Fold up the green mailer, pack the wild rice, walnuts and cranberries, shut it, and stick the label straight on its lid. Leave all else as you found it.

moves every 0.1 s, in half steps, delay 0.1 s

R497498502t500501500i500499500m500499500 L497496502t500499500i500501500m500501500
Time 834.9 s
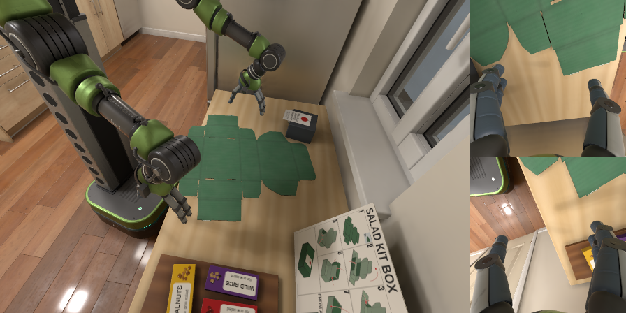C547 R460637327500600500591500459126t500425646i512574647m488574647e409551367 L522637449500600500409500541126t500575645i512426647m488426647e467544474

R512498499497506492500t500509500i500491500m500491500 L503500498496494493500t500491500i500509500m500509500
R531498496490514482500t500512500i500488500m500488500 L516506492492482484500t500488500i500512500m500512500
R553496493485522471500t500511500i500489500m500489500 L527512487486472476500t500489500i500511500m500511500
R563494494484526465500t500510499i500490499m500490499 L535510484483466471500t500489500i500511500m500511500
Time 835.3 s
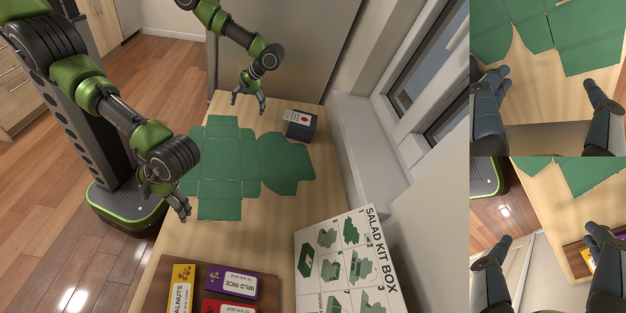C547 R466637326509599495588490453106t500438646i512561647m488561647e408552367 L525638447508600496406509532107t500563646i512439647m488439647e465547475

R569492495484530462500t500511500i500489500m500489500 L534508482480462470500t500489500i500511500m500511500
R569488495487532463500t500511500i500489500m500489500 L532502483480460470500t500499500i500501500m500501500
R569484495490536463500t500512500i500488500m500488500 L529498485479460473500t500491500i500507500m500507500
R567480496493536464500t500511500i500489500m500489500 L525494488478458474500t500497500i500503500m500503500
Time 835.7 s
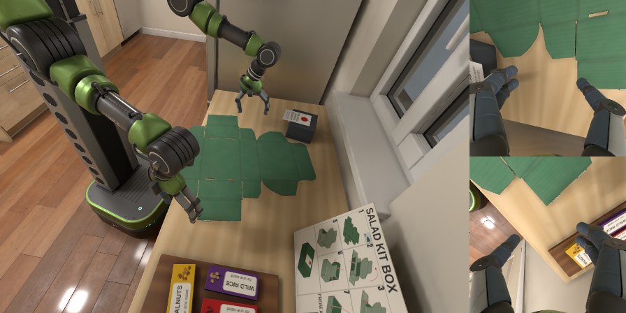C547 R476636325524596486577473442083t500450646i512549647m488549647e406555369 L531639445522597490404524514094t500556646i512445647m488445647e459553479

R564476498495538465500t500511500i500489500m500489500 L522490490477458477500
R560472500496538466500t500504500i500497500m500497500 L519484492475458478500t500494500i500505500m500505500
R555468504499540467500t500515498i500489499m500489499 L513478494475458481500t500483499i500513500m500513500
R552466506502540467500t500503500i500497500m500497500 L509474496474456484500t500495500i500504500m500504500
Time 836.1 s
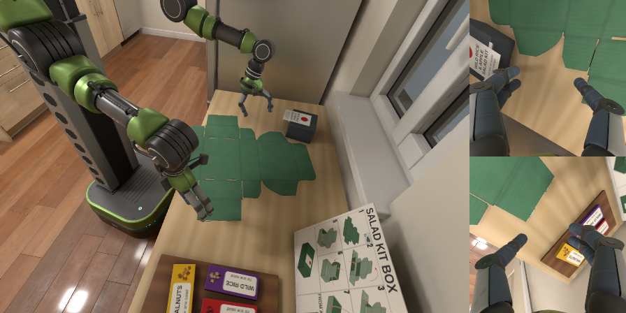C547 R486632325537590478558459429062t500460646i512540647m488540647e404557371 L534637443536592485407535489076t500546646i512453647m488453647e452559484

R551462507505540468500t500514498i500488499m500488499 L502468499474456486500t500505500i500497500m500497500
R547460509509540470500t500496500i500502500m500502500 L497464499473456489500t500510500
R542460513511540471500 L491460501472456490500
R540458516514540471500 L485456503471456493500
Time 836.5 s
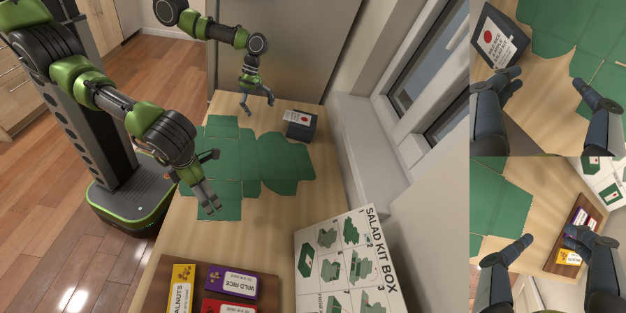C547 R494626326546584472534454418054t500464645i512535646m488535646e402559373 L535632442546587483415537462083t500551646i512451647m488451647e443564488

R537456519517540472500 L479452505469458497500
R533454521521538474500 L472448505467458498500
R530454526524538474500 L463444506467460501500
R526452528525538476500 L456440506466460504500
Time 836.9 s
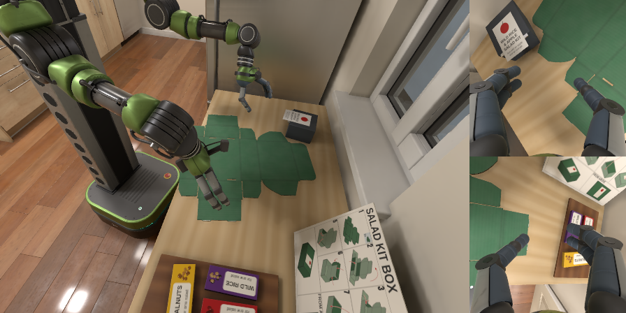C547 R500620328551581470509460409059t500461645i512538646m488538646e400561375 L532625443552583480427530439084t500551646i512450647m488450647e433569492

R522452533529536478500 L448434506464462507500
R520452537531534479500 L441430506463464510500
R518450541534532479500 L431426505462466511500
R515450543535530481500 L421420505461470514500
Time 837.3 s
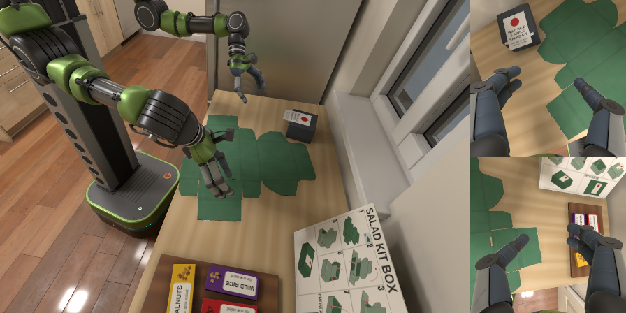C547 R504612334554579472488475404059t500461645i512538646m488538646e397563378 L524615444552581475440514421084t500551646i512450647m488450647e422572497

R511448548539528483500 L410414503459472518500
R509446552540526485500 L401408504459476521500
R505446557543524488500 L415422502466482518500
R501446562545522489500 L442450503479488512500
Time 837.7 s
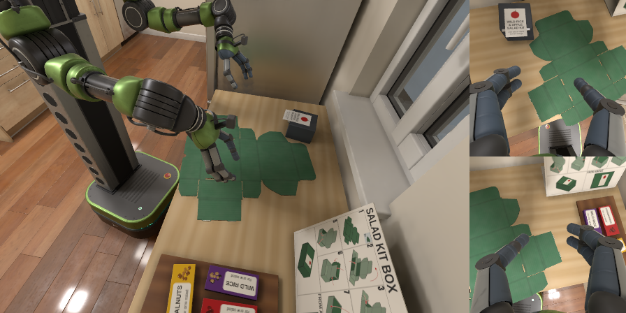C547 R505605341557580481472497404059t500461645i512538646m488538646e394564380 L510601444549580465452491413084t500551646i512450647m488450647e409574501

R500454553538516491500 L471476500
R499470534524510493500
R500486517 L497496499498500501500
hold
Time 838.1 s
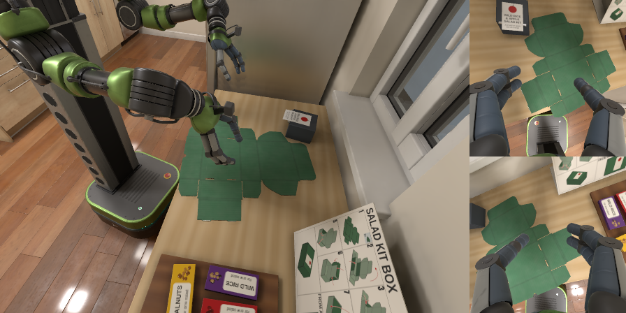C547 R506599348559580489465513407059t500461645i512538646m488538646e392566381 L506599444548580463454486412084t500551646i512450647m488450647e406574502

hold
hold
R496498501500500500500
hold
hold
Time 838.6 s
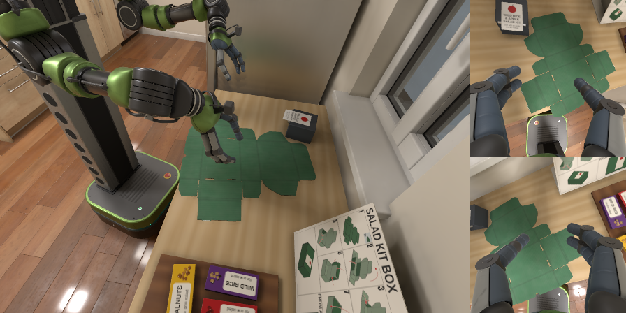C547 R506599348559580490465514407059t500461645i512538646m488538646e392566382 L506598444547580463454486412084t500551646i512450647m488450647e406574502

L497500502
hold
hold
R498498501
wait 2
B500499501
B498491507
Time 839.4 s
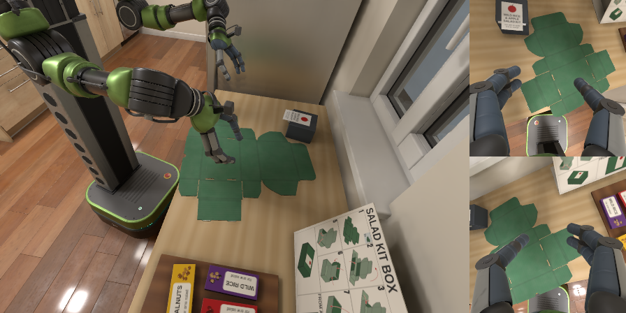C547 R506599348559580490465514407059t500461645i512538646m488538646e392566381 L506599444547580463454486412084t500551646i512450647m488450647e406574502

B496478518
B494464531
B493452541
B492444547
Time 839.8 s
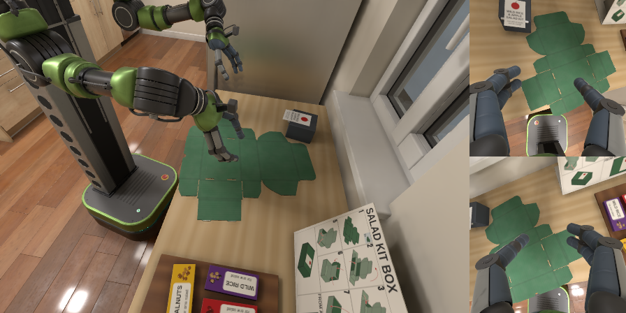C547 R507599350560580493471513405059t500461645i512538646m488538646e391566373 L502599445549580465460485410084t500551646i512450647m488450647e395574494

B492440550
L499498498 B492442549
B493447544
B494457536
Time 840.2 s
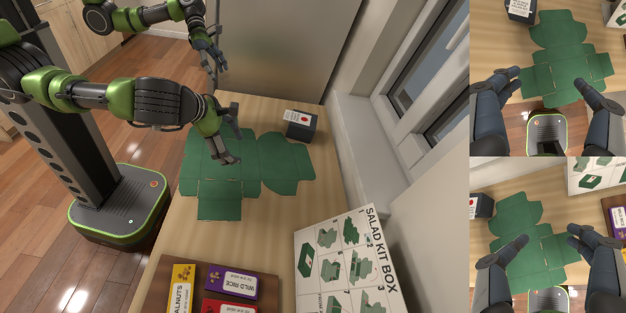C547 R508599348560580502485514402059t500461645i512538646m488538646e391566357 L489598442554580473473486405084t500551646i512450647m488450647e378574477

B496470526
B498486513
hold
hold
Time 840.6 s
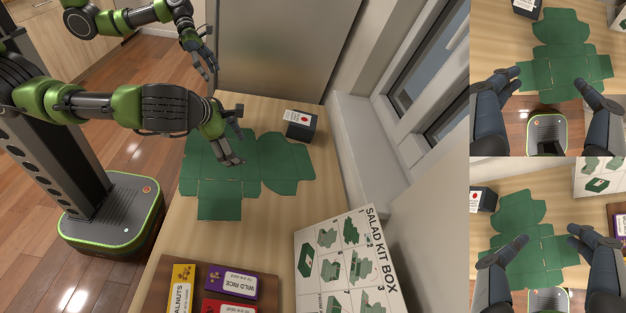C547 R509599348560580506491514401059t500461645i512538646m488538646e391566351 L485598441555580477479486403084t500551646i512450647m488450647e373574471

B500499501
R497506499e501508497 L497506499e502508499
R495520491e502520499 L495518491e502522499
R495538491e502536499 L495534491e502538499
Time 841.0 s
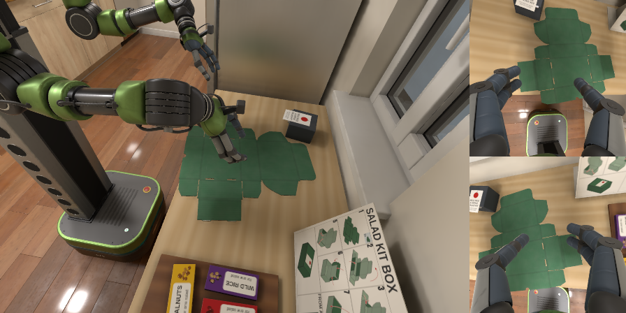C547 R510599350560580505491514401059t500461645i512538646m488538646e391567351 L485599442555580476479486403084t500551646i512450647m488450647e373575471

R497552497e502548499 L497552497e502550499
R499566503e502556499 L499566503e500556500
R499568504e502558499 L499570504e500558500
R499564504e502558499 L499566504e500558500
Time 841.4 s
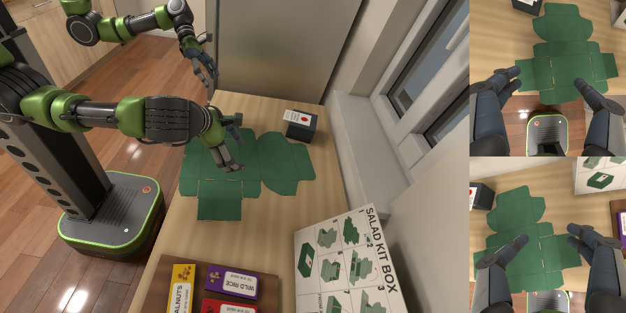C547 R509608349560580506491514401059t500461645i512538646m488538646e391575351 L485607441555580477479486403084t500551646i512450647m488450647e372583471

R498558501e502558499 L498560501e502558499
R497558499e502558499 L497558499e502558499
R497554499e502558499 L497554499e502558499
R498554501e502558499 L498554501e502558499
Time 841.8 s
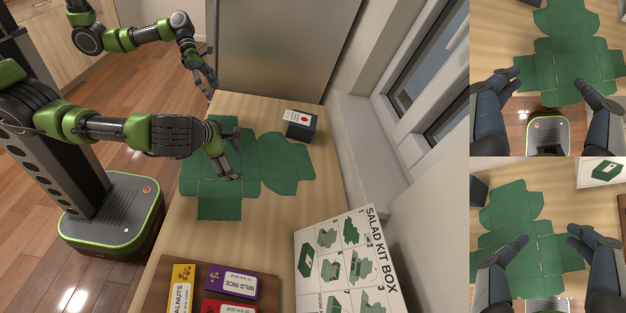C547 R510618349560580506491514401059t500461645i512538646m488538646e391584351 L485617441555580476479486403084t500551646i512450647m488450647e372592471

R498554501e504558499 L498554501e503558501
R499556503e502558499 L498556501e502558499
R498558501e502558499 L498558501e502558499
R498556501e502558499 L498556501e502558499
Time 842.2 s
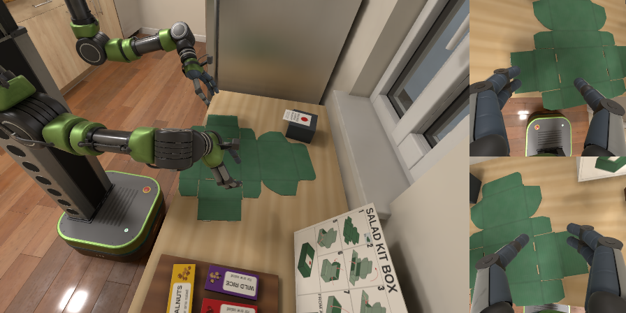C547 R510626349560580506491514401059t500461645i512538646m488538646e391592351 L485626441556580476479486403084t500551646i512450647m488450647e372601471

R498556501e502558499 L498556501e502558499
R498552501e502558499 L498554501e504558501
R498544501e504558499 L498546501e504558501
R498532501e504546499 L498532501e504546501
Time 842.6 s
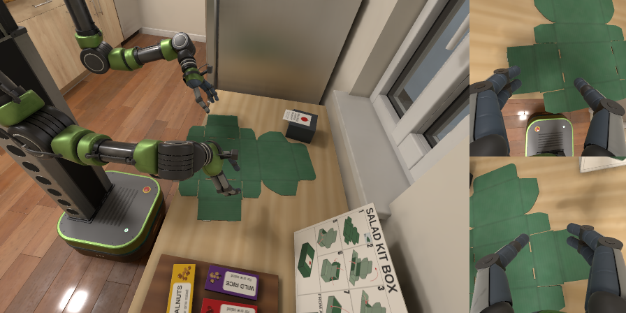C547 R510636349560580506491514401059t500461645i512538646m488538646e391601351 L485635441555580476479486403084t500551646i512450647m488450647e372610471

hold
hold
hold
hold
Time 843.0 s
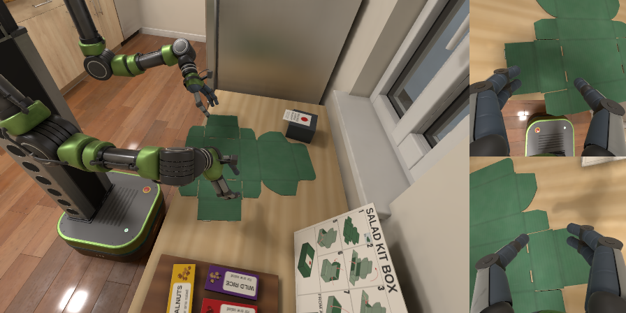C547 R510638349560580506491514401059t500461645i512538646m488538646e391605351 L485637441556580476479486403084t500551646i512450647m488450647e373613471

R515514501 L537512498
R534526501501498502500 L575524496501500502500
R552536504501498504500 L609534492
R560542503 L624538492499502504500
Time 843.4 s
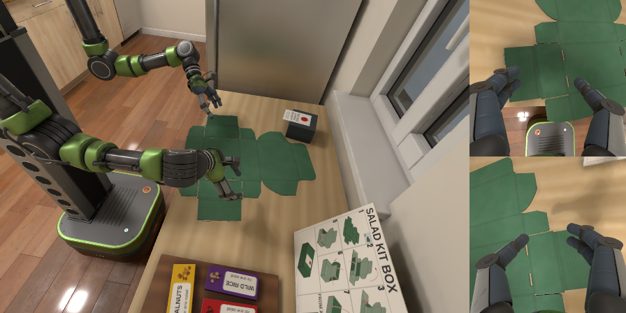C547 R515642349559580506491514401059t500461645i512538646m488538646e395603350 L495641441555580477479486403084t500551646i512450647m488450647e381613471

R558546503501498504500 L628538490
R551550502501498504500 L622540492501502504500
R537556502 L603556493
R520560502 L577570495501500502500
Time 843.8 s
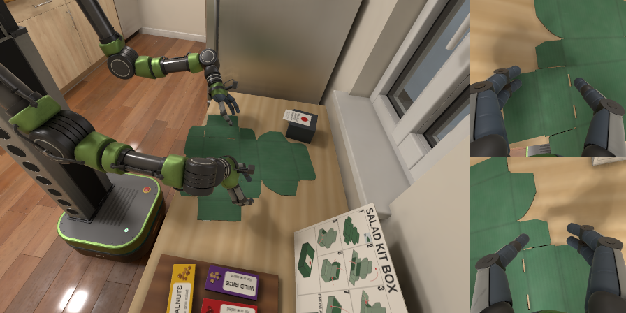C547 R522649349557581508492515401059t500461645i512538646m488538646e405597349 L512647439553581476478486403084t500551646i512450647m488450647e400609470

R496546501 L535560497
R471528501 L496536499
R445510500499500503500 L472514499501500502500
R424502500499498504500 L461502498
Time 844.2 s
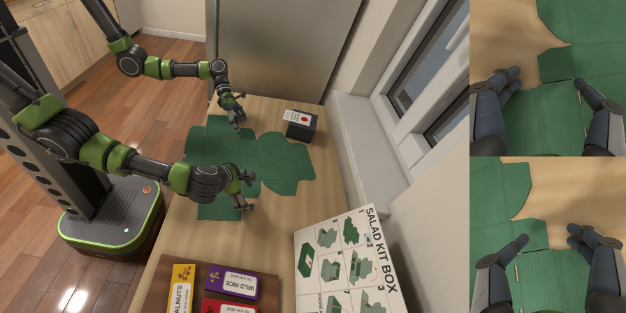C547 R520655350557582508492515401059t500461645i512538646m488538646e404598349 L516654439553582476478486403084t500551646i512450647m488450647e404607470

R411500500500498506500 L460502499500502506500
R408502502502498506500 L461502498500502506500
R406502502502498506500 L463502498501504508500
R403502501503496508500 L461502498m500499500
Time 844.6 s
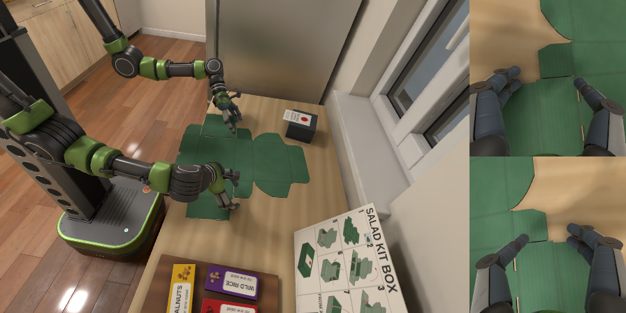C547 R507655350555583508493514401059t500461645i512538646m488537646e392605351 L511654439550583476478486404084t500551646i512450647m488450647e400609470

R401502502 L461502496501502508500
R403502501503496508500 L461502496500502506500
R420502502m500502501 L461502498500502506500
R440500503 L463502502
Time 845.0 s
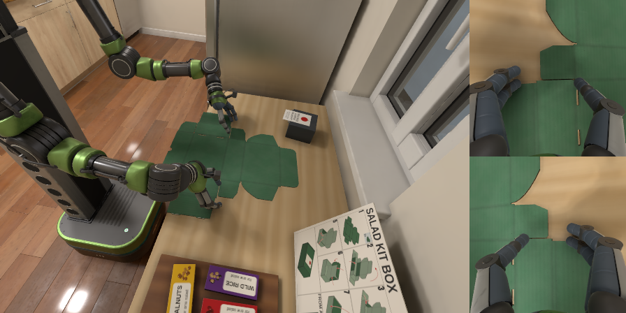C547 R493655350552585510494515401059t500461645i512538646m488537646e380609353 L505654438547585476477486404085t500551646i512450647m488449647e396610470

Rm500503501
R480502503 L484502501m500499500
hold
L494502500
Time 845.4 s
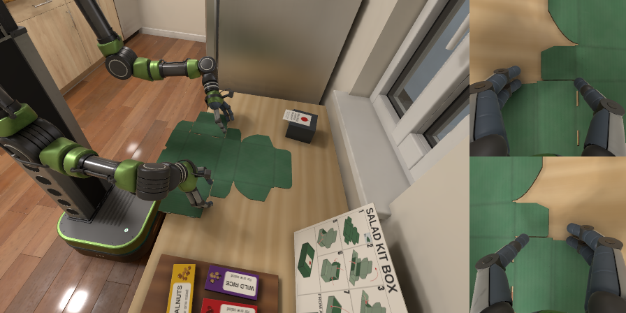C547 R489655350552585510495515401059t500461645i512538646m488537647e377610354 L502654438547585476476486404084t500551646i512450647m488450647e394610470

Rm500503500
hold
R496498501499502503500m500504500 L496500501497500503500m500499500
R496478508498504511500 L504490501495502516500
R493458522494506521500 L513480502491504529500
R475454551491506518500m500501500 L522474501486506539500
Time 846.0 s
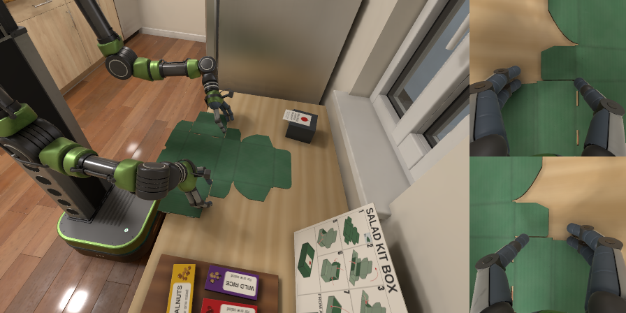C547 R488654351549587509493514401060t500461645i512538646m488540647e377610354 L502654438543587475476484404085t500551646i512450647m488449647e397610470

R452468577488508508500m500498500 L526472502479508539500
R430484600487508498500 L524476502472510537500m500501500
R419492610487508494500 L520480502467510534500
R416496613489506491500 L518484502465510533500
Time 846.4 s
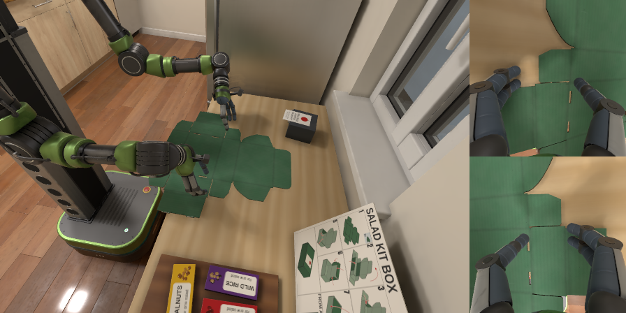C547 R482649362545589502488508401060t500461645i512538646m488539647e368612359 L506651438524590463477469408085t500551646i512450647m488449647e412604472

R416498615488506489500 L518488502462510532500
R418500614488506489500 L520490502462510532500
R418500614486506490500 L519490500463510529500
R418500612486506490500 L515490499474506522500
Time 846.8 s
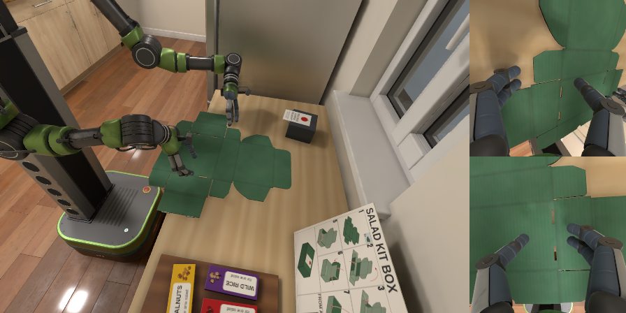C547 R468649382550586493485500401060t500461645i512538646m488538647e352613361 L509649438504582443480445419084t500551646i512450647m488450647e426595476

R418504612488506489500 L506492500485504511500
R422522607490504489500
R431542595492504490500
R453548567
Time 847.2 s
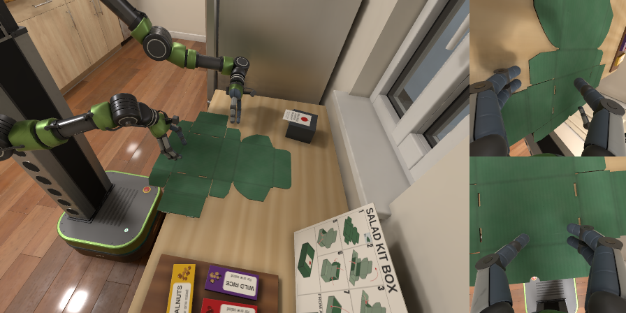C547 R458651396553583486482495402060t500461645i512538646m488538647e343613357 L510648438499578438482439423084t500551646i512450647m488450647e431591477

R473542539
R491534516
R495528504
R496526501
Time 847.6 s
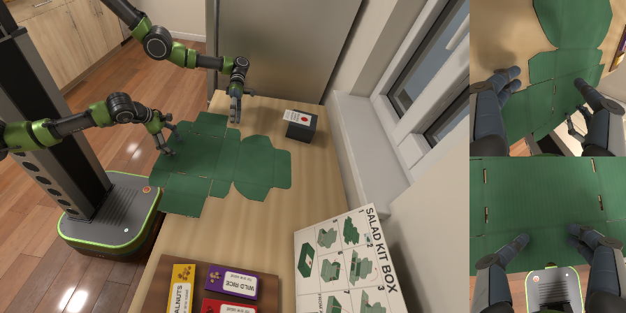C547 R453657403555582484481494402060t500461645i512538646m488539647e342613356 L510648438499578438482439423084t500551646i512450647m488450647e431591477

R496524499
R497518499m500499500
Rt500499501
hold
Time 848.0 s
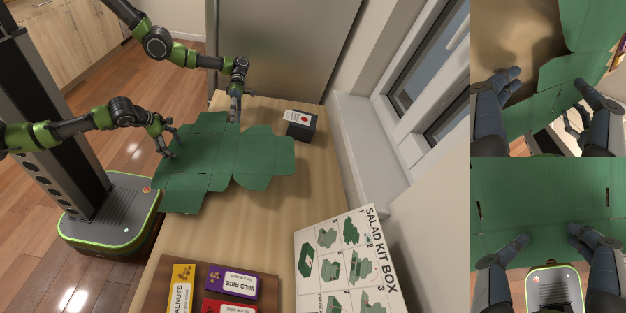C547 R453660403555582484481494402060t500461645i512538646m488538647e342612356 L510648438499578438482439423084t500551646i512450647m488450647e431591477

hold
R498500501499500498500
hold
hold
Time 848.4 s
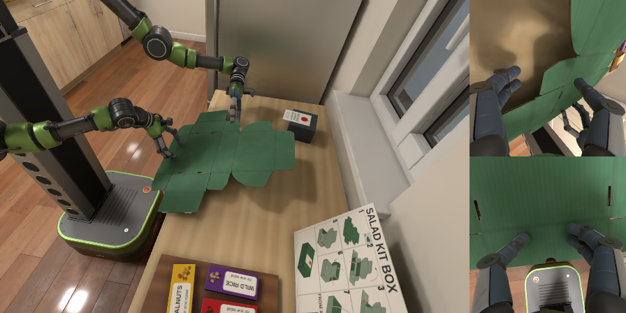C547 R453661403555582484481494402060t500461646i512538646m488538647e342612355 L510648438499578438482439423084t500551646i512450647m488450647e431591477

hold
Rt500499500
hold
Rt500490500i500508500m500508500 L495500485
Rt500479499i500517500m500516500 L487502462
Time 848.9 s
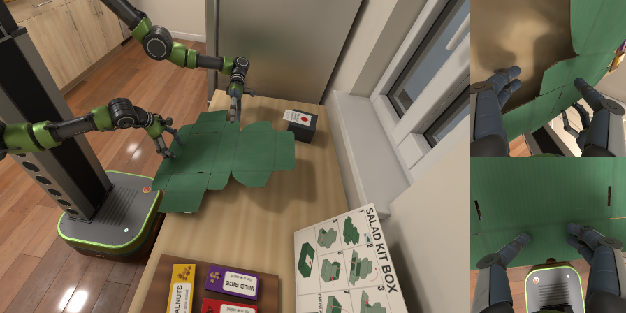C547 R453661403556582484481494402068t500457646i512542647m488542647e341612355 L510648437499578438482439423084t500551646i512450647m488450647e431591477

R499494498t500473498i500519500m500519500 L481504437
R499480498t500477497 L477504421
R499466498t500484497 L480502429
R498456501 L486502452
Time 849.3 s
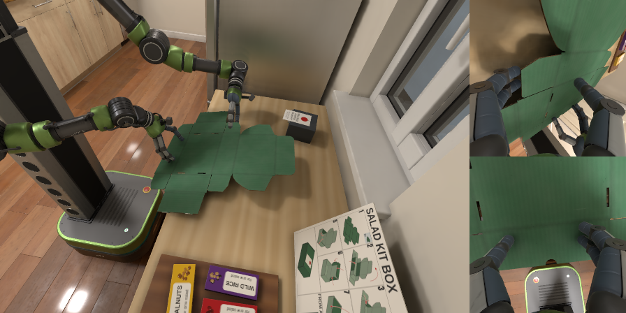C547 R453659403556582485481494402109t500432643i512557647m488558647e341612355 L507649428499579438482439423085t500551646i512450647m488450647e427594473

R511456488501500502500t500500501
R531458468501500504500t500509502 L495498491
R553462446502500506500t500511502
R566464433502500506500
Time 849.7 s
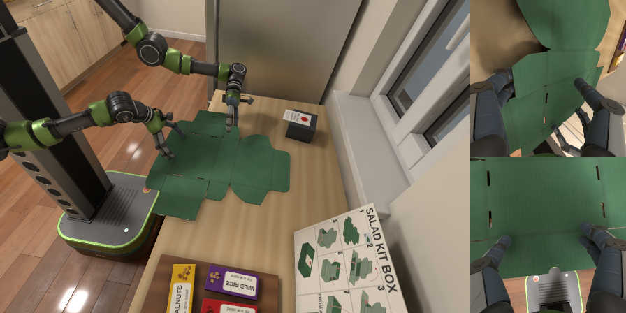C547 R458652398554583485481495402103t500438645i512558647m488558647e344613357 L507649425499578438482439423085t500551646i512450647m488450647e426595472

R573468429502498506500t500505501 Li500500499
R577474428501498508500
R580484431501500508500 L498498501
R584496436501500508500
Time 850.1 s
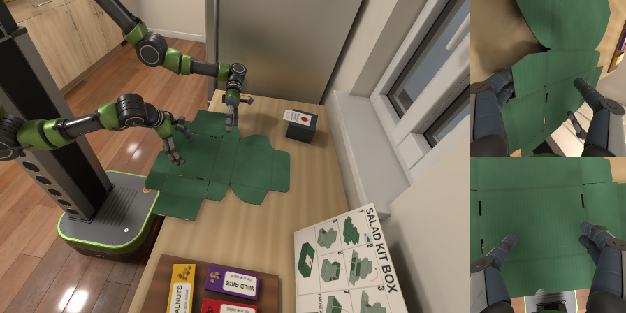C547 R470648387550585486482495402100t500441646i512558647m488558647e353613361 L507649425499578438482439423085t500551646i512449646m488450647e426595472

R577518446
R561548460501500504500
R538560475
R519552487
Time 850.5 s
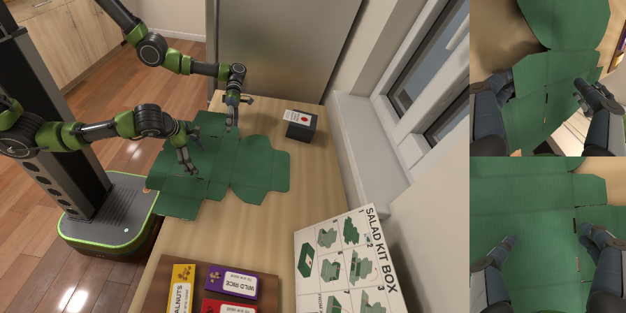C547 R479654382548586487482495402100t500441646i512558647m488558647e363613363 L507649425499578438482439423085t500551646i512449646m488450647e426595472

R506534494 L497494497i500500501
R499524498 L496486493
R497520499 L497484491i500501501
Rm500499500 Li500502500
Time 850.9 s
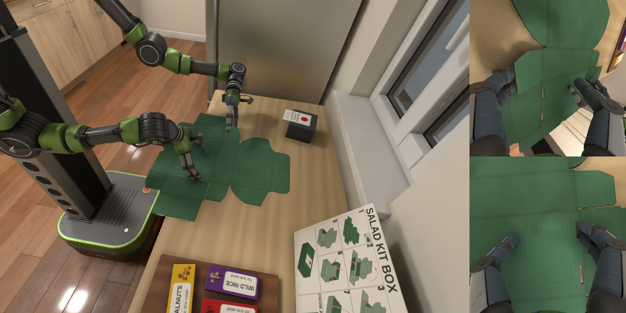C547 R480656381549586487482495402100t500441645i512558647m488559646e364613363 L506648424499578438481439423086t500551646i512448647m488450647e426595471

R497520497t500499500
Li500503500
Rm500498501
hold
Rm500498502
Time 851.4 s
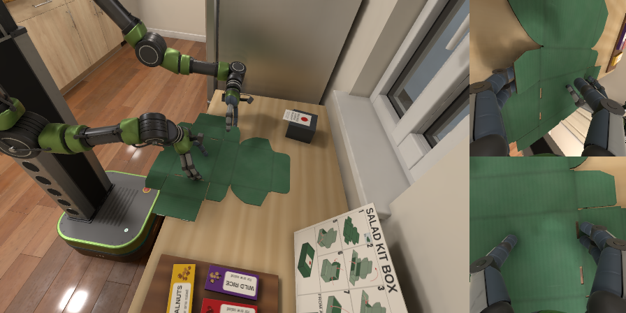C547 R480657381549586487482495402100t500441645i512558647m488559646e364613363 L506647424499578438482439423085t500551646i512449647m488450647e426595471

Li500503500
hold
L501500497i500503500
Rm500497501
hold
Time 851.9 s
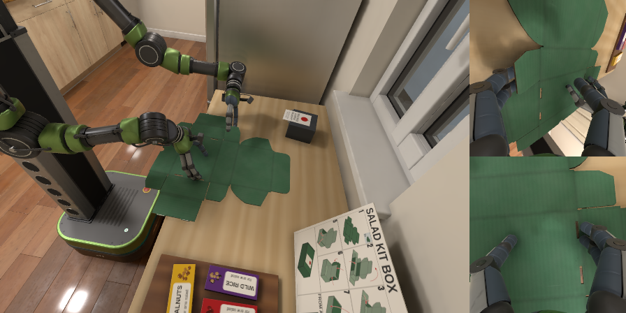C547 R480656381549586487482495402100t500441645i512558647m488559646e364613363 L506647424499578438482439423085t500551646i512449646m488450647e426595471

L501498497
Rm500497502
hold
Rt500499501
L501500496502500499500t500496500m500504500
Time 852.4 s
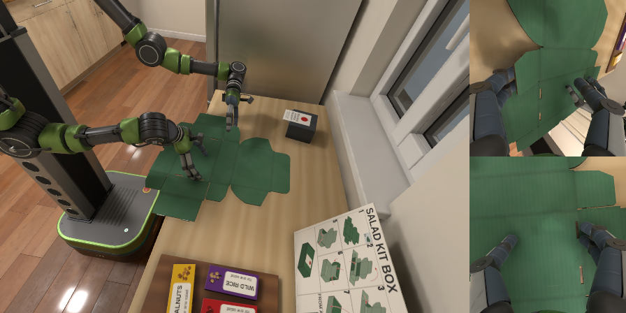C547 R480656381549586486482495402100t500441645i512558647m488559647e364613363 L506647424499578438482439423085t500551646i512449646m488450647e426595471

R497522499501500502500 L498496482515502499500i500501500m500505500
Rm500497501 L495492466527502497500t500500499m500501500
L495484453539502497500t500494500i500507500m500505500
Rm500496501 L494480445544500500500t500485499i500514500m500512500
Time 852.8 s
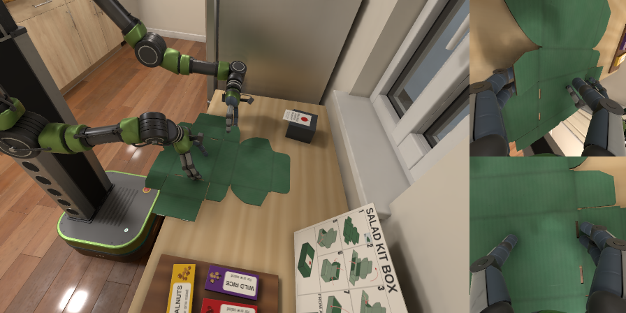C547 R480656381549586487482495402100t500441646i512558647m488559647e364613363 L506647420499584447480447417080t500548645i512450646m488452647e425596468

L495480441547498501500t500478498i500519499m500518499
Rt500498500 L493486437546498504500t500503500i500501500m500499500
L492492433542498505500i500494500
Rt500498499m500496501 L491500429535498505500t500513501i500490500m500490500
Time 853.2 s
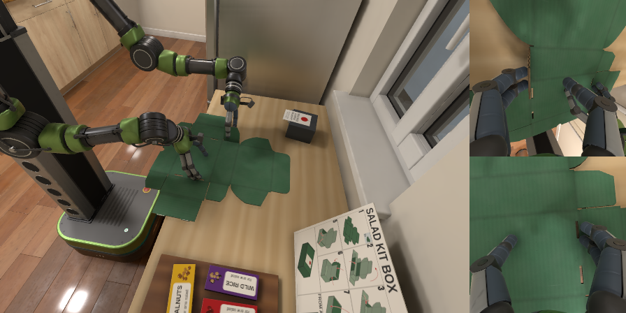C547 R480656381549586487482495402100t500441646i512558647m488559647e364613363 L505645413498594466481466408060t500537645i512460646m488460647e425596461

R497522499 L491510429528498503500i500494500m500494500
L490522432520498502500
Rt500499500m500496501 L489532436513500500500
L490542444508500499500
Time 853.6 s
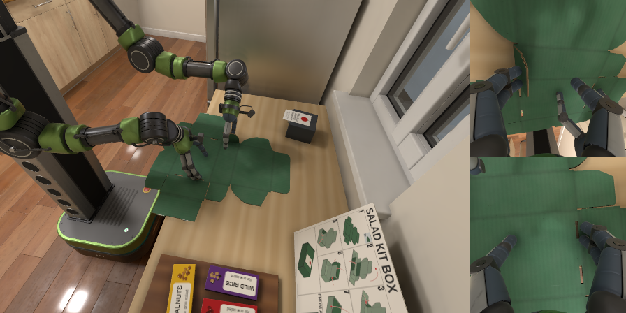C547 R480656381549586486482495402100t500441645i512558647m488558646e364613363 L504646403497598480483480403078t500546646i512451646m488451647e426594454

L492542456i500501500m500502500
L494540470i500502501
L497528484i500503501m500503500
Li500503500m500503500
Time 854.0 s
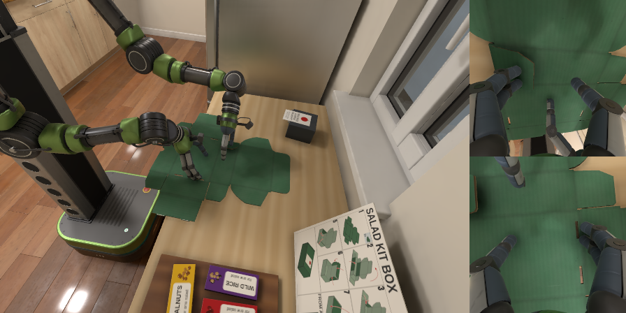C547 R480657381549586486482495402101t500441645i512558647m488558646e364613363 L502652396497599483483483403078t500546646i512451647m488452647e426593451

Li500504500
hold
Rm500495502 Li500504500
Rt500499501 Li500504500m500501500
L501500502i500504500
L502482512m500502500
L505462528498500501500i500503500
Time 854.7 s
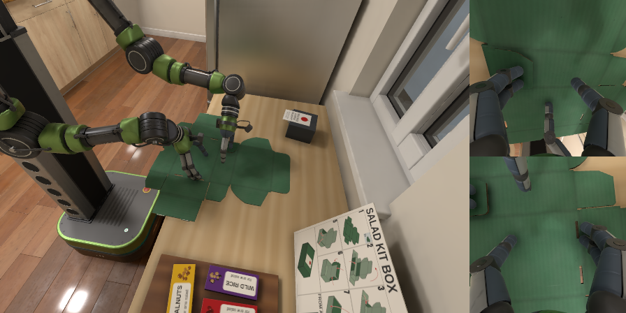C547 R480656381549586487482495402100t500441646i512558647m488558647e364613363 L502653396497599483483483403074t500546646i512456647m488454647e426593451

L509448545494500502500m500501500
L507446563494500500500
L490446582499500490500i500499500
L468444591507500478500i500498500
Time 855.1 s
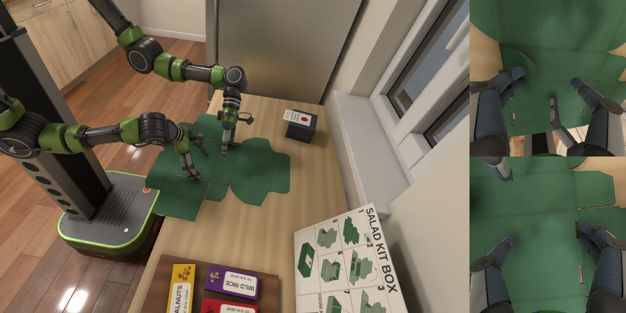C547 R480656381549586487482495402100t500441646i512558647m488558647e364613363 L503646402497598481483481403073t500546646i512457647m488455647e425595455

Rm500495501 L436452585510498467500
L409466569512498462500i500498500
Rt500500499 L384486544508498461500
L369504519505498460500
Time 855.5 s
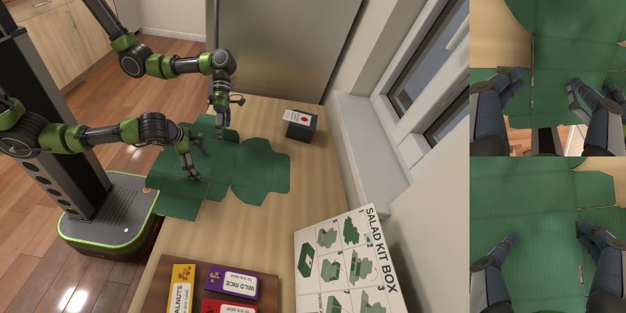C547 R480656381549586487482495402100t500441646i512558647m488558647e364613363 L494639415514598486481488403074t500546646i512455647m488455647e405606462

L360516505502498461500
L355522496502498461500
L355522494500498462500
Rt500500501 L355526494500498462500
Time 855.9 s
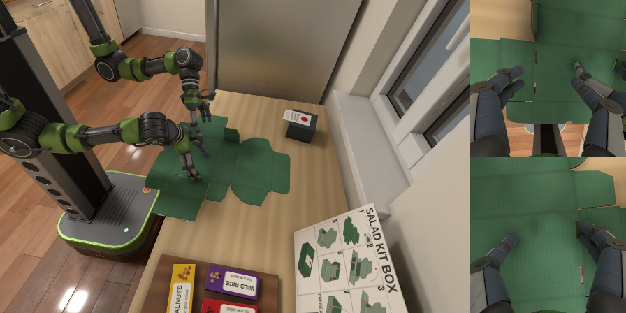C547 R480657381549586486482495402101t500441645i512558647m488558646e364613363 L471642416536592488480495402074t500546646i512455647m488455647e376613469

L359536495498498463500
L365548495498496463500
L370560496498496463500
Rt500500501 L375570498498496463500
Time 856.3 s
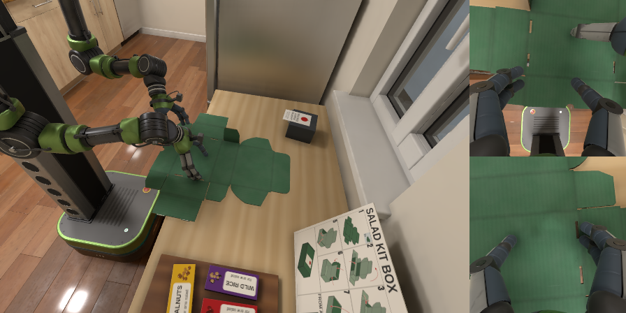C547 R480656381549586486482495402100t500441645i512558647m488558646e364613363 L453647415552584488481497402074t500546646i512455647m488455647e350610483

Rm500494502 L392584499497498465500
L417592499497500467500
L472592493496500476500
L521578489497500484500
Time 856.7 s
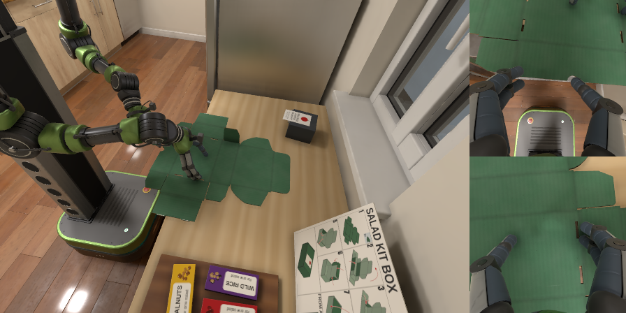C547 R480656381549586487482495402100t500441646i512558647m488558647e364613363 L437659415567573488482500402074t500546646i512455647m488455647e343605499

L542530488498500494500
L541482490501500504500
L537442490501502516500
Rm500494501 L535426492505502526500
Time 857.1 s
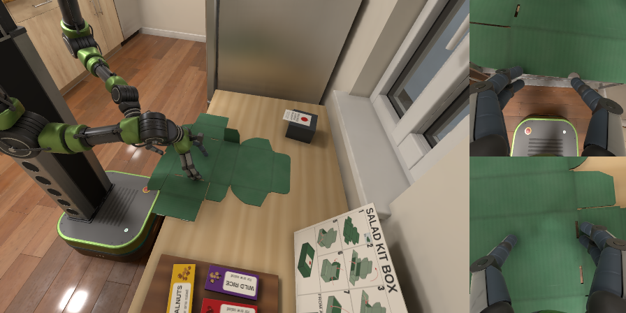C547 R480656381549586486481495402100t500441646i512558647m488558647e364613363 L441664413569571488483500402074t500546646i512454646m488455647e345606495

L547420488505500534500t500502500
Rt500500499 L561422486505498540500
L573432486505496539500t500504500
L582446485505496532500
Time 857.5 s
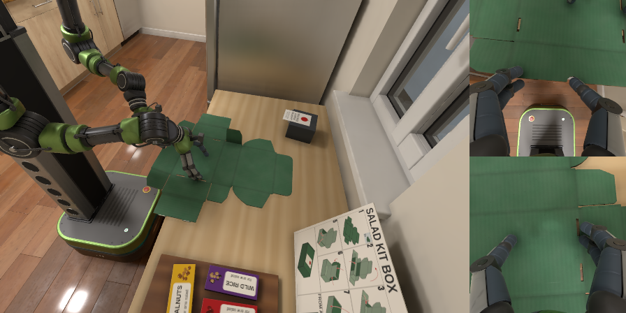C547 R481657381550586486481495402100t500440645i512558647m488557647e364613363 L446653412555583490481500402073t500544645i512454646m488453647e351610485

Rm500495501 L585464484503498516500m500502500
L587484483502500499500
Rt500501501 L580502486499500485500t500501500m500509500
L567514486497502480500t500499500m500513501
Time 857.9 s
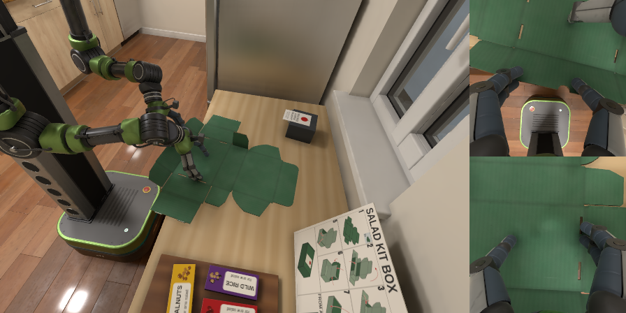C547 R481657381550586486481495402101t500440645i512558647m488560647e364613363 L457649411547588492483500401081t500547645i512454647m488444645e362613476

Rm500492501 L547516488496502482500m500518501
Rm500490501 Lm500522502
Rm500488501 Lm500525502
Rm500487502 Lm500527502
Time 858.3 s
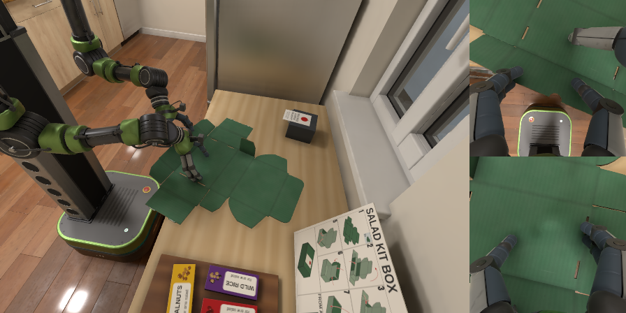C547 R481657381550585487481496402103t500441645i512558647m488563646e364613363 L463651410554584492484501401082t500547645i512454647m488442645e363613475

Rm500485502 Lm500529501
Rm500484502 Lm500531501
Rm500483502 L504498494m500532500
Rm500482502 L484496495m500534499
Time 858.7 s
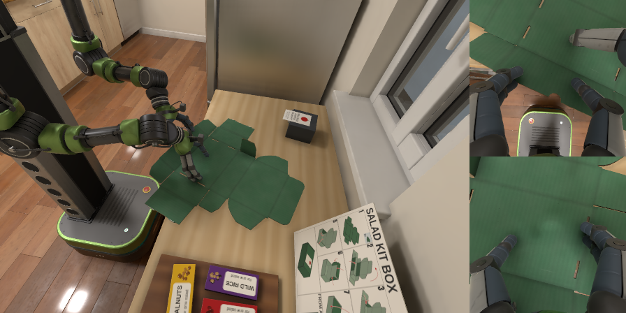C547 R481657381550585487481496402103t500441645i512558647m488563646e364613362 L463651410555583492484501401080t500547645i512454647m488445646e362613476

Rm500481502 L468490505m500534499
Rm500480502 L485476537493506498500m500530498
Rt500501501m500480502 L518462572489506499500
Rm500479502 L561454593487504500500m500507499
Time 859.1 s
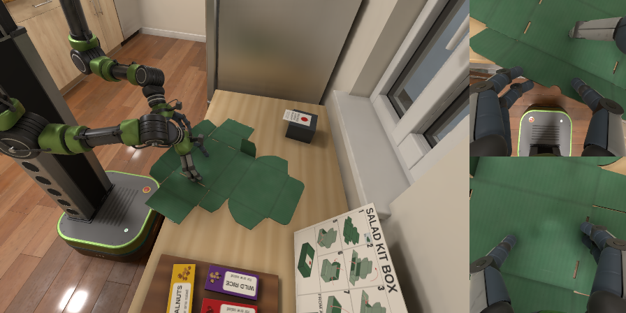C547 R481657380550586487481496402104t500439645i512558647m488562646e364613362 L462647415555583488482498402063t500547645i512454647m488478645e358612477

R491518505m500479502 L590460592487504500500m500488501
R491516505499498504500t500503501m500478502 L617474570489502499500m500479502
R493512504503498503500t500502501i500499500m500486502 L636486547491502499500m500479501
R493508504505498503500t500505501i500496501m500491502 L648494530491502499500
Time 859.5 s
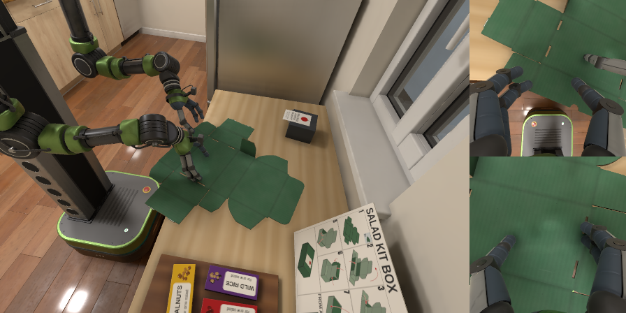C547 R481657380550586487481496402104t500439646i512558647m488561646e364613362 L477643425555582483481492402072t500547645i512454647m488461647e367613471

R492504503507498502500t500507501i500495501m500492502 L651498523493502498500m500493500
Rm500492502 L653498520493500498500
L652498518493500498500
L652500512492500496500
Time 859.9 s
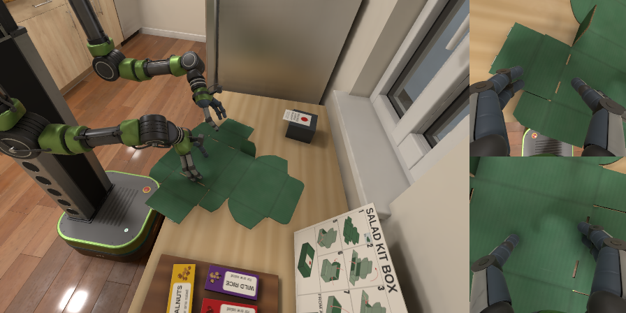C547 R481656381549586489482497402095t500445647i512553647m488562646e364613362 L503644429555581479480488403075t500547645i512454647m488455647e388612468

Rt500496499i500505499m500495501 L650504506
Ri500505499m500494501 L644512483495500497500
Rt500496499 L635526463
Rm500493501 L615550453
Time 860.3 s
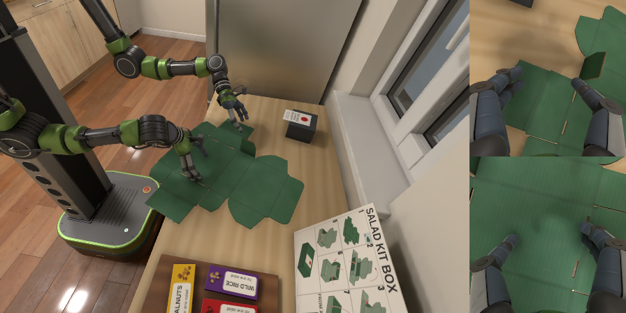C547 R481656381549586489482497402101t500442646i512557647m488562646e364613362 L523645427555580476479486403075t500547645i512454647m488455647e410605467

R494506502m500492501 L586570454
Rm500491501 L542562473
Rm500490502 L499540496
L463518523501502502500
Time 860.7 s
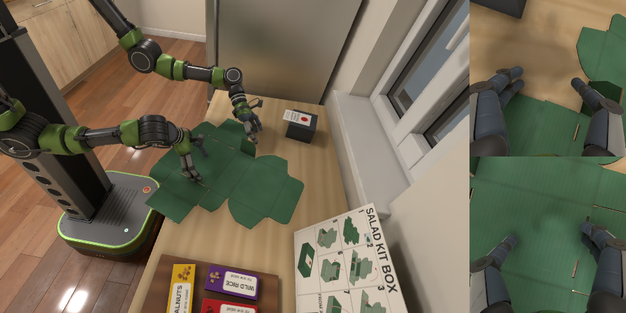C547 R481657380549586489482497402102t500441645i512558647m488562645e364613362 L534654422556580476479486403075t500547645i512454647m488455647e421598464

R492506503m500489502 L439506540501502504500
Rm500488502 L428504550502502506500
R492506503m500488502 L422504550501502508500
L419504548501504508500m500499500
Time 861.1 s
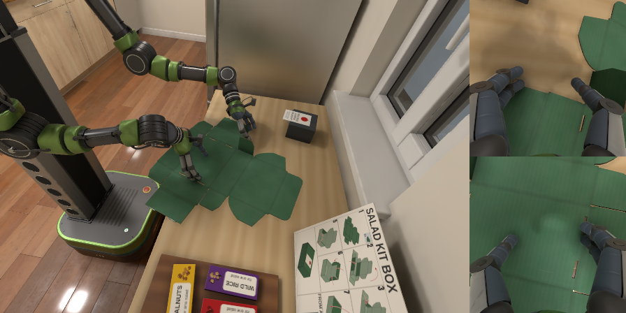C547 R480656381549586489482497402100t500441645i512558647m488559646e363613362 L523655429553581476479486403075t500547645i512454647m488455646e413603467

R494506502m500489502 L418504545501504510500m500499500
R494506502m500489502 L415504542501504510500
R492506503 L414504538501502510500
L411504537499502511500
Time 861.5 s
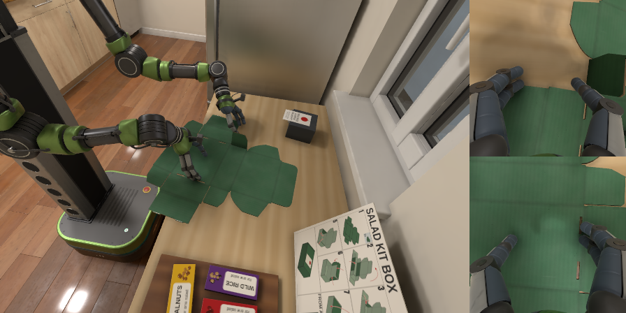C547 R480656381549586489482497402099t500441645i512558647m488557647e363613362 L513655435550583476477486404075t500547645i512454647m488454646e402608469

L414504531499502509500
L434504522
L460504512499502504500
Rm500492501 Lm500501501
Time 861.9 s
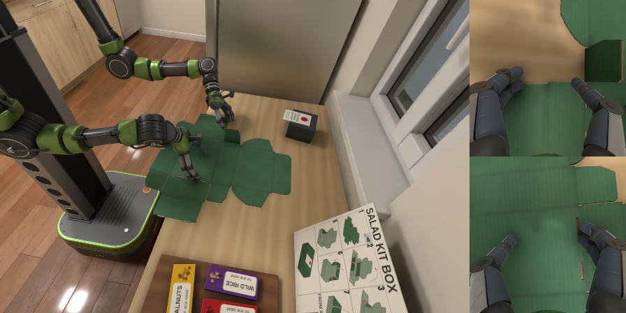C547 R479656381549586489482497402099t500441645i512558647m488557647e363613362 L502655439547585476477485404076t500547645i512454647m488453646e394611470

R496508501 L490504501
Rm500493501
hold
L490500497m500501500
Rm500494501 L471480489502498499500
L445456476503498497500m500502500
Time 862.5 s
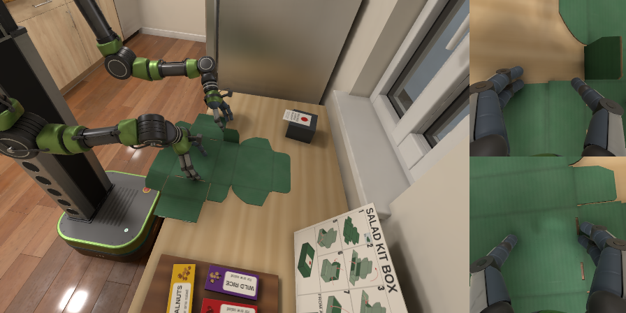C547 R479656381549586489482497402099t500441645i512558647m488557647e363613362 L501654439547585476476486404076t500547645i512454647m488454647e393611470

R496512501503500503500 L411452463506496494500
R496516501499500504500m500494501 L384460451506496492500m500501500
R497522503498500507500 L366476442505494490500
R497526503498500507500m500495502 L359484440504494488500m500499500
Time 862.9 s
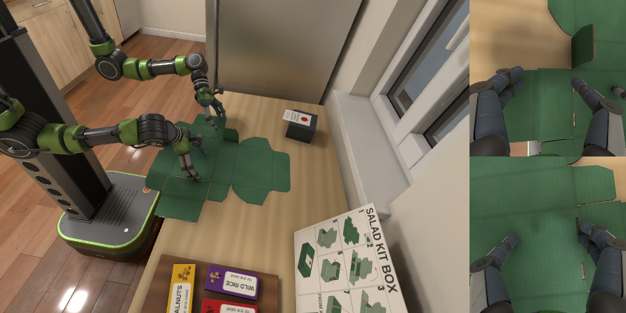C547 R480657381548587487482496402099t500441645i512558647m488556646e364613362 L488648434550584479478489403075t500547645i512454647m488455647e376613470

L357488441506494487500
Rm500495501 L355492441506496487500
Rm500496501 L356498443506496485500
Rt500498500 L356504448504494482500
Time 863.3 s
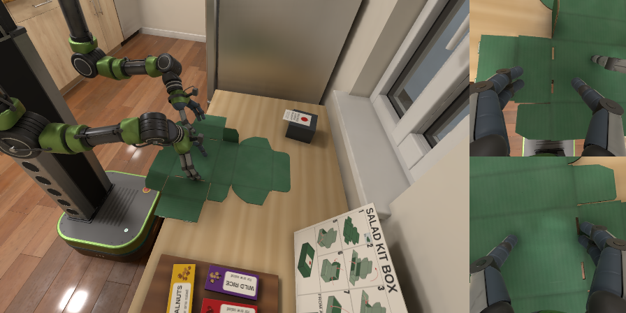C547 R480657381547587487482496402099t500442645i512558647m488557647e365613363 L467646425556581484480494402075t500547645i512454647m488455647e354612476

L355508452504494480500
L356516456504494480500
L367538463502496480500
Rm500496501 L385566472500498481500
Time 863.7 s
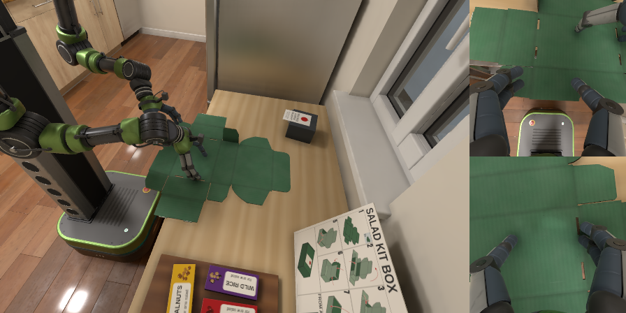C547 R480657381547587487482496402099t500442645i512558647m488557647e365613363 L444648417564576489484499401075t500547645i512454647m488455647e342606494

Rt500497501 L418590483499500484500
Rm500497501 L454602490498502488500
L494596494
R496526501497500505500 L523580492
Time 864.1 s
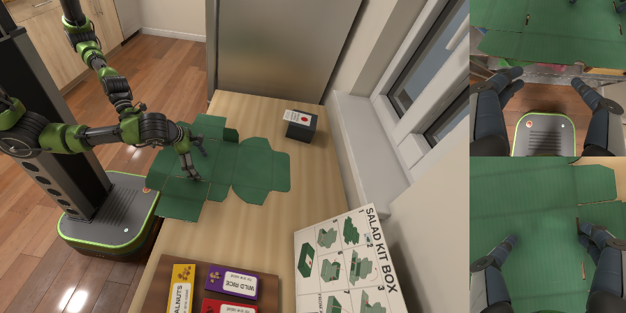C547 R480657381547587488482496402098t500442646i512558647m488557647e365613363 L432661415571570489484500401075t500547645i512454647m488455647e345603504

L548548492
Rt500496499 L562516490
Rm500497501 L556480491499500503500
Rt500495499 L542454492500500506500
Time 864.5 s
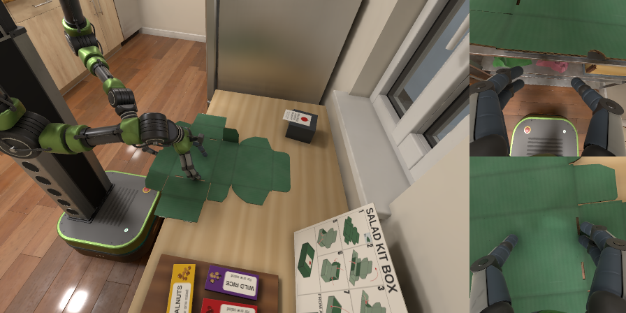C547 R480657381547588488482496402098t500442646i512558647m488557647e365613363 L438668413571569489484500401075t500547645i512454647m488455647e345606497

L528438497503500514500
Rm500498501 L526430495503500520500
Rt500495499 L530428496505500528500
L538430493505500532500
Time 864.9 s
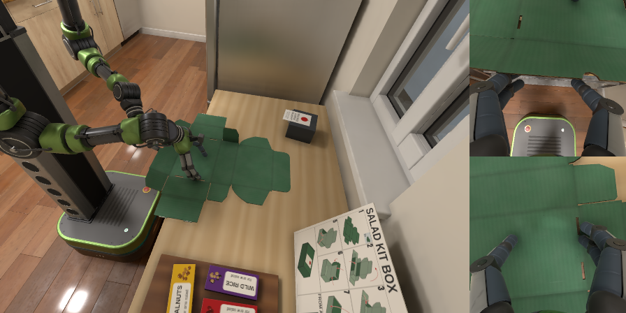C547 R480657381547588488482496402099t500442646i512558647m488557647e365613363 L443660412566574489484500401075t500547645i512454647m488455647e346608492

Rt500494499 L546436493507500538500
L551444493508500537500
Rm500499501 L540458495508500529500
R494526502
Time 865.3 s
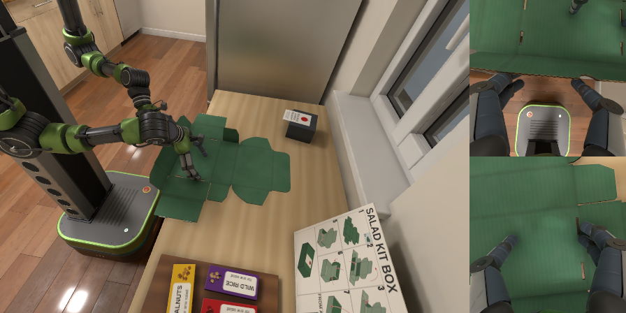C547 R480657381547588487481496402099t500442645i512558647m488557647e365613363 L448651411551586491484499401075t500547645i512455647m488455647e354611482

hold
Rt500494500
hold
Rm500500501
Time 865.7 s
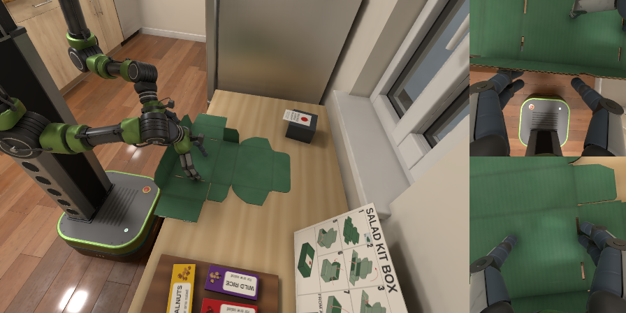C547 R480657381547588487481496402099t500441646i512558647m488557647e365613363 L450649411546588492485500401075t500547645i512455647m488455647e356612480

L508496499
Rm500501500 L524492496501500502500i500499500
Rt500493499 L544490493501500504500
L560494490499500498500
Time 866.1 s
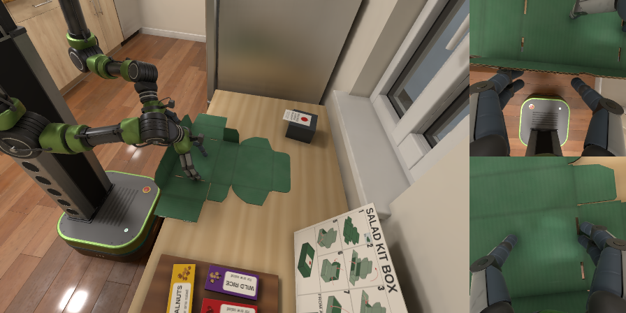C547 R480657381547587487481496402100t500440646i512558647m488557647e365613363 L452648411545589493485500401075t500547645i512454647m488455647e358612478

Rm500502500 L566502490499500490500
Rt500495498 L564512489497500480500
L556520491499500477500
Rm500503500 L542520494500502481500
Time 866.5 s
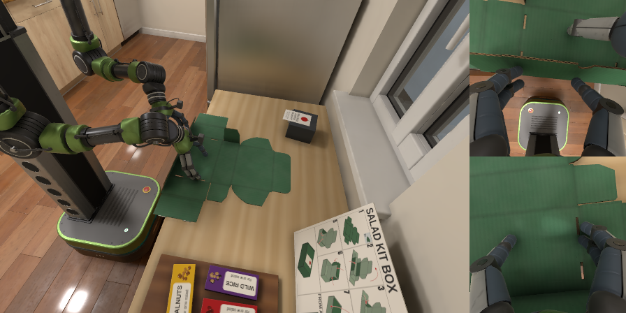C547 R480657381547588487481496402101t500439645i512558647m488557646e365613363 L460649410550586492485499401075t500547645i512454647m488455647e362613475

Rt500496499 L527514497500502487500i500501500
Rt500497500
hold
Rm500503501
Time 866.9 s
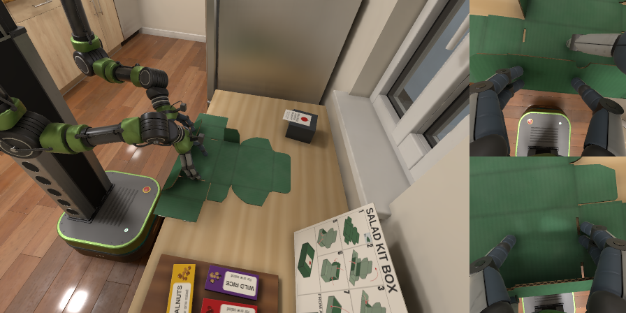C547 R480657381547588487481496402101t500439645i512558647m488557646e365613363 L464650409555583492485500401075t500547645i512454646m488455647e363613475

Rt500497500
L499500498499500503500
Rt500498500 L477490501500500513500
Rm500503500 L451480506504500524500
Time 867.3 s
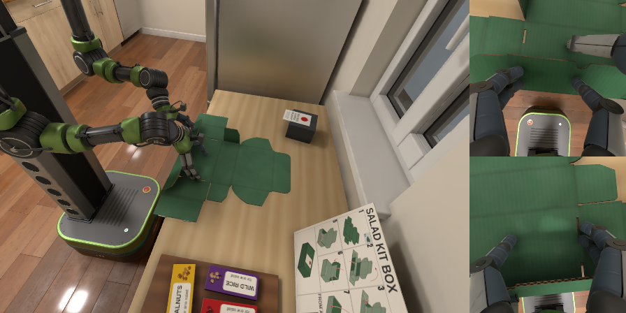C547 R480657381547588487481496402101t500440645i512558647m488557647e365613363 L463650410553584492485500401075t500547645i512454646m488455647e363613475

L427484510503502522500
L418496519501502516500
Rm500504500 L436504549499504517500
Rt500498500 L462506582497504522500
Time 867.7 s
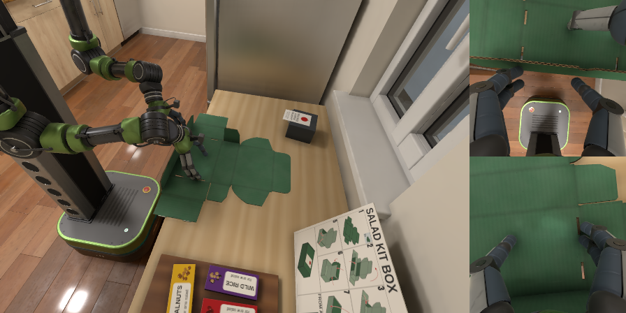C547 R480657381547588487481496402101t500440645i512558647m488558647e365613363 L451648414544589492484499401075t500547645i512455646m488455647e357612479

L489504609494506527500
L503506621495506529500
Rt500499500 L513506625494506527500
L519508624495504523500
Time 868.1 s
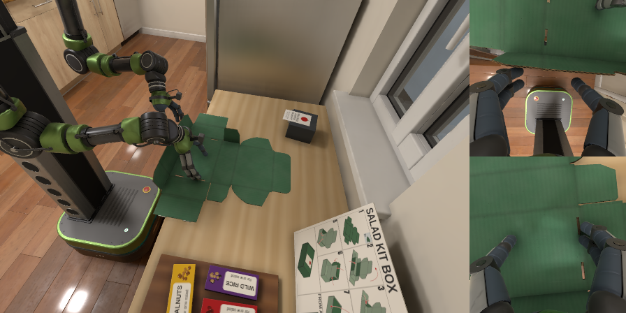C547 R480657381547588487481496402101t500440645i512558647m488558647e365613363 L451649432531594488481493402075t500547645i512455646m488455647e354612475

Rt500499501 L528508621496502520500
L544510610498502518500
L570510576499502515500
L595510537501500515500
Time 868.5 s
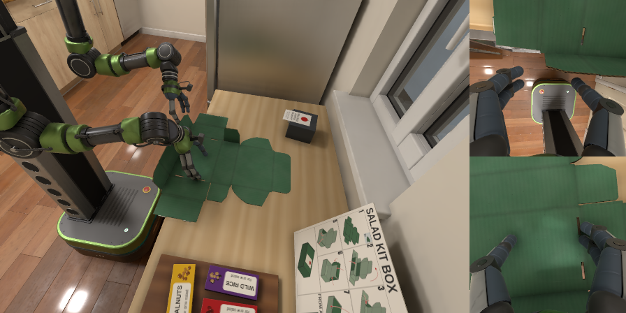C547 R480657381547588488481496402100t500441646i512558647m488558647e365613363 L456651446523596485481490402075t500547645i512455646m488455647e362613471

Rt500499500 L601508504501500510500
L593504481
L574502462499500503500
L556502447496500501500
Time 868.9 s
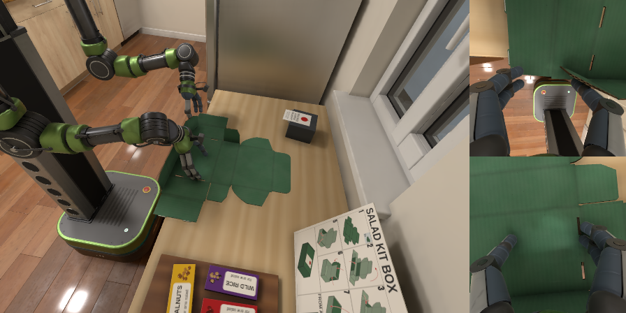C547 R480657382547588488481496402100t500441646i512558647m488558647e365613363 L470652446518597486481489402075t500546645i512455646m488455647e378613471

L533502436494500500500
L514502428492502501500
L492502427492502501500t500501500
L475504426492502501500
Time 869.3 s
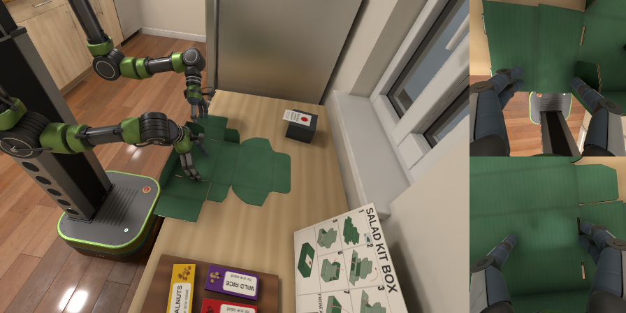C547 R480657382547588488481496402100t500441646i512558647m488558647e365613363 L474652436518597482480485403074t500546645i512455646m488455647e383613470

Rt500499499 L459504434492502501500t500502500
L448504441
L438504455492500501500
L438504468
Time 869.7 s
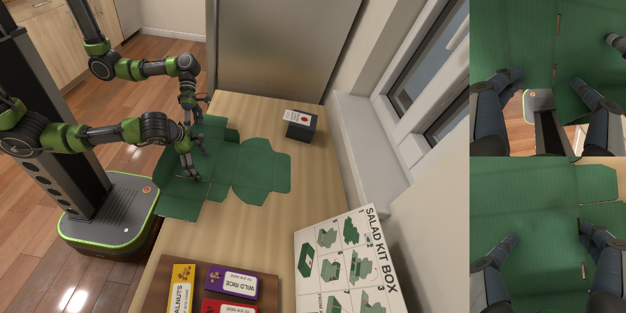C547 R480657382546588487481496402100t500441645i512558647m488558647e365613363 L466653426518596478480481404075t500546645i512455646m488455647e377613470

L452502483494500502500
Rt500499501
hold
hold
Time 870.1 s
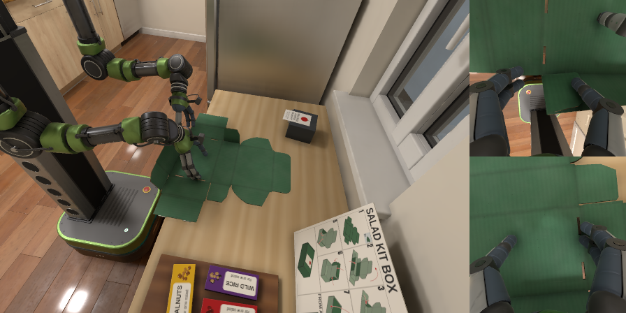C547 R480657382547588487481496402100t500441645i512558647m488558647e365613363 L461653424517596476480479404075t500547645i512455646m488455647e372613470

hold
Rm500503500
hold
hold
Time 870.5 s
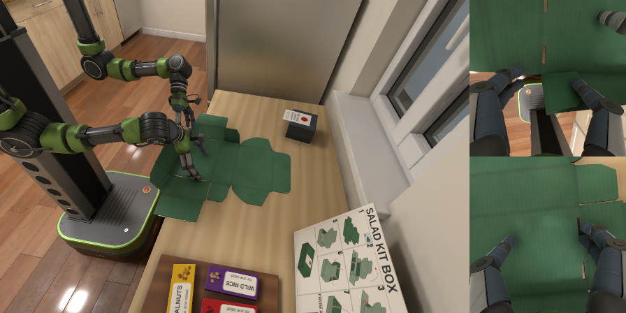C547 R480657382547588488481496402100t500441645i512558647m488558647e365613363 L461653424517596476480479404075t500547645i512455646m488455647e371613470

L500502500t500501501
hold
hold
hold
Lt500499500
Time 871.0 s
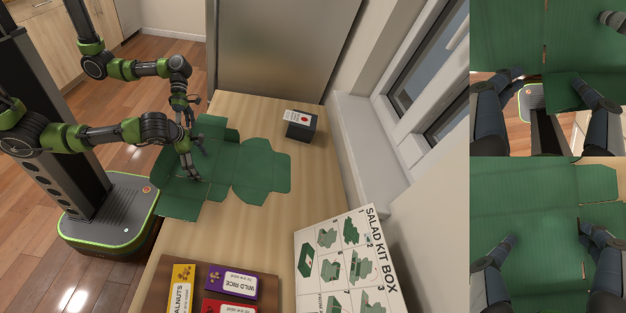C547 R480657382547588488481496402100t500441645i512558647m488558647e365613363 L461653424517596476480479404075t500547646i512455646m488455647e371613470

Lt500499499
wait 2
L520500502502500499500t500493500i500509500m500508500
L538498506504500499500t500488500i500512500m500512500
L554498516506500498500t500488500i500512500m500512500
L555498526t500488500i500512500m500512500
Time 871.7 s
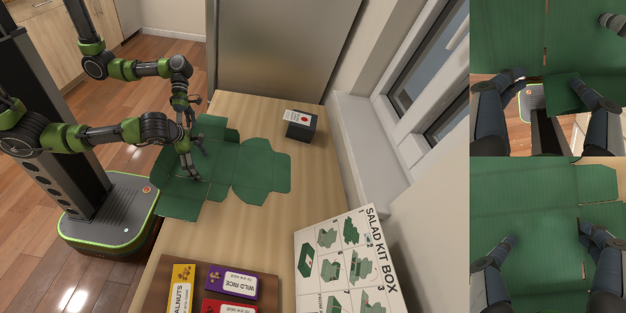C547 R480657382547588488481496402100t500441645i512558647m488558647e365613363 L464653425517596477480480404059t500539646i512463647m488463647e375613470

L550498536506500500500t500488500i500512500m500512500
Rm500502499 L545498544506498500500t500488500i500511500m500512500
L538496550508498499500t500496499i500503499m500504499
L531498555508498499500t500487496i500510497m500511497
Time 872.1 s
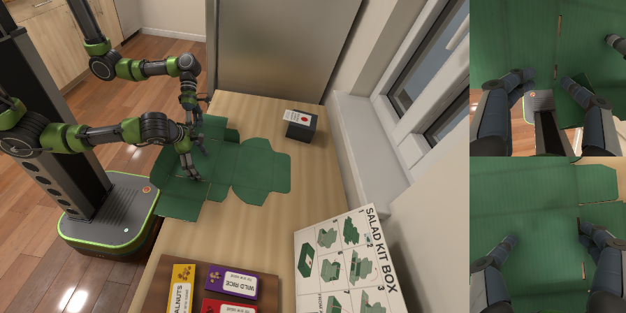C547 R480657381547588488481496402101t500440645i512558647m488558646e365613363 L472652431517596480480484403031t500525645i512476646m488476647e381613469

Rt500500501 L521496561508498497500t500497500i500503500m500503500
Rm500502501 L512498555508498499500t500493498i500505499m500506499
L527496516510498503500t500503502i500498501m500498501
R493522498 L549494469511498509500
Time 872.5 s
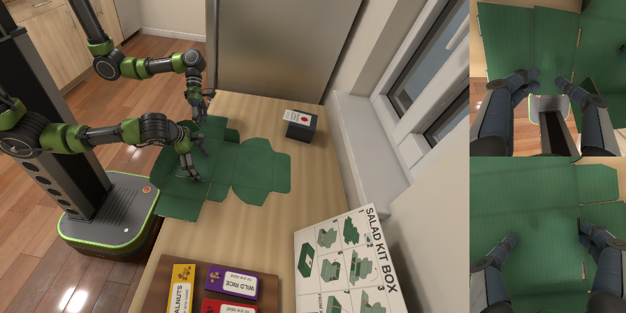C547 R480657381547588488482497402100t500441646i512558647m488558646e365613363 L475652440518597484481488403021t500519644i512481645m488481646e384613470

R496510499496500501500 L570492428515498514500i500498501
R500496500497502499500 L582492411517498520500
R509492501495506491500 L584494406520500527500
R522492503492514484500 L584494412522500533500
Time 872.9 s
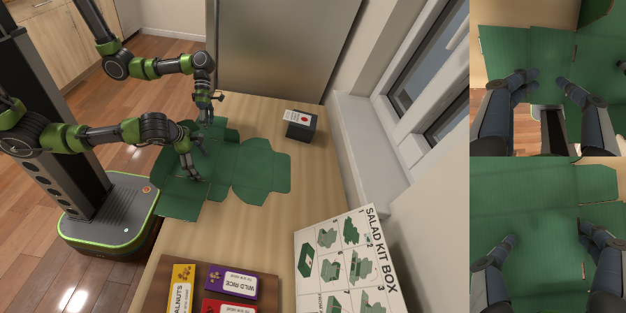C547 R480657381547588488481496402100t500440646i512558647m488558647e364613363 L485651430511599491483493402026t500522645i512479646m488479646e401608465

R534494506490518476500t500501499 L574494433518500534500
R536496507489520474500 L566494457514500529500
R527504506493516479500 L559496476508500525500
R514512504m500499500 L558496485505500521500
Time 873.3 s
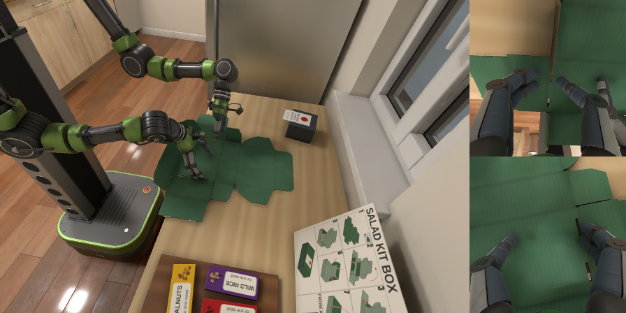C547 R485656382555581479472494404100t500441645i512558647m488560647e364613363 L497651420493600501483500401026t500522645i512479646m488479646e421598458

R505520503 L559498488503500520500
R502522499m500498500 L557498489503500520500
R499524498t500499500 L542498492
Rm500496501
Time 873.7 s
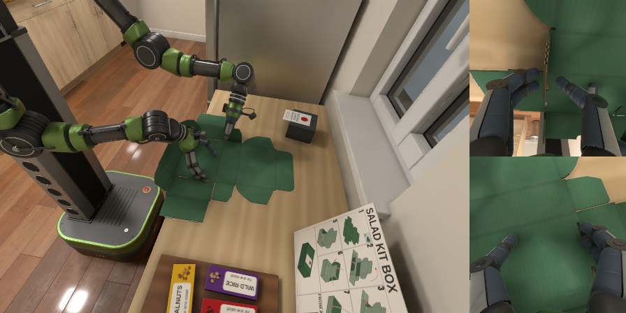C547 R487657382558578476469494405101t500442645i512558647m488561646e364613363 L506651418482598503483500401026t500522645i512479646m488479646e437584454

Rm500495501
Rm500494502
Rt500498501
Rm500493502
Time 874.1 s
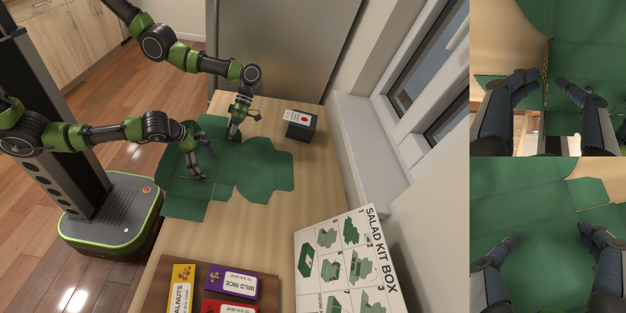C547 R487657382558578477469495405101t500442645i512558647m488561646e364613363 L507651418480598503483500401026t500522645i512479646m488479646e439581454

Rm500492502 L502502499t500496500i500503500m500503500
L513502500500496500500t500495500i500504500m500504500
Rm500491502 L524500502500494500500t500495500i500504500m500504500
Rt500498500 L524500502500494500500t500495500i500504500m500504500
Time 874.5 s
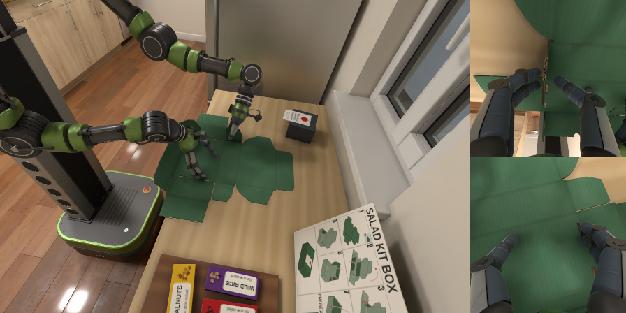C547 R487656382558578477469495405101t500441646i512558647m488561646e364613363 L509651418480598503485500401018t500518645i512482646m488482646e441580454

Rm500490502 Lt500495500i500504500m500504500
L507500502500498500500t500495500i500504500m500504500
Rm500489503 L503500501t500495500i500504500m500504500
Rt500498500 Lt500495500i500504500m500504500
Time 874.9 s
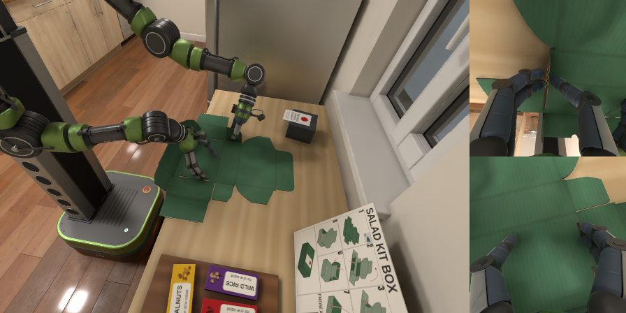C547 R487656382558578477469495405101t500441646i512558647m488561646e364613363 L510651418480598503486500401007t500511645i512487646m488487646e443577454

R499522498m500488503 Lt500495500i500504500m500504500
R499516498t500498500 Lt500495500i500504500m500504500
R499510498m500487502 Li500504500m500504500
R500502500 Lt500500499i500505500m500499500
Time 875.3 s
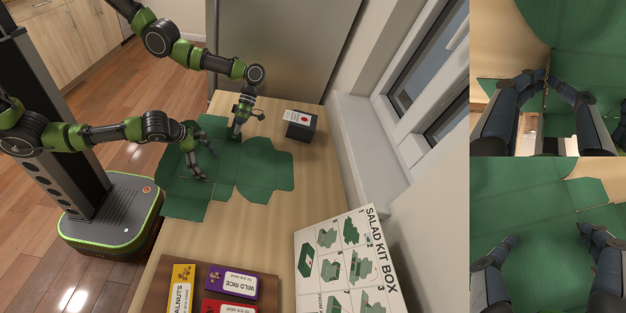C547 R487656382558578476469494405101t500441646i512558647m488560647e364613363 L511651418480598503486500401000t500507646i512490647m488490647e443577454

R500496500m500487502 Lt500494497i500504498m500505498
Rt500499499 L494500500t500483491i500511494m500513494
L488500502t500474484i500518490m500520490
Rt500501500m500494501 L482498502t500473483i500521489m500522489
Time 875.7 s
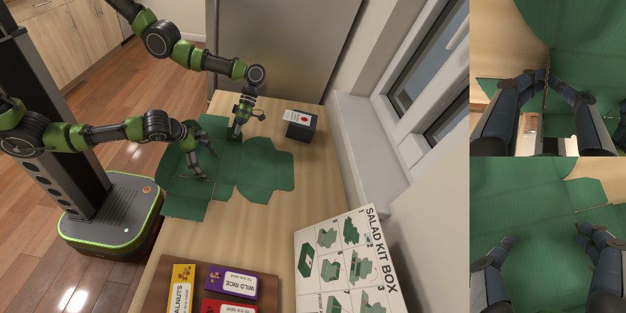C547 R487656382557579476469494405098t500439645i512558647m488552648e364613363 L511651418480598503486500401000t500505644i512491646m488491646e442579454

Rm500500499 L480498503t500475484
R498504501m500501499
R498512501t500501500m500502499 L489498499499500498500
R500518500m500502500 L489496499497500486500
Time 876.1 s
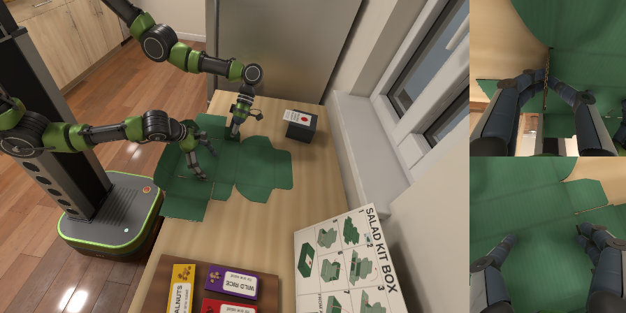C547 R487656382557579477469495405099t500440645i512558647m488554647e364613363 L509651419480598503486500401000t500505644i512491646m488491646e439582454

R498522501m500502500 L485492501497500472500
R497522499m500502500 L478488503495500460500
Rm500502500 L473486503493500456500
Rm500502500 L472488503493500454500
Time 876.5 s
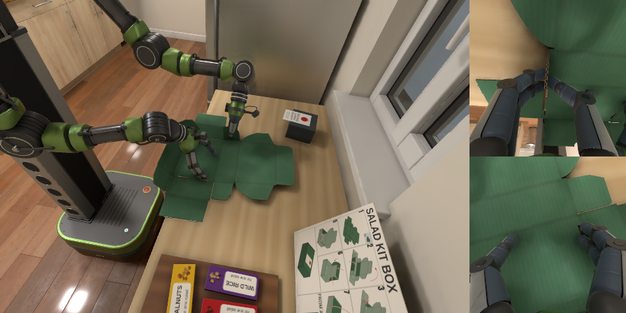C547 R487657382558578478469496405098t500442645i512558647m488556647e364613363 L507650419497600501486500401000t500505644i512491646m488491646e427593457

Rm500503500 L471490501493500454500
L471490501492500452500
Rm500503500 L471492501494500451500
Rt500498501m500503500 L472494503494500451500
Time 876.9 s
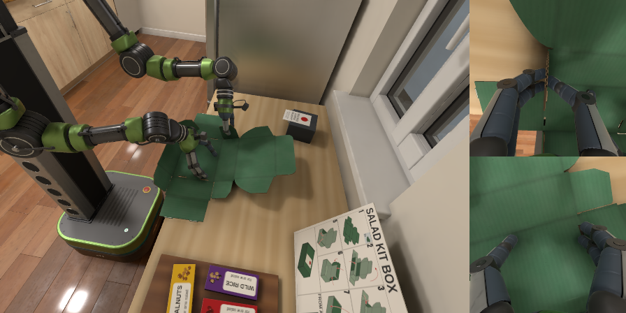C547 R487657382558578478470496405098t500442645i512558647m488556647e364613363 L503648419525597497487500401000t500505644i512491646m488491646e411604460

L472496503494500451500
R496522495497502503500m500504500 L470500504492500452500
L469502502492500452500
R497522497t500498500 L469504502492500452500
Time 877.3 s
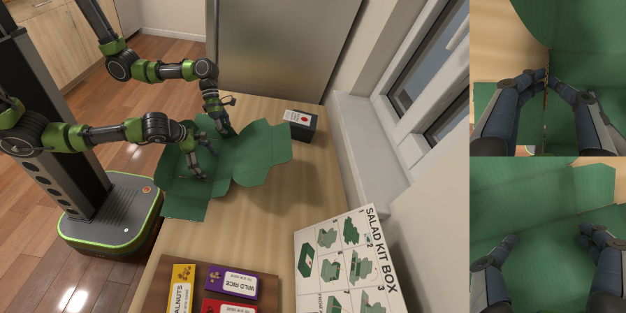C547 R487657382559578478470496405099t500441646i512558647m488556647e364613363 L500648420548587493487500401000t500505644i512491646m488491646e395610464

Rm500505500 L469506502493500456500
L469510502496500463500
Rm500506499 L470512504497500472500t500476485i500522488
L470514504498500482500
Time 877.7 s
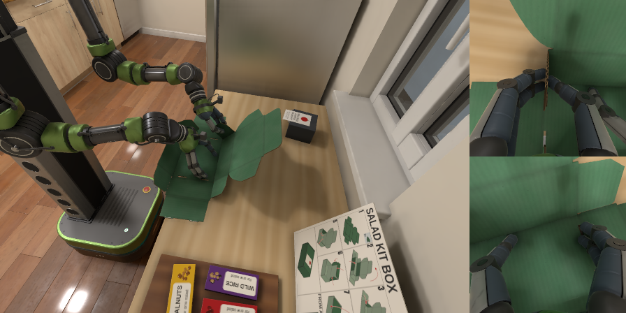C547 R487657382559578478469496405099t500441646i512558647m488557647e364613363 L497648420563577491487500401000t500505644i512491646m488491646e382613467

L468516505
L468518505
Rt500497499 L467520503
Rm500505499 L469524502
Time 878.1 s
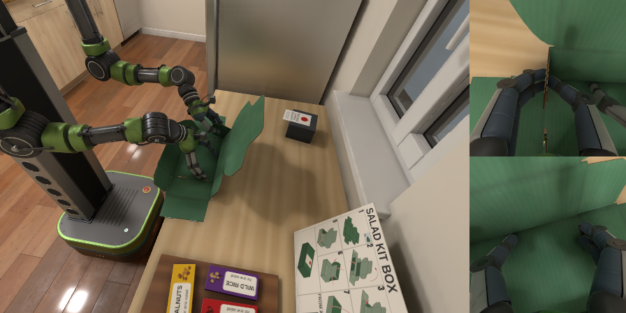C547 R487657382559578478470496405099t500441646i512558647m488558646e364613363 L493649421568573491487500401000t500505644i512492645m488491647e376613469

L469526502
Rm500506500 L471530501
L473532503i500520490m500522487
L477530501
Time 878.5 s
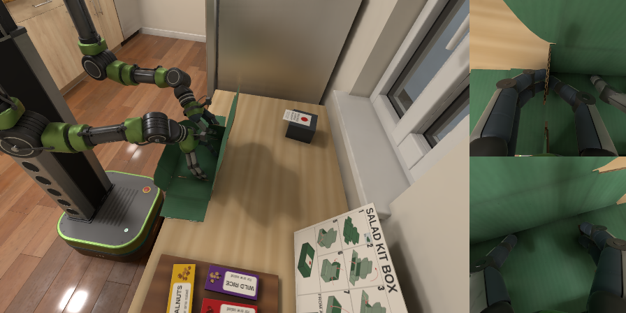C547 R487657382559578478469496405100t500441645i512558647m488558647e364613363 L490651421568573491487500401000t500505644i512492644m488491647e372613470

Rt500497500 L484528501
hold
L494520500
hold
hold
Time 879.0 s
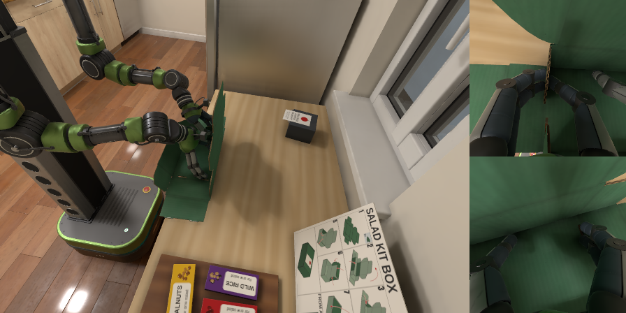C547 R487657382559578478469496405100t500441645i512558647m488559647e364613363 L488652421568572491487500401000t500505644i512492644m488491647e371613471

hold
R490504497497494503500 Li500519492m500523487
R480484498498488501500
R456456500500486506500t500497501m500504499
R436428503504488511500t500500501 Lt500475484m500521489
R430412498510492522500t500502500m500501499 L490518501
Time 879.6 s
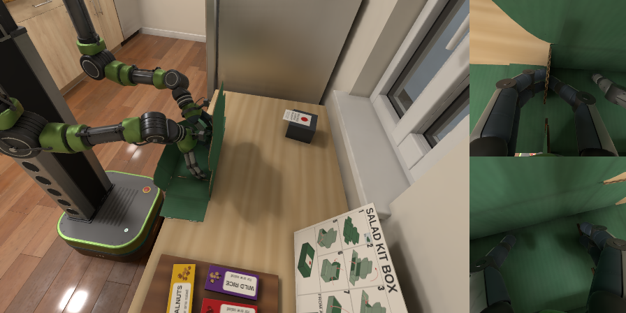C547 R482652382558579481475496403105t500438646i512558647m488562646e360613363 L488652421568573491487500401000t500505644i512491645m488491647e371614471

R433414495513494532500t500503500m500497500 L486518503
R434424493516496535500 L484518503
R429436495514498535500 L482518504
R409456506512504530500
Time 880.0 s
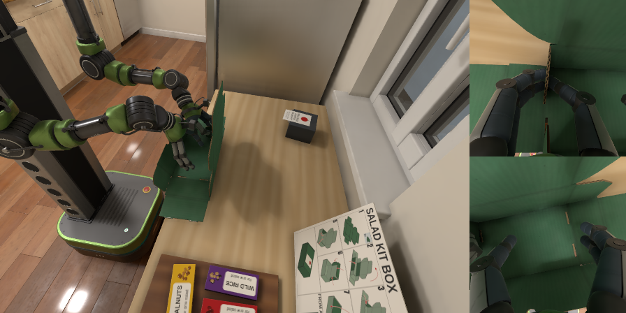C547 R473642382547587488478499403101t500441646i512558647m488559646e360613362 L488652421568573491487500401000t500505644i512491645m488491647e370613471

R391472514508510523500 L486518503
R374486522506514517500m500499500
R369492523504514513500
R367494526504516511500
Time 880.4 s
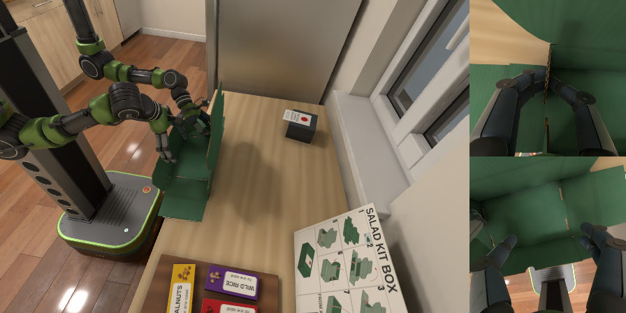C547 R457637384536593490473500404101t500441646i512558647m488559646e349613361 L487652421568573491487500401000t500505644i512491645m488491647e369613471

R375496523504514511500
R406496517
R446498510500506506500
hold
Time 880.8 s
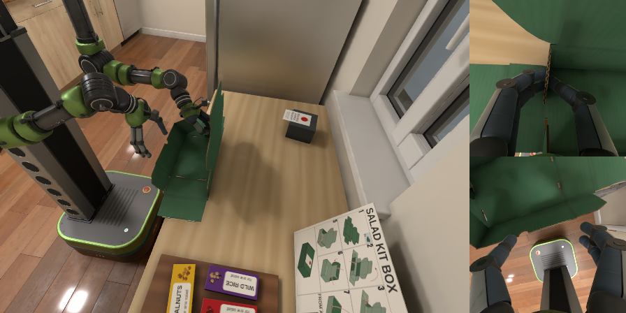C547 R439637387530595490467500406100t500441646i512558647m488558646e336612357 L487652421568573491487500401000t500505644i512491645m488491647e369613471

hold
hold
R498500501
R498504501 L492520503t500477486i500518492m500520490
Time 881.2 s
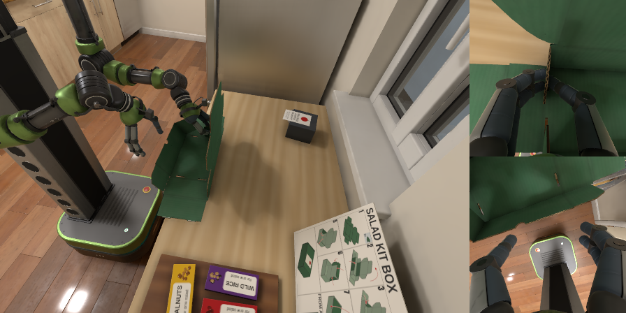C547 R437637388529595489466500406100t500441646i512558647m488558646e336612357 L487652421568573491487500401000t500505644i512491645m488491647e369613471

R496524501503500503500 L496524501501500508500t500481489i500515494m500516492
R496548501504500507500 L499528503502498512500t500484492i500512496m500514494
R494566502504502511500 L501532504501496516500t500486493i500510496m500512494
R498570501504502511500 L503534503502496518500t500488494i500509497m500511495
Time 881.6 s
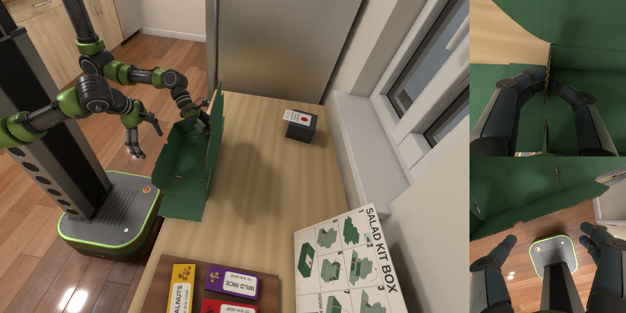C547 R436643388526596491466500406100t500441646i512558647m488558646e335611357 L487653421566575492488500401000t500505644i512491645m488490647e371613471

R513552500503502509500 L503534503501496516500t500489495i500509498m500510496
R527528497 Lt500490496i500508498m500509497
R539506497501500504500 Lt500491496
R545496495501500504500 Li500507497
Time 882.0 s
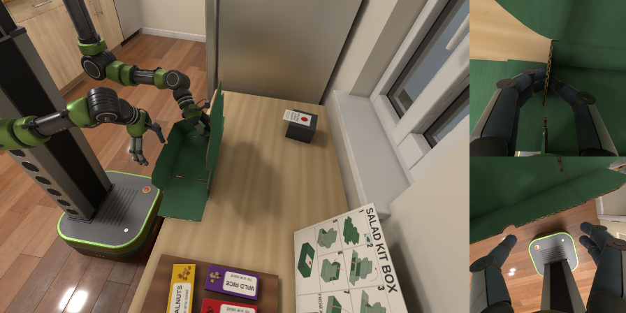C547 R440648387522597492465500406100t500441646i512558647m488558646e338612358 L487655421562578493489500401000t500505644i512491646m488490647e373613470

R547492497 L501522504500500500500m500508497
R547492495501500504500 L501524504501500497500t500492497i500507498
R547490497 L501526504500500494500
R545492495501500504500 L501526504499500492500i500506498
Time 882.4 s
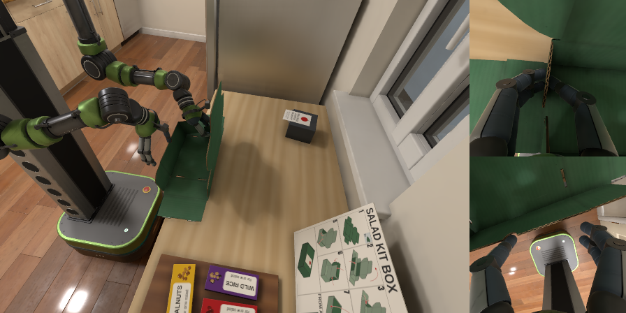C547 R447647387520598493465500406100t500441646i512558647m488558646e346613360 L487655421564576493489500401000t500506644i512491646m488490646e372613470

R535492497 L501524504497500486500
Rt500500499 L499524504498500482500i500506498
L499524504499498477500
L499524504498498475500
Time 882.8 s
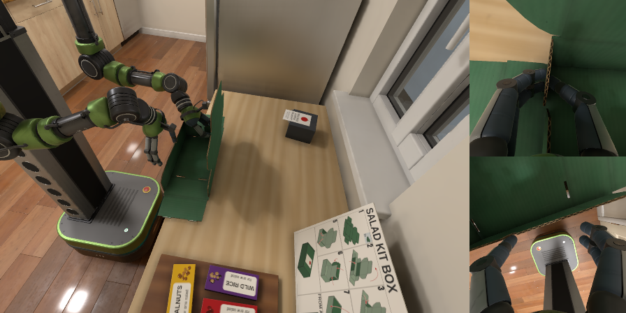C547 R450646386519598493466500406100t500441645i512558647m488558646e351613361 L487656422571570492489500401000t500506645i512491646m488491645e368613471

L499524504498498482500
L501522504
hold
hold
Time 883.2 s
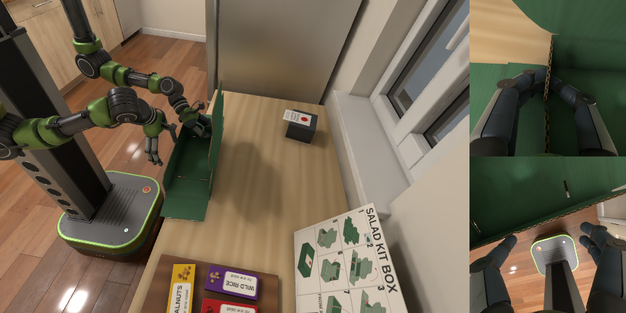C547 R450646386520598493465500406100t500441645i512558647m488558646e351613361 L487656422575566492490500401000t500506645i512491646m488491645e366613472

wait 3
R501502502
hold
hold
R499502466498496501500t500510500i500491500m500490500
R496500434496492501500t500512500i500488500m500487500
R494500403496488501500t500504501i500498501m500497501
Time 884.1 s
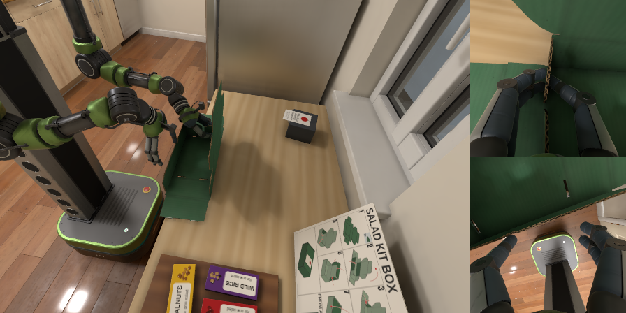C547 R450646384520598493466500406091t500446645i512554647m488554646e350613361 L487656422575566492490500401000t500506645i512491646m488491645e366613472

R492500391494486502500t500507500i500495500m500495500
R493498386492486503500t500502500i500499500m500499500
R493498386489484506500t500506500i500495500m500494500
R495496386485482507500t500501500i500498500m500497500
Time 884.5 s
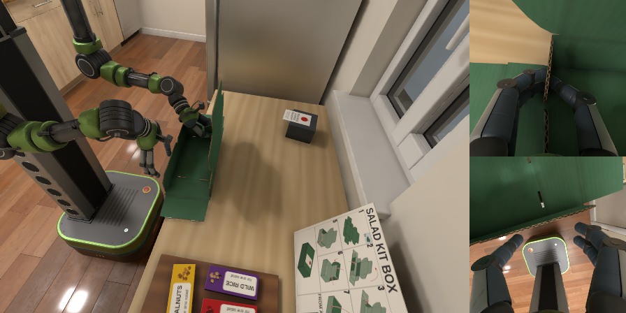C547 R448646366519598491474496404078t500453645i512548647m488548646e351613362 L487656422575566492489500401000t500506645i512491646m488491645e366613472

R500496388482480510500t500504500i500498500
R517494401480480511500t500499500i500498500 L501522502
R541494421483480512500
R562498452492484509500
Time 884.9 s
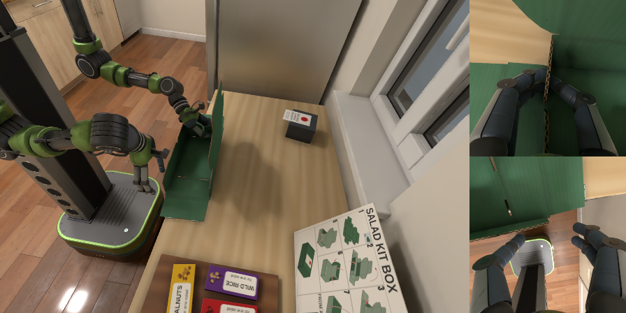C547 R450645350516597484485487402075t500454645i512546647m488546646e358613360 L487656422575566492490500401000t500506645i512491646m488491645e366613472

R571502480502490506500
R573504509511494501500
R569504529515496499500
R557506550518498498500
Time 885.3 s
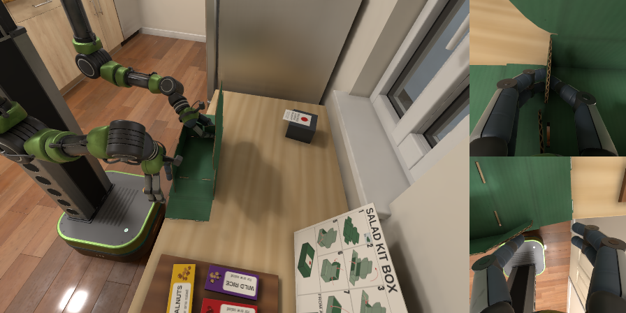C547 R459645348514598487490488401075t500454645i512546647m488546646e370612358 L487656422575566492490500401000t500506645i512491646m488491645e366613472

R543506564518498498500
R524508572518498498500
R507508576518498498500
R490510575518498498500
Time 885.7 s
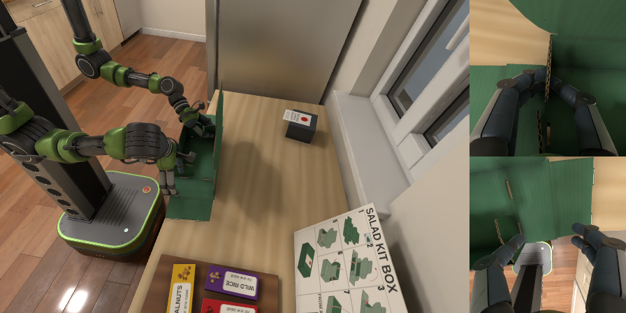C547 R465646357515599496491498400074t500454645i512546647m488546646e373611358 L487656422575565492490500401000t500506645i512491646m488491645e366613472

R474510572518498498500t500498500
R467508558516498499500
R464506544515496499500
R474504528
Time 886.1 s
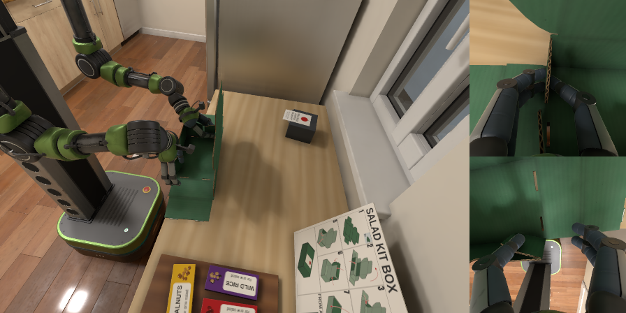C547 R462647368516599506492507401075t500453645i512546647m488546646e368612359 L487656422575565492490500401000t500506645i512491646m488491645e366613472

hold
hold
hold
hold
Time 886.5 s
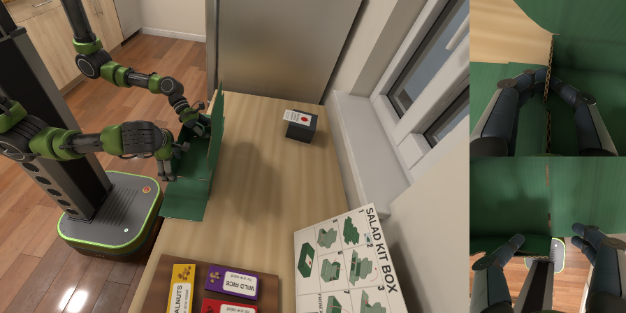C547 R459648370516598509493510401075t500454645i512546647m488546646e366613360 L487656422575566492489500401000t500506645i512491646m488491645e366613472

R500500500500500500500
R501500497
R514498485494504500500t500498500
R527494468488506502500
R536492450484506501500
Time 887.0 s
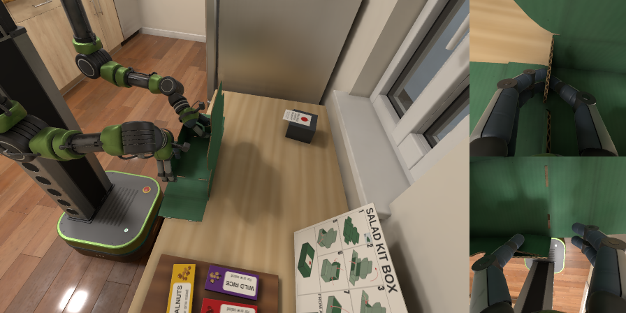C547 R461647367516599506491507401077t500452645i512546647m488546646e367612360 L487656422575566492489500401000t500506645i512491646m488491645e366613472

R534492438482504502500
R521494432482504502500
R512494428484502501500t500501500
R516502416494500494500
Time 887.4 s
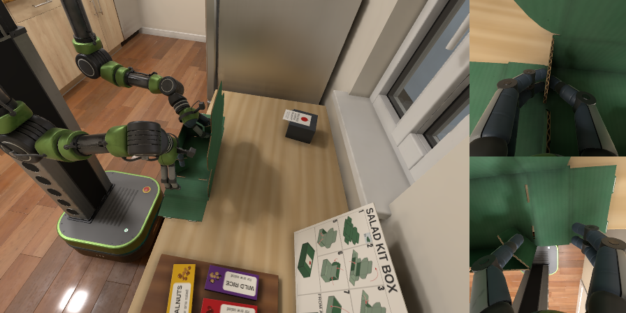C547 R465646357515599497489498401076t500452645i512546647m488546646e372612358 L487656422575566492489500401000t500506645i512491646m488491645e366613472

R528510408506498485500
R544516400513498481500t500501500
R555514401514498478500
R568510407507498477500
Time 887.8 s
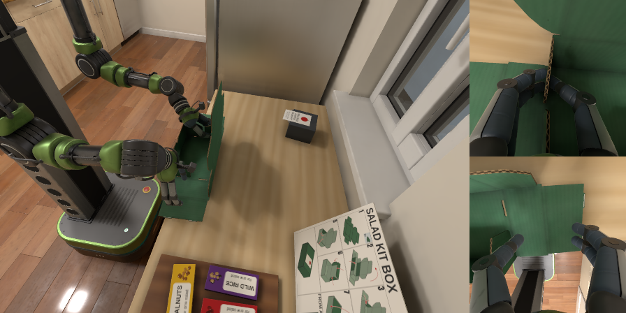C547 R470648344523597502490504401076t500453645i512546647m488546646e376610354 L487656422575566492489500401000t500506645i512491646m488491645e366613472

R577504417501500478500
R591502431497500480500
R599500450497500484500
R602502476499498485500
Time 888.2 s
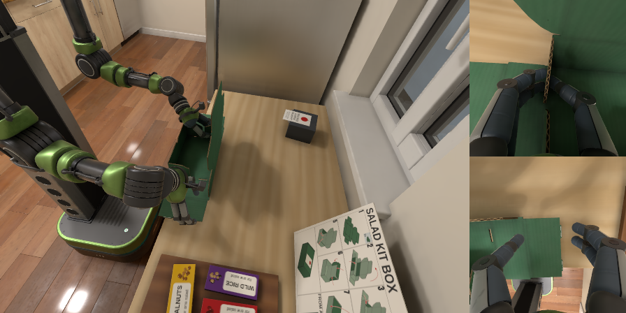C547 R483649332533594503491506401076t500453645i512546647m488546646e385607348 L487656422575566492489500401000t500506645i512491646m488491645e366613472

R596504503504498488500
R569510540512494492500
R533514567519492494500
R479512570517492494500
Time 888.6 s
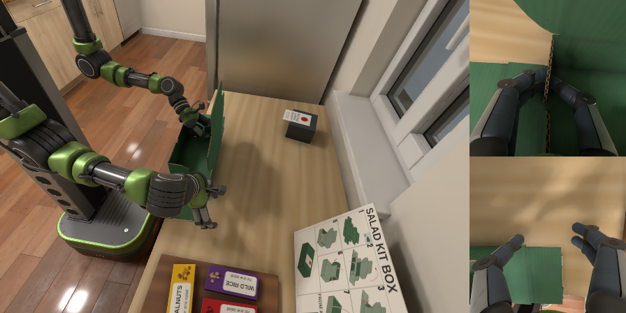C547 R495650335538592508494511401076t500453645i512546647m488546646e393603345 L488656422575566492489500401000t500506645i512491646m488491645e366613472

R438508559513496494500
R417504547505498490500
R419500542502500487500
R434500550499500485500
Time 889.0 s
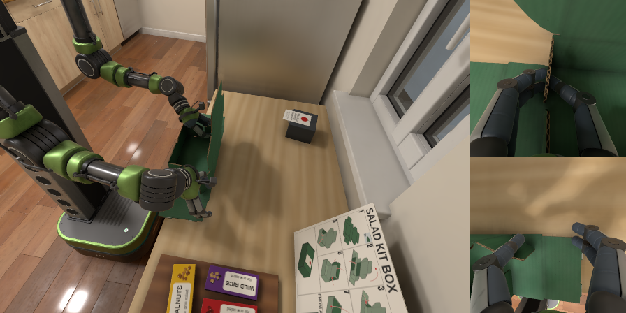C547 R486651343542590513497516401075t500454645i512546647m488546646e382608350 L487656422575566492489500401000t500506645i512491646m488491645e366613472

R450500559499500484500
R468502568499500484500
R480502572498498482500
R497502573498498482500
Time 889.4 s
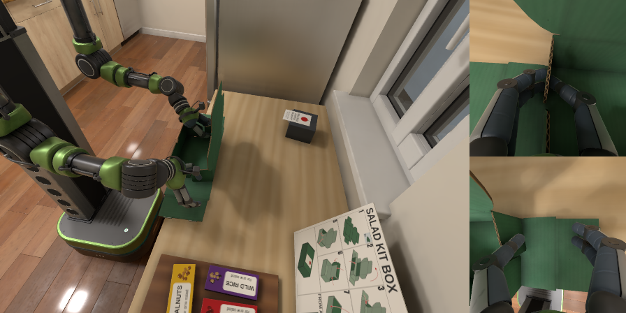C547 R479651353550586512498515401075t500454645i512546647m488546646e370612356 L487656422575566492489500401000t500506645i512491646m488491645e366613472

R512500572498500482500t500499500
R529500568498500482500
R540500562498500482500
R544500548499500484500t500498500
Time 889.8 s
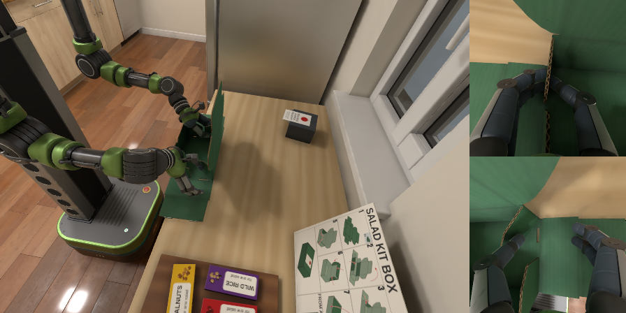C547 R482651363558581511500514401074t500454645i512546647m488546646e367612359 L487656422575566492489500401000t500506645i512491646m488491645e366613472

R541502535498500488500
R530500519499500492500
R518500511
hold
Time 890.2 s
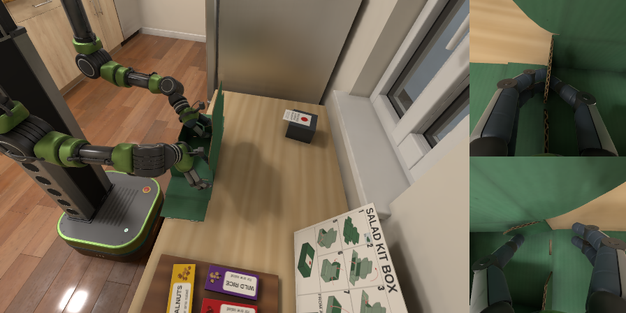C547 R488651367562578511500514401075t500453645i512546647m488546646e369612359 L488656422575566492489500401000t500506645i512491646m488491645e366613472

hold
hold
R485500488500498506500
R470500472501498510500
R458500457501498516500
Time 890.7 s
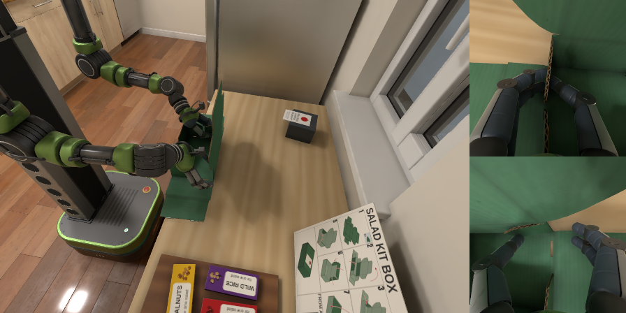C547 R487651367561578511501514401076t500453645i512546647m488546646e368612359 L488656422575566492489500401000t500506645i512491646m488491645e366613472

R457500447501498516500
R467500439502498518500
R472500431501500516500
R464498417496502506500t500501500
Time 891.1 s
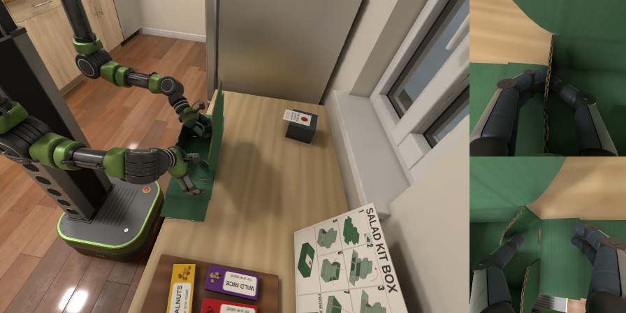C547 R481651359554583513501515401076t500453645i512546647m488546646e368612357 L487656422575566492489500401000t500506645i512491646m488491645e366613472

R446498404490506495500
R424500399487508486500
R408504404486510484500
R393512420489512485500
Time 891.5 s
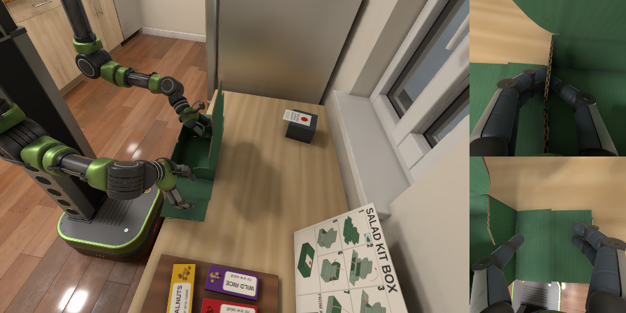C547 R472651344556582508498511401075t500453645i512546647m488546646e361613358 L488656422575566492489500401000t500506645i512491646m488491645e366613472

R383520434489512487500
R374524446490514489500
R378532451490514489500
R407560464491512486500
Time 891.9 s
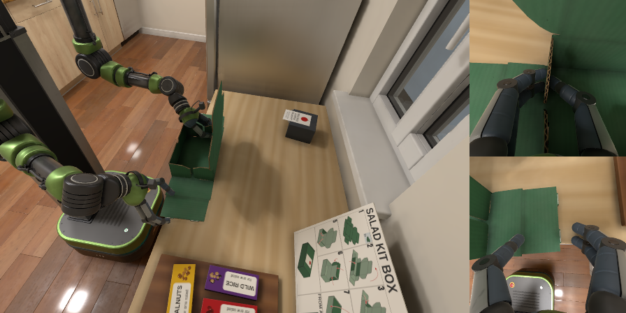C547 R454653333563578500493506400075t500453645i512546647m488546646e347613367 L487656422575566492489500401000t500506645i512491646m488491645e366613472

R449588475492508484500
R502586487494504487500
R541562490
R549522494
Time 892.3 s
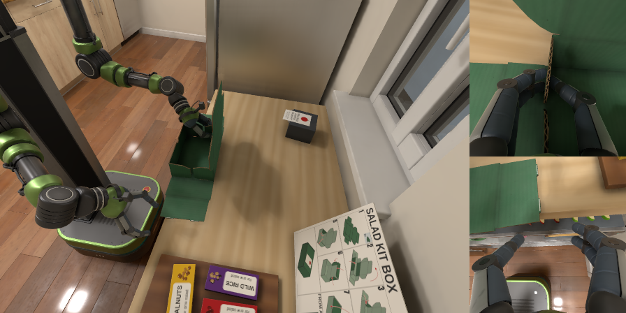C547 R447665329569573495489503401075t500453645i512546647m488546646e344613370 L487656422575565492489500401000t500506645i512491646m488491645e367613472

R535490499
R519460506500500500500
R517434511502498499500
R520416516506492500500
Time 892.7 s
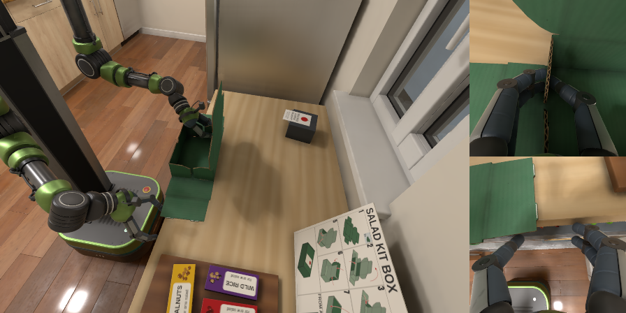C547 R451664328568573494488503401075t500453645i512546647m488546646e345613369 L487656422575565492489500401000t500506645i512491646m488491645e367613472

R525410519509486501500i500499500
R524414526512482504500
R520418533512482504500t500499500
R517424543511484502500 L499516498
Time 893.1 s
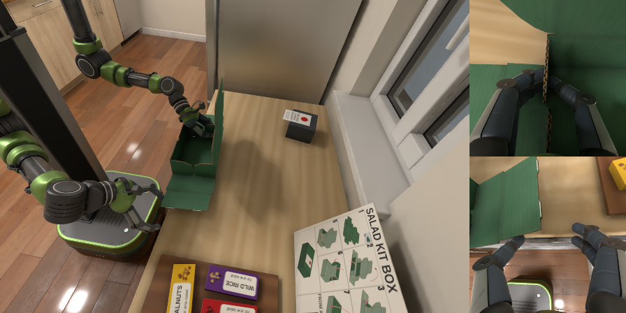C547 R455651332568573501494507400074t500455645i512545647m488546646e348613366 L488656422575566492489500401000t500506645i512490647m488491645e366613472

R517430549511486501500t500498500 L499510498500500494500
R513450540508490499500 L499504498
L499498498
Rt500497500
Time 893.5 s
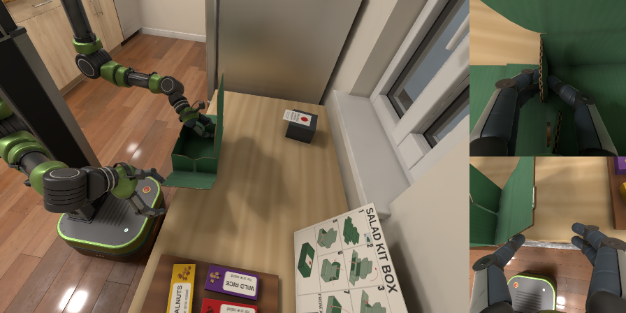C547 R457641338567573510501512401074t500455645i512545647m488546646e350613364 L488655422575565492489500401000t500505645i512488647m488492645e366613472

hold
hold
hold
Rt500496500
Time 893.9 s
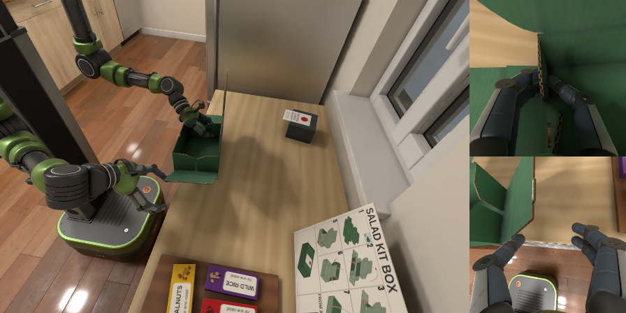C547 R457640339567573511502513401074t500455646i512545647m488546646e350613364 L488655422576564492489500401000t500505645i512487648m488492645e366613472

Li500511495m500505498
R497500499
R498510488496498495500
R498520475493496492500
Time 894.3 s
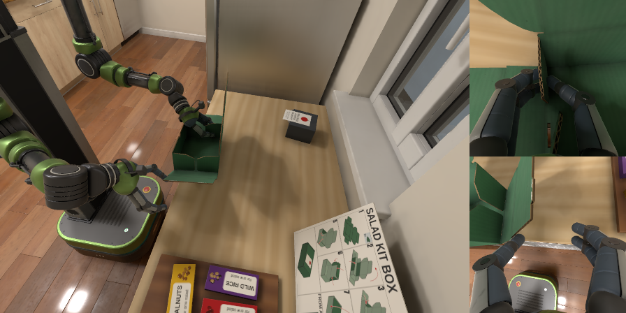C547 R457640339567573511502513401075t500454646i512545647m488546646e350613364 L488655422576564492489500401000t500505645i512487647m488492645e366613472

R499530465490496489500t500497500
R497534459487496487500
R497536459487496486500
R495540460484496484500t500501500
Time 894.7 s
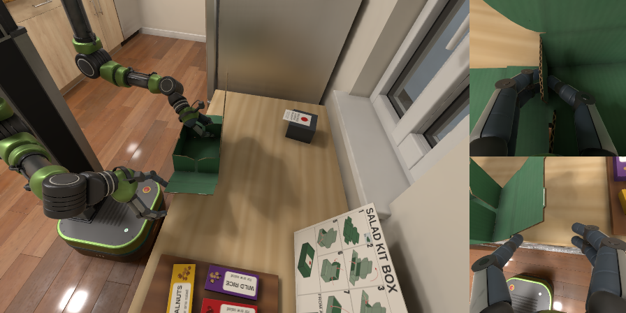C547 R457644333571570509505508400078t500451646i512545647m488546646e350613364 L488655422576564492489500401000t500506645i512489646m488491646e366613472

R494542464484498484500t500502500 L498508501i500506498m500507498
R491544467483500482500 L498514501
R488546472483502480500t500502500 L498520501
R485548475484502478500 L498526501500500500500
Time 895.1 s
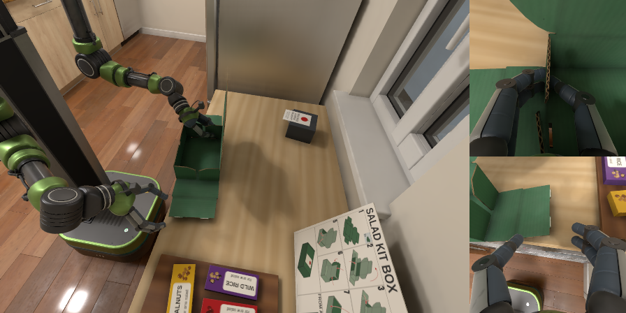C547 R457650328577564504506499400076t500452646i512545647m488546646e350613365 L488655422577564492489500401000t500506645i512490646m488491646e366613472

R489536485488502483500
R493522492492502490500 Li500507497
hold
hold
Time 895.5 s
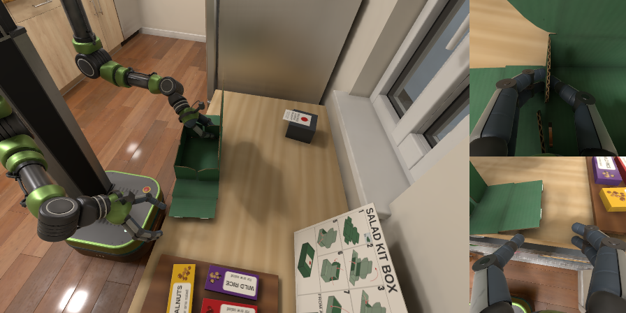C547 R455656325582557500505492400075t500453646i512545647m488546646e348613367 L488655422576565492489500401000t500506645i512490646m488491646e366613472

hold
hold
R514480504494508508500
R528462507491516516500
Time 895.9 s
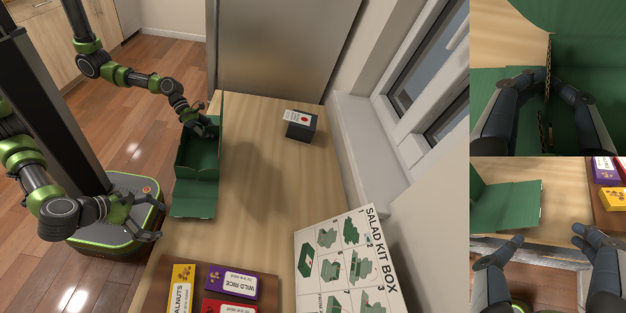C547 R455656325582557499504492400075t500453646i512545647m488546646e348613367 L488656422576565492489500401000t500506645i512490646m488491646e366613472

R553460514489520523500
R573474517489520523500
R586498517490516520500
R585518513492512515500
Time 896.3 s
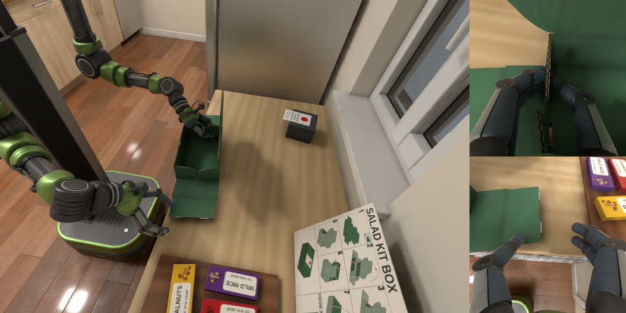C547 R466652327573567486495485401075t500453646i512545647m488546646e350613364 L488656422576565492489500401000t500506645i512490646m488491646e366613472

R562526509495508510500
R535526505
R516524503
R503522503
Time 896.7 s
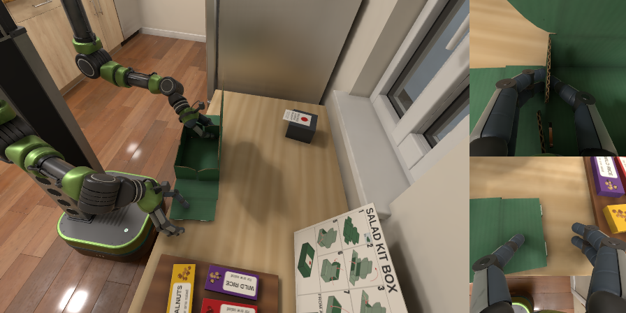C547 R472655328571569483493483402075t500453646i512545647m488546646e355613361 L488656422576565492489500401000t500506645i512490646m488491646e366613472

R494516502
R484514503
R472514505t500499500
R460514507
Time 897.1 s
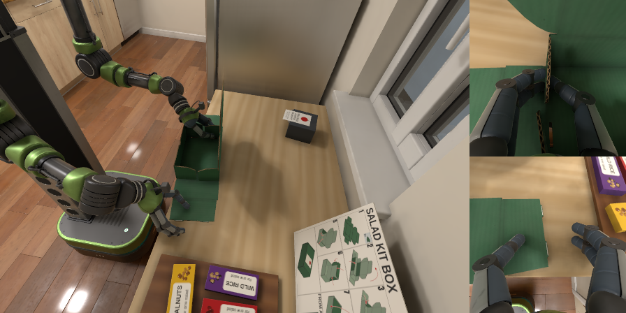C547 R471656328571568483492484402074t500455645i512545647m488546646e354613361 L488656422576565492489500401000t500506645i512490646m488491646e366613472

R453512510t500498500
R451512510
R455512511t500497500
R461512511
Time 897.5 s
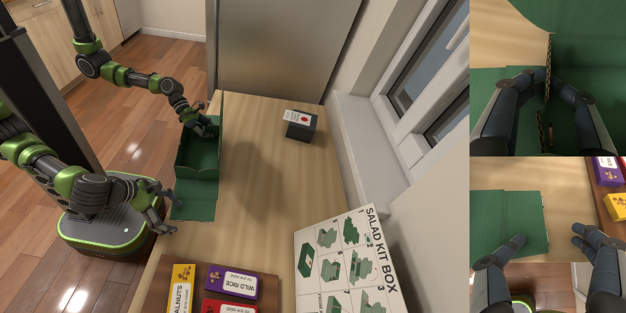C547 R464656329572568483492485402073t500455645i512545647m488546646e349613364 L488656422576565492489500401000t500506645i512490646m488491646e366613472

R473512509t500496500
R483512506
hold
Rt500495501
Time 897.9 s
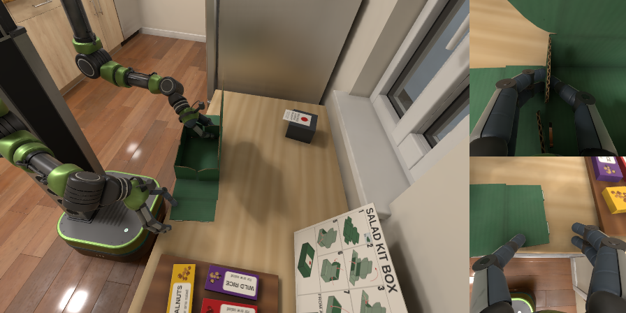C547 R462656330572568483491484402074t500455645i512545647m488546646e346613366 L488656422576565492489500401000t500506645i512490646m488491646e366613472

hold
hold
R499488503496500506500
R507468502496502508500t500497500
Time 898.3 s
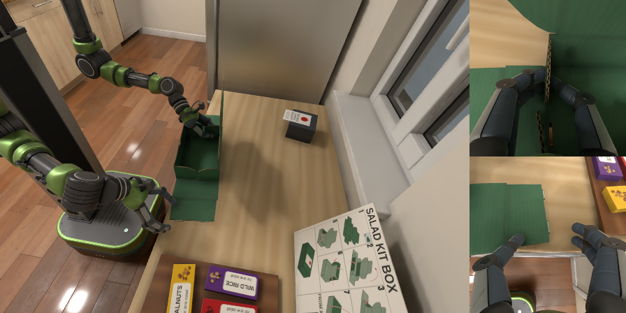C547 R461655330571568483492485402076t500452646i512545647m488546646e346613366 L488656422576565492489500401000t500506645i512490646m488491646e366613472

R540460499496506512500
R577462495498508513500t500501500
R607474491499508515500t500503500
R621484491499508515500
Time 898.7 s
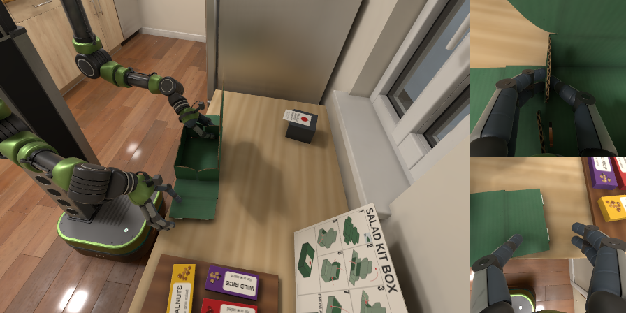C547 R472650329565573480489482402076t500452646i512545647m488546646e354613361 L488656422576565492489500401000t500506645i512490646m488491646e366613472

R625486489501508516500
R626490491501508516500
R625500494
R617516496501504508500
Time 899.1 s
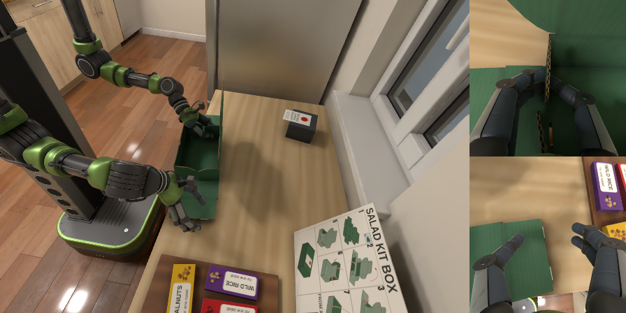C547 R491649328558578478487482402075t500453646i512545647m488546646e373611354 L488656422576565492489500401000t500506645i512490646m488491646e366613472

R584538499
R546550499
R504544501
R479526501
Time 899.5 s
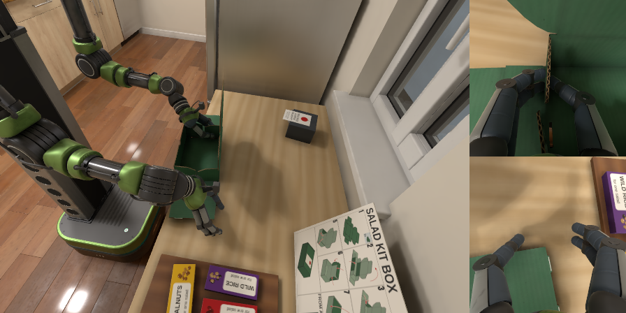C547 R498655327557579478486482403075t500453646i512545647m488546646e383608351 L488656422576565492489500401000t500506645i512490646m488491646e366613472

R461512498
R453508497
R448508496
R447508499t500500499
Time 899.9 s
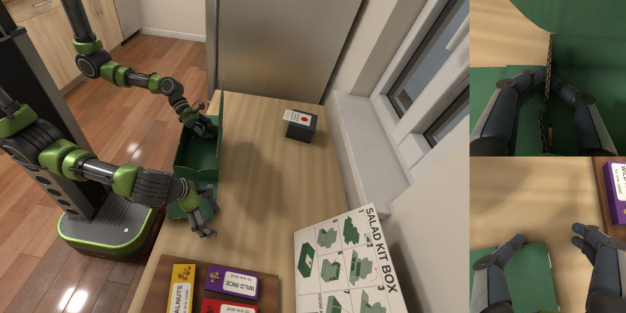C547 R493656327558578478486483403075t500454646i512545647m488546646e378610352 L488656422576565492489500401000t500506645i512491646m488491645e366613472

R449508498
R451506500
R458506501t500499500
R465506503
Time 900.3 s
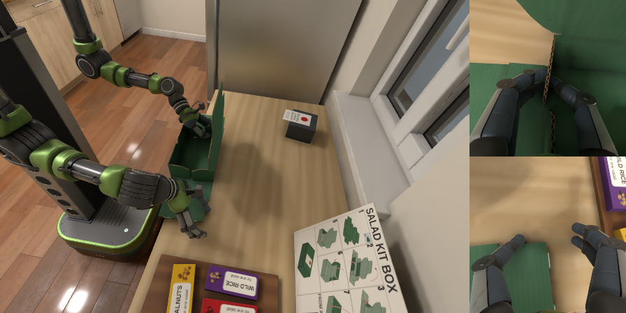C547 R486656326558578478486483403074t500454645i512545647m488546646e372611354 L488656421576565491489500401000t500507645i512492645m488491646e366613472

R475506502
Rt500498501
R490506501
L499522504499500498500
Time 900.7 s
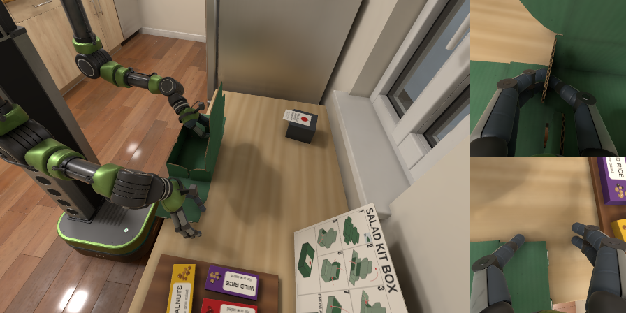C547 R484656326558578478486483402075t500454645i512545647m488546646e369612355 L488656421576565491489500401000t500507645i512492645m488491646e366613472

hold
hold
hold
R499482503501512502500
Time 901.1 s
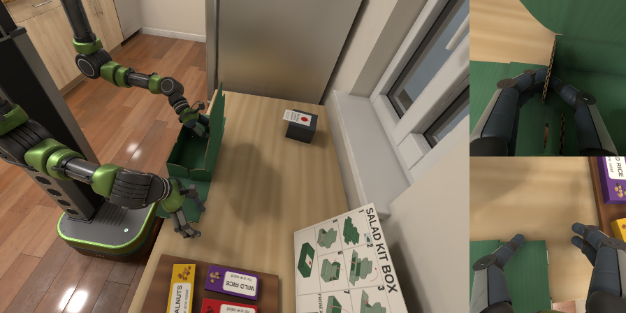C547 R483656326558578478486483402075t500454646i512545647m488546646e369612355 L488656421576565491489500401000t500507645i512492645m488491646e366613472

R497460503504520501500
R462446500510518499500
R420446495515508493500
R380466501518498490500t500501500
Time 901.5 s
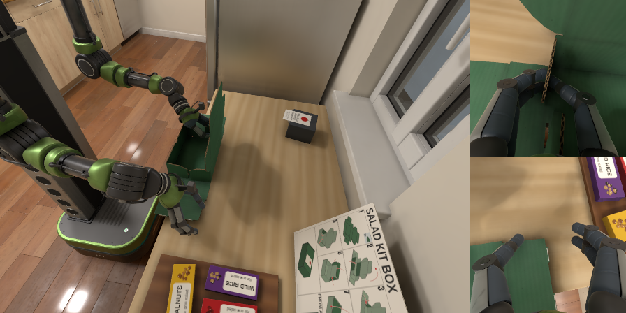C547 R477649326557579478478489403076t500453646i512545647m488546646e365613356 L488656421576565491488500401000t500507645i512492645m488491646e366613472

R360484510515494489500
R352496519513494487500
R351506521513494487500
R361532520512492485500
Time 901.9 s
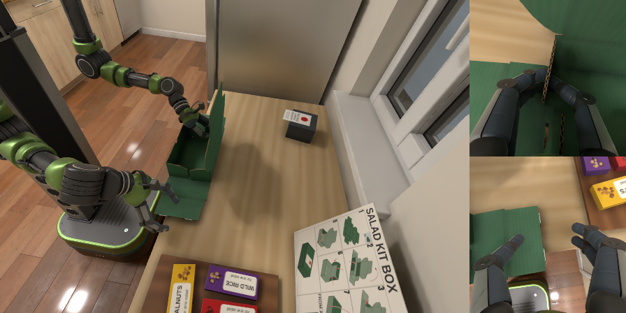C547 R457648328562577485480497402075t500453646i512545647m488546646e347613366 L488656421576565491488500401000t500507645i512492645m488491646e366613472

R379562516510492486500
R417592511506494487500
R460608505503496490500
R516592499
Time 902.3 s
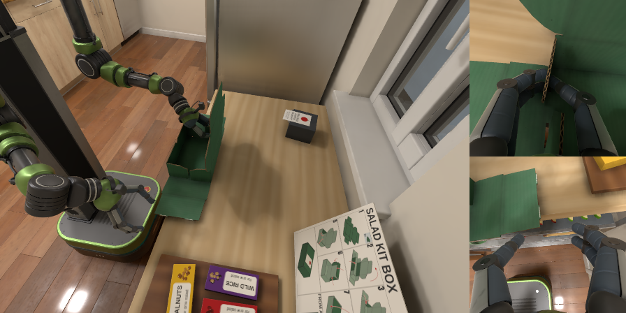C547 R442659329568573491484502401075t500453646i512545647m488546646e338611376 L488656421576565491489500401000t500507645i512492645m488491646e367613472

R557562493499500498500
R565522493
R547492495
R523462501
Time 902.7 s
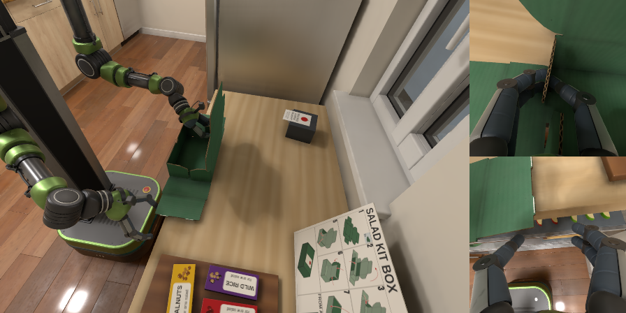C547 R449666328569572491484502401075t500453646i512545647m488546646e343612371 L488656421576565491489500401000t500507645i512492645m488491646e366613472

R512442504500500500500
R508438506503494495500
R508444506507490489500
R508454504509486484500
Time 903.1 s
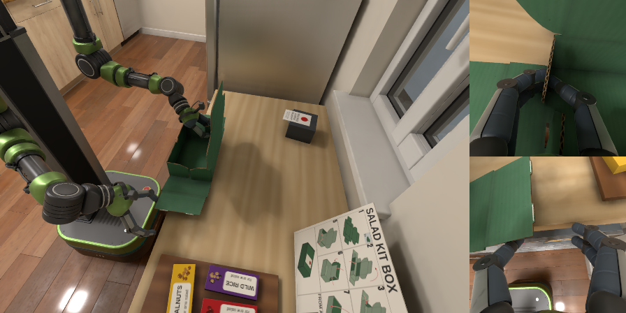C547 R451657329570571493486504401075t500453646i512545647m488546646e343612370 L488656422576565491489500401000t500506645i512492645m488491646e366613472

R510458503511484482500t500500499
R511460507511480482500
R515462512511478483500
R516464516511476483500
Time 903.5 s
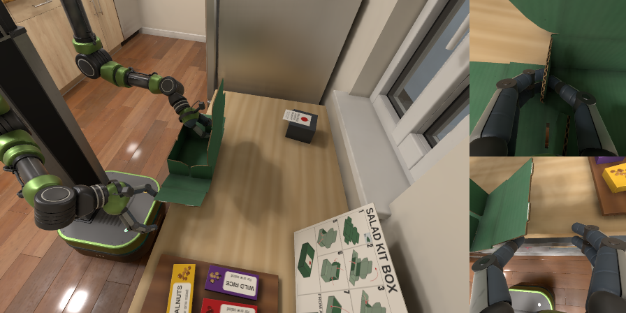C547 R453650330577563505498511401075t500454645i512545647m488546646e346613369 L488656422575565491488499401000t500506645i512491646m488491646e366613472

R517464518514476485500
R520460527516474486500
R522458539518472490500
R522462545518476496500
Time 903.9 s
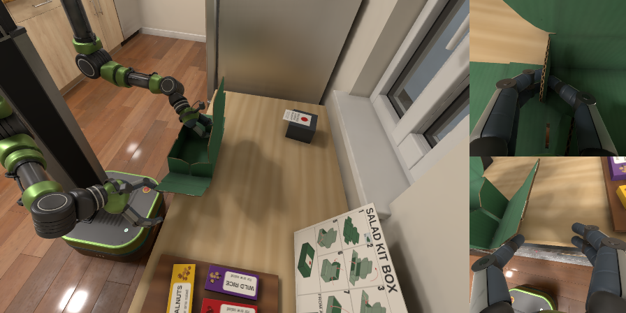C547 R455645334580557519510518402074t500454645i512545647m488546646e350613365 L488656422575565491488499401000t500506645i512490646m488491646e367613472

R519470544514482504500t500499501
R513480533
Rt500498501
R505496509503498501500
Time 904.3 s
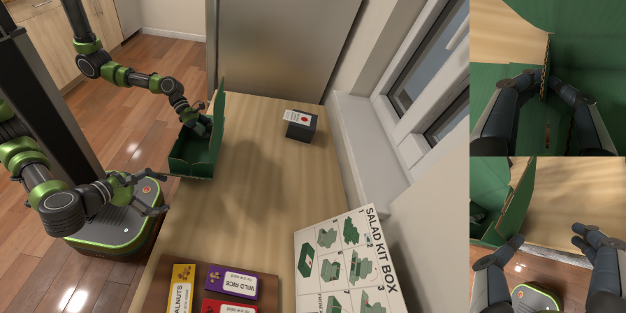C547 R457641340577557528518523404075t500454646i512545647m488546646e352613363 L488656422575565491489499401000t500506645i512490646m488491646e366613472

hold
hold
hold
R497512480496502499500
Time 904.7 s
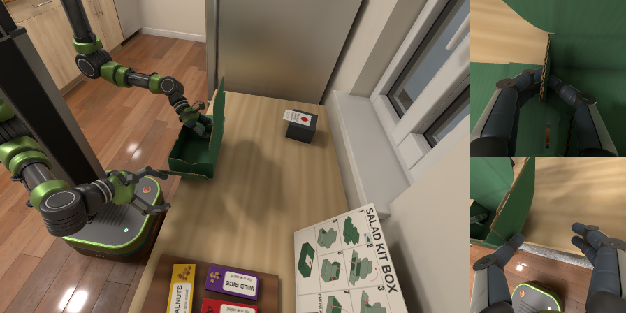C547 R458641340577556529518524405075t500453646i512545647m488546646e352613363 L488656422575565491489500401000t500506645i512490646m488491646e366613472

R494524458491504499500t500500499
R493536441485510494500
R496538438485516492500
R500528449487516494500
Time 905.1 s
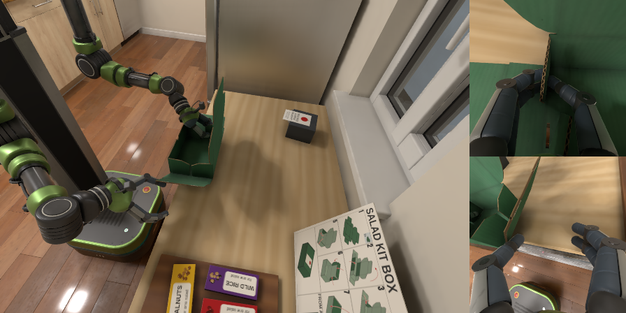C547 R457645331580556522514517403075t500453645i512545647m488546646e353613362 L488656422576565491489500401000t500506645i512491646m488491646e366613472

R504512469
R506484500497504499500
R510460528500498500500
R511448551503494503500
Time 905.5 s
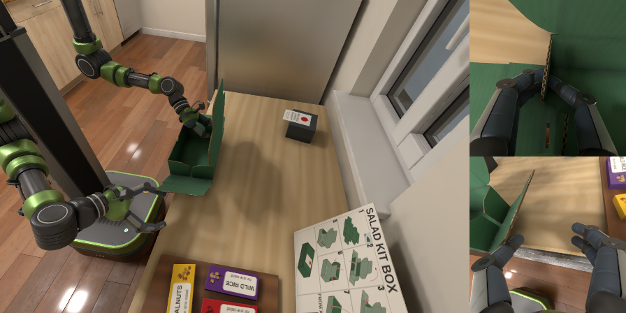C547 R457644330581555518512515402075t500453645i512545647m488546646e352613363 L488656422576565491489500401000t500506645i512491646m488491646e366613472

R514450561506492506500
R510464549 L499516503
R508480531504496505500 L499510503499500496500
Rt500500501 L501504502498500494500
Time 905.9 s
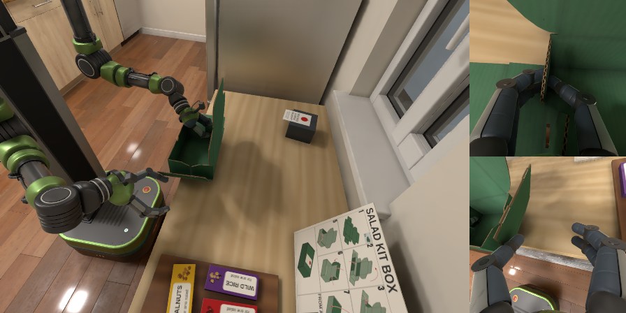C547 R459638338579557522514518403075t500453645i512545647m488546646e351613363 L488655422575565491489500401000t500506645i512491646m488491646e366613472

L500498500
hold
hold
hold
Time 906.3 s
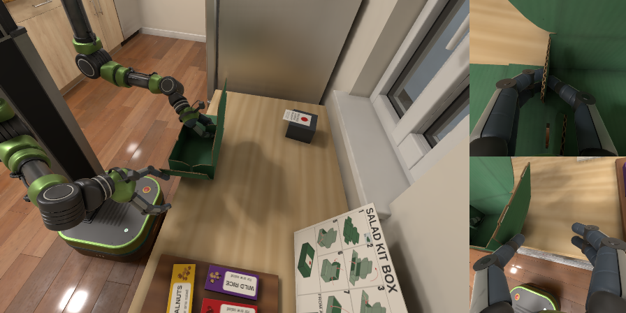C547 R459638338579557523515519403074t500454646i512545647m488546646e352613363 L488655422576564491489499401000t500506645i512490646m488490646e366613472

hold
hold
Rt500499499
R496500501
R494498502
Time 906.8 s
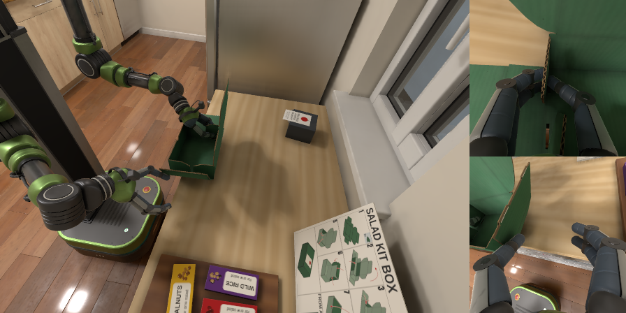C547 R459638338579557523515519403074t500454645i512545647m488546646e352613363 L488655422577563491488499401000t500506645i512490646m488490646e366613472

Rt500498500
R496498501
hold
hold
R502492525500502513500
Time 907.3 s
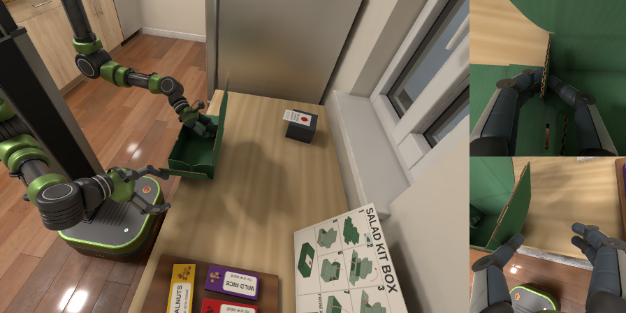C547 R459638338579557523515518403075t500453645i512545647m488546646e351613364 L488655422577563490488499401000t500506645i512490646m488490646e366613472

R507484546500504525500 L499502503
R512480568499506534500
R517480575496506537500
R523484579496508537500
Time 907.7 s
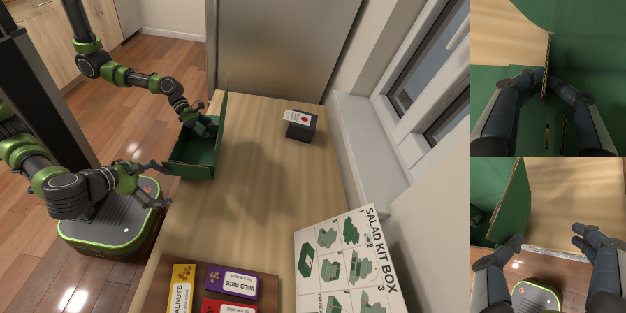C547 R460636344571567521510520403075t500453645i512545647m488546646e351613363 L488655422577563491488499401000t500506645i512490646m488490646e366613472

R523488575495508535500
R517492556496506527500 Lt500492496i500508497
R509494533
hold
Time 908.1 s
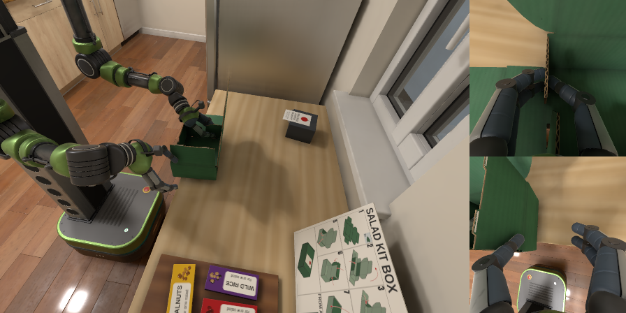C547 R463635355559579517503518402075t500453645i512545647m488546646e354613362 L488655422577563491489499401000t500506645i512490646m488491646e366613472

hold
Rt500499500
hold
L498504501
Rt500498500 L498510501
R501500502 L498516501
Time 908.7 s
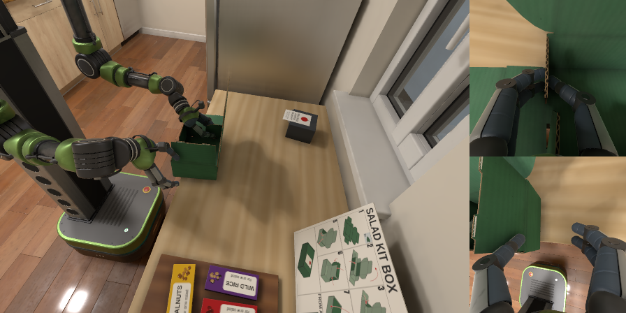C547 R463634356558580517503519402074t500454645i512545647m488546646e354613361 L488655422577563491489499401000t500506645i512490646m488491646e366613472

R513500502501496502500 L496522501503500501500
R528500503499494504500t500497500 L496526501
R539504508497492505500
R541508514496496508500
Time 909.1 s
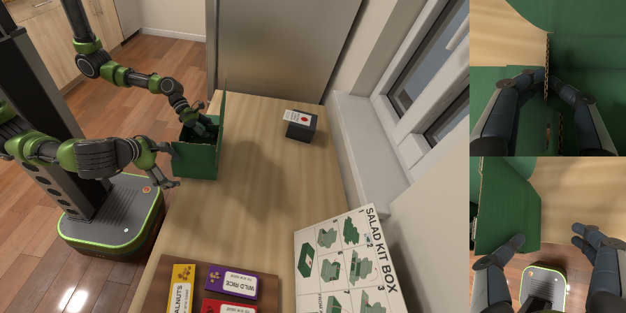C547 R465634356557580518505519402074t500454645i512545647m488546646e358613360 L488655422576564491489500401000t500506645i512490646m488491646e366613472

R536514524492500509500 L498518501
R532518533489506510500t500496500 L498512501499500498500
R527524537482510508500t500494500 L498506501499500496500
R523528537479512507500t500492500 L500500500
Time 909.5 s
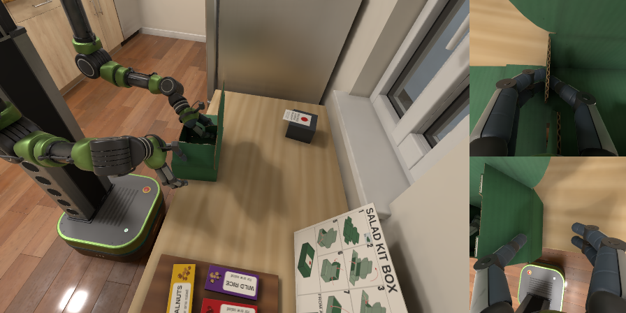C547 R471637359553584514503514401071t500457645i512545647m488546646e362613359 L488655422576564492489500401000t500506645i512490646m488490646e366613472

R515524526482512504500t500492500
R508516516t500493500 L500500500499502496500
R503508508494504500500
L498502501
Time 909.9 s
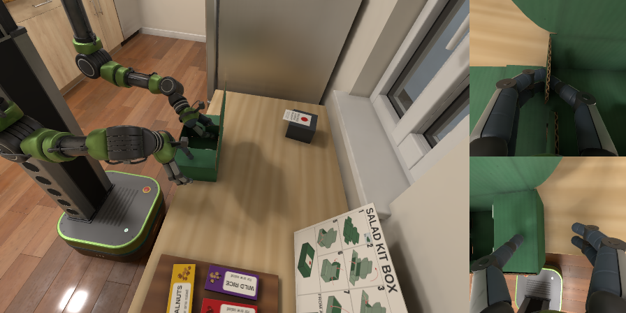C547 R473640362552586505498507400078t500450645i512545647m488546646e362613360 L488655422576564491489499401000t500506645i512490646m488491646e366613472

Rt500499501
Rt500500501
Rt500501501
Rt500502500
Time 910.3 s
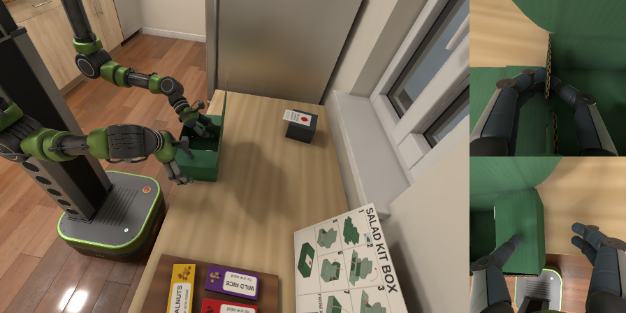C547 R473640362552586505498506400079t500450646i512545647m488546646e362613360 L488655422577563491488499401000t500506645i512490646m488491646e366613472

R499504504t500503500i500495500m500495500
R504510511497500499500
R511518520497502497500t500504500i500495500m500495500
R515520526496502495500t500504500i500495500m500495500
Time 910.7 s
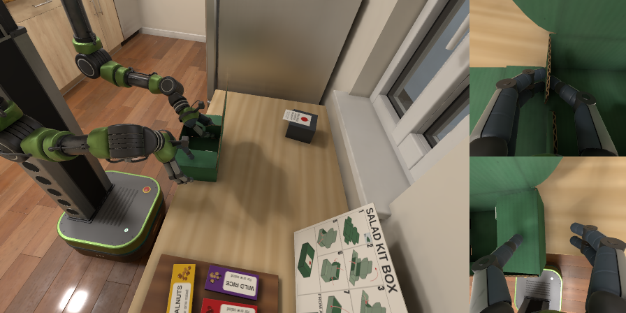C547 R473641363552585504498506400072t500452646i512541647m488541646e361613360 L488655422577563491488499401000t500506645i512490646m488491646e366613472

R517518530494502496500t500504500i500495500m500495500
R515516533494502496500t500505500i500495500m500495500
R517516532494502496500t500505500i500495500m500495500
R520518527496504493500t500505500i500495500m500495500
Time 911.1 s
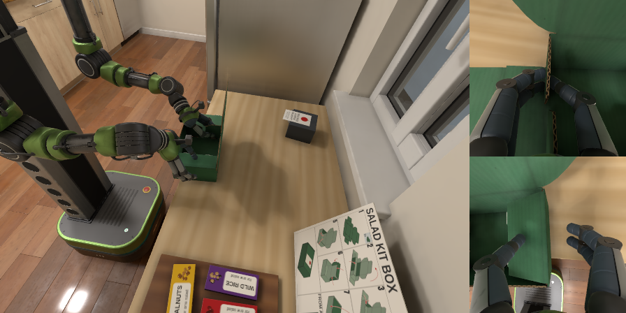C547 R476643368554584502497504400063t500457646i512536647m488536646e361613361 L488655422577563491488499401000t500506645i512490646m488491646e366613472

R520522521494504489500t500505500i500495500m500495500
R520524516494504487500t500505500i500495500m500495500
R518526511494504487500t500505500i500495500m500495500
R517526507496502489500t500505500i500495500m500495500
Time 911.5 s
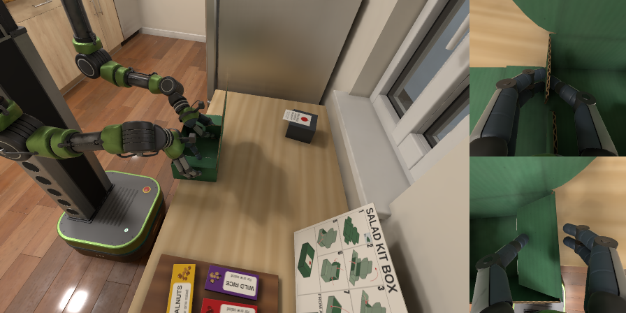C547 R480647371559581498495501400051t500462646i512530647m488530647e361613361 L488655422577563491488499401000t500506645i512490646m488491646e366613472

R515528499496502489500t500501500i500495500m500495500
R514528497499500490500t500499500i500495500m500495500
R513528494499500490500t500503500i500498500m500499500
R510526492t500508499i500497499m500497499
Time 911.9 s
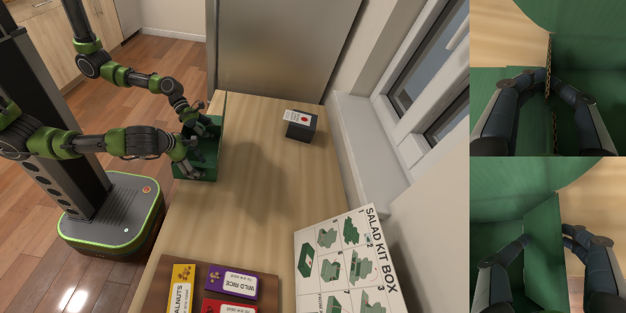C547 R482651371563578497495500400046t500463645i512526647m488526647e360613361 L488655422577563491488499401000t500506645i512490646m488491646e366613472

R508524491498502494500t500509499i500496499m500497499
R507520489496502495500t500507499i500495499m500495499
R504518488t500506499i500495499m500495499
R502512487498500494500t500506499i500494499m500495499
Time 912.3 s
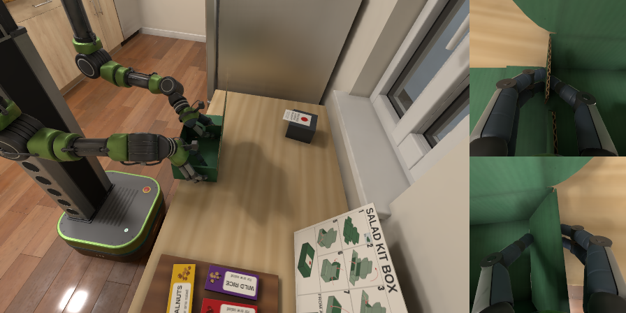C547 R483654370565576496494499400036t500470645i512523646m488523646e360613361 L488655422577563490488499401000t500506645i512490646m488491646e366613472

R500506487503498495500t500507499i500494499m500495499
R500502487509494495500t500507499i500495499m500495499
R500498487512490498500t500508499i500495499m500494499
R498494488516486499500t500508498i500494499m500494499
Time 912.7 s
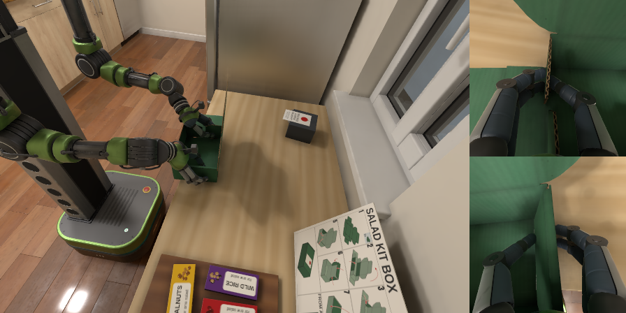C547 R484655368567575498496501400025t500475644i512517645m488518645e360613361 L488655422577563490488499401000t500506645i512490646m488491646e365613472

R499492490516484499500t500509498i500493499m500494499
R499490492518482498500t500510497m500494499
R500490494520482497500t500511497i500493498m500494499
R498490494522482497500t500512496i500492497m500493498
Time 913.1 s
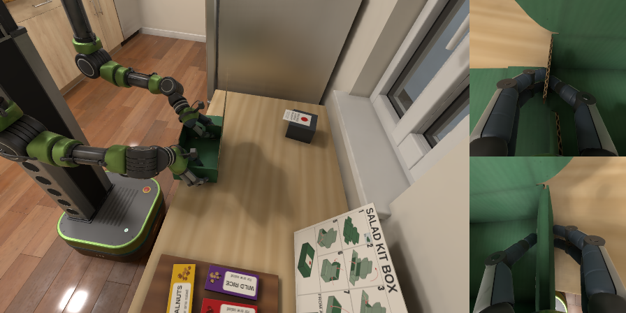C547 R484654367567574512505511401021t500476644i512515645m488515645e363613360 L488655422577563490488499401000t500506645i512491646m488491646e365613472

R499492496520482497500t500513496i500492497m500492498
Rt500514496i500491498
R499496498508492499500t500515495i500491497m500491497
Rt500516494i500490497m500491497
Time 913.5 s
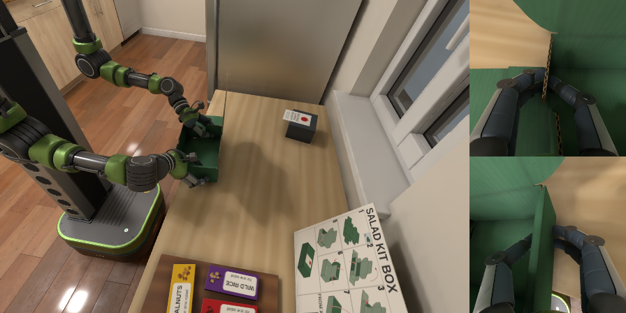C547 R484653366566571523512519403020t500477645i512514645m488514645e366613358 L488655422577563490488499401000t500506645i512491646m488491646e365613472

R496498501t500517494m500490497
hold
Rt500519493i500489496m500489496
hold
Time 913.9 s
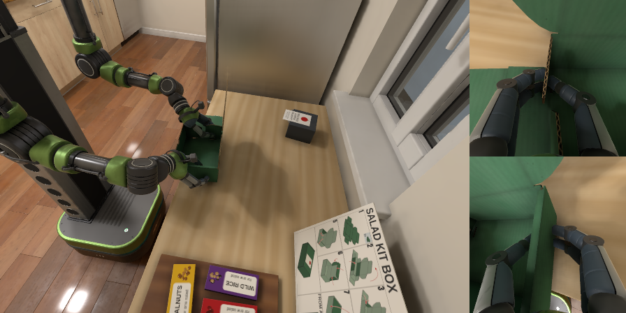C547 R484653366566571524513520403020t500477645i512514645m488514645e366613358 L488655422577563490488499401000t500506645i512491646m488491646e365613472

R498498501
hold
R498498501503498501500
R498496501504496501500
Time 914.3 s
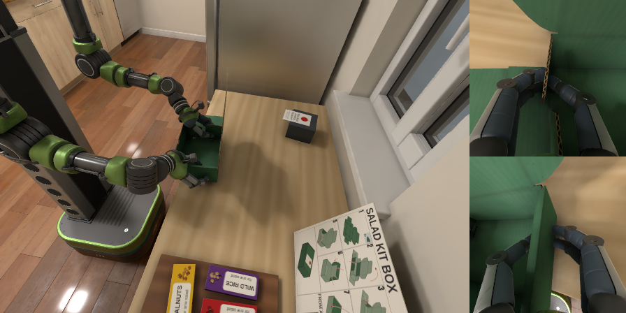C547 R484653366566571524513520403019t500478644i512514645m488514645e366613358 L488655422577563490488499401000t500506645i512491646m488491646e365613472

R498496501506494500500
Ri500488496m500488496
hold
Rt500517492i500487495m500487495
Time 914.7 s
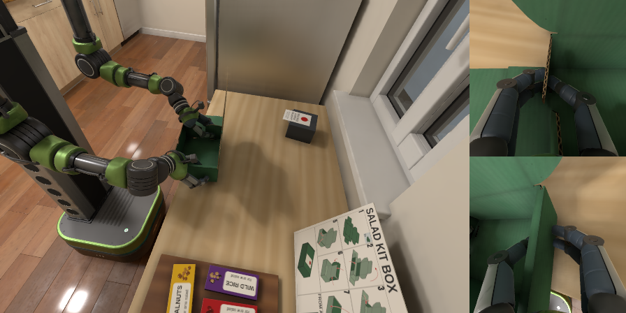C547 R484653366565571527515522404016t500480644i512513645m488514645e367612358 L488655422577563490488499401000t500506645i512491646m488491646e365613472

Rt500520491i500485494m500485494
Rt500522489i500483493m500483493
Rt500522489i500483493m500483493
Rt500522490i500482493m500482493
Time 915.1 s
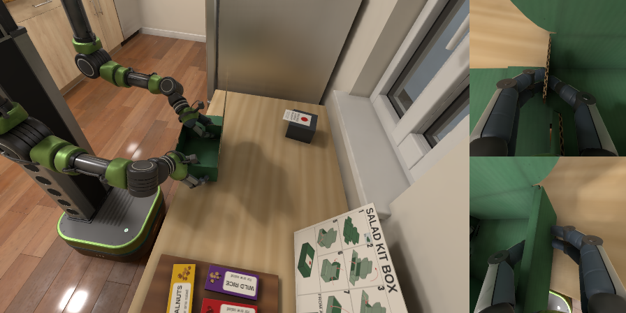C547 R484653366565571527515523404009t500485642i512510644m488511644e367612358 L488655422577563490488499401000t500506645i512490646m488491646e365613472

Rt500517492m500483493
hold
R499498503497502499500t500514494i500487495m500486495
R499502504489510498500t500510496i500490496m500490496
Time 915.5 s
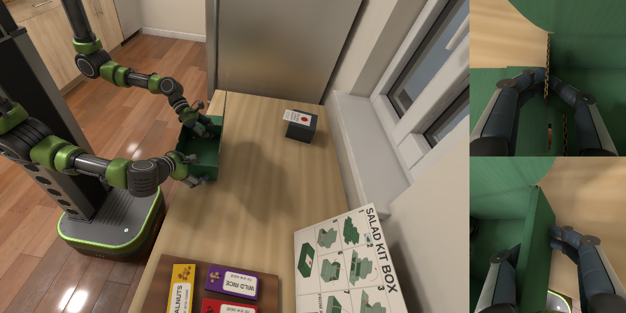C547 R484653366565571526515522404006t500487642i512509644m488509644e367612358 L488655422577563490488499401000t500506645i512490646m488491646e365613472

R503506508480518496500t500507498i500493498m500492498
R503510509473524494500t500505499m500493498
R503510509469526496500t500504499i500494498m500494498
R503510509466528494500t500502500
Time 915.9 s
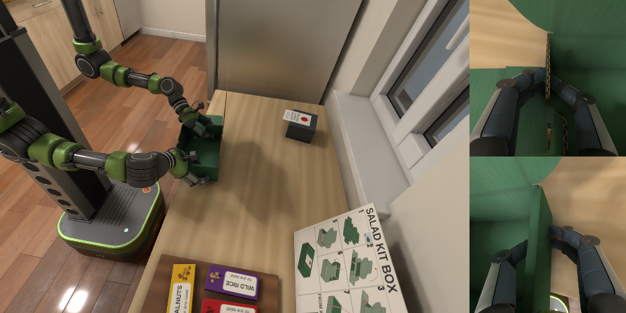C547 R484654367568572511505510401006t500486643i512509645m488510645e362613360 L488655422577563490488499401000t500506645i512490646m488491646e365613472

R503510508470524493500t500504499i500492497m500493497
R502508506480518490500t500503500i500493498m500493498
R499512504488510489500
R499514503496504487500
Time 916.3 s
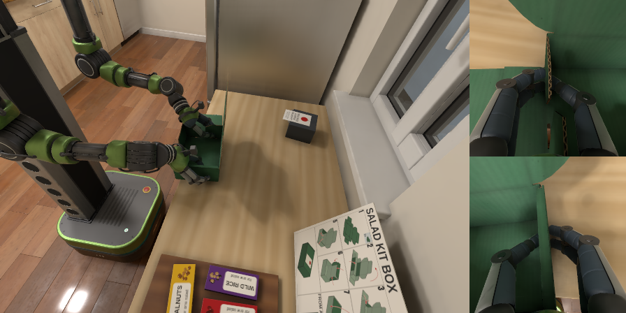C547 R485655367572569494494497400005t500486643i512508645m488509645e358613361 L488655422577563490488499401000t500506645i512490646m488491646e365613472

R499518503498502488500m500495498
Ri500495498
Ri500496498m500496499
hold
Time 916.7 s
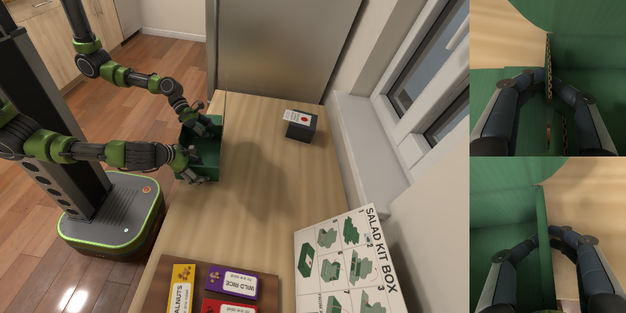C547 R485655367573568493494497400006t500486644i512508645m488508644e358613361 L488655422577563490488499401000t500506645i512490646m488491646e366613472

R499516503
Rt500505498i500495498m500495499
hold
L500502500500498500500t500495498i500505498m500503499
L500500500501494502500t500499500i500501500m500501500
L500498500501492504500t500501500i500499500m500499500
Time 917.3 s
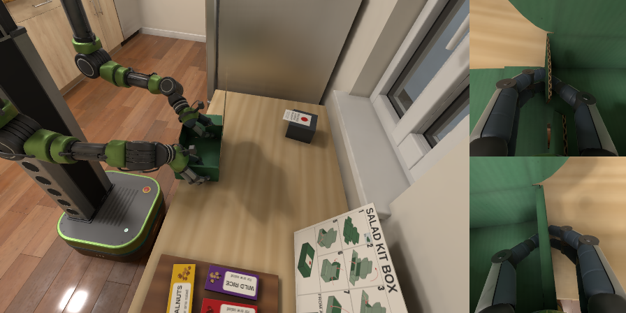C547 R485655367573569493494497400005t500486643i512508645m488509645e358613361 L488655422577563491489499401000t500506645i512490646m488491646e365613472

L502498499500490506500t500502500i500497500m500497500
L502496499500488506500t500503500i500496500m500496500
L503496501500488506500t500508500i500494500m500493500
L496484501502488506500t500516500i500486500m500486500
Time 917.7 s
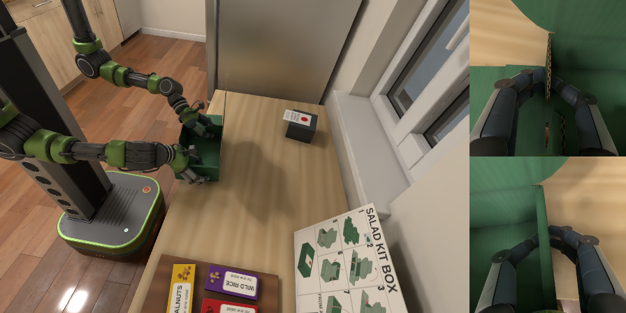C547 R485655367572569493494497400005t500486643i512508645m488509645e358613361 L488655422576565495494499400005t500509645i512486647m488488646e366613472

L482460502501492508500t500523500i500479500m500479500
L466434501501496510500t500527500i500474500m500474500
L454416503500498513500t500524500i500478500m500478500
L452416514499502511500i500487500
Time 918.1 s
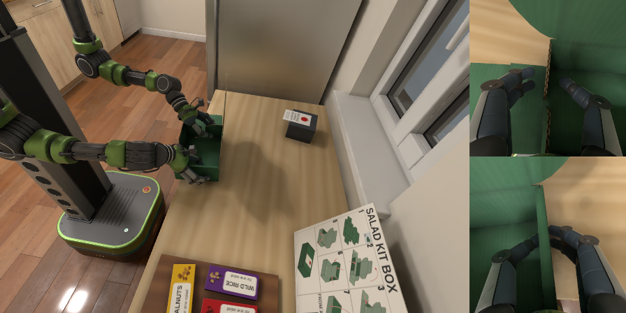C547 R485655367572569493494497400005t500486643i512508645m488509645e358613361 L485649422573568498498500400054t500536646i512464647m488465647e364613473

L454434539499504509500
L459458565496508506500
L464480586495512504500
L466494598492514503500
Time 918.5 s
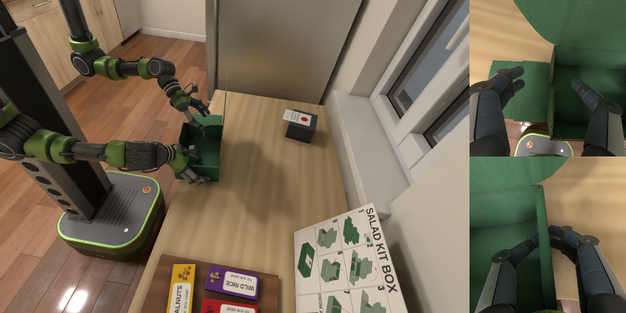C547 R485655367573569493494497400005t500486643i512508645m488509645e358613361 L477639430569572495495498400074t500547646i512455647m488455646e358612474

L467500602492514501500
L468510604492516501500
L466526606491524505500
L462544606490528508500
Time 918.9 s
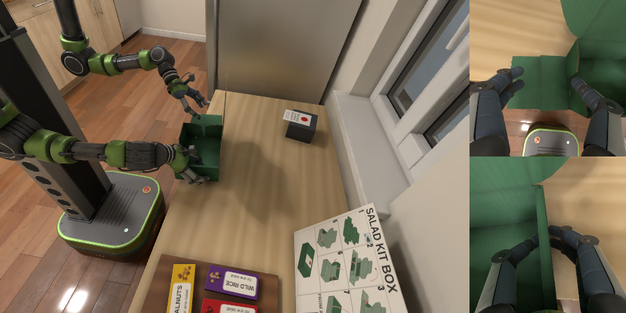C547 R485655367573569494494497400005t500486643i512508645m488509645e358613361 L472639444568572487487494401075t500547646i512455647m488455646e351611471

L454562600491526510500
L446574590491522510500
L439580582492518509500
L442590572496514506500
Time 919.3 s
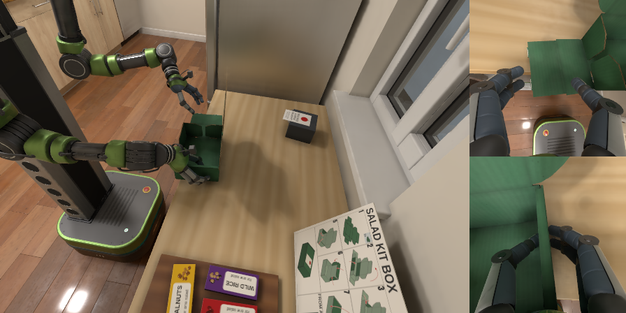C547 R485655367573569494494497400005t500486643i512508645m488509645e358613361 L465649459562574474474488404075t500547646i512455647m488455646e353612465

L459606552497508497500
L490608533499504490500
L537586515501500489500
L565550505
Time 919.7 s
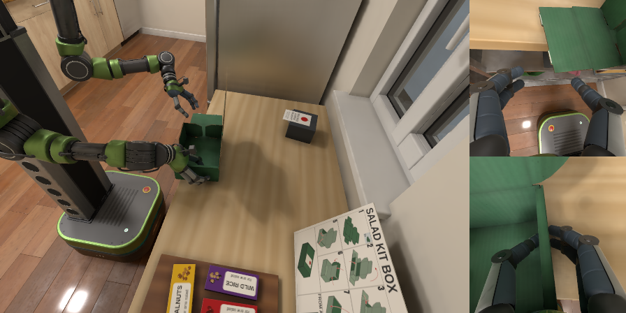C547 R485655367573569493494497400005t500486643i512508645m488509645e358613361 L460664466562572469469486406075t500547646i512455647m488455646e355612463

L561512500
L539480497
L518444492500498500500
L508418485501496502500
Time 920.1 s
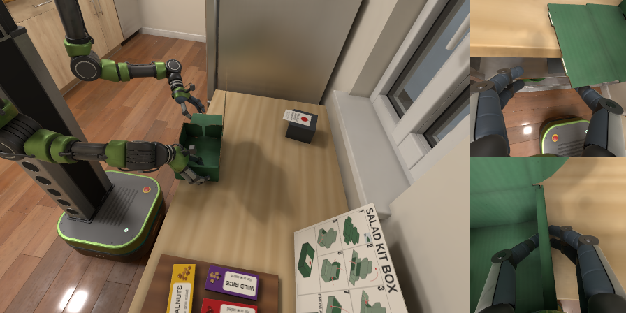C547 R485655367573569493494497400005t500486643i512508645m488509645e358613361 L468665467564571470469488406075t500547646i512455647m488455646e360613466

L502402476501492502500
R499516503 L501398466499490504500
L501402453499488504500
L503410440497488505500
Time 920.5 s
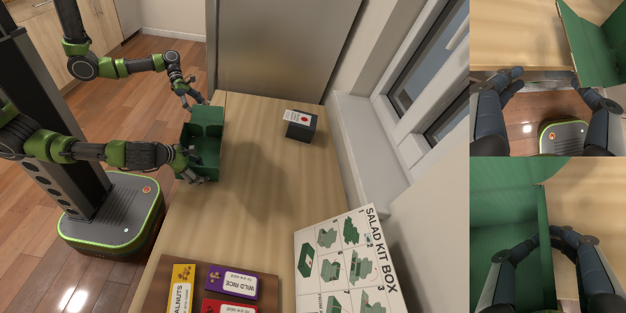C547 R485655367573569493493497400005t500486643i512509645m488509645e358613361 L469652463564572473473488404075t500547646i512455647m488455646e356612466

L505420429496488508500
Rt500504499 L508430419495490510500
L512442409492488515500
L513456407493490517500
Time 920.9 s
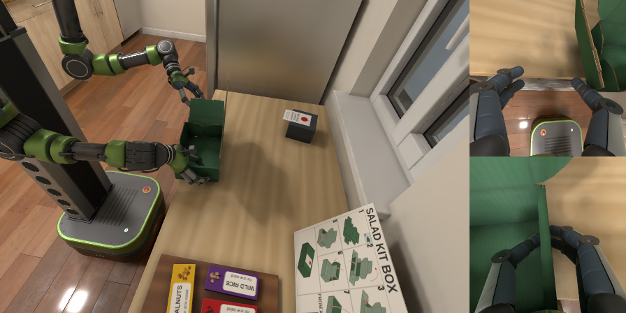C547 R485655367572569493493497400005t500486643i512509645m488509645e358613361 L470639451562575476480485403075t500547646i512455647m488455646e355612468

L514470417496492518500
L515482427497496516500
L515492438499498515500
L517502444503498514500
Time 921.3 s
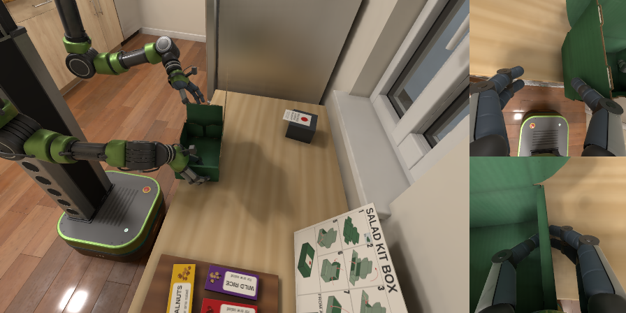C547 R485655367572569493493497400005t500486643i512509645m488509645e358613361 L472635439556580477485482403075t500547646i512455647m488455646e359613471

L521510449506496513500
L524520452512492511500
L525530456519488506500
L521536461522486503500
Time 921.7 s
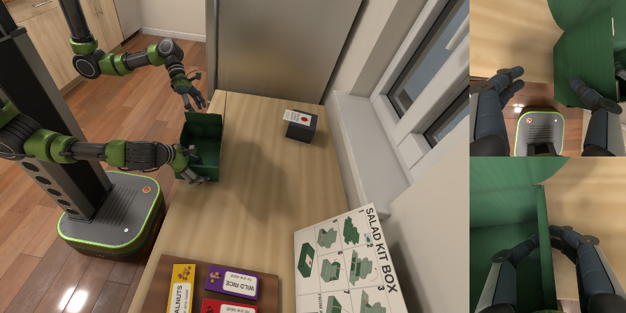C547 R485655367573568493493497400005t500486643i512509645m488509646e358613361 L474636433551584481489484402070t500542645i512455647m488455646e366613471

L514530474520488502500t500506500
Lt500506500
Lt500505500
L502504499t500504500
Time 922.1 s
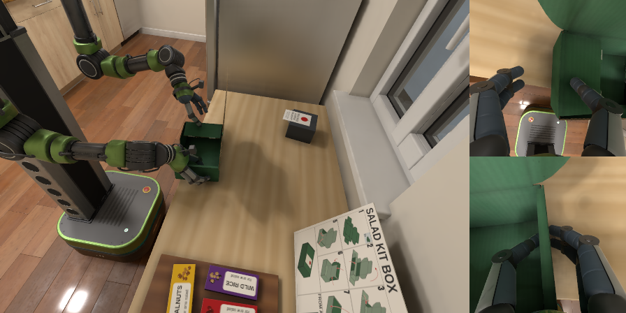C547 R485655367572569493493497400005t500486643i512509645m488509645e358613361 L476640429551585491494493400075t500547645i512455647m488455646e368613471

hold
Lt500501500
hold
L501506497t500495500i500505499m500505500
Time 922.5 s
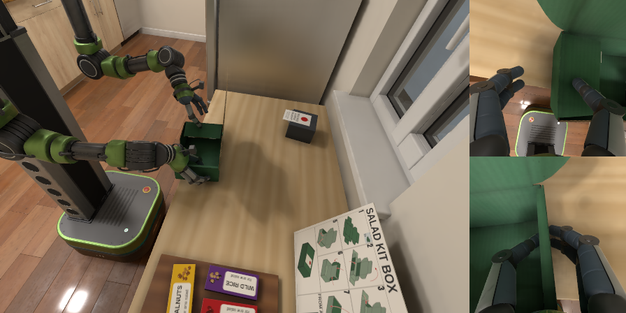C547 R485655367572569493493497400005t500486643i512509645m488509645e358613361 L476640429551585492495494400077t500549645i512455647m488455646e368613471

L506514487501502497500t500494500
L513520477503502497500i500505500m500505500
L518522471505500496500t500494500i500505500m500505500
L521522468505498496500t500494500i500505500m500505500
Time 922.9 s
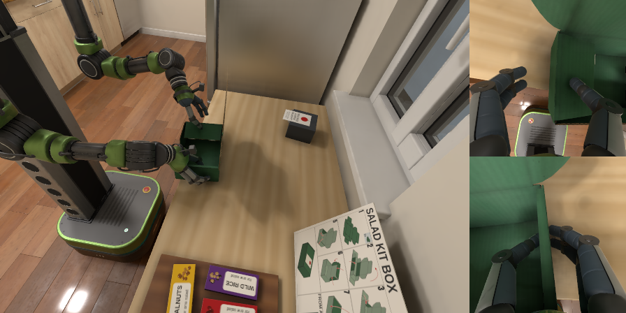C547 R485655367572569493493497400005t500486643i512509645m488509645e358613361 L478642425553585492494495400064t500542645i512461646m488461646e369613471

L519520468505498496500i500505500m500505500
L521518470504498494500t500495500i500505500m500505500
L521520474506498492500t500495500i500505500m500505500
L521524480505496490500t500495500i500505500m500505500
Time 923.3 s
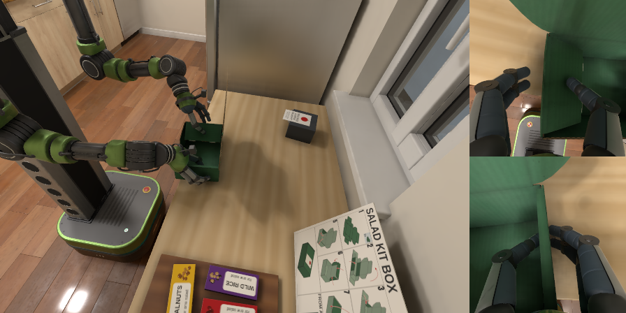C547 R485655367573569493493497400005t500486644i512509645m488509645e358613361 L481645421555584495495497400055t500538645i512466646m488466646e372613470

L520526485506496487500t500495500i500505500m500505500
L520528489506496485500i500505500m500505500
L519528494504498486500t500501501i500504500m500505500
L517530501502498489500i500505500m500505500
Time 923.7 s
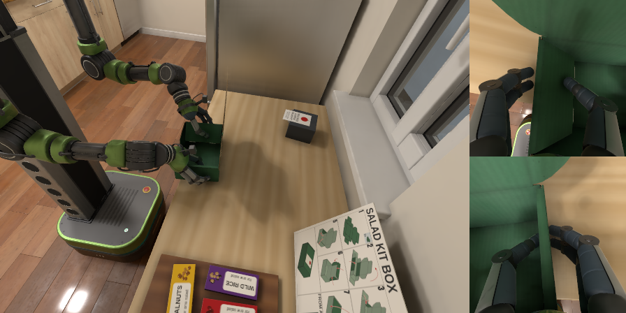C547 R485655367572569493493497400005t500486644i512509645m488509645e358613361 L484649419561579498497500400046t500535645i512472646m488472647e372613470

L516530505501500489500i500504500m500505500
L515530508501500491500i500504500m500505500
L511528509t500495499i500501499m500502499
L510526511503498495500t500483496i500509497m500509497
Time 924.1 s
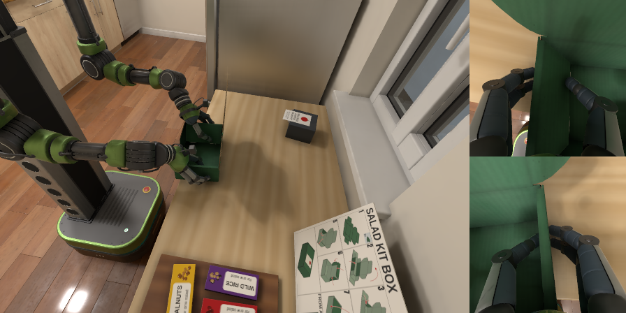C547 R485655367573569493493497400005t500486644i512509645m488509645e358613361 L486652419564577498497500400044t500536646i512475646m488475647e372613470

L508524512t500472491i500517494m500517494
L507520515503498495500t500472490i500520493m500520493
L504514513498500494500t500479492i500520493m500520493
L502510512496504495500t500483495i500520494m500520494
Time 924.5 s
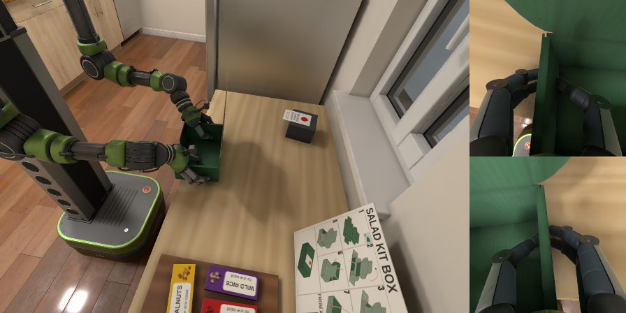C547 R485655367573568493493497400005t500486644i512509645m488509646e358613361 L487654421566575499498501400018t500519641i512484643m488484643e371613470

L503508514491508499500
L503508514489512499500t500481493i500517494m500517494
L503506516485514501500m500515494
L503504514484514501500
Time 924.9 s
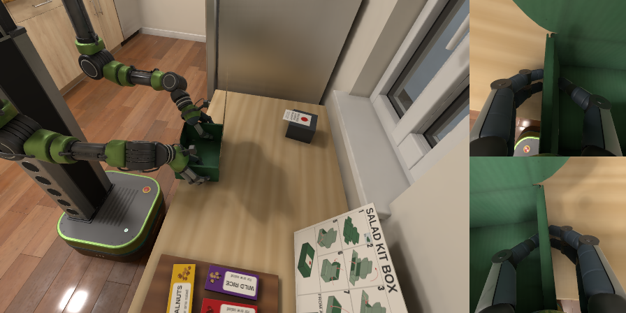C547 R485655367573568493493497400005t500486644i512508645m488509645e358613361 L487654422567574490492494401017t500523643i512488643m488488643e370613471

L503502514482516502500t500478491i500514495m500513495
L503500509481518500500
L503498508479520501500t500476490i500513495m500512496
L502496506481518500500
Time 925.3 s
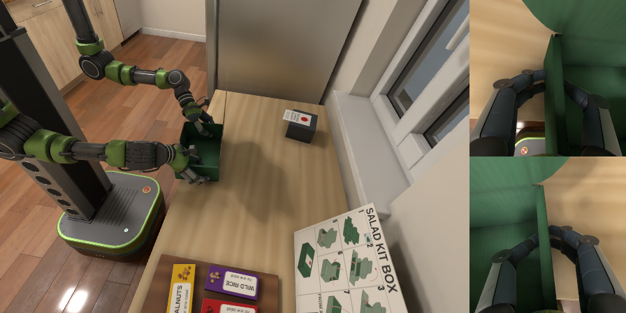C547 R485655367573569493493497400005t500486644i512509645m488509645e358613361 L488654423565573479484486402005t500515641i512493642m488493642e370613471

Lt500485494i500512496m500511497
L503494501491508499500t500487496i500510497m500509498
Lt500489497i500507498m500506499
L500498500
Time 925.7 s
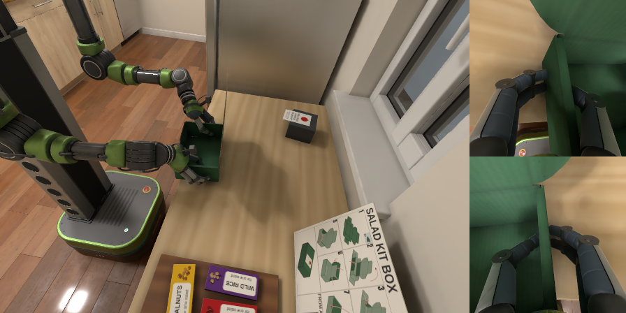C547 R485655367572569493493497400005t500486644i512509645m488509645e358613361 L488654424564571471479480404005t500516643i512493643m488493643e371613471

Lt500486495i500509497m500508498
hold
L500502500504496499500t500489496i500508498m500507499
L501504497512488498500t500492497i500505498m500504499
L501506496521480495500t500494498i500504499m500502500
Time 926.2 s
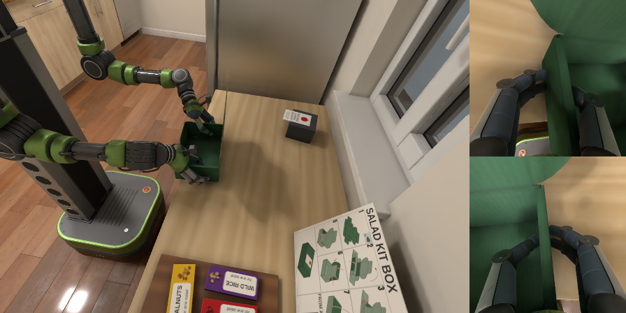C547 R485655367572569493493497400005t500486644i512509645m488509645e358613361 L488654424564571472479480404005t500516644i512493644m488493644e371613471

L503508495527474493500t500495498i500503499m500501500
L503512495531472492500
L504514494532470494500t500493498i500505499m500504500
L505516496529474492500m500504499
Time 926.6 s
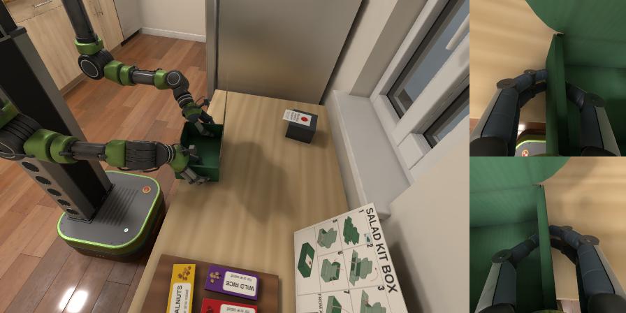C547 R485655367573568493493497400005t500486644i512509645m488509645e358613361 L488655423569572493494497400006t500516644i512493644m488493645e369613471

L503516497520482491500
L502518499511490488500
L503522501504496488500
L503524503501498489500
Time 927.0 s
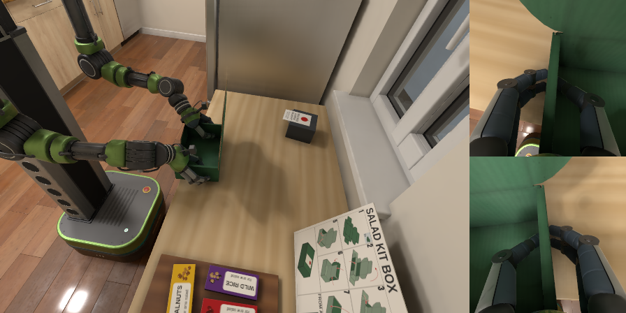C547 R485655367573568493493497400006t500486644i512509645m488509646e358613361 L488655423573569504501504400005t500515644i512493645m488493645e368613472

Rt500505498i500494498 L503524503501498491500t500494498i500504499m500504498
hold
hold
Lm500504499
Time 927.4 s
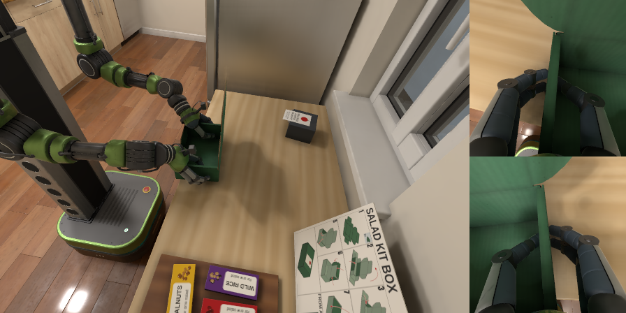C547 R485655367573568493493497400005t500486643i512509645m488509646e358613361 L488655423573568504502504400005t500515644i512493645m488493645e368613472

hold
hold
R498512501502496493500 L503518501502500493500
R496508501504494494500 L503514501501500496500
R496502501505492496500 L503508501
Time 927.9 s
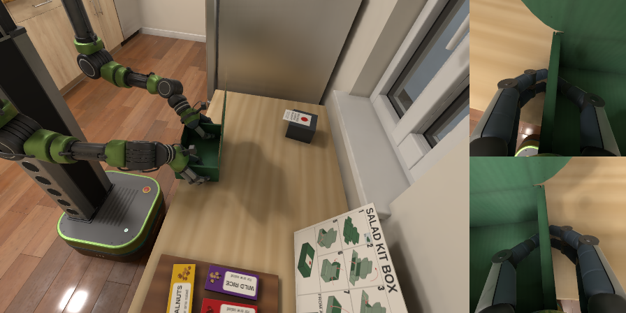C547 R485655367572569494494498400005t500486643i512509646m488509646e358613361 L488655423572569504501504400005t500515644i512493645m488493645e368613472

R494498502506492498500 L501504502499500498500
R494498502506494498500m500494498
R496498501
hold
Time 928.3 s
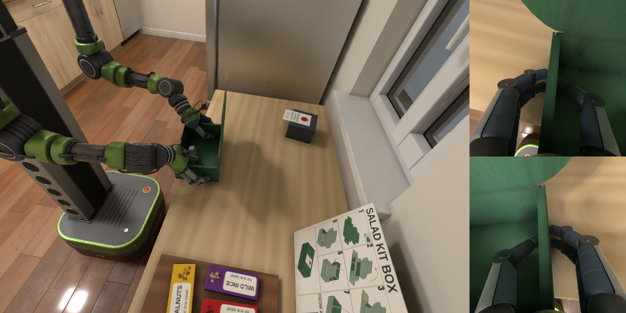C547 R485655367572569497496500400006t500486643i512509646m488509646e358613361 L488655423572569503501504400005t500515644i512493645m488493645e368614472

hold
R496500501501498497500
hold
hold
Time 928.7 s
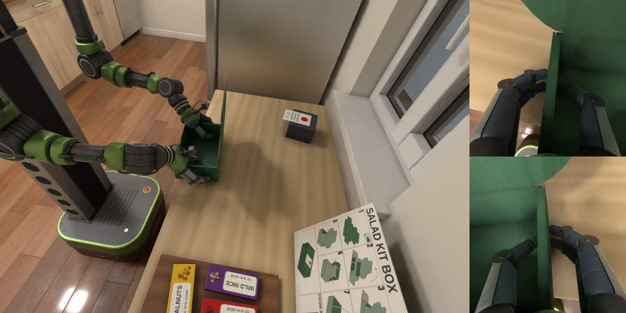C547 R485655367573569498497501400006t500486643i512509646m488509646e358613361 L488655423573569503501503400005t500515644i512493645m488493645e368613472

B501500500
B508496499
B521489499
Rt500504499i500494498m500495498 L503506497 B535481500
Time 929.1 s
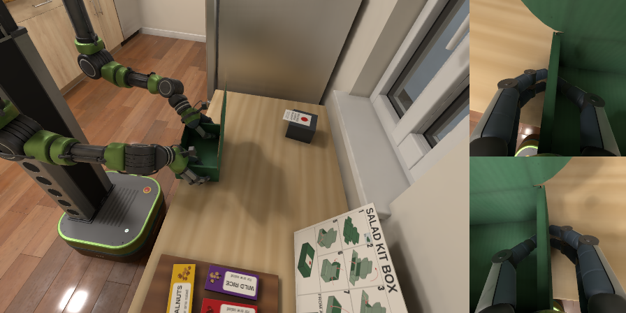C547 R487654365573568498497500400006t500486644i512509646m488509646e361613359 L490655422573568503501503400005t500515644i512493645m488492646e371613469

Rt500502500i500496499m500497499 B544475500
B548473500
Rt500503499 Li500505498m500506498 B545475500
Rt500505498i500495498m500496498 B535481500
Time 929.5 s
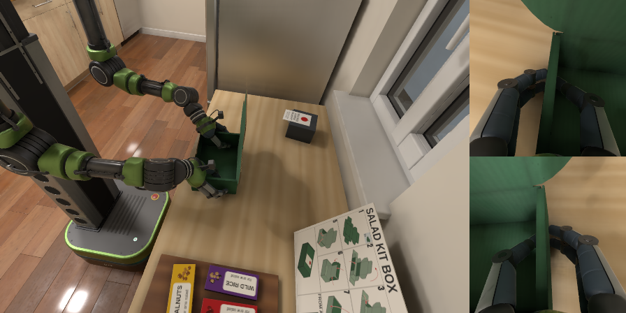C547 R505655351573569499497501400006t500485644i512509646m488509646e378613346 L509655407572569504501504400005t500514643i512492646m488492646e388613456

R494498506i500494498m500495498 B520489500
Rt500507498i500493498m500494498
hold
Rt500506498i500493497
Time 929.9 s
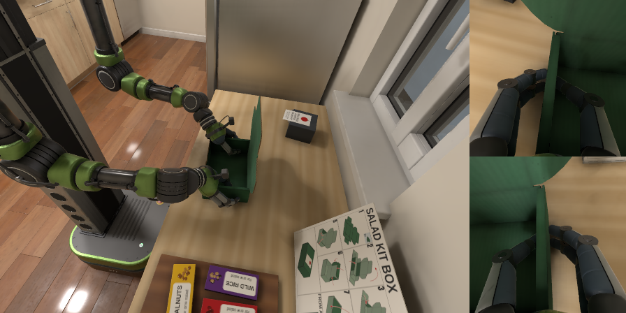C547 R509655348573569499497501400005t500486644i512509646m488509646e382613342 L513655404573569503501504400005t500515644i512492646m488492646e392613453

hold
hold
hold
Rt500503499i500495498m500496499
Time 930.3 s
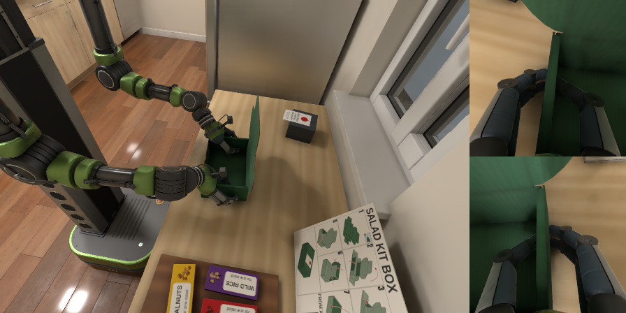C547 R509655348573569499497501400005t500486644i512508646m488508646e382613342 L513655404573569503501504400005t500515644i512492646m488492646e393613453

hold
hold
R498502501t500504498m500496498 L498498501498502501500t500497500i500503499m500504499
R498504501501500496500t500505498i500494498m500495498 L498496501497504499500t500499500i500501500m500501500
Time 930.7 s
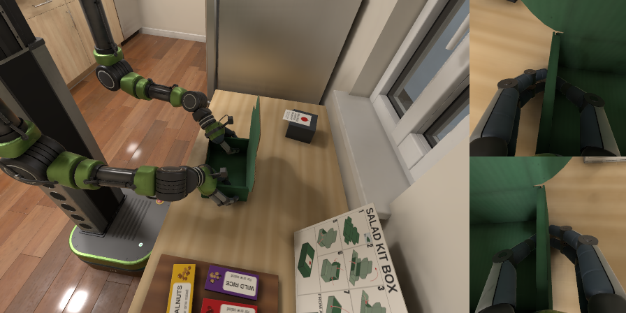C547 R509655348573569499497501400006t500486644i512509646m488509646e382613342 L513655404572569503501504400006t500515644i512492646m488492646e393613453

R498508501500500494500t500506497i500493497 L498496501496508499500t500501500i500499500m500499500
R498510501499500492500m500494498 L499496503495508498500t500503500i500497500m500497500
R498514501499500492500 L499496503495508498500t500504500i500496500m500496500
R496516501499500492500 L496492501495508498500t500508500i500489500m500489500
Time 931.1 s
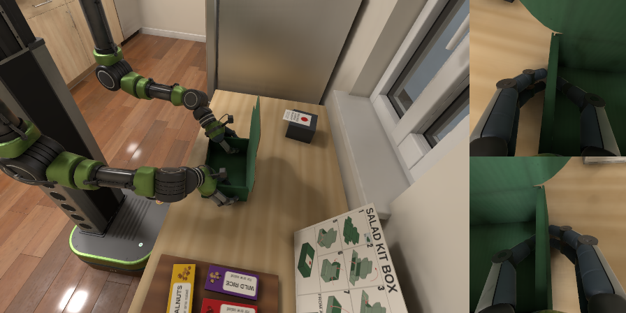C547 R509655348574567499497501400005t500486644i512508646m488508646e382613342 L513655404573569499497501400011t500518644i512489646m488489646e392613453

R496518501t500507498m500495498 L487468505495508498500t500517501i500481500m500481500
L477440506495508498500t500524501i500474500m500475500
L467418507493508498500t500528501i500471500m500472500
L461410511493510498500t500528500i500471500m500471500
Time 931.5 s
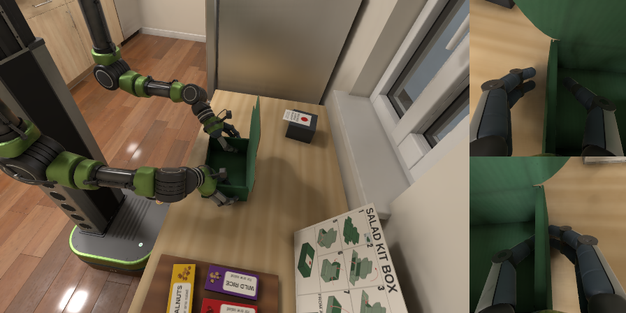C547 R509655348574568499497501400005t500486644i512508646m488508646e382613342 L510648405573568494493498400060t500541646i512464647m488465647e389613454

L464418531489514498500t500524500i500473500m500472500
L468432555484520497500
L474452579478524497500t500506500
L480466591473528496500
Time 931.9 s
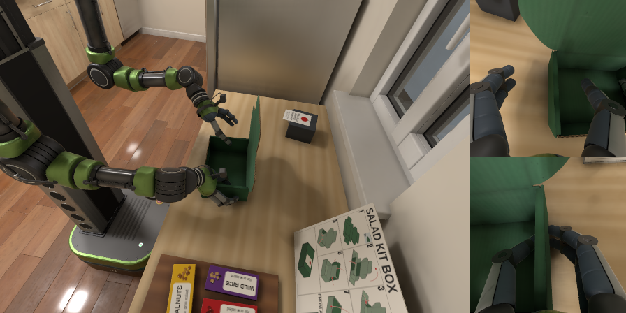C547 R509655348574568499497501400005t500486644i512508646m488508646e382613342 L505636413573566480482489402109t500564646i512438647m488438647e383613454

L493474597473530494500
L511476594473530494500
L540476579479526494500
L566478564482520496500
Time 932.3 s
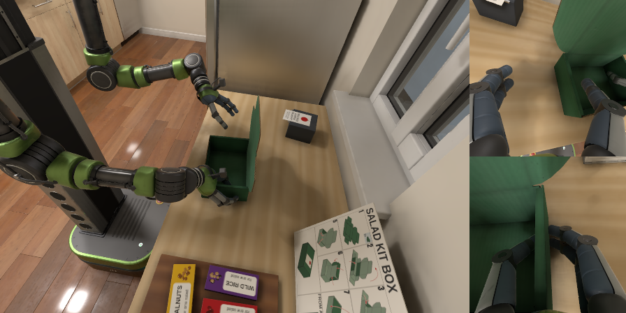C547 R509655348574568499497501400005t500486644i512508646m488508646e382613342 L505633425570560462469478408110t500564646i512438647m488437647e387613451

L586478553486516496500
L594478546488514496500
L595478544489514498500
L592478541489514498500
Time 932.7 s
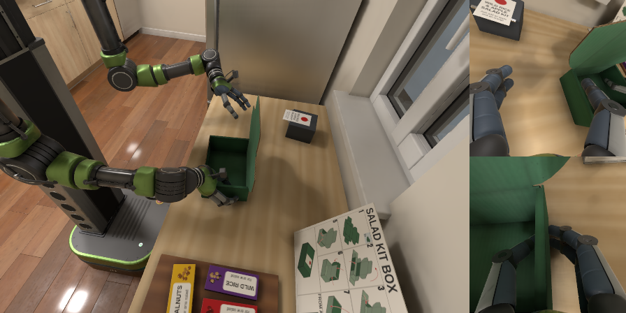C547 R509655348574568499497501400005t500486644i512508646m488508646e382613342 L519630433568556452460472413110t500564646i512438647m488437647e405613454

L567484530
hold
L515494506
hold
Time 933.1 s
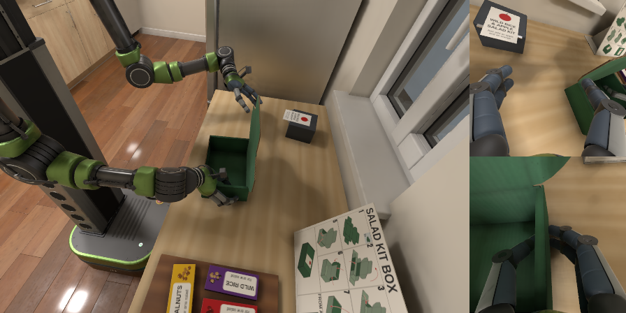C547 R509655348574568499497501400005t500486644i512508646m488508646e382613342 L527628436566553447456469415110t500564646i512438647m488437647e416611458

hold
hold
L530500496
L556500490
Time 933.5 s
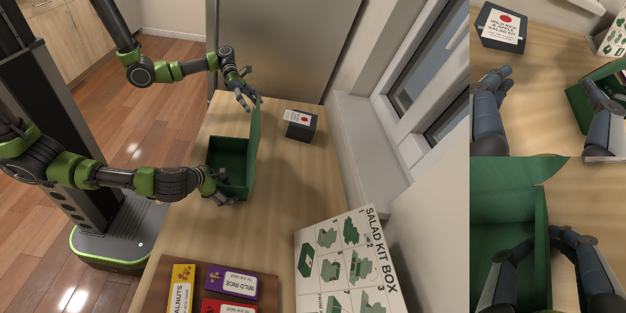C547 R509655348574568499497501400005t500486644i512508646m488508646e382613342 L528627436566553447457469415110t500564646i512438647m488437647e416611458

L547500478501500497500
L514500466501498497500
L472498467502494495500
L442496473506492494500
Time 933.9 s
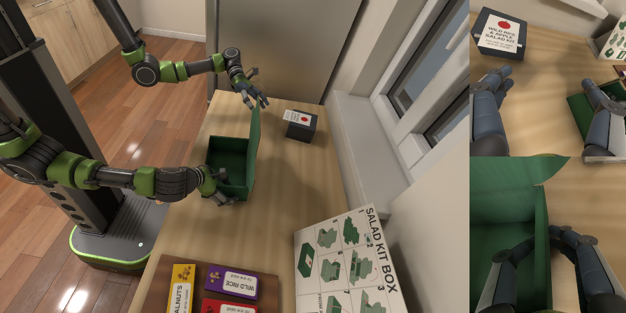C547 R509655348574568499497501400005t500486644i512508646m488508646e382613342 L532627432567553448457471414109t500563646i512438647m488437647e419610457

L429496478511486494500
L426496476513482495500t500502499
L428496468519476500500
L433492457523472505500t500504499
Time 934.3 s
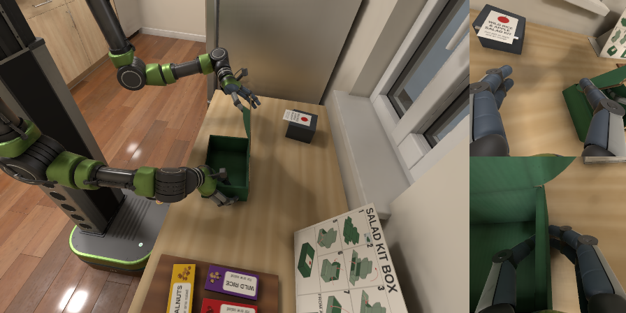C547 R509655348574568499498501400005t500486644i512508646m488508646e382613342 L522627430572555457464476410107t500561646i512438647m488437647e405613454

L440488447527468510500t500505499
L450484439528468514500
L465482434527468516500t500504499
L482482428524472515500
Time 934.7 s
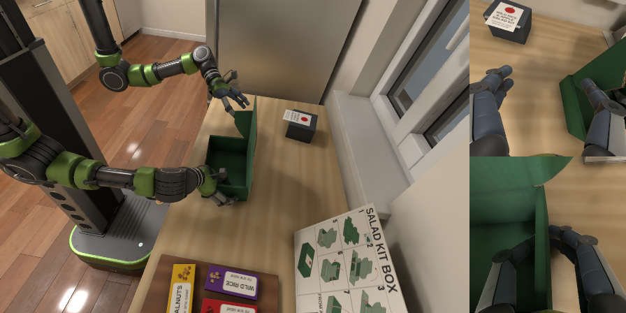C547 R509655348574568499497501400005t500486644i512508646m488508646e382613342 L514626422573564477480488403109t500564646i512438647m488437647e393613452

L501484428523474511500
L517486427519478506500t500503499
L534492433516482503500
L545496440511488502500
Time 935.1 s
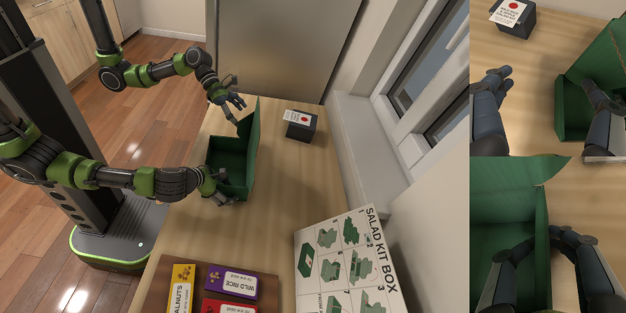C547 R509655348574568499497501400005t500486644i512508646m488508646e382613342 L515624411572569494493499400110t500564645i512438647m488437647e397613451

L547500457
L541502471504496501500
L534504482503496501500
L529504486t500501500
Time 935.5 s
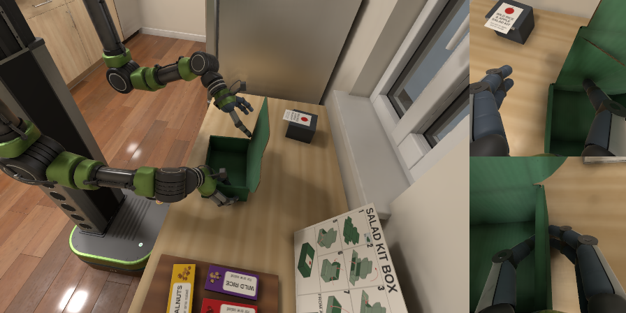C547 R509655348574568499497501400005t500486644i512508646m488508646e382613342 L522624406571570499497502400111t500566645i512438647m488437647e405613449

L520502491
L509500497
L484498508499502498500t500499500
L461496522495504498500
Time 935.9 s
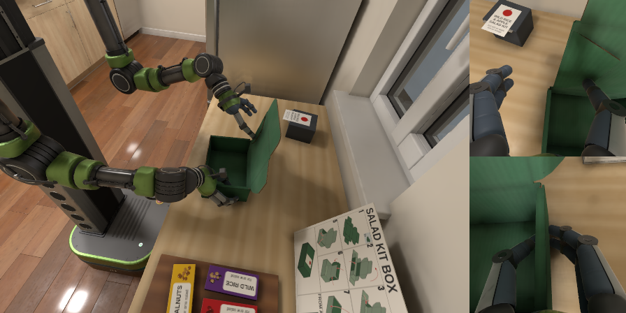C547 R509655348574568498497501400005t500486644i512508646m488508646e382613342 L524624405571570499497502400111t500566645i512438647m488437647e407613448

L446496540491508499500
L446498552488512502500
L459500565486514503500
L476502572484516501500
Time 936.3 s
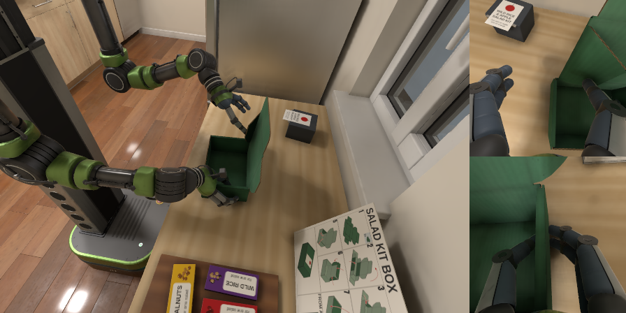C547 R509655348574568498497501400005t500486644i512508646m488508646e382613342 L515624413570570490490496401110t500565645i512438647m488437647e398613451

L496502575484516497500t500499501
L510500573485514493500
L512500555489510493500
hold
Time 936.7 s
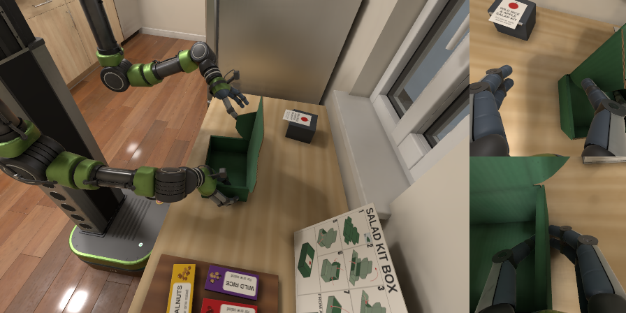C547 R509655348574568498497501400005t500486644i512508646m488508646e382613342 L516624423571567480484489402110t500564646i512438647m488437647e397613452

hold
hold
hold
hold
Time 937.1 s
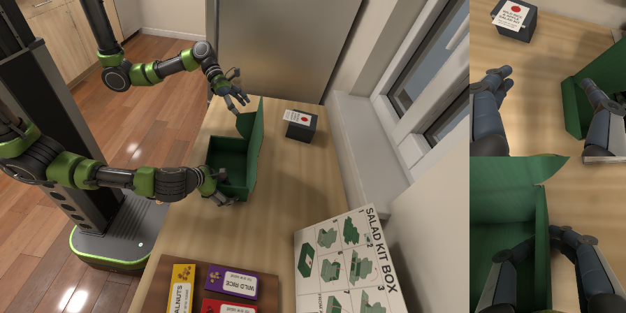C547 R509655348574568498497501400005t500486644i512508646m488508646e382613342 L516624424572567479482488402109t500564646i512438647m488437647e397613452

hold
R496512501498500494500t500505498i500495498m500496498 L477502495502498493500t500497500i500504500m500503500
R498508501499502496500t500502499i500498499m500499499 L456506490504494488500t500489500i500512500m500511500
R499504503499502498500t500499500i500501500m500501500 L434508485508492485500i500512500m500511500
R498500501499504498500t500498500i500502500m500502500 L427508483507492483500t500490500i500512500m500511500
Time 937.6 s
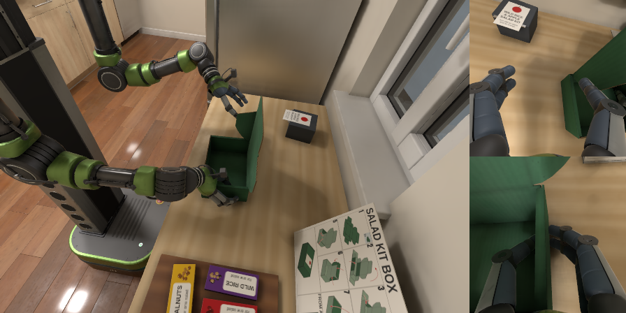C547 R509655348573568498496501400007t500485644i512509646m488509646e382613342 L512624423575564482484490402092t500556646i512447647m488445647e390613452

R498496501498504501500t500497500i500503500m500503500 L426510481508490480500t500490500i500512500m500511500
R496488501499504503500t500496500i500504500m500504500 L433518478507490478500t500489500i500512500m500511500
R482458504498504505500t500487501i500515501m500515501 L459528472509486478500t500489500i500512500m500511500
R465426503499502509500t500478501i500523501m500523501 L485536467509484478500t500489500i500512500m500512500
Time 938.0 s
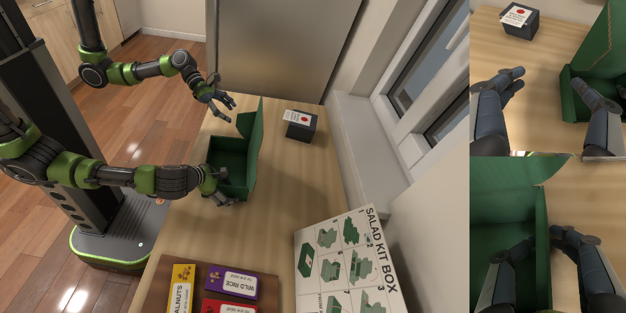C547 R509654348572570496495500400018t500479645i512515646m488515646e382613342 L502627420582556489489496401067t500543646i512460647m488458647e374611454

R451400504499502511500t500473501i500528501m500528501 L499532473507488483500t500489500i500512500m500512500
R444392496500500513500t500473501i500529500m500529500 Lt500488500i500512500m500512500
R437408469500500519500t500484500 L499508492t500487500i500505500m500512500
R431432435501500527500t500493499 Lt500494500i500505500m500506500
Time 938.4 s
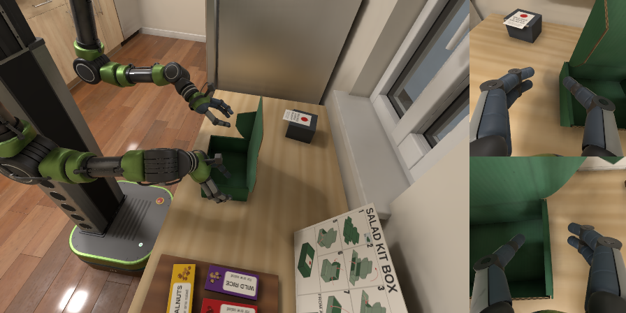C547 R501639348567574496494500400081t500449646i512547647m488547647e378613343 L502630417586550495494500400040t500529646i512473647m488472647e372610457

R446458402501502535500 Li500501500m500502500
R470478381502504542500 Lt500495498i500505499m500503499
R505492372503506546500 Lt500497500i500503500m500503500
R531504367502508548500 Lt500496499m500503499
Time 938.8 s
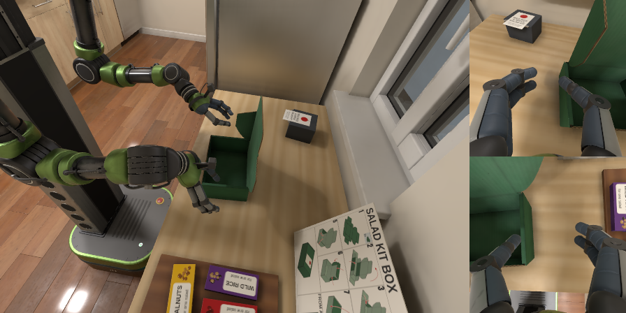C547 R495634329548587496493500400086t500448645i512551647m488551647e386613340 L502631416586550495494500400030t500524645i512477646m488477647e372610458

R545508366502510550500 Lt500493498i500504499m500506499
R551510364504510549500 Lt500501500i500500501m500501500
R552510366504510549500 Li500499500m500499500
R554510366505510547500 Lt500504501
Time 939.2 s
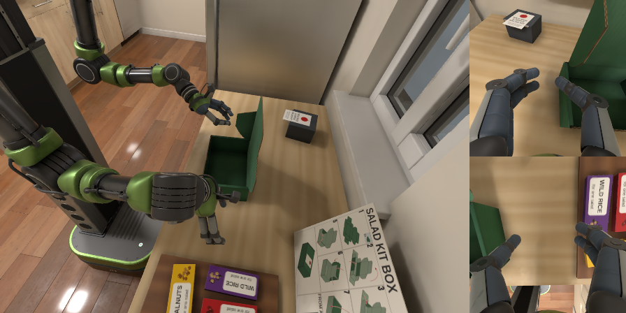C547 R503637309524597497488499401086t500448645i512551647m488551647e409607329 L502631416586550495494500400028t500523645i512478647m488478646e372610458

R554510367505510547500
R550510375507508544500
R536506407507506533500
hold
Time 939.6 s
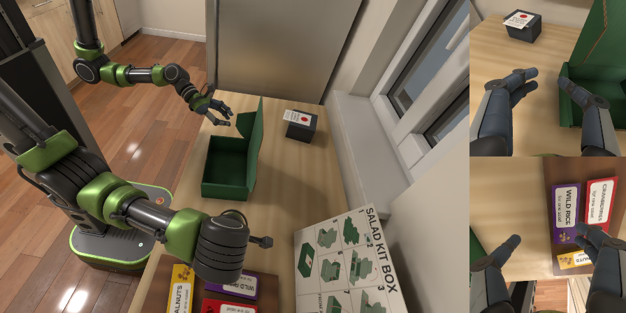C547 R510639291502600500484500401086t500448645i512551647m488551647e429594315 L502631416586550495494500400030t500524645i512477646m488477646e371610458

hold
hold
hold
hold
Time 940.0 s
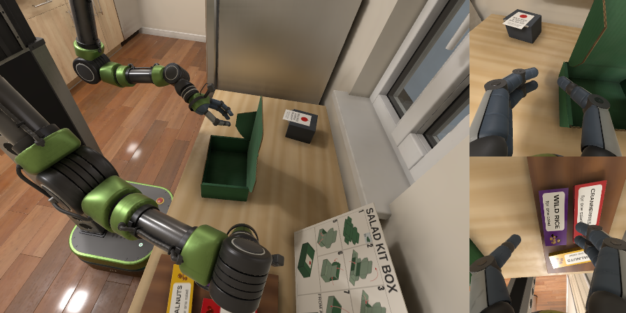C547 R510638289500600500483500401086t500448645i512551647m488551647e432591313 L502630416586550495494500400030t500524645i512477646m488477646e371610458

hold
hold
hold
R499498503 L497498503
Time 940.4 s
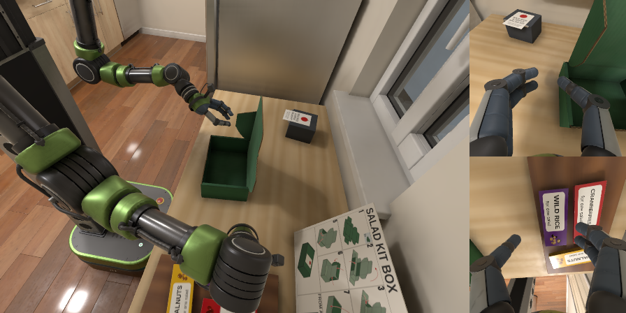C547 R510639289500600500483500401086t500448645i512551647m488551647e432591313 L502631416586550495494500400030t500524645i512477646m488477646e371610458

hold
hold
hold
R498520501
R498540501
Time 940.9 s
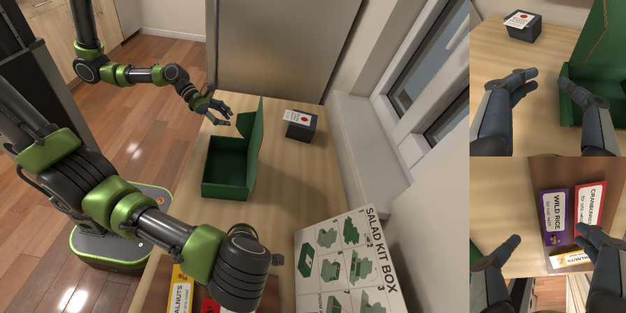C547 R510640289500600500483500401086t500448645i512551647m488551647e432591313 L502630416586550495494500400030t500524645i512477646m488477646e371610458

R497560503498502501500
R497566503
R497560503
R499548503
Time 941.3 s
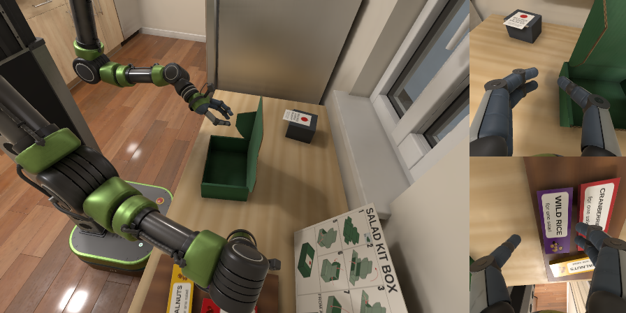C547 R510649289499600500482500402086t500448645i512551647m488551647e431591314 L502630416586550495494500400030t500524645i512477646m488477646e371610458

R498530501
hold
hold
hold
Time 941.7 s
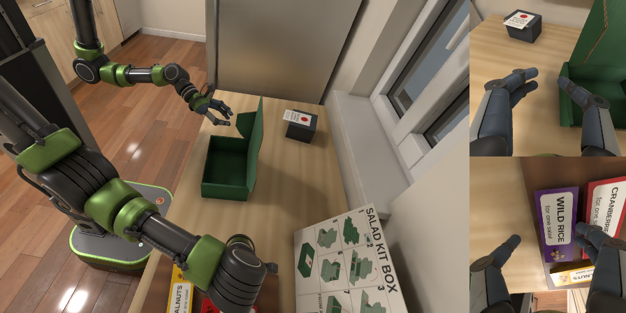C547 R510652289500600500482499402086t500448645i512551647m488551647e431591314 L502630416586550495494500400030t500524645i512477646m488477646e371610458

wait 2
Rt500510501i500493500m500492500
Rt500513501i500489500m500489500
Rt500512500i500489500m500489500
Rt500511500i500489500m500488500
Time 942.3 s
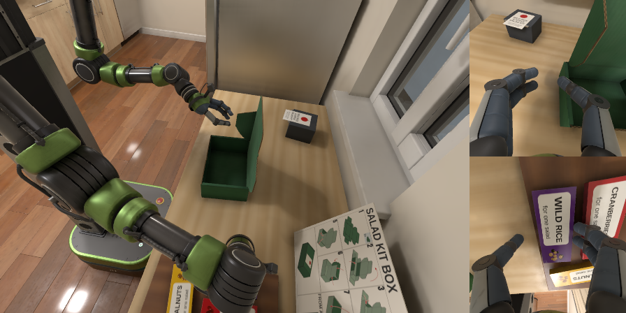C547 R510653289500600500482499402067t500459646i512542647m488542647e431591314 L502631416586550495494500400030t500524645i512477646m488477646e371610458

Rt500506500i500488500m500488500
Rt500505500i500495500m500495500
Rt500505500i500495500m500495500
Rt500503499i500498499m500499499
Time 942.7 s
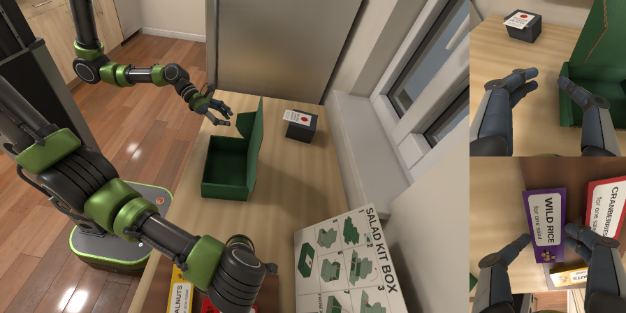C547 R510652289500600500482499402051t500466646i512534647m488534647e431591314 L502631416586550495494500400030t500524645i512477646m488477646e371610458

Rt500505499i500496499m500496499
Ri500496499
R499500503t500506499i500495499m500495499
R499504503
R499506503
R498510501i500495500m500496500
R498512501
R498514501
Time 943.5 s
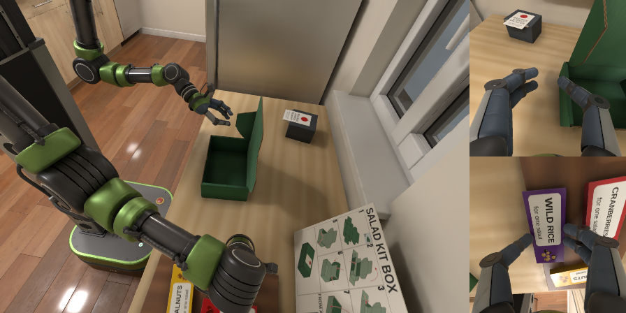C547 R510653289500600499482499402047t500468645i512532646m488532646e432591313 L502630417586550495494500400030t500524645i512477646m488477646e371610458

hold
hold
R496514501
hold
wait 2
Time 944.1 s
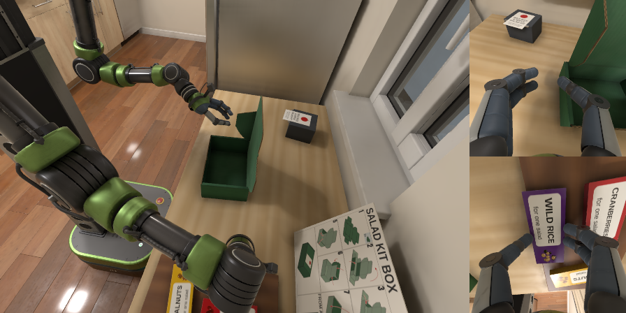C547 R510653289500600499482499402048t500468645i512532646m488532646e432591313 L502630417586550495494500400030t500524645i512477646m488477646e371610458

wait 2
R496490506
R494450513
R488422532497510503500
R480416560487530506500t500505499i500496499m500495499
R467430589482550510500t500497501i500502500m500501500
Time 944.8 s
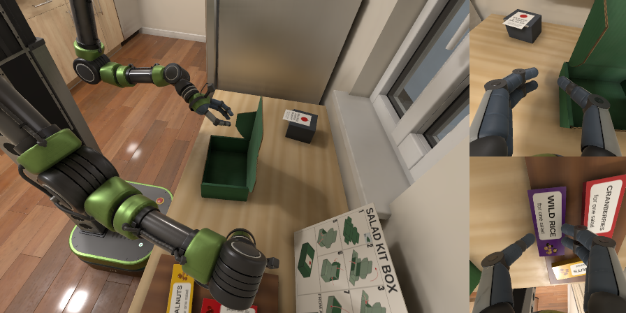C547 R510645293499600498478497402039t500472644i512528646m488528646e429594316 L502631416586550495494500400030t500524645i512477646m488477646e371610458

R461450610480562511500
R470470591487552506500m500503501
R481484555492532503500
hold
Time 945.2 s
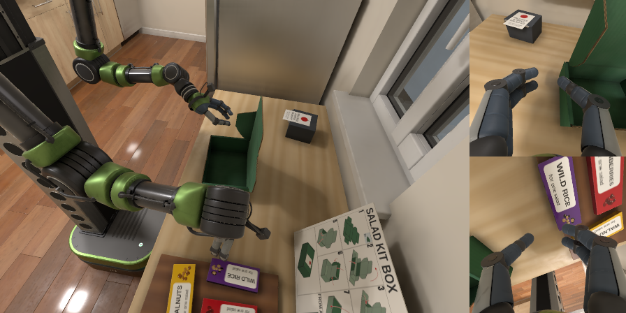C547 R505639307493599490453488413045t500469645i512530646m488530647e422601326 L502630417586550495494500400030t500524645i512477646m488477646e371610458

hold
hold
hold
R504498486502490499500t500498500i500502500m500502500
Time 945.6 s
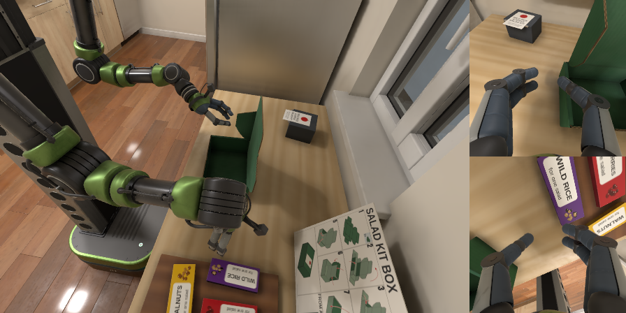C547 R504638307492599490451488414045t500469645i512531646m488530647e421601327 L502631416586550495494500400030t500524645i512477646m488477646e371610458

R511498469504482499500t500490500i500510500m500510500
R516498452508474497500t500483500i500517500m500517500
R517498446509470497500t500485500m500515500
R517500444511470494500
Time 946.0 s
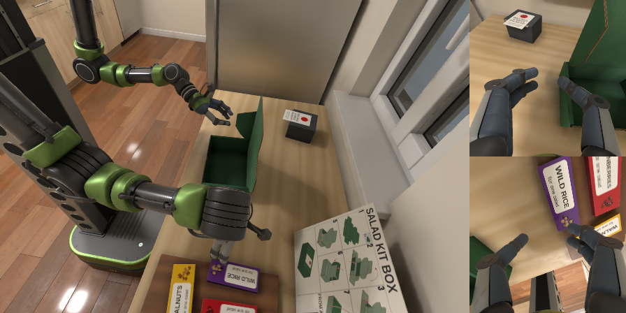C547 R506638302494600492461491409073t500454646i512544647m488544647e425599323 L502631417586550495494500400030t500524645i512477646m488477646e371610458

R517498444511470494500
R517498444512470492500
R516498448512472492500
R512498462508480493500
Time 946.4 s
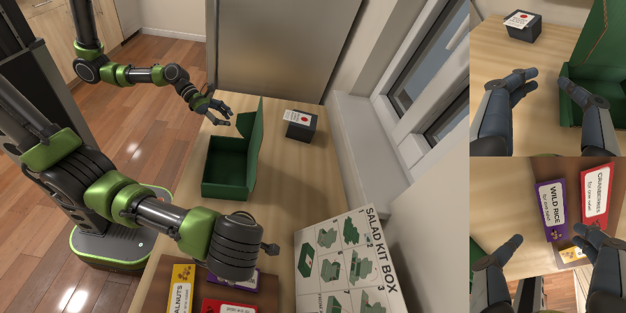C547 R509639293498600498476498403079t500451646i512547646m488547647e430594316 L502630417586550495494500400030t500524645i512477646m488477646e371610458

R507498478505488496500
hold
hold
hold
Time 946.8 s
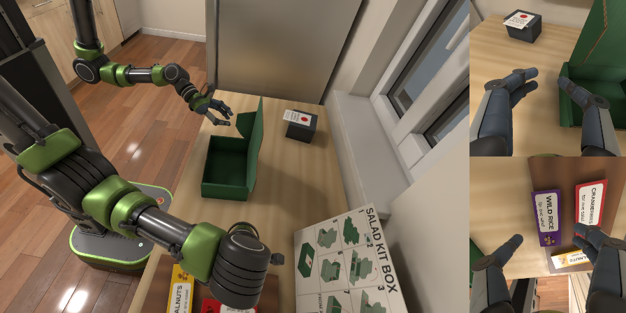C547 R511638290500600500481500402079t500451646i512547646m488547647e431591314 L502630416586550495494500400030t500524645i512477646m488477646e371610458

hold
R496526501t500508500i500491500m500492500
R496554501t500512500i500487500m500488500
R496580501t500512500i500488500m500488500
R496586501t500511500i500490500m500489500
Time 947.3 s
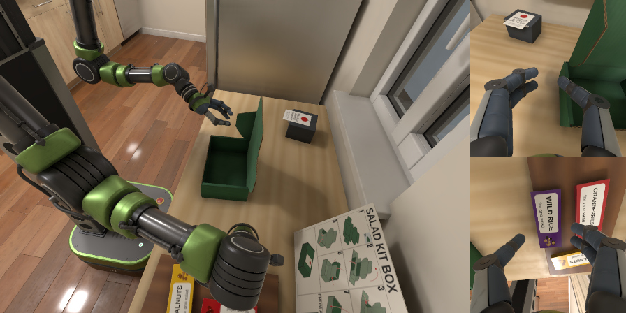C547 R510645290500600500481500402059t500461646i512537646m488538647e431592314 L502631416586550495494500400030t500524645i512477646m488477646e371610458

R499572503t500504500i500497500m500497500
R499552503t500503500i500498500m500497500
R499528503t500503500i500498500m500498500
Rt500507499i500494500m500494499
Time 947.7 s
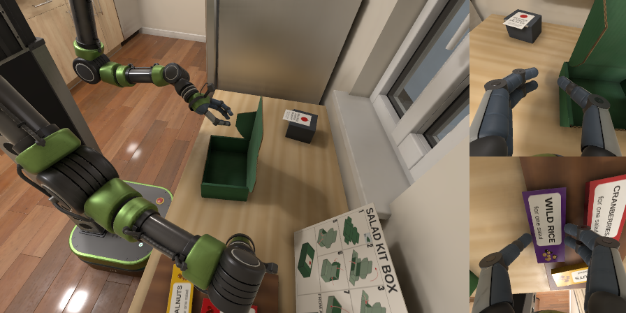C547 R511653290500600500481500402053t500465646i512535646m488535647e431591314 L502630416586550495494500400030t500524645i512477646m488477646e371610458

Ri500493499m500493499
Rt500508498i500492499m500492499
Rt500509498i500491499m500491499
Rt500510498
Ri500490498m500490498
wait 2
R497488503
R497472503
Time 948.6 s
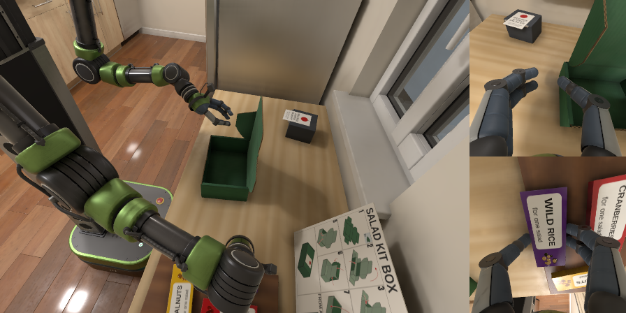C547 R510655290500600500481500402051t500466645i512534646m488534646e431592314 L502631416586550495494500400030t500524645i512477646m488477646e371610458

R494440513498504501500
R490412527494512502500
R479414558489528506500
R469430584484546510500
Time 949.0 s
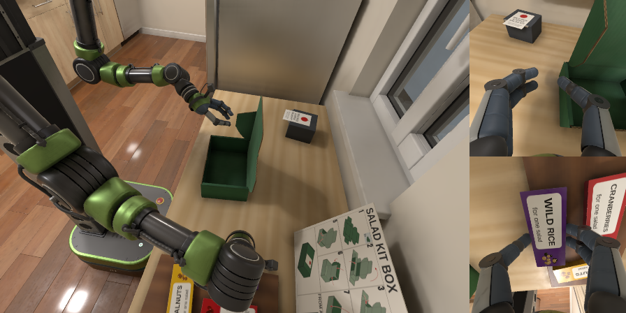C547 R510645293499600498476497403051t500466645i512534646m488534646e429594317 L502631416586550495494500400030t500524645i512477646m488477646e371610458

R463450608482560510500
R458462620484568508500
R456466627490570501500
R453470628495572497500
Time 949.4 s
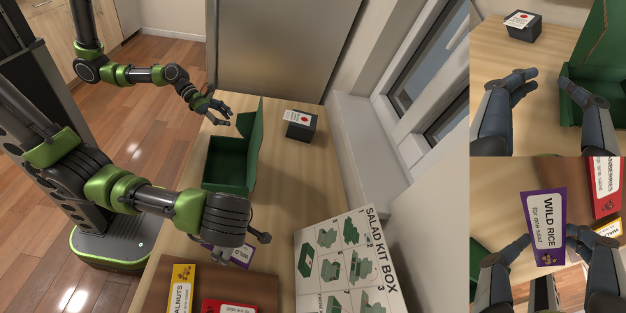C547 R504638310493599490446488417051t500466645i512534646m488534646e419603328 L502631417586550495494500400030t500524645i512477646m488477646e371610458

R453470628503572490500
R453470628508570487500
R461474627513564483500
R472478628514554485500
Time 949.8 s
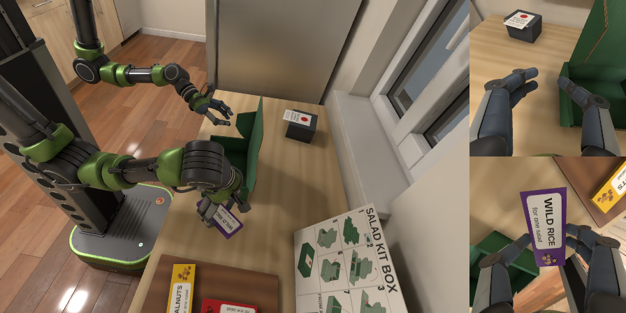C547 R498634327494600493421492439051t500466645i512534646m488534646e406609337 L502630417586550495494500400030t500524645i512477646m488477646e371610458

R492486632511536488500
R510492636508520493500
R526498639
R533502641
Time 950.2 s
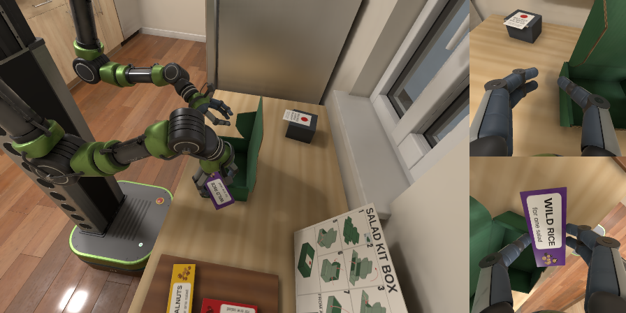C547 R497632350500600500410500455051t500466645i512534646m488534646e402610343 L502630417586550495494500400030t500524645i512477646m488477646e371610458

R535502640
R533500635
R523500600
hold
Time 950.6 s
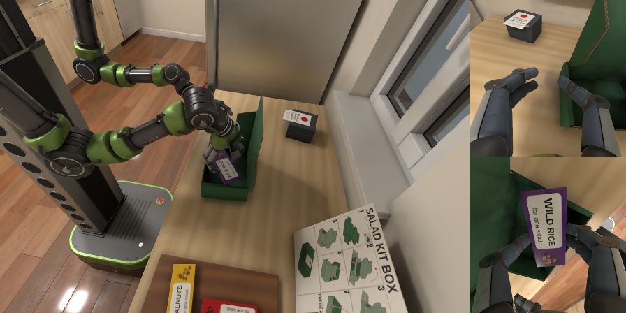C547 R502633368500600500410500456051t500466645i512534646m488534646e408608348 L502631417586550495494500400030t500524645i512477646m488477646e371610458

R504500524
hold
R498498501
hold
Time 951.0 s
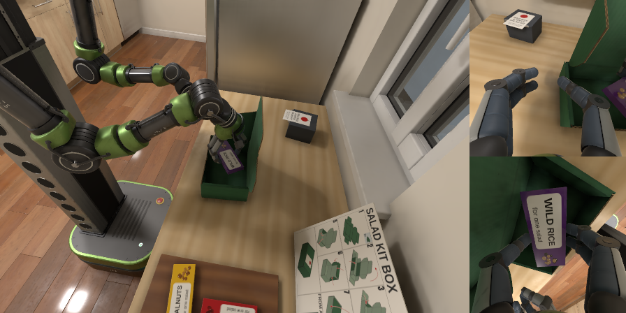C547 R504633373500600500410500456051t500466645i512534646m488534646e409608349 L502631417586550495494500400030t500524645i512477646m488477646e371610458

hold
hold
R497498499
R497498497
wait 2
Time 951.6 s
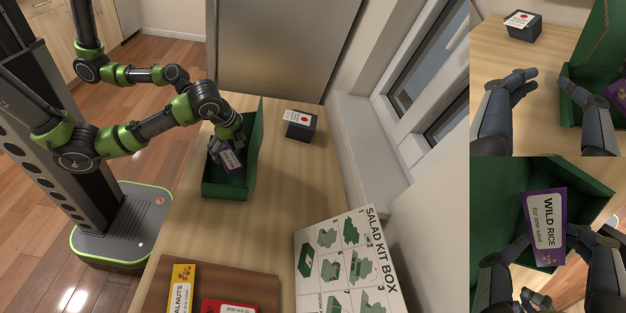C547 R504633373500600500410500456051t500466645i512534646m488534646e409608349 L502631417586550495494500400030t500524645i512477646m488477646e371610458

hold
hold
R504524499
R508550497
R508574497
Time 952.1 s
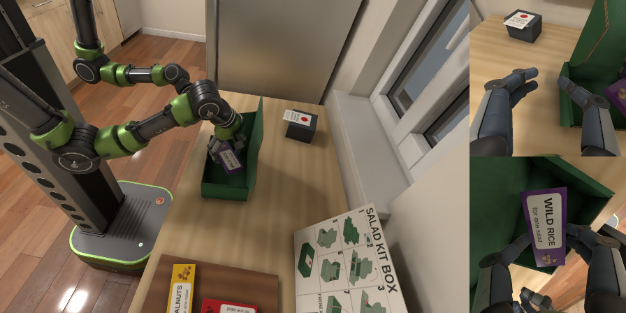C547 R504634373500600500410500456051t500466645i512534646m488534646e408608349 L502631417586550495494500400030t500524645i512477646m488477646e371610458

R504584499
R500588500
R497586499
R497568499
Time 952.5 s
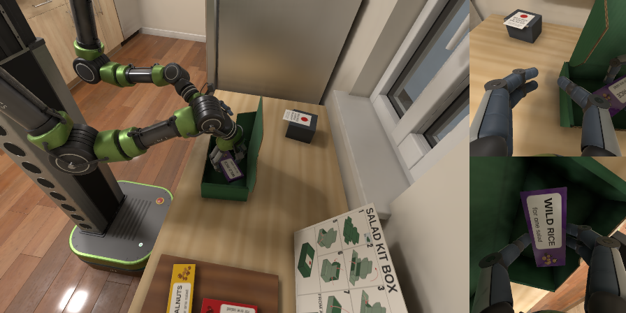C547 R505647373500600500410500456051t500466645i512534646m488534646e406609348 L502631417586550495494500400030t500524645i512477646m488477646e371610458

R498546501
R498530501
R498520501
R498514501
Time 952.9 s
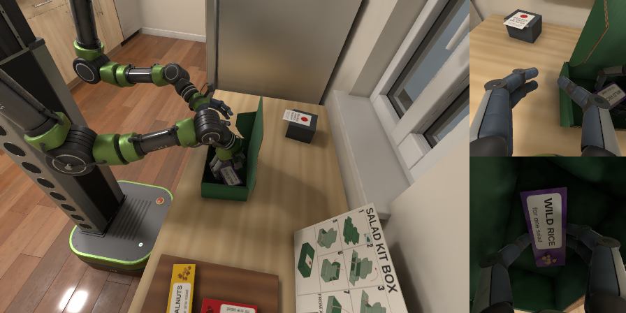C547 R505655373500600500410500456051t500466645i512534646m488534646e405609348 L502631417586550495494500400030t500524645i512477646m488477646e371610458

hold
hold
hold
R497498499
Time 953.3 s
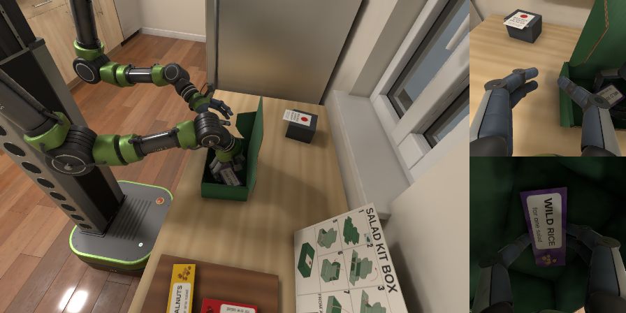C547 R505657373500600500410500456051t500466645i512534646m488534646e405610348 L502631417586550495494500400030t500524645i512477646m488477646e371610458

hold
Rt500508499i500493499m500493499
R497496499t500503500i500498500m500498500
R498492501t500499500i500501500m500501500
R498482501t500498500i500502500m500502500
R498468501t500497500i500503500m500503500
R496432499t500496500i500504500m500504500
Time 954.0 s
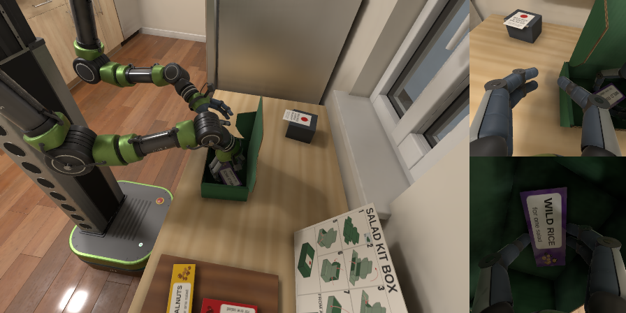C547 R505655373500600500410500456055t500464646i512536646m488536647e405609348 L502631417586550495494500400030t500524645i512477646m488477646e371610458

R492398496t500488500i500512500m500511500
R485380480t500486500i500513500m500513500
R477382457i500510500m500510500
R467410422
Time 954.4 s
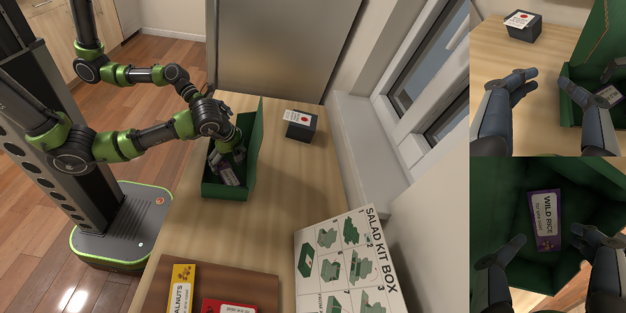C547 R503639371501600500410501456081t500451646i512548647m488548647e406609348 L502631417586550495494500400030t500524645i512477646m488477646e371610458

R460440393
R454466370
R453480362498502501500
R454492357498510501500
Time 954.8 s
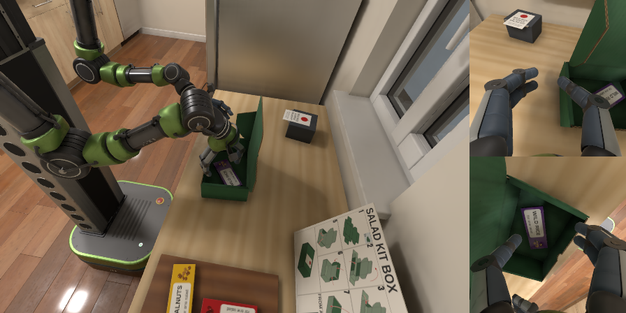C547 R498632356501600500410501456084t500449646i512550647m488550647e402610343 L502631417586550495494500400030t500524645i512477646m488477646e371610458

R457502356498516501500
R459510355499522503500
R462514357498524501500
R464516356498526501500
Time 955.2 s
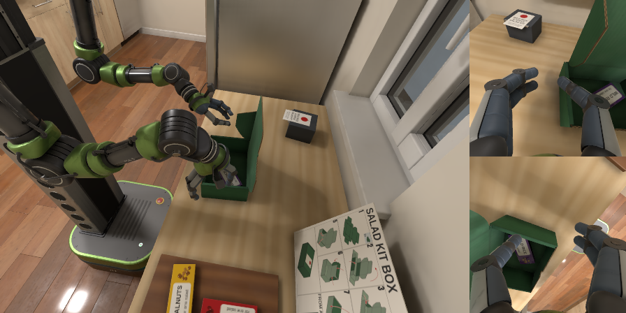C547 R492632334500600500407500463084t500449646i512550647m488550647e397611339 L502631417586550495494500400030t500524645i512477646m488477646e371610458

R464516356500528500500
R464516356500528500500
R463516354498528501500
R463516354498526501500
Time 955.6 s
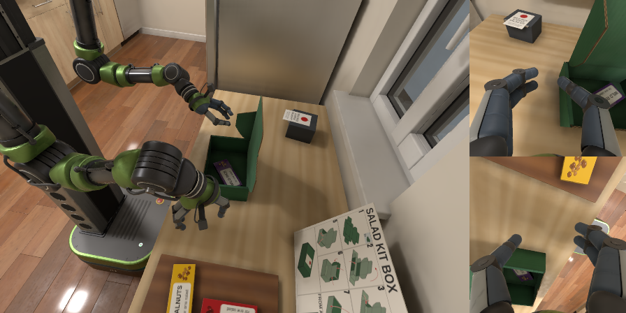C547 R487634311500600501403500477084t500449646i512550647m488550647e395612336 L502631417586550495494500400030t500524645i512477646m488477646e371610458

R463516354498526501500
R464516356498526501500
R464514364497526499500
R472510400500520500500
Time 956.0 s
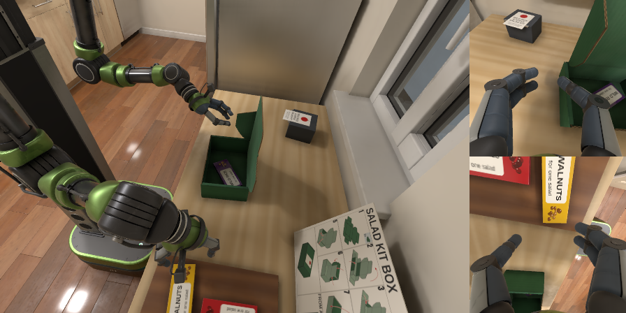C547 R481637286500600500400500492084t500449646i512550647m488550647e396611330 L502631417586550495494500400030t500524645i512477646m488477646e371610458

hold
R492500475
hold
hold
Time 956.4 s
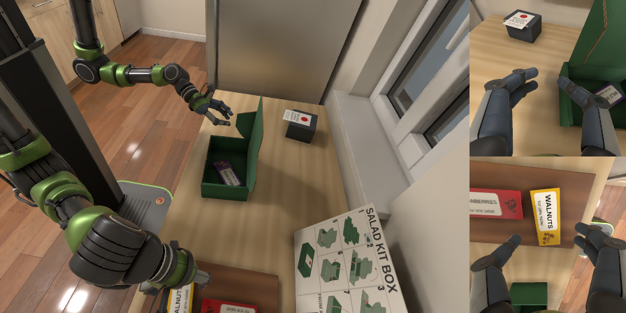C547 R479638279500600501400500498084t500449646i512550647m488550647e397610328 L502631416586550495494500400030t500524645i512477646m488477646e371610458

R499498503497500499500
hold
hold
hold
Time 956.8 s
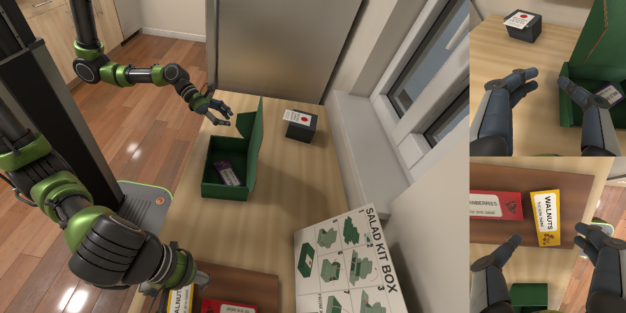C547 R479638279500600500400500498084t500449646i512550647m488550647e396611329 L502631416586550495494500400030t500524645i512477646m488477646e371610458

R498498501
hold
R498512501t500508500i500492500m500492500
R500540500t500512500i500488500m500488500
R501566502t500512500i500488500m500488500
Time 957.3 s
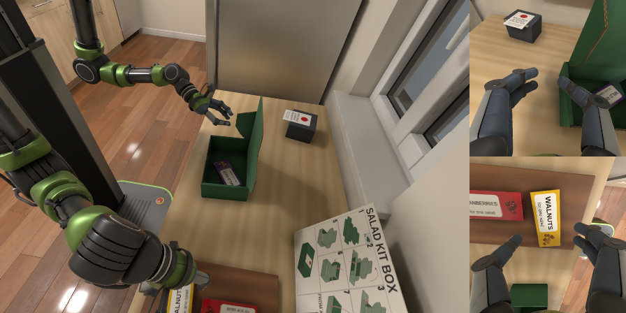C547 R479640279500600500400500498072t500455646i512544647m488544647e396611329 L502631416586550495494500400030t500524645i512477646m488477646e371610458

R499582503t500512500i500488500m500488500
R499578503t500502500i500499500m500499500
R497562503t500505499i500496499m500496499
R498538501t500501500i500499500m500499500
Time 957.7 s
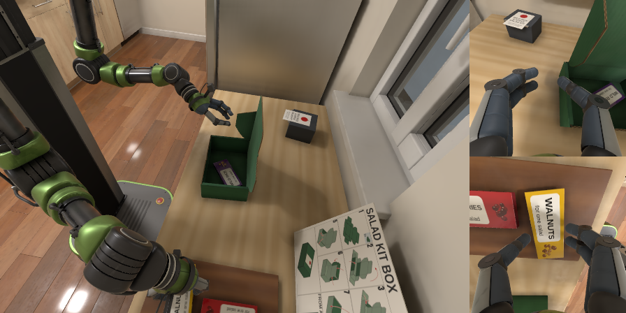C547 R479652279500600500400500497055t500463646i512536646m488536647e394611330 L502631416586550495494500400030t500524645i512477646m488477646e371610458

R498520501t500505500i500496500m500496500
Rt500508499i500494500m500494500
Rt500511498i500492499m500491499
hold
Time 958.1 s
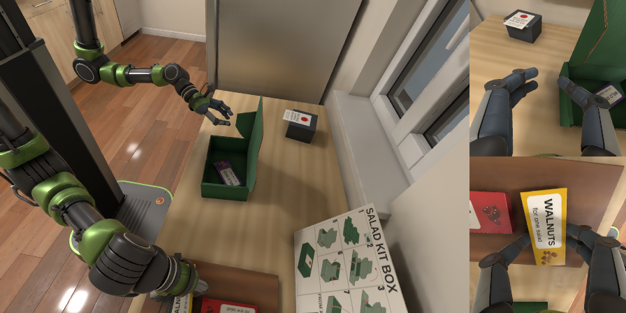C547 R479654279500600500400500498051t500466645i512534646m488534647e393611331 L502631417586550495494500400030t500524645i512477646m488477646e371610458

Rt500510498i500491499m500491499
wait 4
R499478504
R501438508
R506412530500496500500
R515412563500488500500
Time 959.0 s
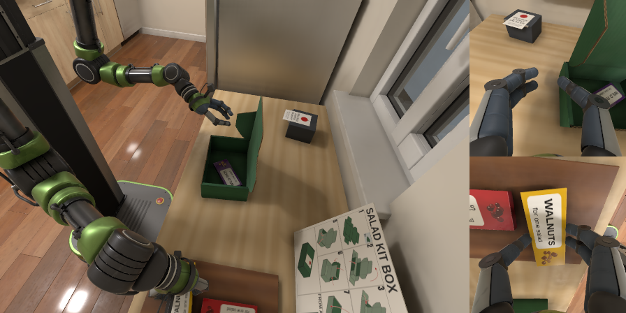C547 R479648280500600500400500497051t500466645i512534647m488534647e394611331 L502631416586550495494500400030t500524645i512477646m488477646e371610458

R522430596500478500500
R528452619500472500500
R530464631500470500500
R531472635503470501500
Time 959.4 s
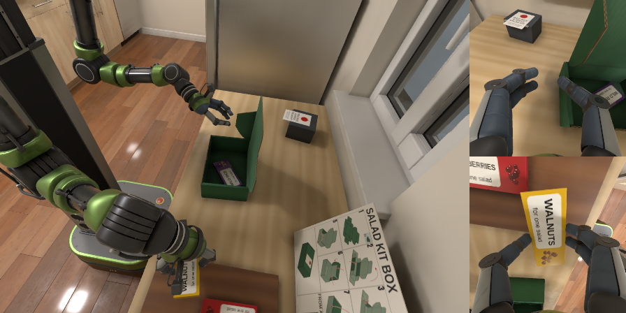C547 R483639296500600499401500485051t500466645i512534647m488534647e395612333 L502630417586550495494500400030t500524645i512477646m488477646e371610458

R531474635503472501500
R531474635502472499500
R531474635500472500500
R531474635500470500500
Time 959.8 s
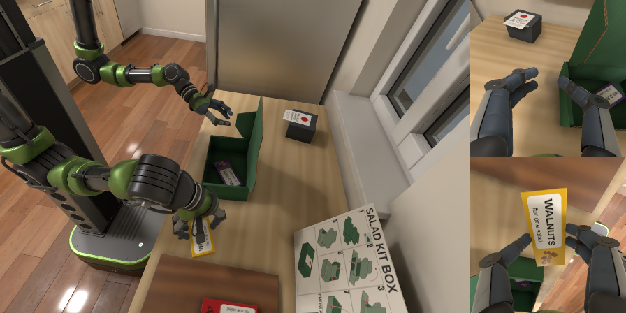C547 R489635316500600499405500470051t500466645i512534647m488534647e396612337 L502631417586550495494500400030t500524645i512477646m488477646e371610458

R534476636502472499500
R534480636502476499500
R534486636502482499500
R534494636
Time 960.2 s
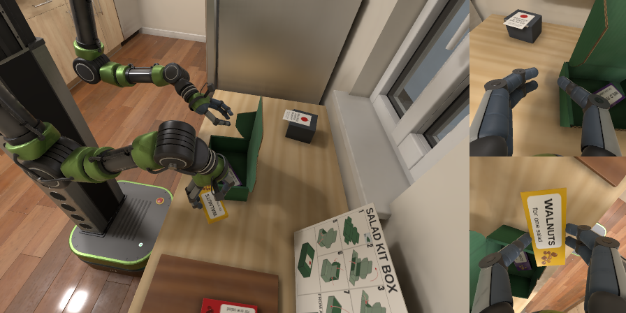C547 R494632337500600499409500457051t500466645i512534647m488534647e400611340 L502631417586550495494500400030t500524645i512477646m488477646e371610458

R534498636
R536500636
R534502636
R534502636
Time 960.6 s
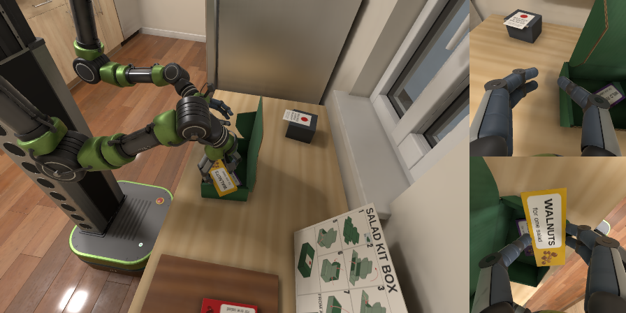C547 R500632358500600499410500456051t500466645i512534647m488534647e404610345 L502631417586550495494500400030t500524645i512477646m488477646e371610458

R529502615
R518500576
hold
hold
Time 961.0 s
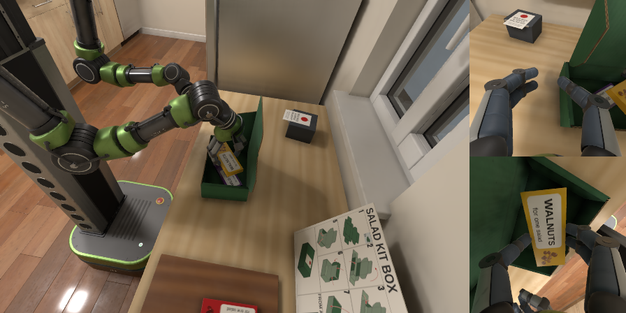C547 R503633372500600500410500455051t500466645i512534647m488534647e409608349 L502631417586550495494500400030t500524645i512477646m488477646e371610458

hold
hold
hold
R504532499
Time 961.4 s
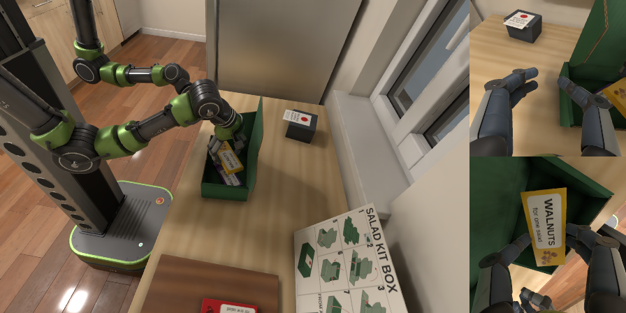C547 R503633373500600500410500455051t500466645i512534647m488534647e409608349 L502631417586550495494500400030t500524645i512477646m488477646e371610458

R508564499
R506594498
R504600499
R499582498
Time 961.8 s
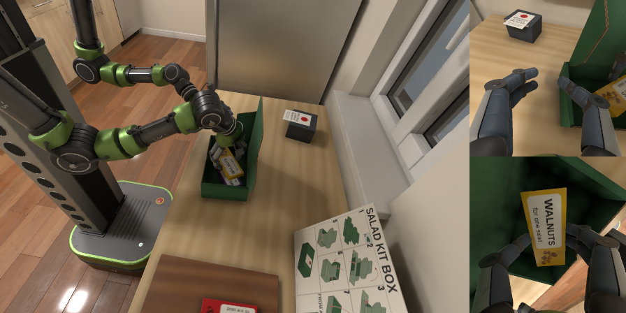C547 R505646373500600500410500455051t500466645i512534647m488534647e407609348 L502631417586550495494500400030t500524645i512477646m488477646e371610458

R497558499
R497534499
R498522501
R498514501
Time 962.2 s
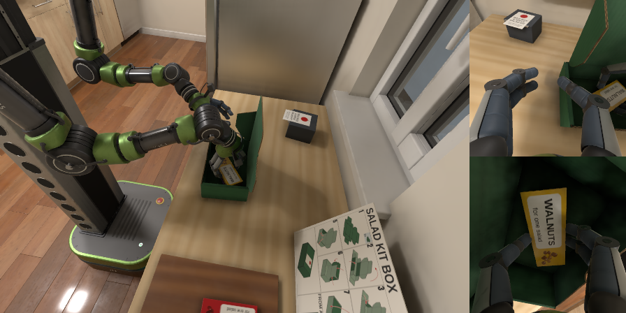C547 R505652373500600500410500456051t500466645i512534647m488534647e405609348 L502631417586550495494500400030t500524645i512477646m488477646e371610458

hold
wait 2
R497498499t500507499i500493499m500493499
R497494499t500502500i500498500m500498500
R497484499t500499500i500501500m500501500
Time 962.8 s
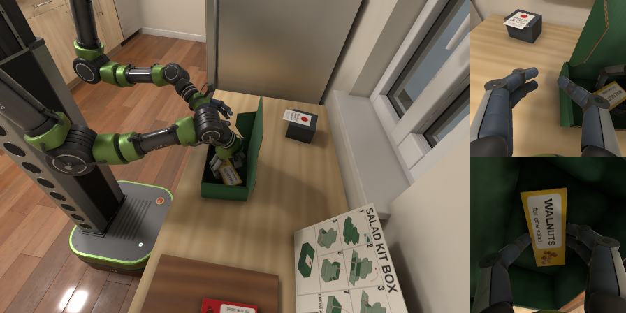C547 R505653373500600500410500455051t500466645i512534647m488534647e405609348 L502631417586550495494500400030t500524645i512477646m488477646e371610458

R498468501t500498500i500502500m500502500
R496432499t500497500i500503500m500503500
R490402497t500496500i500504500m500504500
R482392472t500488500i500511500m500511500
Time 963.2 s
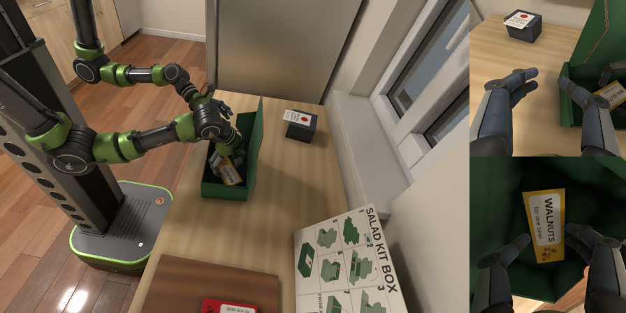C547 R504645373500600500411500455058t500462645i512537647m488537647e406609348 L502631417586550495494500400030t500524645i512477646m488477646e371610458

R472404442t500487500i500513500m500513500
R462430407
R456454384t500495500
R459474368497496503500
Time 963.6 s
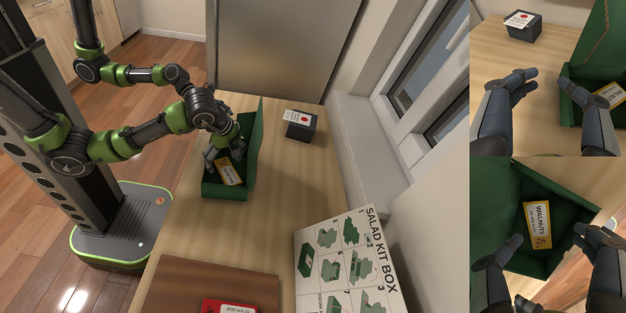C547 R500632362501600500410501456082t500450645i512549647m488549647e404610345 L502631417586550495494500400030t500524645i512477646m488477646e371610458

R466486364494490506500
R485494362487478511500
R499504361482466517500
R514508360481458519500
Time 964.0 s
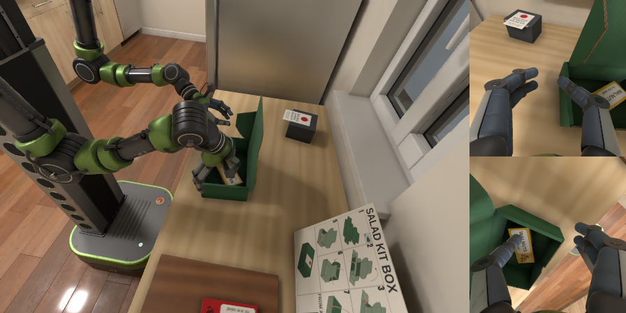C547 R496631340496600495415494448083t500449646i512550647m488550647e405610340 L502630417586550495494500400030t500524645i512477646m488477646e371610458

R520512360483452518500
R522512359489450517500
R522512359492448515500
R519512358498446511500
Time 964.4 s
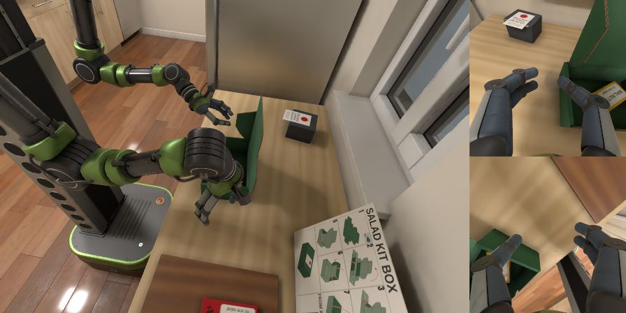C547 R500634316489598485435481427083t500449646i512550647m488550647e415605333 L502631417586550495494500400030t500524645i512477646m488477646e371610458

R521512358503446509500
R521512358508446506500
R521512358511446502500
R519512358516446497500
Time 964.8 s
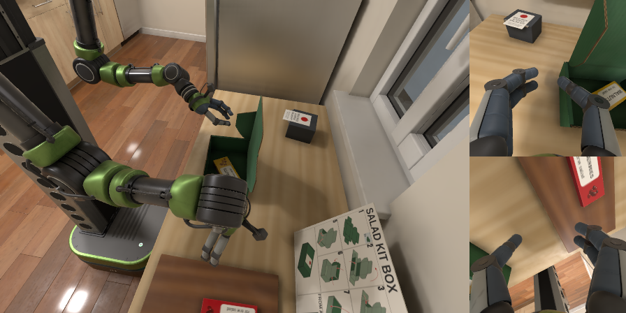C547 R503636297489598486456482412083t500449646i512550647m488550647e425599322 L502631417586550495494500400030t500524645i512477646m488477646e371610458

R519512356521448493500
R519512356525448487500
R517512363526452485500
R512508399519466487500
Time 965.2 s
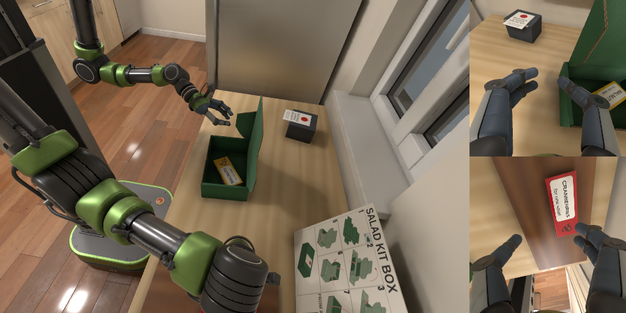C547 R507638275496600495481495402083t500449646i512550647m488550647e433587307 L502631416586550495494500400030t500524645i512477646m488477646e371610458

hold
hold
hold
R497496503499498498500
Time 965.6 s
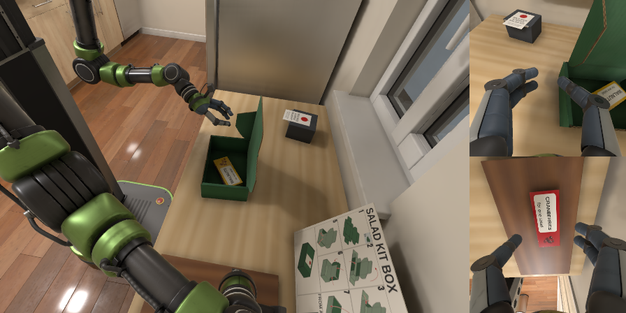C547 R508639267500600500489500401083t500449646i512550647m488550647e436581301 L502630416586550495494500400030t500524645i512477646m488477646e371610458

hold
R498498501
hold
hold
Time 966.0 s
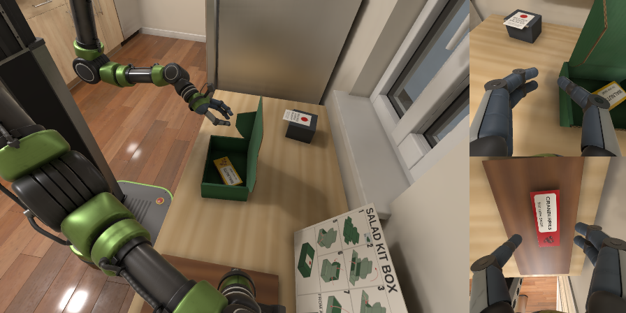C547 R508639267500600500490500401083t500449646i512550647m488550647e436581301 L502631416586550495494500400030t500524645i512477646m488477646e371610458

R497526503500502500500t500504500i500496500m500497500
R493552504t500512500i500489500m500489500
R493578504i500488500
R495582504500502500500t500512500i500488500m500489500
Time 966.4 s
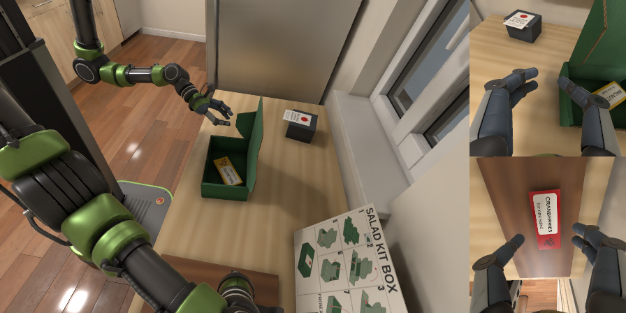C547 R507645267500600500489500401066t500458646i512542647m488542647e436581301 L502630416586550495494500400030t500524645i512477646m488477646e371610458

R497570503t500510500i500489500m500489500
R497548503t500504499i500497499m500497499
R497526503t500503500i500497500m500497500
Rt500503500
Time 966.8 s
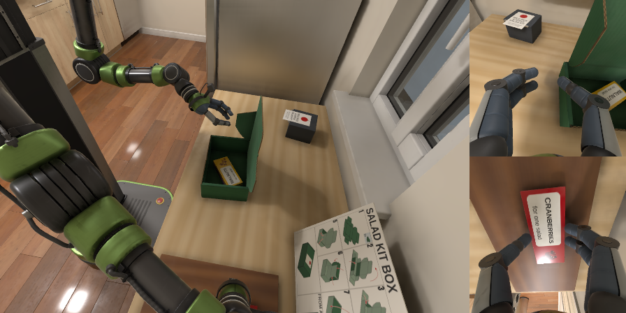C547 R507654268500600500489500401054t500465645i512535646m488535647e437579300 L502630416586550495494500400030t500524645i512477646m488477646e371610458

Rt500507499i500494499m500495499
Rt500509498i500492499m500493499
Rt500510498i500491499m500492499
Rt500510498i500491499
Rt500510498i500490499m500491499
R499494503m500492499
R497456510
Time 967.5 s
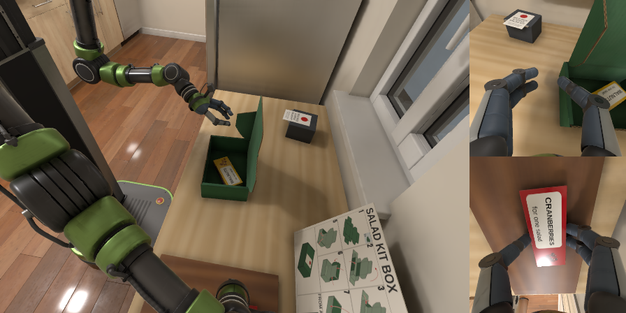C547 R507655268500600500489500401051t500466645i512534647m488534647e437579300 L502631416586550495494500400030t500524645i512477646m488477646e371610458

R495418523498504501500
R490406556489518506500
R480420596480536511500
R472444630475552513500
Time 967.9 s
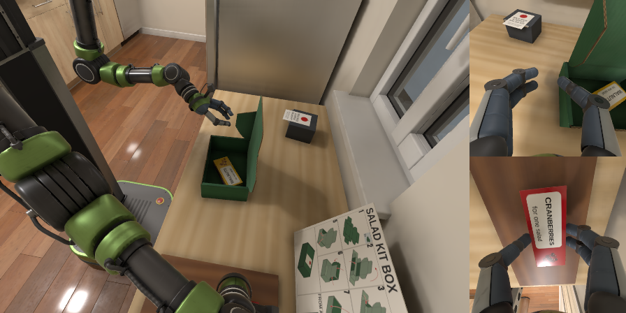C547 R507645271499600498484498401051t500466645i512534647m488534647e432587306 L502631416586550495494500400030t500524645i512477646m488477646e371610458

R470460648476560510500
R468468655480564505500
R468472655485564501500
R467474653492564496500
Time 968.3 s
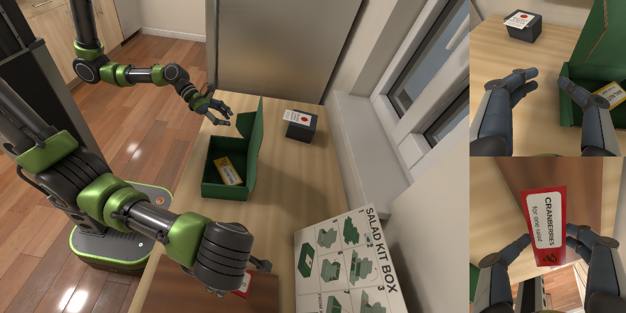C547 R502639293491599486456484412051t500466645i512534647m488534647e422600323 L502631417586550495494500400030t500524645i512477646m488477646e371610458

R467474653497564491500
R467476651504564486500
R467476651511564483500
R469476650519560481500
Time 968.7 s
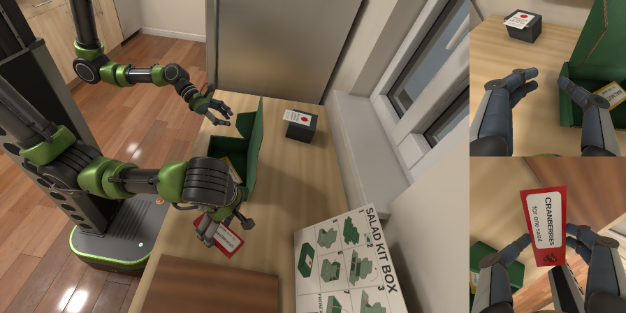C547 R498635316491599487428485432051t500466645i512534647m488534647e410607334 L502631417586550495494500400030t500524645i512477646m488477646e371610458

R475478650523556480500
R492484651518540483500
R511492650
R526498652
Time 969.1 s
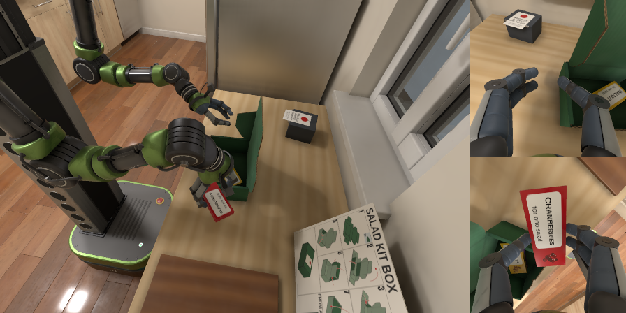C547 R495632339499600498411498454051t500466645i512534647m488534647e401611341 L502630417586550495494500400030t500524645i512477646m488477646e371610458

R534502651
R536502650
R536502642
R525500605
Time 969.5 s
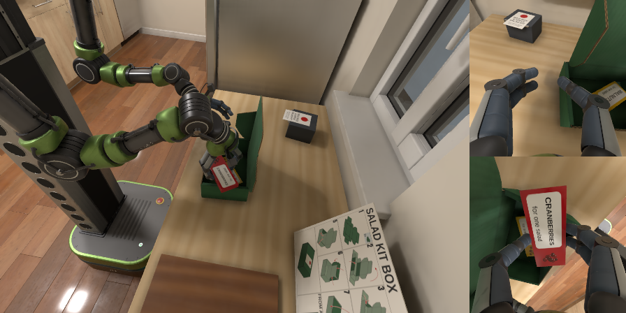C547 R501633362500600499410499456051t500466645i512534647m488534647e406609346 L502631417586550495494500400030t500524645i512477646m488477646e371610458

R513500563
hold
hold
hold
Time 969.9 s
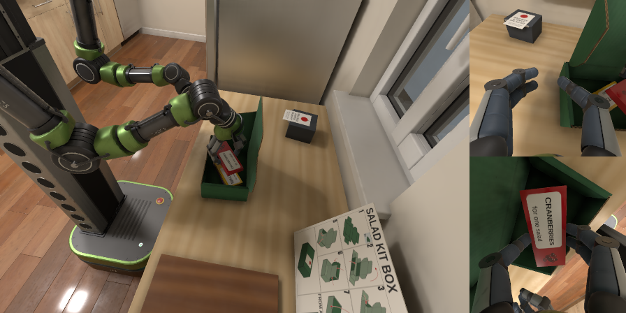C547 R503633373500600499410500456051t500466645i512534647m488534647e408608349 L502631417586550495494500400030t500524645i512477646m488477646e371610458

hold
R504524499
R508550499
R508574499
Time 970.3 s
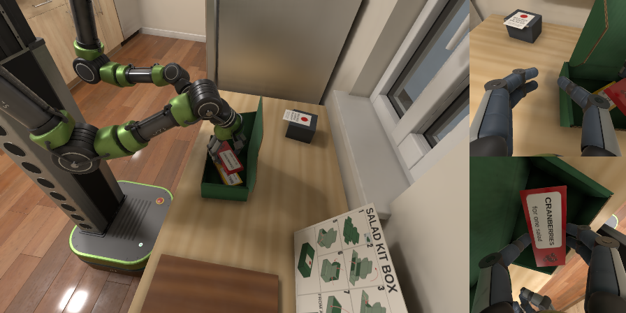C547 R504636373500600500410500456051t500466645i512534647m488534647e408608349 L502631417586550495494500400030t500524645i512477646m488477646e371610458

R506580498
R501566497
R497548499
R497530499
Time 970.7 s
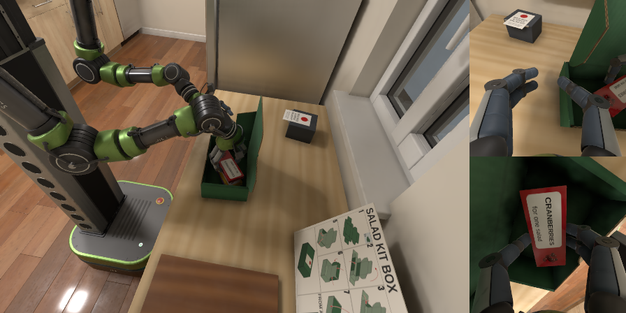C547 R505647373500600500410500456051t500466645i512534647m488534647e406609348 L502631417586550495494500400030t500524645i512477646m488477646e371610458

R498520501
R498514501
hold
hold
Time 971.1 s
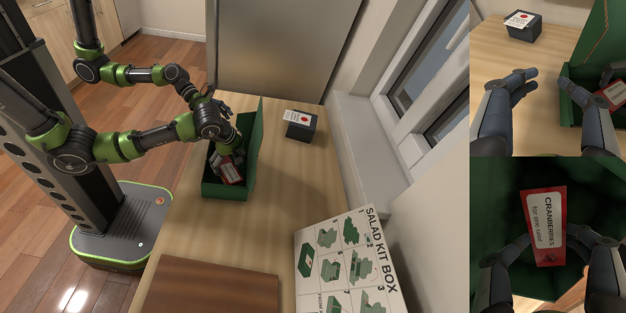C547 R505649373500600500410500456051t500466645i512534647m488534647e405609348 L502631417586550495494500400030t500524645i512477646m488477646e371610458

hold
R497498499
hold
Rt500508499i500493499m500494499 L499498498t500496500i500504500m500503500
R497496499t500503500i500498500m500498500 L501502491t500498500i500502500m500501500
R498492501t500499500i500501500m500501500 L502504482499500498500t500495498i500504499m500504499
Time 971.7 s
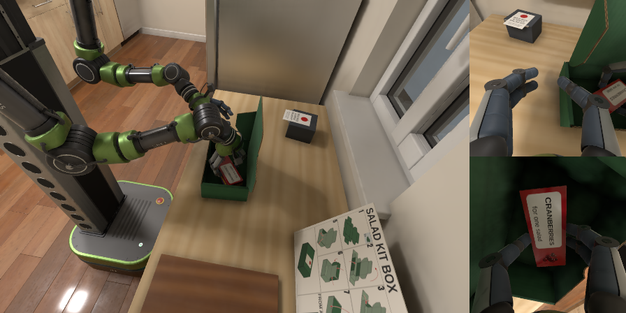C547 R505650373500600500410500456051t500466645i512534647m488534647e405609348 L502631417586550495494500400027t500522645i512478646m488478646e372610458

R498482501t500498500i500502500m500502500 L504506473501500496500t500499500i500501500m500500501
R497468499t500497500i500503500m500503500 L505506471t500497499i500503499m500502499
R492434496t500496500i500504500m500504500 L504508469501500496500t500500501i500501501m500501501
R483406489t500488500i500511500m500511500 L504508469t500499500i500501500m500502500
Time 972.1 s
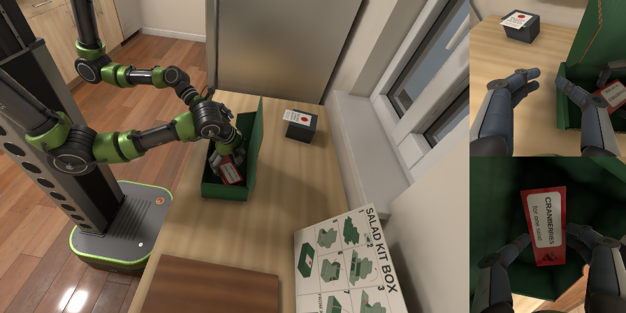C547 R504646373500600500410500456058t500463645i512537647m488537647e406609348 L503632412587549495494500400022t500519644i512481646m488480646e373611459

R466400463t500481500i500518500m500519500 L504508469499502496500t500501501i500500501
R450416435500496500500t500476500i500523500m500523500 L507508470t500498500i500502500m500502500
R456442407496472501500 L516516473501500496500t500501500i500500501m500500501
R476462392494442502500 L526524476501500496500i500499500m500499500
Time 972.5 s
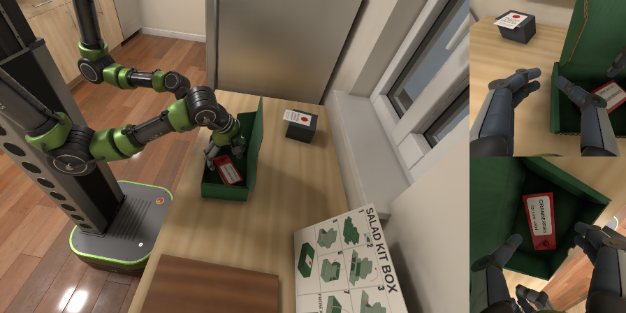C547 R499632365501600500412500453104t500439646i512560648m488560647e404610346 L505633408588547494494500400020t500519645i512482647m488482647e376611459

R502476387496416495500i500503499 L535532480500500494500i500499500m500499500
R521484387499400485500 L540536482t500500501
R528488389507396470500 L540540486500500494500
R528488391514398455500 L535544490500500494500
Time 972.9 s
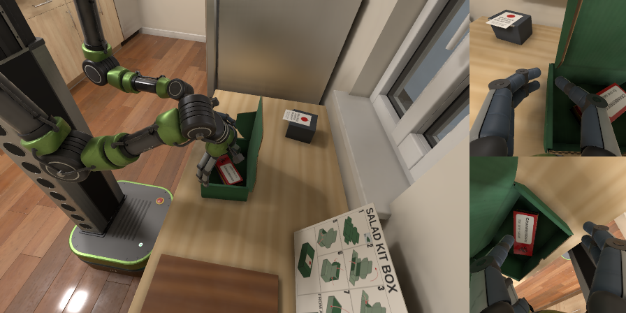C547 R500629350504600499437501422110t500436646i512562647m488563647e408609340 L510638405589545494494500400022t500520645i512481647m488481647e381612457

R527490392520406440500 L528548495499500492500
R525490394525416426500 L522548497499500492500
R525490399526428415500 L515538499
R523492401527438406500 L508526499
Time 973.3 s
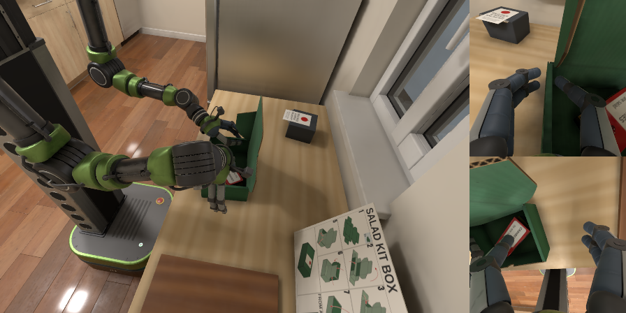C547 R505628334530594517485522404110t500436646i512563647m488563647e407608332 L515645404591541494494500400022t500520646i512481647m488481647e385613456

R523494406527450398500 L503514501499500498500
R527496413525462399500 L500506500499500498500
R557500430518476422500
R586504450
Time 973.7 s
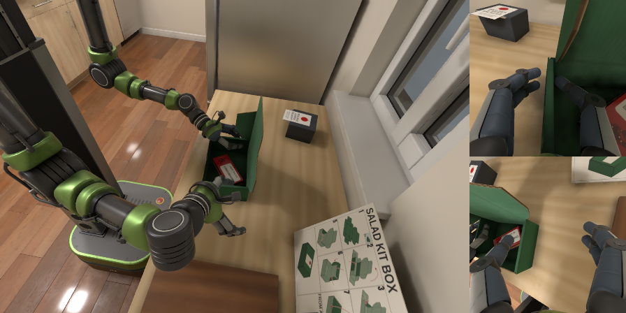C547 R511627318566561543529533410110t500436646i512563647m488563647e406607325 L515647404591540494494500400022t500520646i512481647m488481647e386613455

R579504471504496480500
R553502488
hold
hold
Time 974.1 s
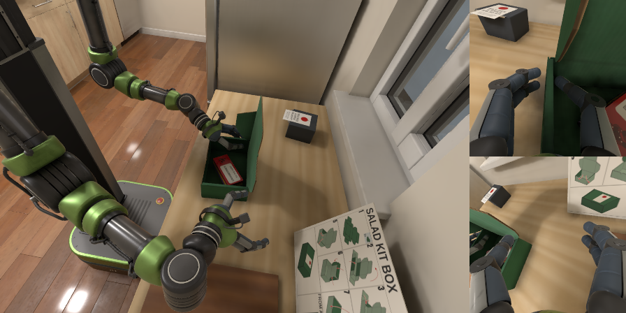C547 R521628315571554546534532411110t500436646i512563647m488563647e414603320 L516648404591541494494500400022t500520646i512481647m488481647e386613455

hold
hold
hold
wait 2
R499500503
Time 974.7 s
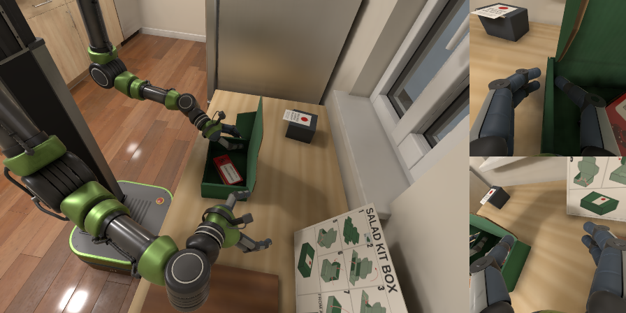C547 R521628315571554546533531411110t500436646i512563647m488563647e414603320 L516648404591541494494500400022t500520646i512481647m488481647e386613455

hold
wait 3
R530498500 L498504501501500496500t500494500i500505500m500505500
R556498502 L498506501500500494500
R558496502 L498510501t500494500i500505500m500505500
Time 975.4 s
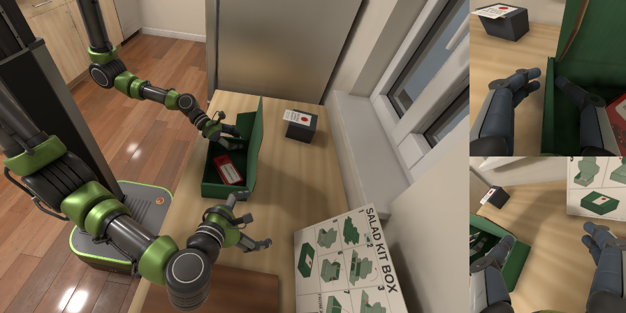C547 R523628315571554546533531411110t500436646i512563647m488563647e417602319 L515648404591540494494500400017t500517646i512483647m488483647e386613455

R537498504 L498512501499500492500t500494500i500505500m500505500
R506498517499502498500 Lt500499499i500505500m500505500
R484498533 Lt500500499i500505500m500505500
R462496536496506495500 Li500506500m500505500
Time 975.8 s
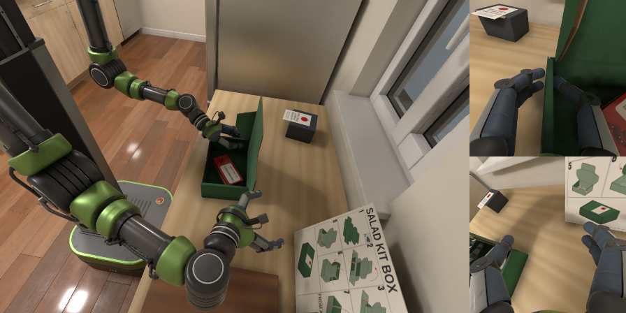C547 R528628316571554546533531411110t500436646i512563647m488563647e419600319 L516648404591540494494500400009t500515646i512489647m488488647e386613455

R444496534492508494500 Li500506500m500505500
R432494530488514496500 Li500501500m500506500
R429494533485518499500 L497510499t500496498i500503498m500503498
R432492542482524502500 Lt500492497i500506497m500505497
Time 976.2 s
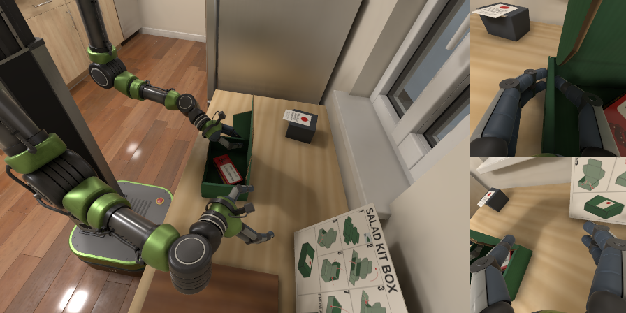C547 R521627320574554540530527408107t500438646i512563647m488563647e408607326 L516648404591541495495500400007t500516646i512491648m488492648e386613455

R438490553479528507500t500497499 Lt500489496i500508496m500507496
R447486562475532513500t500496499
R458482569474532517500
R474480572475532519500
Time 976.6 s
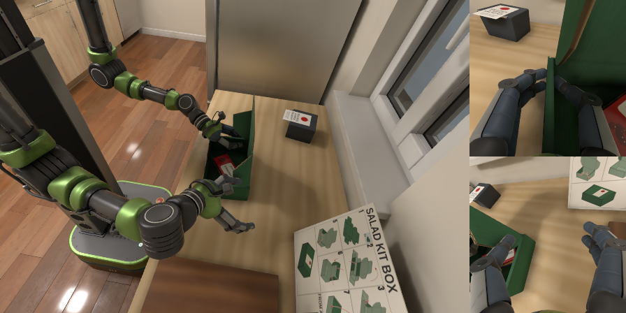C547 R511626327576561523515517403109t500437646i512563647m488563647e394612335 L516648405591540496494502400005t500514645i512491647m488492647e386613455

R492482575477528518500t500497499
R511484575477526514500
R526488571480522509500
R541494564485516505500
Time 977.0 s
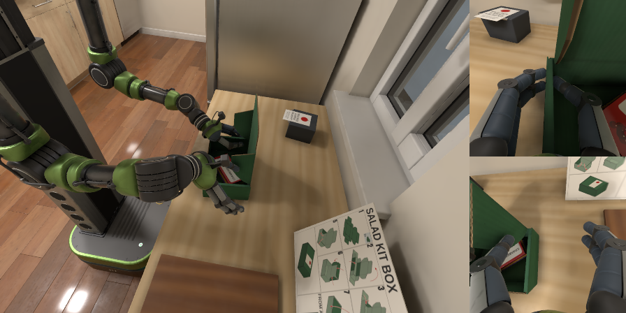C547 R510624337572569503499505400109t500436645i512563647m488563647e391613340 L516648405592540496494503400005t500513645i512490647m488491647e386613455

R552498552489512504500
R551502538t500497499
R544504525494504502500
R537504515t500497500
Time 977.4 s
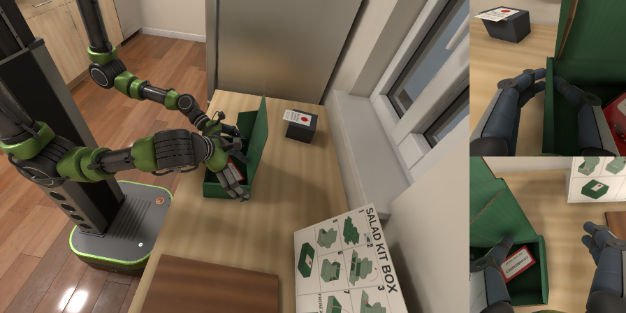C547 R517623345570571494492499400110t500435645i512563647m488563647e396612341 L516648405592540496494503400005t500513645i512490647m488491647e386613455

R531504511498502501500t500498500
R522504507498502501500
R510502503
R482498496501500497500t500500501
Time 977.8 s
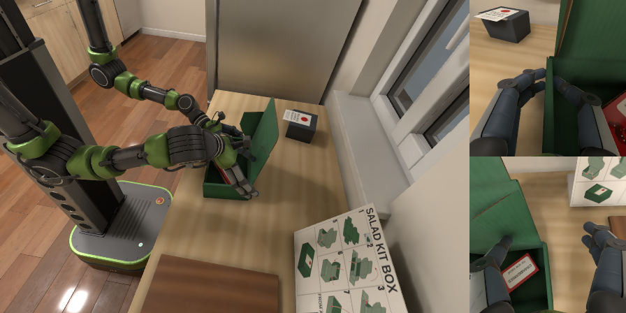C547 R521624346570571493492498400112t500434645i512563647m488563647e400611341 L516648405592540496494503400005t500513645i512490647m488491647e386613455

R457494485505496496500t500501500
R441494469508492497500
R440494455513488500500t500502500
R453498442515486501500
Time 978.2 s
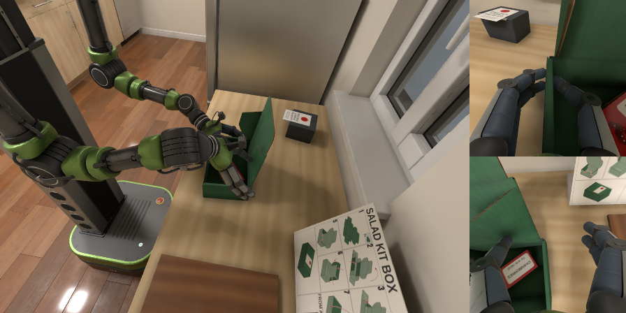C547 R514623343571570497495501400111t500435645i512563647m488563647e394612340 L516648404592540496494503400005t500513645i512490647m488491647e386613455

R469500433516484499500t500501500
R488500426515484495500
R502500425514486491500
R507500445510490492500
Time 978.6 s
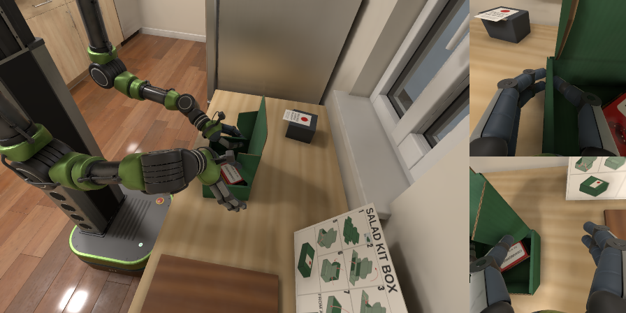C547 R511623332572569509504510401110t500436645i512563647m488563647e394612337 L516648404592540496494503400005t500513645i512490647m488491647e386613455

hold
hold
hold
hold
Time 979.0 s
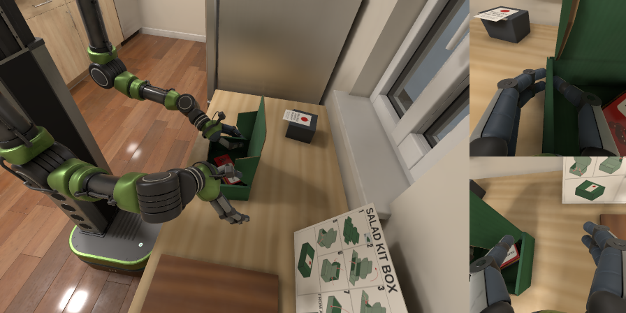C547 R512623328573567513506512401110t500436645i512563647m488563647e395612335 L516648404592540496494503400005t500513645i512490647m488491647e386613455

hold
R474488522487496492500t500505500i500495500m500496500
R447476543475492481500
R424466564464488474500m500496500
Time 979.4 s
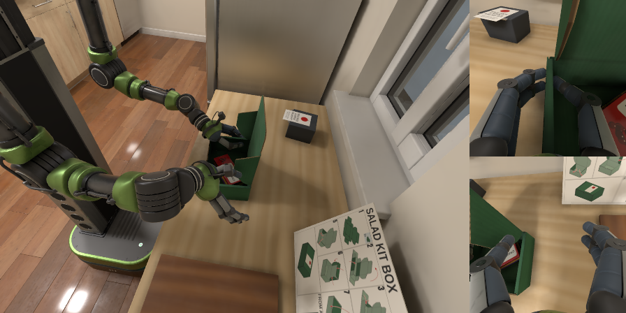C547 R509622330575565511508507401103t500439645i512559647m488560647e392612337 L516648404592540496494503400005t500513645i512490647m488491647e386613455

R418460570461486471500t500504501i500497501
R431458572459486472500t500501500i500499500
R452458569456484477500
R481458568456482481500t500499500i500501500
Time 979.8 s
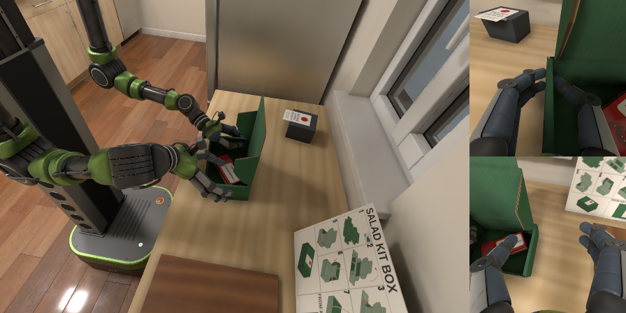C547 R498616340583555504515484402099t500442646i512557647m488558647e377613343 L516648404592540496494503400005t500513645i512490647m488491647e386613455

R507456565453480486500i500501500
R526454563452480489500
R536454562453480491500
R540452560453480491500
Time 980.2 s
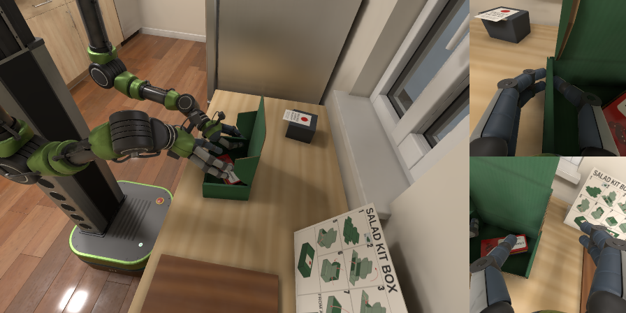C547 R500609350587550499522459411100t500441646i512558647m488558647e379613343 L516648404592540496494503400005t500513645i512490647m488491647e386613455

R540454560451480493500
R538456561451480493500
R538460557451480493500
R536468549451480491500
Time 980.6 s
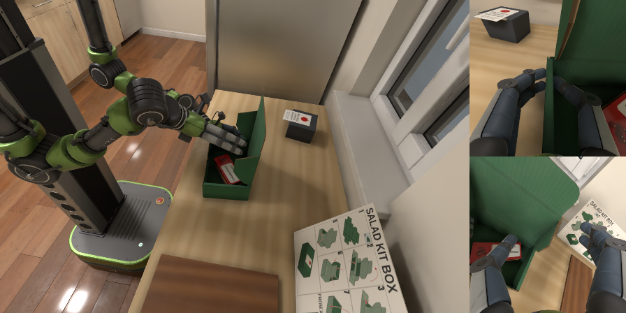C547 R507602360589545496529435430100t500441646i512558647m488558647e390613343 L516648404592540496494503400005t500513645i512490647m488491647e386613455

R533476542453480491500
R529484535453480491500
R527490531451480491500
R529494528451480491500
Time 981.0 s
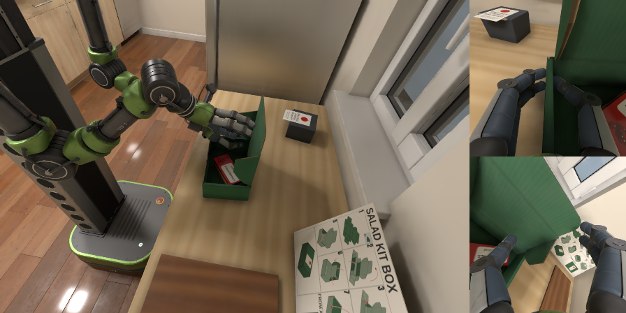C547 R511599365592540495532420450100t500441646i512558647m488558647e396612346 L516648404592540496494503400005t500513645i512490647m488491647e386613455

R528496526451482491500
R528496526451482491500
R528494526451482491500
R527496525451480491500
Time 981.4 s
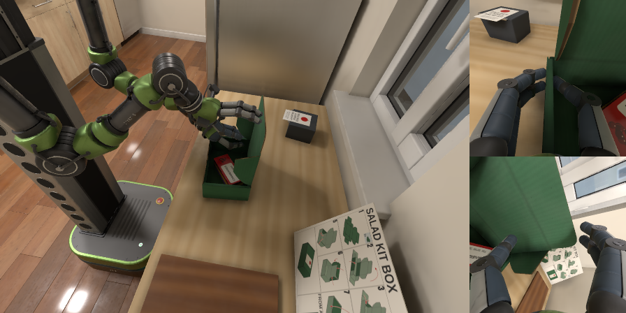C547 R516598368594534494532408476100t500441646i512558647m488558647e400611349 L516648404592540496494503400005t500513645i512490647m488491647e386613455

R525496523453482493500
R519498519466486495500
R510498511
hold
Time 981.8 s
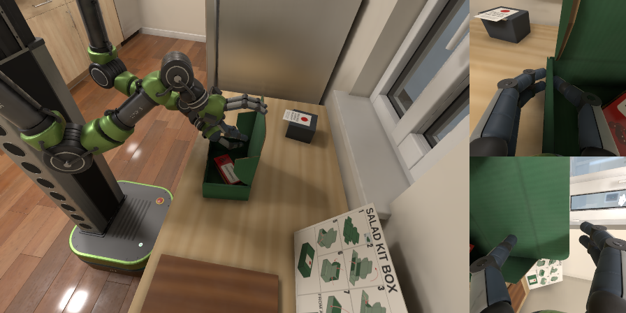C547 R519598371595530496530405497100t500441646i512558647m488558647e402610350 L516648404592540496494503400005t500513645i512490647m488491647e386613455

hold
hold
R519504500499500503500
R535510499
R544524498499500504500
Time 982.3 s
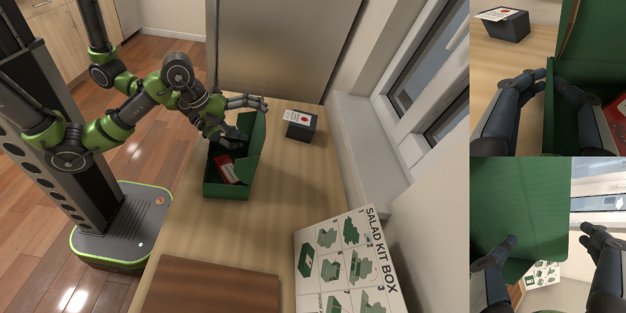C547 R520598371595530496530405499100t500441646i512558647m488558647e403610351 L516648404592540496494503400005t500513645i512490647m488491647e386613455

R536536500501500502500
R517538501501500491500
R498534501499500479500
R484528501498500469500
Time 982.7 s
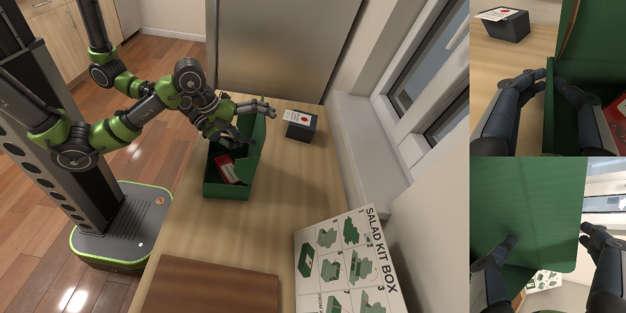C547 R525603371596529496529404498100t500441646i512558647m488558647e403610350 L516648404592540496494503400005t500513645i512490647m488491647e386613455

R477522501498500463500
R475520502497500461500
R475522502498500463500m500498500
R469526502498500469500i500497500m500496500
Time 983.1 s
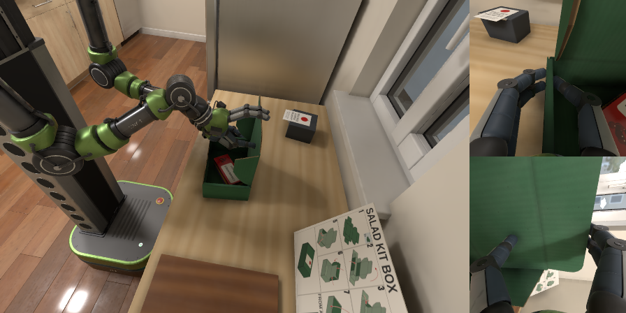C547 R522605371599511495511401499102t500442646i512561646m488561646e392612347 L516648404592540496494503400005t500513645i512490647m488491647e386613455

R465530503499500477500i500495500
R459534503499500485500t500498500m500493501
R456538502i500491502m500491502
R456546502499500498500t500500499i500491503m500492503
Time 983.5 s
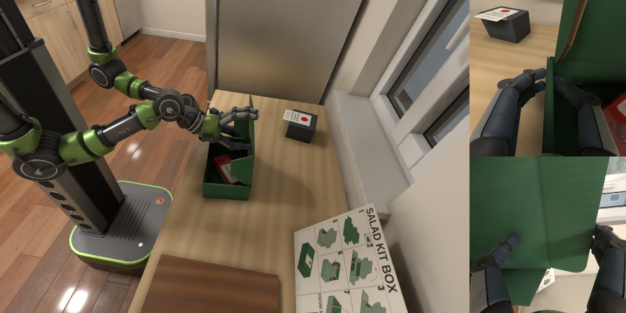C547 R517607372600499495499400500108t500441646i512566644m488566644e383613344 L516648404592540496494503400005t500513645i512490647m488491647e386613455

R456552502499500504500t500505500i500489503m500489503
R463560502499500509500t500509501i500485504m500485504
R471564501500500513500t500511501i500481504m500481504
R475560502501500515500t500496500i500491502m500490502
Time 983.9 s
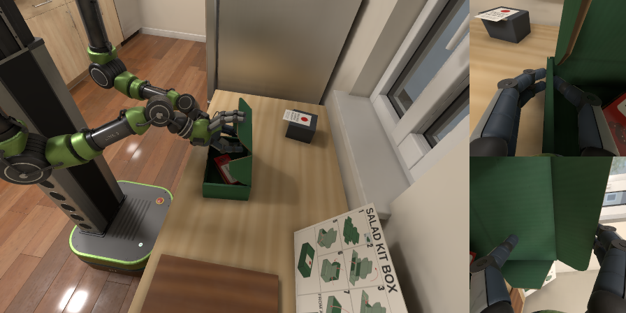C547 R510614372600500495500400500100t500447646i512564646m488564646e376613342 L516648405592540496494503400005t500513645i512491647m488491647e386613455

R477554501499500517500i500495501m500495501
R482540502501500515500m500497500
R488526502
Ri500495501m500495501
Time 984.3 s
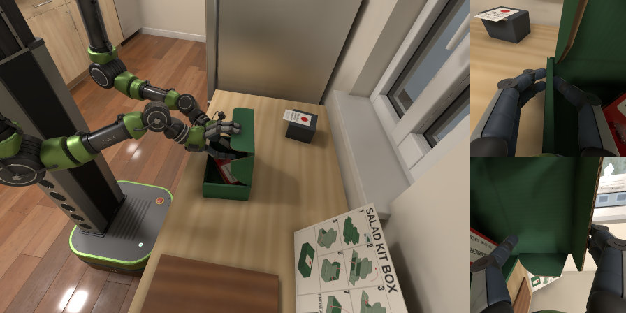C547 R507621372600506495506400500102t500442646i512560646m488560646e374613341 L516648405592540496494503400005t500513645i512491647m488491647e386613455

R498508501i500494501m500494501
hold
Ri500494501m500493501
Ri500494501
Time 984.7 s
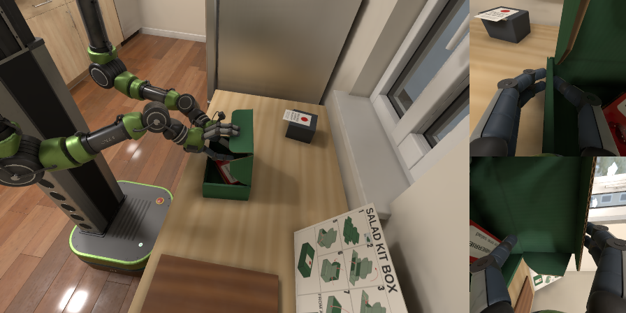C547 R506622372600507496507400499101t500441646i512560646m488560646e374613341 L516648405592540496494503400005t500513645i512491647m488491647e386613455

R504510501500500506500t500507499i500499500m500498500 L497510497t500496498i500504498m500504498
R511522501499500515500t500511500m500499500 L497508499494500496500t500499500i500501500m500501500
R521532499500500523500t500511500i500501500m500499500 L497506499t500501500i500498500m500498500
R532534500500500525500i500498501 L497504499497502497500t500502500i500497500m500497500
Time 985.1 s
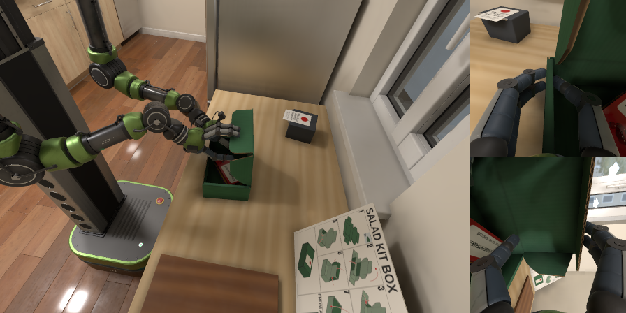C547 R507624372599512496512401499094t500451646i512562646m488562646e376613342 L516648405591541496495502400007t500515646i512490647m488491647e386613455

R529524499501498527500t500501500i500494501m500493501 L497502499t500503500i500496500m500496500
R514504497501494527500t500501500i500491502m500491502 L498498501504502494500t500508500i500490500m500490500
R497484497501488527500 L482482504502502499500t500511500i500489500m500488500
R484470497499486528500i500493501 L453454510500500506500t500506500
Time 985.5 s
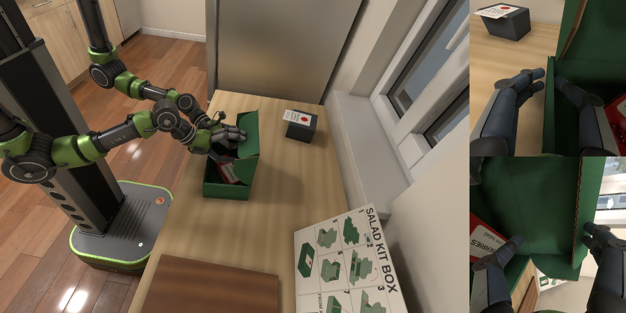C547 R511626372597523497523403499091t500453646i512561646m488560646e382613344 L516648405591541496495502400019t500520646i512484647m488484647e386613455

R480466496499484528500t500503500i500492501m500492501 L430426524496502514500m500495500
R478462497498484526500t500503500i500493500m500492500 L419406542494502521500
R478462497498482526500t500503500i500494500 L428398560494506525500
R478462497498482526500t500504500i500494500m500493500 L440394571493510528500
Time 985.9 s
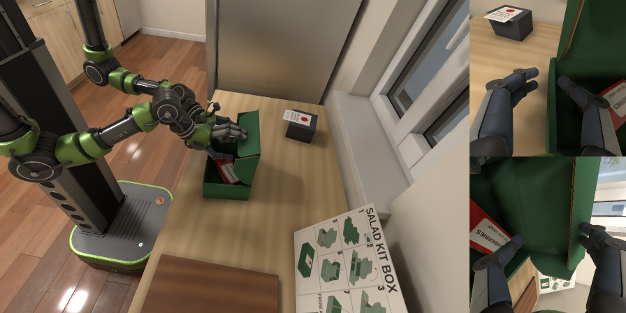C547 R508621371593536505536407502082t500455646i512554647m488554647e385613345 L506638409587548494494500400030t500524646i512477647m488477647e376611458

R482470498500486523500t500504499i500494500m500493500 L464388561493514530500
R489480498t500505499i500494500m500493500 L489376537494520527500
Rt500505500i500494500m500493501 L512368511498524524500
Rt500505500i500494500m500493500 L527364493497526522500
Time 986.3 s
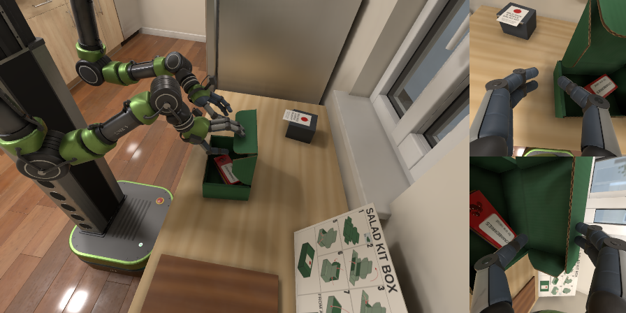C547 R505617371588546511546411506070t500461645i512549647m488548646e389613346 L501618416577561484484494401030t500524646i512477647m488477647e380612454

R498498501t500504500i500494500m500493500 L538372476498526520500
Rt500504500i500494500m500493500 L553386463498524518500
Rt500494501i500494500 L568414445499520515500
Ri500494500m500494501 L586444429500516513500
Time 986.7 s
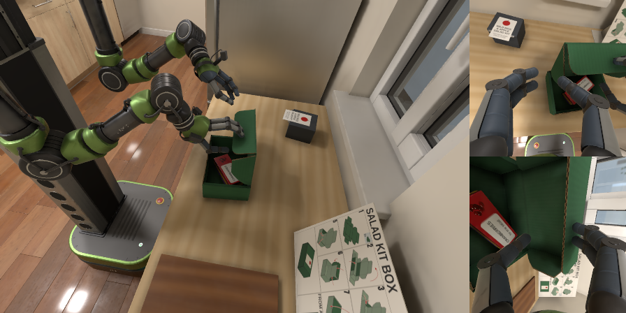C547 R505617371588547511546412506062t500465645i512545647m488545646e389613346 L507602412569568475474491404030t500524646i512477647m488477647e405613451

Rt500494500i500494499m500494500 L596470415501514510500
Rm500494500 L602484408503512508500
Ri500495500m500494500 L603490406502512506500
L605492405502512506500
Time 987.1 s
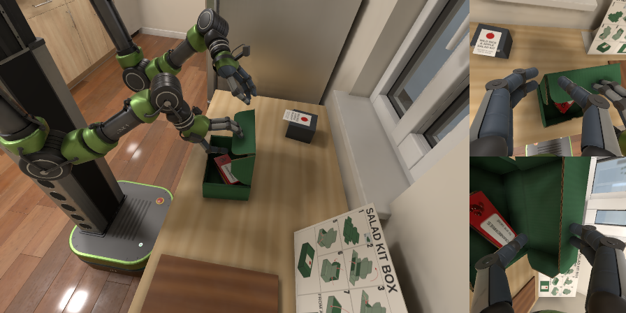C547 R505617371588547511546412506065t500458645i512540646m488541647e389613346 L524597398562572470466490406030t500524646i512477647m488477647e426608446

L592504416
Ri500498500 L568524433501506502500
Rm500496500 L544546449
Ri500499500 L529558461
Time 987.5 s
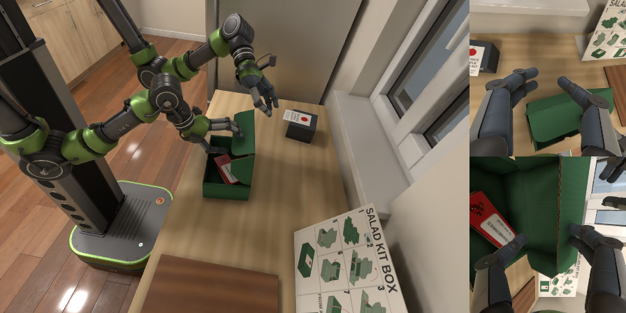C547 R505617371588547511546412506064t500458645i512539647m488540647e389613346 L535598387560574468463490408030t500524646i512477647m488477647e437603440

L519554470
Ri500499500 L511536482
Ri500501500
Rm500497500
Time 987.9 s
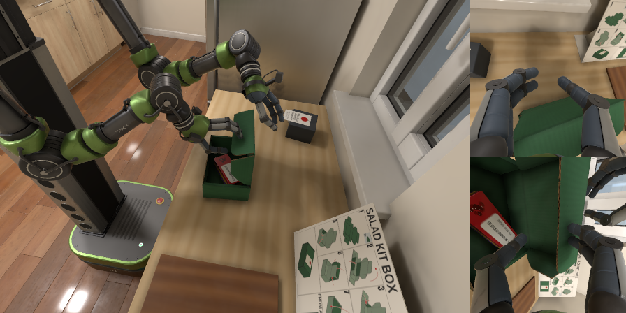C547 R505617371588547511546412506064t500458645i512539647m488540647e389613346 L539606383560573468463490408030t500524646i512477647m488477647e437603439

hold
hold
Ri500501500
hold
hold
L497498499
Rm500497499
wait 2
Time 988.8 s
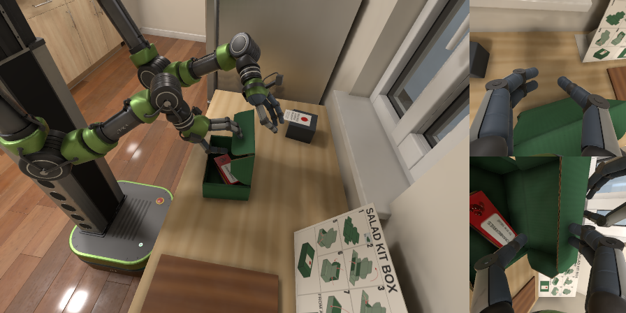C547 R505617371588547511546412506065t500458645i512540647m488540646e389613346 L539606382560573468463490408030t500524646i512477647m488477647e436603439

R489502499499500504500m500497500 L458506502501500504500
R478504499499500509500 L420512502
R464508500499500511500 L400514504502500506500
R454514501499500509500 L406508504502500506500
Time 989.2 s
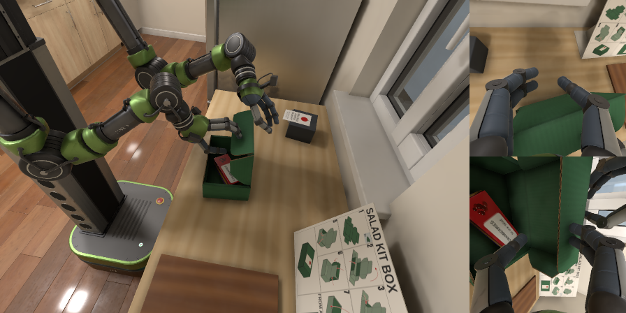C547 R503617371586549511549413506066t500458645i512541647m488541646e389613346 L530608383559574468463490408030t500524646i512477647m488477647e430606440

R448520501499500509500 L419504504501500508500
R448526501 L429506503501500510500
R450532502500500506500m500495500 L433510502502500512500
R452534502500500506500 L435514501504502511500
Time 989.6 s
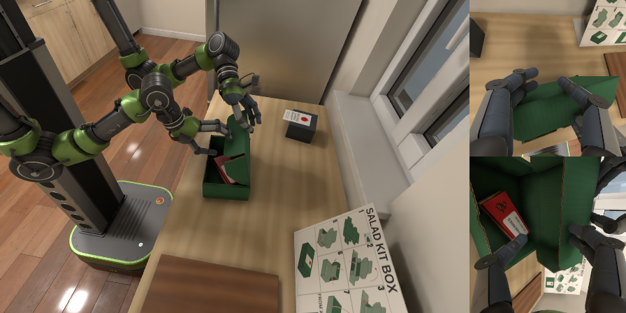C547 R495621371584552511552415507066t500458645i512541647m488542646e383613344 L519609383555577469464489408030t500524646i512477647m488477647e423609442

R452536502500500506500 L437518502504502511500
R454538501498500507500m500495500 L439522502504500511500
R456542502498500507500 L446524502504500511500
R460544501500500506500 L450526502504500511500
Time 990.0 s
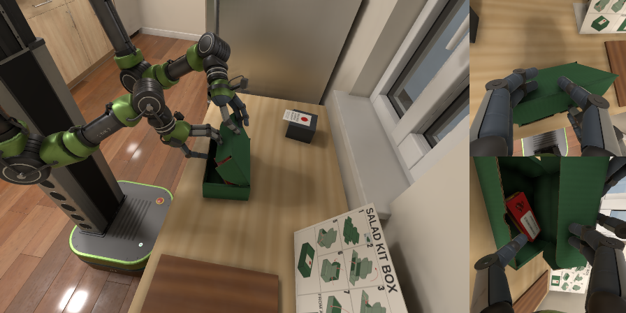C547 R488627372583555510555417507065t500458645i512541647m488540646e376613342 L509613384550581471464488407030t500524646i512477647m488477647e417610443

R463546502500500506500 L454528503504500511500
R466546501500500506500 L461528503503500509500
R477534501 L471520501
Rm500497501 L482512502501500504500
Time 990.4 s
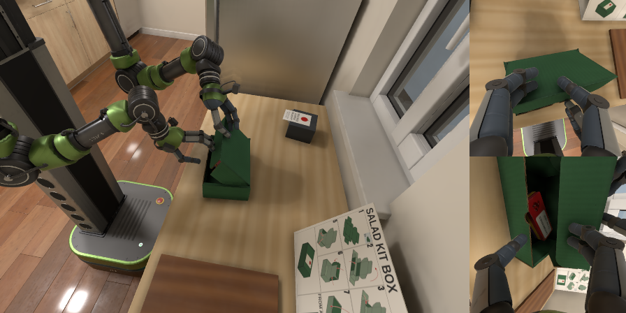C547 R483633372581557510557418507064t500458645i512541647m488538646e370613340 L503616384546584472464488407030t500524646i512477647m488477647e413612445

Rm500498501
R498504501501500502500m500499501
Rm500501500 L498500501
hold
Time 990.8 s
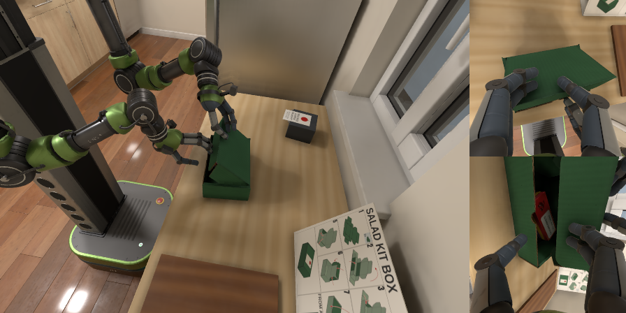C547 R482634372581558510557418507064t500458645i512541647m488537647e370613340 L502617384546584472465488407030t500524646i512477647m488477647e412612445

Rm500502500
R498504501 L496502499m500500499
R494512500501500502500m500502500 L489508499501500502500
R489522499499498504500m500503500 L483516499501500504500
R485530501 L477522501502500506500
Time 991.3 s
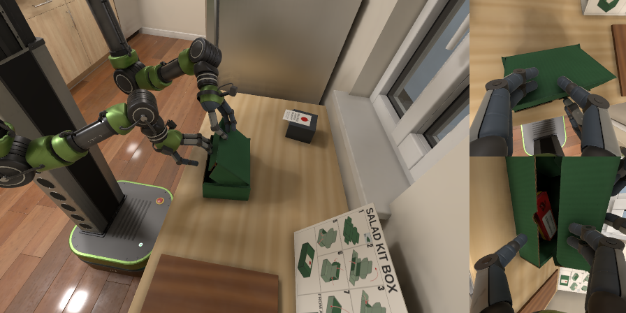C547 R482636372580559510558419507064t500458645i512541647m488539646e369613339 L501619384545585472465488407030t500524646i512477647m488476646e411612445

R485534501499500504500m500503501 L473526501500500506500
R485536501499500504500 L473528501500500506500m500501500
R487536500m500504501 L475528500500500506500
R490532501499500504500 L477528501502500506500
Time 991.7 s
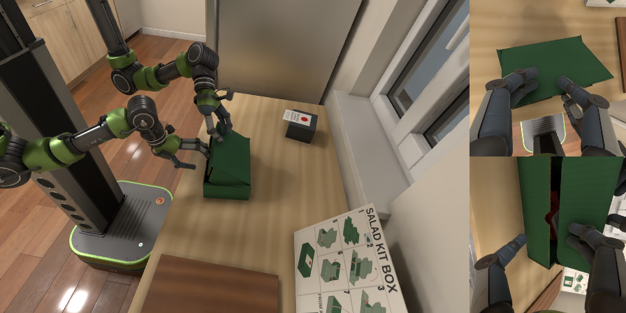C547 R479642372579560510560420508064t500458645i512541647m488538647e367613339 L498623384542586473465488407030t500524646i512477647m488476646e408612446

R492526501m500505500 L479526501m500502500
R496516501 L482526502
R492508501m500506500 L482528502
R477496501 L482530502
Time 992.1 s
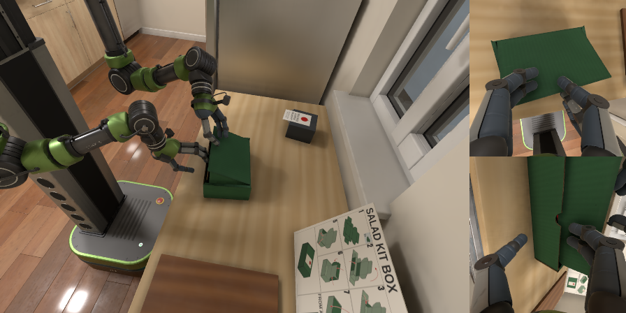C547 R478645372578561510561421508064t500458645i512541647m488538647e366613338 L495627384541587473465488407030t500524646i512477647m488477646e406613447

R463490502m500507500 L484534501
R450486502 L484534501m500502501
R450484496505502503500m500499500 L484536501
R464476482517510507500m500497500 L485536501
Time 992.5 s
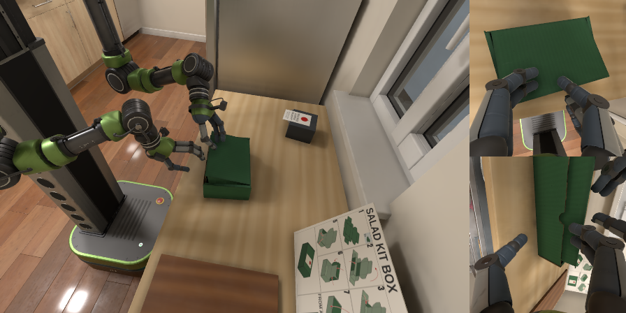C547 R472643372578562510561421507067t500458645i512541647m488543647e361612336 L493632384541587473465488407029t500524646i512477647m488478647e402613449

R481468468527518512500 L487538500
R494462458537524515500m500498500 L492538501m500500499
R499460454539528516500 L494534500
R501458453541528516500 Lm500499500
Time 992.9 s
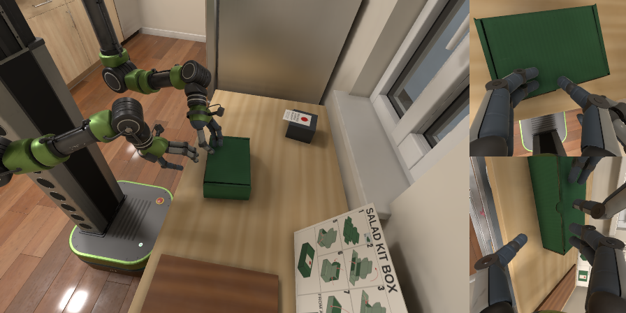C547 R471637366574566513567427485065t500458645i512541647m488541647e359611338 L492638384541587473465488407029t500524646i512477647m488479646e399613450

R500458451541528516500
R500458451541528516500 L496500499m500498501
R502462455537526515500 L496496499
R500474470 L498492501m500497501
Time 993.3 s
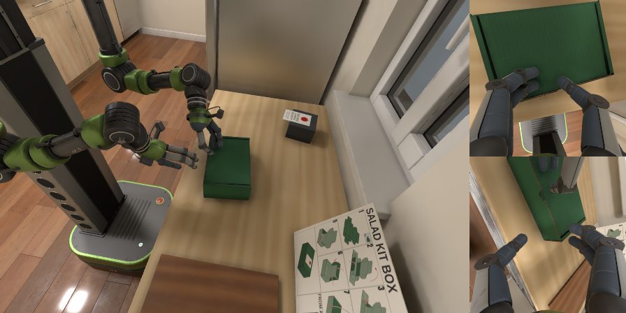C547 R471632359571568516568437463065t500458645i512541647m488541647e362612342 L492638384541587473465488407029t500524646i512477647m488478646e399613450

L497484505
L499468517
L499454528m500499500
R498498501502500499500 L500446536m500501500
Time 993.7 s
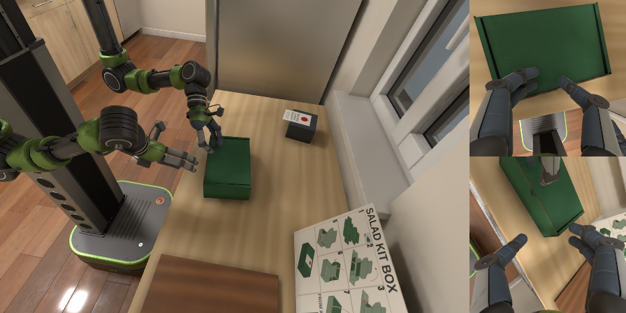C547 R471630357570569517568441457065t500458645i512541647m488541647e363612343 L492633387541587473465488407030t500524646i512477647m488476647e399613450

L500450536
L500464525
hold
hold
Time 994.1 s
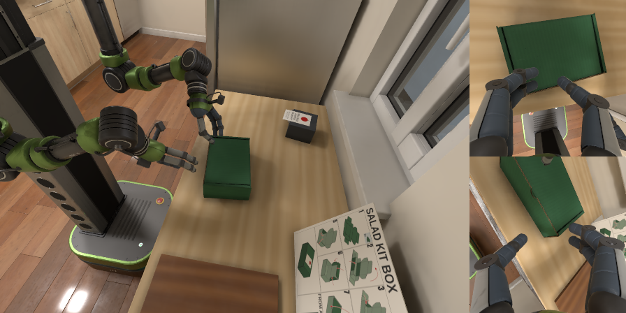C547 R471630357570569517568441456065t500458645i512541647m488541647e363612343 L492628390541587473465488407030t500524646i512477647m488477647e400613450

hold
hold
R522500497509512501500t500503500i500497500m500498500 L523496524512508485500
R546500493520526502500t500505500i500495500m500495500 L550496547524518471500
R566500488529536505500t500505500i500495500 L571496567535524459500
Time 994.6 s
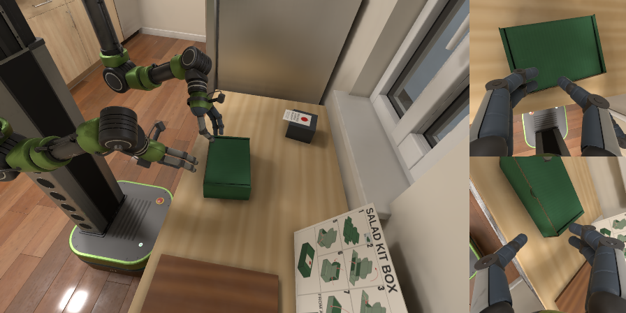C547 R473630357571568517566443451061t500461645i512539647m488539647e365613343 L495628393545586476462494408030t500524646i512477647m488477647e401613450

R571502486534540505500t500505500i500495500m500495500 L582498574539528453500
R571502484535538509500t500505500i500495500m500495500 L583498577543530452500
R566502482535538511500t500505500i500495500m500495500 L583498577542530450500
R559500482536536513500t500505500i500495500m500495500 L581500578542530450500
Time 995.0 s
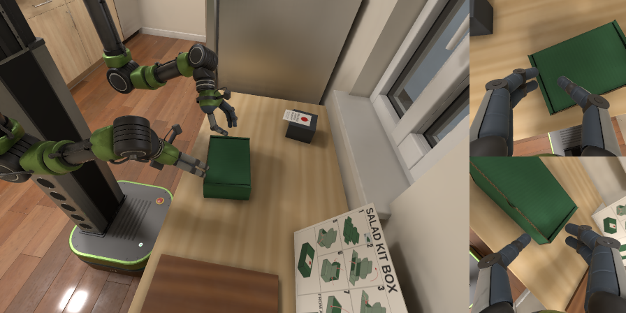C547 R483631355571569514557454432051t500466645i512534647m488534647e374613343 L507627403560578484451520415030t500524646i512477647m488477647e405613449

R555502481537536515500t500505500i500495500m500495500 L581504578542530450500
R552500480536534519500t500505500i500495500m500495500 L581510578542530450500
R549502481537532521500t500505500i500495500m500495500 L581516578544530449500
R544500481537530523500t500505500i500495500m500495500 L580524579544530449500
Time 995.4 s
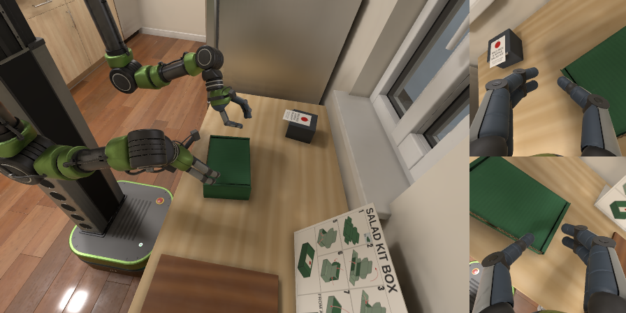C547 R492631352568572515546474415040t500472645i512528647m488529647e383613342 L520628415577563488448550431030t500524646i512477647m488477647e406613450

R538500483538528525500t500505500i500495500m500495500 L580528579542530450500
R534498482537526528500t500505500i500495500m500495500 L578530579542530450500
R530496481536524530500t500505500i500495500m500495500 L577530577542530450500
R523494482536522532500t500505500i500495500m500495500 L577532577542530450500
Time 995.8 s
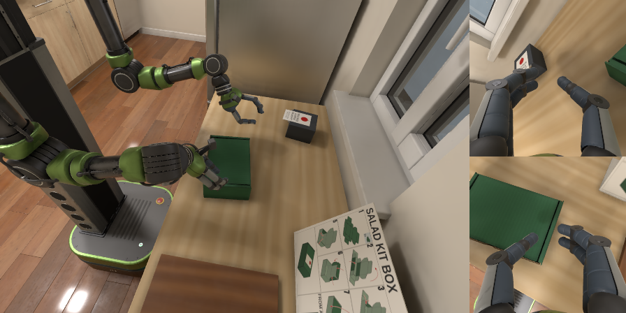C547 R499632349559578521533500406026t500478645i512521647m488522647e391612340 L535632429590541486457579456030t500524646i512477647m488477647e407613451

R519490481537518534500t500505500i500495500m500495500 L576536575542530450500
R513488481536516536500t500505500i500495500m500495500 L574538576542530450500
R511484482536512536500t500505500i500495500m500495500 L574540576542530450500
R504480480534510539500t500505500i500495500m500494500 L573540577541530448500
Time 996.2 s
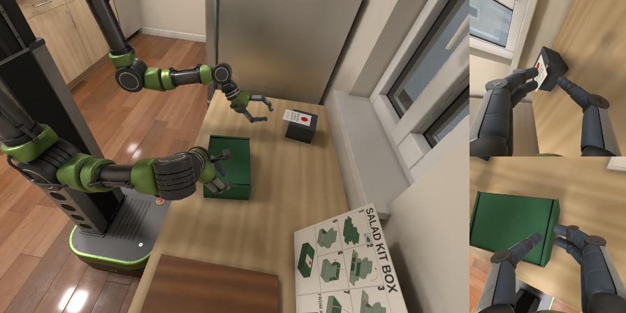C547 R501631347548583530523521405016t500484645i512516647m488517647e400611336 L545637439595522478473594478030t500524646i512477647m488477647e412612453

R500478481532508538500t500505500i500495500m500494500 L567540572540528450500
R497482484525504530500t500505500i500495500m500494500 L548528553530518464500
Rt500505500i500495500m500494500 L526516533518510479500
Rt500505500i500495500m500494500 L509504514
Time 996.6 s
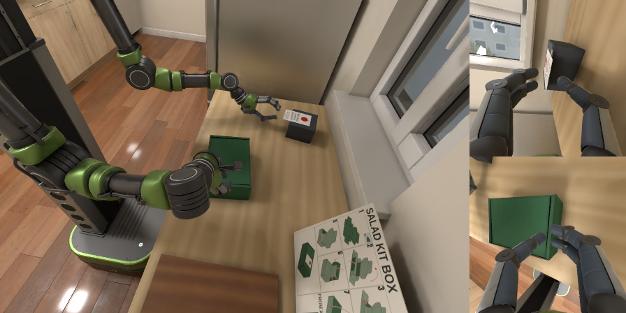C547 R502628344533584542514540409004t500490645i512511647m488511647e406609332 L555642449594505468494600499030t500524646i512477647m488477647e419610455

Rt500505500i500495500m500494500
Rt500503499i500497499m500497499
Rt500512495i500490496m500490496
R498500501t500521488i500483492m500483491 L502500499t500496500i500505500m500505500
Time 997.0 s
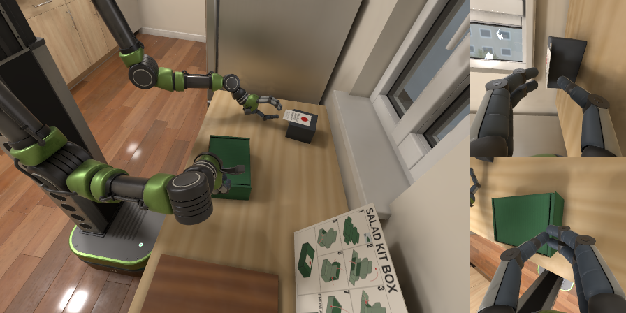C547 R501628344532584544513542410000t500495645i512506646m488505647e407608332 L556642450594503467497600501030t500524646i512477647m488477647e419610455

Rt500522486i500482491m500481490 L515500495t500495500i500506500m500506500
Rt500513493i500489495m500488495 L532500487t500495500i500506500m500506500
Rt500506496i500494497m500494497 L545498483t500495500i500506500m500506500
Rt500501500i500499500m500499500 L549498481t500495500i500506500m500506500
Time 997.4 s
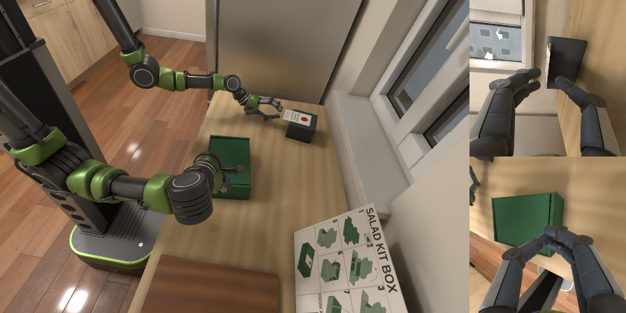C547 R501628344532584544513542410000t500498643i512503645m488503646e406608332 L560643448594503467497600501018t500519646i512483647m488484647e423609455

Rt500498501i500502501m500501500 L537498485t500495500i500506500m500506500
Rt500499500i500501500 Lt500495500i500506500m500506500
Lt500495500i500506500m500506500
Lt500495500i500506500m500506500
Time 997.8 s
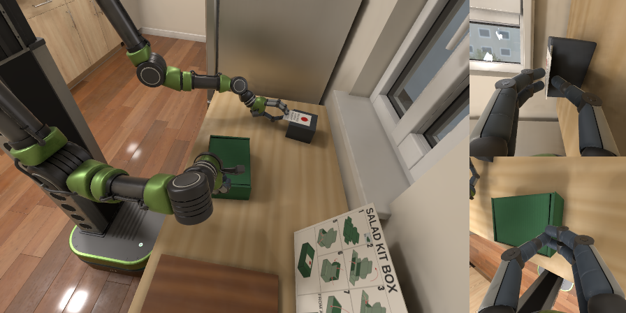C547 R501628344532584544513542410000t500496644i512504646m488504646e406608332 L565643446594503467497600501007t500513646i512489647m488490647e428607455

Lt500495500i500506499m500505499
Lt500495500
Lt500495498i500505498m500505498
Lt500485492i500513494m500513494
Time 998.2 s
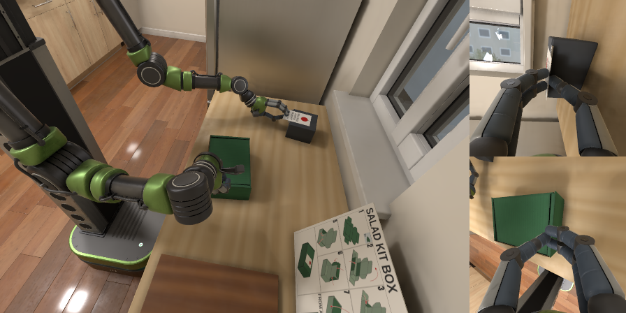C547 R501628344532584544513542410000t500496644i512504646m488504646e406608332 L565643446594504467497600501000t500509646i512494647m488493647e428607455

Lt500476484i500521488m500521488
L497496499t500474483i500523487m500523487
L496482499i500523487
L496466499
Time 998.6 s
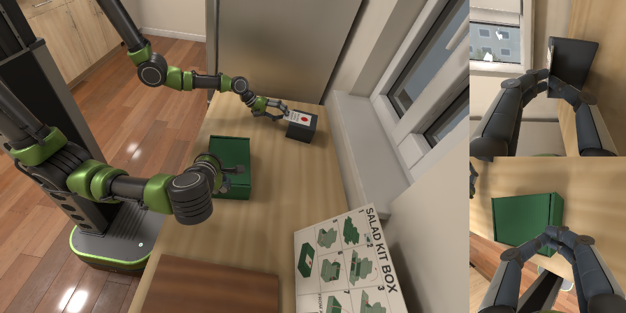C547 R501628344532584544513542410000t500496644i512504646m488504646e406608332 L565642446594503467497600501000t500507644i512495646m488495646e428607455

L496452501
L498442501t500476485
L500440500
L504440499
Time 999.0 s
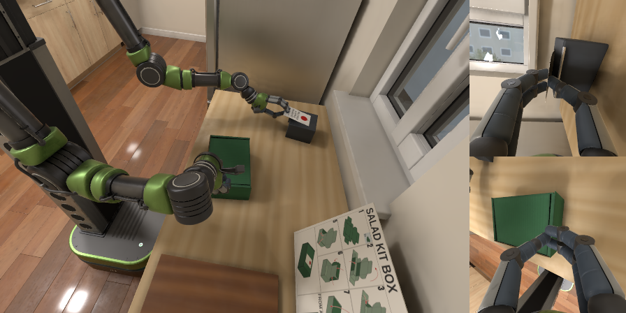C547 R501628344532584544513542410000t500496644i512504646m488504646e406609332 L565636446594504467496600501000t500506644i512495646m488495646e427608455

L503440497
L500442494
L478452467500496500500
L455462437500494500500
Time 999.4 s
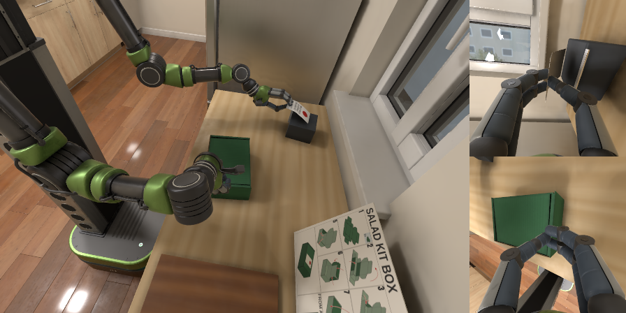C547 R501628344532584544513542410000t500496644i512504646m488504646e406608332 L565627446594504467496600501000t500506644i512495646m488495646e427608455

Ri500499500 L434472412500490500500
L424476401499490498500
L419482399499488498500
L417490397499488498500
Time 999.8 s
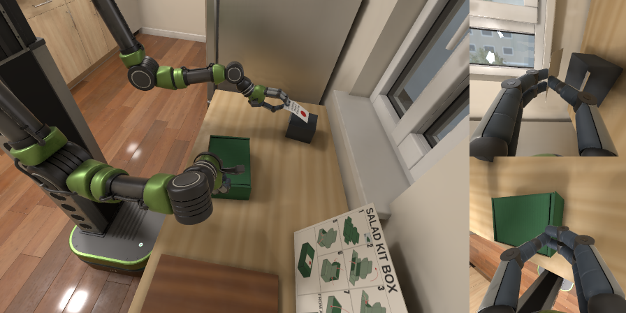C547 R501628344532584544513542410000t500496644i512504646m488504646e406608332 L556623433596504472496600501000t500506644i512495646m488495646e416611451

L415494400499488498500
L413498401499490498500
L412498403499490498500
L410498404500490500500
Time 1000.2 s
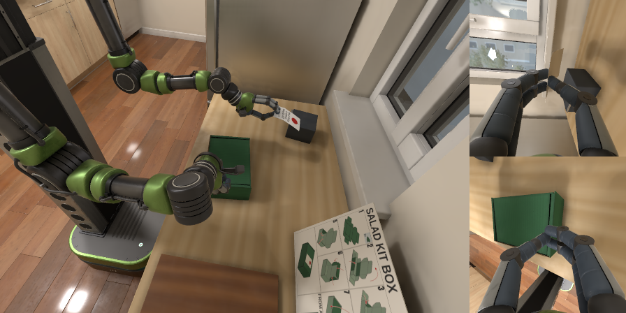C547 R501628344532584544513542410000t500496644i512504646m488504646e406608332 L542622416598504478496600501000t500506644i512495646m488495646e405613449

L408498404500490500500
Rm500499500 L408498404500488500500
L407500407500488500500
L406498409499488498500
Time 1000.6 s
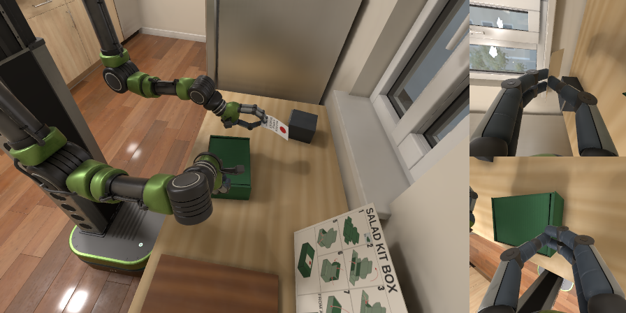C547 R501628344532584544513542410000t500496644i512504646m488504646e407608332 L530622403599504484496600501000t500506644i512495646m488495646e398613450

Rt500501500 L405500412499488498500
L403500413499490498500
L403502413500490500500t500477486m500523487
L401506415500490500500
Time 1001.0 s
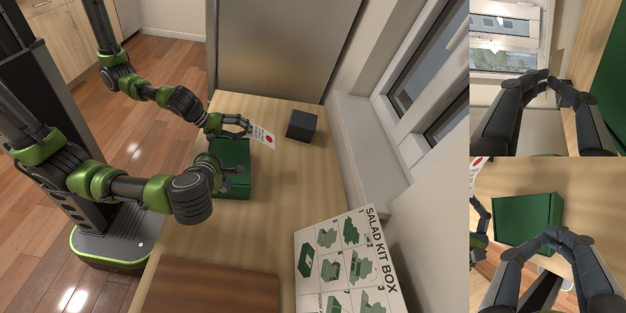C547 R501628344532584544513542410000t500496644i512504646m488504646e407608332 L516622389599503490497600500000t500506644i512495646m488495646e396613451

L400508416500488500500
L403510421500488500500
L428508442
hold
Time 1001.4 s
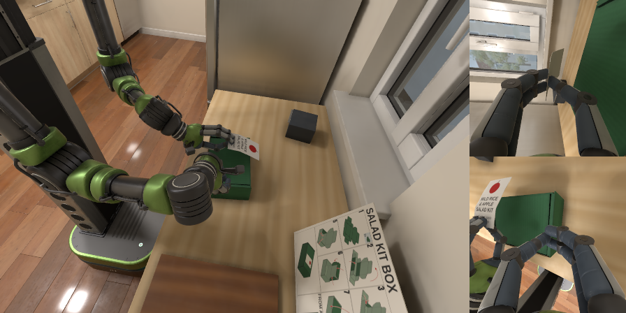C547 R501628344532584544513542410000t500496644i512504646m488504646e407608332 L501624377600504496496600500000t500506644i512495646m488495646e397613449

L482500489
hold
hold
hold
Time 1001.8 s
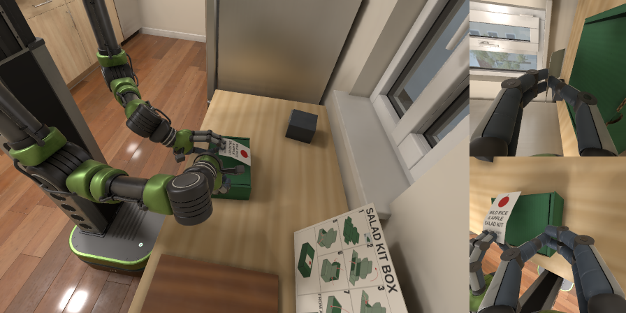C547 R501628344532584544513542410000t500496644i512504646m488504646e407608332 L498624374600504498496600500000t500506644i512495646m488495646e397613448

R514502523 L498512501
R532506544 L496524501501500502500
R545508563 L494534502500500506500
R552510571 L492534503501500515500
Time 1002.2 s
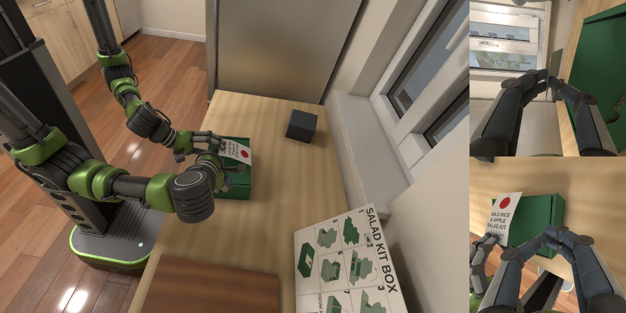C547 R504628347532584544513542410000t500496644i512504646m488504646e409608333 L497626374600504497496600500000t500506644i512495646m488495646e397613449

R552510573 L490532501500500525500
R553510575 L488526502500500538500
R553510575 L487520500500500544500
R549510570 L487514500501500546500
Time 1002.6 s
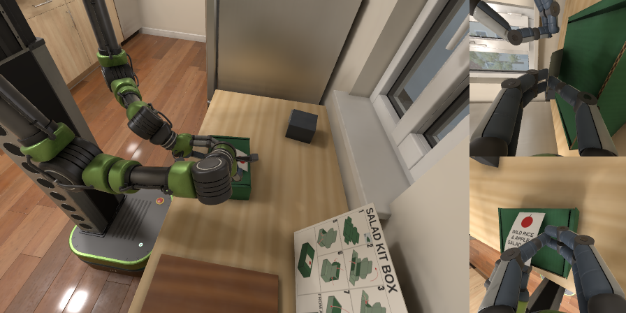C547 R512630358531584544513542410000t500496644i512504646m488504646e414606336 L496632374598518498482598501000t500506644i512495646m488495646e398613447

R536508551 L489508499500500536500
R521504531
Lt500477487i500523487
hold
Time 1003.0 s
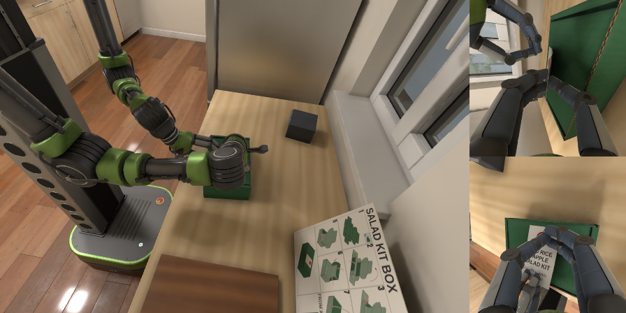C547 R518632366531584544513542410000t500496644i512504646m488504646e418605337 L495634374594535498465594501000t500506644i512495646m488495646e400613445

hold
hold
R499508515
R500516530
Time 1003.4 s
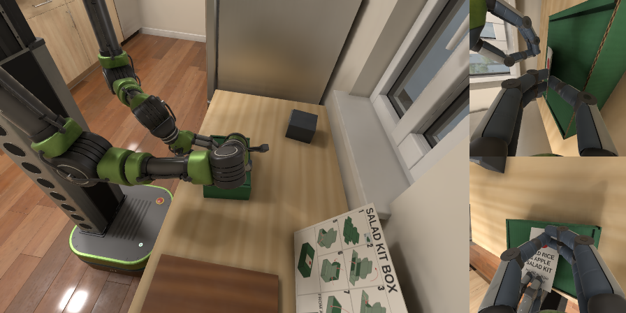C547 R518632366532584544513542410000t500496644i512504646m488504646e418605337 L495634374593536498464593500000t500507644i512496646m488495646e400613445

R502524542
R503526546
R501524535
R499524522
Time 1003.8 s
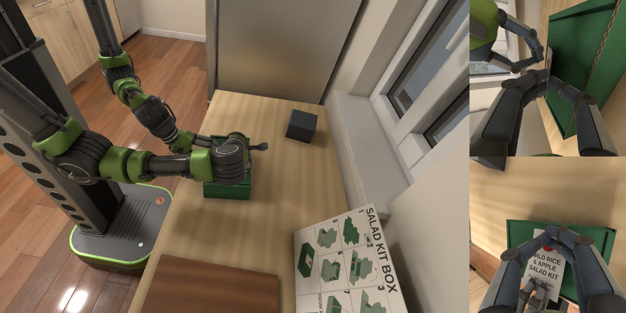C547 R519635372532584544513542410000t500496644i512504646m488504646e417605339 L495634374593536498464593500000t500507644i512496646m488495646e400613445

R499522509
R499520503
R498514501
hold
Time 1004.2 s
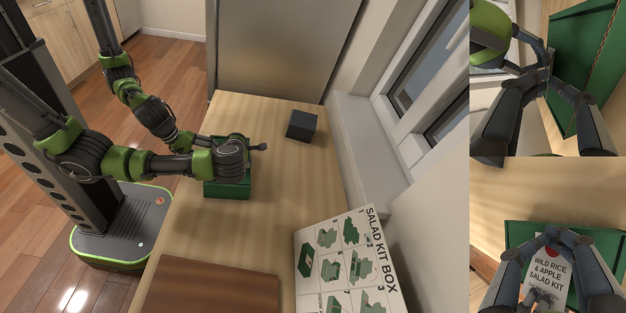C547 R519638374532584544513542410000t500496644i512504646m488502645e417605340 L495634374593536498464593501000t500507644i512496646m488495646e400613445

hold
Rm500502501
Rt500501500
hold
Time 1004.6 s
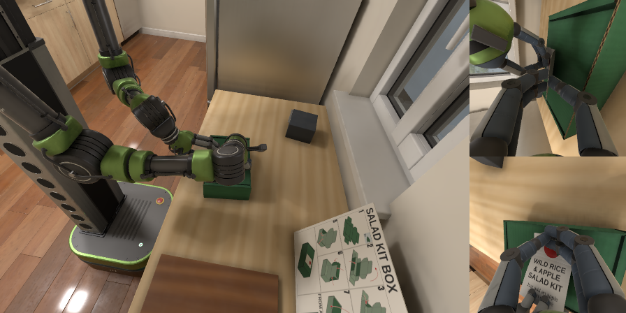C547 R519639373532584544513542410000t500495645i512504646m488501645e417605340 L495634374593536498464593501000t500507644i512496646m488495646e400613445

Rt500500499m500503501 Lt500483491i500518491m500518491
Lt500494497i500506497m500506497
R497508503 L498496501t500501500i500499500m500499500
Ri500499500 L498494501t500502500i500498500m500498500
Rm500504502 Lt500503500i500497500m500497500
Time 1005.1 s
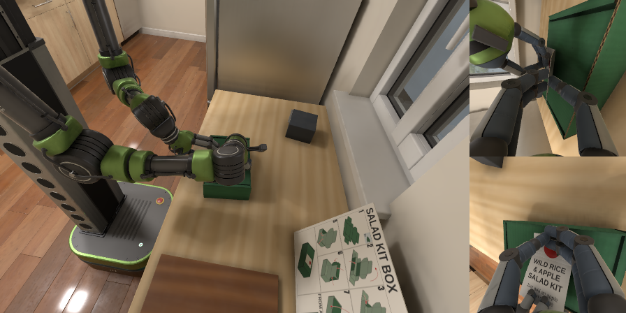C547 R519639373532584544513542410000t500495644i512504646m488501644e417605340 L494634374593536498464593500000t500508644i512494646m488494646e400613445

L500492500t500504500i500496500m500496500
L498492501t500510500i500490500m500490500
L494494502t500511500
Rt500500499 L488496502t500510500i500493500
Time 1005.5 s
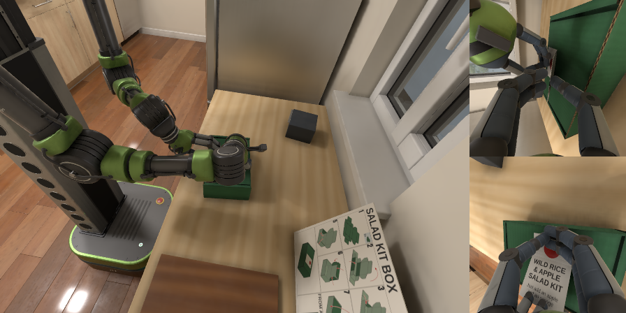C547 R519639373532584544513542410000t500494644i512503646m488501644e417605340 L495633374593536498464593501010t500515645i512488646m488488646e400613444

Rt500500499 L488498502t500507501
Rt500499500m500505502
hold
Lt500498500
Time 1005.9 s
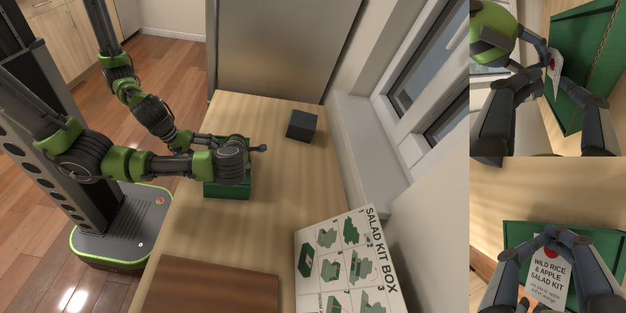C547 R519639373532584544513542410000t500493643i512503646m488501644e417605340 L493633374593536498464593501025t500525646i512483646m488484646e400613445

Lt500497499
Lt500495499
L496498501t500495499
L494498502t500495499
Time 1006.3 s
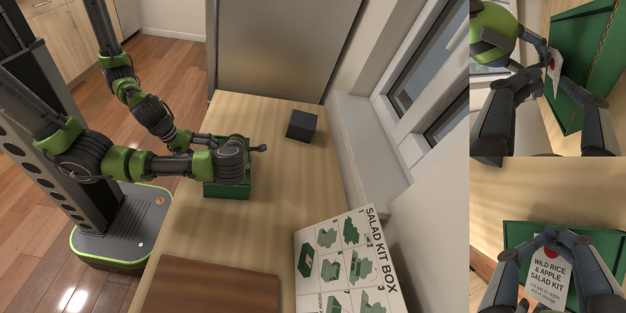C547 R519639373532584544513542410000t500493643i512503646m488501644e417605340 L493633374593536498464593501022t500523646i512483646m488484646e400613445

Lt500496499
L492498501t500496499
Rm500506503
Lt500496499
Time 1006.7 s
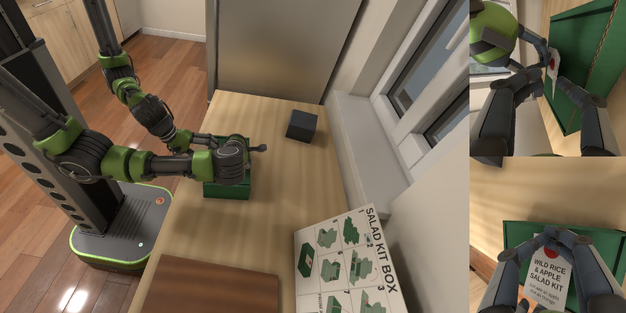C547 R519639373532584544513542410000t500493643i512503646m488501643e417605340 L493633374593536498464593501020t500520646i512483646m488484646e400613445

hold
hold
hold
hold
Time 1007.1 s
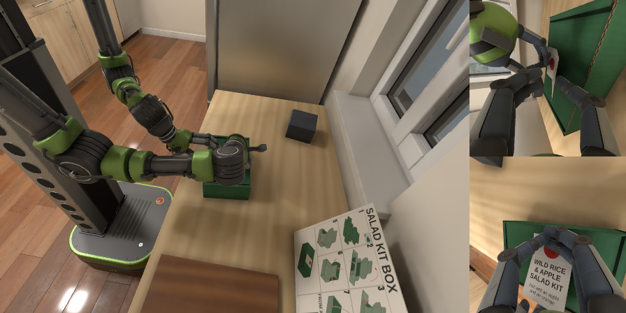C547 R519639373532584544513542410000t500493643i512503646m488501643e417605340 L493633374593536498464593501019t500519645i512483646m488484646e399613445

hold
Rt500499500 L496498501
Rm500507503
hold
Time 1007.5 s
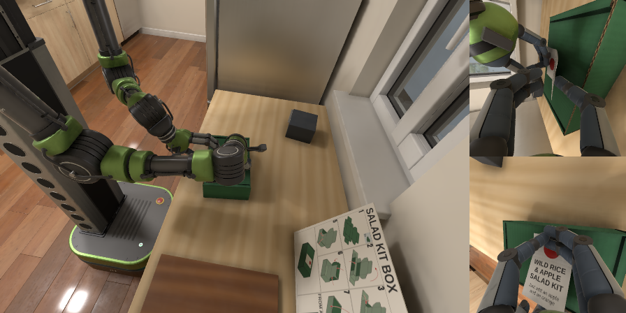C547 R519639373532584544513542410000t500493643i512503646m488501643e417605340 L493632374593536498464593501018t500519645i512483646m488484646e399613445

Lt500499499
hold
Lt500499500
Lt500499500
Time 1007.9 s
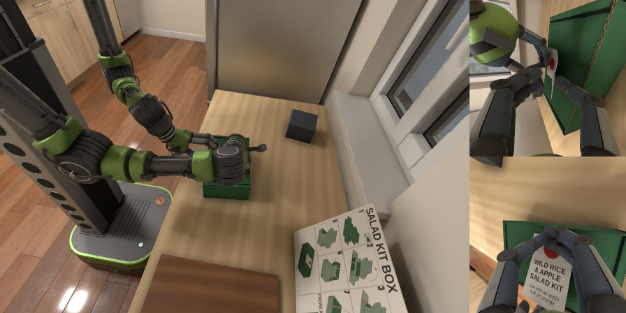C547 R519639373532584544513542410000t500493643i512503646m488501643e417605340 L493632374593536498464593500018t500519645i512483646m488484646e399613445

hold
hold
hold
L473498503501500504500
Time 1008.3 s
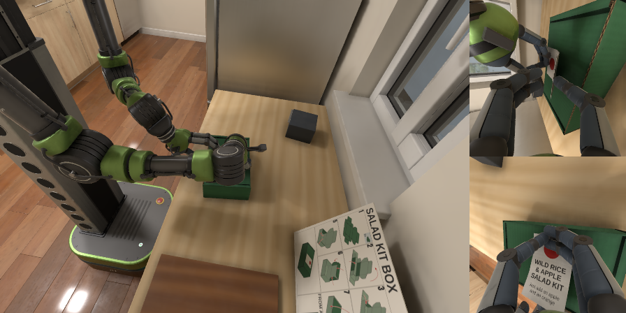C547 R519639374532584544513542410000t500493643i512503646m488501643e417605340 L492632374593536498464593500017t500518645i512483646m488484646e399613445

L446496503501500508500
L421494504500500513500
L415498504501500515500
L431518509
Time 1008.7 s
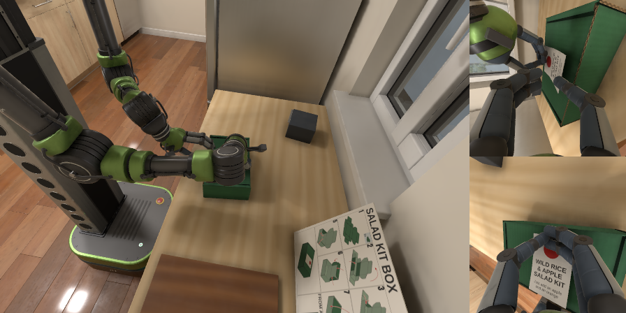C547 R519639374532584544513542410000t500493643i512503646m488501643e417605340 L485632374592540498460592501017t500518645i512483646m488484646e397613448

L455544515501500508500
R490506501 L477568518
R480506503 L491578522
R469506502 L505580521
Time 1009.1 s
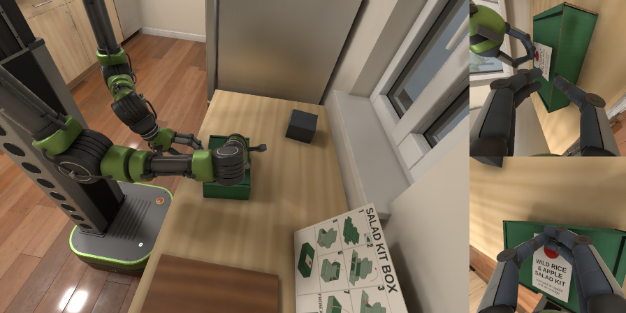C547 R519639374532584544513542410000t500493643i512503646m488501643e417605340 L478639376590544498456590501017t500518645i512483646m488484646e395613452

R463506502 L513572521
R462506500 L513552514
R462506500
R462506500 L503512503
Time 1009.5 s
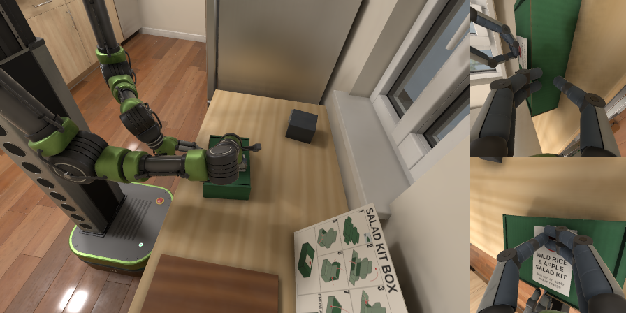C547 R514639374532584544513542410000t500493643i512503646m488501643e412607340 L479649379590544498456590501017t500518645i512483646m488484646e394613454

R463506502
R463506502
R463506502
R462508500
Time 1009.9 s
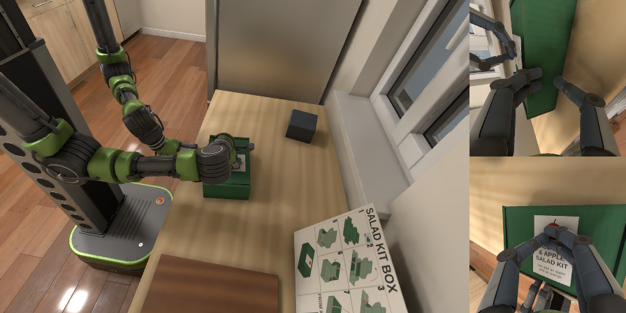C547 R509639374532584544513542410000t500493643i512503646m488501643e407609340 L480650379590544498456590501017t500518645i512483646m488484646e394613454

R462506500
R462506500
R463506502
R463506502
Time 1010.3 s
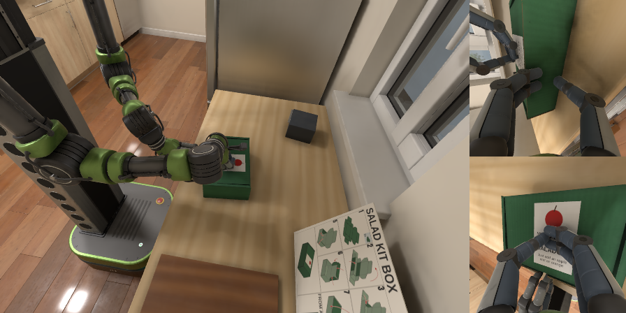C547 R504639374532584544513542410000t500493643i512503646m488501643e402610341 L480650379590544498456590501017t500518645i512483646m488484646e394613454

R463506502
R462506500
R462504500
R462504500
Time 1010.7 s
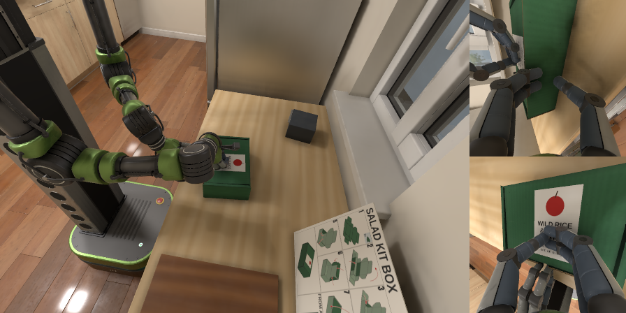C547 R498639374532584544513542410000t500493643i512503646m488501644e397611341 L480650379590544498456590501017t500518645i512483646m488484646e394613454

R465504501
R473504501
R484502501
R490492501
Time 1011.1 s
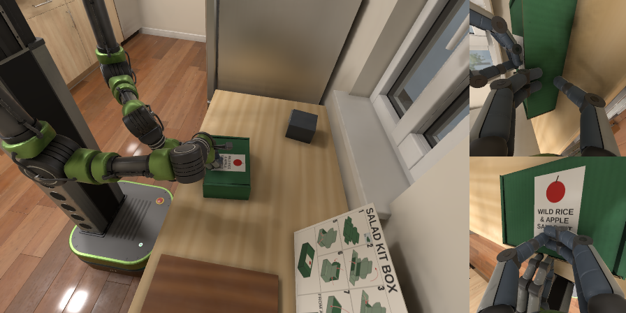C547 R494639374532584544513542410000t500493643i512503646m488502644e393612341 L480650379590544498456590501017t500518645i512483646m488484646e394613454

R494484502m500505502
R496482501t500501500
Rt500505498i500497498m500498499
Rt500515492i500489494m500488495
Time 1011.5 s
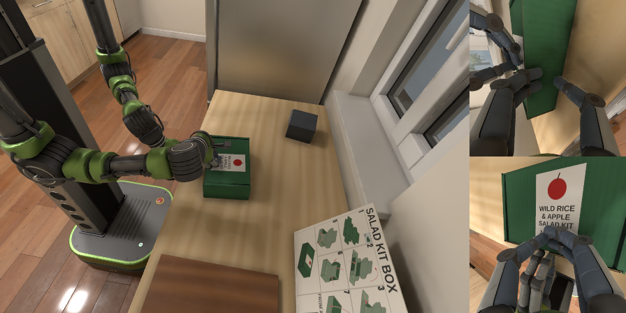C547 R494638374532584544513542410000t500493643i512503646m488506646e393612341 L480650379590544498456590501017t500518645i512483646m488484646e394613454

Rt500523485i500482490m500480490
Rt500517490i500486493m500485493
Rt500508495i500492496m500492496
R499494496498500501500t500503498i500496498m500496498 L495496504t500505500i500495500m500495500
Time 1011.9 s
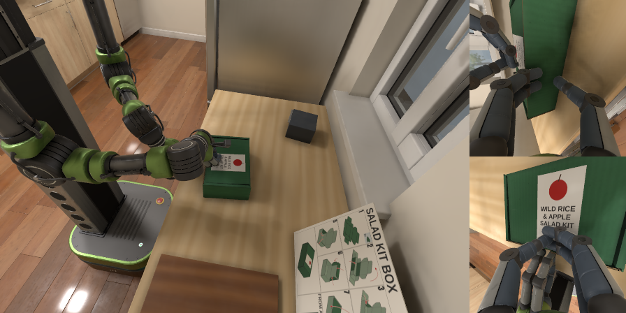C547 R494637374532584544513542410000t500498640i512500644m488501644e393612341 L480650379590544498456590501018t500518645i512483646m488483646e394613454

R501472483494502500500t500494501i500505500m500505501 L481480519t500513500i500487500m500486500
R504448467489504499500t500476504i500519502m500522503 L467462539t500515500i500485500m500484500
R505434447485506499500t500466504i500525502m500531503 L464448563i500488500
R505434433484506497500t500470503i500529502m500528502 L472446579m500494500
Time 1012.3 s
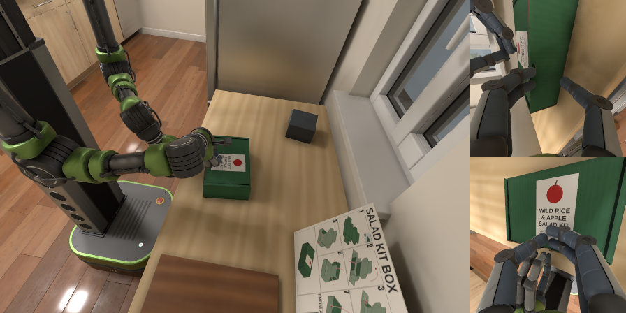C547 R494632370532586540512538408021t500479644i512515646m488518647e395612341 L476646383590544498456590501045t500532645i512470646m488469646e391613459

R503442421482508496500 L482446591
R502452413484508495500t500495500i500511500 L488446595
R502458406483508493500i500504500 L488446595
R501460404483506493500t500501501i500501500m500500499 L489446597
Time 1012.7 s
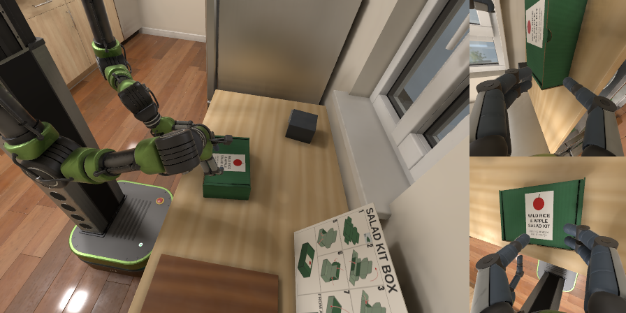C547 R495624357536588530509529405054t500463645i512534647m488535647e398611339 L474638397590544497456590501049t500534645i512467646m488467646e384611469

R499462405481506494500 L489446597
R499464410484506495500t500501501 L489448592
R498474433488506496500t500501500 L492462568
R499484460t500501500
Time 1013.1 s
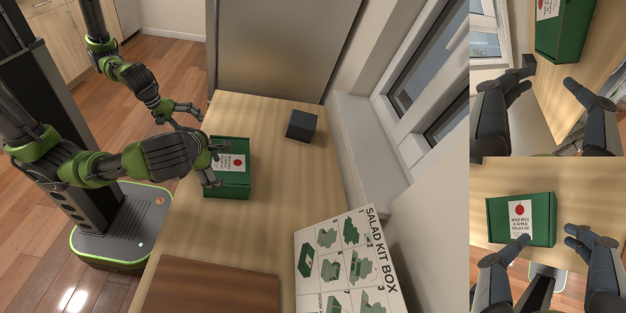C547 R496618343540589522507521402053t500464646i512534647m488534646e400611336 L473630411590544497456590501049t500534645i512467646m488467646e374608475

Rt500501500m500499500 L497490516
Rt500502500i500499500
R499498498498500501500t500501500
hold
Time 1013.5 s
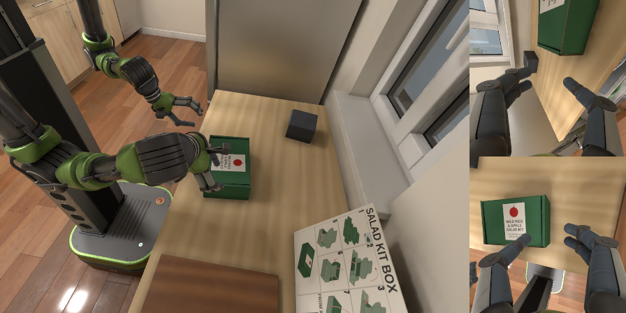C547 R496618341540589520506519402051t500466646i512533647m488533646e401610335 L473629413590544498456590501049t500534645i512467646m488467646e373608476

hold
hold
hold
hold
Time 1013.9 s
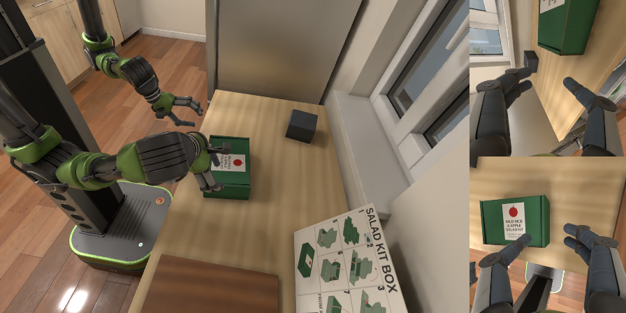C547 R496617341540589520506519402051t500465646i512533647m488533646e401610335 L472629413590544498456590501049t500534645i512467646m488467646e373608476

R498500501
hold
hold
hold
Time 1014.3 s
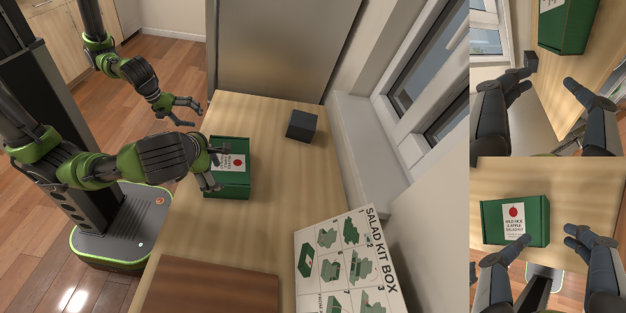C547 R496618341540589520506519402051t500465646i512533647m488533646e401610335 L472629413590544498456590501049t500534645i512467646m488467646e373608476

done
